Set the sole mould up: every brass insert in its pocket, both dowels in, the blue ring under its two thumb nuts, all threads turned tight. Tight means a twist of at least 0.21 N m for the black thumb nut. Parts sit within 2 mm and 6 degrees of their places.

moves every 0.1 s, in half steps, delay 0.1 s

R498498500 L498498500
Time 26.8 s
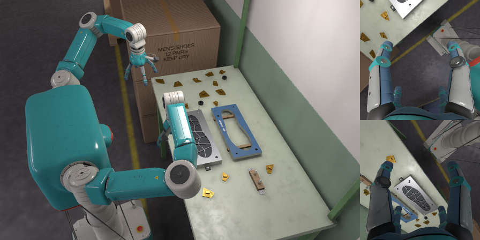C546 R498718430500600500461500592126t500427623i572500623m500572623r428500623e506676358 L457702517499600500539500408126t500573623i573500623m500427623r427500623e400661559

B504500500
B513500500
R502498500 L502498500 B526500500
B538500500
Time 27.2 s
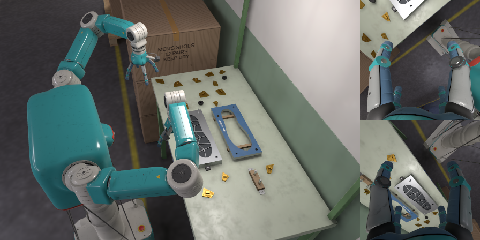C546 R503718432500600500461500592126t500427623i572500623m500572623r428500623e512676361 L462701518500600500539500408126t500573623i573500623m500427623r427500623e406661561

B547500500
B555500500
B561500500
B564500500
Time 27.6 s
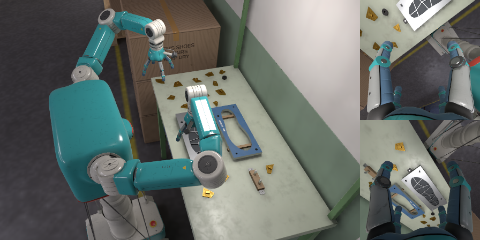C546 R524718441500600500461500592126t500427623i572500623m500572623r428500623e533676369 L483701527500600500539500408126t500573623i573500623m500427623r427500623e427661570

B561500500
B558500500
B552500500
B542500500
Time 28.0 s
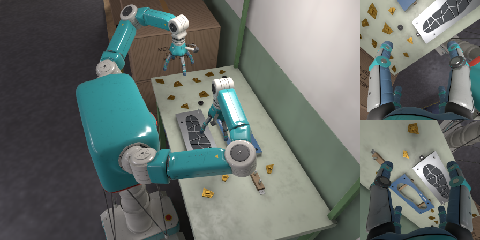C546 R548718450500600500461500592126t500427623i572500623m500572623r428500623e556676379 L507702537499600500539500408126t500573623i573500623m500427623r427500623e450661579

B529500500
B516500500
hold
hold
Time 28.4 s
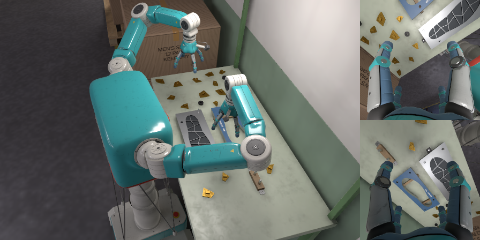C546 R555718453500600500461500592126t500427623i572500623m500572623r428500623e563676382 L514702540499600500539500408126t500573623i573500623m500427623r427500623e457661583

hold
hold
hold
hold
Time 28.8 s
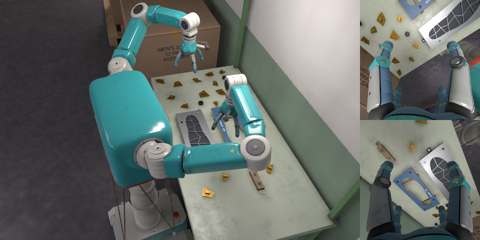C546 R556718453500600500461500592126t500427623i572500623m500572623r428500623e564676382 L515702540499600500539500408126t500573623i573500623m500427623r427500623e457661583

hold
hold
hold
hold
R502498502502500498500
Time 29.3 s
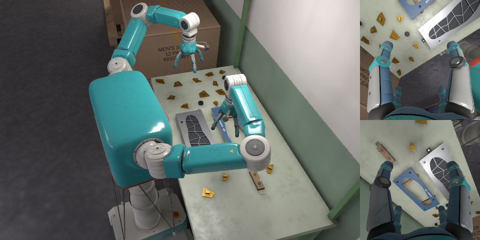C546 R555718453500600500461500592126t500427623i572500623m500572623r428500623e563676382 L514702540499600500539500408126t500573623i573500623m500427623r427500623e457661583

R505500507506502497500
R513502513509502493500
R518504520513502489500
R524506526517504488500
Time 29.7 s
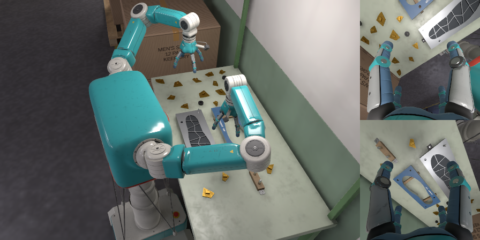C546 R558719456503600504462497593126t500427623i572500623m500572623r428500623e564677382 L514702540499600500539500408126t500573623i573500623m500427623r427500623e457661583

R529504531521504486500
R535502535526504482500
R539498540530502479500e499504486
R542494542532500475500
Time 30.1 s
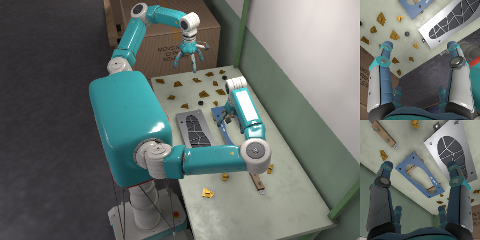C546 R565720463515597521464486592126t500427623i572500623m500572623r428500623e564679380 L514702540499600500539500408126t500573623i573500623m500427623r427500623e457661583

R546488544535498473500
R548482549537498471500
R546474550541494468500e501518486
R540466550542488464500e500512482
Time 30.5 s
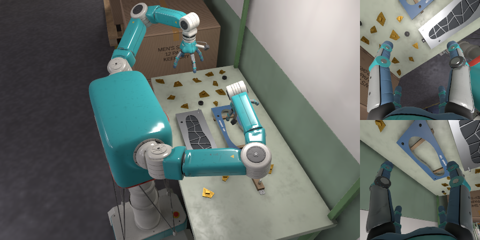C546 R575717474533583545458470586126t500427623i572500623m500572623r428500623e564682377 L514702540499600500539500408126t500573623i573500623m500427623r427500623e457661583

R534458547542484462500e500516482
R524452544542482462500e500518480
R514446541542476460500e499522484
R499444536538472457500e500524482
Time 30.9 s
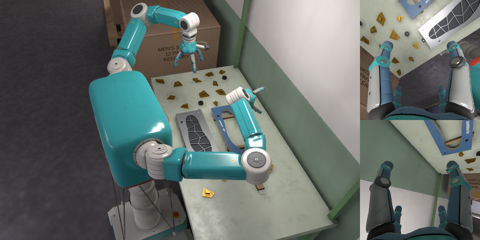C546 R582708485544553572438460568126t500427623i572500623m500572623r428500623e564685374 L514702540499600500539500408126t500573623i573500623m500427623r427500623e457661583

R483444531536466455500e498520482
R465448527534460453500e498520482
R448456519530456453500e498524480
R431464510525454452500e498524482
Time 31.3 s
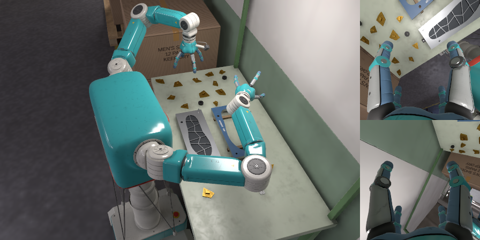C546 R577696493533518592412471538126t500427623i572500623m500572623r428500623e564689370 L514701540499600500539500408126t500573623i573500623m500427623r427500623e457660583

R415478502519450451500e498522480
R400486495515444449500e496518482 Le500502500
R391502484509438449500e496516482 Le500500500
R386518473503436450500e495514484 Le500500500
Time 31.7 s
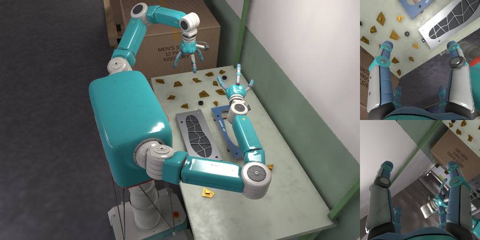C546 R558692493498499600400503498126t500427623i572500623m500572623r428500623e563693366 L514702540499600500539500408126t500573623i573500623m500427623r427500623e457661583

R389536462496438451500e495512487
R400558453486440451500e495510487 Le500500500
R417570444481444450500e497508488 Le500500500
R437584438473450449500e497508490 Le500500500
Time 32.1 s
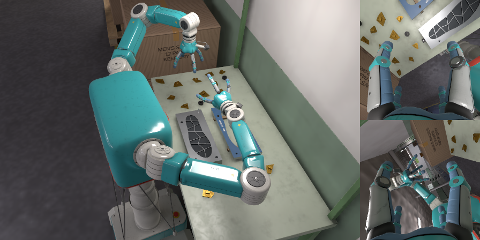C546 R535702483456513589418535454126t500427623i572500623m500572623r428500623e562695363 L514702540499600500539500408126t500573623i573500623m500427623r427500623e457661583

R456594432469454449500e497506492
R477596428464460451500e497508492
R497594425462466450500e497504492
R515588425460474452500e497502494
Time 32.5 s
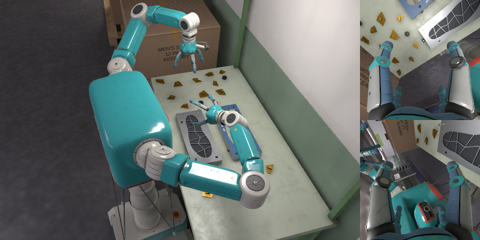C546 R527723468442550564453544423126t500427623i572500623m500572623r428500623e561697360 L514702540499600500539500408126t500573623i573500623m500427623r427500623e457661582

R529582424460478454500e497502492
R539572427460484454500e497506490
R547560430462488456500e497506492
R550548434464492458500e498502496
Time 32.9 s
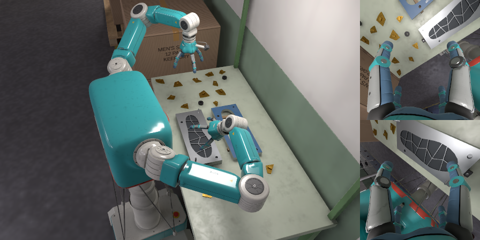C546 R535741451458583537479531407126t500427623i572500623m500572623r428500623e560698358 L514702540499600500539500408126t500573623i573500623m500427623r427500623e457660583

R552538439467496463500e498504498
R551526444471498467500e498502496
R547518450475500470500e498498498
R540512458476502474500e498504496
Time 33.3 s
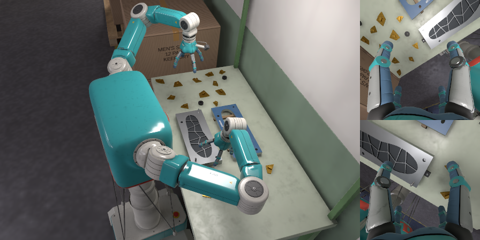C546 R547750438481597515488513402126t500427623i572500623m500572623r428500623e560698357 L514702540499600500539500408126t500573623i573500623m500427623r427500623e457661582

R535504465482502478500e498502498
R529504471486502483500e498500496
R520504476487502485500e500500500
R513498485491502489500
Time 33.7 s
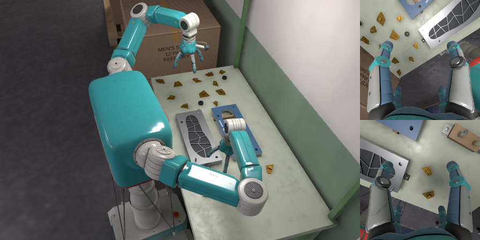C546 R554752431496600503488502401126t500427623i572500623m500572623r428500623e559698356 L514702540499600500539500408126t500573623i573500623m500427623r427500623e457661583

R505498492
hold
hold
hold
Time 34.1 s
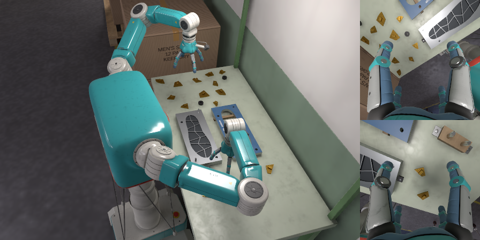C546 R556752429500600500487500401126t500427623i572500623m500572623r428500623e559698356 L514702540499600500539500408126t500573623i573500623m500427623r427500623e457661583

hold
hold
R498496500
R498494500
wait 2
R498502500t500502500i499500500m500499500r501500500 L498514502t500498500i498500500m500502500r502500500
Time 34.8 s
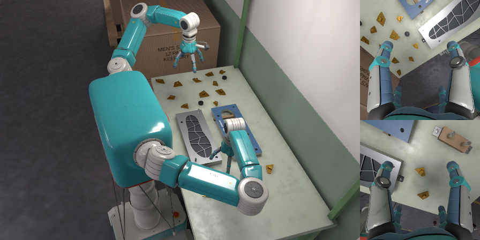C546 R556751429500600500487500401126t500427623i572500623m500572623r428500623e559698356 L514702540499600500539500408126t500573623i573500623m500427623r427500623e457661583

R498508498500498500500t500510500i490500500m500490500r510500500 L495534506500502500500t500490500i490500500m500510500r510500500
R498518498500496500500t500512500i488500500m500488500r512500500 L495566512t500488500i488500500m500512500r512500500
R498524498500494498500t500510499i489500499m500489499r511500499 L493592513500504500500t500489500i489500500m500511500r511500500
R498526500500494500500t500507499i490500499m500490499r510500499 L493606515500506500500t500493500i489500500m500511500r511500500
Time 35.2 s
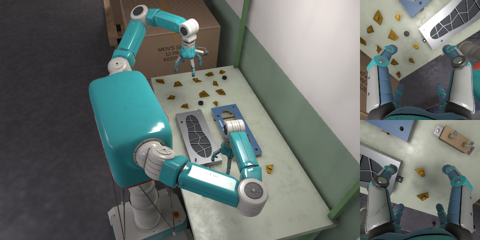C546 R556755429500600500490500401108t500439623i561500623m500561623r439500623e559700356 L513715542499600500537500407108t500561623i561500623m500439623r439500623e456666585

R500526500500494500500t500506500i489500500m500489500r511500500 L493612515500506498500t500494500i489500500m500511500r511500500e492542517
R500526498498494500500t500505500i488500500m500488500r512500500 L493614515500504498500t500495500i489500500m500511500r511500500e493540515
R498524498498494500500t500506500i488500500m500488500r512500500 L491612515500504498500t500495500i489500500m500511500r511500500
R498526498500494500500t500507500i488500500m500488500r512500500 L491614515500504500500t500494500i489500500m500511500r511500500
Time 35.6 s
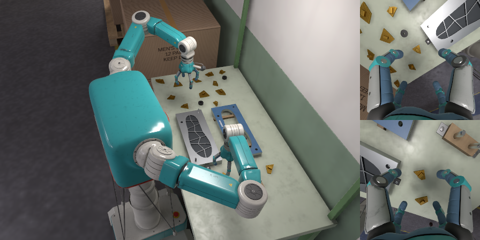C546 R556761429500600499494499400087t500446623i547500623m500547623r453500623e559703357 L512740546500600500534500406089t500554624i548500623m500452624r452500623e455676589

R500526498t500508500i488500500m500488500r512500500 L493614515500504500500t500492500i488500500m500512500r512500500
R500526498500496498500t500509500i488500500m500488500r512500500 L493610515500506500500t500491500i488500500m500512500r512500500
R498524498500494498500t500509500i488500500m500488500r512500500 L493600513t500491500i488500500m500512500r512500500
R498526498t500511500i495500500m500495500r505500500 L495576510500504498500t500491500i494500500m500506500r506500500
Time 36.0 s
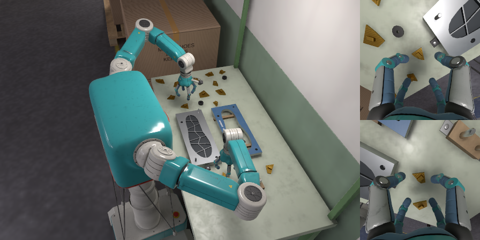C546 R556767429501600499498500400063t500457623i534500623m500534623r466500623e559706356 L510764549499600500531500405065t500543624i534500624m500466624r466500624e456688591

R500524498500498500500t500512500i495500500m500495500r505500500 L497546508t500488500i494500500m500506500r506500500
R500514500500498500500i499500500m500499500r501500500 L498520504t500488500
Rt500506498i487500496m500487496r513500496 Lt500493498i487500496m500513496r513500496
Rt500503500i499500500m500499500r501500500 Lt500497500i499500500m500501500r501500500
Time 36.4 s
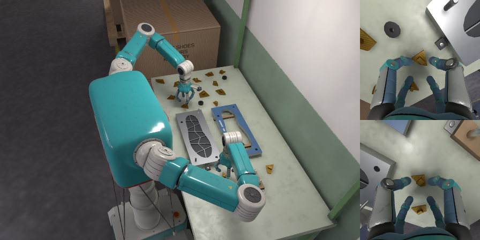C546 R556771429500600499499499400046t500469623i528500623m500528623r472500623e558708357 L510771550500600500530500404044t500530623i527500623m500473623r473500623e456691591

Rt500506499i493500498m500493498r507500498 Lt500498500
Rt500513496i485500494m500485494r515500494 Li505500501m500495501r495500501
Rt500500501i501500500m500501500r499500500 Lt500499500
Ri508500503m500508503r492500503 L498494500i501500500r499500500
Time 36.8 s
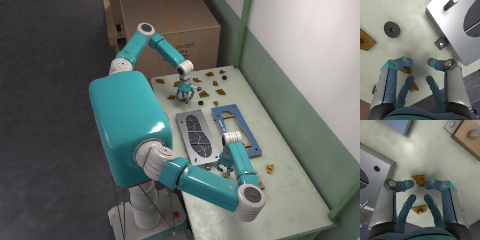C546 R556771429500600499499499400026t500478621i517500619m500517619r483500619e558708357 L510771550500600500530500404044t500529623i528500623m500472623r472500623e456691591

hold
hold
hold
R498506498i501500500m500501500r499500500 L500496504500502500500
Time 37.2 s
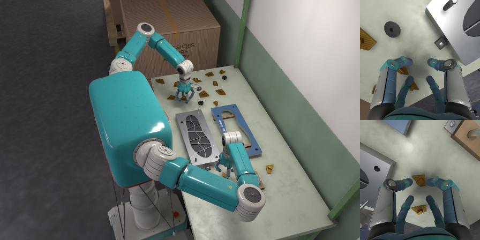C546 R556771429500600499499499400043t500471623i528500623m500528623r472500623e558708357 L510770550500600500530500404044t500529623i529500623m500471623r471500623e456691591

R498518498500502500500t500505500i495500500m500495500r505500500 L499496512500504500500e500492498
R498526498t500506500 L498496520500506500500
R498528498500502500500t500506500i495500500m500495500r505500500 L497498528500508500500
R498528498t500506500i494500500m500494500r506500500 L495500532500510500500
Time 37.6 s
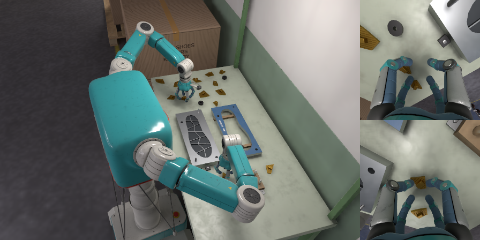C546 R556776428500600499498499400034t500477623i524500623m500524623r476500623e558711357 L510770554500600500525500403044t500529623i529500623m500471623r471500623e454689591

R500526498t500506500i494500500m500494500r506500500 L497498532500510500500
R500520498t500506500i494500500m500494500r506500500 L497496532502510500500
R498514500t500506500i494500500m500494500r506500500 L497498532502510500500
Rt500506500i494500500m500494500r506500500 L497498534500512500500
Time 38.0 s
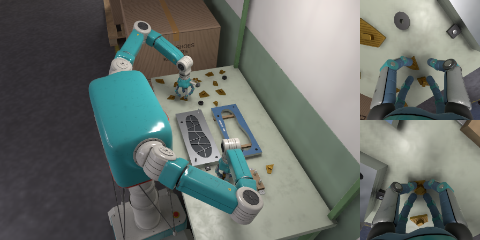C546 R556781428500600499498499400020t500484623i518500624m500518624r482500624e557714357 L509770561500600500518500402044t500529623i529500623m500471623r471500623e451689592

Rt500506500i494500500m500494500r506500500 L497498532500510500500
Rt500506500m500494500r502500500 L498498524500508500500
Rt500502499i499500499m500494499r501500499 L499498514
Rt500500499m500494500 L499496506500502500500
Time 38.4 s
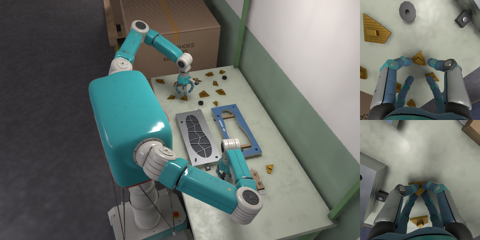C546 R556781428500600499498499400009t500488624i515500624m500511624r484500624e557714357 L509770566500600500512500401044t500529623i529500623m500471623r471500623e448688593

Rt500505498i493500497m500495498r507500497
Rt500512494i483500492m500487492r517500492
Rt500518490i475500486m500479486r524500486
Rt500519488i474500483m500477483r526500483
R498494500i474500484r526500484
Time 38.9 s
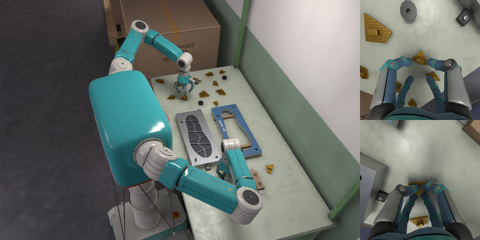C546 R556781428500600499498499400006t500490623i514500623m500509623r486500623e557714357 L509770567500600500512500401044t500529623i529500623m500471623r471500623e448688593

R498484504500502500500t500518489
R493472511500504500500
R478458538500514502500
R462448567500524504500 L498498500
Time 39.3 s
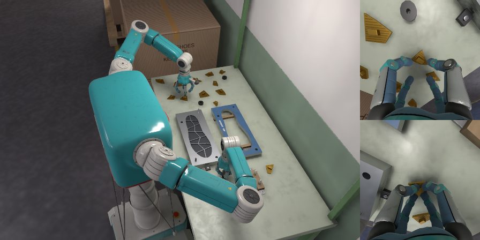C546 R554777432499600499493499400006t500490623i513500623m500509623r486500623e559713360 L509770566500600500512500401044t500529623i529500623m500471623r471500623e448688593

R452452588500534504500
R447466598500538504500
R444480603501540506500
R444490603501540506500
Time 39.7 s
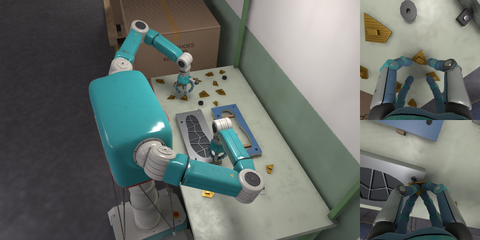C546 R543769452496600500467499406006t500490623i513500623m500509623r486500623e563716381 L509770567500600500512500401044t500529623i529500623m500471623r471500623e448688593

R442496603502540504500
R442496603504540504500
R444496601504540504500
R444496601504538504500
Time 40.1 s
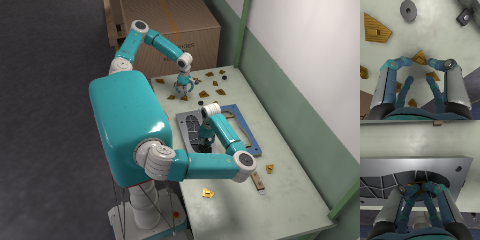C546 R531769474493600503441498419006t500490623i513500623m500509623r486500623e560721405 L509770567500600500512500401044t500529623i529500623m500471623r471500623e448688593

R444498601504538504500
R447498596504538504500i474499484r525499485
R459496573504528502500i474499484r525499485
R473494548502518502500i475499484r525499485
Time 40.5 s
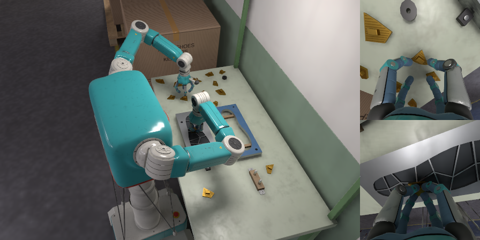C546 R520769494491599507423498437006t500490623i513500623m500509623r486500623e552722423 L509770567500600500512500401044t500529623i529500623m500471623r471500623e448688593

R488496523502510500500i475499483r525499484
Ri475499483r525499484
Ri475499484r525499484
Ri475498484r525498484
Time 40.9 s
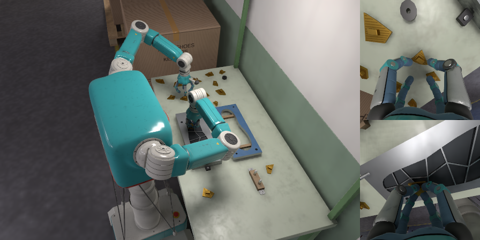C546 R519769497492599508420498440006t500490623i513500623m500509623r486500623e550722426 L509770567500600500512500401044t500529623i529500623m500471623r471500623e448688593

R498496498i475498484r525498484
Ri475498484r525498484
R496502498i475498484r525498484 L498504500500496500500
R494512497i475498484r525498484 L498514500500492500500
R494516497i475498484r525498484 L498524500500488500500t500495500i495500500m500505500r505500500
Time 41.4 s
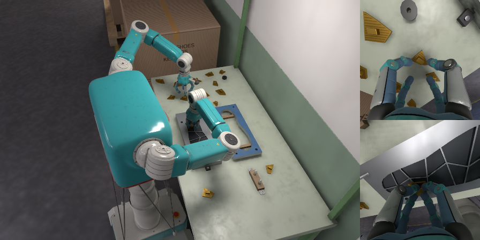C546 R518770497492599508420498440006t500490623i513500623m500509623r486500623e550723425 L509772567499600500514500401044t500529623i529500623m500471623r471500623e448689593

R496516498i475498484r525498484 L498530498500486500500
R500512496i475498484r525498484 L496530498500488498500t500495500i495500500r505500500
R507506493i475498484r525498484 L498530500t500495500i495500500m500505500r505500500
R507502493496500498500i475498484r525498484 L498526500t500495500i495500500m500505500r505500500
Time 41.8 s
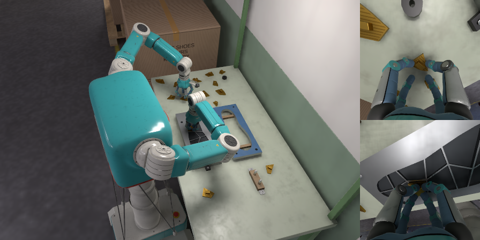C546 R519773496492599508420498440006t500490623i513500623m500509623r486500623e550724424 L509779567500600500522500403033t500523623i523500623m500476623r477500623e450693593

R500502498491500493500i475498484r525498484 L498520500t500495500i495500500m500505500r505500500
R498502500487500487500i475498484r526498484 L500510498t500495500i495500500m500505500r505500500
R496504502489500487500i475498484m500478485r526498484 Lt500495500i495500500m500505500r505500500
R496502502491500491500t500510495i486499493m500488493r514499493 L498504500t500500499i495500500m500505500r504500500
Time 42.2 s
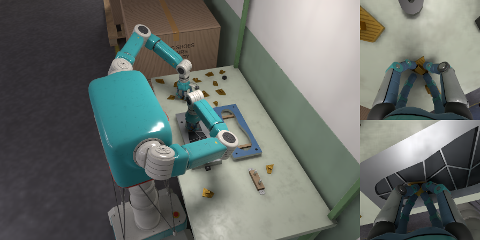C546 R518774497499600502420500440006t500490623i513500623m500509623r486500623e548722429 L509781566500600500522500403022t500517623i518500623m500482623r482500623e450694592

Rt500501500i499500500m500499500r501500500 Lt500501500i499500500m500505500r505500500
R498498500t500499500i501500500m500501500r499500500 L498504502502500502500i501500500m500505500r505500500
R498498500t500497500i502500500m500502500r498500500 Lm500500499
R498496500t500497499i503500499m500503499r497500499 Lt500496499i493500498m500507497r504500498
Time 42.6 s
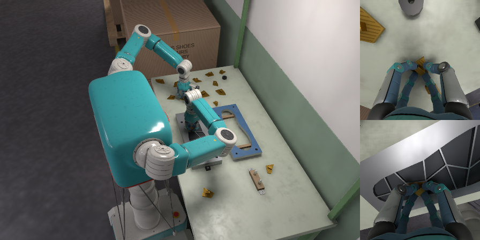C546 R518774497500600499420500440010t500487624i515500624m500511623r484500624e547722430 L509781566500600500522501403020t500518623i518500623m500485624r486500623e451694592

R498490500t500493499i506500499m500508499r494500499 Lt500490495i484500492m500516491r513500492
R498484500m500507500 Lt500485491i476500486m500524485r521500486
R500482500i502500500r499500500 L498502500t500487492i476500486m500524485r521500486
R509482495t500493500i505500500m500508500r496500500 L498494496500498500500t500489494m500524485
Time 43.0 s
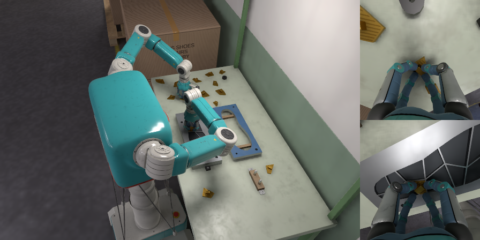C546 R518772496500600499420500440023t500481623i520500623m500518623r479500623e548721431 L509782567500600501522501403013t500512620i515500622m500486623r488500622e451694592

R523484486500498500500t500490500i509500500m500511500r492500500 L499482492500496500500
R547490470500496500500t500492500i508500500 L505470470500486500500m500515491
R575494453500494500500 L510464435500468500500m500514491
R592498442500492500500 L517464403502452502500e558496485
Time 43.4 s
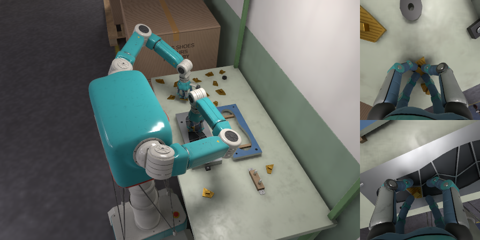C546 R528770491500600499421500438042t500472623i528500623m500528623r472500623e553719423 L510777560500600501534501406007t500512621i515500622m500492620r488500622e453693592

R596498439500490500500 L523466386502442504500e578496477
R596498439500490500500 L523468378502436504500
R598498439500492500500 L522470373502434502500i477501486r521501486
R598496437500492500500 L522476373502434502500
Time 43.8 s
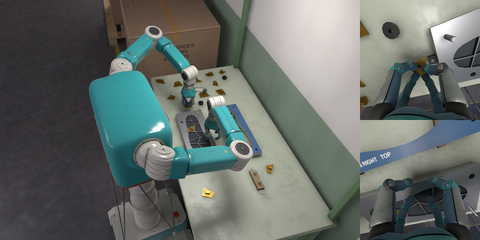C546 R549770478500600499426499433044t500472623i528500623m500529623r471500623e561717406 L515771534496600502572504430007t500512621i515500622m500492620r488500622e472694585

R596498439500492498500 L522488375500434504500
R598498439500492498500 L522494375500432504500
R598498439500490500500 L522496375500432504500i477501486m500514491r521501486e583520423
R598498439500490500500 L522496375498434502500i477502486r521502486e578516413
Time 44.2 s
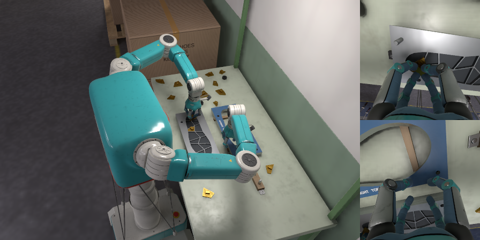C546 R571770465500600499430499428044t500472623i528500623m500529623r471500623e563714393 L520769508493600500596507472007t500512621i515500622m500492620r488500622e491699570

R598498439500492500500 L522496373498434502500i477502486r521502486
R596496439500492500500 L522496375498434504500i477502486r521502486
R596496439500492498500 L522494375498434504500i477502486r521502486
R596498439500492498500 L521494377498434502500i477502486m500514492r521502486
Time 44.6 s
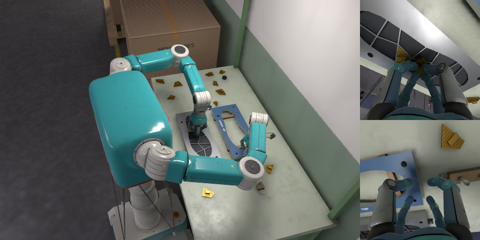C546 R592771452499600499435499424044t500472623i528500623m500529623r471500623e564711385 L525769481491600495598509520007t500512621i515500622m500492620r488500622e504703550

R596496441500490498500 L519496379498434502500i477502486r521502486
R581496449500492498500 L518496397496444502500i477502486r522502486
R556498463498494500500 L513494427496460502500i476503486r522503486
R532498479 L506494456498476500500i476503485r522503486
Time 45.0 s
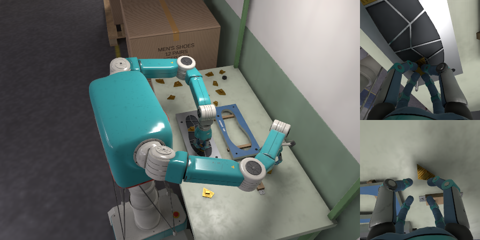C546 R610771441499600499439499421044t500472623i529500623m500529623r471500623e565709385 L530769459493599490582512556007t500512621i515500622m500492621r488500622e510705532

Li476503486r522503486
R500496498 Li476503486r522503486
L498498500i476503486r522503486
Li476503485r522503485
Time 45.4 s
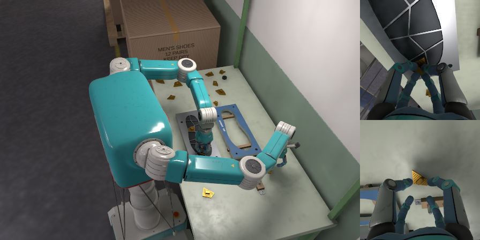C546 R611771440499600498440498420044t500472623i529500623m500529623r471500623e565709385 L530769457493599490579512560007t500512621i515500622m500492621r488500622e511705530

R498502500 L498502498i476504485r522503485
R498512502 L498510498i476504485r522504485
R496522502t500505500i495500500m500496500r505500500 L496518496i476504485r522504486
R496528502502500498500 L498518498i476504485r522504486
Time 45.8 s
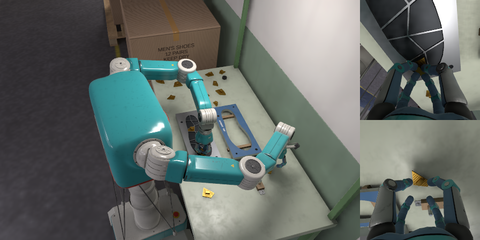C546 R611774440499600498440498420042t500473623i528500623m500528623r472500623e564711386 L530771456493599490580512559007t500512621i515500622m500492621r488500622e510707529

R498530500t500505500i495500500m500496500r505500500 L500512502i476504485m500513492r522504486
R498528500t500505500i495500500m500496500r505500500 L503504508i476504485r522504486
R498522500t500505500i495500500m500496500r505500500 L503500508504500498500i476504485r522504486
R498516500t500505500i495500500m500496500r505500500 L500502502511500493500i476504485r522504486
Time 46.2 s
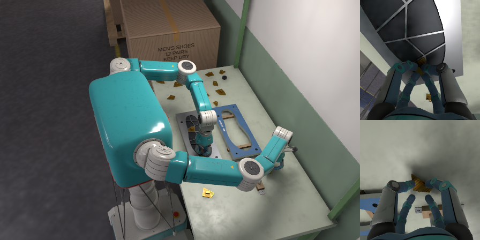C546 R611780440500600499440499420030t500479623i522500623m500523623r478500623e564714386 L530773457493599490580511559007t500512621i515500622m500492621r488500622e510708529

R498510500t500505500i495500500m500496500r505500500 L498504498515500491500i475504484r521504486
Rt500505500i495500500m500496500r505500500 L496504496515500491500i476504485r521504486
Rt500505500i495500500m500496500r506500500 L496502496511498493500t500495497i487502493m500507496r511502494
Rt500505500i499500500m500495500r506500500 Lt500499500i499500500m500501500r501500500
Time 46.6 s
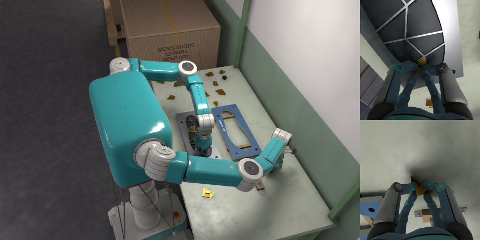C546 R611782440500600499440499420020t500486623i517500624m500519623r484500623e563715387 L530774456499600500580501560007t500512621i515500622m500491621r487500622e511706525

Rt500505500m500495500r506500500 L496496498t500501500i501500500m500499500r499500500
Rt500505500m500495500r501500499 Lt500502500i503500500m500497500r498500500
Rt500505500m500495500r500500499 L498492500t500502499
R500498498t500500499m500495500 L498480500
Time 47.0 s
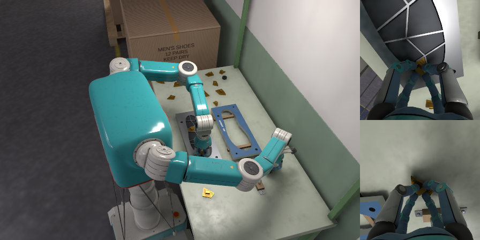C546 R611782440500600499440499420010t500491624i518500624m500514623r486500623e564715387 L530774456500600500580500561013t500514621i518500623m500489621r485500622e511705524

Rt500502499i497500499m500498499r503500499 L495474508t500500499
R498496500t500508495i488500494m500490494r512500494 L490476519t500500501m500496501r498500500
R496490502t500515492i479500489m500482489r520500489 L482484547t500510502i508500501m500487502r489500501
R492478501500496500500t500517489i475500485m500477485r524500485 L470492584500498500500t500513502i510500501m500485502r487500501
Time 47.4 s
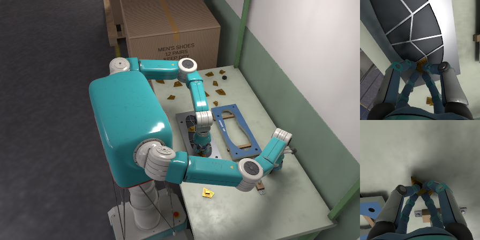C546 R611781440500600499440499420007t500492623i516500623m500512623r487500623e564714387 L528770461500600500580500560020t500517622i520500623m500484622r482500622e511703530

R475468510498482500500 L460498609m500488501
R448466521498462498500 L455498618500498500500t500506501i505500500m500493500
R423468527498442496500i477500486 L455500622500496500500m500496500
R409468532498430496500 L455500622
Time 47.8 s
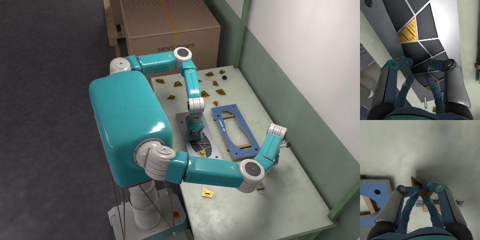C546 R601775444502600498462499407006t500492622i515500623m500512622r488500622e564711382 L519770486500600500578500562043t500528623i528500623m500472623r472500623e502701555

R402474537498426496500 L455498620502498502500
R402482537498424496500 L455498620502498502500
R400490537500422496500 L455498620502496500500e405476592
R400490537500422496500 L455500622e394474585
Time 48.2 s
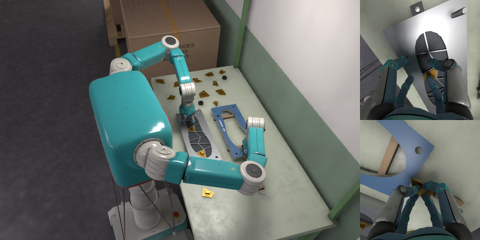C546 R581772452506600500518499402006t500492622i515500623m500512622r488500622e564710381 L510770512500600500577500564044t500528623i529500623m500471623r472500623e484697576

R398490537500424496500 L455500622500498500500e385472574
R400492537502424498500 L455498622500496502500e376470565
R402490537502424498500e499506528 L457498623e377468549
R402492537502424496500 L457500621502496500500e380466535
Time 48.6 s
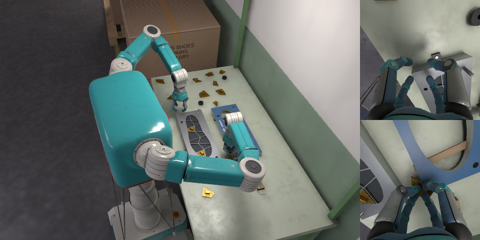C546 R559770460507600505569499427006t500492622i515500623m500512622r488500622e564710385 L500770539499600500576501566044t500528623i529500623m500471623r472500623e457691590

R402490537504426498500 L457498621
R404490535504426498500 L457498619
R417492528502436498500 L461498601500498500500
R440492523502454500500 L471498574
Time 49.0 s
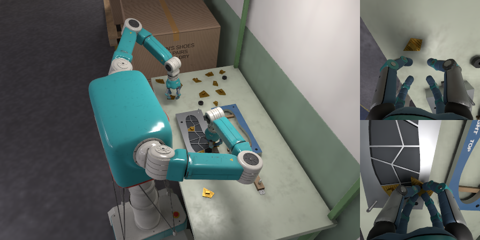C546 R540769468504599510596499472006t500492622i515500623m500512622r488500622e564710394 L491771563499600500574501567044t500528623i529500623m500471623r472500623e435685593

R465492513502474502500 L484498543
R487496505502490500500 L495498516
hold
R498496498500500500500
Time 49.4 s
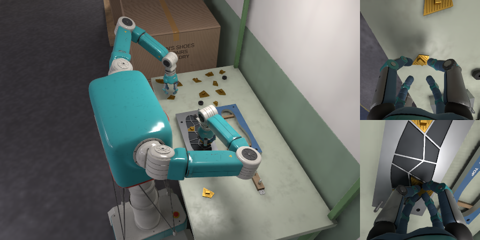C546 R535768470503599512599499484006t500492622i515500623m500512622r488500622e564710397 L489771569499600500574501567044t500528623i529500623m500471623r472500623e430684593

R498496498
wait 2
R500498500 L500498498
hold
R500498498
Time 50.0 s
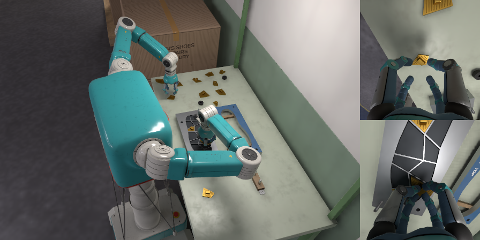C546 R535768470503599512599499484006t500492622i515500623m500512622r488500622e564710397 L489771568499600500574500567044t500528623i529500623m500471623r472500623e431684593

hold
hold
R496508500 L500508498500498500500
R492518497 L500518498500496500500t500495500i495500500m500504500r504500500
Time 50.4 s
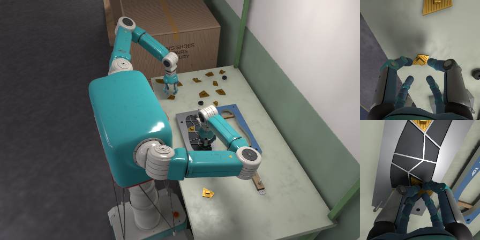C546 R535769469503599512599499484006t500492622i515500623m500512622r488500622e564711397 L490771568499600500574500568044t500528623i529500623m500471623r472500623e431684593

R494520497 L500526498500496500500r505500500
R498516498 L500528498500496500500t500495500i495500500m500504500r505500500
R497508494t500515490i477499486m500477484r522499486 L500528498t500495500i494500500m500505500r505500500
R495502489498500500500 L500526500t500495500i495500500r505500500
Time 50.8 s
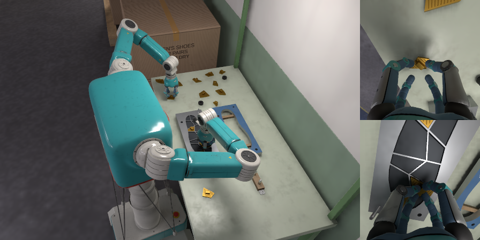C546 R534773469503599512599499484006t500492622i515500623m500512622r488500622e563713396 L490778568499600500572501570033t500522623i523500623m500476623r477500623e434687594

R499500494492500501500 L498520500t500495500i494500500m500505500r505500500
R500502500486500503500 L498514500t500495500i494500500m500505500r505500500
R500504502484500505500 Lt500495500i494500500m500505500r505500500
R502504504484500503500t500512493i482499490m500483489r517499490 Lt500495500i494500500m500505500r505500500
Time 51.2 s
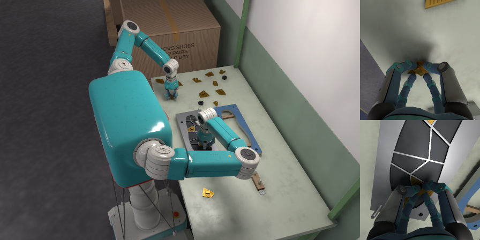C546 R534774469501600504599500484006t500492622i516500623m500511622r488500622e563713400 L490781568499600500572501569021t500516623i517500624m500481623r482500623e435689594

R502500504490500501500t500504498i493500497m500494497r506500497 Lt500495500i499500499m500505500r505500500
R500496502t500499500i501500500m500501500r499500500 Lt500495500m500505500r505500500
Rt500498500i502500500m500502500r498500500 Lt500495500m500505500r501500500
R498496500t500497500i503500500m500503500r497500500 Lm500505500
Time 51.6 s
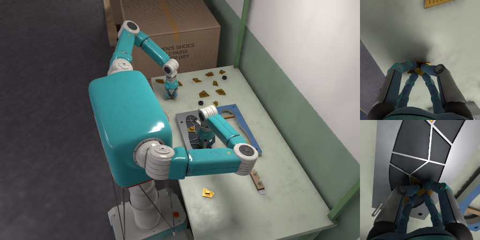C546 R535774469500600499599500484010t500490623i518500623m500514623r486500623e562712402 L490781568499600500572500570011t500511624i518500624m500487623r486500624e435689594

R498492500t500496500i504500500m500504500r496500500 Lt500500499m500505500
R498486500t500492500i505500500m500506500r495500500 Lt500495498i494500498m500506497r507500497
R500482500i502500500m500504500r497500500 Lt500488493i485500492m500514491r517500491
R502482498i499500500 L498498500t500482489i477500487m500521485r524500485
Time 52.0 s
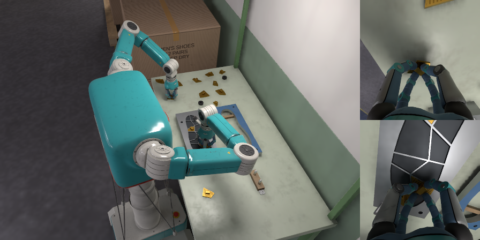C546 R534772469500600499599500484022t500483623i522500623m500518623r482500623e563711402 L490781568499600500572501570008t500510624i516500623m500489623r487500623e435689594

R509484485t500498500 L501488494500502500500t500482489i477500486m500523485r524500485
R521484468500502500500r499500500 L505478484502504500500m500522485
R537486443500504500500 L522472454502514500500
R553486423500506500500 L539470423504526500500e569504494
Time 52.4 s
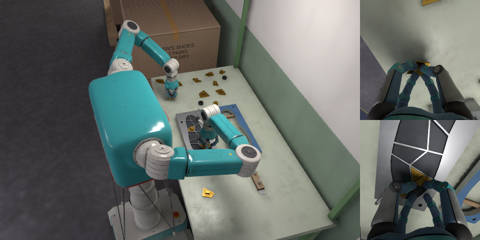C546 R539769462500600499599500483025t500481623i520500623m500519623r481500623e564709394 L492778564499600501575500566006t500509623i515500622m500489622r488500623e437689594

R562486411500508500500 L552470398504534500500
R565488410500508500500 L557472387504538502500
R562486411500506500500 L557474381504538502500
R562486411500506500500 L557476379506538501500e631512452
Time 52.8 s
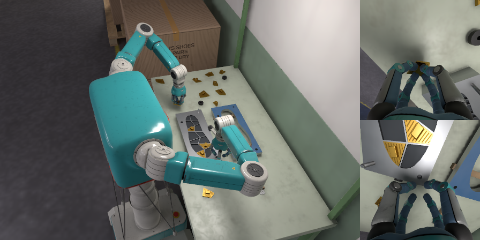C546 R553767444500600500597500478025t500481623i520500623m500519623r480500623e564704372 L504773541498600504590500544006t500509623i515500622m500489622r488500623e461693589

R565486410500506500500 L557478379506540499500e631508434
R565486410500506500500 L559482379506540499500e624510421
R565486410500508500500 L557484379504540500500e613510412
R562486411500508500500 L557484381504540498500e601506403
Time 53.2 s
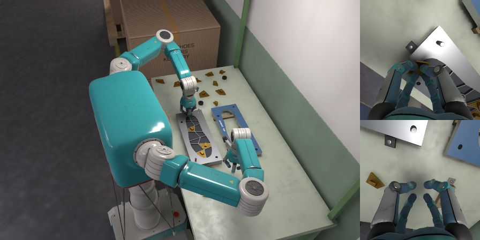C546 R567765425500600500596500473025t500481623i520500623m500519623r480500623e558698353 L517769515500600509599498515006t500509623i515500622m500489622r488500623e487694573

R562488411498506500500 L557490381504540498500e590508396
R560486417498506500500 L553496386504538498500e574508398
R546488436500506500500 L540498413502528498500e552506414
R528492456 L525500444502518498500
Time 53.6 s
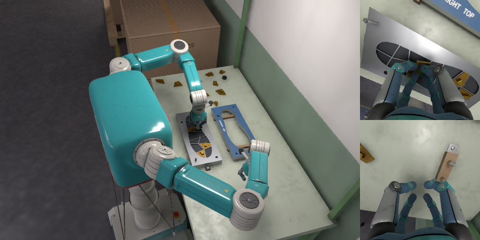C546 R580763407499600500595501468025t500481623i520500623m500519623r480500623e552694342 L528769492504599511599498489006t500509623i515500622m500489622r488500623e503696552

R512494479 L513500473
hold
R498498500
hold
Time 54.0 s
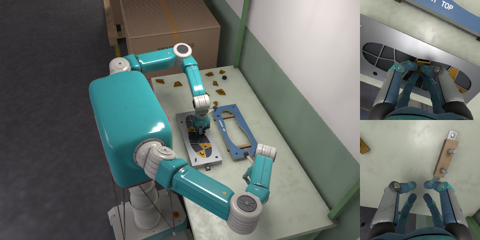C546 R582762405499600500595501468025t500481623i520500623m500519623r480500623e550693341 L530769489505599511599497485006t500509623i515500622m500489622r488500623e505696549

hold
hold
L498496500500502500500
L496496502
hold
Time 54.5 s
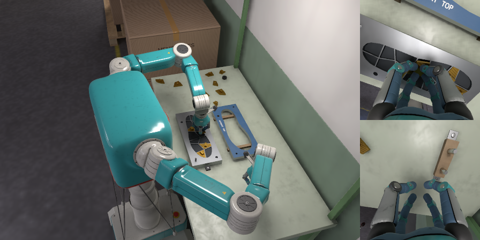C546 R582762405499600499595501468025t500481623i520500623m500519623r480500623e551693341 L530769489505599511599497484006t500509623i515500622m500489622r488500623e505696549

hold
hold
L500508496
L501518494
L500520496
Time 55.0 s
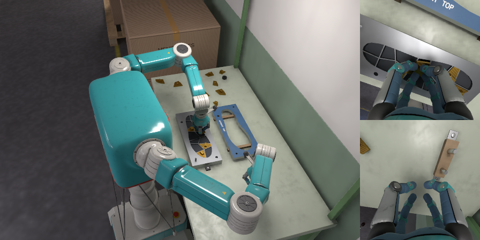C546 R582762405499600499595501468025t500481623i520500623m500519623r480500623e551693341 L530770489505599511599497484006t500509623i515500622m500489622r488500623e505697548

L498516498
L497508494
L495502489498500500500
L497500494492498503500i478501487m499522485r523501485
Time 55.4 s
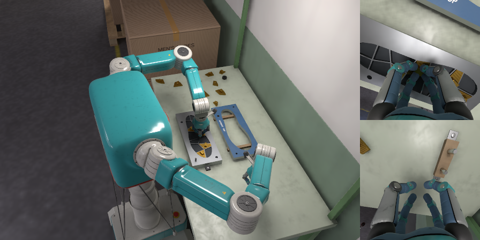C546 R582762405499600499595501468025t500481623i520500623m500519623r480500623e551693341 L530774488505599511599497484006t500509623i515500622m500490622r488500623e506699547

L498500498486500505500
L500502502485500507500
L500502504487500507500t500487492i483501491m499517490r518501490
L500500502492500503500t500495498i494500498m500506497r506500497
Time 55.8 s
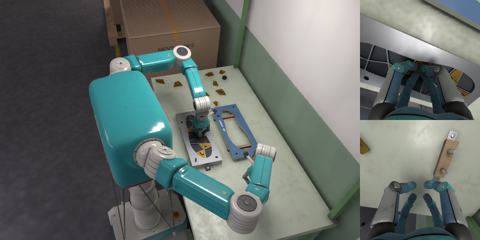C546 R582762405499600499595501468025t500481623i520500623m500519623r480500623e551693341 L530774488501600503599500485006t500509623i515500622m500489622r488500623e503701552

R498498500 L500498502t500501500i501500500m500499500r499500500
Lt500502500i502500500m500498500r498500500
L498496500t500503500i503500500m500498500r497500500
L498486500t500504500i504500500m500497500r497500500
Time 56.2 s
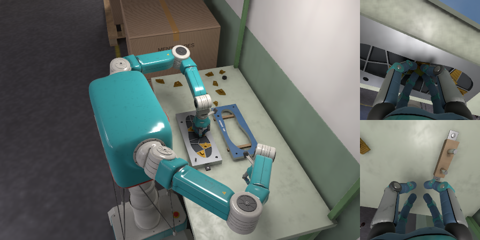C546 R582762405499600499595501468025t500481623i520500623m500519623r480500623e551693341 L530774489500600500599500485011t500511623i518500623m500487623r485500623e503702553

L500476502t500509500i506500500m500494500r494500500
L501474510500502500500t500507500i503500500m500495500r497500500
L500478526500506502500i501500500m500496500r498500500
L504482563500514500500t500510500i508500500m500490500r491500500
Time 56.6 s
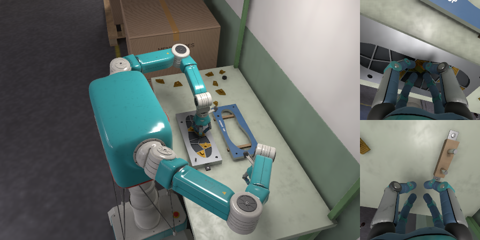C546 R582763405499600499595501468025t500481623i520500623m500519623r480500623e551693341 L530770490500600500599500484024t500519623i522500623m500482623r481500623e502699555

L509484597500520500500i507500500m500490500r490500500
L509486617500522500500
L509486621500522500500t500503500
L511484624500524500500
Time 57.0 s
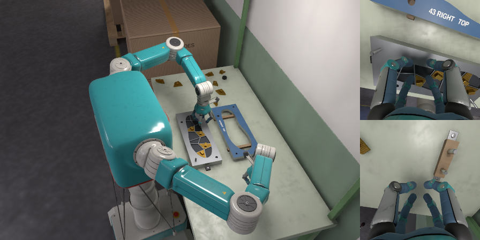C546 R582762405499600499595501468025t500481623i520500623m500519623r480500623e551693341 L532768511500600500596500470042t500528623i528500623m500473623r472500623e490695570

L513486624500526500500m500499500
L511496624502526500500
L511504625502524500500
L511508625500524500500e453496532
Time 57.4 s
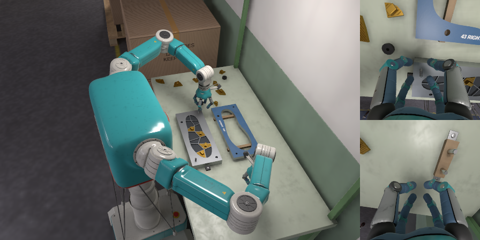C546 R582762405499600499595501468025t500481623i520500623m500519623r480500623e551693341 L535766538500600500588500453044t500529623i529500623m500472623r471500623e478694581

L511510624500526500500
L511510622500526500500
L511510616502524500500
L508508589502518500500
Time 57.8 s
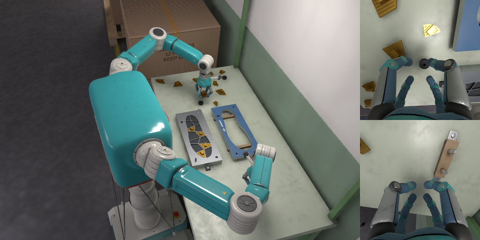C546 R582762405499600499595501468025t500481623i520500623m500519623r480500623e551693341 L538769565499600499579500439044t500529623i529500623m500472623r471500623e471695585

L505508559500512500500
L502504526
L499500508
hold
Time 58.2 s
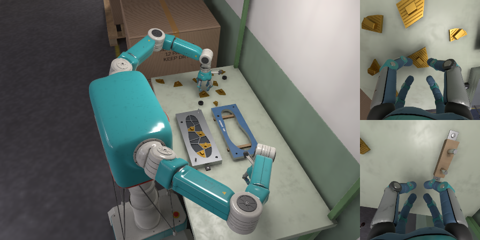C546 R582762405499600499595501468025t500481623i520500623m500519623r480500623e551693341 L539771576499600499574500433044t500529623i529500623m500472623r471500623e470696585

hold
L498506498502502500500
L498516498t500495500i496500500m500504500r504500500
L500526496500502498500t500494500i495500500m500505500r505500500
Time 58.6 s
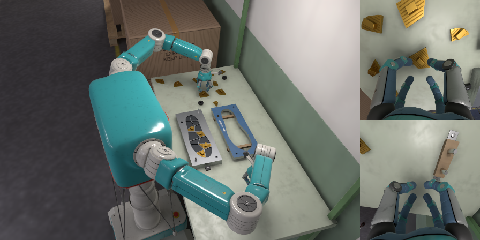C546 R582762405499600499595501468025t500481623i520500623m500519623r480500623e551693341 L539773576499600500573501432042t500528623i528500623m500472623r472500623e471697585

L500528498t500494500r505500500
L500528498500502500500t500494500i495500500m500505500r505500500
L498526498t500494500i495500500m500505500r505500500
L498520500t500494500i495500500m500505500r505500500
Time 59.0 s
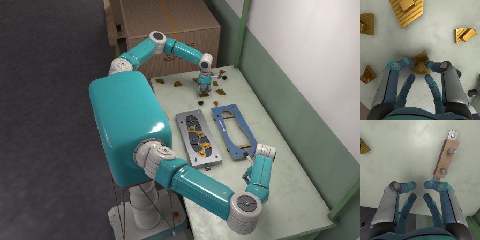C546 R582763405499600499595501468025t500481623i520500623m500519623r480500623e551693341 L539779575499600500573500431028t500519624i522500623m500478623r478500623e472700584

L498512500t500494500i495500500m500505500r505500500
Lt500494500i495500500m500505500r505500500
Lt500494500i495500500m500505500r505500500
L500498500t500494500i495500500m500505500r505500500
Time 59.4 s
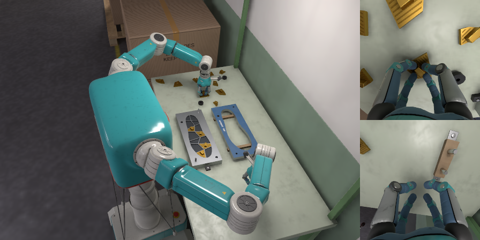C546 R582762405499600499595501468025t500481623i520500623m500519623r480500623e551693341 L539781575499600500573500431016t500512624i517500623m500484623r483500623e472702584

Lt500494500i495500500m500505500r506500500
L498498500t500500499i500500499m500505500r501500500
Lt500499499i497500499m500502500r502500499
Lt500491495i488500494m500510494r511500494
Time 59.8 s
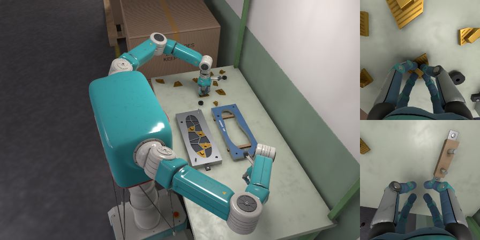C546 R582762405499600499595501468025t500481623i520500623m500519623r480500623e551693341 L539781575500600500573500431010t500510624i516500624m500487624r485500624e472702584

Lt500485492i479500489m500517489r520500489
Lt500481488i474500484m500523484r525500484
L498494498t500483489
L499484494500502500500
L495470484500508500500
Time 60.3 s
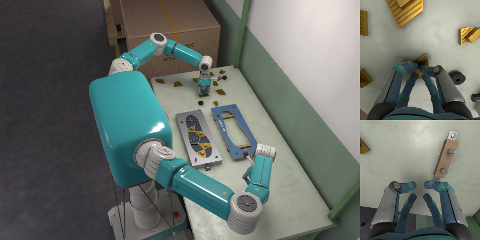C546 R582763405499600499595501468025t500481623i520500623m500519623r480500623e551693341 L539781575499600500572501431006t500508623i514500623m500488622r487500623e472701584

L489452449502528500500m500522486
L480440414502548502500
L474442387504562504500
L472450371504572504500e528466484
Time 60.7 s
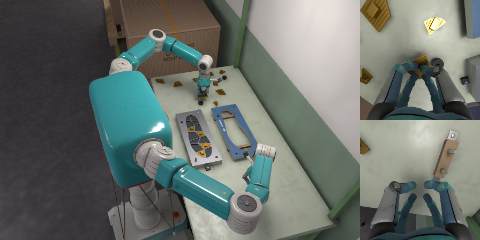C546 R582762405499600499595501468025t500481623i520500623m500519623r480500623e551693341 L535770559498600502547502412006t500508623i514500623m500488622r487500623e472695584

L470456365504574504500
L470460367504574504500
L468478365504576502500
L468498365504576502500
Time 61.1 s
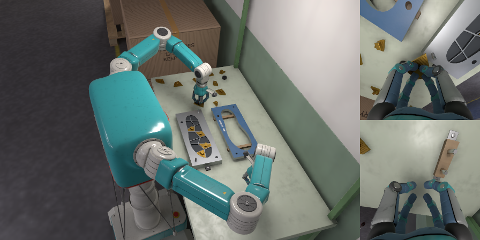C546 R582762405499600499595501468025t500481623i520500623m500519623r480500623e551693341 L529763530498600506493506400006t500508623i514500623m500488622r487500623e482691577

L468508363506576501500
L470510367506574501500
L470510369504572500500
L469510375504568498500
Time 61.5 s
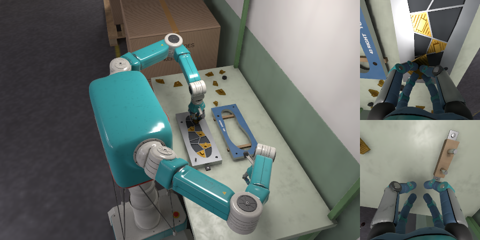C546 R582763405499600499595501468025t500481623i520500623m500519623r480500623e551693341 L523766501502599510441509420006t500508623i514500623m500488622r487500623e498693561

L477508401502554498500
L484508434502536500500
L491504471500516500500
L497500492
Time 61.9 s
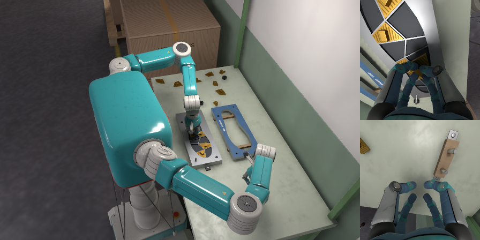C546 R582763405499600499595501468025t500481623i520500623m500519623r480500623e551693341 L520768486506599511420511440006t500508623i514500623m500488622r487500623e505695549

hold
L498496500500500500500
L498498500
L498506500
L496516498
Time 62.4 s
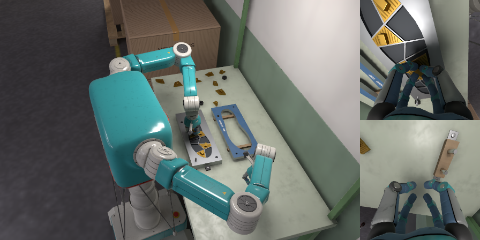C546 R582762405499600499595501468025t500481623i520500623m500519623r480500623e551693341 L520768486506599510420511440006t500508623i514500623m500488622r487500623e505696549

L496518498
L496516498
L495508493
L493502491
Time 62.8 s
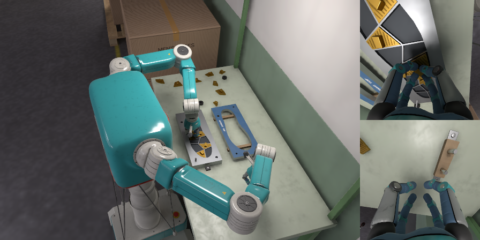C546 R582763405499600499595501468025t500481623i520500623m500519623r480500623e551693341 L519773486506599510420511440006t500508623i514500623m500488622r487500623e505699548

L497500494494500503500
L498502498487500507500e490506521
L500504502485500509500
L502504504487500507500t500488493i481501489m500518489r519501489
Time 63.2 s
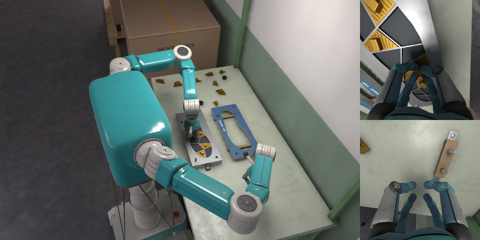C546 R582762405499600499595501468025t500481623i520500623m500519623r480500623e551693341 L519774485503600505420505440006t500508623i514500623m500488623r487500623e504700551

Lt500496498i493500497m500506497r507500497
L500498502498500502500t500501500i501500500m500499500r499500500
Lt500502500i502500500m500498500r498500500
L500496500t500503500i503500500m500497500r497500500
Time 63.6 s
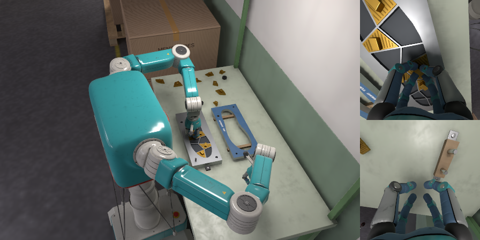C546 R582763405499600499595501468025t500481623i520500623m500519623r480500623e551693341 L519774486500600500420500440010t500509623i516500623m500487623r485500623e503700553

L498486500t500504500i504500500m500496500r496500500
L498476502t500509500i506500500m500494500r494500500
L497474512500498500500i503500500m500496500r497500500
L493480528500494500500t500505500i501500500r499500500
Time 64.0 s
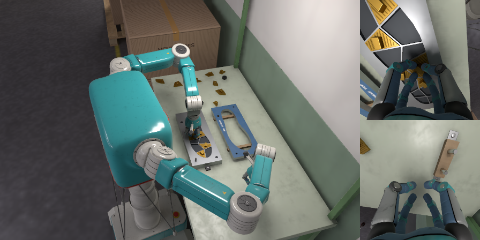C546 R582763405499600499595501468025t500481623i520500623m500519623r480500623e551693341 L519771486500600500420500440021t500516623i520500623m500482623r481500623e502698554

L488488561500486500500t500510500i507500500m500491500r492500500
L481494595500478500500t500510500i508500500m500490500r491500500
L477498616500472500500
L477500622500470500500
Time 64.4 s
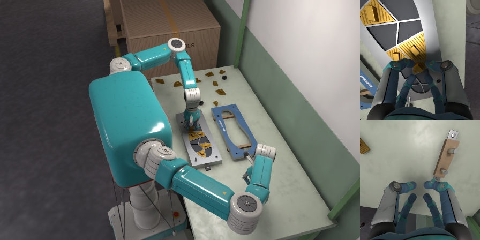C546 R582763405499600499595501468025t500481623i520500623m500519623r480500623e551693341 L516769502500600500428500430040t500527623i526500623m500474623r474500623e491696570

L476500624500470500500e404480584
L476498626500472500500e399476573
L476498624500472500500e396476563
L476498626500470500500
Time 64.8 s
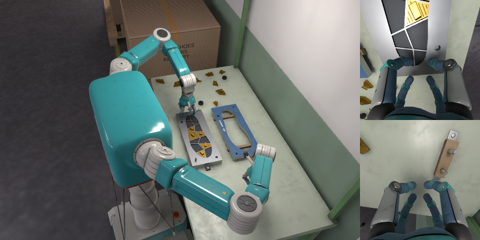C546 R582762405499600499595501468025t500481623i520500623m500519623r480500623e551693341 L512770528500600500445499416045t500529623i529500623m500471623r471500623e469691586

L476500626502470500500
L476500624502472500500
L477498622500472500500
L476498624500470500500
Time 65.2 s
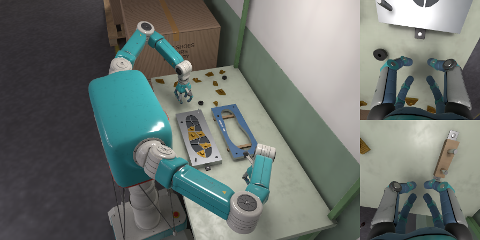C546 R582763405499600499595501468025t500481623i520500623m500519623r480500623e551693341 L507770555500600500465500407045t500529623i529500623m500471623r471500623e449688592

L476498626500470500500
L476498624502472500500
L479498623502472500500
L479498617500472500500
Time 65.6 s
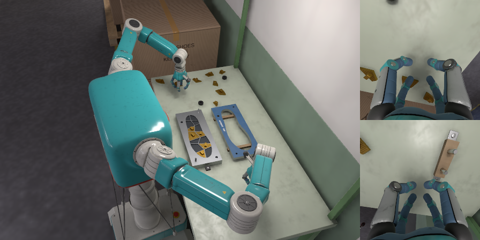C546 R582762405499600499595501468025t500481623i520500623m500519623r480500623e551693341 L502770582499600500486500401045t500529623i529500623m500471623r471500623e437686594

L482498591500478500500
L486498561502486500500
L493498528502494500500
L497498508
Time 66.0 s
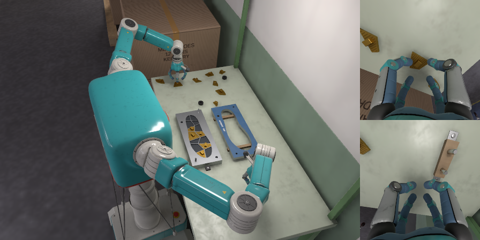C546 R582762405499600499595501468025t500481623i520500623m500519623r480500623e551693341 L498770600499600500500500400045t500529623i529500623m500471623r471500623e434686594

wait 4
L500496498
hold
L500498498
L500498498
hold
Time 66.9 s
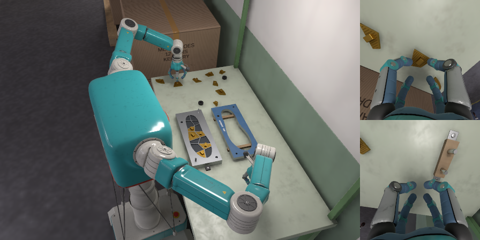C546 R582762405499600499595501468025t500481623i520500623m500519623r480500623e551693341 L499771600499600500500500400045t500529623i529500623m500471623r471500623e434686594

L498498500
L498508500
L498518500t500495500i495500500m500504500r505500500e510500499
L500526502e514504499
L500526502t500495500i494500500m500504500r505500500e510512501
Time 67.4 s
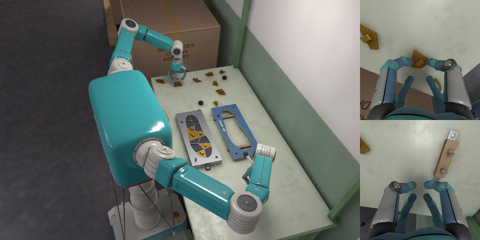C546 R581763405499600499595501468025t500481623i520500623m500519623r480500623e551693341 L499774600499600500500500400041t500526623i527500623m500473623r473500623e436686594

L498528502t500495500i494500500m500505500r506500500
L498528500t500495500i494500500r506500500
L500522498t500495500i494500500m500505500r506500500
L500512500t500495500i494500500m500505500r506500500
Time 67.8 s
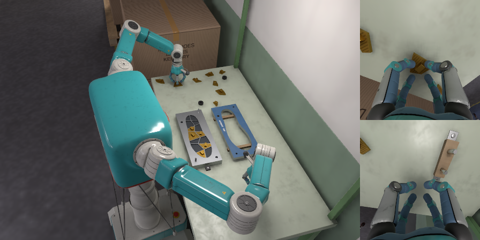C546 R582762405499600499595501468025t500481623i520500623m500519623r480500623e551693341 L499780600499600500500500400030t500520623i520500624m500477623r480500623e437689594

L498504500t500495500i494500500m500505500r506500500
L498500500t500495500i494500500m500505500r506500500
Lt500495500i494500500m500505500r506500500
L498498500498498500500t500499500i494500500m500505500r506500500
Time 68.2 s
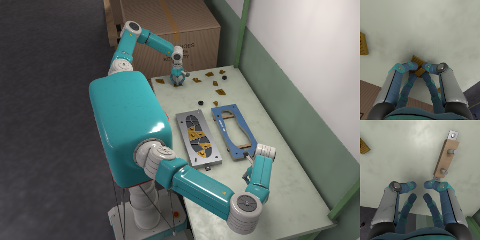C546 R582762405499600499595501468025t500481623i520500623m500519623r480500623e551693341 L499781600499600500500500400019t500515624i514500624m500483623r486500624e437690594

Li494500499m500500499r506500499
L498500500500500500500t500497499i497500499m500503499r503500499
Lt500490495i489500493m500512494r511500493
Lt500484492i480500487m500521489r520500487
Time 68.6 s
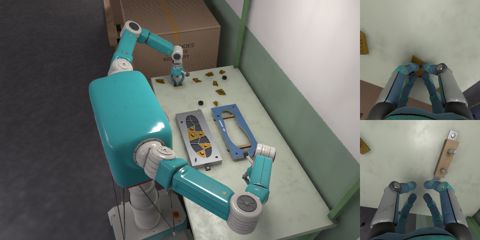C546 R582762405499600499595501468025t500481623i520500623m500519623r480500623e551693341 L499781600499600500501500400018t500514624i511500624m500483623r489500624e437690594

L500498500t500482489i476500483m500525485r525500483
L500494498r524500484
L501486494
L503476484
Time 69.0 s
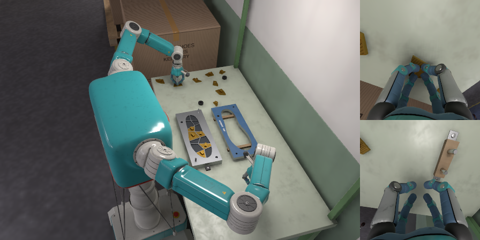C546 R582763405499600499595501468025t500481623i520500623m500519623r480500623e551693341 L499781600499600500500500400014t500512623i510500623m500485623r490500623e437690594

L512470455502502500500
L521470422502504502500
L530470394
L533472383502504502500
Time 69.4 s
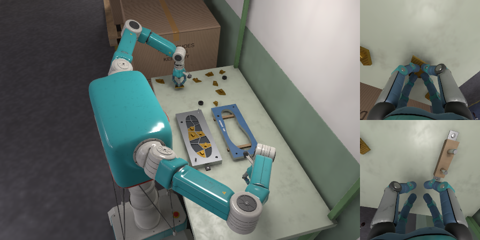C546 R582762405499600499595501468025t500481623i520500623m500519623r480500623e551693341 L503775585498600501499500400014t500512623i510500623m500485623r490500623e440688594

L533472377502506504500e561496492
L534472375
L534472375500504504500
L533472377502504504500
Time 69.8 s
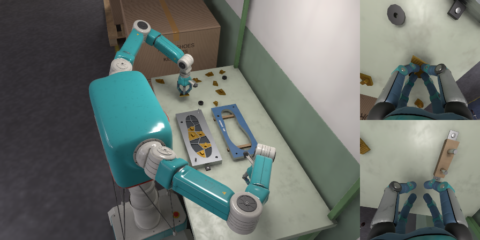C546 R582763405499600499595501468025t500481623i520500623m500519623r480500623e551693341 L511770558496600502495501400014t500512623i510500623m500485623r490500623e455688591

L535472377502504502500
L536472375502504502500e601498453
L534474375502504502500
L533476377502504504500
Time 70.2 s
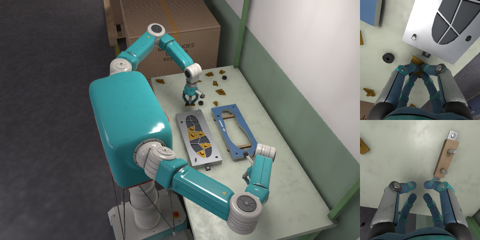C546 R582763405499600499595501468025t500481623i520500623m500519623r480500623e550694341 L519765532494600504492503400014t500512623i510500623m500485623r490500623e476688581

L533488377500506504500
L534502375500506502500
L534510375502504502500
L533510377502504502500
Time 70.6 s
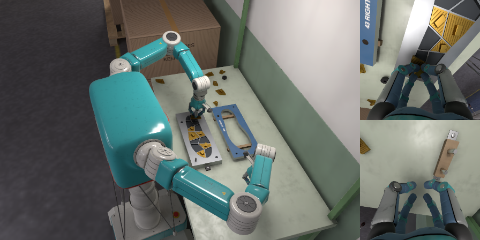C546 R582762405499600499595501468025t500481623i520500623m500519623r480500623e550694341 L526765505491599505488504401014t500512623i510500623m500485623r490500623e497692563

L531510378502504502500
L531508386500504502500
L522508410500504500500
L513508441500502500500
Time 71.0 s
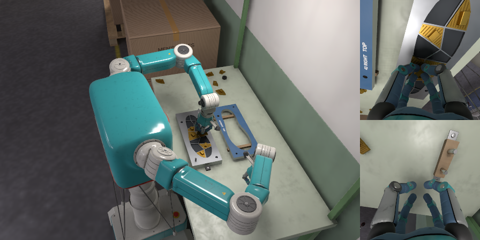C546 R582763405499600499595501468025t500481623i520500623m500519623r480500623e550694341 L533767482489599506485505401014t500512623i510500623m500485623r490500623e508696542

L507504472
hold
hold
hold
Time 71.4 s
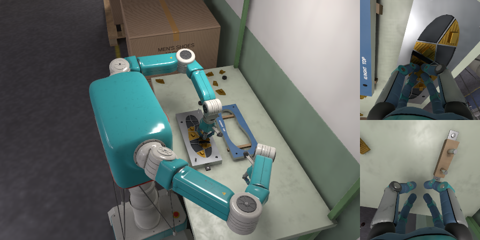C546 R582763405499600499595501468025t500481623i520500623m500519623r480500623e550694341 L534768478489599506485505401014t500512623i510500623m500485623r490500623e509697538

hold
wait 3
L496508500502502500500
L496518498
L498520498
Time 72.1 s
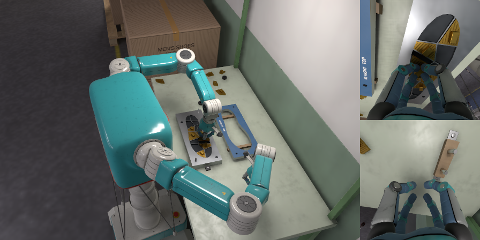C546 R582762405499600499595501468025t500481623i520500623m500519623r480500623e550694341 L534770478489599507484505401014t500512623i510500623m500485623r490500623e510698538

L500514498
L502508496
L507502495
L504500496497500494500
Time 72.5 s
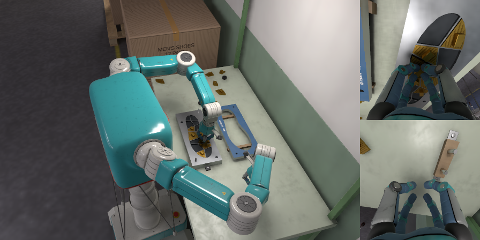C546 R582762405499600499595501468025t500481623i520500623m500519623r480500623e550694341 L534773478489599507484505401014t500512623i510500623m500485623r490500623e510700536

L498502500491500487500
L494504503489500485500
L492504503491500487500t500487493i482500489m500519489r518500489
L494500501t500496498i494500497m500507497r507500497
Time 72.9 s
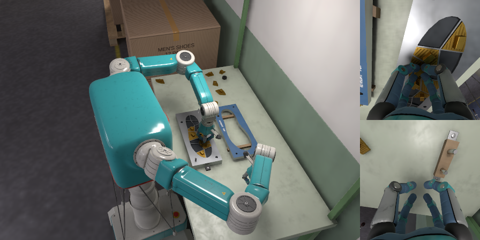C546 R582762405499600499595501468025t500481623i520500623m500519623r480500623e550694341 L534774478498600502484501401014t500512623i510500623m500485623r490500623e508700541

L496498502t500501500i501500500m500499500r499500500
L496498500500500500500t500502500i502500500m500498500r498500500
L498496500t500503500i503500500m500497500r497500500
L498488500t500504500i503500500m500496500r496500500
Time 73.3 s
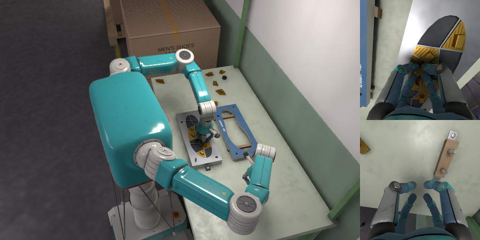C546 R582763405499600499595501468025t500481623i520500623m500519623r480500623e550694341 L534774478499600500484500401019t500514623i512500623m500482623r488500623e508700542

L498476502t500505500i508500500m500495500r493500500
L497474514t500503500i506500500m500498500
L497478532t500502500i505500500r495500500
L498482566500504500500t500510500i511500500m500493500r488500500
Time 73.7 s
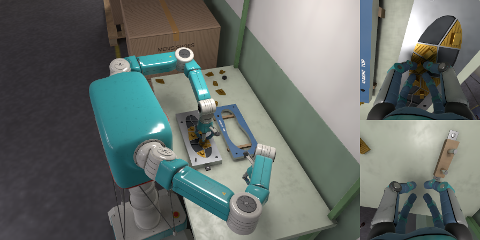C546 R582763405499600499595501468025t500481623i520500623m500519623r480500623e550694341 L534770480499600500484500401027t500519623i518500623m500479623r482500623e507697546

L497484598500506500500r490500500
L495488620500506500500
L494488628500506500500
L494486628500506500500
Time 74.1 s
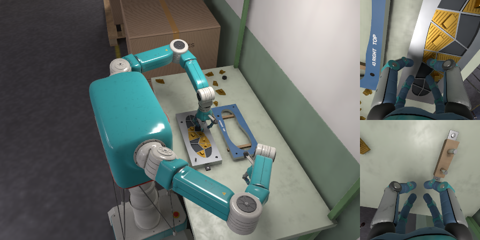C546 R582762405499600499595501468025t500481623i520500623m500519623r480500623e550694341 L533768502500600500481500402043t500529623i528500623m500472623r472500623e496694564

L494488628500506500500
L494494628500506500500
L494498628500506500500
L494502628502506500500e435490546
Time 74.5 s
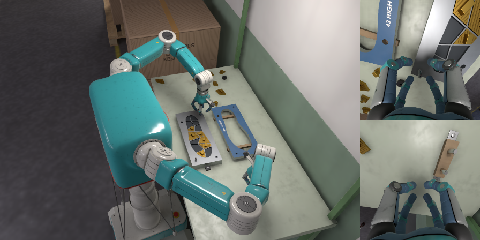C546 R582762405499600499595501468025t500481623i520500623m500519623r480500623e550694341 L532767529500600499476499403044t500529623i528500623m500472623r472500623e480692579

L494502630502506500500e438490538
L494504628e445494531
L494506628500506500500
L496502626500506500500
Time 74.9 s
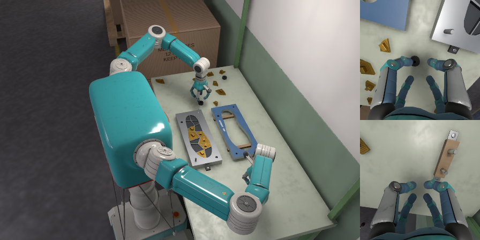C546 R582763405499600499595501468025t500481623i520500623m500519623r480500623e550694341 L531768557500600500473500404044t500529623i528500623m500472623r472500623e467691587

L494502628500506500500
L494504628502506500500
L494504626502506500500
L494504626500506500500
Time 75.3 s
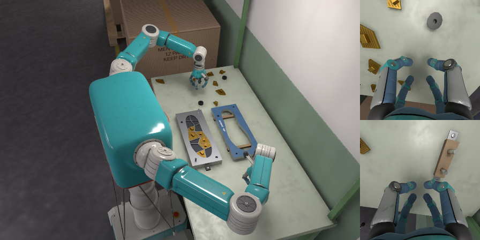C546 R582762405499600499595501468025t500481623i520500623m500519623r480500623e550694341 L530769585499600500469500405044t500529623i528500623m500472623r472500623e461693589

L495502620500506500500
L496504590502506500500
L497502558
L497500530
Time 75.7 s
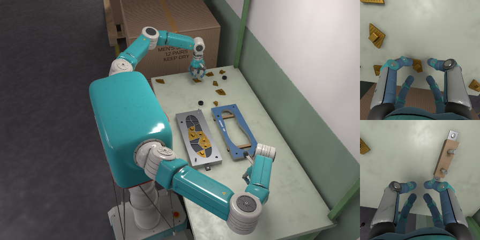C546 R582762405499600499595501468025t500481623i520500623m500519623r480500623e550694341 L529771608499600500465499406044t500529623i528500623m500472623r472500623e463697589

hold
hold
hold
hold
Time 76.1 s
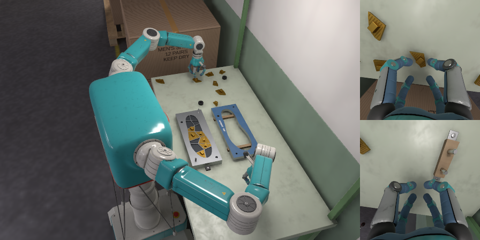C546 R582763405499600499595501468025t500481623i520500623m500519623r480500623e550694341 L529771610499600500465500406044t500529623i528500623m500472623r472500623e463697589

L500508500
L500518500t500495500i495500500m500505500r504500500
L498526498498502500500t500494500r505500500
L498528498t500494500i495500500m500505500r505500500
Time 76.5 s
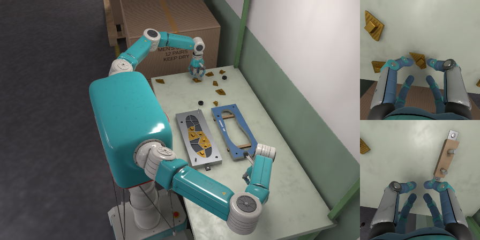C546 R582763405499600499595501468025t500481623i520500623m500519623r480500623e550694341 L529774610499600500464500407038t500525623i526500623m500475623r474500623e464699588

L500528498t500494500i494500500m500506500r505500500
L500526500t500494500i495500500m500506500r505500500
L498522500t500494500i494500500m500506500r505500500
L498514500t500494500i494500500m500506500r506500500
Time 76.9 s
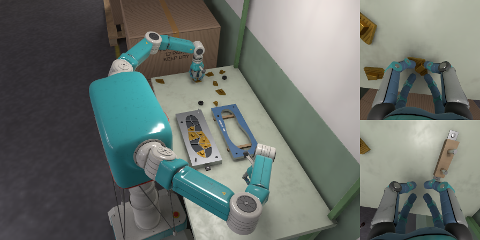C546 R582763405499600499595501468025t500481623i520500623m500519623r480500623e550694341 L529781610499600499464499407024t500518623i520500623m500481624r480500623e465702588

L498504500t500494500i494500500m500506500r506500500
Lt500496500i494500500m500506500r506500500
Lt500500499i494500499m500501499r506500499
Li494500500m500501499r506500500
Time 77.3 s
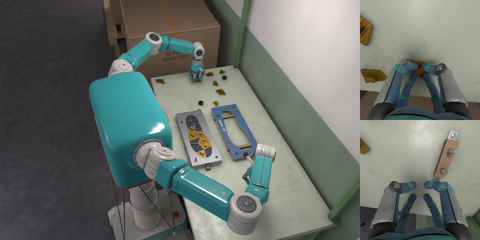C546 R582762405499600499595501468025t500481623i520500623m500519623r480500623e550694341 L529781610499600499464499407018t500515624i513500623m500484624r486500623e465703587

L498500500i494500500r505500500
Li500500499r505500500
Lt500495498i494500496m500508496r506500496
Lt500489495i484500490m500517491r515500490
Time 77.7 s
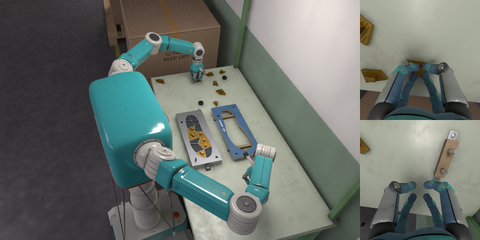C546 R582762405499600499595501468025t500481623i520500623m500519623r480500623e550694341 L529781610499600500464499407018t500515623i512500623m500484623r490500624e465703587

Lt500484491i476500484m500524485r522500484
L498494498t500484491i476500484m500524486r522500485
L499484494500498498500
L497474484500496498500m500523486
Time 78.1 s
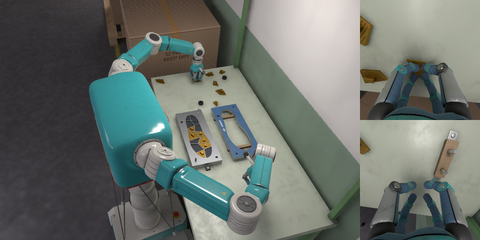C546 R582763405499600499595501468025t500481623i520500623m500519623r480500623e550694341 L529781609500600499465499406014t500514622i510500623m500486623r490500622e464702588

L497470449502488498500
L494470413502482500500e483460508
L492470387502476500500
L492470371504472498500
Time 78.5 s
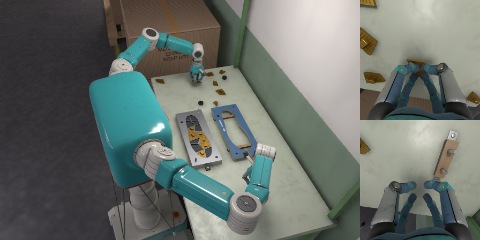C546 R582762405499600499595501468025t500481623i520500623m500519623r480500623e550694341 L528775593500600501476501403014t500514622i510500623m500486623r490500622e461695589

L490472367504470498500
L491470363502470500500
L491470363502470500500
L493472363502470500500
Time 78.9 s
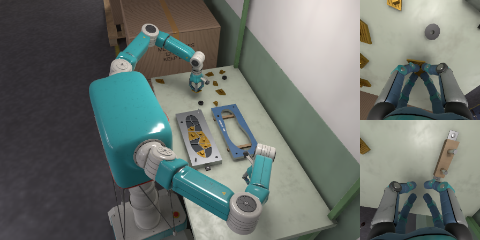C546 R582762405499600499595501468025t500481623i520500623m500519623r480500623e550694341 L527769564500600504497504400014t500514622i510500623m500486623r490500622e464691588

L493472363502470500500
L490472367504470500500e566488464
L490472365504468500500e572488456
L490476365502468500500e580492443
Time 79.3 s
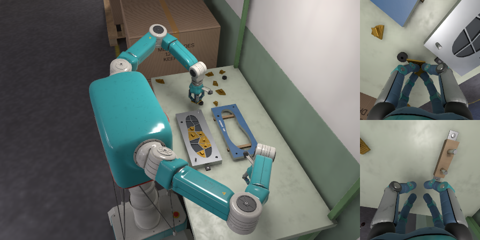C546 R582762405499600499595501468025t500481623i520500623m500519623r480500623e550694341 L525764535499600507519507402014t500514622i510500623m500486623r490500622e478688581

L492490365502470500500e582506435
L490506367504470502500e585520424
L492510365502470502500e582522413
L490514367502470502500e578520399
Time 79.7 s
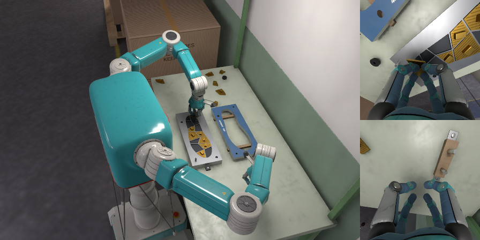C546 R582762405499600499595501468025t500481623i520500623m500519623r480500623e550694341 L524764506496600509540510409014t500514622i510500623m500486623r490500622e496691564

L490514367502470502500
L491510375502472500500
L493512403502478500500
L494510435500486500500
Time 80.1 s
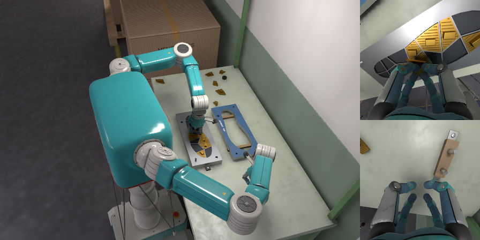C546 R582763405499600499595501468025t500481623i520500623m500519623r480500623e550694341 L522768481493599510557513419014t500514622i510500623m500486623r490500622e508695543

L497506470500492500500
L499500490
hold
hold
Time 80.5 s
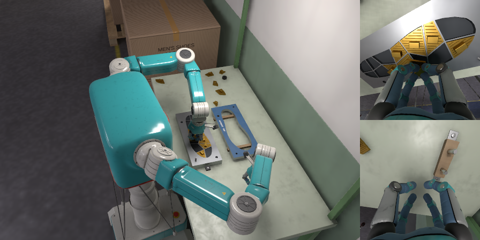C546 R582762405499600499595501468025t500481623i520500623m500519623r480500623e550694341 L522769477492599510560513421014t500514622i510500623m500486623r490500622e509697539

L500506502
L500516502
L498520500
L500516498
L503508494
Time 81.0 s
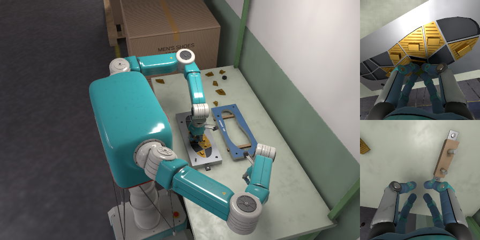C546 R582763405499600499595501468025t500481623i520500623m500519623r480500623e550694341 L522772477492599510560513421014t500514622i510500623m500486623r490500622e509699539

L505502492498500500500m501523486
L503500494492500495500m501523486
L498502500489500491500m501523486
L498502502487500489500m501523486
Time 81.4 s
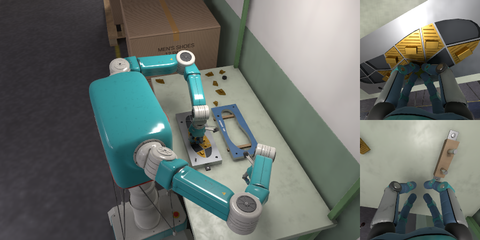C546 R581762405499600499595501468025t500481623i520500623m500519623r480500623e550694341 L523774476494600507560509420014t500513622i510500622m500486623r490500622e509700540

L496502504489500491500t500488494i482500489m501518490r517500489
L496498504493500493500t500496498i493500497m500506497r506500497
Lt500501500i501500500m500499500r499500500
Lt500502500i502500500m500498500r498500500
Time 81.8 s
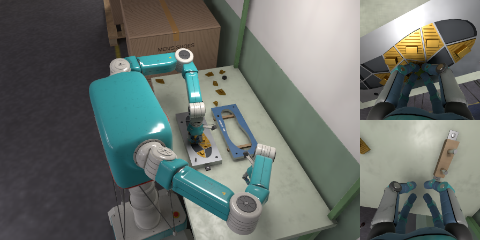C546 R582762405499600499595501468025t500481623i520500623m500519623r480500623e550694341 L522774477500600500560500420016t500514623i511500623m500485623r490500623e507700544

L498496500t500503500i503500500m500497500r497500500
L498488500t500503500i503500500m500496500r496500500
L498478502m500497500r497500500
L495476508500502500500t500501500i505500500m500499500r495500500
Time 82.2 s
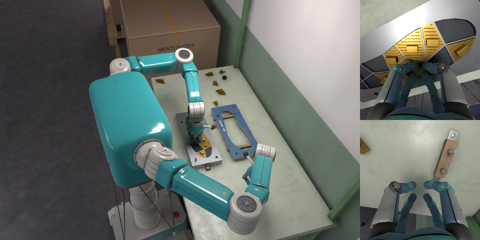C546 R582763405499600499595501468025t500481623i520500623m500519623r480500623e550694341 L522773477500600500560500420023t500518623i514500623m500482623r486500623e507699545

L490480519500504500500t500503500i507500500m500498500r494500500
L479488548500510500500t500510500i513500500m500491500r487500500
L468496581500518500500
L458500605500522500500i508500500
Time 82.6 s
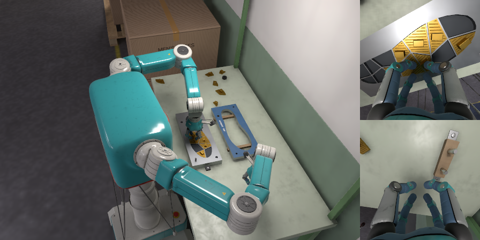C546 R582763405499600500595501468025t500481623i520500623m500519623r480500623e550694341 L519770484500600500555500417034t500524623i523500623m500477623r478500623e502697555

L453498616500524500500m500496500
L453498616500526500500t500501500
L453498616502526500500e407474590
L453498618502526500500e396472581
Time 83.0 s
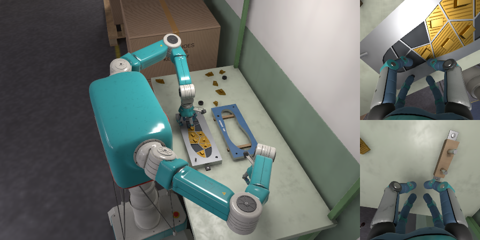C546 R582762405499600499595501468025t500481623i520500623m500519623r480500623e550694341 L510770509500600500539500408044t500528623i528500623m500472623r472500623e484693576

L453498618500526502500e385474574
L451498618500526502500e378476561
L453496618500526500500e375472547
L453500618502526500500e372472538
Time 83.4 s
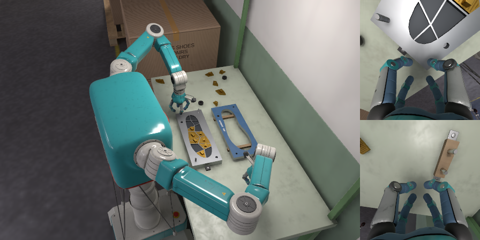C546 R582762405499600499595501468025t500481623i520500623m500519623r480500623e550694341 L500770534500600499521500402044t500528623i529500623m500471623r472500623e458687590

L453498618502526500500e377474523
L453498618500526500500e385474509
L453498618500526500500
L453498618502526500500
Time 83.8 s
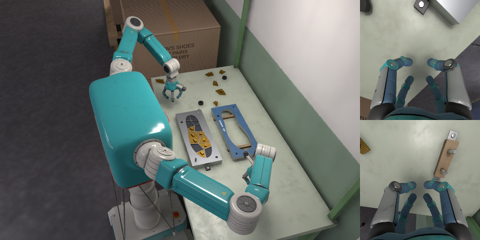C546 R582763405499600499595501468025t500481623i520500623m500519623r480500623e550694341 L489770559500600499503499400044t500528623i529500623m500471623r472500623e432681593

L453498620502528500500
L453498618500528502500
L455498616500526502500
L455498614502526500500
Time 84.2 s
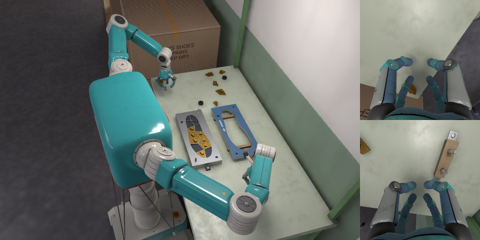C546 R581762405499600499595501468025t500481623i520500623m500519623r480500623e550694341 L479770585499600499483499401044t500528623i529500623m500471623r472500623e417679590

L456498610502526500500
L464496585500520500500
L477498556500514500500
L489498527
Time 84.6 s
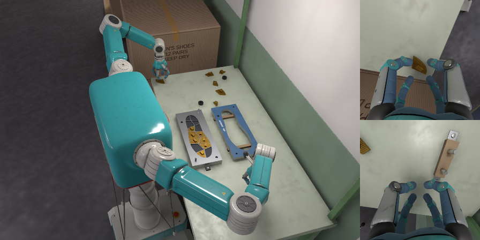C546 R581762405499600499595501468025t500481623i520500623m500519623r480500623e550694341 L471770606500600499468499405044t500528623i529500623m500471623r472500623e413678589

hold
hold
hold
hold
hold
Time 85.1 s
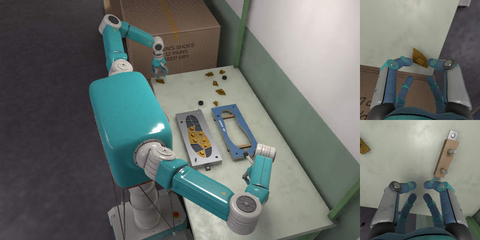C546 R582762405499600499595501468025t500481623i520500623m500519623r480500623e550694341 L470770608499600500466499406044t500528623i529500623m500471623r472500623e413678589

L500498498
hold
L500498498
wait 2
L498508500
L498518500500498500500t500496500i496500500m500504500r503500500
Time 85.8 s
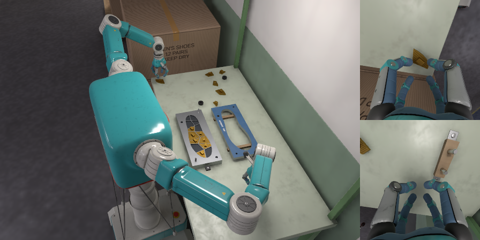C546 R582762405499600499595501468025t500481623i520500623m500519623r480500623e550694341 L471771608499600500466499406044t500528623i529500623m500471623r472500623e413678589

L498526500500496500500i495500500m500505500r504500500
L498528500500496500500t500496500m500505500
L498528500t500496500i495500500m500505500r504500500
L500526500500498500500t500496500i495500500m500505500r504500500
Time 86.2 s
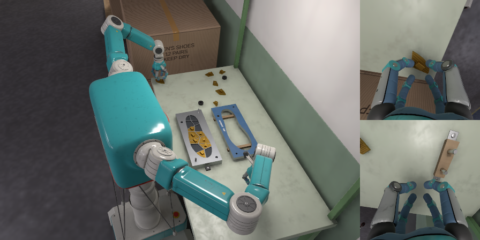C546 R582762405499600499595501468025t500481623i520500623m500519623r480500623e550694341 L470778608499600499468499405034t500524623i524500623m500476623r476500623e416680590

L500522500t500496500i495500500m500505500r504500500
L498514500t500496500i495500500m500505500r504500500
L498504500t500496500i495500500m500505500r504500500
Lt500496500i495500500m500505500r504500500
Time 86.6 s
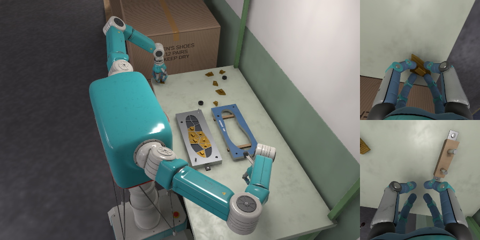C546 R582762405499600499595501468025t500481623i520500623m500519623r480500623e550694341 L470781608499600499469499405024t500518623i518500623m500482623r480500623e417682591

Lt500496500i495500500m500500499r504500500
Lt500496500i495500500m500499500r504500500
Lt500496500i495500500r504500500
Lt500495500i499500500r499500500
Lt500495497i491500495m500509496r509500495
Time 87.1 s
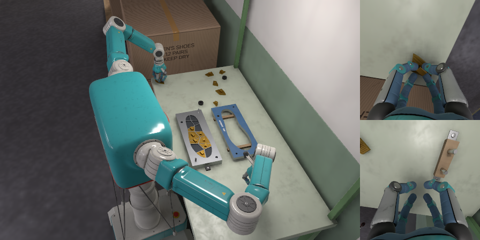C546 R582762405499600499595501468025t500481623i520500623m500519623r480500623e550694341 L470781608499600499469499405019t500514623i514500624m500482623r483500624e417682591

Lt500489493i482500489m500518491r519500490
Lt500486490i475500483m500523486r525500484
L500496500t500487492i476500484m500516490
L503490494500498500500m500514491r524500485
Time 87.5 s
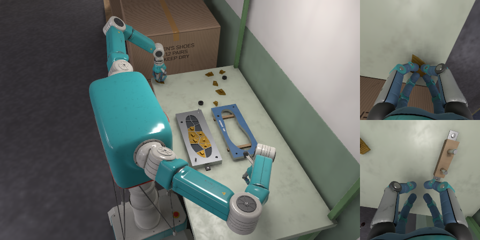C546 R582762405499600499595501468025t500481623i520500623m500519623r480500623e550694341 L470781608499600499469499405007t500511621i512500622m500491620r484500622e417682591

L507484485500496500500t500488493r524500486
L520482454500486500500
L535482421500474500500r523500486e516492501
L548482394498464500500
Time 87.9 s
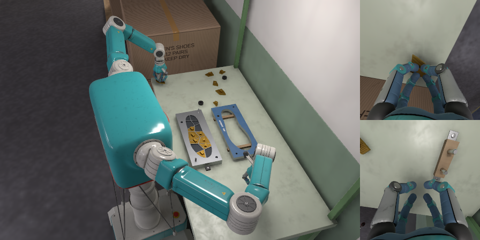C546 R581762405499600499595501468025t500481623i520500623m500519623r480500623e550694341 L474779601499600499476499403007t500511621i512500622m500491620r485500622e418681591

L553482382496460500500
L553484378496458500500
L556484377496458500500
L556484377496458500500e582510506
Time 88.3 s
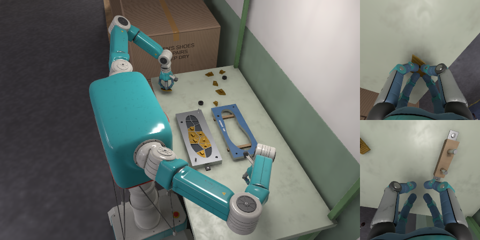C546 R582762405499600499595501468025t500481623i520500623m500519623r480500623e550694341 L485776576500600497505497400007t500511621i512500622m500491620r484500622e429683593

L556484377496458500500
L554482376498456500500
L554484376496456500500
L556484377496458500500e617518475
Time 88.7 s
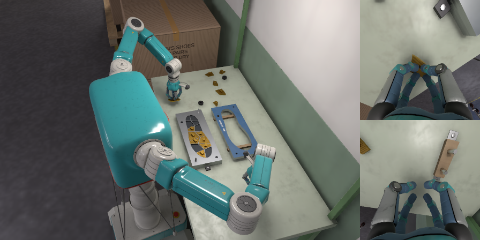C546 R582762405499600499595501468025t500481623i520500623m500519623r480500623e550694341 L497773549501600496535496406007t500511621i512500622m500491620r484500622e450686592

L556484377496458500500e622516461
L554482376496456498500e619520449
L554482376496456498500e614522440
L554484376496458498500i477501485r524501486e611518428
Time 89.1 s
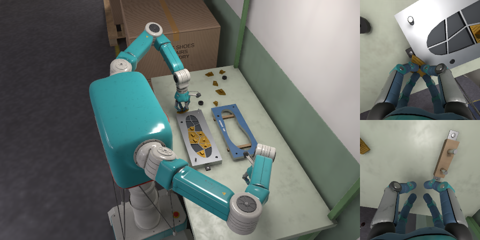C546 R582763405499600499595501468025t500481623i520500623m500519623r480500623e550694341 L510770523503600494562493422007t500511621i512500622m500491620r484500622e476690582

L554484374496458498500e606514417
Re500500498 L554488374498456498500e599518407
L556494377498456498500e590518396
L554500376496458498500
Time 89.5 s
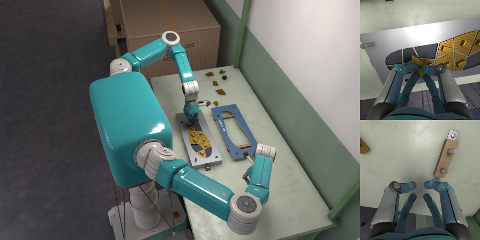C546 R582762405499600499595501468025t500481623i520500623m500519623r480500623e550694341 L522768497506600494583492445007t500511621i512500622m500491620r485500622e498693562

L554498374496458498500i476501484r524501485
L551496378498460498500
L549498386498462496500
L537498409498470496500
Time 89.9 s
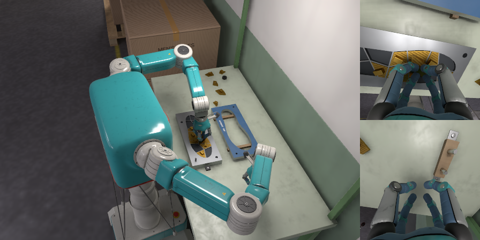C546 R582762405499600499595501468025t500481623i520500623m500519623r480500623e550694341 L534768470509599495596490472007t500511621i512500622m500491620r485500622e510698537

L524498440498480498500
L511496473t500489493i476501484m499514492r524501485
L503496492i476501484m499514492r524501485
L500496500500500498500i476501484m499513492r524501485
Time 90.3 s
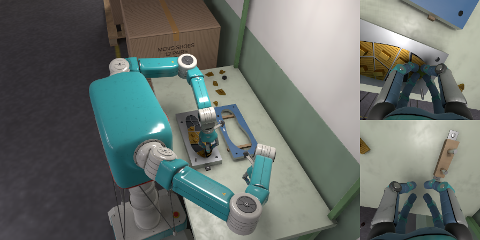C546 R582763405499600499595501468025t500481623i520500623m500519623r480500623e550694341 L539769459510599496598489485007t500511621i512500622m500491620r485500622e512699529

Li476501484m499514491r524501485
Li476501484m499514491r524501485
Li476502484m499514491r524502485
Li476502484m499513491r524502485
L498496502i476502484m499513491r524502485
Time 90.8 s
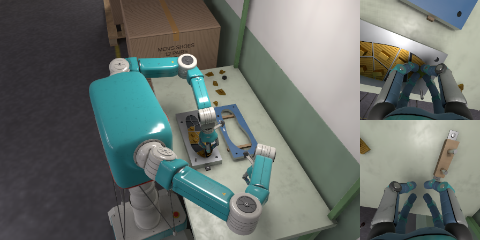C546 R582763405499600499595501468025t500481623i520500623m500519623r480500623e550694341 L539769460511599496598488484007t500511621i512500622m500491620r485500622e512699529

Li476502484m499513491r524502485
Li477502484m499513492r524502485
Li477502484m499513492r524502485
Li477502485m499513492r524502486
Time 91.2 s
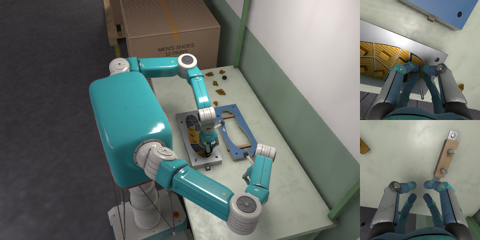C546 R582763405499600499595501468025t500481623i520500623m500519623r480500623e550694341 L539769460511599496598488484007t500511621i512500622m500491619r485500622e511698529

Li477502485m499513492r523502486
L498502502i477502485m499513492r524502486
L496512502i477502485m499513492r524502485
L496518502t500489494i477502485m499513492r524502485
L498518500i477502485m499513492r524502485
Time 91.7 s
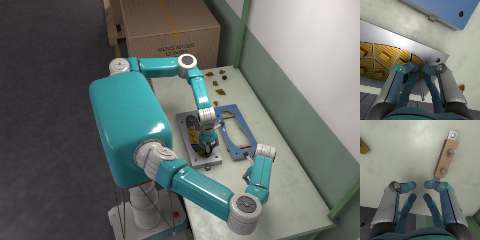C546 R582763405499600499595501468025t500481623i520500623m500519623r480500623e550694341 L538771460511599496598488484007t500511621i512500622m500491619r485500622e511700529

L496512502500498500500i477502485m499513492r524502485
L490506503i477502485m499513492r524502485
L490500503502500504500i477502485m499513492r524502485
L496500502505500511500i476502484m499513492r524502485
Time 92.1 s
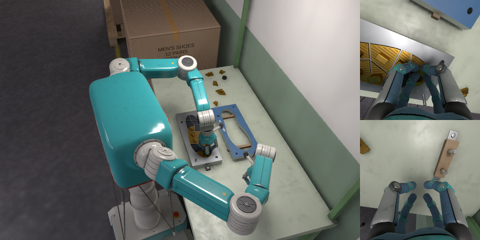C546 R582763405499600499595501468025t500481623i520500623m500519623r480500623e550694341 L538773460511599496598489485007t500511622i512500622m500491619r484500622e511701529

L500504500507500515500i477502484m499513492r524502485
L502504498506500517500i477503484m499513492r524503485
L502502498505500513500t500494497i487501494m499507497r513501494
Lt500501500i499500500m500501500r501500500
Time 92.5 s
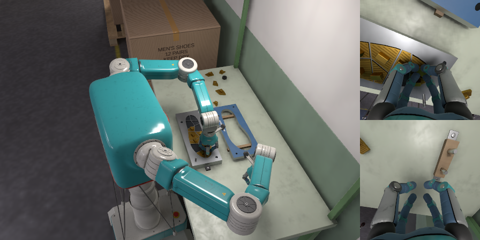C546 R582763405499600499595501468025t500481623i520500623m500519623r480500623e550694341 L538774460501600499599499485007t500511622i512500622m500491619r484500622e512703525

L500496500t500502500i501500500m500499500r499500500
Lt500503500i502500500m500498500r498500500
L500492500t500503499i503500499m500497499r497500499
L498482498t500502500
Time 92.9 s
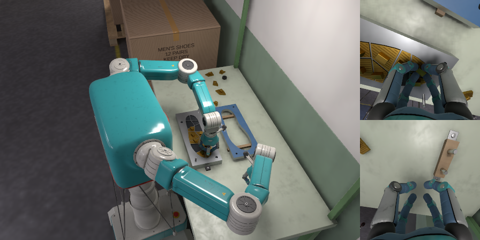C546 R582763405499600499595501468025t500481623i520500623m500519623r480500623e550694341 L538774460500600500599500485012t500514622i514500623m500488620r482500623e512702525

L498476502500502500500
L499478510500506500500t500502501i503500501m500497502r500500501
L505484533500522500500t500511501i511500501m500488503r493500501
L512492567500542500500t500512501i512500501m500486503r491500501
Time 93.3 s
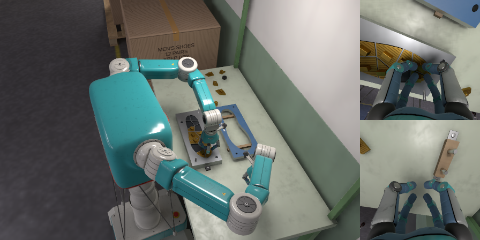C546 R582762405499600499595501468025t500481623i520500623m500519623r480500623e550694341 L538770462500600500598500481018t500517622i517500623m500485620r480500623e512700528

L517498598500560500500
L520500612500570500500t500505500m500493501
L521498616500574500500t500502500
L523498621500576500500
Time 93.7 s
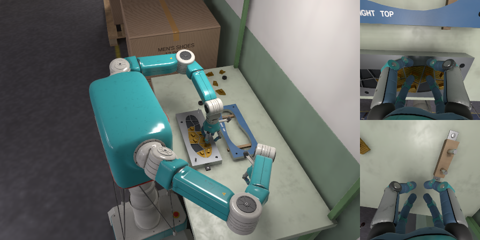C546 R582763405499600499595501468025t500481623i520500623m500519623r480500623e550694341 L543770483500600500580500440042t500528623i528500623m500473623r472500623e507698546

L521498620502578500500
L521498622502578500500
L521498620500578500500
L521498618500576500500
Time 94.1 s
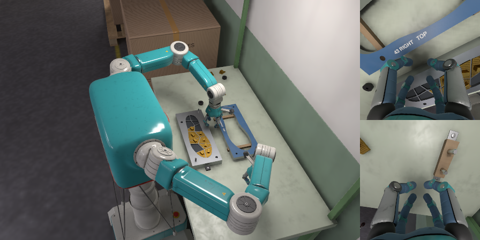C546 R582763405499600499595501468025t500481623i520500623m500519623r480500623e550694341 L547770509499600500536500407044t500529623i528500623m500472623r471500623e498698561

L523498621500578500500
L523498621500578500500
L523498621500578500500
L521498616502576500500
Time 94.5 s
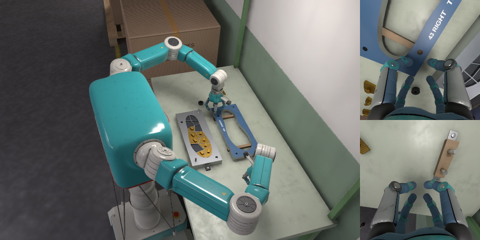C546 R582763405499600499595501468025t500481623i520500623m500519623r480500623e550694341 L553771535499600499480499402044t500529623i528500623m500472623r471500623e491698570

L517498598502564500500
L511496571500548500500
L506498541500530500500
L503498516
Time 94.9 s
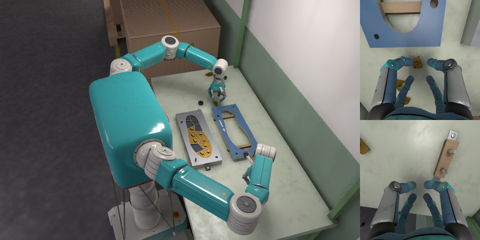C546 R582763405499600499595501468025t500481623i520500623m500519623r480500623e550694341 L556771554499600499442499419044t500529623i528500623m500472623r471500623e489699572

hold
L498496498
hold
L498502500
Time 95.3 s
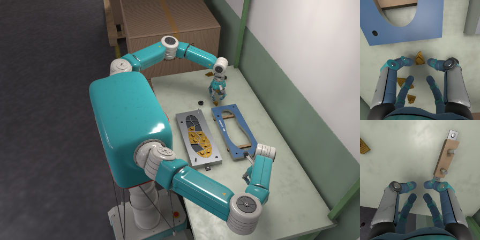C546 R582763405499600499595501468025t500481623i520500623m500519623r480500623e550694341 L556771555499600500439499420044t500529623i528500623m500472623r471500623e489699572

L500512500500498498500
L500522498500496498500t500495500i494500500m500505500r506500500
L498526498500496500500
L498528498500496500500t500495500i494500500m500505500r506500500
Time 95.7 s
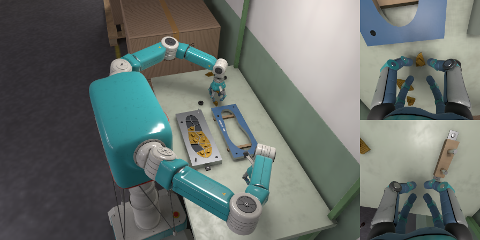C546 R582762405499600499595501468025t500481623i520500623m500519623r480500623e550694341 L556775555500600500441500419039t500526623i526500623m500474623r474500624e489702572

L498528498t500495500i494500500m500505500r506500500
L500522500t500495500i494500500m500505500r506500500
L500516500t500495500i494500500m500505500r506500500
L498510498t500495500i494500500m500505500r506500500
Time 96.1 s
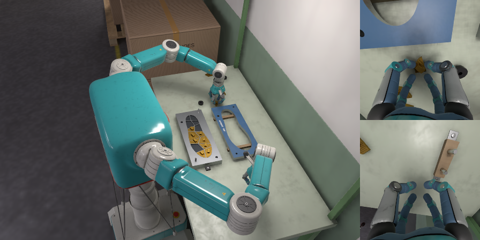C546 R582763405499600499595501468025t500481623i520500623m500519623r480500623e550694341 L557780555500600500442500419027t500520623i519500624m500479623r480500624e489705571

Lt500495500i494500500m500505500r506500500
Lt500495500i494500500m500505500r506500500
Lt500495500i499500499m500505500r502500500
Lt500495500m500505500r501500499
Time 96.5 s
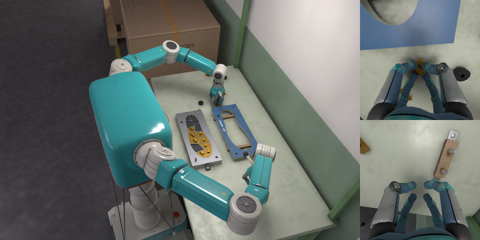C546 R582762405499600499595501468025t500481623i520500623m500519623r480500623e550694341 L556781555500600500442500419016t500514623i515500625m500485623r485500624e489705571

Lt500495500m500506500
Lt500500499m500506500
Lt500501499
Lt500492496i489500495m500509494r511500495
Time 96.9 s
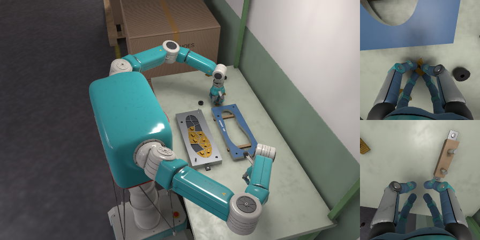C546 R582762405499600499595501468025t500481623i520500623m500519623r480500623e550694341 L556781555500600500442500419010t500513623i516500624m500490624r485500624e489705571

L498498500t500485493i481500490m500517489r519500490
L496490498500498500500t500481489i475500485m500522484r525500485
L494478497500494500500
L489470489500478498500
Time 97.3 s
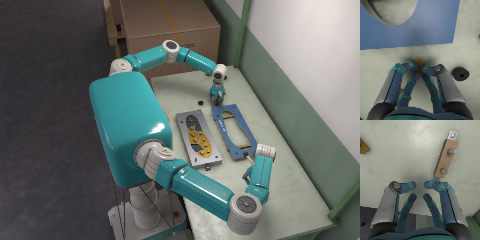C546 R582763405499600499595501468025t500481623i520500623m500519623r480500623e550694341 L556780555500600500443500418006t500510623i514500623m500491623r487500623e489704571

L476468478498454498500
L463466466498432496500e480468522
L453466462500416496500
L450468457500408496500
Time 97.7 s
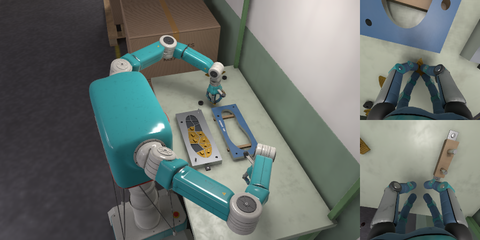C546 R582762405499600499595501468025t500481623i520500623m500519623r480500623e550694341 L549773548502600500486501401006t500510623i514500623m500491623r487500623e485698576

L450470457500406496500
L450468457502406496500
L450470455502404496500
L450470455502404496500
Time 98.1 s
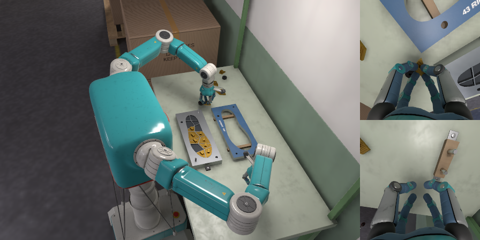C546 R582763405499600499595501468025t500481623i520500623m500519623r480500623e550694341 L539768539504600504552502415006t500510623i514500623m500491623r487500623e481693578

L450470457502406498500
L452476457502406500500i477501486r523501485
L452486455504406500500i477501486r523501485e513488489
L452496455504406500500i477501486r523501485e515490487
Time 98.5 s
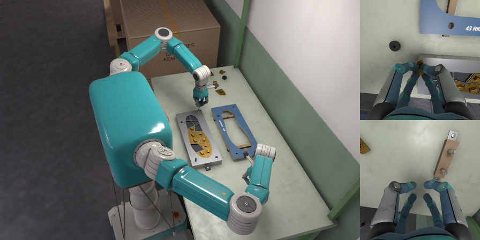C546 R582762405499600499595501468025t500481623i520500623m500519623r480500623e550694341 L528763530500600508595503467006t500510623i514500623m500491623r487500623e482690578

L450504455504406500500i477501485r523501485
L452512457504406502500i477502485r523501485
L454514460502408502500i477502485r523502485
L459516464502420502500i477502486r523502485
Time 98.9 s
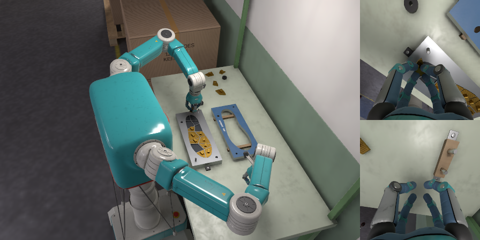C546 R582762405499600499595501468025t500481623i520500623m500519623r480500623e550695341 L518766521493599509594504535006t500510623i514500623m500491623r487500623e485692575

L470516473502442502500i477502486r523502485
L481514484502466502500i477502486r523502485
L493506493500486500500i477502486r523502485
Li477502486r523502485
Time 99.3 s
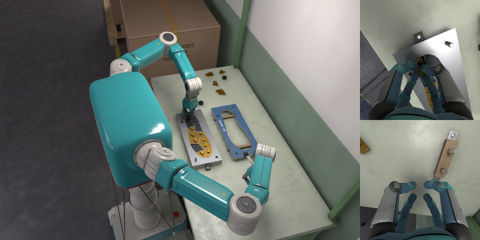C546 R582762405499600499595501468025t500481623i520500623m500519623r480500623e550695341 L514769517489599508580504560006t500510623i514500623m500491623r487500623e487695574

Li477502486r523502485
Li477502486r523502485
L498502500i477502486r523502485
L498512500i477502486r523502485
L498518500i477502486r523502485
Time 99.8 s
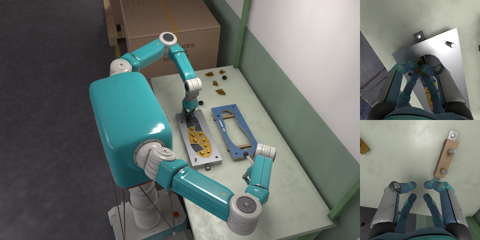C546 R582762405499600499595501468025t500481623i520500623m500519623r480500623e550695341 L514770517490599507580504560006t500510623i514500623m500491623r487500623e487696574

L498518498i477502486r523502485
L500514496i477503486r524502485
L505506494i477503486r524503485
L507502495498500496500i477503486r523503485
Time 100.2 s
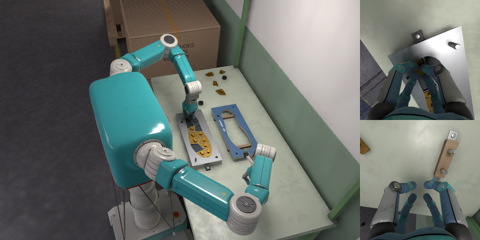C546 R582762405499600499595501468025t500481623i520500623m500519623r480500623e550695341 L514773517489599508580504560006t500510623i514500623m500491623r487500623e487698573

L502502498493500491500i477503486r523503485
L496500500489500487500i477503486r523503485
L494502503489500485500i477503485r523503485
L494500503493500489500t500491495i487502494m500512494r512502494
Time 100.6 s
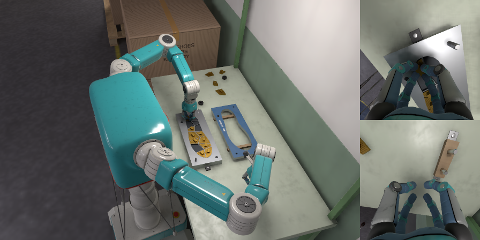C546 R582762405499600499595501468025t500481623i520500623m500519623r480500623e550695341 L514774517497600502580501560006t500510623i514500623m500491623r487500623e483699577

Lt500500501i499500500m500501500r501500500
Lt500502500i502500500m500499500r499500500
L498498500t500503500i503500500m500498500r498500500
L498492500t500503499i503500499m500497499r497500499
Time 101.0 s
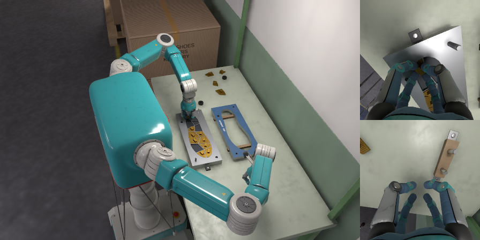C546 R582763405499600499595501468025t500481623i520500623m500519623r480500623e550695341 L514774517499600500580500560011t500513624i517500623m500489623r484500623e482699578

L498482500t500507499i505500499m500492499r494500499
L498476504i504500500r495500500
L499478512500498500500t500504500i501500500m500494500r498500500
L500482538500496500500t500507501i505500501m500491501r494500501
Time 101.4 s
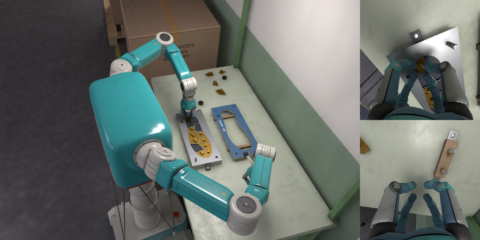C546 R582763405499600499595501468025t500481623i520500623m500519623r480500623e550695341 L514771518499600500580500560024t500519623i520500623m500482622r480500623e481697579

L503486573500494500500t500509501i508500501m500489501r491500501e451476532
L505488601500492500500t500508500i508500500r492500500
L505488617500490500500i505500500
L505488623500490500500m500498500
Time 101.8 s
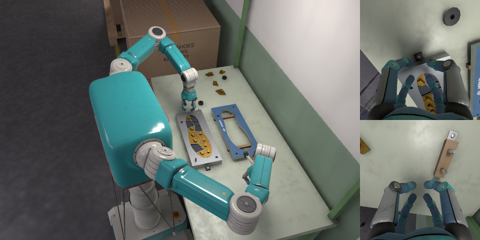C546 R582763405499600499595501468025t500481623i520500623m500519623r480500623e550694341 L515768538499600500576501565043t500528623i528500623m500472623r472500623e467692587

L507488625500490500500r499500500
L507488625500490500500
L507488623500492500500
L507488623500492500500
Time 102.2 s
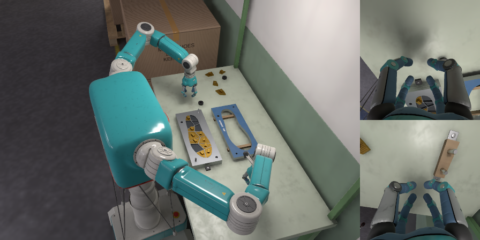C546 R582762405499600499595501468025t500481623i520500623m500519623r480500623e550694341 L516766565499600499571501570044t500529623i528500623m500472623r471500623e454689591

L507488623502490500500
L505488623502490500500e484492503
L507488625500490498500
L507488623500490498500
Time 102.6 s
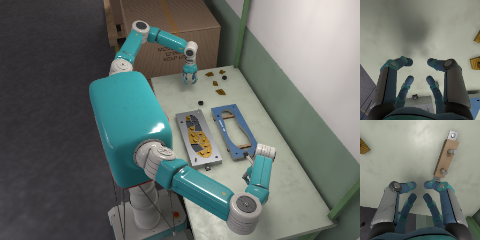C546 R582763405499600499595501468025t500481623i520500623m500519623r480500623e550694341 L518764592499600499566501575044t500529623i528500623m500472623r471500623e450688592

L505490619500490500500
L505488603502492500500
L503490575502494500500
L502494542
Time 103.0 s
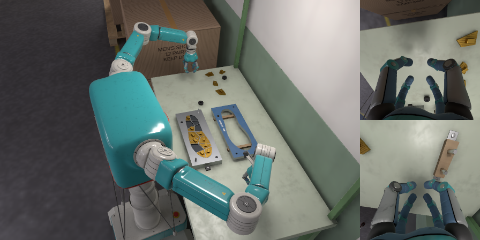C546 R582762405499600499595501468025t500481623i520500623m500519623r480500623e550694341 L519763613499600499561501579044t500529623i528500623m500472623r471500623e453691592

L498496518
hold
hold
hold
B500500496
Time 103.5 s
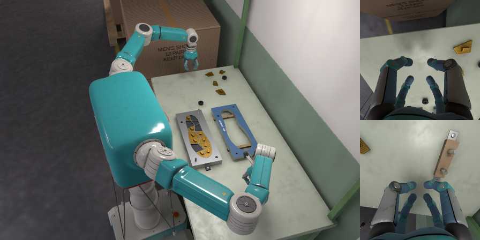C546 R582762405499600499595501468025t500481623i520500623m500519623r480500623e550694341 L519763616499600500561501579044t500529623i528500623m500472623r471500623e454692592

B497500484
B494500467
R494496495 L499496494 B491499451
R496496496 L500496496 B489498441
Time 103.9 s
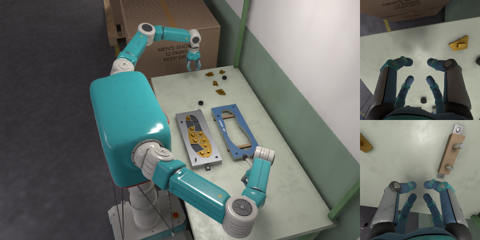C546 R577762397499600499593501462025t500481623i520500623m500519623r480500623e539694333 L527762611499600500566501575044t500529623i528500623m500472623r471500623e463692591

R500498498 L504498498 B488497433
R500498498 B488495427
B489493428
B490491435
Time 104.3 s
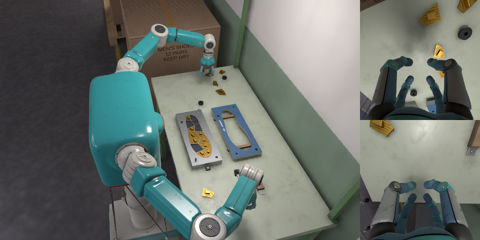C546 R561762376499600500585501447025t500481623i520500623m500519623r480500623e513694320 L549762596499600500577501563044t500529623i528500623m500472623r471500623e482692587

B492489446
B495487462
R502498502 L498498502
hold
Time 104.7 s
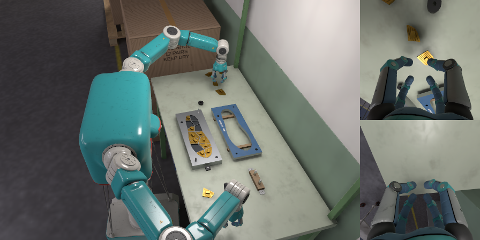C546 R550762364499600500578501438025t500481623i520500623m500519623r480500623e498694315 L563762584499600500584501554044t500529623i528500623m500472623r471500623e493692583

R500496504 L494498503
R496496502 L494496501
hold
hold
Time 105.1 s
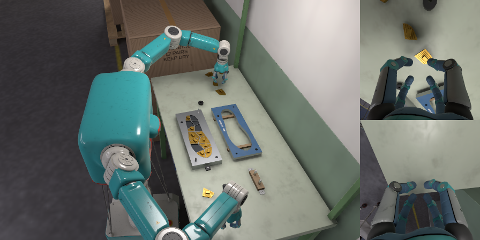C546 R549762364499600500578501437025t500481623i520500623m500519623r480500623e497694315 L562762584499600500584501554044t500529623i528500623m500472623r471500623e493691584

hold
hold
hold
hold
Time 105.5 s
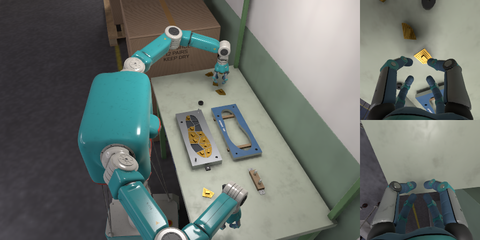C546 R548762364499600500578501437025t500481623i520500623m500519623r480500623e497694315 L563762583499600500585501553044t500529623i528500623m500472623r471500623e493691583

R496492504500506500500t500493500i507500500m500507500r493500500 L502512498 B500500500
R491484509500516500500t500490500i509500500m500510500r491500500 L505524494
R482478516500528500500t500492500 L507532491
R482480524500536500500 L511536495t500496500i496500500m500505500r504500500
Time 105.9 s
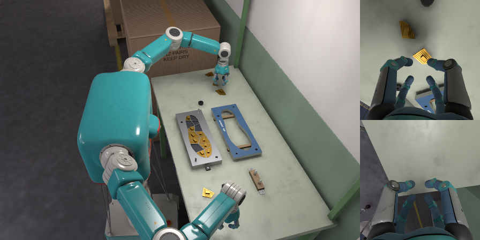C546 R546760365499600500572500431038t500474623i526500623m500526623r475500623e496693314 L563766582499600500585501553044t500529623i528500623m500472623r471500623e495694582

R481484528500540500500 L511544493t500495500i495500500
R479482528500542500500 L504542496t500495500i495500500m500505500r505500500
R475480528500542500500 L498536498t500495500i495500500m500506500r505500500
R475480528500544500500 L498534500t500495500i495500500m500506500r505500500
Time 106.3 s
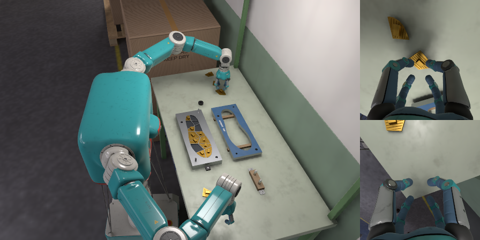C546 R543757371499600500548500412044t500472623i529500623m500529623r472500623e497692315 L566775581499600500585501553034t500523623i524500623m500476623r476500623e498699580

R478482526500544500500 L500528500t500495500i495500500m500506500r505500500
R478482526500544500500 L498520500t500495500i495500500m500506500r505500500
R476482526500542500500 Lt500495500i495500500m500506500r505500500
R476482524500540500500 L500498498t500495500i494500500m500506500r505500500
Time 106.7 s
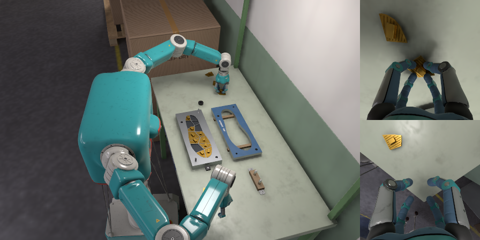C546 R538754377499600500518500402044t500471623i529500623m500529623r472500623e499691316 L566781581499600500585501553021t500517623i518500623m500483623r481500623e498702580

R480486516500532500500 L502498496t500495500i494500500m500506500r501500500
R489490511500522500500 Lt500495500i494500500m500506500r499500500
R493492505 Lt500495500i499500500m500506500
Lt500500499i500500499m500507499
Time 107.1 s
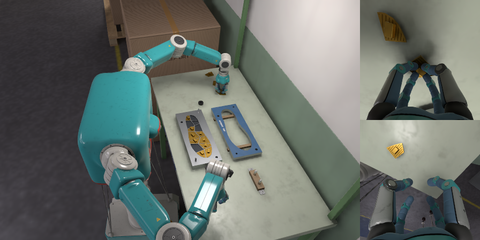C546 R535751380499600499498499400044t500471623i529500623m500529623r472500623e500691317 L566781581499600500585501553010t500512624i514500624m500489624r482500624e499702579

R498498500500500500500 Lt500494496i489500494m500510494r510500495
Lt500487492i480500488m500518488r519500490
R500498500 L500498502t500481489i474500484m500523483r525500486
L498494500i476500485r523500487
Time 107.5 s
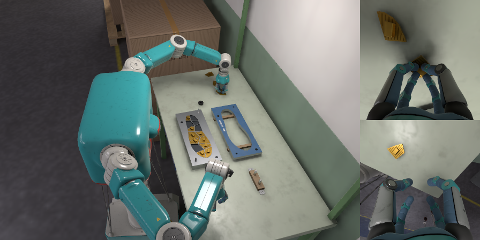C546 R535751380499600499497499400044t500471623i529500623m500529623r472500623e500691317 L566781581499600500585501553007t500512623i512500623m500492623r484500622e499702579

L496486496500504500500t500485492i479500488m500519487r519500490
L493478487500512500500t500488493i483501491m500516490r516500492
L484474458498534500500i483501491
L473472425498556500500i483501490r516501492
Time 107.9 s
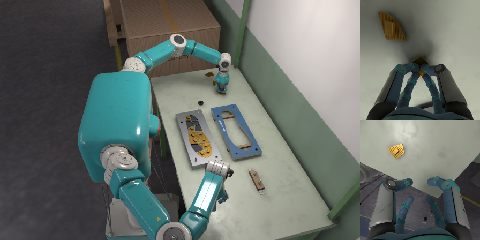C546 R535751380499600499497499400044t500471623i529500623m500529623r472500623e500691317 L565779579499600500588501547007t500512623i512500623m500492623r484500622e497700581

L463472402498574502500t500486492i480501488m500518488r518501490
L458474390498584502500t500484491i478501487m500520486r521501489
L456476386498588504500t500483489i476501485m500522484r523501487
L455478383500588504500i476501485r523501487
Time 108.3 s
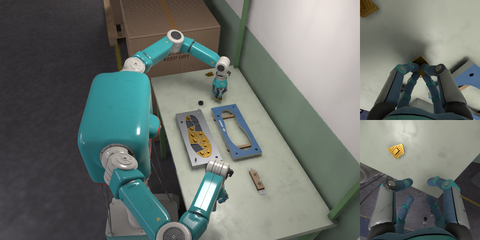C546 R535751380499600499497499400044t500471623i529500623m500529623r472500623e500691317 L557774557498600499600502493007t500511623i512500623m500492623r484500622e495695582

L457482384500588504500i476501485r523501487e524488482
L455486381500590504500i476501485r523501487e532492475
L456486386500588504500t500483490i476501485r523501487e537498467
L456488386500588504500i476501485r523501487e544504458
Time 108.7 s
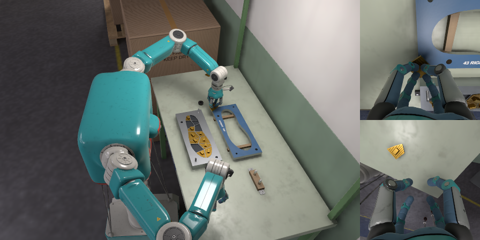C546 R535751380499600499497499400044t500471623i529500623m500529623r472500623e500691317 L548771532495600502574505433006t500511623i512500623m500492623r484500623e502694577

L457488384502588504500i476501485r523501487e549502450
L455488383502588502500i476502485r523501487e554506437
L455488383502588502500t500483489i476502485r523502487e555502429
L457488384502588502500i476502485r523502486
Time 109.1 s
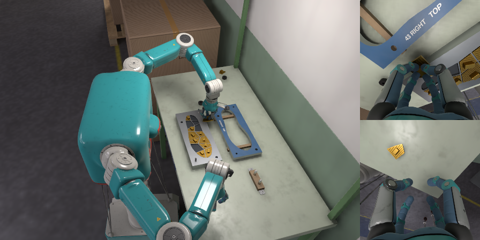C546 R535751380499600499497499400044t500471623i529500623m500529623r472500623e500691317 L539769507495600506517507402006t500511623i512500623m500492623r484500623e513694564

L457492384504588502500i477502485r523502486
L456494386504588502500i477502485r523502486
L454496387504586500500i477502485m501522484r523502486
L458496394502582498500i477502485m501522484r523502486
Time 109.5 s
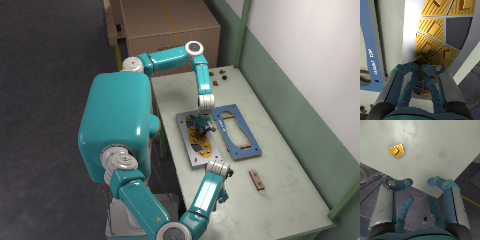C546 R535751380499600499497499400044t500471623i529500623m500529623r472500623e500691317 L530768483499599511452509413006t500511623i512500623m500492623r484500623e523695543

L466496414502564500500i477502485m501522484r523502486
L477498444502542500500i477502485m501522484r523502486
L488498475500520500500i477502485m501522484r523502486
Li477502485m501522484r523502486
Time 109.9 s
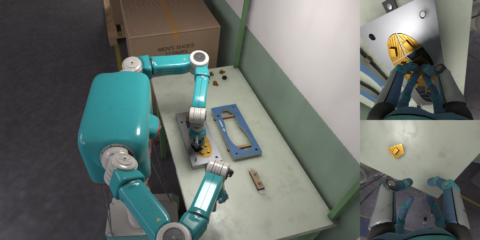C546 R535751380499600499497499400044t500471623i529500623m500529623r472500623e500691317 L524768467504599512421511440006t500511623i512500623m500492623r484500623e526696530

Li477503485m501522484r523502486
L500496500500500500500i477503485m501522484r523503486
Li477503485m501522484r523503486
L498496500i477503485m501522484r523503486
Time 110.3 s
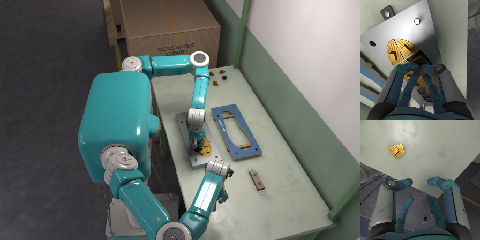C546 R535751380499600499497499400044t500471623i529500623m500529623r472500623e500691317 L524768467504599511420510441006t500511623i512500623m500492623r484500623e526696530

Li477503485m501522484r523503486
Li477503485m501522484r523503486
L500502500i477503485m501522484r523503486
L500512500i477503485m501522484r523503486
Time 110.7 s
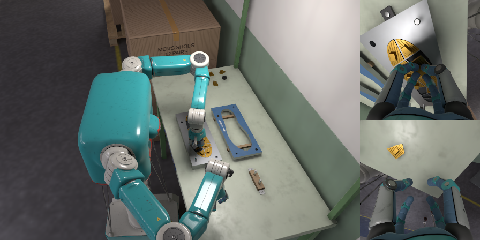C546 R535751380499600499497499400044t500471623i529500623m500529623r472500623e500691317 L524768467504599511420510441006t500511623i512500623m500492623r484500623e526696530

L500518500i477503485m501522484r523503486
L500518498i477503485m501522484r523503486
L498512496i477503485m501522484r523503486
L495504491i477503485m501522484r523503486
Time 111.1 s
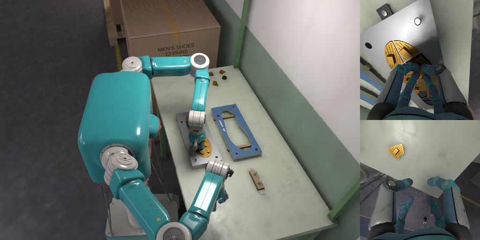C546 R535751380499600499497499400044t500471623i529500623m500529623r472500623e500691317 L525773466504599512420510441006t500511623i512500623m500492623r484500623e526699529

L493500491496500502500i477504485m501522484r523503486
L496500498490500503500i477504485m501522484r523504486
L498502502483500506500i477504485m501522484r523504486
L500504504483500506500i477504485m501522484r523504486
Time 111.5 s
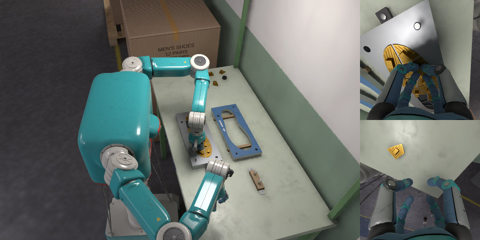C546 R535751380499600499497499400044t500471623i529500623m500529623r472500623e500691317 L524774466503600507420507440006t500511623i512500623m500492623r484500623e526700532

L499502506489500505500t500491495i488502494m501512493r512502494
Lt500500501i499500500m500501500r501500500
Lt500501500i501500500m500499500r499500500
L498498500t500502500i502500500m500497500r498500500
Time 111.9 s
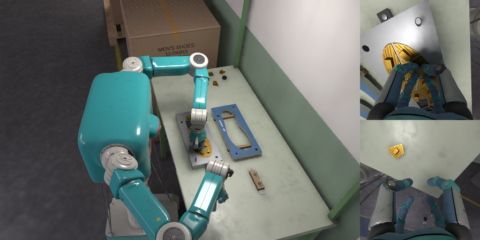C546 R535751380499600499497499400044t500471623i529500623m500529623r472500623e500691317 L524774466500600501420500440009t500512624i513500624m500490624r483500623e525701536

L498492500t500503499i503500499m500497499r497500499
L498480500t500506499i506500499m500491499r495500499
L501474510t500505500m500492500r495500500
L507476529500498500500r499500500
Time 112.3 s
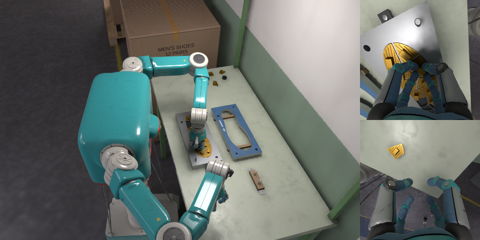C546 R535751380499600499497499400044t500471623i529500623m500529623r472500623e500691317 L524772466500600501420500440019t500517623i517500623m500485623r480500622e525700537

L514484562500494500500t500508501i508500501m500491501r494500501
L523492597500492500500t500510500i510500501m500490500r493500501
L529498621500490500500
L532498630500488500500e444480611
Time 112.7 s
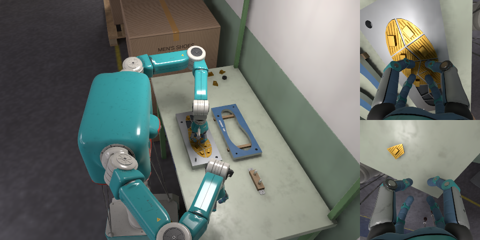C546 R535751380499600499497499400044t500471623i529500623m500529623r472500623e500691317 L529769482500600500423500436038t500526623i526500623m500475623r474500623e519697554

L532498630500488500500m500497500e439480597
L532498630500490500500e433482590
L532500630500490500500e430482580
L532500632500488500500
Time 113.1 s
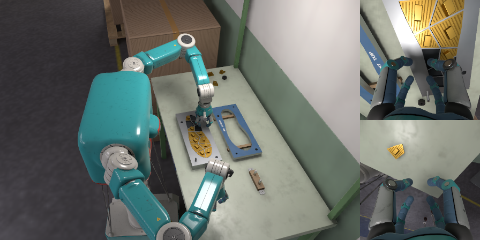C546 R535751380499600499497499400044t500471623i529500623m500529623r472500623e500691317 L536770510500600500429500430044t500529623i529500624m500471623r471500623e504692574

L532498632502488500500
L532498630502488500500
L532498630500490500500
L532498630500490500500
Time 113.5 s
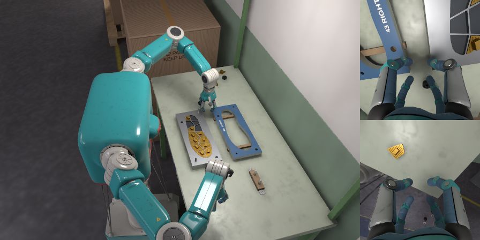C546 R535751380499600499497499400044t500471623i529500623m500529623r472500623e500691317 L543770538499600500435500424044t500529623i529500624m500471623r471500623e491690584

L532498630500488500500
L532498630500488500500e479494512
L534498630500490498500
L532498628502490498500
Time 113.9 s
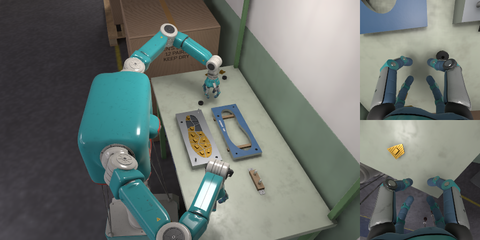C546 R535751380499600499497499400044t500471623i529500623m500529623r472500623e500691317 L550770566499600499442499419044t500529623i529500624m500471623r471500623e486690588

L530500627502488500500
L533498626500488500500
L526500607500492500500
L519498580502494500500
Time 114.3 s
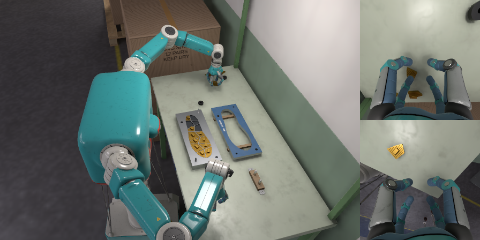C546 R535751380499600499497499400044t500471623i529500623m500529623r472500623e500691317 L557771593499600499449499414044t500529623i529500624m500471623r471500623e490695586

L510498547
hold
hold
L498496500500498498500
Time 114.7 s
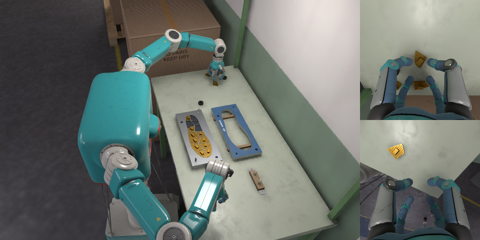C546 R535751380499600499497499400044t500471623i529500623m500529623r472500623e500691317 L559771602499600500450499413044t500529623i529500624m500471623r471500623e492697584

hold
hold
L500508500
L502518502t500496500i495500500m500504500r505500500
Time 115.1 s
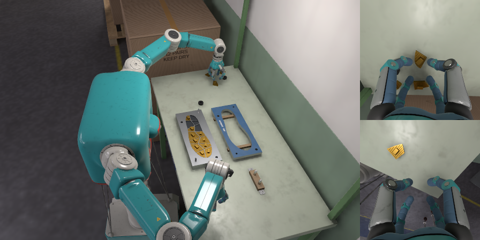C546 R535751380499600499497499400044t500471623i529500623m500529623r472500623e500691317 L559771602500600500451500413044t500529623i529500624m500471623r471500623e492697585

L502526502i494500500m500505500
L500528500500498500500t500496500i494500500m500505500r506500500
L498528500t500496500i494500500m500505500r506500500
L498524500t500496500i494500500m500505500r506500500
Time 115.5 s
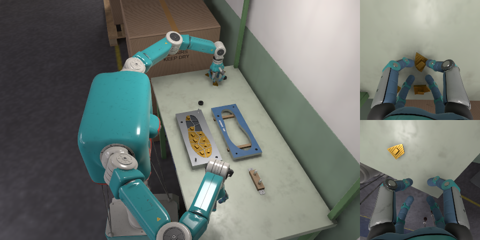C546 R535751380499600499497499400044t500471623i529500623m500529623r472500623e500691317 L559777602500600500452500412036t500524623i524500624m500476623r477500623e493701583

L498520500t500496500i494500500m500505500r506500500
L498514500t500496500i494500499m500505500r506500500
L500506500t500496500i494500499m500505500r506500500
Lt500496500i494500500m500505500r506500500
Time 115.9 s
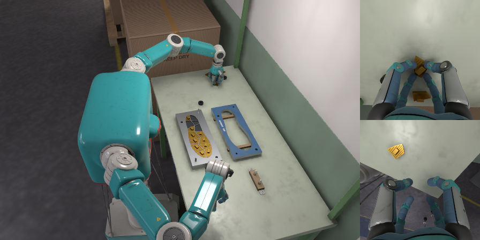C546 R535751380499600499497499400044t500471623i529500623m500529623r472500623e500691317 L559781602500600500452500412025t500519623i517500623m500481623r483500623e494703583

Lt500495500i495500500m500505500r506500500
Lt500497500i495500500m500505500r506500500
Lt500501500i494500500m500506500r506500500
Lt500496499i495500498m500505498r505500498
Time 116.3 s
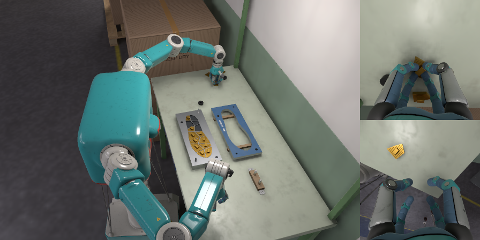C546 R535751380499600499497499400044t500471623i529500623m500529623r472500623e500691317 L559781602500600500452500412018t500517624i512500624m500486624r489500624e494703583

Lt500489495i487500492m500513492r513500492
L498500500t500483491i479500485m500521486r522500485
Lt500482490i476500483m500524484r524500483
L498494500t500483490i477500484m500523485r523500484
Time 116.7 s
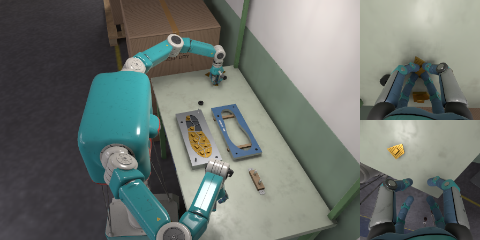C546 R535751380499600499497499400044t500471623i529500623m500529623r472500623e500691317 L559781602500600500452500412015t500515623i510500623m500487623r490500623e494703583

L496484496
L493474487500498500500
L480470458502494498500
L465470426502492496500
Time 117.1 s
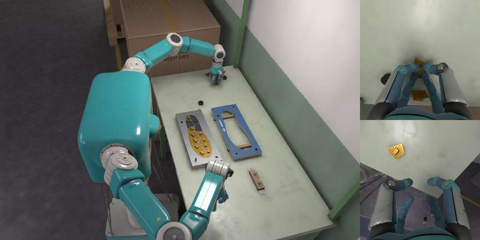C546 R535751380499600499497499400044t500471623i529500623m500529623r472500623e500691317 L558778600500600500453500412014t500515623i510500623m500487623r491500623e491699585

L453470403502488496500
L448470391502486496500e460450518
L447472383502486496500e471460511
L447472383500486496500e477474508
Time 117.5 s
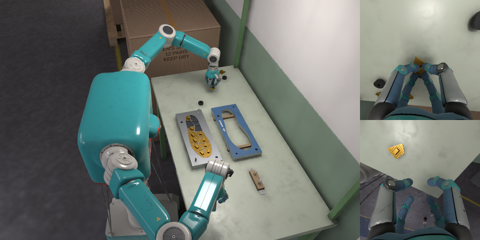C546 R535751380499600499497499400044t500471623i529500623m500529623r472500623e500691317 L549773579503600503461504408014t500515623i510500623m500487623r491500623e482689590

L445472382500486498500e488480503
L445470382502486496500
L446472385502486496500
L447472383502486496500
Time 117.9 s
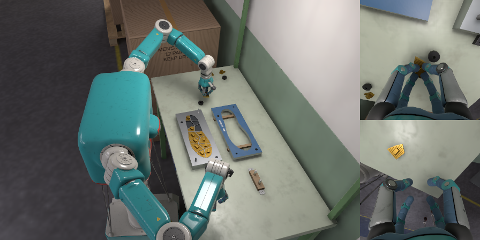C546 R535751380499600499497499400044t500471623i529500623m500529623r472500623e500691317 L538767554505600505470507405014t500515623i510500623m500487623r491500623e481685590

L447472383502486498500
L446476385502486498500
L450496393502486498500e566510462
L456518410502488498500
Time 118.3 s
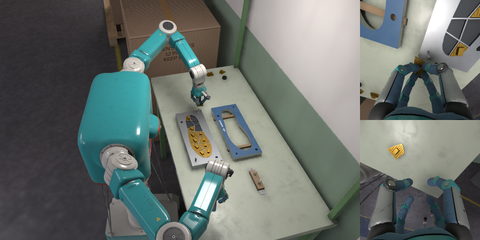C546 R535751380499600499497499400044t500471623i529500623m500529623r472500623e500691317 L527762529507599508480509403014t500515623i510500623m500487623r491500623e492686584

L471528439502492498500
L485528470
L493516491
L498504500498498500500
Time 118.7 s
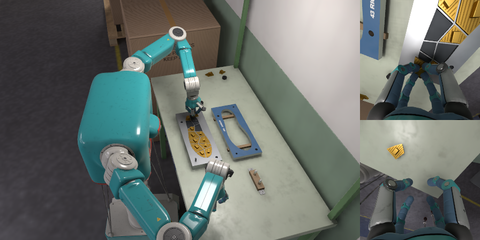C546 R535751380499600499497499400044t500471623i529500623m500529623r472500623e500691317 L521768518507599510484511402014t500515623i510500623m500487623r491500623e499691579

hold
L498496500500500500500
L498496500
L498498500
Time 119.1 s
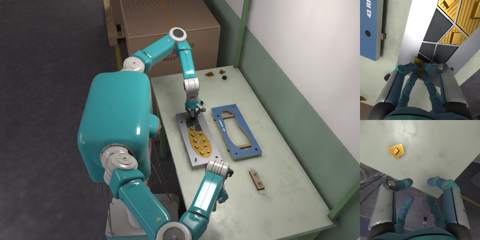C546 R535751380499600499497499400044t500471623i529500623m500529623r472500623e500691317 L521769518507599510485511402014t500515623i510500623m500487623r491500623e499691579

L498506500
L496516500
L498520500
L498516500
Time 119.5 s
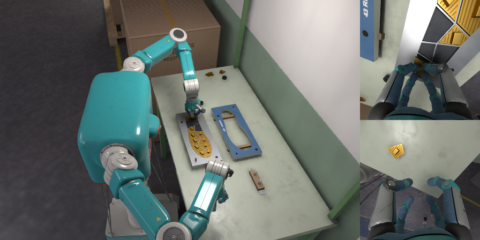C546 R535751380499600499497499400044t500471623i529500623m500529623r472500623e500691317 L521771518507599510485511402014t500515623i510500623m500487623r491500623e499694579

L494508495
L491502493
L492502495495500506500
L498502500489500511500
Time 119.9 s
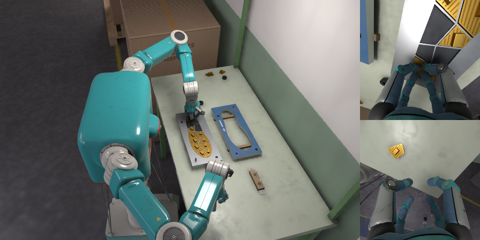C546 R535751380499600499497499400044t500471623i529500623m500529623r472500623e500691317 L521773518507599510485511402014t500515623i510500623m500487623r491500623e500695578

L500502502487500511500
L502502504487500509500t500488494i483501490m500518490r518501489
Lt500496498i494500497m500506497r506500497
L500498502498500502500t500501500i501500500m500499500r499500500
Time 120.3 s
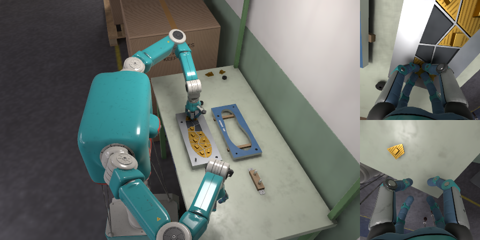C546 R535751380499600499497499400044t500471623i529500623m500529623r472500623e500691317 L521774518500600501485501401015t500515623i510500623m500487623r490500623e497695581

Lt500502500i502500500m500498500r498500500
L500496500t500503500i503500500m500497500r497500500
L500484500t500504500i504500500m500496500r496500500
L504470502
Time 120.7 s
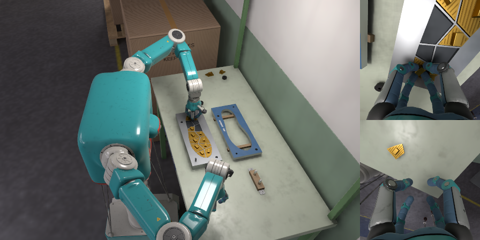C546 R535751380499600499497499400044t500471623i529500623m500529623r472500623e500691317 L521774518499600501485500401021t500518623i513500623m500484623r488500623e497694581

L523448512t500500499i505500500r494500500
L546432524t500499500
L573424535i503500500m500499500r496500500
L587426540
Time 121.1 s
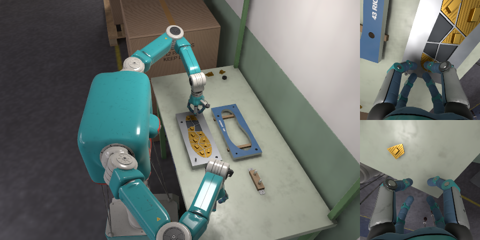C546 R535751380499600499497499400044t500471623i529500623m500529623r472500623e500691317 L528763522500600500485500401025t500519623i518500623m500481623r482500623e495687582

L573438535i501500500e503470492
L550454525
L523472512
hold
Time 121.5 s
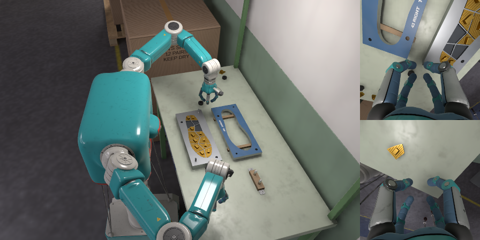C546 R535751380499600499497499400044t500471623i529500623m500529623r472500623e500691317 L542751528499600500485500401025t500519623i519500623m500481623r481500623e495683581

hold
hold
hold
hold
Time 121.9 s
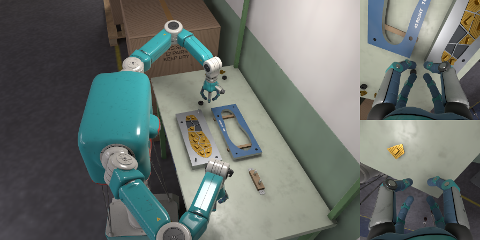C546 R535751380499600499497499400044t500471623i529500623m500529623r472500623e500691317 L543751528500600500485500401025t500519623i519500623m500481623r481500623e495682581

hold
hold
L498498498 B500500501
B500500505
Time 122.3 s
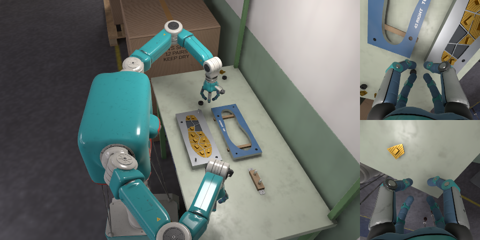C546 R535751380499600499497499400044t500471623i529500623m500529623r472500623e500691317 L543751528500600500485500401025t500519623i519500623m500481623r481500623e495683581

L498498500 B500500512
B500500521
B500501528
L496498502 B500502533
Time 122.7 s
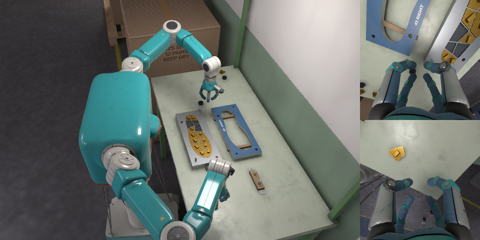C546 R538751383499600499501499400044t500471623i529500623m500529623r472500623e507691319 L539751532500600501489500401025t500519623i519500623m500481623r481500623e489683583

R500498502 B500503537
B500504543
B500505549
B500506553
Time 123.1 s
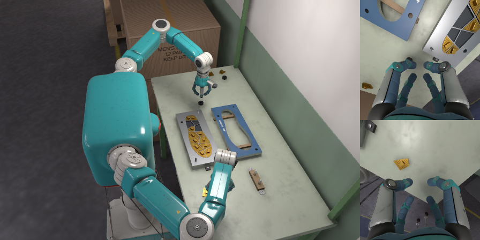C546 R545751394499600499513499401044t500471623i529500623m500529623r472500623e523691328 L529751541500600500500500400025t500519623i519500623m500481623r481500623e472683586

B500508557
L500498502 B500510562
R502498502 B500511566
B500514569
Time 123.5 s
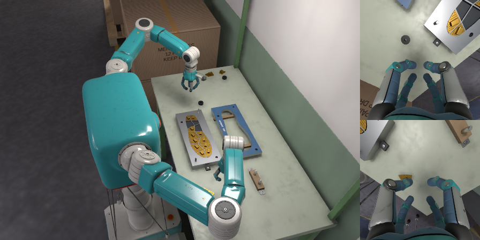C546 R554751412500600499530499405044t500471623i529500623m500529623r472500623e544691343 L512751554499600500518500402025t500519623i519500623m500481623r481500623e447683588

R500498500 B500516572
L498498500 B500518576
B501520578
B502523582
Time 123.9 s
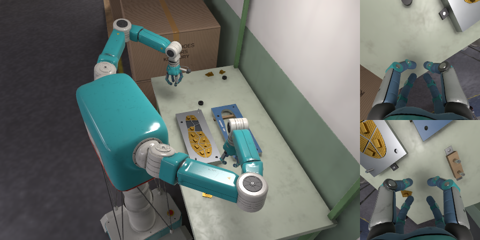C546 R560751435500600499550499413044t500471623i529500623m500529623r472500623e566691366 L488751565499600500539500408025t500519623i519500623m500481623r481500623e416683583

R500498502 B503525583
B504527581
B505530578
B506532573
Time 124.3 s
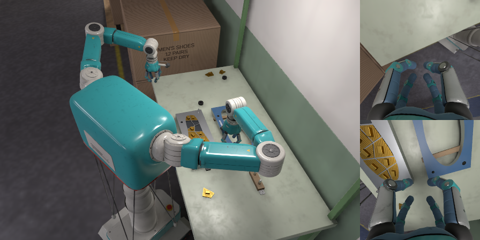C546 R561751466500600499572499430044t500471623i529500623m500529623r472500623e586691402 L457751571499600500562500422025t500519623i519500623m500481623r481500623e382683570

B505535567
B504537564
L500496498 B503540564
B504543562
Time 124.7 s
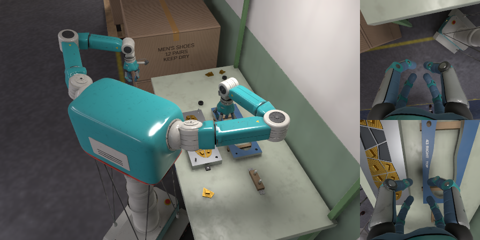C546 R555751495500600499587499451044t500471623i529500623m500529623r472500623e595691439 L428751570499600500580500440025t500519623i519500623m500481623r481500623e356683551

B504545558
R500498500 B503547557
B502550553
L500498500 B501552547
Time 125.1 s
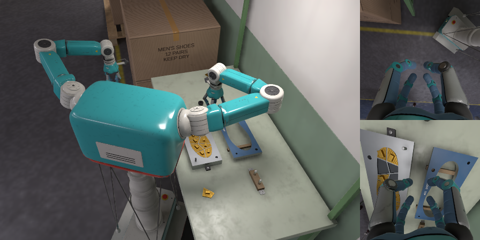C546 R544751520500600499596499472044t500471623i529500623m500529623r472500623e596691475 L402751564499600500592500460025t500519623i519500623m500481623r481500623e338683529

L500498502 B501554544
B501557540
B501558535
B500560529
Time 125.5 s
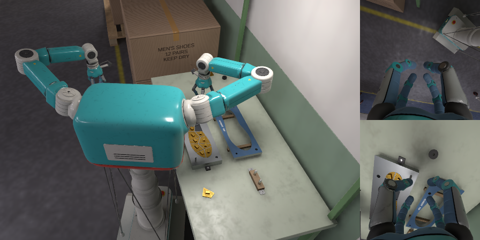C546 R531751539501600499600499490044t500471623i529500623m500529623r472500623e591691503 L383751556500600500598500478025t500519623i519500623m500481623r481500623e327683510

R500498498 B499562524
B498564518
B498566513
L502498500 B498567509
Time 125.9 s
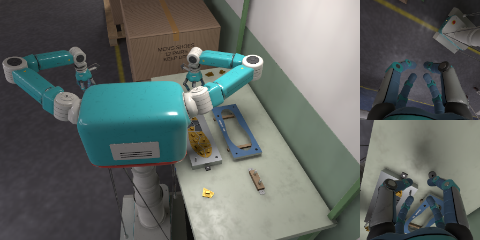C546 R521751550501600499600499503044t500471623i529500623m500529623r472500623e585691520 L372751549500600500599500490025t500519623i519500623m500481623r481500623e322683497

B497568502
B497569494
B495569497
R501496494 B498569500
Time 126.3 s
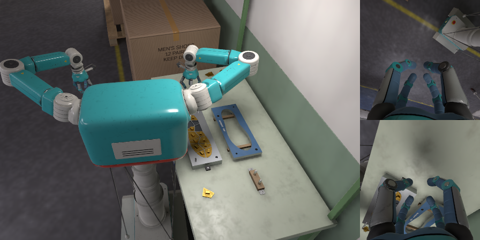C546 R518751553501600499600499506044t500471623i529500623m500529623r472500623e584691522 L370751548499600499600501493025t500519623i519500623m500481623r481500623e322683497

B508568504
B525568497
B538566482
L505500511 B543565479
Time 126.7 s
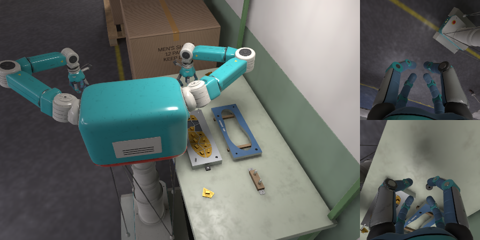C546 R512751563501600500600499509044t500471623i529500623m500529623r472500623e579691539 L364751553500600500600500497025t500519623i519500623m500481623r481500623e318683502

B539564479
B527564478
B512564477
R505496492
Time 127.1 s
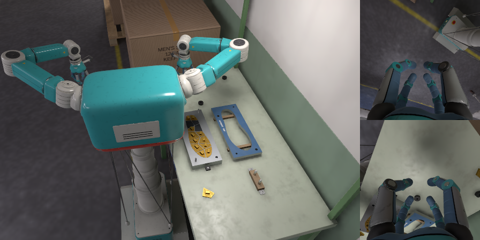C546 R509751580501600499600499510044t500471623i529500623m500529623r472500623e577691553 L362751569500600499600500497025t500519623i519500623m500481623r481500623e316683515

hold
hold
hold
R494496501 L494500499
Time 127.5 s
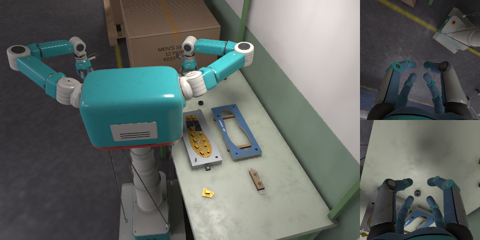C546 R516751575501600499600500504044t500471623i529500623m500529623r472500623e580691546 L367751574499600500600501491025t500519623i519500623m500481623r481500623e317683522

hold
hold
L504496498
hold
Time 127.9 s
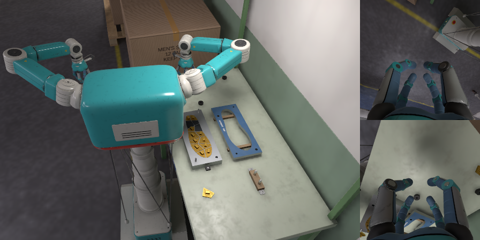C546 R513751578501600499600499506044t500471623i529500623m500529623r472500623e579691548 L364751572500600499600500494025t500519623i519500623m500481623r481500623e317683521

B500500502
B501499507
B497499504
L498500500 B494500497
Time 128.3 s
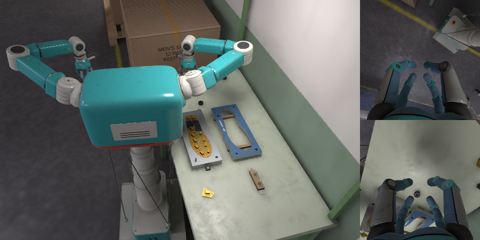C546 R514751578500600499600500505044t500471623i529500623m500529623r472500623e580691547 L366751575499600499600501492025t500519623i519500623m500481623r481500623e317683523

B495500484
B495500473
R502500502 B496499464
L502498502 B497499459
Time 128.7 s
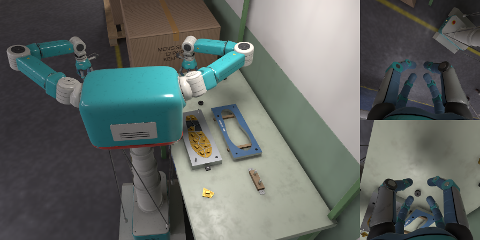C546 R519751573501600499600499500044t500471623i529500623m500529623r472500623e583691538 L370751576500600500599500487025t500519623i519500623m500481623r481500623e320683529

B497498454
B497496451
B497495447
R502498500 B497493441
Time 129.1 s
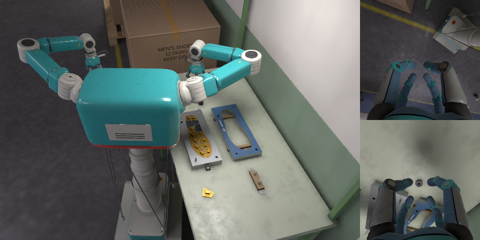C546 R529751562501600499599499487044t500471623i529500623m500529623r472500623e589691518 L383751585499600500597500474025t500519623i519500623m500481623r481500623e327683546

L502498500 B496492436
B496490432
B496488427
B496486421
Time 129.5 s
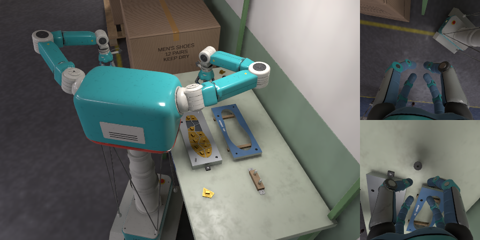C546 R541751545500600499595499470044t500471623i529500623m500529623r472500623e592691491 L401751594499600500591500458025t500519623i519500623m500481623r481500623e340683566

R500498498 L502498500 B496484416
B497482411
B497480409
B497478409
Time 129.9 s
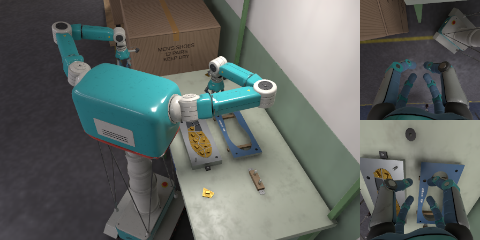C546 R552751521500600499586499449044t500471623i529500623m500529623r472500623e589691456 L427751601499600500579500438025t500519623i519500623m500481623r481500623e362683588

R500498500 B497475411
B497473410
B497470413
B496467416
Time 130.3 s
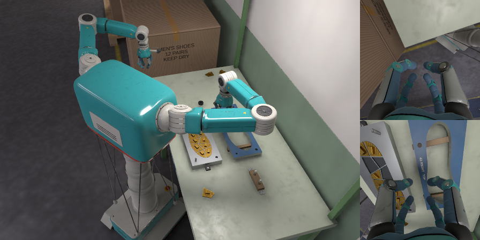C546 R559751494500600499570499428044t500471623i529500623m500529623r472500623e578691420 L459751603499600500560500420025t500519623i519500623m500481623r481500623e392683608

B496464417
B495462418
B495459420
R500498500 B495456420
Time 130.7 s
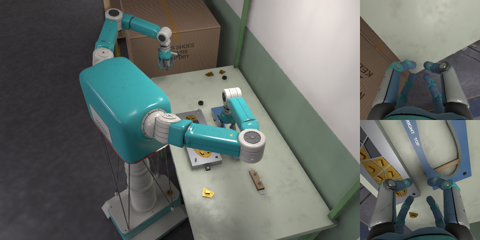C546 R558751467500600499550499413044t500471623i529500623m500529623r472500623e558691391 L488751598499600500538500408025t500519623i519500623m500481623r481500623e425683619

L500498498 B495454423
B495451437
B494448436
B494446432
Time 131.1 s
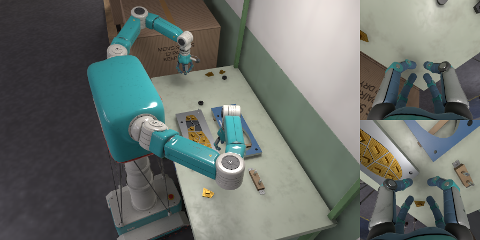C546 R552751442500600499528499404044t500471623i529500623m500529623r472500623e535691369 L515751586499600500515500401025t500519623i519500623m500481623r481500623e459683621

B494443438
B494442443
B494439451
B494437449
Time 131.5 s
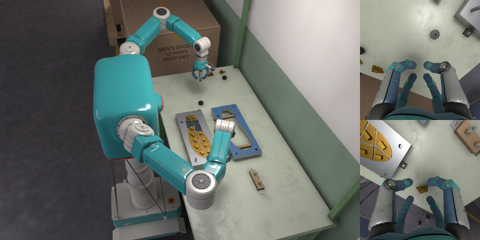C546 R545751424499600499510499400044t500471623i529500623m500529623r472500623e516691357 L534751572499600501497501400025t500519623i519500623m500481623r481500623e481683619

B494436436
R496496496 B496436427
B499434432
B502433445
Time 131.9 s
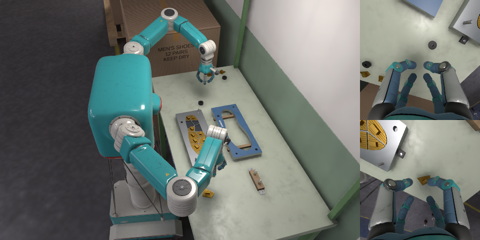C546 R534751413499600499497499400044t500471623i529500623m500529623r472500623e495691349 L543751561500600500484500401025t500519623i519500623m500481623r481500623e500683612

B505432468
R502498502 L498498502 B507429496
B506428506
R498496504 L494496503 B505428508
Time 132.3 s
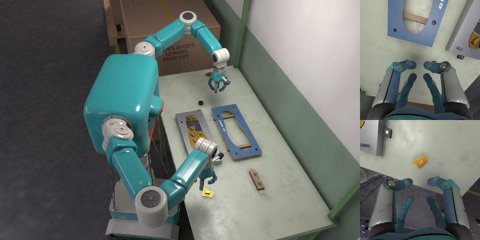C546 R527751403499600500484499401044t500471623i529500623m500529623r472500623e484691345 L555751548499600501471500404025t500519623i519500623m500481623r481500623e514683607

B504428504
hold
L500498500
hold
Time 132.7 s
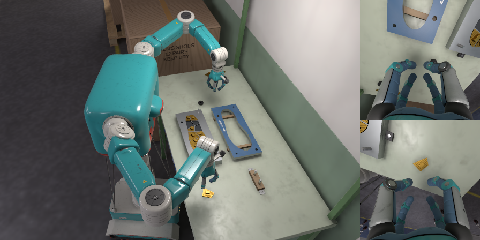C546 R528751404499600499486499401044t500471623i529500623m500529623r472500623e486691346 L552751551500600501473500404025t500519623i519500623m500481623r481500623e512683608

hold
hold
R496496500
hold
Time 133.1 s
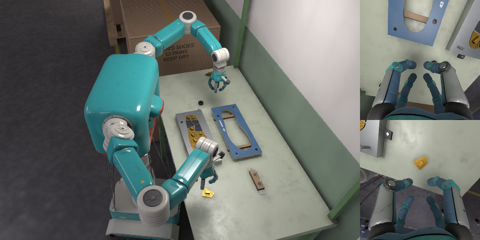C546 R527751403499600499484499401044t500471623i529500623m500529623r472500623e484691345 L554751549500600501472500404025t500519623i519500623m500481623r481500623e514683607

hold
B500500500
R498506500e500522498 L498506500e500526504
R494520497e498552496 L496520496e504560504
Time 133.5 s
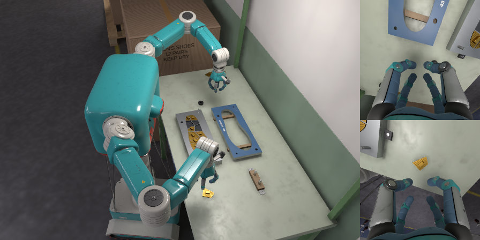C546 R526751402499600499482499402044t500471623i529500623m500529623r472500623e480692345 L555751547500600500470500405025t500519623i519500623m500481623r481500623e516685606

R499536506500498500500e508578501 L491536511e495584516
R511544507e510580503 L499546510500498502500e495588514
R504542502e506574501 L500542504e499584508
R490526497e498558498 L496524496500500498500e504568500
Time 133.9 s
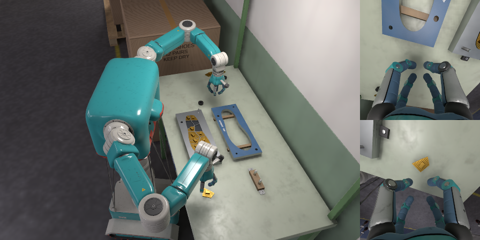C546 R528760404499600499485499401044t500471623i529500623m500529623r472500623e485709345 L554760550499600500472500404025t500519623i519500623m500481623r481500623e513702610

R490510497e496536498 L498508496e504546498
R496500498e496514498 L502500496e502522496
hold
hold
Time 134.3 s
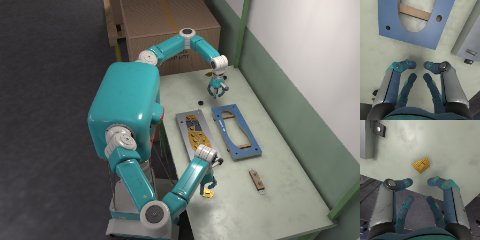C546 R527762403499600499485499401044t500471623i529500623m500529623r472500623e485713345 L554762549500600500472500404025t500519623i519500623m500481623r481500623e514709609

hold
R506512505500498500500 L499500514t500504500i504500500m500496500r496500500
R515526507500496500500 L499502530500496500500t500510500i510500500m500491500r490500500
R523536512500492500500 L497504552500490500500t500509500i509500500m500491500r491500500
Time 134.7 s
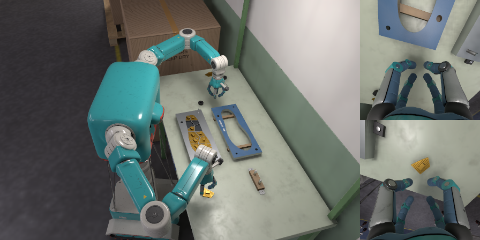C546 R528764404499600499486499401044t500471623i529500623m500529623r472500623e486715346 L554763551500600501473500404029t500521623i521500623m500479623r479500623e512708611

R527538517500490500500t500504500i496500500m500497500r504500500 L496504570500488500500
R523540514500492498500t500505500i495500500m500496500 L497504580500488500500
R515540509500494498500i495500500r504500500 L498506582500486500500
R508538505t500505500i495500500m500496500r504500500 L496506582500486500500
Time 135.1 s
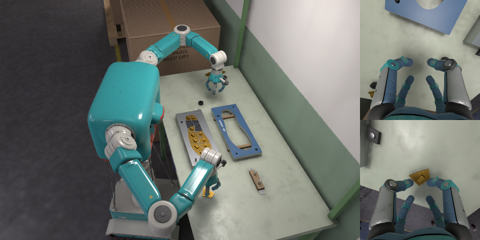C546 R533773407499600499492499400038t500475623i525500623m500527623r474500623e490721349 L553764566500600500481500402044t500529623i528500623m500472623r472500623e502705619

R502538502t500505500i495500500m500496500r504500500 L496506582500486500500
R500528500t500505500i495500500m500496500r504500500 L496506582500486500500
R498518500t500505500i495500500m500496500r504500500 L496506582500486500500
R498508500t500505500i495500500m500496500r505500500 L496506582500486500500
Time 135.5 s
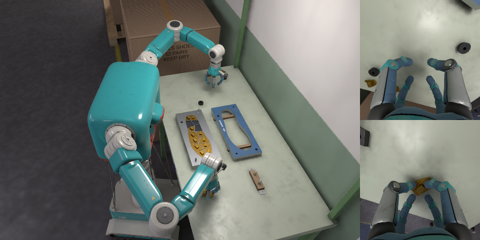C546 R534781407500600500493500400028t500481623i520500623m500522623r479500623e490725350 L553766584499600500492500400044t500529623i529500623m500471623r471500623e492702624

Rt500505500i495500500m500496500r505500500 L496506582500486500500
Rt500505500i495500500m500496500r505500500 L496506582500486500500
Rt500505500i495500500m500496500r505500500 L498506582500486500500
Rt500505500i494500500m500496500r501500500 L498506582502486500500
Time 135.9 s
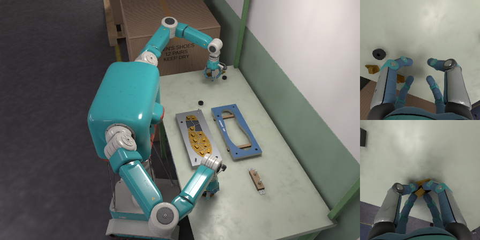C546 R534782407500600500493500400017t500487623i515500624m500518623r483500623e490725350 L552768601499600500503500400044t500529623i529500623m500471623r471500623e486699626

Rt500503500i499500499m500496500 L496506582502486500500
Rt500499499i500500499m500496500r500500499 L497506580500486500500
Rt500499499m500496500 L497504576500488500500
Rm500495500 L497506558500490500500
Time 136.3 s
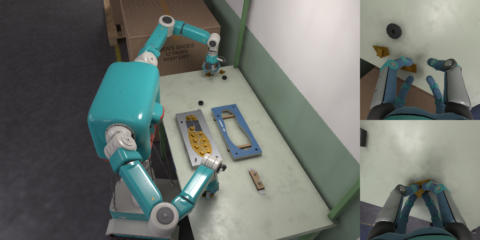C546 R534781407500600500493500400012t500488623i515500624m500514623r483500623e490725350 L552769619499600500513500401044t500529623i529500623m500471623r471500623e483698627

R500494502m500495500 L499506538
R497484506500496500500t500501500i498500499m500499499r502500499 L498504520500496500500
R497472516500490500500t500507496i489500494m500490494r511500495
R490454547502470498500t500513493i480500489m500482489r519500490
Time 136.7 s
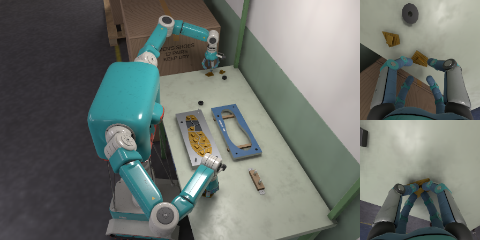C546 R534780408499600500495499400009t500488623i514500623m500511623r484500623e491724350 L552771626499600500517500401044t500529623i529500623m500471623r471500623e482699627

R482440583502446498500t500515491i478500486m500479486r522500487
R478442608502428498500t500511493i483500489m500484488r516500490
R477448622502420498500t500499503i501500503m500501503r497500504
R476454626504416498500r497500504
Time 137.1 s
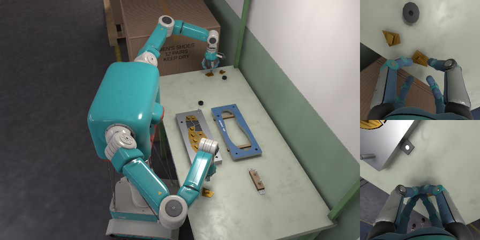C546 R530769427501600501536501407000t500494620i507500620m500505619r492500619e504722361 L552771626499600500517500401044t500529623i529500623m500471623r471500623e482699627

R474460628506414499500t500500502m500500503r499500503
R474480628506416499500t500504501i496500501m500497501r503500501
R477500618504422500500t500505500i495500500m500496500r504500500
R487504573504452500500i494500500r505500500
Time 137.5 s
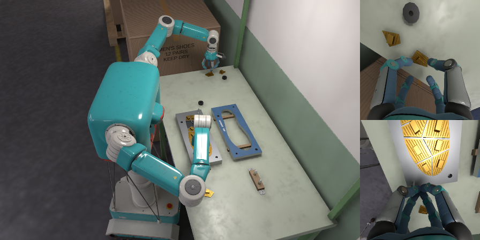C546 R525763454499600505584503446000t500494624i509500624m500506624r490500624e518722383 L552771626499600500517500401044t500529623i529500623m500471623r471500623e482699627

R496500524i494500499r506500500
Rt500504498i494500497m500495498r504500498
R498498498500500500500t500507497i491500495m500491496r507500496
Rt500506497m500492496
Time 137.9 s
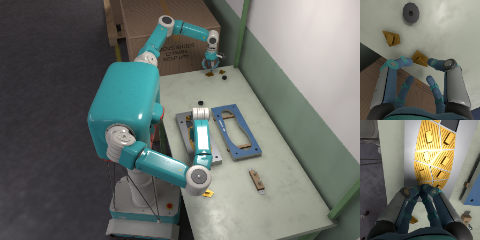C546 R524763460498600506591504458000t500494625i508500625m500506625r491500625e519722385 L552771626499600500517500401044t500529623i529500623m500471623r471500623e482699627

Rt500507496i491500495m500491495r508500496
Rt500506497m500492496r507500497
Rr507500496
Rt500506497m500492496
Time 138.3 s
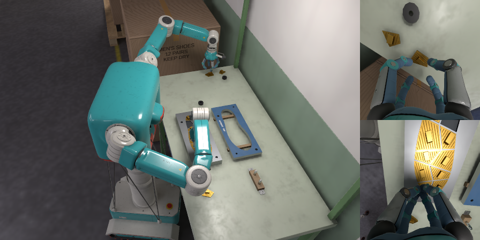C546 R524763460498600506591504459000t500495624i508500625m500506625r491500624e519722385 L552771626499600500517500401044t500529623i529500623m500471623r471500623e482699627

R501498490t500500498i497500497m500498497r502500497 L498506500
R502500474t500485500i512500500m500514500r487500500 L498514498t500497500i497500500m500503500r503500500
R507502450498500500500t500476500i524500499m500525499r476500500 L500522498500498500500t500495500i495500500m500505500r505500500
R510504431t500478499i525500499m500528499r476500500 L500526498t500495500i495500500m500505500r505500500
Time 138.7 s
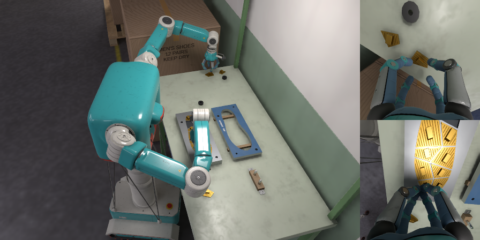C546 R525764456498600506591504459010t500487624i513500624m500511624r486500623e517722380 L552773626499600500517500402042t500527623i527500623m500472623r473500623e483700627

R514504419496500500500t500483498i518500499m500520499 L498528500500498498500t500495500i495500500m500506500r505500500
R514506415t500491499 L498526500t500495500i495500500m500506500r505500500
R512506417496500500500m500504500 L498520500t500495500i495500500m500506500r505500500
R512504415496500498500 L500514500t500495500i495500500m500506500r505500500
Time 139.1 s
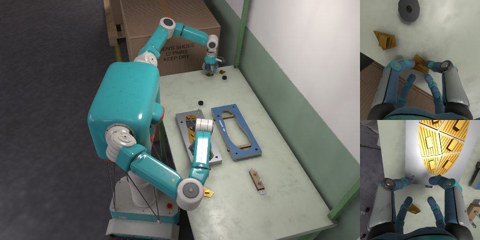C546 R528765439498600504591503458054t500466623i534500623m500534623r466500623e508721366 L552780626500600500518500402029t500521623i522500623m500479623r478500623e484702627

R514504415496500498500 L498506500t500495500i495500500m500506500r505500500
R514504417 L498500500t500495500i495500500m500506500r505500500
R514506417496500500500 Lt500495500i494500500m500506500r506500500
R514506419 Lt500495500i494500500m500506500r506500500
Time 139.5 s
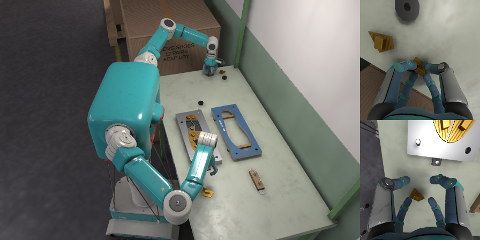C546 R531767421499600502591501458056t500465623i535500623m500534623r465500623e497718354 L552781626500600500518500402016t500515623i516500624m500486624r484500624e484703627

R512502437498500500500 Lt500495500i499500500m500506500r501500500
R506500456498500500500 Lt500495500m500506499
R504500476 Lt500495497i489500495m500509495r511500495
Lt500489493i480500489m500517489r520500489
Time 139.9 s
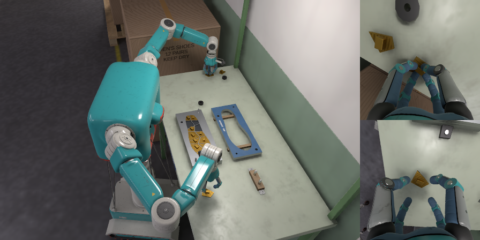C546 R533768408499600500591501459056t500465623i535500623m500534623r465500623e491716349 L552781626500600500518500402009t500511624i516500624m500489625r484500624e484703627

Lt500483488i473500483m500524482r527500483
hold
Rt500503500i498500500m500498500r503500500 Lt500484490m500523484
R498504500500492500500t500505500i495500500m500495500r505500500 L498490496500502500500
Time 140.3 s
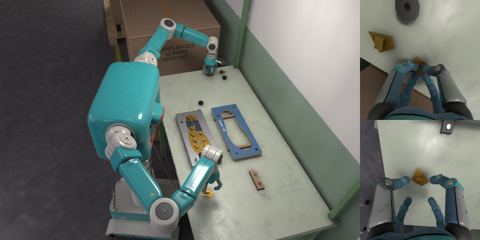C546 R534768408499600500591501459056t500465623i535500623m500534623r465500623e491716349 L552781626500600500518500402006t500510623i514500623m500491623r486500623e484703627

R498514500500480500500t500505500r505500500 L497482490500506500500
R498522500500468500500t500505500i495500500m500495500r505500500 L492476461500518500500
R498526500498458500500t500505500i495500500m500495500r505500500 L483474424498532502500
R498528500498460500500t500505500i495500500m500496500r505500500 L478474395498544502500
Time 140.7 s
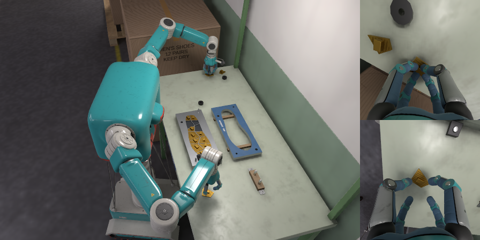C546 R534772408499600500597501475044t500472623i530500623m500529623r471500623e491718349 L551778620499600500509500400006t500510623i514500623m500491623r486500623e483701627

R500528500500468500500t500505500i495500500m500495500r505500500 L477474381498552502500
R500528500502482500500t500505500i495500500m500495500r505500500 L474474373496556502500
R500526500t500505500i495500500m500495500r505500500 L474474371496556502500
R498520500t500505500i495500500m500495500r505500500 L474476371498556504500
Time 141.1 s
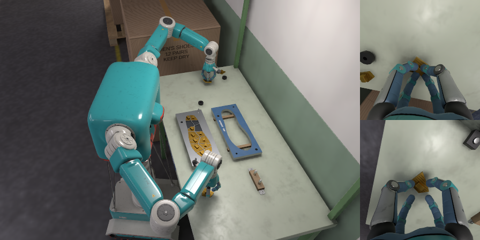C546 R534779408499600500600501494032t500478623i524500623m500524623r477500623e491721350 L546773594498600498471498404006t500510623i514500623m500491623r486500623e486701626

R498514500t500505500i495500500m500495500r505500500 L476476373498556504500
R498506500t500505500i495500500m500495500r505500500 L474476373498554504500e563524472
Rt500505500i495500500m500495500r506500500 L474476373498554504500
Rt500505500i495500500m500495500r506500500 L474476373498554504500
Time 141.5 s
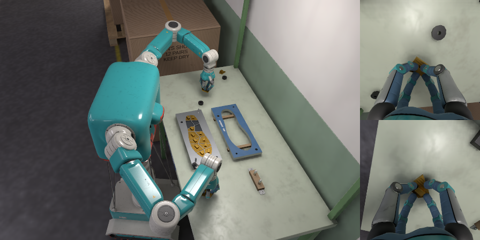C546 R534782408499600500600501494021t500484623i518500623m500518623r482500623e491723350 L540769567494600499435495424006t500510623i514500623m500491623r486500623e499707621

R500498500i495500500m500495500r506500500 L474476371498556504500
Rt500500499i495500500m500499500r506500500 L474476371500556504500
Rt500499499i494500499m500500499r506500499 L474478371500554504500
Ri494500499r506500499 L474488371500554504500
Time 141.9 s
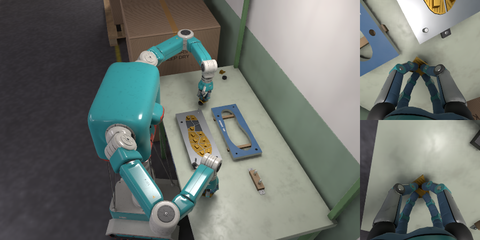C546 R534781408499600500600501494018t500485624i513500623m500516624r488500624e491722350 L535764539491600501410492457006t500510623i514500623m500491623r486500623e519714604

R498498500t500502499i498500499m500496499r503500499 L474500371500556504500
Rt500509496i489500493m500487494r512500493 L474510373500554504500
Rt500515492i480500487m500479488r521500486 L473514377500552502500
Rt500517491i476500484m500475485r525500483 L479514402500542502500
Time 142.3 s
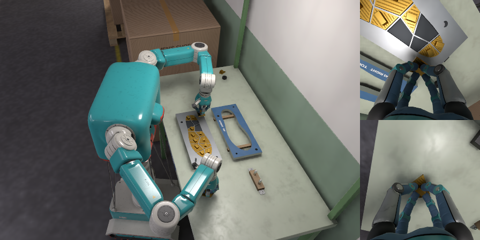C546 R534782408499600500600501494015t500486623i511500623m500515623r490500623e491722350 L530765512489599505401489496006t500510623i514500623m500491623r486500623e534719577

Rt500516491m500476486r524500484 L484514432500530502500
Rr523500484 L491510465500516500500
hold
L498498500
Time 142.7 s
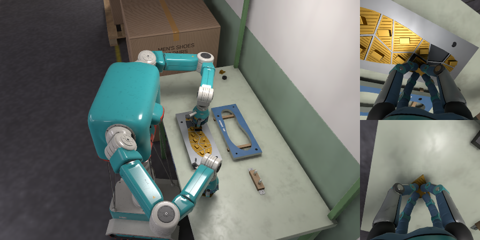C546 R534782408499600500600501494014t500487622i511500622m500514623r491500623e491723350 L528768499490599508402489515006t500510623i514500623m500491623r486500623e536721567

hold
Rt500512494i482500490m500481490r518500489
Rt500511494i484500491m500483491r517500490
hold
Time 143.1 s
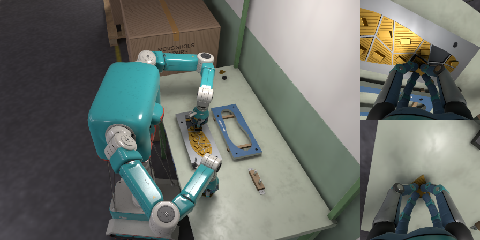C546 R534782408499600500600501494014t500487623i511500623m500515623r491500623e491723350 L528768499490599507402489515006t500510623i514500623m500491623r486500623e536721567

L498494502
hold
hold
hold
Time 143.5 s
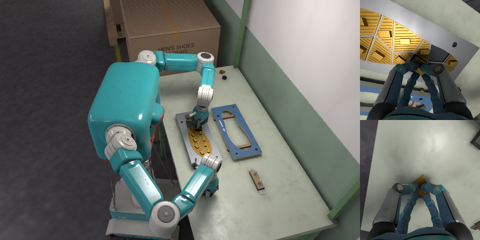C546 R534782408499600500600501494014t500487623i511500623m500515623r491500623e491723350 L527768499490599507402489515006t500510623i514500623m500491623r486500623e536721567

R498486502500502500500 L500508500
R497474508500510498500 L500520500
R494466526500528498500 L498522500
R490464541500548498500 L500516498
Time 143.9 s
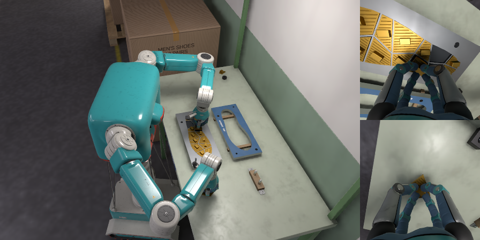C546 R533779409500600500599500488014t500487623i511500623m500515623r491500623e492721350 L528771499490599508402489515006t500510623i514500623m500491623r486500623e536723567

R489466555500562498500t500513493i482500489m500480489r519500488 L504508496
R488466563500572498500t500515492i479500487m500478487r521500486 L507502495
R486468565502576498500t500516491i477500485m500476485r523500484 L502500496497500494500
R486468565502576498500 L500502500491500487500
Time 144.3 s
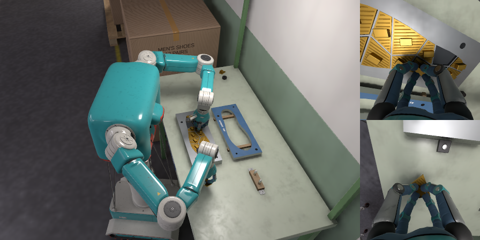C546 R531772421501600500583499445014t500487623i511500623m500515623r491500623e500722357 L528773499490599507402489515006t500510623i514500623m500491623r486500623e536723567

R486468565500578498500i478500485 L498504502489500485500
R488468565500578498500t500516490e547490553 L496504504491500487500t500488492i480501489m500518489r520501489
R488468565500576498500e547466553 L496500504495500493500t500496498i493500497m500506497r507500497
R488472565500578500500e545462552 Lt500501500i501500500m500499500r499500500
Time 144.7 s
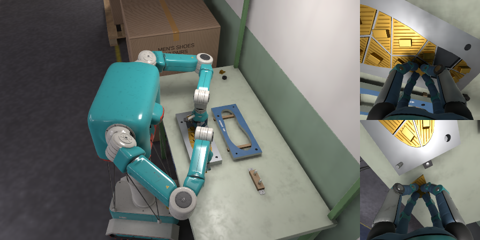C546 R529765435503600499541498409014t500487622i510500623m500514623r491500623e510720368 L528774499499600501401499516007t500511623i514500623m500491623r486500624e535724571

R486484565498578500500e543482560 L498498502t500502500i502500500m500498500r498500500
R486496565498578498500e539482560 L498496502t500503500i503500500m500497500r497500500
R488502565498576498500e535484559 L498486502t500504500i504500500m500497500r496500500
R488502565498576500500e532494567 L499474506t500506500i506500499m500493499r495500499
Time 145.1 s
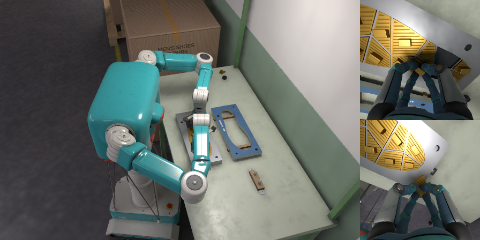C546 R526763449502600496485496401014t500487622i510500623m500514623r491500623e518715381 L528774499499600501401499515013t500514623i517500624m500488623r483500624e535723571

R486502565500578500500 L507470529500496500500i503500500r497500500
R486500565498578500500 L519470558500490500500i501500500m500495500
R488502565498576500500e520484564 L530474591500486500500t500510500i508500500m500488500r491500500
R488502565498576500500e516482562 L536478612500482500500t500510500
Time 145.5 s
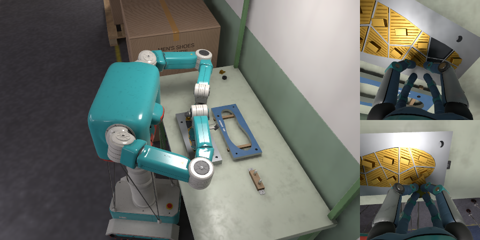C546 R523764463499600493435494424014t500487622i510500623m500514623r491500623e524715395 L531768508499600500401499511025t500519623i521500624m500481623r480500624e532719583

R486502565498578500500e512496561 L541488624500480498500
R486502565498576502500e510506565 L541498624500480500500
R488502563500576502500 L541500624500482500500
R488502563500576502500i478500486m500475484 L541500624500482500500
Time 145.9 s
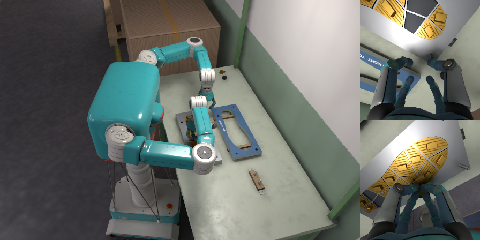C546 R521766477495600493404493471014t500487622i510500623m500514623r491500623e526715409 L540767534499600500400499496043t500528623i528500623m500472623r472500623e517714606

R488500563500576502500 L541500622500480500500
R486500565500576502500 L541502622500480500500
R488502563500576502500 L541504624500480500500
R488502563500576504500 L543502624502480498500e447472535
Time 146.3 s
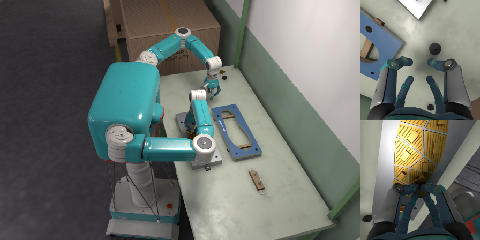C546 R518767491491600497404492527014t500487622i510500623m500514623r491500623e525717421 L549768561499600499402499482044t500529623i528500623m500472623r472500623e502709618

R488502563500576504500 L541502624502480498500e458476524
R487502559500572502500 L541502622500482500500e470482515
R490504545500554502500 L541504622500482500500
R493502530502536502500 L541500624500480500500
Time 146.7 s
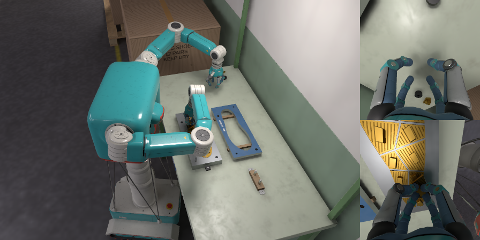C546 R516768504488599502431490572014t500487622i510500623m500514623r491500623e524718430 L558769588499600499405499468044t500529623i528500623m500472623r472500623e495704623

R497500514502518500500 L539502622500480500500
R498498504500506500500 L541502622502480498500
L541502622502480498500
L540502614500482500500
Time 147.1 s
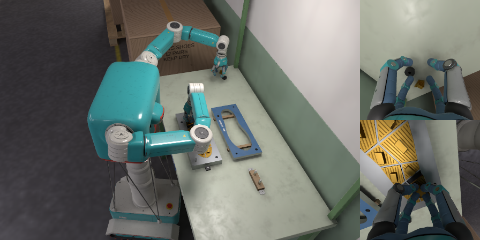C546 R515768506488599504441490580014t500487622i510500623m500514623r491500623e523718432 L567770615499600500411499454044t500529623i528500623m500472623r472500623e497707622

L530502589500486500500
L519502560502490498500
R498496500 L507498531
Ri479500486r522500485
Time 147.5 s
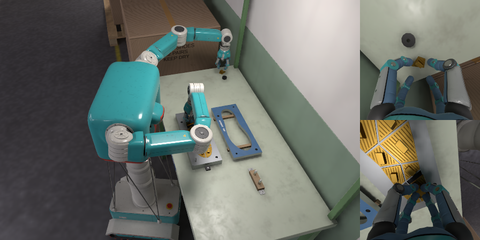C546 R515769506488599504441490580014t500487622i510500623m500514623r491500623e523718432 L573771632499600499416499446044t500529623i528500623m500472623r472500623e502710619

hold
hold
R500508500 L500508500
R500518500 L500518500500502500500t500496500i496500500m500503500r504500500
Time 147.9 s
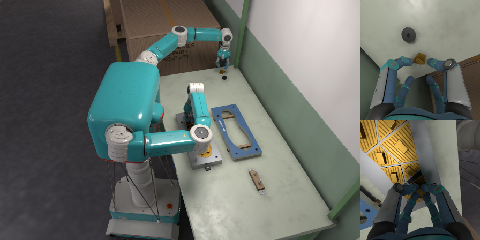C546 R515769506488599504441490580014t500487622i510500623m500514623r491500623e523719432 L573771632500600500416500446044t500529623i528500623m500472623r472500623e502710619

R500520498e498518500 L500526498500504502500t500495500i495500500m500504500r505500500
R500516498e498518500 L500528498500504500500t500495500i495500500r505500500
R504508498 L500528498t500495500i495500500m500504500r505500500
R508500497498502498500 L498526500t500495500i495500500m500504500r505500500
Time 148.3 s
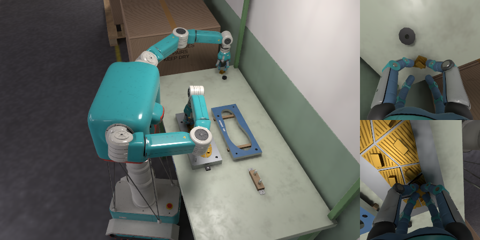C546 R516773506488599504440490580014t500487622i510500623m500514623r491500623e523722431 L573777632499600500415499448035t500524623i524500623m500475623r476500623e503713618

R504500498497502492500 L498522500t500495500i495500500m500504500r505500500
R498502500495500486500 L498514500t500495500i494500500m500504500r506500500
R496504500495500484500m501474483 Lt500495500i494500500m500504500r506500500
R494504501495500486500t500512493i484500491m500480488r517500490 Lt500495500i494500500m500504500r506500500
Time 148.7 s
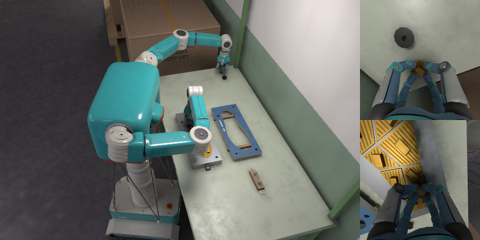C546 R516774506494600502440495580014t500487622i511500623m500515623r491500623e523720433 L573781632499600500414499448025t500517623i518500624m500479623r482500623e503715618

R496500502497500492500t500504498i494500497m500493497r506500497 Lt500495500i494500500m500504501r506500500
R496496500498500496500t500499500i501500500m500501500r499500500 Lt500495500i499500499m500504500r504500500
Rt500498500i502500500m500502500r498500500 Lt500495500m500505500r501500499
Rt500497500i503500500m500503500r497500500 Lt500500499m500506500r500500499
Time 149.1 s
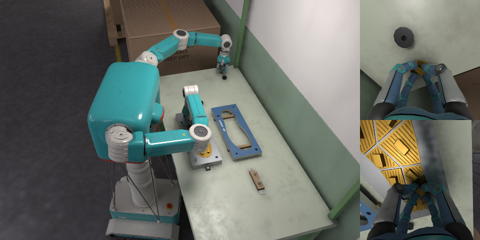C546 R516774506500600500440500580017t500485623i512500623m500516623r489500624e523719434 L573781632499600500414500448015t500512624i516500624m500484623r485500624e503715618

R500494502t500496500i504500500m500504500r496500500 Lt500501499m500505500
R498488502t500496500i506500500r492500500 Lm500505500
R498486500t500498500m500501500 Lm500506500
R498486500t500498500i505500500m500502500r493500500 L498496500t500498499i495500498m500504498r505500498
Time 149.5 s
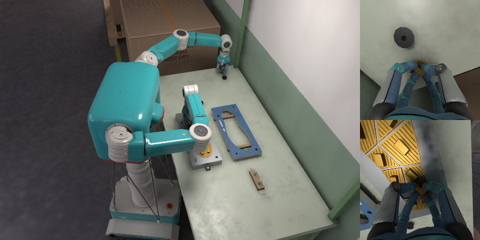C546 R516773506500600500440500580025t500481623i517500623m500520623r484500623e523718434 L573781632499600500414500448011t500513623i516500623m500489624r485500624e503715618

R502486498500498500500t500495500i507500500m500505500r493500500 L496486496500498500500t500491496i486500493m500513492r514500493
R507486493500496500500t500495500r494500500 L493474485500492500500t500485492i478500488m500520486r522500487
R525488472500488500500 L480468454500474502500t500484490i476500485m500522484r524500485
R543492452500476500500 L467470421498454502500i477500486m500521485
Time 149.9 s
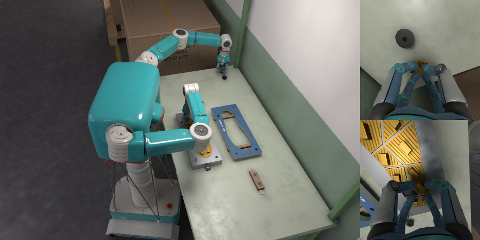C546 R517771505500600500438500579034t500476623i523500623m500524623r476500623e524717431 L572778629499600500417499444007t500511622i514500623m500491622r486500623e501712619

R560496435500468500500 L457474396498440502500
R571496426500464500500 L451478383498432504500
R573494422500462500500 L449480377498428504500
R575494423500462500500 L449480375496426502500
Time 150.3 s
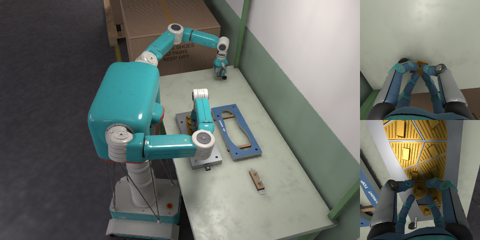C546 R531770491500600500421500562035t500476623i524500623m500525623r475500623e526716416 L563774607498600498450497414006t500511622i514500623m500491622r487500623e494707623

R573494422500462498500 L449480377496428502500e498482500
R573494422500462498500 L449480379496428502500
R573494422500460500500 L449480377496428502500
R575496423500460500500 L449482377494426501500
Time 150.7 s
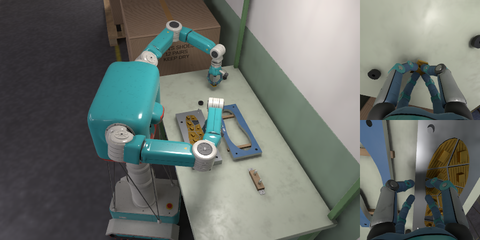C546 R547769474500600500407500538036t500476623i524500623m500525623r475500623e525713403 L552770580499600496500496400006t500511622i514500623m500491622r487500623e495704623

R575494423500462498500 L449480377494428499500
R575494423500462498500 L447480375496426500500
R573494424500460500500 L449480377496426500500
R573494424500460500500 L449480379494428499500e569522448
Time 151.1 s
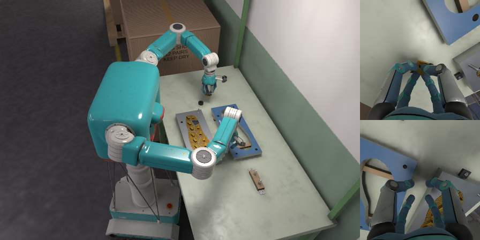C546 R564769458499600500401499510036t500476623i524500623m500525623r475500623e524712396 L542766553502600493551493414006t500511622i514500623m500491622r487500623e505708617

R573492422498460498500 L449480379494428499500e578520435
R576492421498462498500 L449482377496426500500
R573494424500462500500 L449496379496426500500
R567496430500462500500 L452512385496432500500
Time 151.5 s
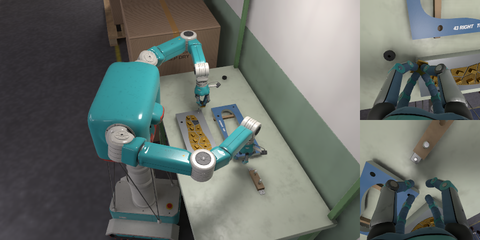C546 R580768441499600500402499482036t500476623i524500623m500525623r475500623e524711396 L531763527507599493587490452006t500511622i514500623m500491622r487500623e523714599

R551494446500470498500 L462522412496448500500
R533494465498482498500 L473522441498464498500m500520487
R516494483498490498500 L484514472500480500500
hold
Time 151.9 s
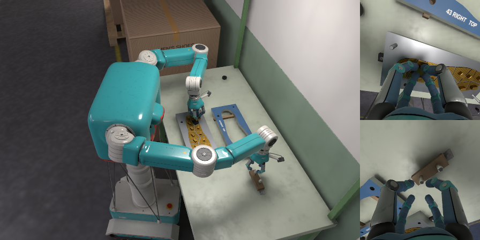C546 R591768430499600499407499464036t500476623i524500623m500525623r475500623e525711401 L524768510510599494598489483007t500511622i514500623m500491622r487500623e531721583

hold
R498498500
hold
L498498500
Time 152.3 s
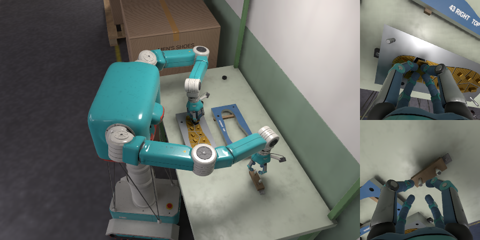C546 R591768430499600499407499463036t500476623i524500623m500525623r475500623e525711400 L524768510510599495598489485007t500511622i514500623m500491622r487500623e531721583

R498504500 L498508500500500498500
R498512500t500503500i496500500m500495500r505500500 L496518500
R498516498t500504500i495500500r506500500 L496518500
R498516498t500504500i495500500m500494500 L498514500
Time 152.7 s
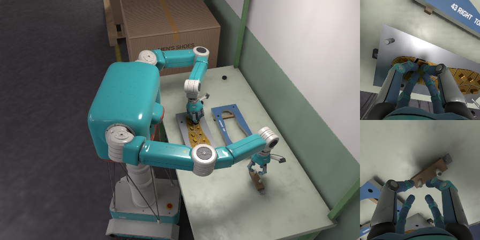C546 R591770430499600499407499463032t500477623i523500623m500523623r477500623e525712401 L524771510511599495598489485007t500511622i514500623m500491622r487500623e531723583

R498520498t500504501i495500500m500494500r506500500 L494508503
R498522500t500504501i495500500m500494500r506500500 L489502505
R498518500t500505500i495500500m500494500r506500500 L494502503503500506500
R498512500t500506500i495500500m500494500r506500500 L498502500507500513500
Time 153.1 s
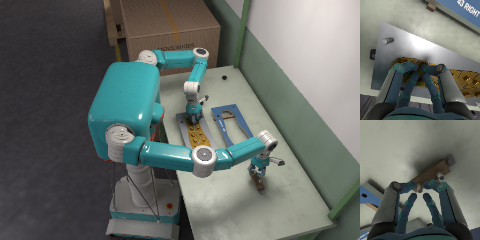C546 R591775430499600499407499463021t500482624i517500623m500516624r484500624e525714401 L523773510510599495598489485007t500511622i514500622m500491622r487500623e530724583

Rt500506500i495500500m500494500r506500500 L502502498509500515500
Rt500506500i494500500m500494500r506500500 L504502496507500513500t500488493i482500490m500515491r518500490
Rt500506499i494500499m500493499r507500499 L504500498503500508500t500496498i494500497m500505497r506500497
Rt500501499i494500499m500498499r502500499 Lt500501500i501500500m500499500r499500500
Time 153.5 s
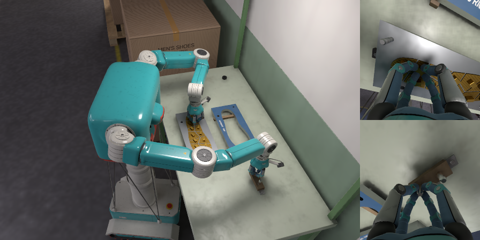C546 R591776430499600499407499463009t500488624i512500624m500511625r489500624e525715401 L524774510500600500599500485007t500511622i514500623m500491623r487500623e531724581

Rt500507496i491500495m500489494r511500494 Lt500502500i502500500m500498500r498500500
Rt500513492i482500489m500480487r520500487 L498494500t500503500i503500500m500497500r497500500
Rt500516491i479500486m500477485r523500485 L498484500t500504500i504500500m500497500r496500500
Rt500513493i483500489m500481488r519500488 L499474506t500505500i504500500m500493500r496500500
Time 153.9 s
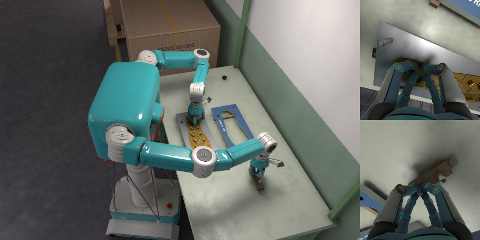C546 R591776430499600499407499463006t500490623i510500623m500510624r490500624e525715401 L524774510500600500599500485013t500514622i517500623m500488623r483500623e532724581

Ri484500490 L505466531i501500500m500493500r498500500
Rt500512493 L512462561
L519466596
L525474619
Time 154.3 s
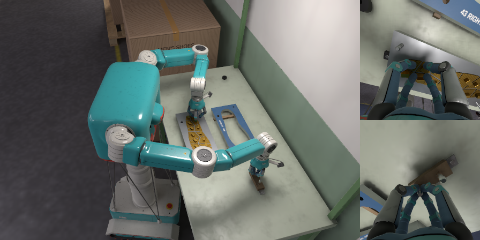C546 R591776430499600499407499463006t500490623i510500623m500510624r490500624e525715401 L526767519500600500599500485024t500518622i519500623m500482623r481500623e526718594

L526480629
L525484623t500501500e406452600
L519488596e426458565
L512488563
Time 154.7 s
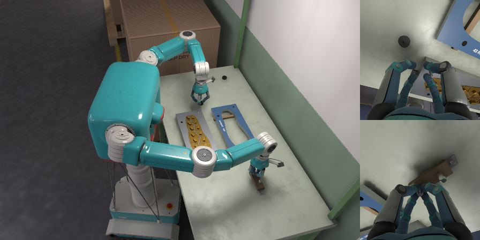C546 R591776430499600499407499463006t500490623i510500623m500510624r490500624e525715401 L532763545500600500599500485025t500519622i519500623m500481623r481500623e508708615

L505492531
hold
hold
hold
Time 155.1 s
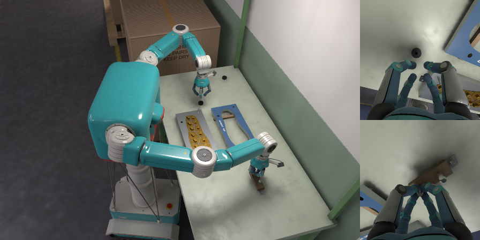C546 R591776430499600499407499463006t500490623i510500623m500510624r490500624e525715401 L533762551500600500599500485026t500519622i519500623m500481623r481500623e504707617

hold
R498492502 L506498505
R498484502 L513498509
R498478500 L525498514
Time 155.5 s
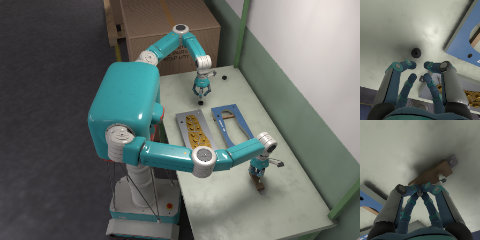C546 R591776430499600499407499463006t500490623i510500623m500510624r490500624e525714401 L534762551500600500599500485026t500519622i519500623m500481623r481500623e504707617

R496476502 L534498519
R485478513500494500500 L540496522
R467482529500486500500 L540496524
R441486555500476500500 L540496522
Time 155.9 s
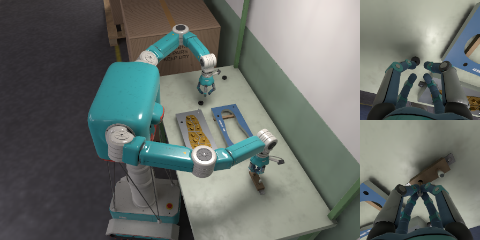C546 R589771432499600499408499460006t500490623i510500623m500510624r490500624e524712398 L542763555499600500599501485026t500519622i519500623m500481623r481500623e504707617

R419486573500466500500 L538498522
R408486584500460500500 L540498524
R408486586500460500500t500514492i481500488m499479487r521500487 L540498524
R408486588500460502500t500515491i479500486m499477485r523500485 L540498522
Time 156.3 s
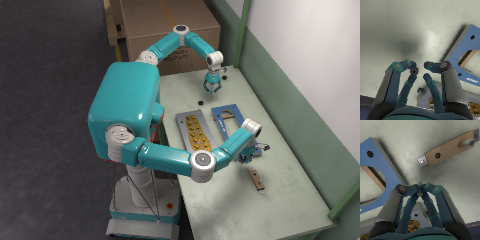C546 R572769447500600499421499438006t500490623i510500623m500510624r490500624e523711394 L551763560499600500599501485026t500519622i519500623m500481623r481500623e506707616

R408486588500460502500t500514492i481500488m499479487r521500487 L536496521
R408486586500460500500t500512493i484500490m499482489r518500489 L527496517
R406486586502460500500m499482489 L517498512
R406486588502460500500m499482489 L508498505
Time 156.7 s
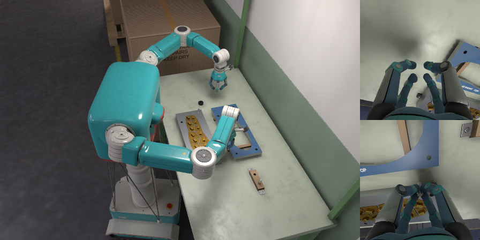C546 R552767466500600499443499418006t500490623i510500623m500509624r490500624e525710400 L558763564500600500599500485026t500519622i519500623m500481623r481500623e507708615

R408486586500460502500m499482489
R408486588500460502500
R408488588500460500500
R408494586500460500500
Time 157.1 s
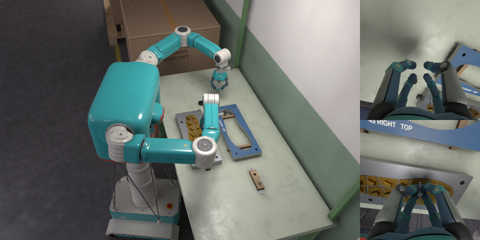C546 R533764485500600499470499405006t500490623i510500623m500509624r490500624e526709415 L559763565500600500599500485026t500519622i519500623m500481623r481500623e507708615

R408500586500460500500
R408502584500460500500
R414504580500462500500e482514589
R434506562502472500500e484510565
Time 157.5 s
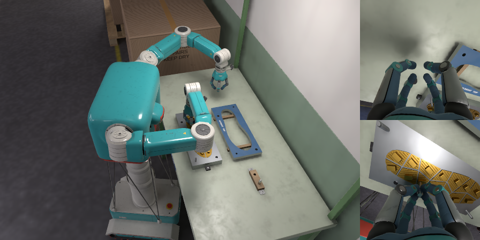C546 R513765503500600499500499400006t500490623i510500623m500509624r490500624e524710434 L559763565500600500599500485026t500519622i519500623m500481623r481500623e507708615

R454506542502482502500e486510547
R478502518e492506523
R493500505500498500500e497502508
hold
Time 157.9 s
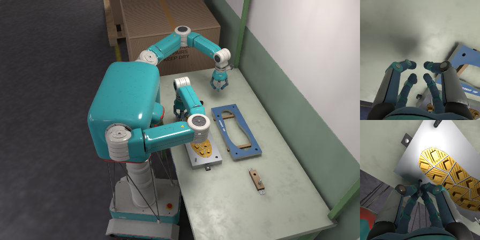C546 R505766510500600499511499401006t500490623i510500623m500509624r490500624e522711440 L559763565500600500599500485026t500519622i519500623m500481623r481500623e507708615

hold
Ri483500490m499482489
R498496500m499482489
Rm499482489
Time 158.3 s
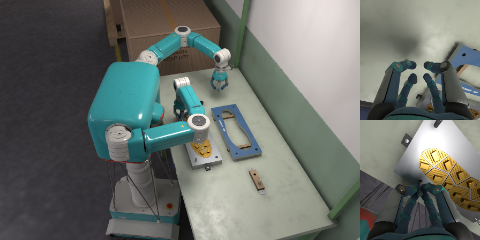C546 R505766510500600499511499401006t500490623i510500623m500509624r490500624e522711440 L559763565500600500599500485026t500519622i519500623m500481623r481500623e507708615

R498496500m499482489
R498496500m499482489
Rm499482489
Rm499482489
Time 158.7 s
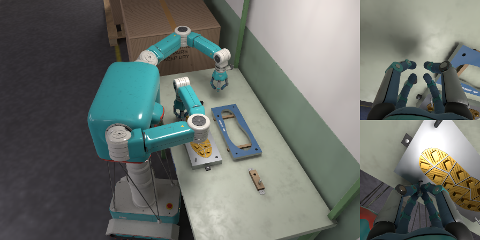C546 R505766510500600499511499401006t500490623i510500623m500509624r490500624e522711440 L559763565500600500599500485026t500519622i519500623m500481623r481500623e507708615

Rm499482489
R498500500m499482489
R498504500m499482489
R498508500m499482489
R498508500m499482489
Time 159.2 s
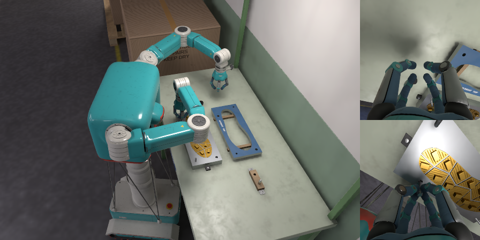C546 R505767510500600499511499401006t500490623i510500623m500509624r490500624e522711440 L559763565500600500599500485026t500519622i519500623m500481623r481500623e507708615

R498508500m499482489
R498510500m498481489
R498508500m498481489
Rm498482489
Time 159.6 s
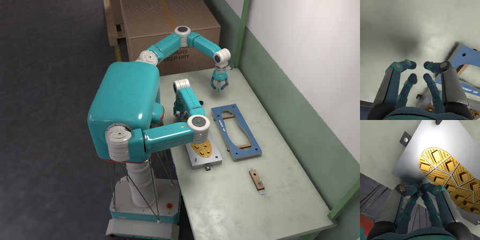C546 R505769510500600499511499401006t500490623i510500623m500510624r490500624e522713440 L559763565500600500599500485026t500519622i519500623m500481623r481500623e507708615

R500500500m498481489
Rm498481489
Rm498481489
R498496500m498481489
Rm498481489
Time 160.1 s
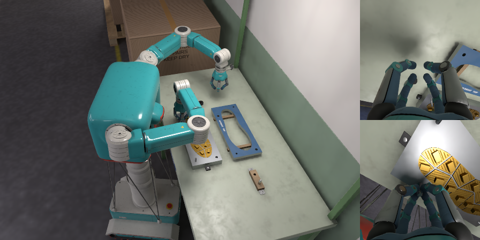C546 R505770510500600499511499401006t500490623i510500623m500509624r490500624e522713440 L559763565500600500599500485026t500519622i519500623m500481623r481500623e507708615

R498500500m498481489
R498504500m498481488
R498506500m498481488
R498506500t500509495i487500493m499486492r514500492
Rt500503499i495500498m499495498r505500498
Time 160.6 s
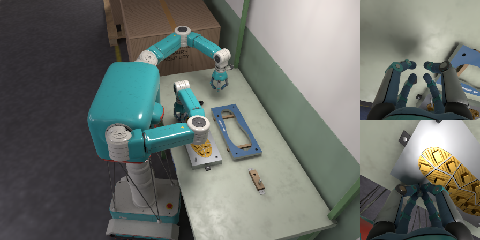C546 R505771510500600499511499401006t500490623i510500623m500509624r490500624e522713440 L559763565500600500599500485026t500519622i519500623m500481623r481500623e507708615

Rt500499500i501500500m500501500r499500500
Rt500498500i502500500m500502500r498500500
R500494500t500497499i503500499m500503499r497500499
R500484500t500496499i504500499m500504499r496500499
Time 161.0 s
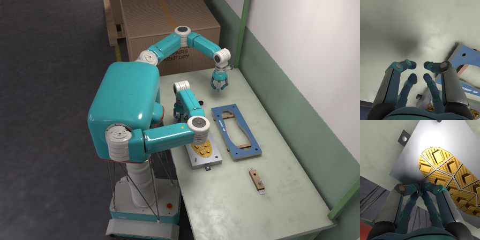C546 R505771510500600499511499401011t500487624i512500623m500512624r488500624e522713440 L559763565500600500599500485026t500519622i519500623m500481623r481500623e507708615

R500474500t500494500i506500500m500507500r494500500
R505468494t500496500m500506500r495500500
R514470483t500497500i504500500m500505500r495500500
R538482457t500493500i508500500m500508500r492500500
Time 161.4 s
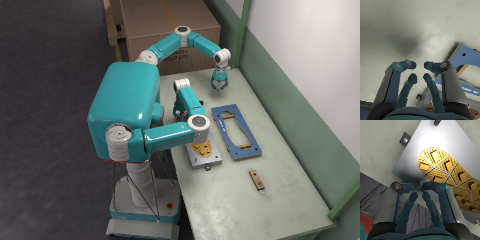C546 R506766509500600499511499401022t500482623i518500623m500518623r483500623e523710438 L559763565500600500599500485026t500519622i519500623m500481623r481500623e507708615

R562494433
R578500415m500505500
R583500409
R585500407
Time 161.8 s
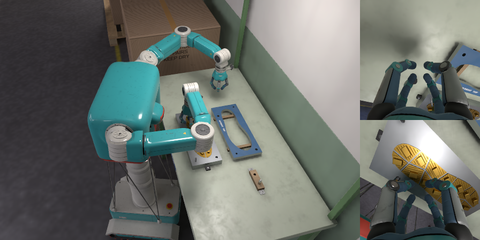C546 R520765495500600499511499401035t500476623i524500623m500524623r476500623e526710420 L559763565500600500599500485026t500519622i519500623m500481623r481500623e507708615

R587500408
R587500408
R585500409
R587500408
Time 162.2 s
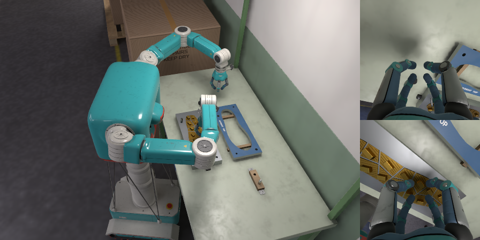C546 R539766475499600499511499401036t500475623i525500623m500525623r475500623e525710402 L559763565500600500599500485026t500519622i519500623m500481623r481500623e507708615

R585500407
R585500409
R587498410
R587498410
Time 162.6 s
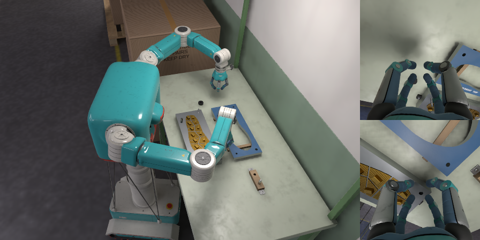C546 R558767455499600499511499401036t500475623i525500623m500525623r475500623e523710391 L559763565500600500599500485026t500519622i519500623m500481623r481500623e507708615

R585498407
R585500409500498498500
R585500409
R585500409
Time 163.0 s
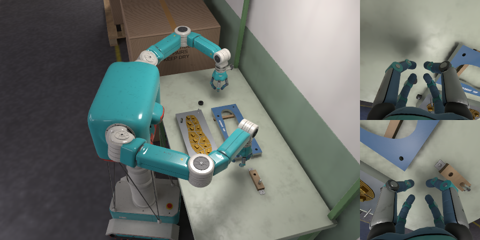C546 R577767435499600500512500401036t500475623i525500623m500525623r475500623e522710389 L559763565500600500599500485026t500519622i519500623m500481623r481500623e507708615

R580498415
R562498433
R540498458
R518498480
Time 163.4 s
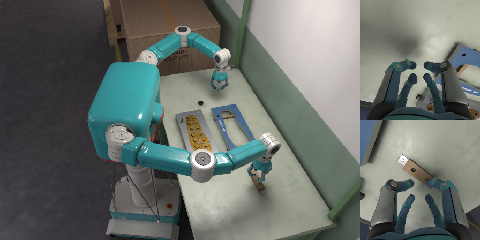C546 R592768419499600500512500401036t500475623i525500623m500525623r475500623e524710397 L559763565500600500599500485026t500519622i519500623m500481623r481500623e507708615

R505498494
hold
R498496500
R498498500
R498504500
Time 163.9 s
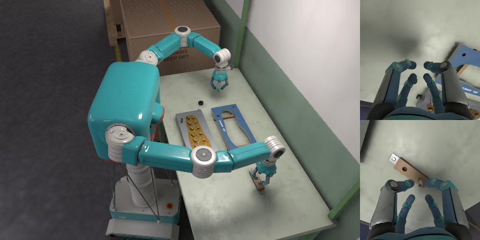C546 R594768418499600499512499401036t500475623i525500623m500525623r475500623e524710398 L559763565500600500599500485026t500519622i519500623m500481623r481500623e507708615

R498512502t500504500i496500500m500495500r505500500
R498516502t500505500i495500500r506500500
R498516502t500505500m500494500r506500500
R498518500t500505500i495500500m500494500r506500500
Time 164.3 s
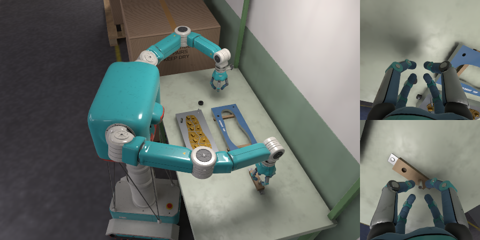C546 R594771418499600499512499401028t500479623i522500623m500521623r479500624e524712398 L559763565500600500599500485026t500519622i519500623m500481623r481500623e507708615

R498522500t500505500i495500500m500494500r506500500
R498518500t500505500i495500500m500494500r506500500
R498512500t500505500i495500500m500494499r506500499
Rt500505500i495500500m500494499r506500499
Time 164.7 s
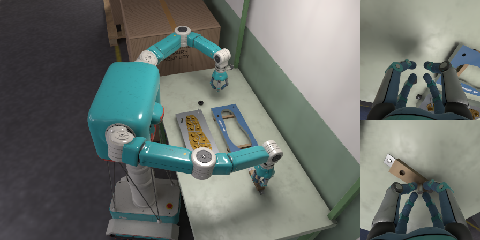C546 R594776418499600499512499401016t500485623i517500623m500515624r486500624e524714399 L559763565500600500599500485026t500519622i519500623m500481623r481500623e507708615

Rt500505500i495500500m500494500r506500500
Rt500505500i495500500m500495500r505500500
Rt500500499i494500500m500500499r500500499
R500498500t500505497i493500497m500492496r507500496
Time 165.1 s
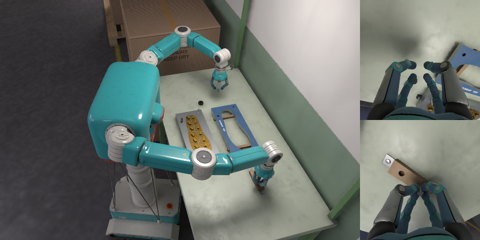C546 R594776418499600499512499401009t500489624i513500624m500511624r490500624e524714399 L559763565500600500599500485026t500519622i519500623m500481623r481500623e507708615

Rt500511493i485500490m500483490r517500490
Rt500513493i483500489m500481489r519500489
R498494500
R498488500
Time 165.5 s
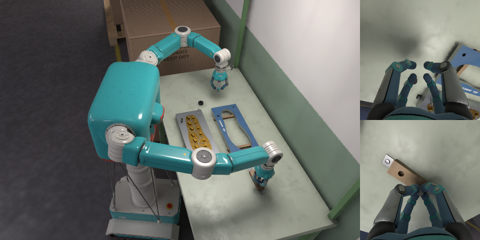C546 R594776418499600499512499401006t500490623i511500623m500510623r491500623e524714399 L559763565500600500599500485026t500519622i519500623m500481623r481500623e507708615

R498482500
R498478502
R496476502
R485478511500498500500
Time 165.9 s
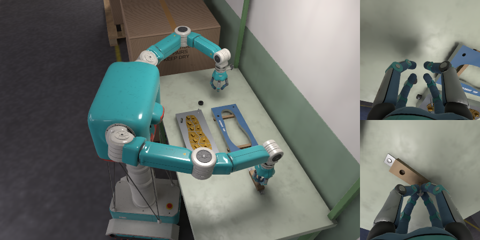C546 R594773418499600499512499401006t500490623i511500623m500510623r491500623e524712398 L559763565500600500599500485026t500519622i519500623m500481623r481500623e507708615

R468484523500496500500
R440488543500492500500
R418488557500488500500
R408486566500484500500t500512493i482500489m500481489r518500489
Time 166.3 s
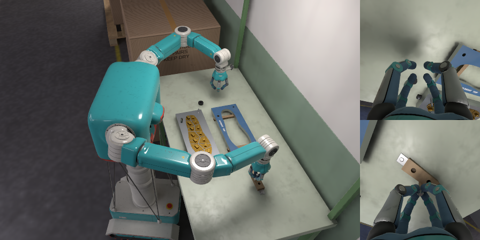C546 R585770424499600499516499401006t500490623i511500623m500510623r491500623e521711387 L559763565500600500599500485026t500519622i519500623m500481623r481500623e507708615

R407488570500484500500t500514492i480500487m499479487r521500487
R405488570500484502500t500515491i478500485m499477485r523500485
R405488570500486502500t500516490i477500484m499476484r524500484
R409486568502486500500
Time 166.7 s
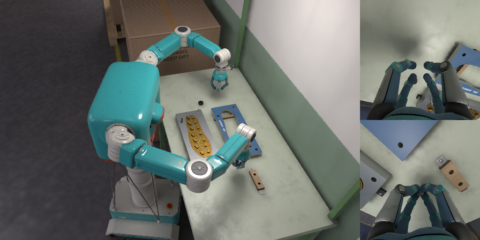C546 R565768439500600499528499404006t500490623i511500623m500509623r491500623e520709383 L559763565500600500599500485026t500519622i519500623m500481623r481500623e507708615

R414488564502486500500t500514492i481500487m499480487r520500487
R431490550500488502500t500512493i483500489m499482489r518500489
R455492532500492502500t500511494i484500490m499483490r517500490
R476494516m499483490
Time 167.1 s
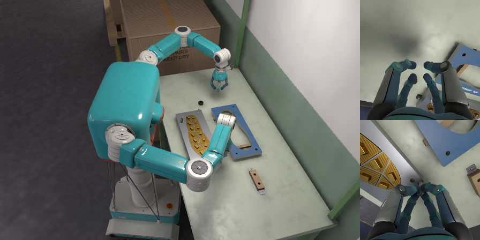C546 R549766451500600499536499407006t500490623i511500623m500510623r491500623e520709384 L559763565500600500599500485026t500519622i519500623m500481623r481500623e507708615

Rm499483490
hold
hold
hold
R500502500
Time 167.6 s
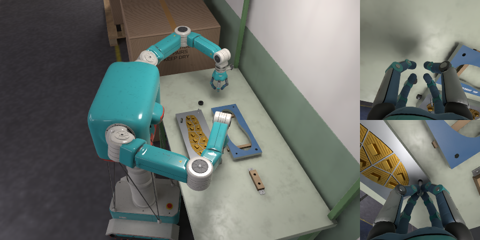C546 R548766452499600499537500407006t500490623i511500623m500510623r491500623e520709385 L559763565500600500599500485026t500519622i519500623m500481623r481500623e507708615

R500506500
R498508500
R498508500
R498510500
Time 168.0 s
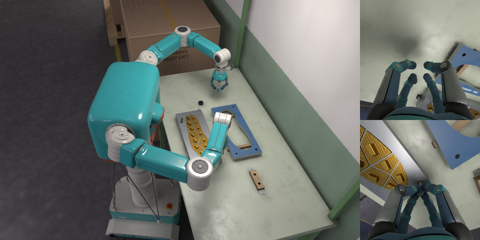C546 R548768452499600499537500407006t500490623i511500623m500510623r491500623e520710385 L559763565500600500599500485026t500519622i519500623m500481623r481500623e507708615

R498510500
R498506500m499483489
hold
hold
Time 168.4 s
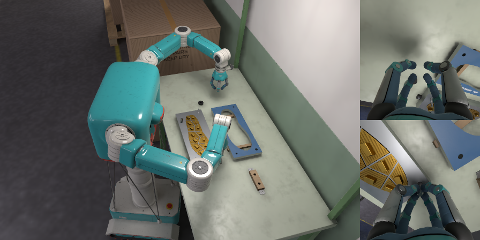C546 R548770452499600499537500407006t500490623i511500623m500510623r491500623e520711385 L559763565500600500599500485026t500519622i519500623m500481623r481500623e507708615

hold
R500502500m499483490
R500504500m499483490
R498506500m499483490
R498504500t500509496i487500493m499487493r513500493
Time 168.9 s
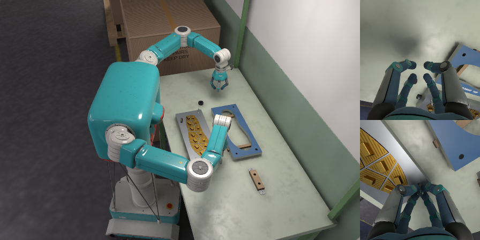C546 R548771452499600499537500407006t500490623i511500623m500510623r491500623e520712385 L559763565500600500599500485026t500519622i519500623m500481623r481500623e507708615

Rt500503499i496500498m500495498r505500498
Rt500499500i501500500m500501500r499500500
Rt500498500i502500500m500502500r498500500
R498494500t500497499i503500499m500503499r497500499
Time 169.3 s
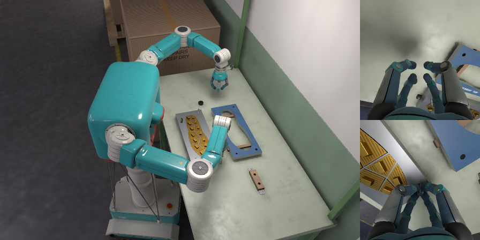C546 R548772452499600499537500407010t500488624i513500623m500511624r489500624e520712385 L559763565500600500599500485026t500519622i519500623m500481623r481500623e507708615

R498484502t500496499i504500499m500504499r496500499
R498474502t500495500i505500500m500506500r493500500
R498468500
R498470500
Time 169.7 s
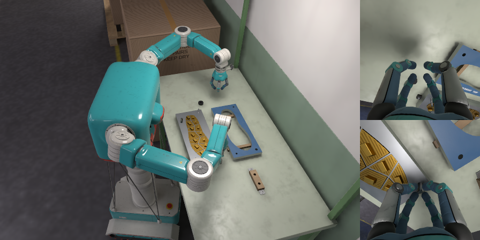C546 R548768452499600499537500407019t500483623i517500623m500516623r484500623e520710385 L559763565500600500599500485026t500519622i519500623m500481623r481500623e507708615

R498480500
hold
hold
hold
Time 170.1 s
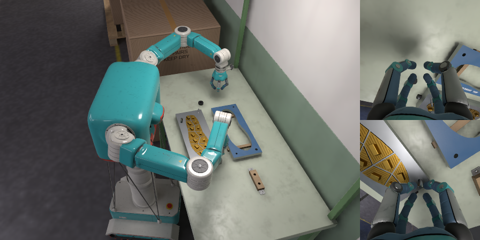C546 R548765452499600499537500407022t500482623i518500623m500518623r482500623e520708385 L559763565500600500599500485026t500519622i519500623m500481623r481500623e507708615

B500500503
B500500511
B500500524
R498496502 L496496504 B500501537
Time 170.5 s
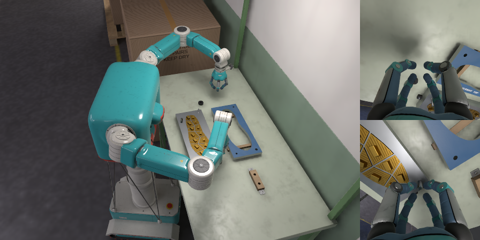C546 R549765454499600499540500408022t500482623i518500623m500518623r482500623e523708387 L557763568500600500599500488026t500519622i519500623m500481623r481500623e503708617

B500502547
R500498502 B500503555
B500505563
L500500502 B501507570
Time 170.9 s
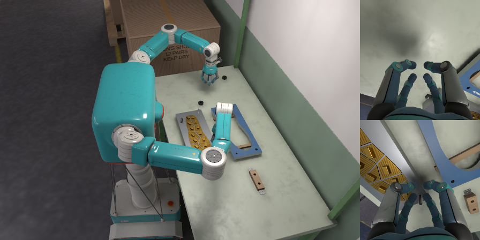C546 R552765470499600499554500416022t500482623i518500623m500518623r482500623e538708399 L541762583500600500600500504026t500519622i519500623m500481623r481500623e481708623

L498498502 B501509574
R500498502 B501511575
B501514574
L500498500 B501517572
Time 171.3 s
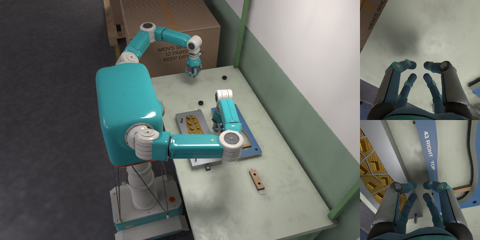C546 R553765493500600499572500430022t500482623i518500623m500518623r482500623e556708421 L517762601500600500596500526026t500519622i519500623m500481623r481500623e449708626

B500520567
B500522561
B500525559
B501527552
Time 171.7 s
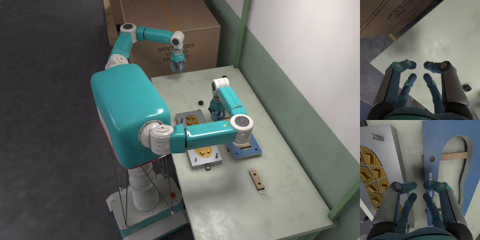C546 R550765511500600499583500445022t500482623i518500623m500518623r482500623e566708441 L495762611500600500590500544026t500519622i519500623m500481623r481500623e423708622

B502528544
B503530534
B504531520
L502498500
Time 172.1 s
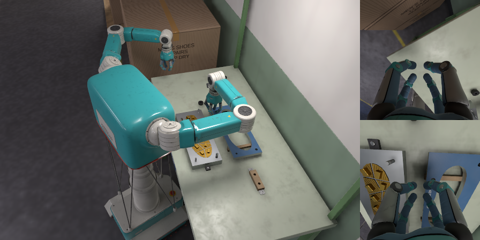C546 R547765521500600499589500454022t500482623i518500623m500518623r482500623e570708453 L482763614500600500585500553026t500519622i519500623m500481623r481500623e409708618

B504533500
R498496496 B503533500
B503533502
B504533506
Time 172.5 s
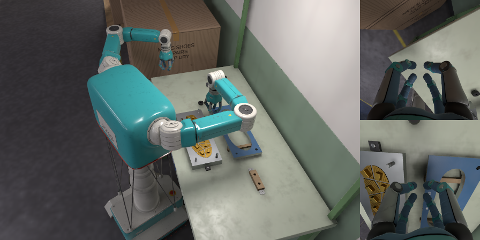C546 R547765521500600499589500454022t500482623i518500623m500518623r482500623e571708453 L482763614500600500585500553026t500519622i519500623m500481623r481500623e410708618

B504533510
B503534508
B503534510
B503534516
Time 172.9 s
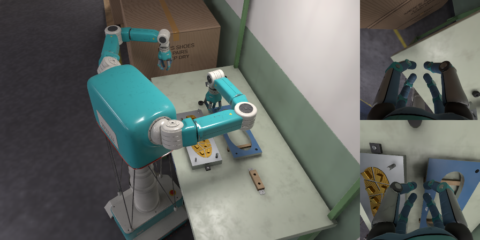C546 R547765524500600499590500456022t500482623i518500623m500518623r482500623e572708456 L479763615500600500583500555026t500519622i519500623m500481623r481500623e406708617

B504535516
B504535515
B504536511
B503537511
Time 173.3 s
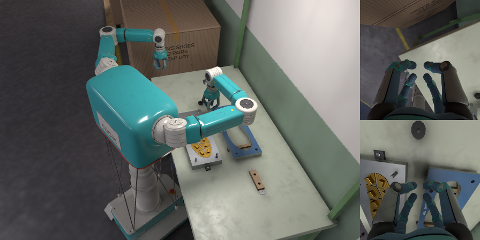C546 R545765528500600499592500460022t500482623i518500623m500518623r482500623e573708462 L473763616500600500581500559026t500519622i519500623m500481623r481500623e400708615

B503537516
B503537521
B504538519
B504539516
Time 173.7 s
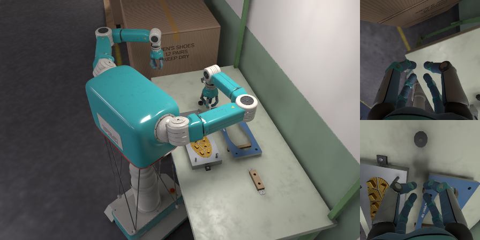C546 R543765534500600499594500466022t500482623i518500623m500518623r482500623e575708469 L465763617500600500577500564026t500519622i519500623m500481623r481500623e393708611

B503540512
B503541511
R498496498 B503541518
B503541517
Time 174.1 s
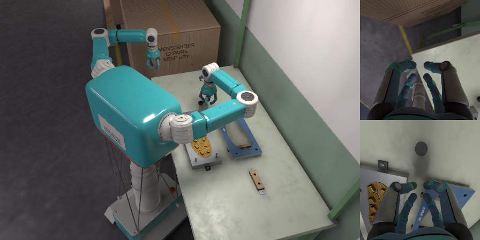C546 R541765538500600499596500471022t500482623i518500623m500518623r482500623e576708475 L459762618500600500574500568026t500519622i519500623m500481623r481500623e388708609

B502542513
B502543517
B502543519
B503544516
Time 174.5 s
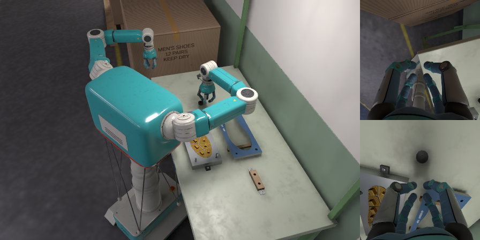C546 R538765542500600499597500475022t500482623i518500623m500518623r482500623e577708481 L454762618500600500571500571026t500519622i519500623m500481623r481500623e383708606

B503545510
B503545504
B502546502
B501546505
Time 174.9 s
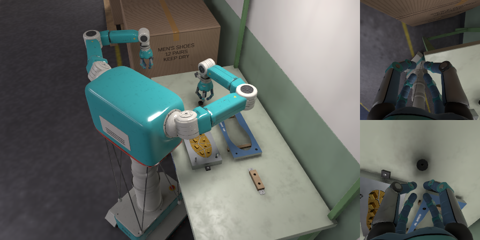C546 R537765545500600499597500477022t500482623i518500623m500518623r482500623e577708484 L451763618500600500569500573026t500519622i519500623m500481623r481500623e380708604

B501546507
B501546508
hold
hold
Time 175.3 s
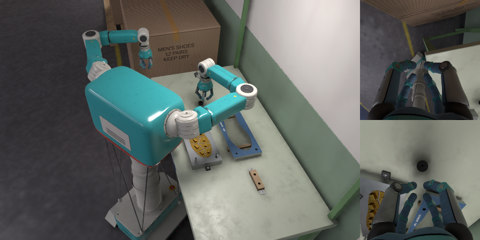C546 R537765546500600499598500478022t500482623i518500623m500518623r482500623e577708485 L450763618500600500568500573026t500519622i519500623m500481623r481500623e379708603

hold
B502547502
hold
B502547499
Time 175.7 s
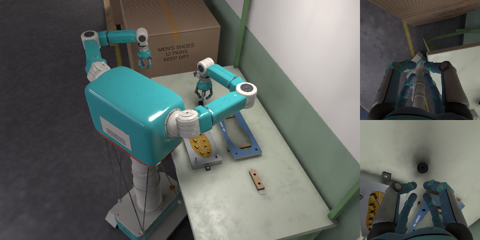C546 R536765547500600499598500480022t500482623i518500623m500518623r482500623e577708487 L448763618500600500567500574026t500519622i519500623m500481623r481500623e377708602

B501547498
B501547500
B501547506
B501547509
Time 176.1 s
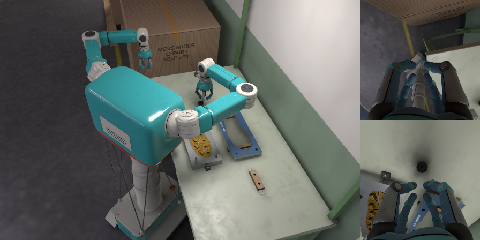C546 R536765547500600499598500480022t500482623i518500623m500518623r482500623e577708487 L448763618500600500567500574026t500519622i519500623m500481623r481500623e377708602

B501547507
B501547508
B501548508
B502548507
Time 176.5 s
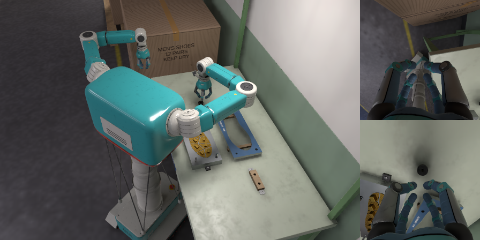C546 R535765549500600499598500482022t500482623i518500623m500518623r482500623e577708490 L445763618500600500566500575026t500519622i519500623m500481623r481500623e375708601

B502548507
B502549500
B501550497
B501550503
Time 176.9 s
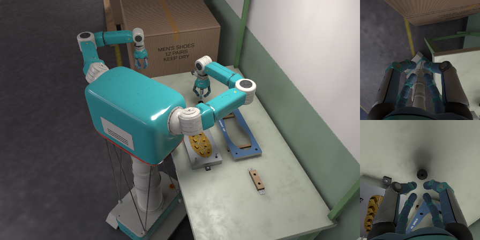C546 R535766550500600499599500483022t500482623i518500623m500518623r482500623e578708492 L444763619500600500564500577026t500519622i519500623m500481623r481500623e374708600

B500549512
B501549513
B501550513
B501550507
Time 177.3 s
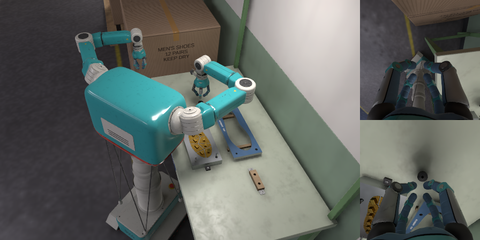C546 R532765554500600499599500488022t500482623i518500623m500518623r482500623e577708498 L438763618500600500561500579026t500519622i519500623m500481623r481500623e369708596

B501551501
B501551507
B501551511
B501552510
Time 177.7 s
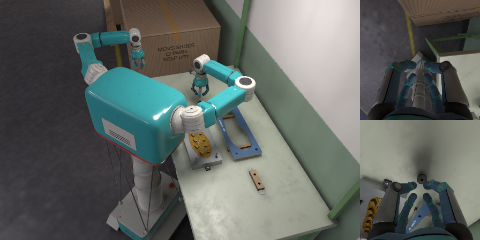C546 R531765555500600499599500489022t500482623i518500623m500518623r482500623e578708499 L436763618500600500560500580026t500519622i519500623m500481623r481500623e368708595

B501552510
B501553509
B500553508
B500553508
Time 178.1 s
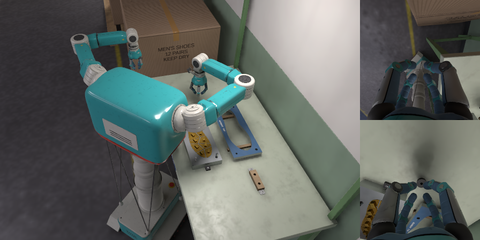C546 R530765557500600499600500491022t500482623i518500623m500518623r482500623e578708502 L434763618500600500558500581026t500519622i519500623m500481623r481500623e365708593

B500553512
B501554512
B501555506
B501555500
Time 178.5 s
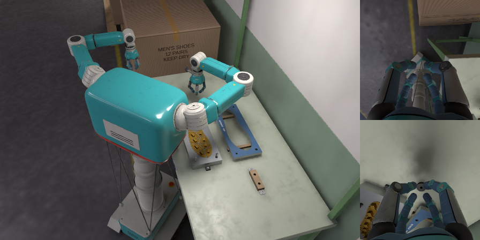C546 R527765560500600499600500496022t500482623i518500623m500518623r482500623e577708508 L428763617500600500554500584026t500519622i519500623m500481623r481500623e361708590

B500556499
B500556503
B500555509
B500555510
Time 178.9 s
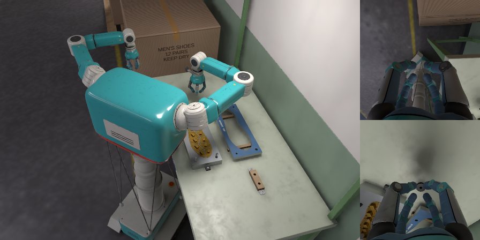C546 R527765561500600499600500496022t500482623i518500623m500518623r482500623e577708509 L428763617500600500554500584026t500519622i519500623m500481623r481500623e361708589

B500556505
B500556505
B500556506
B500557505
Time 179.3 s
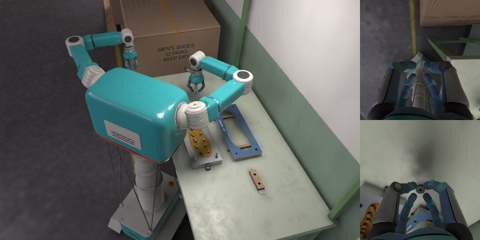C546 R526765562500600499600500498022t500482623i518500623m500518623r482500623e577708511 L426763616500600500553500585026t500519622i519500623m500481623r481500623e359708588

B500557503
B500557502
B500557502
hold
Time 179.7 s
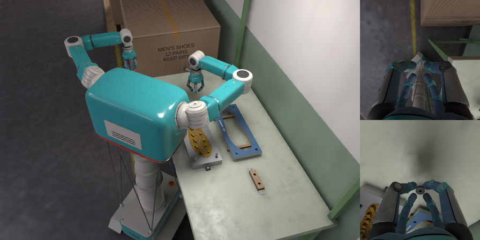C546 R525765563500600499600500498022t500482623i518500623m500518623r482500623e577708512 L425763616500600500552500585026t500519622i519500623m500481623r481500623e359708587

B499557501
B499557504
B499557518
B500557535
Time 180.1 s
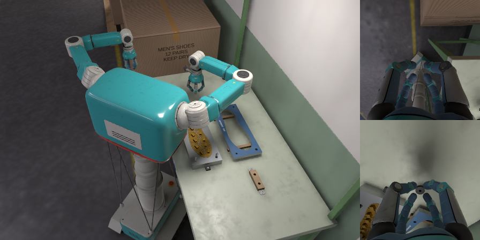C546 R524765564500600499600500501022t500482623i518500623m500518623r482500623e576708514 L422762615500600500550500587026t500519622i519500623m500481623r481500623e357708585

R496498502 B501559541
L498500502 B502561540
B502562543
B502564545
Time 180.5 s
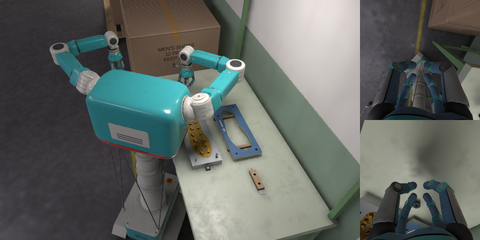C546 R509765577501600499598500520022t500482623i518500623m500518623r482500623e570709538 L399763608500600500533500595026t500519622i519500623m500481623r481500623e341708566

L498498500 B503567543
R498498500 B502568537
B501570528
R500496498 B501573513
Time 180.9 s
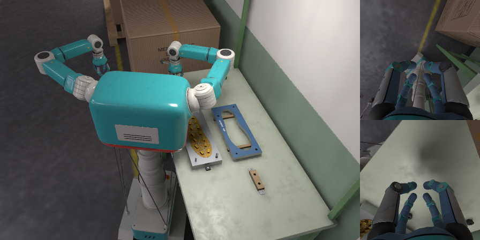C546 R493765587501600499593500536022t500482623i518500623m500518623r482500623e560709560 L380763599500600500516500599026t500519622i519500623m500481623r481500623e330708547

L502498500 B501574497
B496575485
R502496496 L502496498500500502500 B488576479
B480573506
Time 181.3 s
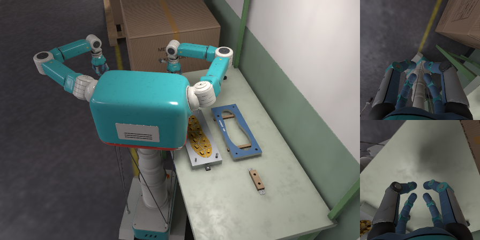C546 R498766585501600499595500531022t500482623i518500623m500518623r482500623e563708554 L386763603500600499521501598026t500519622i519500623m500481623r481500623e333708554

R495494491 L493494491
B493570524
B497570509
B499570470
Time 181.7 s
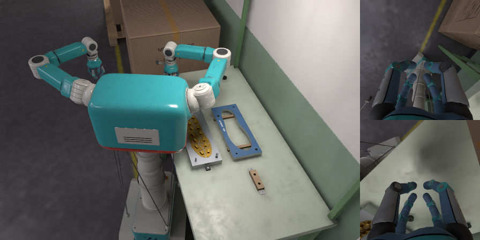C546 R489765586501600499592499539022t500482623i518500623m500518623r482500623e557708560 L375763595500600499513501599026t500519622i519500623m500481623r481500623e327708541

L510492497 B498570453
R507496495 B494567471
R496498500 B493563490
B494562482
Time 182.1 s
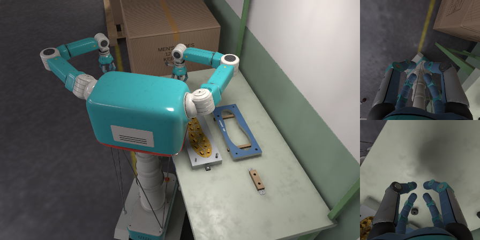C546 R503765578501600499597500524022t500482623i518500623m500518623r482500623e566708542 L393763605499600500529501596026t500519622i519500623m500481623r481500623e337708561

B495561471
B495559465
B495557461
B495555455
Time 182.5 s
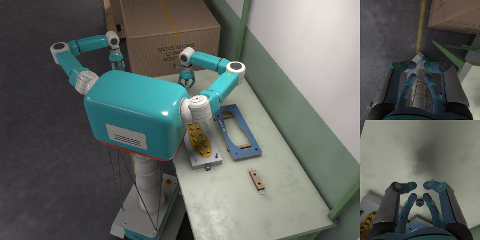C546 R516765567501600499600499508022t500482623i518500623m500518623r482500623e573709522 L412763612499600500544500590026t500519622i519500623m500481623r481500623e349708577

R502498498 L502496498 B495552453
B495550449
B496547446
L502498500 B496544443
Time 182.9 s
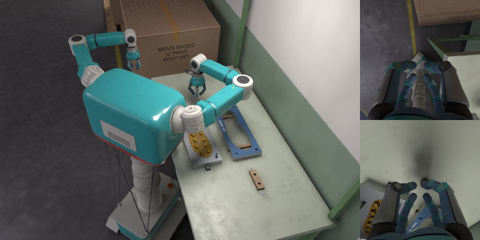C546 R530765551500600499599500487022t500482623i518500623m500518623r482500623e576709495 L437762616499600500561500579026t500519622i519500623m500481623r481500623e368708595

R500498500 B497542437
R502498498 B497539433
B498536436
B498533434
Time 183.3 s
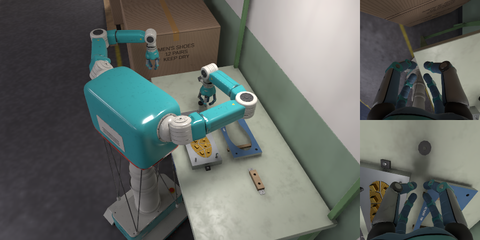C546 R542765530500600499593500464022t500482623i518500623m500518623r482500623e573709465 L467762615499600500578500562026t500519622i519500623m500481623r481500623e395708611

R500498500 B499531429
L502498496 B500528427
L500498498 B501525430
B501523426
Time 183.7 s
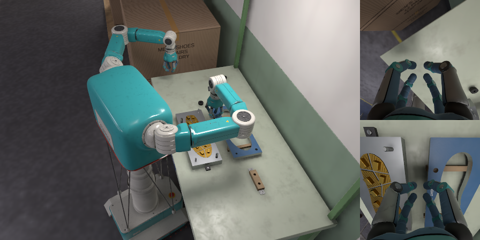C546 R549765508500600499583500444022t500482623i518500623m500518623r482500623e565709437 L495763608499600500590500543026t500519622i519500623m500481623r481500623e424708620

B502521426
B503518428
R500498500 B503516431
B503514431
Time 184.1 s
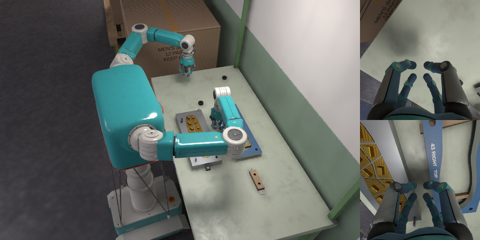C546 R551765487500600499569500428022t500482623i518500623m500518623r482500623e552709415 L519763596499600500597500523026t500519622i519500623m500481623r481500623e453708623

B504511436
B504509442
B503508444
B502506451
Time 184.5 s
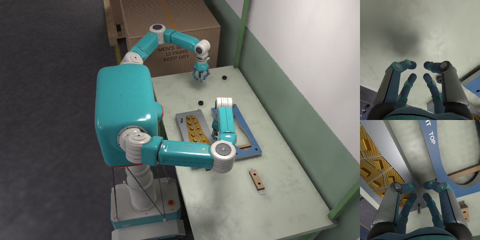C546 R551765470500600499556500417022t500482623i518500623m500518623r482500623e539709399 L538763583499600500600501506026t500519622i519500623m500481623r481500623e477708621

B502504460
B502502468
B501501475
B500500481
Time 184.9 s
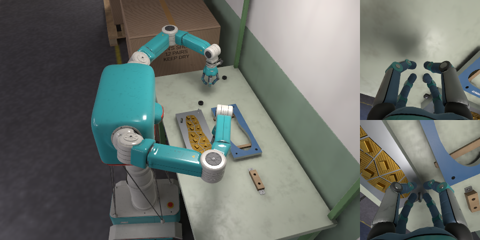C546 R551766461499600499548500412022t500482623i518500623m500518623r482500623e531709391 L549763574499600500600501496026t500519622i519500623m500481623r481500623e491708618

L494496499 B500499489
R498496502 L494496501
hold
hold
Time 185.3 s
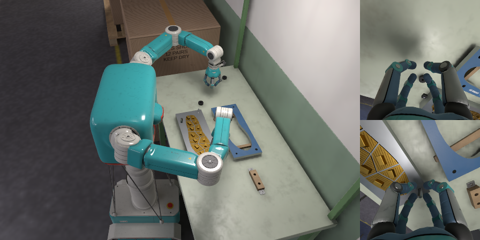C546 R550765459499600499546500411022t500482623i518500623m500518623r482500623e529708389 L550763572500600500600500494026t500519622i519500623m500481623r481500623e494708617

B500500500
Lt500503502i506500502m500496502r495500502
Lt500517506i523500505m500483505r477500505
Lt500536505i545500502m500464504r455500502
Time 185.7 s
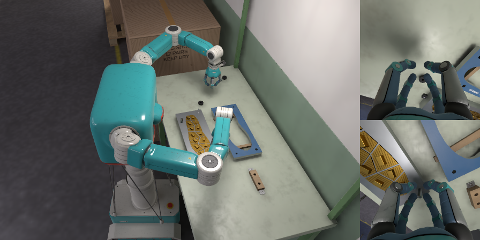C546 R550765459499600499546500411022t500482623i518500623m500518623r482500623e529708389 L550763572500600500600500494036t500525625i526500625m500476625r474500625e494708617

Lt500545499i560500491m500455499r439500491
Lt500534495i550500486m500462495r450500486
Lt500520495r470500486
Li513500492m500490497r486500490
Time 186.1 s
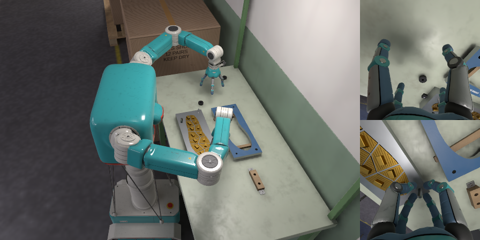C546 R550765459499600499546500411022t500482623i518500623m500518623r482500623e529708389 L550763572500600500600500494126t500570624i585500617m500431624r414500617e494708617

Li510500493
Li508500493r494500495
Rt500496501i505500502m500504501r495500502 Li506500495
Rt500482505i523500505m500518505r475500505 Lr495500496
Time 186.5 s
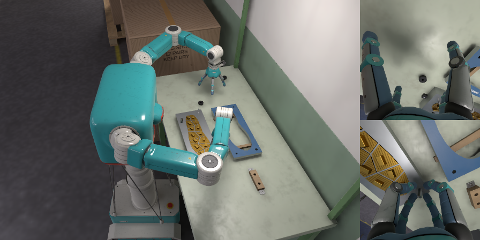C546 R550765459499600499546500411024t500481623i519500623m500519623r481500624e529708389 L550763572500600500600500494126t500573623i595500610m500427623r411500615e494708617

Rt500464504i548500502m500537504r452500501 Lr496500497
Rt500455499i561500491m500546499r439500490 Lr496500497
Rt500462495i550500485m500538495r450500485
Rt500478495i530500486 Lr497500497
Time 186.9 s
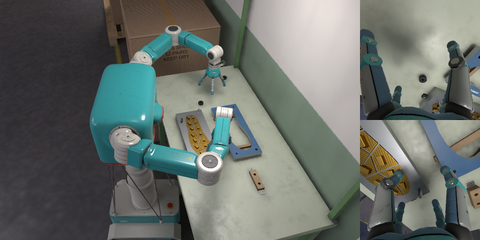C546 R550765459499600499546500411113t500435626i577500621m500562626r422500621e529708389 L550763572500600500600500494126t500573623i596500608m500427623r407500612e494708617

Rr486500491 Lr497500497
Ri510500492r494500495 Lr497500497
Rt500501500i508500494m500500499r493500494 Lt500499500m500501500
R508498501500502500500t500510500m500491500 L503498492500510500500t500490500m500509500
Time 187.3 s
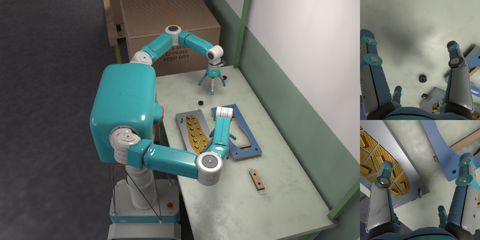C546 R550765459499600499546500411126t500427623i593500611m500572623r409500613e529708389 L550763572500600500600500494126t500573623i596500608m500427623r408500612e494708617

R522500500500504500500t500512500m500488500 L508502479500524500500t500488500m500512500
R546500500500508500500t500511500m500489500 L518506457500546500500t500489499m500511499
R570500500500512500500t500508500m500489500 L530510436500570500500t500492499m500510499
R584502502500516500500t500507500m500489500 L537512423500584500500t500494500m500511500
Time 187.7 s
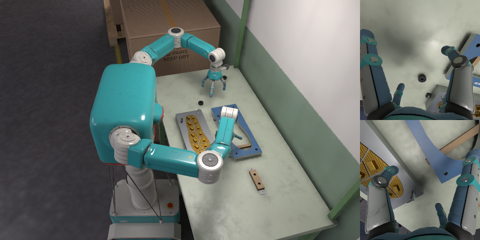C546 R560766459499600499541500409104t500441624i596500608m500558623r404500609e530709393 L554764564499600500593501462104t500559623i596500608m500442623r407500612e501711612

R592506502500518498500t500505500m500489500 L540512417500590500500t500495500m500512500
R590508502500516498500t500506500m500489500 L537512421500590500500t500495500m500512500
R588508500500516498500t500506500m500489500 L535512421498590500500t500494500m500512500
R574510501500514498500t500508500m500488500 L530512433498576500500t500492500m500512500
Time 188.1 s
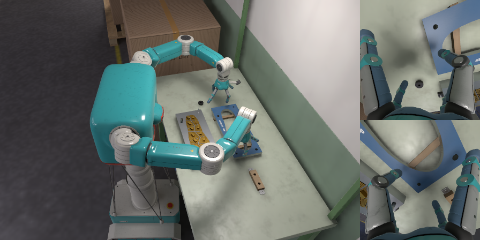C546 R579768460499600499529500404083t500448624i596500608m500545623r404500609e532710405 L563768547499600500549501413084t500552623i596500608m500455623r407500612e514715599

R552510499500510498500t500508500m500488500 L521512452500554498500t500492500m500512500
R528506499t500508500m500489500 L510508475500532498500t500492500m500511500
Rt500507500m500494500 L503500490t500492500m500505500
R500498500t500512500m500495500 Lt500489500m500505500
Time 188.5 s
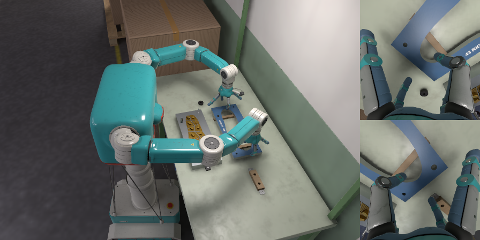C546 R587770460499600499525499403061t500458624i596500608m500532624r404500609e532711412 L566770540499600500524500403061t500542623i596500608m500468623r407500612e518717593

R498498500500502500500t500512500 Lt500488500
Rt500505499i499500501m500491498r501500500 Lt500498500m500506499
Rt500504499i499500500m500498499r500500499 Lt500500499m500501500
R498502500t500503499m500497499 L498504502t500495500m500502500
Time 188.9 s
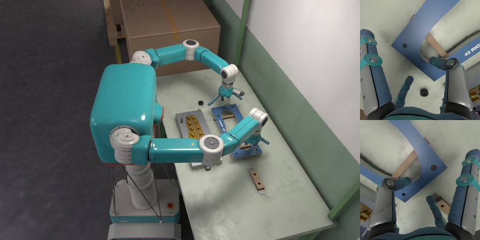C546 R587770460499600499524499403045t500468623i596500609m500526623r406500611e532711412 L566770540499600500524500403050t500535623i596500608m500472623r407500612e518717593

R500510500t500509498i499500501m500492497r499500499 L498512500t500495500
R500518500t500501500i502500498m500499500r497500497 L500520500t500496500
R498524500t500506498i501500499m500491497r498500498 L500524500m500503499
R498524500t500499501i503500497m500505502r497500497 L498526500t500494498i497500502m500510497r498500498
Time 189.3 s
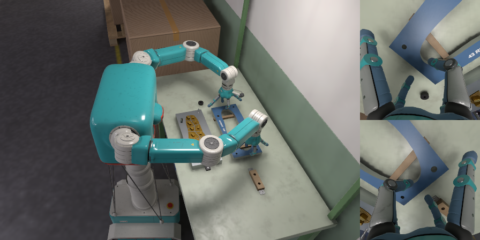C546 R587774459499600499524499403036t500473622i593500611m500522621r407500612e532713413 L566774540499600500525500403044t500530623i596500608m500473623r407500612e518719593

R498522500t500498501m500503502 L498524500t500498499i500500501m500503499r497500497
R498520500t500502501m500500502r496500496 L498520500t500491497i498500502m500511496r498500498
R498514500i503500497 L498514500t500498501i502500499m500501502r496500496
R498508500t500504500m500495500 L498508500
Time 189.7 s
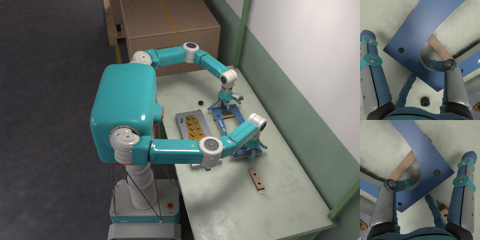C546 R587779459499600499524500403034t500475623i593500611m500523623r408500612e532716413 L566779540499600500525500403028t500523621i595500609m500481621r408500612e517721593

Rt500504500m500495500 Lt500500502m500494502
Rt500504500m500495500 Lt500497501m500496501
Rt500504500m500495500 Lt500496500
Rt500504501m500501500 Lt500495500
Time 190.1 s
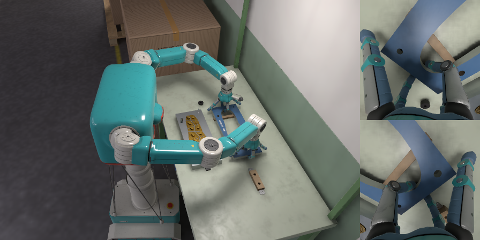C546 R587780459499600499524499403026t500480623i593500612m500519624r408500612e532716413 L566780540499600500525500403032t500521623i596500609m500476623r408500612e517722593

Rt500501500m500497499 Lt500495500
Rt500511494i502500498m500481490r498500498 Lt500499499m500503499
Rt500520488i499500500m500468479r501500500 Lt500489494i499500501m500518492r498500498
Rt500525483i497500502m500463471r503500502 Lt500480488i496500503m500531482r501500500
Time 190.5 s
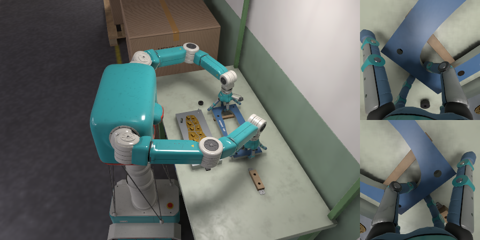C546 R587780459499600499524500403022t500482622i591500613m500517623r409500613e532716413 L566780540499600500525500403025t500519622i596500609m500481622r408500612e517722593

Rt500524484i496500503m500464472r503500503 Lt500475484i494500505m500533477r503500502
R498490502t500524484i497500502r502500502 L498490500i495500504m500530478r504500503
R498482502r502500501 L498482500t500475484i495500504m500530479r502500502
R498466500i499500500 L498466500i495500504r501500501
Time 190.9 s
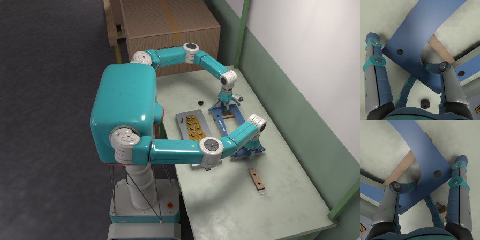C546 R587779460499600499524499403021t500482622i584500618m500517623r414500617e532716413 L566779540499600500525500403021t500517622i590500614m500483621r414500617e517721593

R496448500 L496450498i494500504m500531478
R486438495 L486438497i497500502
R472436493 L472436493
R451444487 L451442487i497500502r501500501
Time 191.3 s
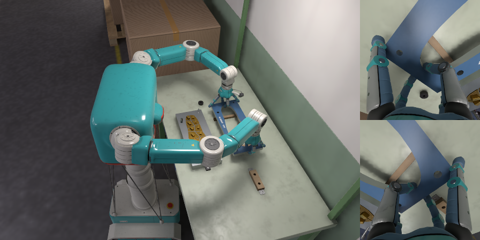C546 R585769459499600499524499403021t500482622i582500619m500517623r416500618e532710409 L564769539499600500525500403021t500517622i586500617m500483621r414500617e517716595

R431454484 L431454484
R417468480 L417466480
R411480480 L411482480
R410490478 L409492480
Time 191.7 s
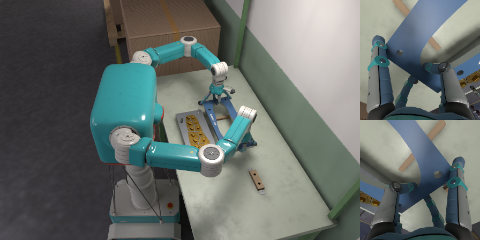C546 R569763455500600499524499403021t500482622i582500619m500517623r416500618e530707393 L548763535500600500525500403021t500517622i585500617m500483621r415500618e514714599

R410496478 L410494478i498500501
R410498478 L410496478
R412498478 L411496480
R415496480 L415496482i497500502
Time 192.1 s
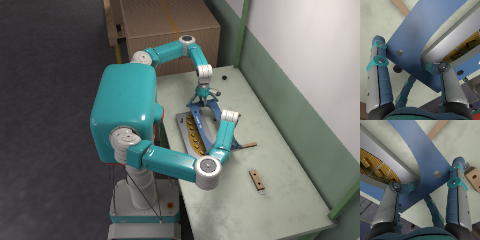C546 R550763450500600500524500403021t500482622i582500619m500517623r416500618e526707381 L529763531500600500525500403021t500517622i585500617m500483621r415500618e513715601

R421496481 L421496483
R437498484 L437498486
R459498490 L457498490
R478496496 L478496496
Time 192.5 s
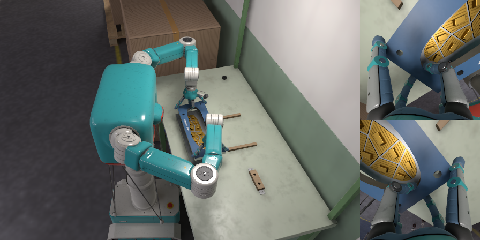C546 R537764447500600500524500403021t500482622i582500619m500517623r416500618e524707376 L516763528500600500525500403021t500517622i585500618m500483621r415500618e514716599

L492494499
Li498500501
hold
hold
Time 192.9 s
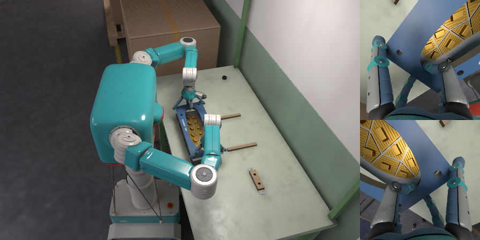C546 R536764447499600500524500403021t500482622i582500619m500517623r416500618e524707375 L515764527499600500525500403021t500517622i585500618m500483621r415500618e514716599

R498496500500500504500 L498496500500500504500i496500502
R498500500497500508500 L498500500497500508500
R498504500497500508500 L500504500497500508500
R498506500500500504500 L500506502i495500503
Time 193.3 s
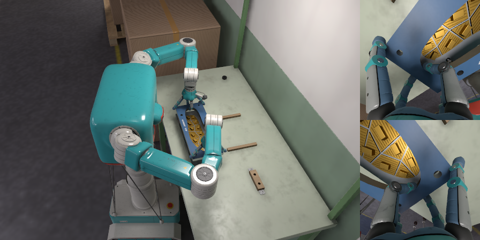C546 R536765447495600498524499403021t500482622i582500619m500517623r416500618e524708376 L516765527495600499525500403021t500517622i584500618m500483621r415500618e513717600

R498506500 L496506500
R498506498 L496506500
R498504500 L498504500
R498504500 L498504500
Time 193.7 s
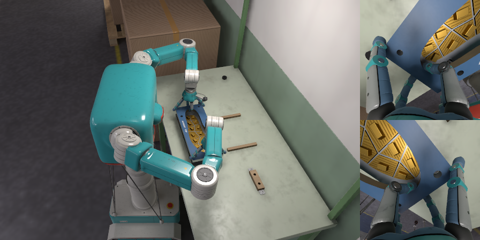C546 R536768447494600498524500403021t500482622i582500619m500517623r416500618e524709376 L516767527495600499525500403021t500517622i584500618m500483621r415500618e513719600

L496502500
R498496500
R498494500
hold
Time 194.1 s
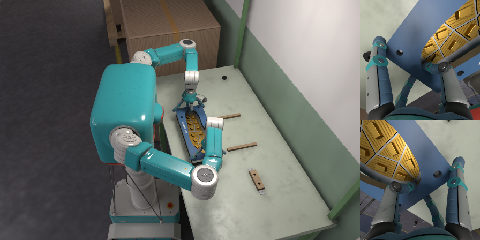C546 R536769447494600498524500403021t500482622i582500619m500517623r416500618e524710376 L515769527495600499525500403021t500517622i584500618m500483621r415500618e513720600

hold
R496496500 L498496502
R496502500 L498502502
R498508500 L498508500
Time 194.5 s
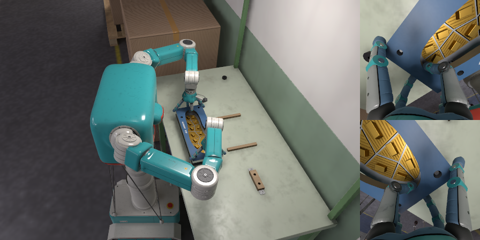C546 R536770447494600498524500403021t500482622i582500619m500517623r416500618e524710376 L515769527495600499525500403021t500517622i584500618m500483621r415500618e513720600

R498510500 L498510500
R498510500 L498510500
R498510500 L498510500
R498508500 L498508500
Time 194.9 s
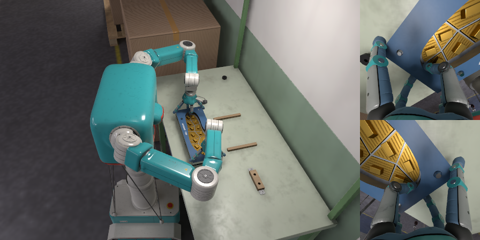C546 R536773447494600498524500403021t500482622i582500619m500517623r416500618e524713377 L516773527495600499525500403021t500517622i584500618m500483621r415500618e512722600

R498506500 L498504500
L498500500
R498496500
L496496500
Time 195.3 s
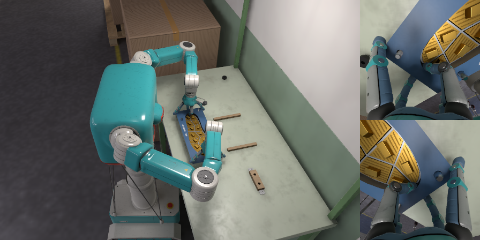C546 R536775447494600498524500403021t500482622i582500619m500517623r416500618e524713377 L516774527495600499525500403021t500517622i584500618m500483621r415500618e512723600

hold
Rt500523485i502500499m500466475 Lt500477486i496500502m500530479
R498498500t500512494m500482491 L496498500t500488494i498500501m500516492
Rt500499500i501500500m500499500 Lt500501500i500500501m500501500
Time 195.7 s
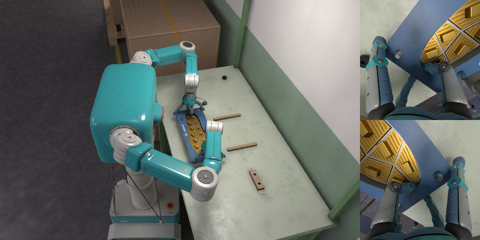C546 R536775447494600498524500403022t500482622i583500619m500517623r416500618e524713377 L515774527495600499525500403021t500517622i584500618m500483621r415500618e512723600

Rt500498500m500501500 Lt500502500m500499500
Rt500498500m500502500 Lt500503500m500498500
R496492500t500497500i499500501m500503500 L498492500i499500500m500498500
R496484500t500497500i501500500m500505500r498500499 L498484500t500502500i500500499e504482502
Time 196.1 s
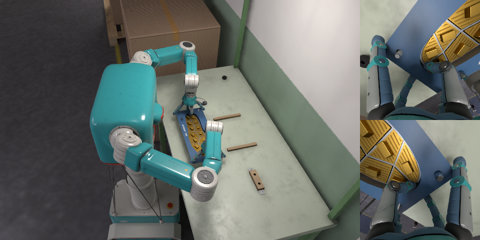C546 R536774447494600498524500403028t500478622i583500619m500520623r417500618e524713377 L515774527495600499525500403027t500520622i585500617m500480622r415500618e512723600

R498468500r497500498 L498468502i499500500e504476500
R498454500i506500496r494500496 L498454500t500502500i501500499m500499500r498500499e506470501
R498452500i508500494m500502500 L498452500t500503501i506500496m500498501r494500496e506472497
R498462500t500499501i506500495r491500493 L498462500i509500494m500497501
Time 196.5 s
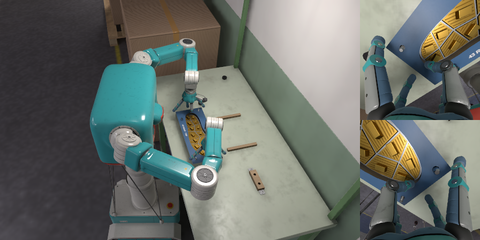C546 R536767447495600499524500403034t500476622i586500617m500524623r413500616e524709376 L515766527495600499525500403031t500522622i586500616m500479622r414500617e513717600

R500478500i508500493r494500496 L500478500t500502501i509500494m500497501r491500493
Ri508500494 Li506500495r493500494
R498496500r496500497 L498496500t500501500i503500497r494500495
Rr495500496 Lm500499500
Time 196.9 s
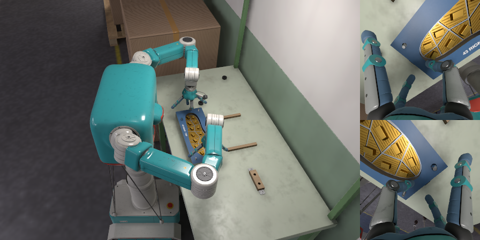C546 R536764447494600498524500403036t500475623i592500613m500525623r408500612e524708376 L515764527495600499525500403035t500524623i593500611m500476623r406500611e513716600

Lr498500498
Ri503500497 Lt500504501i502500498m500496501r501500500
Ri503500497 Lt500516504i496500502m500484504r507500505
Ri503500497 Lt500529504i488500507m500467504r514500509
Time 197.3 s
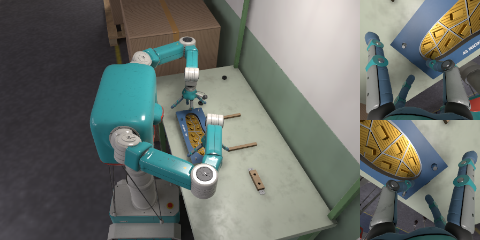C546 R536764447494600498524500403036t500475623i593500611m500525623r404500609e524708376 L515764527495600499525500403046t500530625i590500614m500471624r409500613e514716600

Lt500540500i484500509m500460500r517500510
Lt500530497i487500506m500467496r514500507
Lt500519495i493500502r507500502
Lt500508497i499500499m500491497r501500499
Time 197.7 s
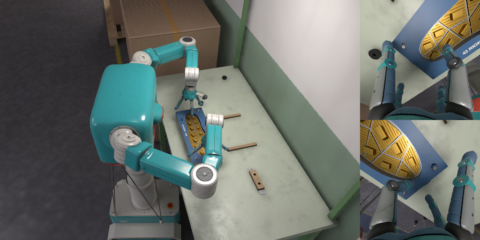C546 R536764447494600498524500403036t500475623i593500611m500525623r404500609e524708376 L515764527495600499525500403125t500569624i571500625m500431624r430500625e514716600

Li502500498r498500498
Ri502500498 Li504500497r496500497
Rt500497501i501500499m500503501r501500501 Li504500497r496500497
Rt500484504i495500504m500516504r507500506 Li504500497r496500497
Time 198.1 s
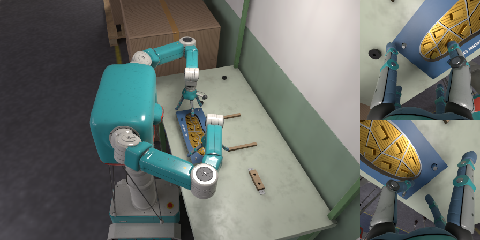C546 R536764447494600498524500403037t500475624i593500612m500525623r404500609e524708376 L515764527495600499525500403126t500573623i569500626m500428623r431500626e514716600

Rt500468504i488500508m500532504r515500511 Li504500497r496500497
Rt500461499i483500509m500541499r520500512 Li504500497r496500497
Rt500468495i486500507m500533495r517500509 Li504500497r496500497
Rt500481495m500520495 Li504500497r496500497
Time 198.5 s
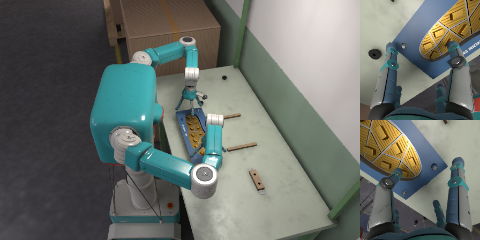C546 R536764447494600498524500403115t500435625i576500622m500564626r423500621e524708376 L515764527495600499525500403126t500573623i569500626m500428623r432500626e514716600

Ri497500501 Li504500497r496500497
Rr502500501 Li504500497r496500497
Rt500499500 Li504500497r496500497
Rt500501500 Li504500497r496500497
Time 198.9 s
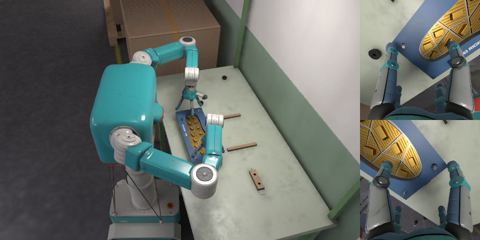C546 R536764447494600498524500403126t500426623i573500623m500572623r427500623e524708376 L515764527495600499525500403126t500573623i568500626m500428623r432500626e514716600

Li504500497r496500497 B499500494
Li504500497r495500497 B498500482
Li504500497r495500497 B497500469
Li504500497r495500497 B497499467
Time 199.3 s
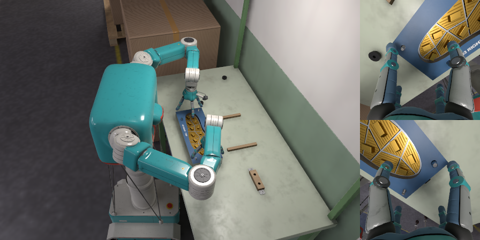C546 R534764443494600499519500402126t500428623i573500623m500573623r427500623e519708373 L516764525495600499521500402126t500573623i568500626m500428623r432500626e518716597

Li505500497r496500497 B499498480
Li505500497r496500497
Li505500497r496500497
Li504500497r496500497
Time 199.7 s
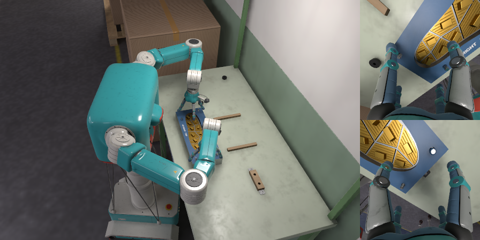C546 R533764440494600499516500401126t500428623i573500623m500573623r427500623e515708371 L518764523495600499517500401126t500573623i568500626m500428623r432500626e522716595

Li504500497r496500497
Li504500497r495500497
Li504500497r495500497
Li505500497r495500497
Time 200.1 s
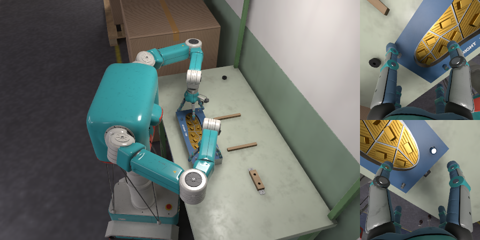C546 R532764440494600499516500401126t500428623i573500623m500573623r427500623e515708371 L518764522495600499517500401126t500573623i568500626m500428623r432500626e522716595

Li505500497r496500497
Li505500497r496500497
Lt500497500i502500497m500503500r498500497 B500500500
R499496486 L503498510t500488500i493500497m500511500r506500497
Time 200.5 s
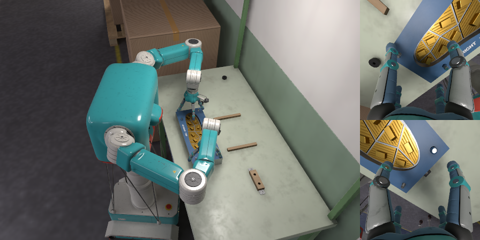C546 R532764440494600499516500401126t500428623i573500623m500573623r427500623e514708371 L518764522495600499517500401126t500572623i569500626m500428623r431500626e521716595

R501496466 L510500525t500488500i491500497m500512500r508500497
R506496434500500498500 L522502548500500498500t500489499m500511499
R508496408 L534502567500500496500t500492500i492500499m500511500r508500499
R510494392500500496500 L539500580t500494500i490500500m500511500r510500500
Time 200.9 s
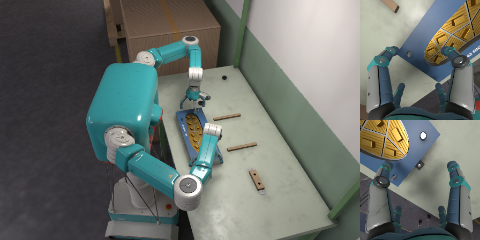C546 R534764427495600499516500401126t500428623i573500623m500573623r427500623e507707361 L522765532496600499517500401101t500558623i559500623m500443623r441500624e514714604

R510494390 L539500582500500496500t500495500i489500500m500512500r511500500
R510496388500500496500 L539506580502500496500t500495500i489500500m500512500r511500500
R510496386 L539512578502500496500t500493500i489500500m500512500r511500500
R512496389498500498500 L529518559t500492500i489500500m500512500r511500500
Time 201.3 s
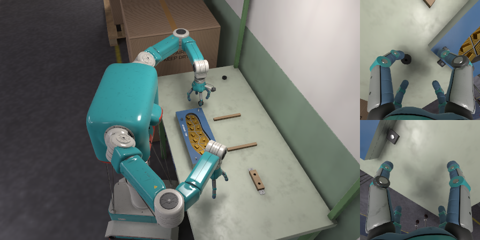C546 R536763404497600500516500401126t500428623i573500623m500573623r427500623e492704347 L531766549498600500517500401080t500551623i545500624m500457623r454500624e502710615

R512496393498500498500 L518522540500500498500t500492500i489500500m500505500r511500500
R508496414500500498500 L508522519500500498500t500492500i495500500m500505500r505500500
R503496442500500498500 L501522506t500489500i496500500r505500500
R501496470 L498514500t500495499i491500498m500511498r510500498
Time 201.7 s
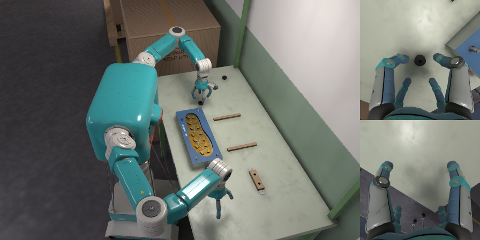C546 R538763385499600500516500401126t500428623i573500623m500573623r427500623e481701341 L534771555499600500517500401063t500540623i537500624m500464623r463500624e499711617

R501496490 Lt500499500i498500500m500501500r503500500
R500498498 Lt500496500i495500499m500504499r505500499
Lt500497500i502500500m500496500r497500500
Li502500500m500497500
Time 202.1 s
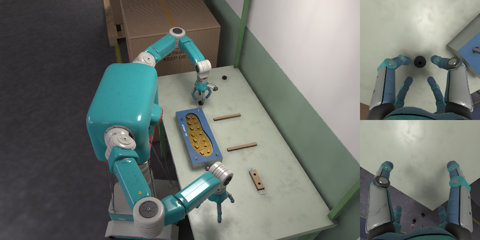C546 R539763383499600500516500401126t500428623i573500623m500573623r427500623e481701341 L534772554499600500517500401054t500535623i532500623m500468623r468500623e499711617

hold
hold
R500498502
hold
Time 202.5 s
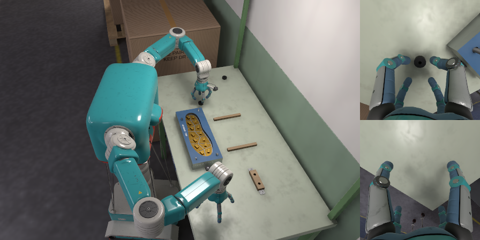C546 R539763384499600500516500401126t500428623i573500623m500573623r427500623e481701341 L534772554499600500517500401056t500535623i534500623m500466623r465500623e499711617

hold
hold
L498508500
L500518500t500497500i496500500m500503500r504500500
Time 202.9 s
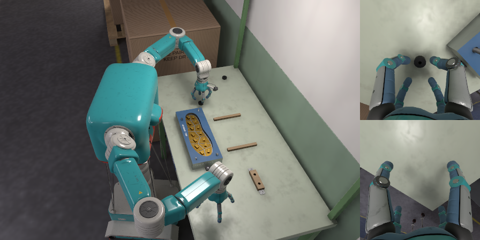C546 R539763384499600499516500401126t500428623i573500623m500573623r427500623e481701341 L534773554500600500517500401056t500535623i534500623m500466623r465500623e499712617

L500524500t500496500m500504500
L498526500t500496500i496500500r504500500
L498526500t500496500i496500500m500504500r504500500
L498524500t500496500i496500500m500504500r504500500
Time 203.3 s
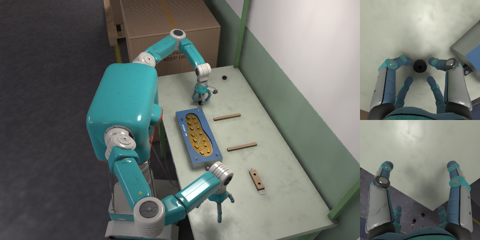C546 R539763384499600499516500401126t500428623i573500623m500573623r427500623e481701341 L534779554499600500517500401047t500530623i530500623m500470623r470500623e499715617

R498498500 L498520500t500496500i496500500m500504500r504500500
L498514502t500496500i496500500m500504500r504500500
Lt500496500i496500500m500504500r504500500
Lt500496500i496500500m500504500r504500500
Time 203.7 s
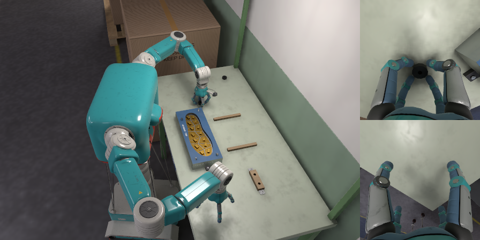C546 R539763384499600499516500401126t500428623i573500623m500573623r427500623e481701341 L534782555499600500517500401038t500525623i525500623m500474623r474500623e499717617

Lt500496500i496500500m500504500r504500500
Lt500496500i496500500m500504500r504500500
L500498500t500496500i496500500m500504500r504500500
Lt500496500i496500500m500504500r504500500
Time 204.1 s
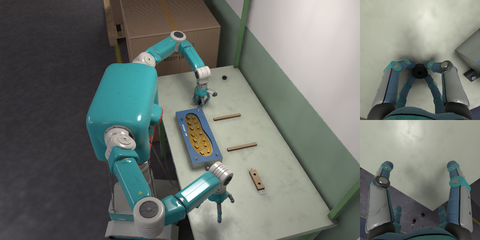C546 R539763384499600499516500401126t500428623i573500623m500573623r427500623e481701341 L534782555499600500517500401029t500520623i521500623m500478623r479500623e499717617

L498496500t500498500i495500500m500504500r504500500
L498494500t500497499i495500498m500505498r505500498
L498484500t500488494i483500491m500517491r517500491
L499472494t500481489i473500483m500527484r527500484
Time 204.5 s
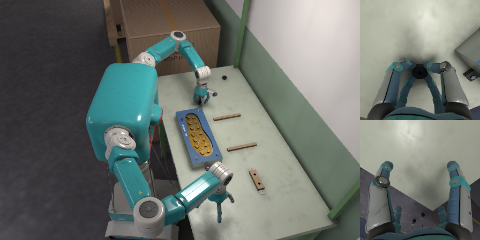C546 R539763384499600499516500401126t500428623i573500623m500573623r427500623e481701341 L534781554499600500517500401025t500519623i519500623m500480623r481500623e499716617

L497452472t500479487i470500480m500529481r529500481
L491436441i471500481m500528482e543486472
Re500492500 L489430407t500480488e571490446
L487438384r528500482
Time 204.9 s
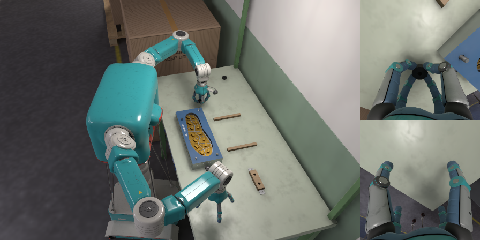C546 R539763384499600499516500401126t500428623i573500623m500573623r427500623e481701341 L532769543500600500517500401024t500518622i518500622m500481622r481500622e508714610

L486460374
L484484372
L484498370
L484500370
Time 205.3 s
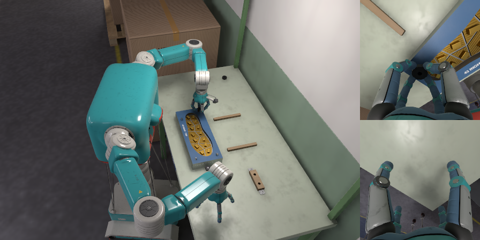C546 R539763384499600499516500401126t500428623i573500623m500573623r427500623e481700341 L530765515499600501517501401024t500518622i518500622m500481622r481500622e526717587

L484498370
L484498372
L484498372
L484498372
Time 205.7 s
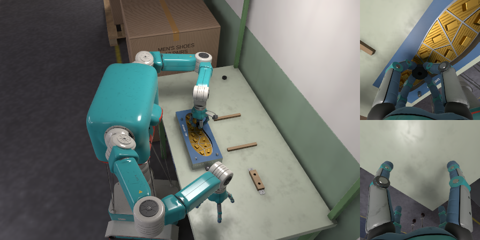C546 R539763384499600499516500401126t500428623i573500623m500573623r427500623e481700341 L527765488499600501517501401024t500518622i518500622m500481622r481500622e535719558

L484496372
L484498372
L484498372
L485498382
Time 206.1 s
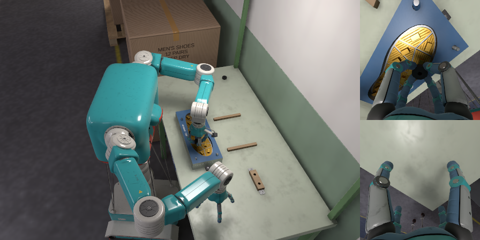C546 R539763384499600499516500401126t500428623i573500623m500573623r427500623e481700341 L524765460499600501517501401024t500518622i518500622m500481622r481500622e533717531

L488498409
L491498441
L497498472
hold
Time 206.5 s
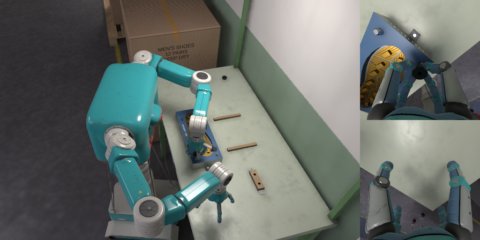C546 R539763384499600499516500401126t500428623i573500623m500573623r427500623e481700341 L522765445499600501517501401024t500518622i518500622m500481622r481500622e528716517

L498496500
hold
hold
L500500500
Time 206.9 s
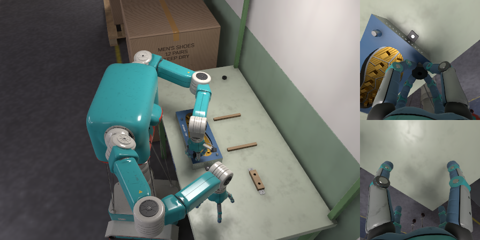C546 R539763384499600499516500401126t500428623i573500623m500573623r427500623e481700341 L522765445500600500517500401024t500518622i518500622m500481622r481500622e528715517

L502502502
L500504502
L498504500
L498506500
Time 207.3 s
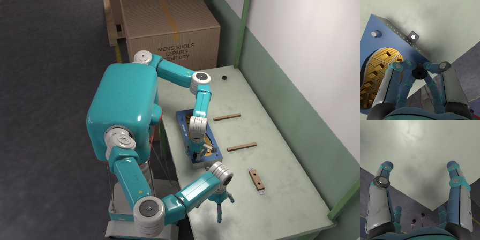C546 R539763384499600499516500401126t500428623i573500623m500573623r427500623e481700341 L523766445500600500517500401024t500518622i518500622m500481622r481500622e528716517

L498506500
hold
L500500500
hold
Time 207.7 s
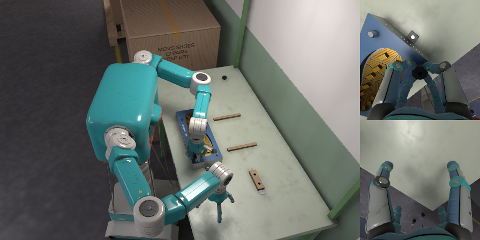C546 R539763384499600499516500401126t500428623i573500623m500573623r427500623e481700341 L523768445500600500517500401024t500518622i518500622m500481622r481500622e528717517

hold
L498504502
L498508502t500485492i478500487m500522488r522500488
Lt500495498i492500497m500508497r508500497
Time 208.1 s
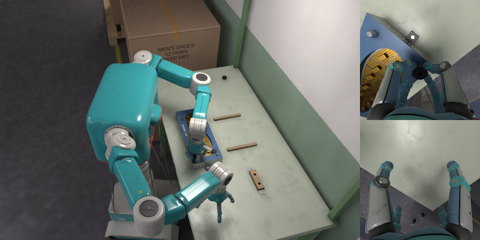C546 R539763384499600499516500401126t500428623i573500623m500573623r427500623e481700341 L522769445500600500517500401024t500518622i518500622m500481622r481500622e528717517

L500498500t500501500i501500500m500499500r499500500
Lt500502500i502500500m500498500r498500500
L500496500t500503500i503500500m500497500r498500500
L500486502t500503500i504500500m500496500r497500500
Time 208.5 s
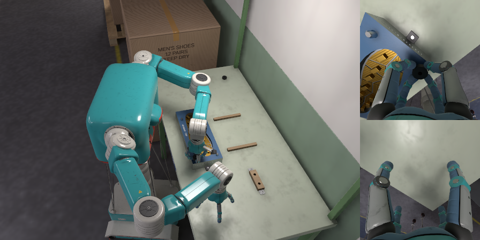C546 R539763384499600499516500401126t500428623i573500623m500573623r427500623e481700341 L523769445500600500517500401029t500521622i521500623m500478622r478500623e528717517

L500474504t500507500i507500500m500493500r493500500
L503470514500496500500m500495500r493500500
L509472533500490500500r496500500
L520484568500480500500t500508501i509500501m500492501r492500501e524508566
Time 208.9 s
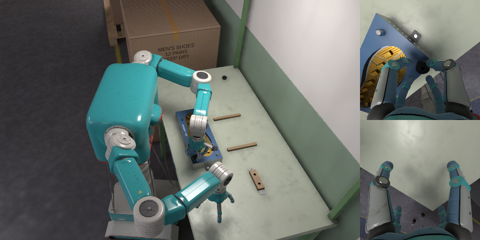C546 R539763384499600500516500401126t500428623i573500623m500573623r427500623e481700341 L524764449500600500521500402041t500527623i527500623m500473622r472500623e530715521

L531498601500470500500
L535504620500466500500r495500500
L537504624500464500500i503500500
L537504624500464500500
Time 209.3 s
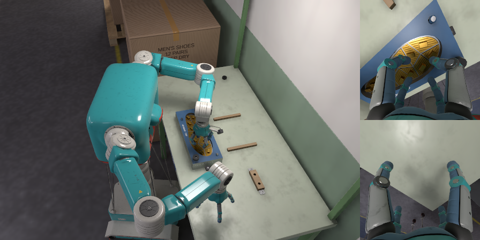C546 R539763384499600500516500401126t500428623i573500623m500573623r427500623e481700341 L531764473500600500543500410055t500534623i534500623m500466623r466500623e535718544

L539506626500462500500r499500500
L537504624500464500500
L537504626502464500500
L539504624502464500500
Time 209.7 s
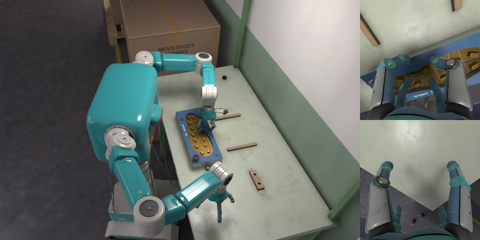C546 R539763384499600500516500401126t500428623i573500623m500573623r427500623e481700341 L539766500500600500566500425055t500534624i535500623m500466623r466500623e532719571

L539504624500464500500
L539504624500464500500
L537504624500464500500
L537504626500462500500
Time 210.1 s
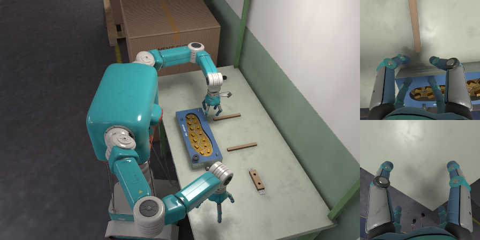C546 R539763384499600500516500401126t500428623i573500623m500573623r427500623e481700341 L548767527500600500584500446055t500534624i535500623m500466623r465500623e522718594

L539504626500462500500
L539504624502464500500
L539504622502464500500
L539504624500464500500
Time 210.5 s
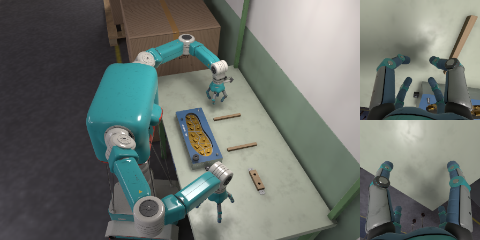C546 R539763384499600500516500401126t500428623i573500623m500573623r427500623e481700341 L556769554500600500596500471055t500534624i535500623m500466623r465500623e510715609

L537504624500464500500
L537504626500464500500
L539504624500464500500
L539504624502464500500
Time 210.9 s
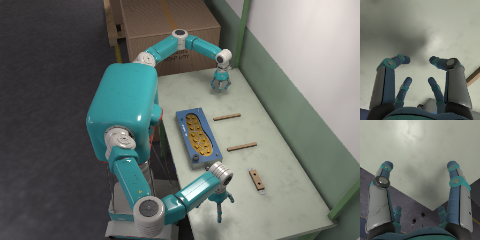C546 R539763384499600499516500401126t500428623i573500623m500573623r427500623e481700341 L565770581499600500600501498055t500534624i535500623m500466623r465500623e502712615

L537504624502464500500
L537504622500464498500
L535504618500466498500
L526506591502474500500
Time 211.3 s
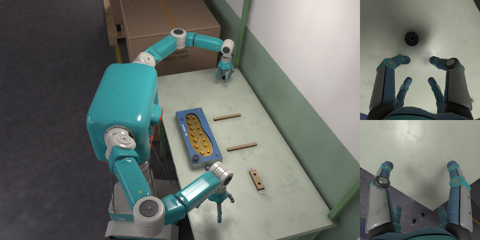C546 R539763384499600499516500401126t500428623i573500623m500573623r427500623e481700341 L573771607500600499597500524055t500534624i535500623m500466623r465500623e501713615

L517504560502482500500
L508500527
L501498508
hold
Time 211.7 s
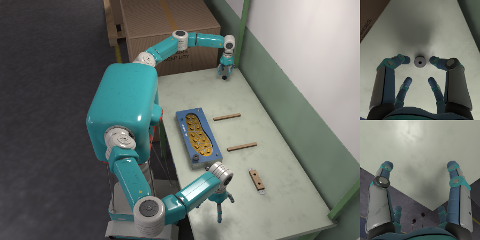C546 R539763384499600499516500401126t500428623i573500623m500573623r427500623e481700341 L575772615499600500595500532055t500534624i535500623m500466623r465500623e503714614

L498498500500498500500
hold
hold
hold
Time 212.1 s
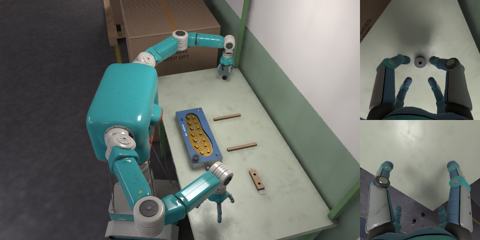C546 R539763384499600499516500401126t500428623i573500623m500573623r427500623e481700341 L575773615499600500595501532055t500534624i535500623m500466623r465500623e503714614

hold
L500496500
L500496498
hold
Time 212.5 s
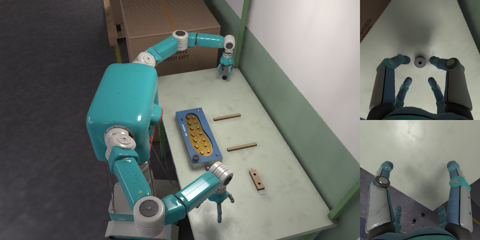C546 R539763384499600499516500401126t500428623i573500623m500573623r427500623e481700341 L575772615499600500595501532055t500534624i535500623m500466623r465500623e503714614

hold
hold
R495496510500490500500t500509500i491500500m500491500r509500500 L500506502
R492496521500476500500t500513500i488500500m500488500r512500500 L500516502t500495500i495500500m500505500r504500500
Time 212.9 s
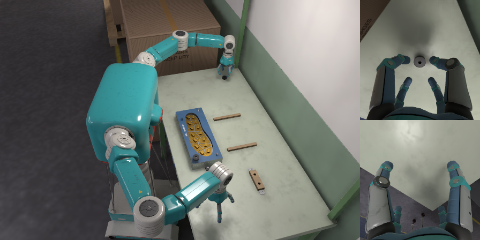C546 R539763384499600499519500402126t500430623i571500624m500570623r430500624e481700341 L575773615499600500595500532055t500534624i535500623m500466623r465500623e504714614

R488498539500458498500t500511500i489500500m500489500r511500500 L498524502t500494500r505500500
R485498551500442498500t500508500i490500500m500489500r510500500 L498526502t500494500i495500500m500506500r505500500
R483496559500434500500t500506500i489500500m500489500r511500500 L498526500t500494500i495500500m500506500r505500500
R483496559500432500500t500505500i489500500m500489500r511500500 L498526500t500494500i495500500m500506500r505500500
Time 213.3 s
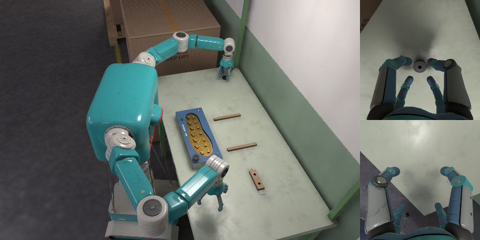C546 R536763394499600499554500416098t500444623i556500624m500555623r444500624e485702343 L575779615499600500595501532042t500527624i529500623m500472623r471500623e504717613

R483498559500432500500t500505500i490500500m500489500r511500500 L500520500t500494500i495500500m500506500r505500500
R483498559500432500500t500506500i489500500m500489500r511500500 L500512500t500494500i495500500m500506500r505500500
R482496561500434500500t500507500i489500500m500489500r511500500 Lt500494500i495500500m500506500r505500500
R482496561500434500500t500508500i489500500m500489500r511500500 Lt500494500i494500500m500506500r505500500
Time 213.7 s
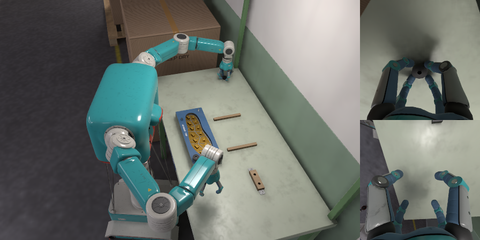C546 R532763407500600499588500453078t500451623i543500624m500542623r457500624e492704347 L576782615499600500595501532028t500520624i523500623m500478624r476500623e504718613

R483498559500432500500t500508500i495500500m500495500r505500500e536504525 Lt500499500i494500500m500501500r505500500
R483498559500432500500t500509500i495500500m500495500r505500500e537502530 Lt500500499i494500500m500501499r505500500
R483498559500432500500t500502500i495500499m500496499r504500499 Li499500500r505500500
R482498561500432500500t500509498i483500496m500484496r517500496 Lt500492497i492500496m500510496r507500497
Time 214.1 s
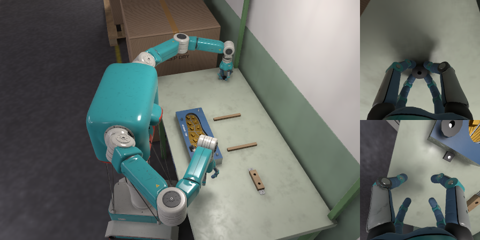C546 R529763420500600499600500502062t500460623i536500624m500535623r464500623e500705353 L576782615499600500595500532028t500520624i520500624m500478624r480500624e504718613

R483498559500434500500t500505500i499500500m500499500r501500500 Lt500484493i480500489m500522490r518500490
R483496559500434500500 L498496500t500481491i475500486m500526487r523500487
R483496559500432500500 L496488496t500483491
R483498559500432502500 L491480487500496500500
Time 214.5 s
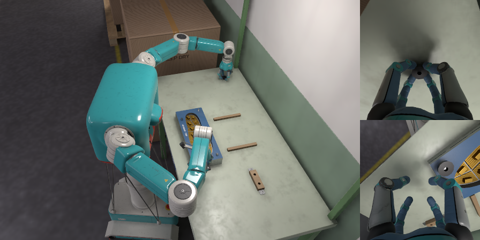C546 R526763433500600499587500550055t500465623i534500623m500533623r467500623e508707362 L575782615499600500595501532024t500517623i519500623m500480623r482500623e504718613

R483498559500434502500i501500500 L476476460500488500500i477500487
R485496555500438500500m500501500 L460478430500480500500
R486496543502452500500 L446478407500472498500
R489496527502468500500 L441476394500468500500t500482491i475500486m500526486r523500487
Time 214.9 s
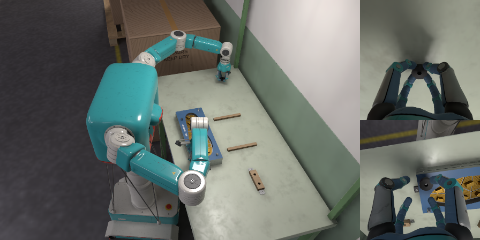C546 R522763444499600499556501583056t500465623i534500623m500534623r466500623e515709372 L568777601500600501589500545024t500517623i519500623m500480623r482500623e498714617

R495498514500484500500 L438478390498468500500t500480489i473500483m500529483r526500484
L438478386498468500500t500478487i470500480m500531480r528500481
L438478386500466500500i469500479m500532479r530500480
L438476386500466500500i469500480
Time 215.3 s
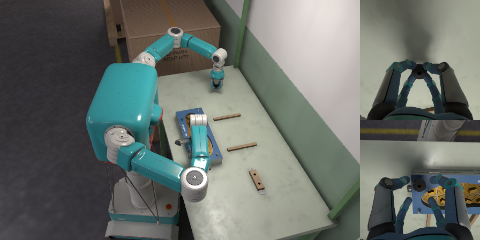C546 R522763446499600499550501586056t500465623i534500623m500535623r466500623e516709373 L555773577500600501576499565024t500517623i519500623m500480623r482500622e496712618

L438478388498468502500t500480489i472500483m500529483r526500484
L438480390498468502500t500479487i470500481m500531481r528500482
L438480390500466500500t500480489i472500483m500529483r526500484
L440480390500466500500t500484491i477500487m500524487r521500488
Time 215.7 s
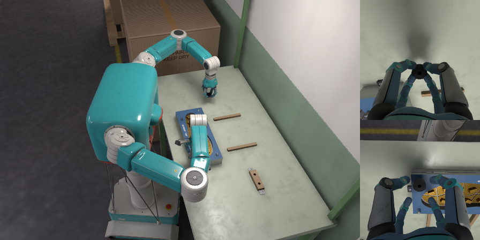C546 R522763446499600499550501586056t500465623i534500623m500535623r466500623e516709373 L542769553500600501559499581024t500517623i519500623m500480623r482500622e503715614

L440478390498466502500t500482490i474500485m500527485r524500486e561514445
L443478396498468502500t500480488i472500482m500530482r527500483
L453484419500476500500t500484491i477500487m500524487r521500488
L471490447500484500500
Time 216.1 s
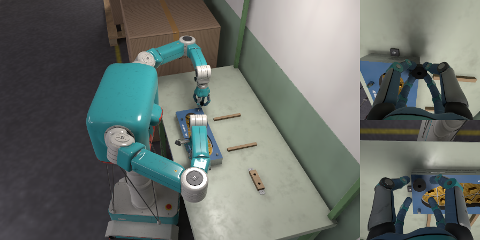C546 R522763446499600499551501586056t500465623i534500623m500535623r466500623e516709373 L531765532500600501540499592024t500517623i519500623m500480623r482500623e516718602

L484494476t500484492
L495496493
hold
hold
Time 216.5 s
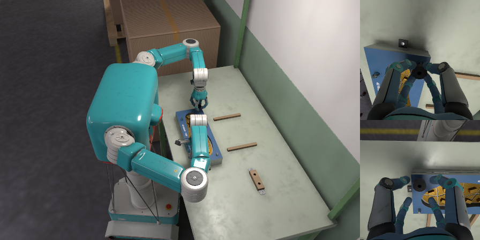C546 R522763446499600499551501586056t500465623i534500623m500535623r466500623e516709373 L529765529500600501537499593024t500517623i519500623m500480623r482500623e518718599

R498500500500484500500e500494500 L500500500500480500500
R498504500500470500500t500505500i495500500m500496500r505500500 L500502502498464500500
R498504500500464498500m500495500 L500504502498474500500
R498506500500466500500t500505500i495500500m500495500r506500500 L500506502
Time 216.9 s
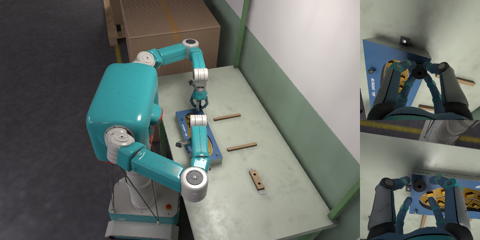C546 R522764446499600500535501594050t500468623i531500623m500532623r469500623e516708373 L529766529500600500521500598024t500517623i519500623m500480623r482500623e517719600

R500512500500478500500t500505500i494500500m500495500r506500500 L498506500
R500518500t500505500i495500500m500495500r506500500 L498506500
R498516500t500505500i494500500m500495500r506500500 L498506500t500482490i476500486m501525486r523500486
R498512500t500505500i494500500m500495500r506500500 Lt500483491i477500487m501524487r522500487
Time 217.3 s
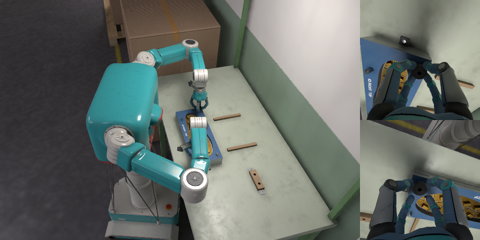C546 R522767446499600499525501597039t500474623i526500623m500526623r475500623e516711373 L529768529500600500521500598024t500517623i519500623m500480623r482500623e517720600

R498506500t500505500i494500500m500495500r506500500 Lm501524487
Rt500505500i494500500m500495500r506500500 Lm501524487
Rt500505500i494500500m500495500r501500500
Rt500500499i499500499m500495499
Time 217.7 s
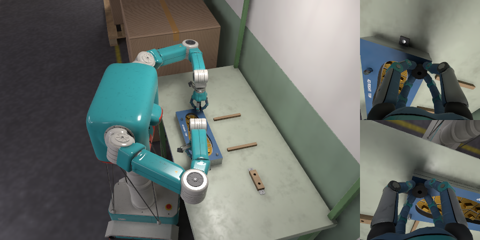C546 R522768446499600500525501597029t500478624i521500624m500521624r478500624e516711373 L529768529500600500521500598024t500517623i519500623m500480623r482500623e517720600

Rt500503499i496500498m500498499r505500498
Rt500511495i484500493m500487494r517500493
Rt500520490i473500485m500476486r528500484
Rt500521489i471500483m500473484r530500482
Rt500515492i477500487m500479489r523500487 Lt500484492i478500488m501523488r521500488
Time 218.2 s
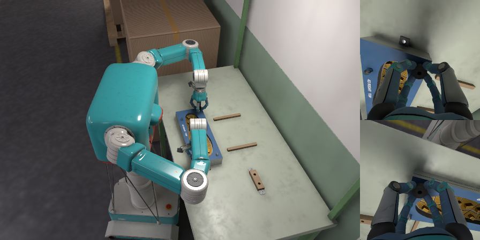C546 R522768445499600499525501597025t500481623i519500623m500519622r481500623e516711373 L529768529500600500521500598024t500517623i519500623m500480623r482500623e517720600

R498500500t500516492i477500487m500479489r524500487 L498502500t500486493i480500489m501521490r519500490
R500502500500508500500i476500486m500478488 L498508500500508500500i481500491m501520491r518500491
R500504500500548500500t500517491i475500485m500477487r526500485 L500506500502548500500t500487494i482500491m501519491r517500491
R498502500500594500500i476500486m500478488r525500486 L500502498502592500500t500486493i480500490m501521490r519500490
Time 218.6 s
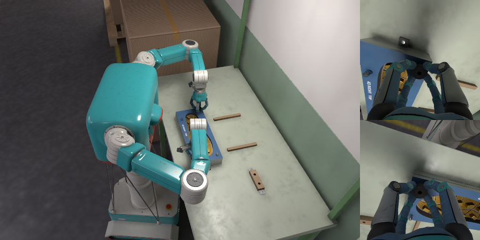C546 R522769445500600499539501592025t500481623i519500623m500519622r481500623e516712373 L529769529500600500534500594024t500517623i519500623m500480623r482500623e517721600

R498502500500616500500t500516492i477500487m500479489r524500487 L500502498500616500500t500485493i478500489m501522489r520500489
R498502500500620500500 L500502498500622500500t500484492i477500487m501524488r522500488
R498502500500622500500 L500502498500622500500m501524488r521500488
R498502500500622500500t500515493i478500489m500480490r523500488 L500502498500620500500m501523488
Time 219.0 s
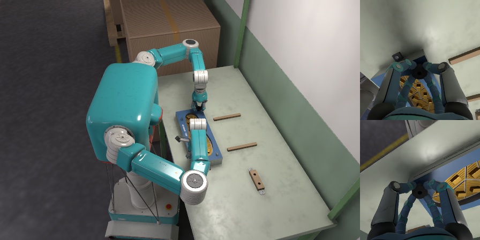C546 R522769445500600500595500531025t500481623i519500623m500519622r481500623e515713373 L529769529500600500593500536024t500517623i519500623m500480623r482500622e518719599

R498502500500622500500 L500502498500622500500i478500488m501523488
R498502500500622500500 L498500498500622500500m501523488
R498502500500622500500 L498502498500622500500m501523488
R498502500500620500500 L498502498500620500500m501523488
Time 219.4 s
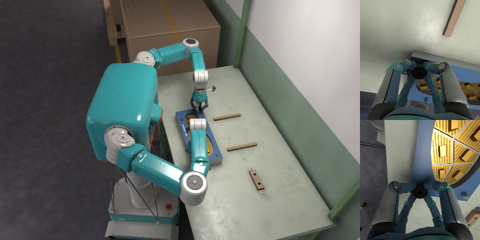C546 R522769445500600499584500445025t500481623i519500623m500519622r481500623e515715373 L529769528499600500587501450024t500517623i519500623m500480623r482500622e518718599

R498504500500620500500 L498500498500620500500m501523489r520500489
R498504502500622500500 L498502498500622500500m501523489e502488498
R498502502500620500500 L498502498500622500500m501523488
R498502500500622500500 L498502500500622500500m501523488
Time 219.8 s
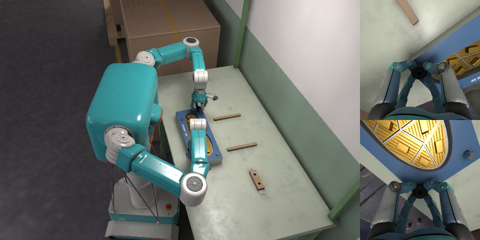C546 R522769445500600499511499401025t500481623i519500623m500519622r481500623e515718373 L529769528500600500516501401024t500517623i519500623m500480624r482500622e518716599

R498504502500622500500 L498502500500622500500t500485493m502523488
R498504502500622500500 L498502500500622500500m502523488
R498502502500622500500 L498502500500622500500m502523488
R498504502500622500500e500508500 L498502500500622500500m502523488
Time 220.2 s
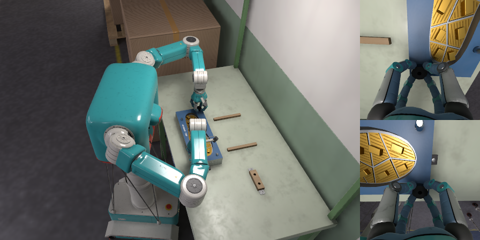C546 R522769446500600499430499429025t500481623i519500623m500519622r481500623e515720374 L529769528500600500434500425024t500517623i519500623m500480623r481500622e518715599

R498504500500620500500 L500502502500620500500m502523488
R498502500500620502500 L500502502500620502500m502523488
R500504500500622502500 L500502500502622500500m502523488
R500504500500622500500 L500502500502620500500m502522488
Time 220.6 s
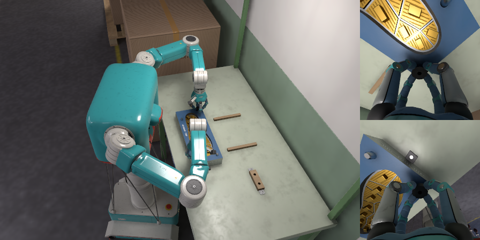C546 R522769446499600500400499508025t500481623i519500623m500519622r481500623e515722374 L529769528500600500400500503024t500517623i519500623m500480623r481500623e518714600

R500504500500622500500 L500502500500622500500m502522488e500490500
R500504500500622500500t500511495i483500492m500485493r517500492 L500502500500622500500t500488494i483500492m501517492r516500492
R500504500500622500500t500504499i494500498m500495498r506500498 L500502500500622500500t500496498i494500498m500506498r506500498
R500504500500612500500t500499500i501500500m500501500r499500500 L502502500500612500500t500501500i501500500m500499500r499500500
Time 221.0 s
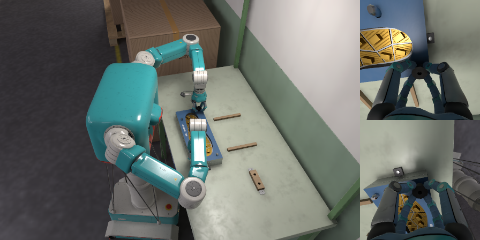C546 R522769446500600500444500583026t500480623i520500623m500519623r480500623e514725374 L529769529500600500439500579025t500518623i519500623m500480623r481500623e518712600

R500502500500572500500t500498500i502500500m500502500r498500500 L500500500500570500500t500502500i502500500m500498500r498500500
R498502500500520500500t500497500i503500500m500503500r497500500 L500500500500518500500t500503500i503500500m500497500r497500500
R498498500500456500500t500496500i504500500m500504500r496500500 L500498498500458500500t500503500i504500500m500496500r496500500
R498496500500408500500t500494500i507500500m500507500r493500500 L500498498500410500500t500510499i509500500m500492500r492500500
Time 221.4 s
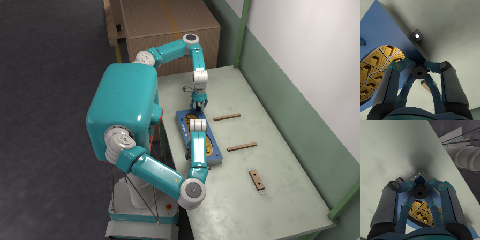C546 R522769446500600500458500591032t500477623i523500623m500523623r478500623e514726374 L529769529500600500453500588032t500521624i523500623m500477623r478500623e518712600

R498494500500386500500t500495500r494500500 L498496500500386500500t500508499i506500500m500494500r494500500
R498496500500382500500 L498496500500380500500
R500496500500380500500t500498500 L498496500500380500500t500501500m500499500r498500500
R500496500500380500500 L498498500500380500500e500502502
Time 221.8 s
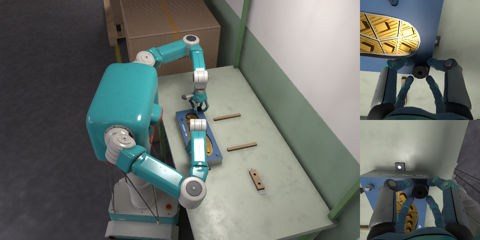C546 R522769446499600500404499528043t500472623i528500624m500528623r472500623e514723374 L529769528500600500402499522045t500529623i528500623m500471624r472500623e518714600

R498498500500380500500 L498498500500380500500
R498498500500380500500 L498498500500380500500
R498498502500380500500 L498498500500380500500
R498498502500380500500 L498498500500382500500
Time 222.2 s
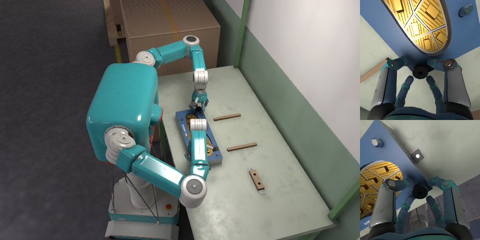C546 R522769446499600499417499444044t500471623i529500624m500528623r472500623e515720374 L529769528499600501421500439045t500529623i528500623m500471624r472500623e518715599

R498498500500380500500 L498496500500380498500
R498496498500380500500 L500496500500380498500e500500502
R498496500502380500500 L498498500500380500500
R498498500502378500500 L498498500500378500500
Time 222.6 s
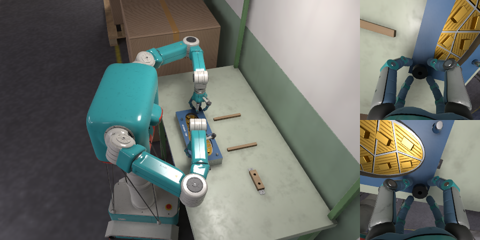C546 R522769446499600499492499400044t500471623i529500624m500528623r472500623e515718373 L529769528499600501497501400045t500529623i528500623m500471624r471500623e518715599

R498498500500380500500 L498498500500380500500
R498498500500380500500 L498498502500380498500
R500496502500380500500 L498498502500380498500
R500498500500380500500 L498498500500380500500
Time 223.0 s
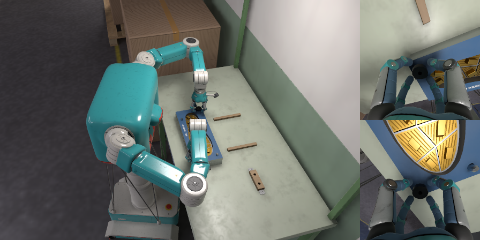C546 R522769446500600499572500431044t500471623i529500624m500528623r472500623e515716373 L529769529500600501576501435045t500529623i528500623m500471624r471500623e518717599

R498498500500380500500 L500498500500380500500
R498498500500380500500 L500496500500380500500e500502500
R498496500500380500500 L498496500500380500500
R498496500500380500500t500505500i495500500m500497501r505500500e500488498 L498498500500380498500t500496500i495500500m500505500r504500500
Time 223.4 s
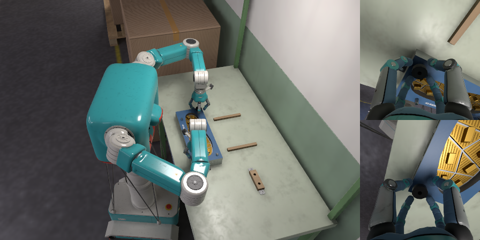C546 R522769445500600499599500512044t500471623i529500624m500528623r472500623e515715373 L529769528499600500598501517045t500529623i528500623m500471624r471500623e518718599

R498498500500380500500i494500500m500496501 L498498500500380498500t500495500m500506500
R498498502500380500500t500505500i494500500m500495500r506500500 L498498500500378500500t500495500i494500500m500506500r505500500
R500498500500380500500t500505500i494500500m500494500r506500500 L498498500498380500500t500495500i494500500m500506500r505500500
R500498500500388500500t500505500i494500500m500494500r506500500 L498498500500388500500t500495500i494500500m500506500r505500500
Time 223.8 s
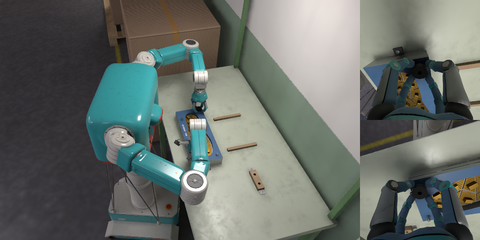C546 R522769446500600500554501584033t500477623i522500624m500524623r478500623e516713373 L529769528499600500549500587032t500523623i523500623m500477624r476500623e517720599

R498498500500430500500t500505500i494500500m500494500r506500500 L498498500500430500500t500495500i494500499m500506499r505500500
R498496500500474500500t500501500i498500500m500494500r501500500 L500498500500474500500t500495500i496500499m500506499r505500500
R500498500500494500500t500504499i494500498m500495498r506500498 L500496500t500500499i499500499m500501499r505500500
Rt500509496i486500493m500487494r515500493 Lt500494497i491500496m500509496r507500497
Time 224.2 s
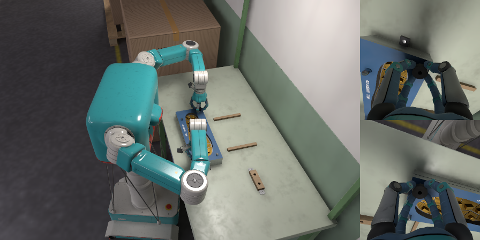C546 R522769445499600500524501597027t500479624i520500624m500520624r479500624e515712373 L529769528499600500519500598027t500520624i521500624m500480624r480500624e517721599

R498498500t500515492i478500488m500480489r522500488 Lt500489495i483500492m500517492r514500493
R498498500500508500500t500516492i477500487m500479488r523500487 L498498500500508500500i482500492m500518492r514500492
R498496500500550500500 L498496500500548500500m500517492
R498496502500594500500r522500488 L500496500500594500500t500490495
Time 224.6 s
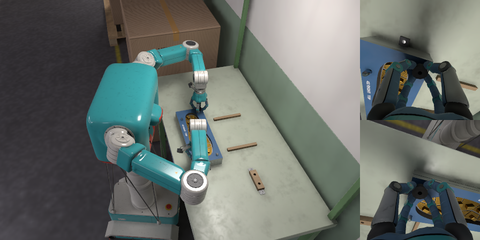C546 R522769445499600500538501592024t500481623i519500623m500519623r481500623e515713373 L529769528499600500533500594025t500519623i519500623m500481623r481500623e517721599

R498496502500616500500 L500496500500616500500e502486502
R498496500500620500500 L500496500500618498500t500489495i483500492r514500493
R498496500500620500500 L500496500500620498500t500488494i480500490m500519490r516500492
R498496500500620500500 L500496500500620500500t500486494i478500489m500521489r518500491
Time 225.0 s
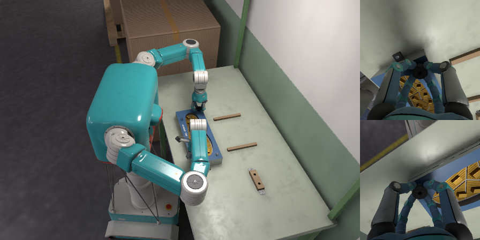C546 R522769445499600500595501530024t500481623i519500623m500519623r481500623e515715373 L529769528499600501593500536025t500519623i519500623m500481623r481500622e518719599

R498496500500620500500 L500496500500620500500t500486493i478500488m501522488r519500490
R498496500500620500500e500500502 L500496500500620500500
R498496500500620500500 L500496500500620500500
R498496500500620500500 L500496500500622500500
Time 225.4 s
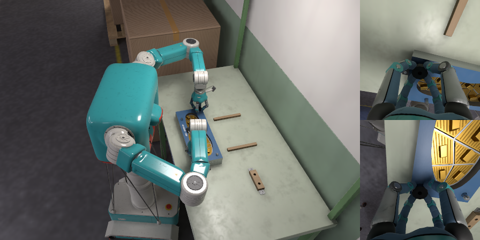C546 R522769445499600500584500446024t500481623i519500623m500519623r481500623e515715373 L529769528499600501587501451024t500519623i519500623m500481623r481500622e518718599

R498496500498620500500 L500496500500620500500
R498496500498620500500 L500496500498620500500
R498496502500622498500 L500496500498622500500
R498496500500620498500 L500494500500620500500e502486500
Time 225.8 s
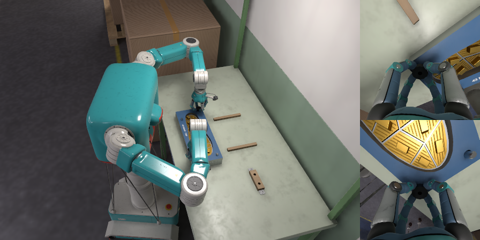C546 R522769445500600499511499401024t500481623i519500623m500519623r481500623e515718373 L529769528499600500516500401024t500519623i519500623m500481623r481500622e518717600

R498496500500620500500 L500494500500620500500
R498494500500622500500 L500496500500622500500
R498494500500622500500 L500496500500620498500
R498496500500620500500 L500494498500620498500
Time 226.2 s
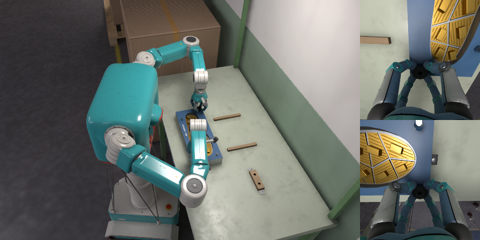C546 R522769445499600500430499429024t500481623i519500623m500519623r481500623e515720373 L529769529499600501434500425024t500519623i519500623m500481623r481500623e518715600

R498496500500622500500 L500494500500622500500
R498494500498620500500 L500494500500620500500
R498494500498620500500 L500494500500620500500
R498496500500622500500 L500494500500622500500e502486496
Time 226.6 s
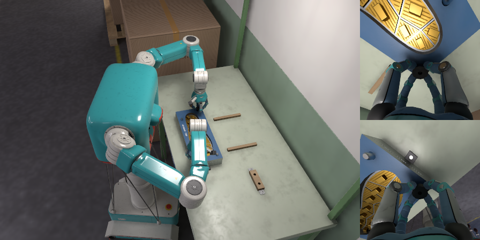C546 R522769445499600499400499510024t500481623i519500623m500519623r481500623e515723374 L529769528499600500400499504024t500519623i519500623m500482623r481500623e518714600

R498494500500620500500 L498494500500620500500
R498494500500620500500t500511495i483500492m500484492r517500492 L500494500500620500500t500489495i483500492m501517492r515500493
R498494500500620500500t500504499i494500498m500494498r506500498 L500494500500620500500t500496499i494500498m500506498r505500498
R498494500500612500500t500499500i501500500m500501500r499500500 L498494500500612498500t500501500i501500500m500499500r499500500
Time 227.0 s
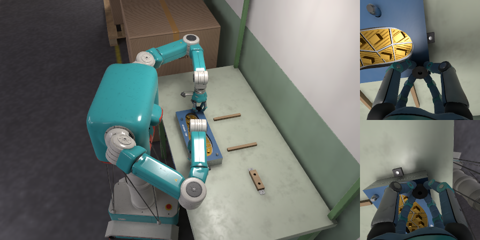C546 R522769445499600500445500583025t500481623i519500624m500519623r480500624e514726374 L529769528499600500440499580025t500519623i519500623m500481623r481500623e518712600

R500496500500570500500t500498500i502500500m500502500r498500500 L498496500500570498500t500502500i502500500m500498500r498500500
R500498500500516500500t500497499i503500499m500503499r497500499 L498496500500516500500t500503499i503500499m500497499r497500499
R498498500500454500500t500496499i504500499m500504499r496500499 L498498500500454500500t500504499i503500499m500496499r496500499
R498498502500408500500t500493500i508500500m500507500r493500500 L498500500500408500500t500507500i507500500m500492500r493500501
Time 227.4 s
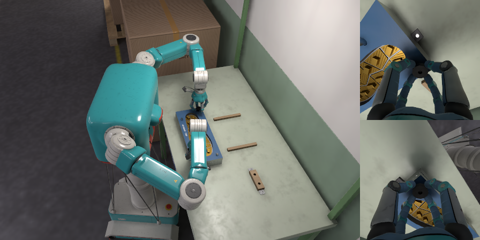C546 R522769445499600500459500591032t500477623i522500623m500523623r477500623e514726374 L529769528500600500453500589032t500523623i522500623m500478623r478500622e518712600

R498498502500386500500i506500500r494500500 L498500502500386500500r494500501
R498498500500382500500 L498498502500382500500e500498498
R498498498500380500500 L498498500500380500500t500501500i502500500
R498498500500380500500 L498498500500380500500r499500500
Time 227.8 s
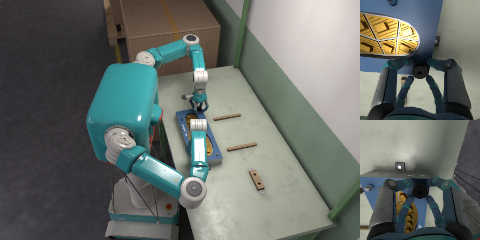C546 R522769445499600500404499528043t500472623i528500623m500528623r472500623e514723374 L529769528500600500403500523044t500529623i528500623m500472623r472500623e518713600

R498498502500380500500 L498498500500380500500r499500500
R498498502500380500500 L500496500500380500500
R498496500500382500500 L498496500500382500500
R498496500502378500500 L498498500500378500500
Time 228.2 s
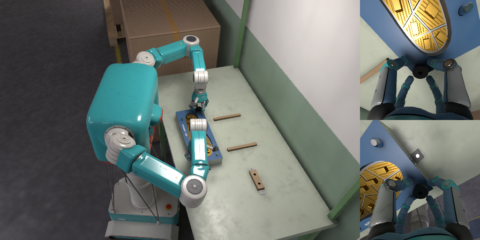C546 R522769446499600499417499444043t500472623i528500623m500528623r472500623e515721374 L529769528499600501421500439044t500528623i528500623m500471623r472500623e518714599

R498498500502380500500 L498498500500380498500
R500498500500380500500e502484500 L498498500500380498500
R500496500500380498500 L498496500498380500500
R498496500500380500500 L498498502498380500500
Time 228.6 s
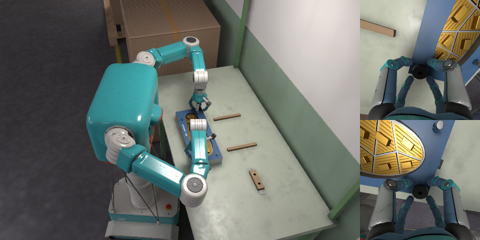C546 R522769446500600499491499400043t500472623i528500623m500528623r472500623e515718374 L529769528499600500497500400044t500528623i528500623m500471623r471500623e518716600

R498498500500380500500 L498498502500380500500
R500498500500380500500 L498496500500380500500e500502500
R498498500500380500500 L500496500500380500500
R498498500500380500500 L498498500500380500500
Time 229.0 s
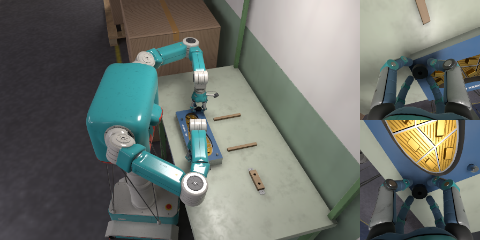C546 R522769446500600499571499430043t500472623i528500623m500528623r472500623e515716374 L529769529499600500575501434044t500528623i528500623m500471623r471500623e518717600

R498496500500380500500 L498498500500378500500
R498496500500380500500 L498498500500380500500
R498498500500380502500 L498498500500382500500
R498498500500380502500t500504500i496500500m500496500r504500500 L498498500500380500500t500496500i495500500m500505500r504500500
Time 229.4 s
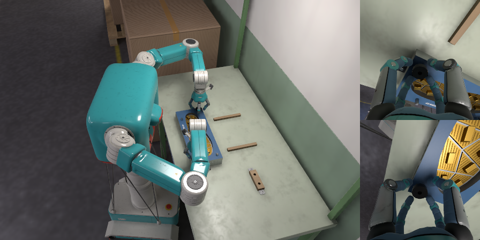C546 R522769445500600499599500511043t500472623i528500623m500528623r472500623e515714373 L529769529499600500599501517044t500528623i528500623m500471623r471500623e517719600

R500498500500380500500t500505500i495500500m500495500r505500500 L498496500500378500500t500495500m500506500r505500500e500504498
R500498500502380500500t500505500i495500500m500495500 L500496500500380500500t500495500i495500500r505500500
R498496500500380500500t500505500i495500500m500495500r505500500 L500498500500380500500t500495500i494500500m500506500r505500500
R498496500500388500500t500505500i495500500m500495500r505500500 L498498500500388500500t500495500i494500500m500506500r505500500
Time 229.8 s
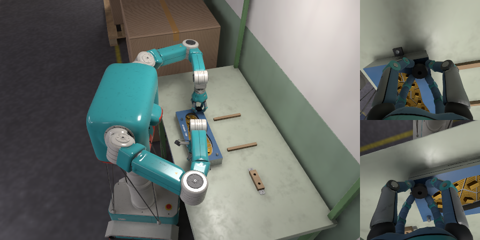C546 R522769445499600500554501584032t500477623i523500623m500523623r476500623e515713373 L529769528499600500549500587032t500523623i523500623m500477623r477500623e517721600

R498498502500428500500t500505500i495500500m500495500r505500500 L498498500500428500500t500495500i494500500m500506500r505500500
R500498500500472500500t500501500i495500500m500495500r505500500 Lt500495500i499500500m500501500r505500500
Rt500504498i496500498m500495498r505500498 L500498500500496500500t500498499i495500498m500505498r504500499
Rt500510495i488500494m500487494r512500494 Lt500492496i486500494m500514494r512500495
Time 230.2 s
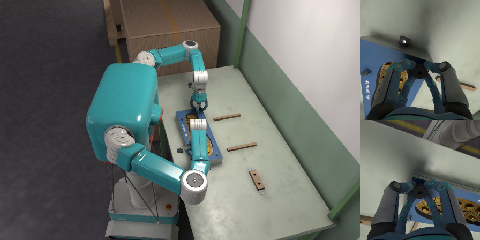C546 R522769446499600499525501597028t500479624i520500624m500520624r479500624e516712373 L529769529499600500519500598027t500520624i521500624m500479624r480500624e517722599

R498498500500508500500t500515492i480500489m500480489r519500489 L498498500500508500500t500487493i479500489m500521489r518500490
R498498502500550498500t500516492i479500488m500479488r520500489e500498498 L498498500500550500500t500490495i483500492m500517492r515500493
R498496502500594498500t500515493i480500489 L500496500500594500500r514500493
R498496500500616500500m500480490 L498496500500616500500
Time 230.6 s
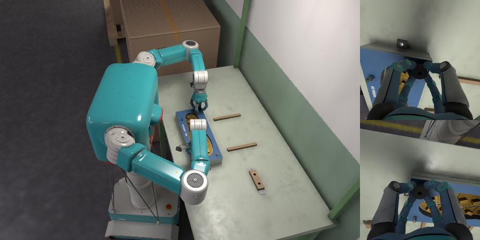C546 R522770445500600499557501582024t500481623i519500622m500519623r481500622e516712373 L529769529499600500552500585025t500519623i519500623m500481623r481500623e517721599

R500496500500620500500i481500490 L498496500500620500500e502486500
R498496500500620500500 L498496500500620500500
R498496500500620500500 L498496500500620498500
R498496500500620500500 L498496500500620498500
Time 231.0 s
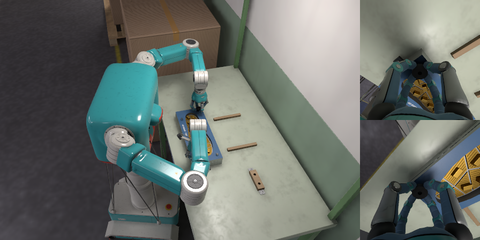C546 R522770445499600499600501509024t500481623i519500622m500519623r481500622e515714373 L529769528499600500599501515025t500519623i519500623m500481623r481500623e518719600

R498496502500622500500 L498496500500622500500
R498496502500620500500 L498496500500620500500
R498496500500620500500 L498496500500620500500
R498496500500620498500 L498496500500620500500
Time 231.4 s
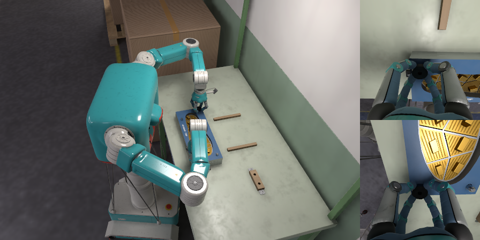C546 R522770445499600500570500428024t500481623i519500622m500519623r481500622e515716373 L529769528499600500574501432025t500519623i519500623m500481623r481500623e518718600

R498496502500620498500 L500496500500620500500
R498496502500622500500 L500496500500622500500e502486500
R500496500500620500500 L498496500500620500500
R500496500500620500500 L498496500500620500500t500489495i483500491m500518491r517500492
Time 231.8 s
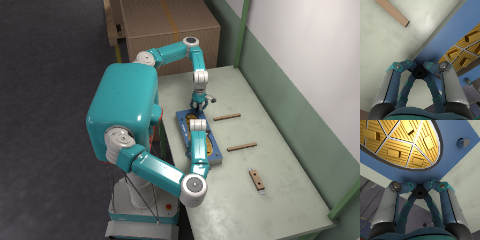C546 R522770445499600500488500401024t500481623i519500622m500519623r481500622e515719373 L529769528499600501494501400025t500519623i519500623m500481623r481500623e518716599

R498496502500620500500 L498496500500620500500t500490496i485500493m500516493r515500493
R498496500500620500500 L500496500500620500500
R498496500500620500500e500502502 L500496500500620500500
R498496502498622500500 L500496500500620500500t500489495i484500492m500517492r516500492
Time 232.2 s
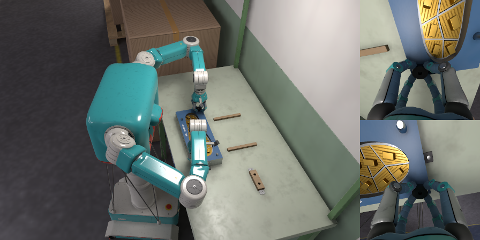C546 R522770445499600500416499446024t500481623i519500622m500519623r481500622e515721373 L529769528499600501419500441025t500519623i519500623m500481623r481500623e518715599

R500496500498622500500 L500496500500622500500t500488494i482500491m500519490r518500491
R500496500500620500500 L500496500500620500500t500486493i480500489m500521489r520500489
R498494500500620500500 L500496500500620500500i479500489
R498494500500620500500 L500494500500620500500m500522488r520500489e500490502
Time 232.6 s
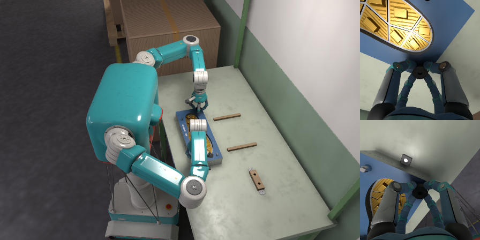C546 R522770445499600499405499531024t500481623i519500622m500519623r481500622e514723374 L529770528499600500403499525025t500519623i519500623m500481623r481500623e518714600

R500496500500620500500t500511495i485500493m500484492r515500493 L500494500500620500500t500489495i484500492m500517492r516500493
R500496500500620500500t500504499i495500498m500494498r505500498 L500494500500620500500t500496499i494500498m500506498r505500498
R500494500500614500500t500499500i501500500m500501500r499500500 L500494500500614500500t500501500i501500500m500499500r499500500
R500496500500572500500t500498500i502500500m500502500r498500500 L500496500500572500500t500502500i502500500m500498500r498500500
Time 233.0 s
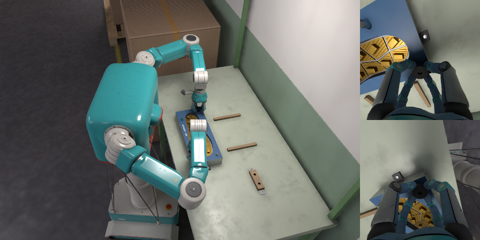C546 R522769446499600500463500593027t500480623i521500623m500520623r480500623e514726374 L529769528499600500457499590027t500520624i520500624m500480624r480500623e518712600

R498498500500516500500t500497500i502500500m500503500r497500500 L498496500500516498500t500503499i503500499m500497499r497500499
R498498500500454500500t500496500i503500500m500504500r495500500 L498498500500454500500t500504500i503500500m500496500r496500500
R498498500500408500500t500493500i507500500m500507500r493500500 L498498502500408500500t500507500i507500500m500492500r493500500e500500498
R498498500500386500500i506500500 L498500502500386500500i506500500
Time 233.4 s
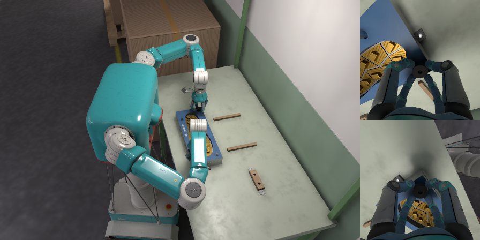C546 R522769446499600500442499581036t500475623i524500623m500525623r476500623e514725374 L529769528499600500437499578036t500525623i524500624m500476623r476500623e518712600

R498498500500382500500 L498498500500382500500
R500498500500380498500 L496498500500380500500
R498498500500378500500 L498498500500380500500r499500500
R498498500500380500500 L498498500500380500500r499500500
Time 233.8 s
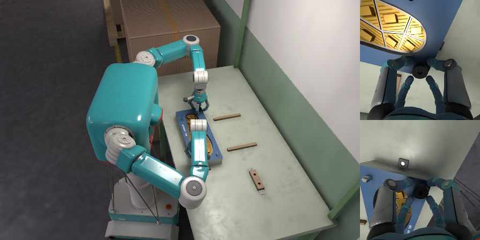C546 R522770445499600499400499507043t500472623i528500623m500528623r472500623e514722374 L529769528499600500400499501044t500529623i528500623m500471623r472500623e518714600

R498496500500380500500 L498498500500380500500
R498496500500380500500 L498498500500380498500e500500502
R498498500500380500500 L498496500500378498500
R498498500500382500500 L498496500500380500500
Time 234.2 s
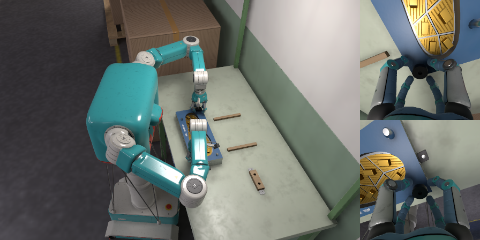C546 R522770445499600499431499427043t500472623i528500623m500529623r472500623e515720374 L529769528500600501436500423045t500529623i528500623m500471623r471500623e518715599

R498496500500378500500 L498498500498380500500
R498496500502378500500 L498498500498380500500
R498498500502380500500 L498498500500380500500
R500498500500382500500 L498498500500380500500
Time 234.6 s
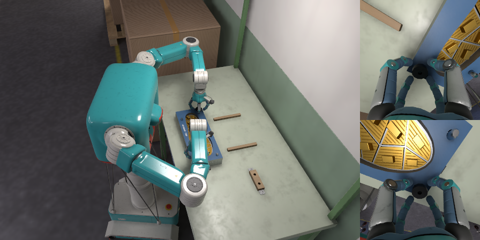C546 R522770445499600500513500401043t500472623i528500623m500529623r472500623e515718373 L529769528499600500519500402045t500529623i528500623m500471623r471500623e518717600

R500498500500380500500 L500496500500380500500
R498498502500380500500 L500496502500380500500e500500498
R498498500500380500500 L498498500500380500500
R498496500500380500500 L498498500500380500500
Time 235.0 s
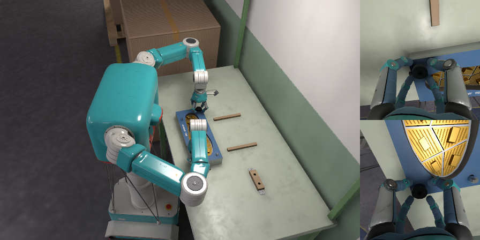C546 R522770445500600499585500447043t500472623i528500623m500529623r472500623e515716373 L529769528499600500588501453045t500529623i528500623m500471623r471500623e518718600

R498496500500380500500 L498498500500380500500
R498498500500380500500e500484496 L498498500500380500500
R498498500500380500500t500504500i496500500m500495500r503500501 L498496500500380500500t500495500i495500500m500505500r504500500
R500496500500380500500t500505500i495500500r504500501 L498496500500380500500m500506500
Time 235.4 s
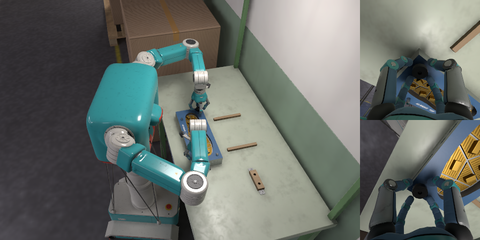C546 R522770445500600499595500532042t500472623i528500623m500528623r472500623e515713373 L529769528499600500592501538043t500528623i528500623m500472623r472500623e517720600

R500496502500380500500t500505500m500494500r504500500 L498498500500380500500t500495500i495500500m500506500r505500500
R500498500500378500500t500505500i495500500m500494500r506500500 L498498500500378500500t500495500i494500500m500506500r505500500
R498498500500388500500t500505500i495500500m500494500r506500500 L498498500500388500500t500495500i495500500m500506500r505500500
R498498500500430500500t500505500i495500500m500494500r505500500 L498498500500430500500t500495500i494500500m500506500r505500500
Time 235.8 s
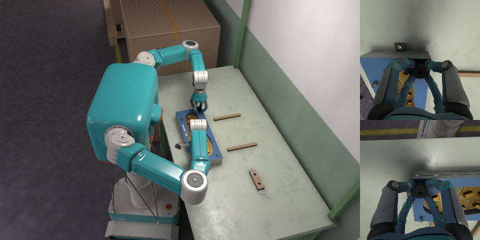C546 R522770445500600500537501593029t500479623i522500623m500521624r478500623e515712373 L529769528500600500531500595029t500521623i521500623m500479624r478500623e517722599

R498496500500472500500t500501500i497500500m500494500r506500500 L500498500500472500500t500499500i494500500m500506500r505500500
Rt500502499i498500499m500497499r502500499 Lt500498499i498500499m500503499r501500500
Rt500508497i490500496m500489495r510500496 Lt500492497i490500495m500511495r508500496
R498498500500508500500t500513494i483500492m500482491r516500492 L498498500500508500500t500486494i482500490m500519490r516500492
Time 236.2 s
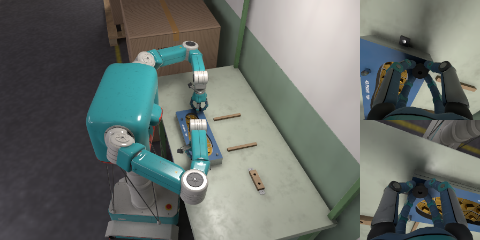C546 R522769445499600500525500597027t500480624i521500623m500520624r481500624e515712373 L529769528499600500519500598027t500520624i520500624m500480624r480500623e517722599

R498498500500550500500m500483491 L498498500500550500500t500484492i477500488m500523487r521500489e502488500
R498498500500594500500i485500493 L498496500500594500500r520500490
R498496500500616500500t500511495 L498496500500616500500r519500490
R498496500500618500500 L500496500500620500500i479500489
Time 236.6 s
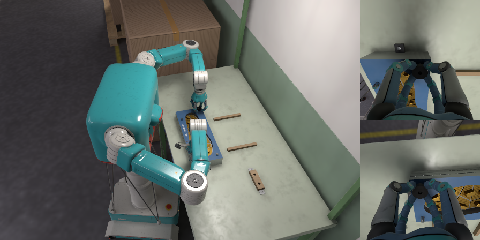C546 R522770445499600500573501568025t500481623i520500623m500519623r481500623e515713373 L529770528499600500569501572025t500519623i519500623m500481623r481500622e517720599

R498496500500620500500 L500496500500620500500
R500496500500622500500 L498496500500620498500
R500496502500622500500 L498496500500620498500
R500496502500620500500 L500496500500622500500
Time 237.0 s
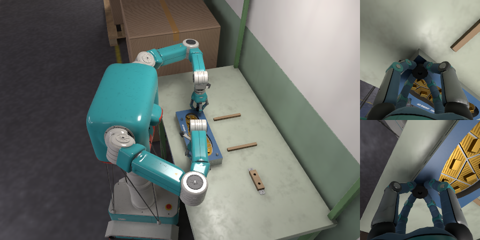C546 R522770445499600499599501486025t500480623i520500623m500519623r481500623e515715373 L529770528500600500600500492025t500519623i519500623m500481623r481500622e518719599

R500496500500618498500t500513494i483500492m500482491r517500492 L500496500500620500500
R500496500500620498500t500514493i481500490m500480489r519500490 L498496500500620500500
R500496502500622500500t500515492i480500489m500478488r521500489 L498496500500620500500e502484498
R500496500500620500500 L498496500500620500500
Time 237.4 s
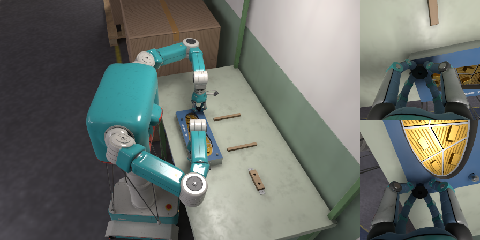C546 R522770445499600500552500415024t500481623i519500623m500519623r481500623e515717373 L529770529499600501557501418025t500519623i519500623m500481623r481500622e518717599

R500496500500620500500i480500490 L498496500500622500500
R500496500500620500500 L498496500500622500500
R500496500498620500500t500513494i483500492m500481490r518500491 L498496500500620500500
R500496500498620498500t500514493i481500490m500479488r520500489 L498494500500618500500
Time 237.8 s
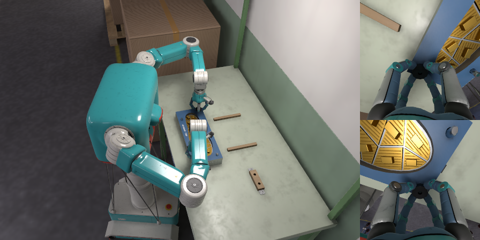C546 R522770445499600499467499406024t500481623i519500623m500519623r481500623e515719373 L529770529500600500472500404025t500519623i519500623m500481623r481500622e518716600

R500496500498622498500t500515493i480500490m500478488r521500489 L498494500500620500500
R500496498500620498500 L498496500500620500500
R500496498500620500500e498504500 L498494500500620500500
R500496498500620500500 L498494500500620500500
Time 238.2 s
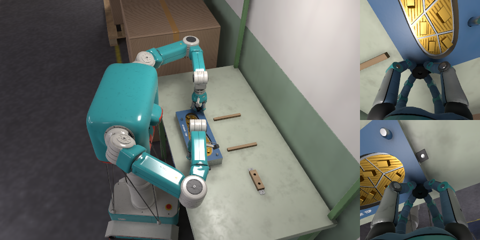C546 R522770446499600500406499466024t500481623i519500623m500519623r481500623e515721373 L529770529500600500408500461025t500519623i519500623m500481623r481500622e518715600

R500496498500620500500 L498496500500620500500
R500496498498622500500 L498494500500622500500
R500496498498620500500 L498494500502620500500
R500496498498620500500t500511495i485500493m500483492r516500492 L498494500500620500500t500489495i484500492m500517491r515500493e502486496
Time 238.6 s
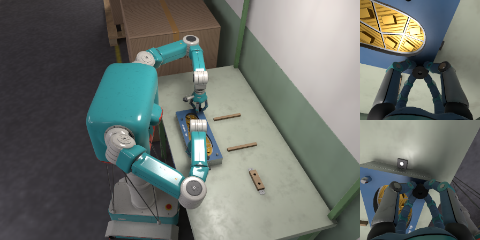C546 R522770446499600500414499551024t500481623i520500623m500519623r482500623e514724374 L529770528499600500411499546025t500519623i519500623m500481623r481500622e518714600

R500496498500620498500t500504499i494500498m500494498r506500498 L498494500500622500500t500496499i494500498m500506498r505500498
R500496498500612498500t500499500i501500500m500501500r499500500 L498494500500612500500t500501500i501500500m500499500r499500500
R498496498500572500500t500498500i501500500m500502500r498500500 L498494500500570500500t500502500i502500500m500498500r498500500
R498496500500518502500t500497499i502500499m500503499r497500499 L500496500500516500500t500503500i503500500m500497500r497500500
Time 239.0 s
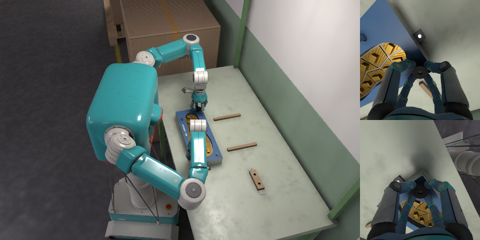C546 R522770445500600500471500596028t500480623i522500623m500521624r480500623e514726374 L529769528499600500466500594029t500521624i521500623m500479624r479500623e518712600

R498496500500454500500t500496499i503500499m500503499r496500499 L500498500500456498500t500504500i504500500m500496500r496500500
R498498500500408500500t500493500i508500500m500508499r492500500 L498498500500408498500t500507500i507500500m500492500r493500500
R498498500500386500500m500506500 L498498502500386500500m500493499
R498498500500382500500i504500500 L498498502500382500500
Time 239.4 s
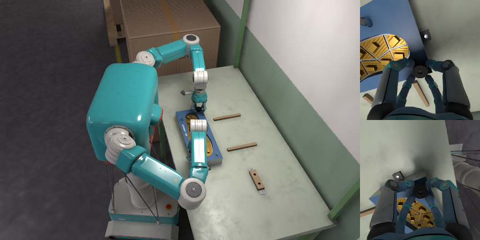C546 R522770445499600500426499567040t500473623i528500623m500527623r474500623e514724374 L529769529500600500422500563041t500528624i526500623m500473624r473500623e518713600

R498496500500380500500i501500500 L498498500500380500500
R498496500500378500500t500499500 L498498498500378500500m500499500e502502498
R498498500500380500500 L498498500500380500500
R498498500500380500500 L500496500498380500500
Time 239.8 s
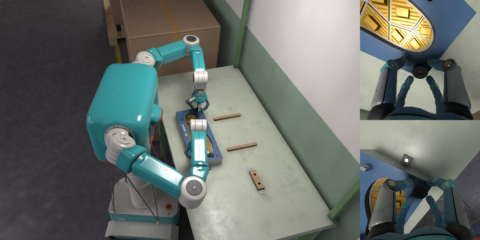C546 R522770445499600499401499485043t500471623i529500623m500528623r472500623e515722374 L529770528499600501402499479045t500529624i528500624m500471623r472500623e518714599

R498496502502380500500 L498496500498380498500
R498498502502380500500e500482496 L498498502500380500500
R498498500500380500500 L498498500500380500500
R500496500500378498500 L498498500500378500500
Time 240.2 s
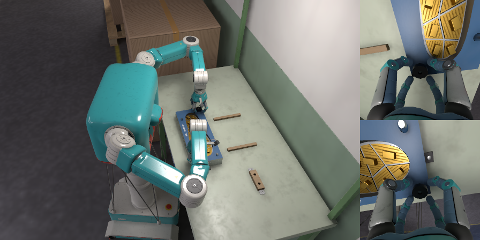C546 R522770445499600499449499414043t500471623i529500623m500528623r472500623e515718373 L529769529499600500454500411045t500529624i528500624m500471623r471500623e518715600

R498498500500380500500 L498498500500380500500
R498496500500380500500 L498496500500380500500
R498496500500380500500 L498496500500380500500
R498498500500378500500 L498498500500378500500e500502500
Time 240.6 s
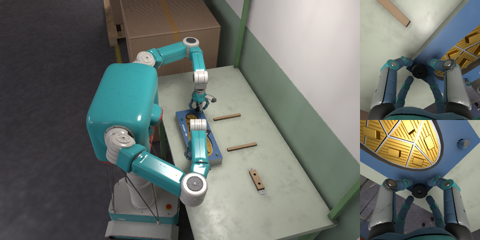C546 R522769445500600499535499406043t500471623i529500623m500528623r472500623e515716373 L529769528499600500540501408045t500529624i528500624m500471623r471500623e518717600

R498498500500380500500 L500498500500380498500
R500498500502380500500 L500496500500380498500
R500496500500380500500 L498496500500380500500
R498496500500380500500 L498498500500380500500
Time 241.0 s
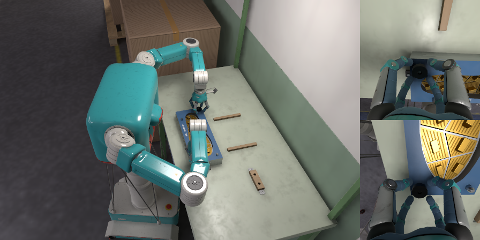C546 R522770445500600499595500467043t500471623i529500623m500528623r472500623e515715373 L529769528499600500596501473045t500529624i528500624m500471623r471500623e518718599

R498498502500380500500 L498498502500380500500
R498498500500380500500t500504500i496500500m500496500r504500500 L498498502500380500500t500495499i495500499m500504500r504500500
R498498500500380500500t500505500m500495500r505500500 L498498500500380500500t500494499i494500499m500505500r505500500
R498498500500380500500t500505500i496500500m500495500r505500500 L498498498500380500500t500494500m500505500
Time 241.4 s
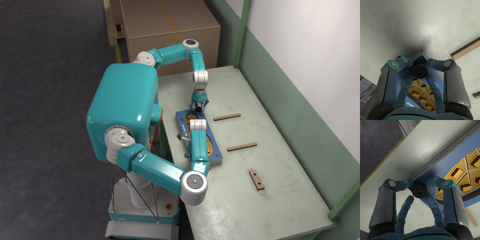C546 R522770445500600500585500553038t500474623i526500623m500526623r474500623e515713373 L529769529499600500582500558039t500525623i525500623m500473623r474500623e517720599

R500498500500380500500t500505500i496500500m500495500r505500500 L498498500500380500500t500495500i495500500m500505500r505500500e500502500
R500496500500388500500t500505500i496500500m500495500r505500500 L500498502500388500500t500496500i496500500m500505500r505500500
R498496500500430500500t500505500i496500500m500495500r505500500 L500496500500430500500t500495500i496500500m500505500r505500500
Rt500501500i495500500m500495500r505500500 Lt500495500i498500500m500505500r505500500
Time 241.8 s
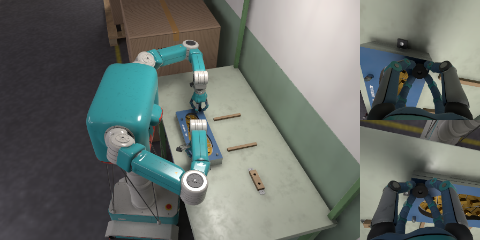C546 R522769445499600500527500596028t500479624i522500623m500521624r479500623e515712373 L529769529499600500521500598029t500520623i521500623m500478623r479500623e517721599

R498498500500496500500t500499500i495500500m500499500r501500500 L498498500500496500500t500499500i499500500m500502500r501500500
Rt500505498i495500498m500493497r506500497 L498498500t500494497i490500496m500509496r509500496
R498498500500508500500t500511495i488500494m500486493r514500493 L498498500500508498500t500488494i483500492m500517492r516500492
R498498500500546500500t500516492i481500489m500478488r521500488e500496500 L498498500500546500500t500489494m500516492
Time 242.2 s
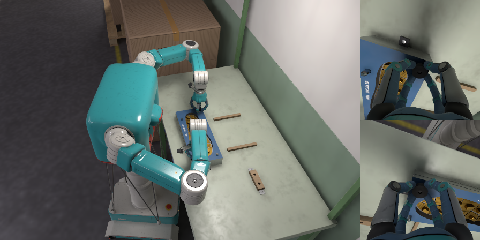C546 R522770445499600500527500596026t500480623i520500623m500520623r481500623e515712373 L529770529499600500522500598026t500519623i520500623m500480623r481500623e517721599

R498498500500588500500t500516492i480500489m500478488r521500488 L498496500500588500500i485500493m500515493r514500493
R498496500500610500500t500515493i481500490r520500489 L498496500500610500500t500490495
R498496500500614500500m500479489r520500490 L498496500500614500500
R500496500498614500500 L498496500500614500500
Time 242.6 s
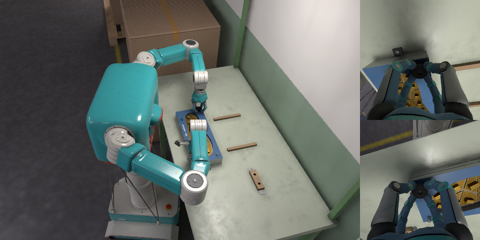C546 R522770445499600500584501554024t500481623i520500622m500519623r482500622e515713373 L529770529499600500581501558025t500519623i520500623m500480623r481500623e518720599

R500496500498614500500 L498496500500614500500
R500496500500614498500 L498496500500614500500
R500496500500616498500 L498496500500616500500
R500496500500614500500 L498496502500614498500
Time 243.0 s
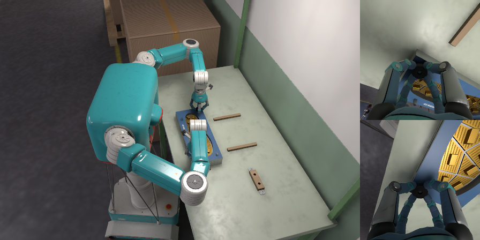C546 R522770445500600499596500473024t500481623i520500622m500519623r481500622e515715373 L529770528499600501598501478025t500519623i520500623m500480623r481500623e518719599

R500496500500614500500 L498496502500614498500
R500496500500614500500 L498496502500612500500m500515492r515500493
R500496500500614498500 L498496502500612500500t500488494i483500492m500518491r517500492e500486502
R500496500500614498500 L500496502500616500500t500486493i481500490m500519490r519500490
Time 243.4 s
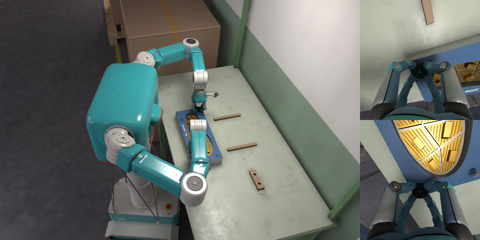C546 R522770445499600500544500410024t500481623i519500622m500519623r481500623e515717373 L529770528500600500550500413025t500519623i520500623m500480623r481500623e518717600

R500496500500614500500 L500496502500616500500i480500490m500520490
R500496500500614500500 L500496502500614500500
R500496500498614500500 L500494500500614500500
R500496500498616500500 L500494500500614500500
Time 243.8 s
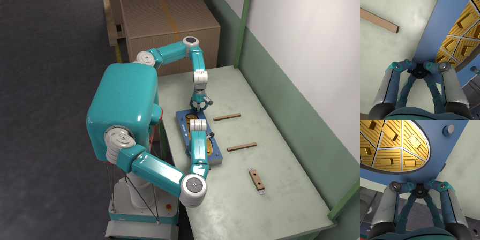C546 R522770445499600499463499407024t500481623i519500622m500519623r481500623e515719373 L529770528499600500468500405025t500519623i519500623m500481623r481500623e518716600

R500496498500614500500 L500496500500614500500
R500496498500614498500 L500494500500612498500
R500496498498616500500 L500494500500614498500
R500496498500614500500 L500494500500616500500
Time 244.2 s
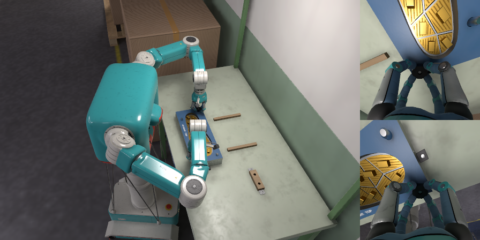C546 R522770446499600499406499466024t500481623i519500622m500519623r481500623e515721374 L529770529500600500409500460025t500519623i519500622m500481623r481500622e518715600

R500496498500614500500 L500494500502616500500e502488500
R500496498500616500500 L500496500502616500500
R500496500498616500500 L500496500500616500500
R498496500498616500500 L500496500500616500500
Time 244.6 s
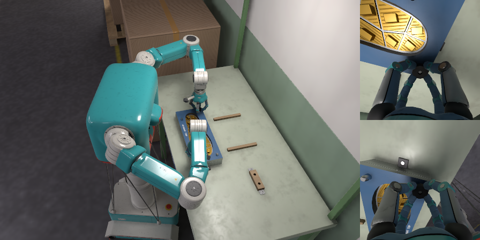C546 R522770445499600500411499546024t500482623i519500622m500519623r481500623e514724374 L529770528499600500409499541025t500519623i519500623m500481623r481500623e518713600

R500496500500608500500 L498496500500610500500
R500496498500570500500 L498496500500572500500
Lt500483492i480501489m500518491r519501490
R498496500 L498496502500508500500i480501489r519501490
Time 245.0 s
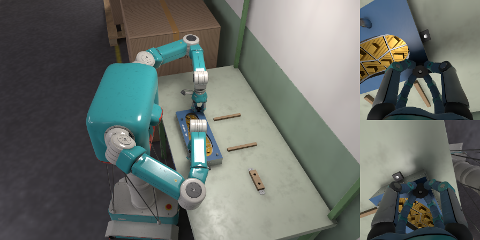C546 R522770445499600500444500583025t500481623i520500622m500520623r481500623e514726374 L529769528499600500440500580026t500520623i520500623m500481623r481500622e518713600

R498496500500506500500 Li480502489r519502490
Lt500484492i480502489r519502490
Li480502489r519502490
Li480502489r519502490
Li480502489r519502490
R498496498m499478488 Li480502489r519502490
Rm499478488 Li480502489r519502490
Rm499478488r521500489 Li480502489r519502490
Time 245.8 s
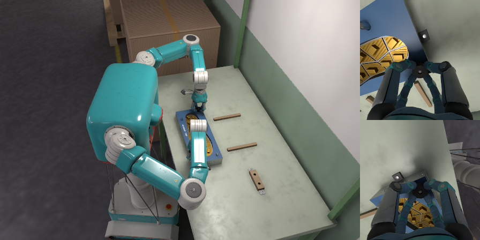C546 R522770445499600500445500583025t500481623i519500622m500520623r481500623e514726374 L529769528499600500441500581025t500519623i520500623m500481623r481500622e518713600

Ri482500491m499478488 Li480503489r519503490
Rm499478488 Li480503489r519503490
Rm498478488 Li480503489m501518490r519503490
R498494498t500507497i490500496m499488495r511500495 L498496500500508500500t500483491i478503488m501521489r521503489
Rt500501500i499500500m500499500r501500500 L498496500500520500500t500482490i477503487m501521488r522503488
R498494498t500499500i501500500m500501500r499500500 L498496500500530500500i477503487m501521488r522503488
Rt500497500i503500500m500502500r498500500 L498496500500534500500i477503487m501521488r522503488
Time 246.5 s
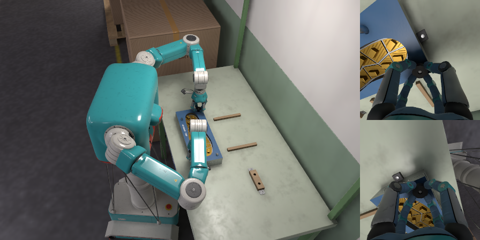C546 R522769445499600500446500584028t500480623i521500623m500522624r479500624e514726374 L529770529499600500451500587024t500519623i519500622m500481622r481500622e518713600

R498488500t500496499i504500499m500503499r498500499 L498496500500528500500i478503487m501521488r521503488
R498478500t500493500i507500500m500507499r493500499 Li478503487m501521488r521503488
R499468492500496500500t500494500 Li478503487m501521488r521503488
R496460478500488500500m500504500r495500500e494460475 Li478503488m501521488r521503488
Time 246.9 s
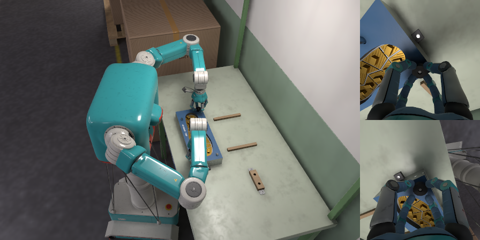C546 R522766445499600500445500584040t500473623i526500622m500527623r473500623e514723373 L529770529499600500461500592024t500518622i519500622m500481622r482500622e518713600

R495456447500474500500t500493500i507500500m500506500r493500500e477448450 Li478503488m501521488r521503488
R494458413500458500500t500486500i514500500m500513500r486500500 Li478503488m501521489r521504489
R492460389500448500500t500479500i521500500m500521500r479500500 Li478504488m501521489r521504489
R491460379500442500500t500482500i519500500m500519500r481500500 Li478504488m501521489r521504489
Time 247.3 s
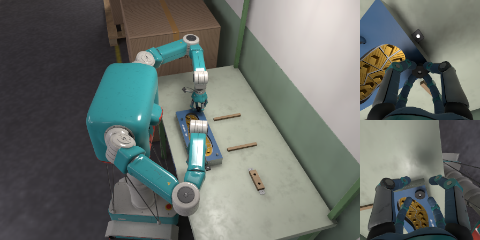C546 R521757428499600500425500566067t500459623i539500623m500539623r460500623e504713358 L529770529499600500461500592024t500518622i519500622m500481622r482500622e518713600

R491460379500440500500r488500500 Li478504488m501521488r521504488
R491460379500440500500i506500500 Li478504488m501521488r521504488
R491466397498448500500 Li478504488m501521489r521504489
R493474425498462500500 Li478504488m501521489r521504489
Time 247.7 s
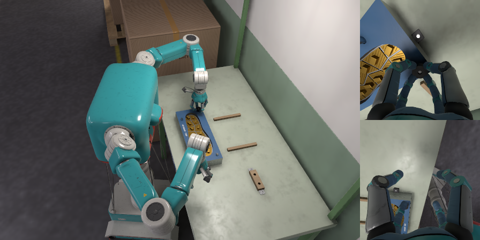C546 R520749403499600500405499530089t500449623i551500623m500551623r449500623e482705342 L529770529499600500461500592024t500518622i519500622m500481622r482500622e518713600

R496484459500478500500 L500496500500504500500i478504488m501521489r521504488
R499490484 Li478504488m501521489r521504488
R498496496 Li478504488m501521489r521504489
Li478504488m501521489r521504489
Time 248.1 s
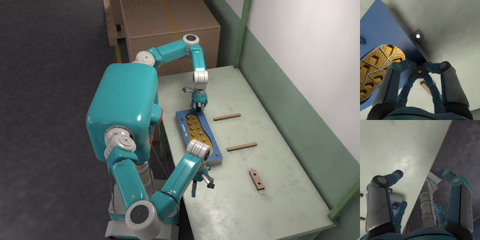C546 R520747397499600500402499520090t500448623i551500623m500552623r449500623e477702339 L529770529499600500462500592024t500518622i519500622m500481622r482500622e518713600

Li478504488m501521489r521504489
Li478504488m501521489r521504489
R500498500 Li478504488m501521489r521504489
R500500500 Li478504488m501521489r521504489
R500500502 Li478504488m501521489r521504489
Li478504488m501521489r521504489
Li478504488m501521489r521504489
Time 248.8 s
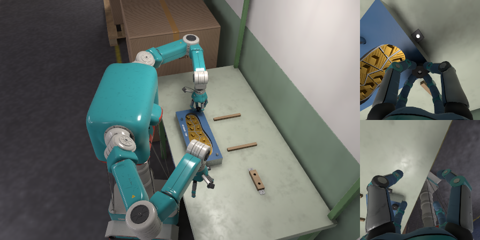C546 R520748398499600500402499520090t500448623i551500623m500552623r449500623e477703339 L529770529499600500462500592024t500518622i519500622m500481622r482500622e518713600

Li478504488m501521489r521504489
Lt500487493i483502491m501516492r516502492
Lt500495498i494501498m500506498r506501498
L498494500t500501500i501500500m500499500r499500500
Lt500502500i502500500m500498500r498500500
L498494500t500503500i503500500m500497500r497500500
L498484500t500504500i503500500m500496500r496500500
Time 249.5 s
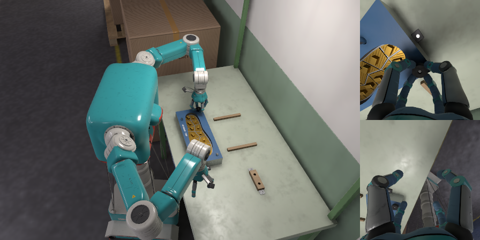C546 R520748398499600500402499520090t500448623i551500623m500552623r449500623e477703340 L529769529499600500462500593029t500521623i521500623m500479623r479500623e518712600

L498472502500496500500t500507500i506500500m500493500r493500500
L499464514500480500500
L502458526500460500500e482466520
L502458540500440500500t500509500i511500500m500490500r490500500
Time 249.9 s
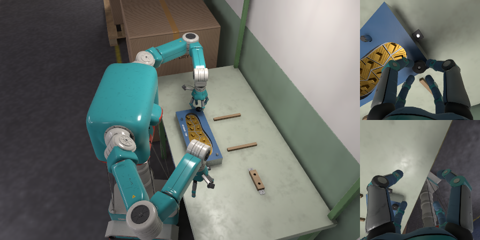C546 R520748398499600500402499521090t500448623i551500623m500552623r449500623e477703340 L529763530499600500453500588042t500528623i527500623m500473623r473500623e516707602

L501460550500424500500t500517500i518500500m500483500r482500500
L501460556500414500500t500522500i523500500m500478500r477500500
L501460556500414500500i517500500
L503460555500416500500r490500500
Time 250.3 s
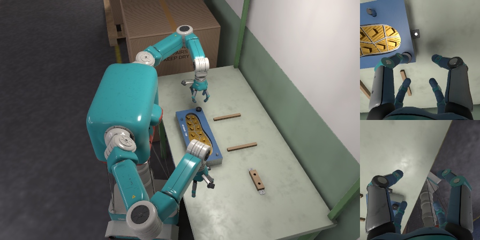C546 R520748398499600500402499521090t500448623i551500623m500552623r449500623e477703340 L530755541499600500413500549079t500547623i545500623m500455623r455500623e507700611

L503462553500420500500
L502470540500438500500
L501478528500458500500e475480512
L499488512500480500500e487486505
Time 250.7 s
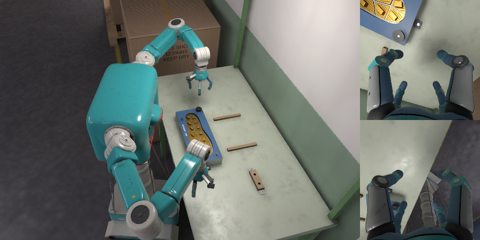C546 R520748398499600500402499521090t500448623i551500623m500552623r449500623e477703340 L531748551499600500400499500089t500552623i551500623m500449623r449500623e498695616

hold
L498498500
hold
hold
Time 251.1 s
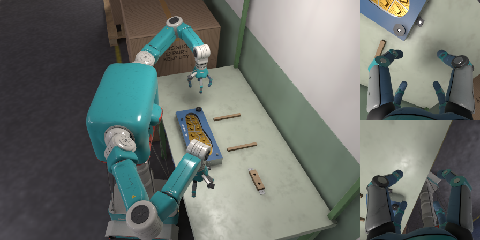C546 R520748398499600500402499521090t500448623i551500623m500552623r449500623e477703340 L531747552499600500400499494090t500552623i551500623m500449623r449500623e498694616

hold
hold
hold
hold
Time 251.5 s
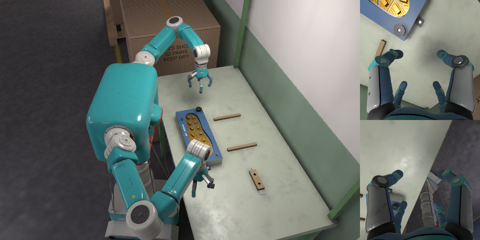C546 R520748398499600500402499521090t500448623i551500623m500552623r449500623e477703340 L531747552500600500400500494090t500552623i551500623m500449623r449500623e498694616

hold
hold
hold
hold
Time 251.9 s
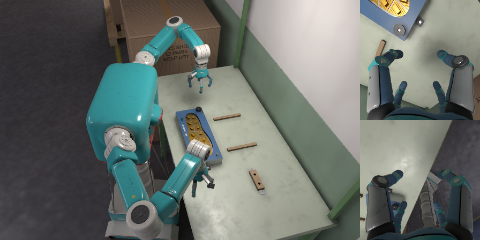C546 R520748398499600500402499521090t500448623i551500623m500552623r449500623e477703340 L531747552500600500400500494090t500552623i551500623m500449623r449500623e498694616

done
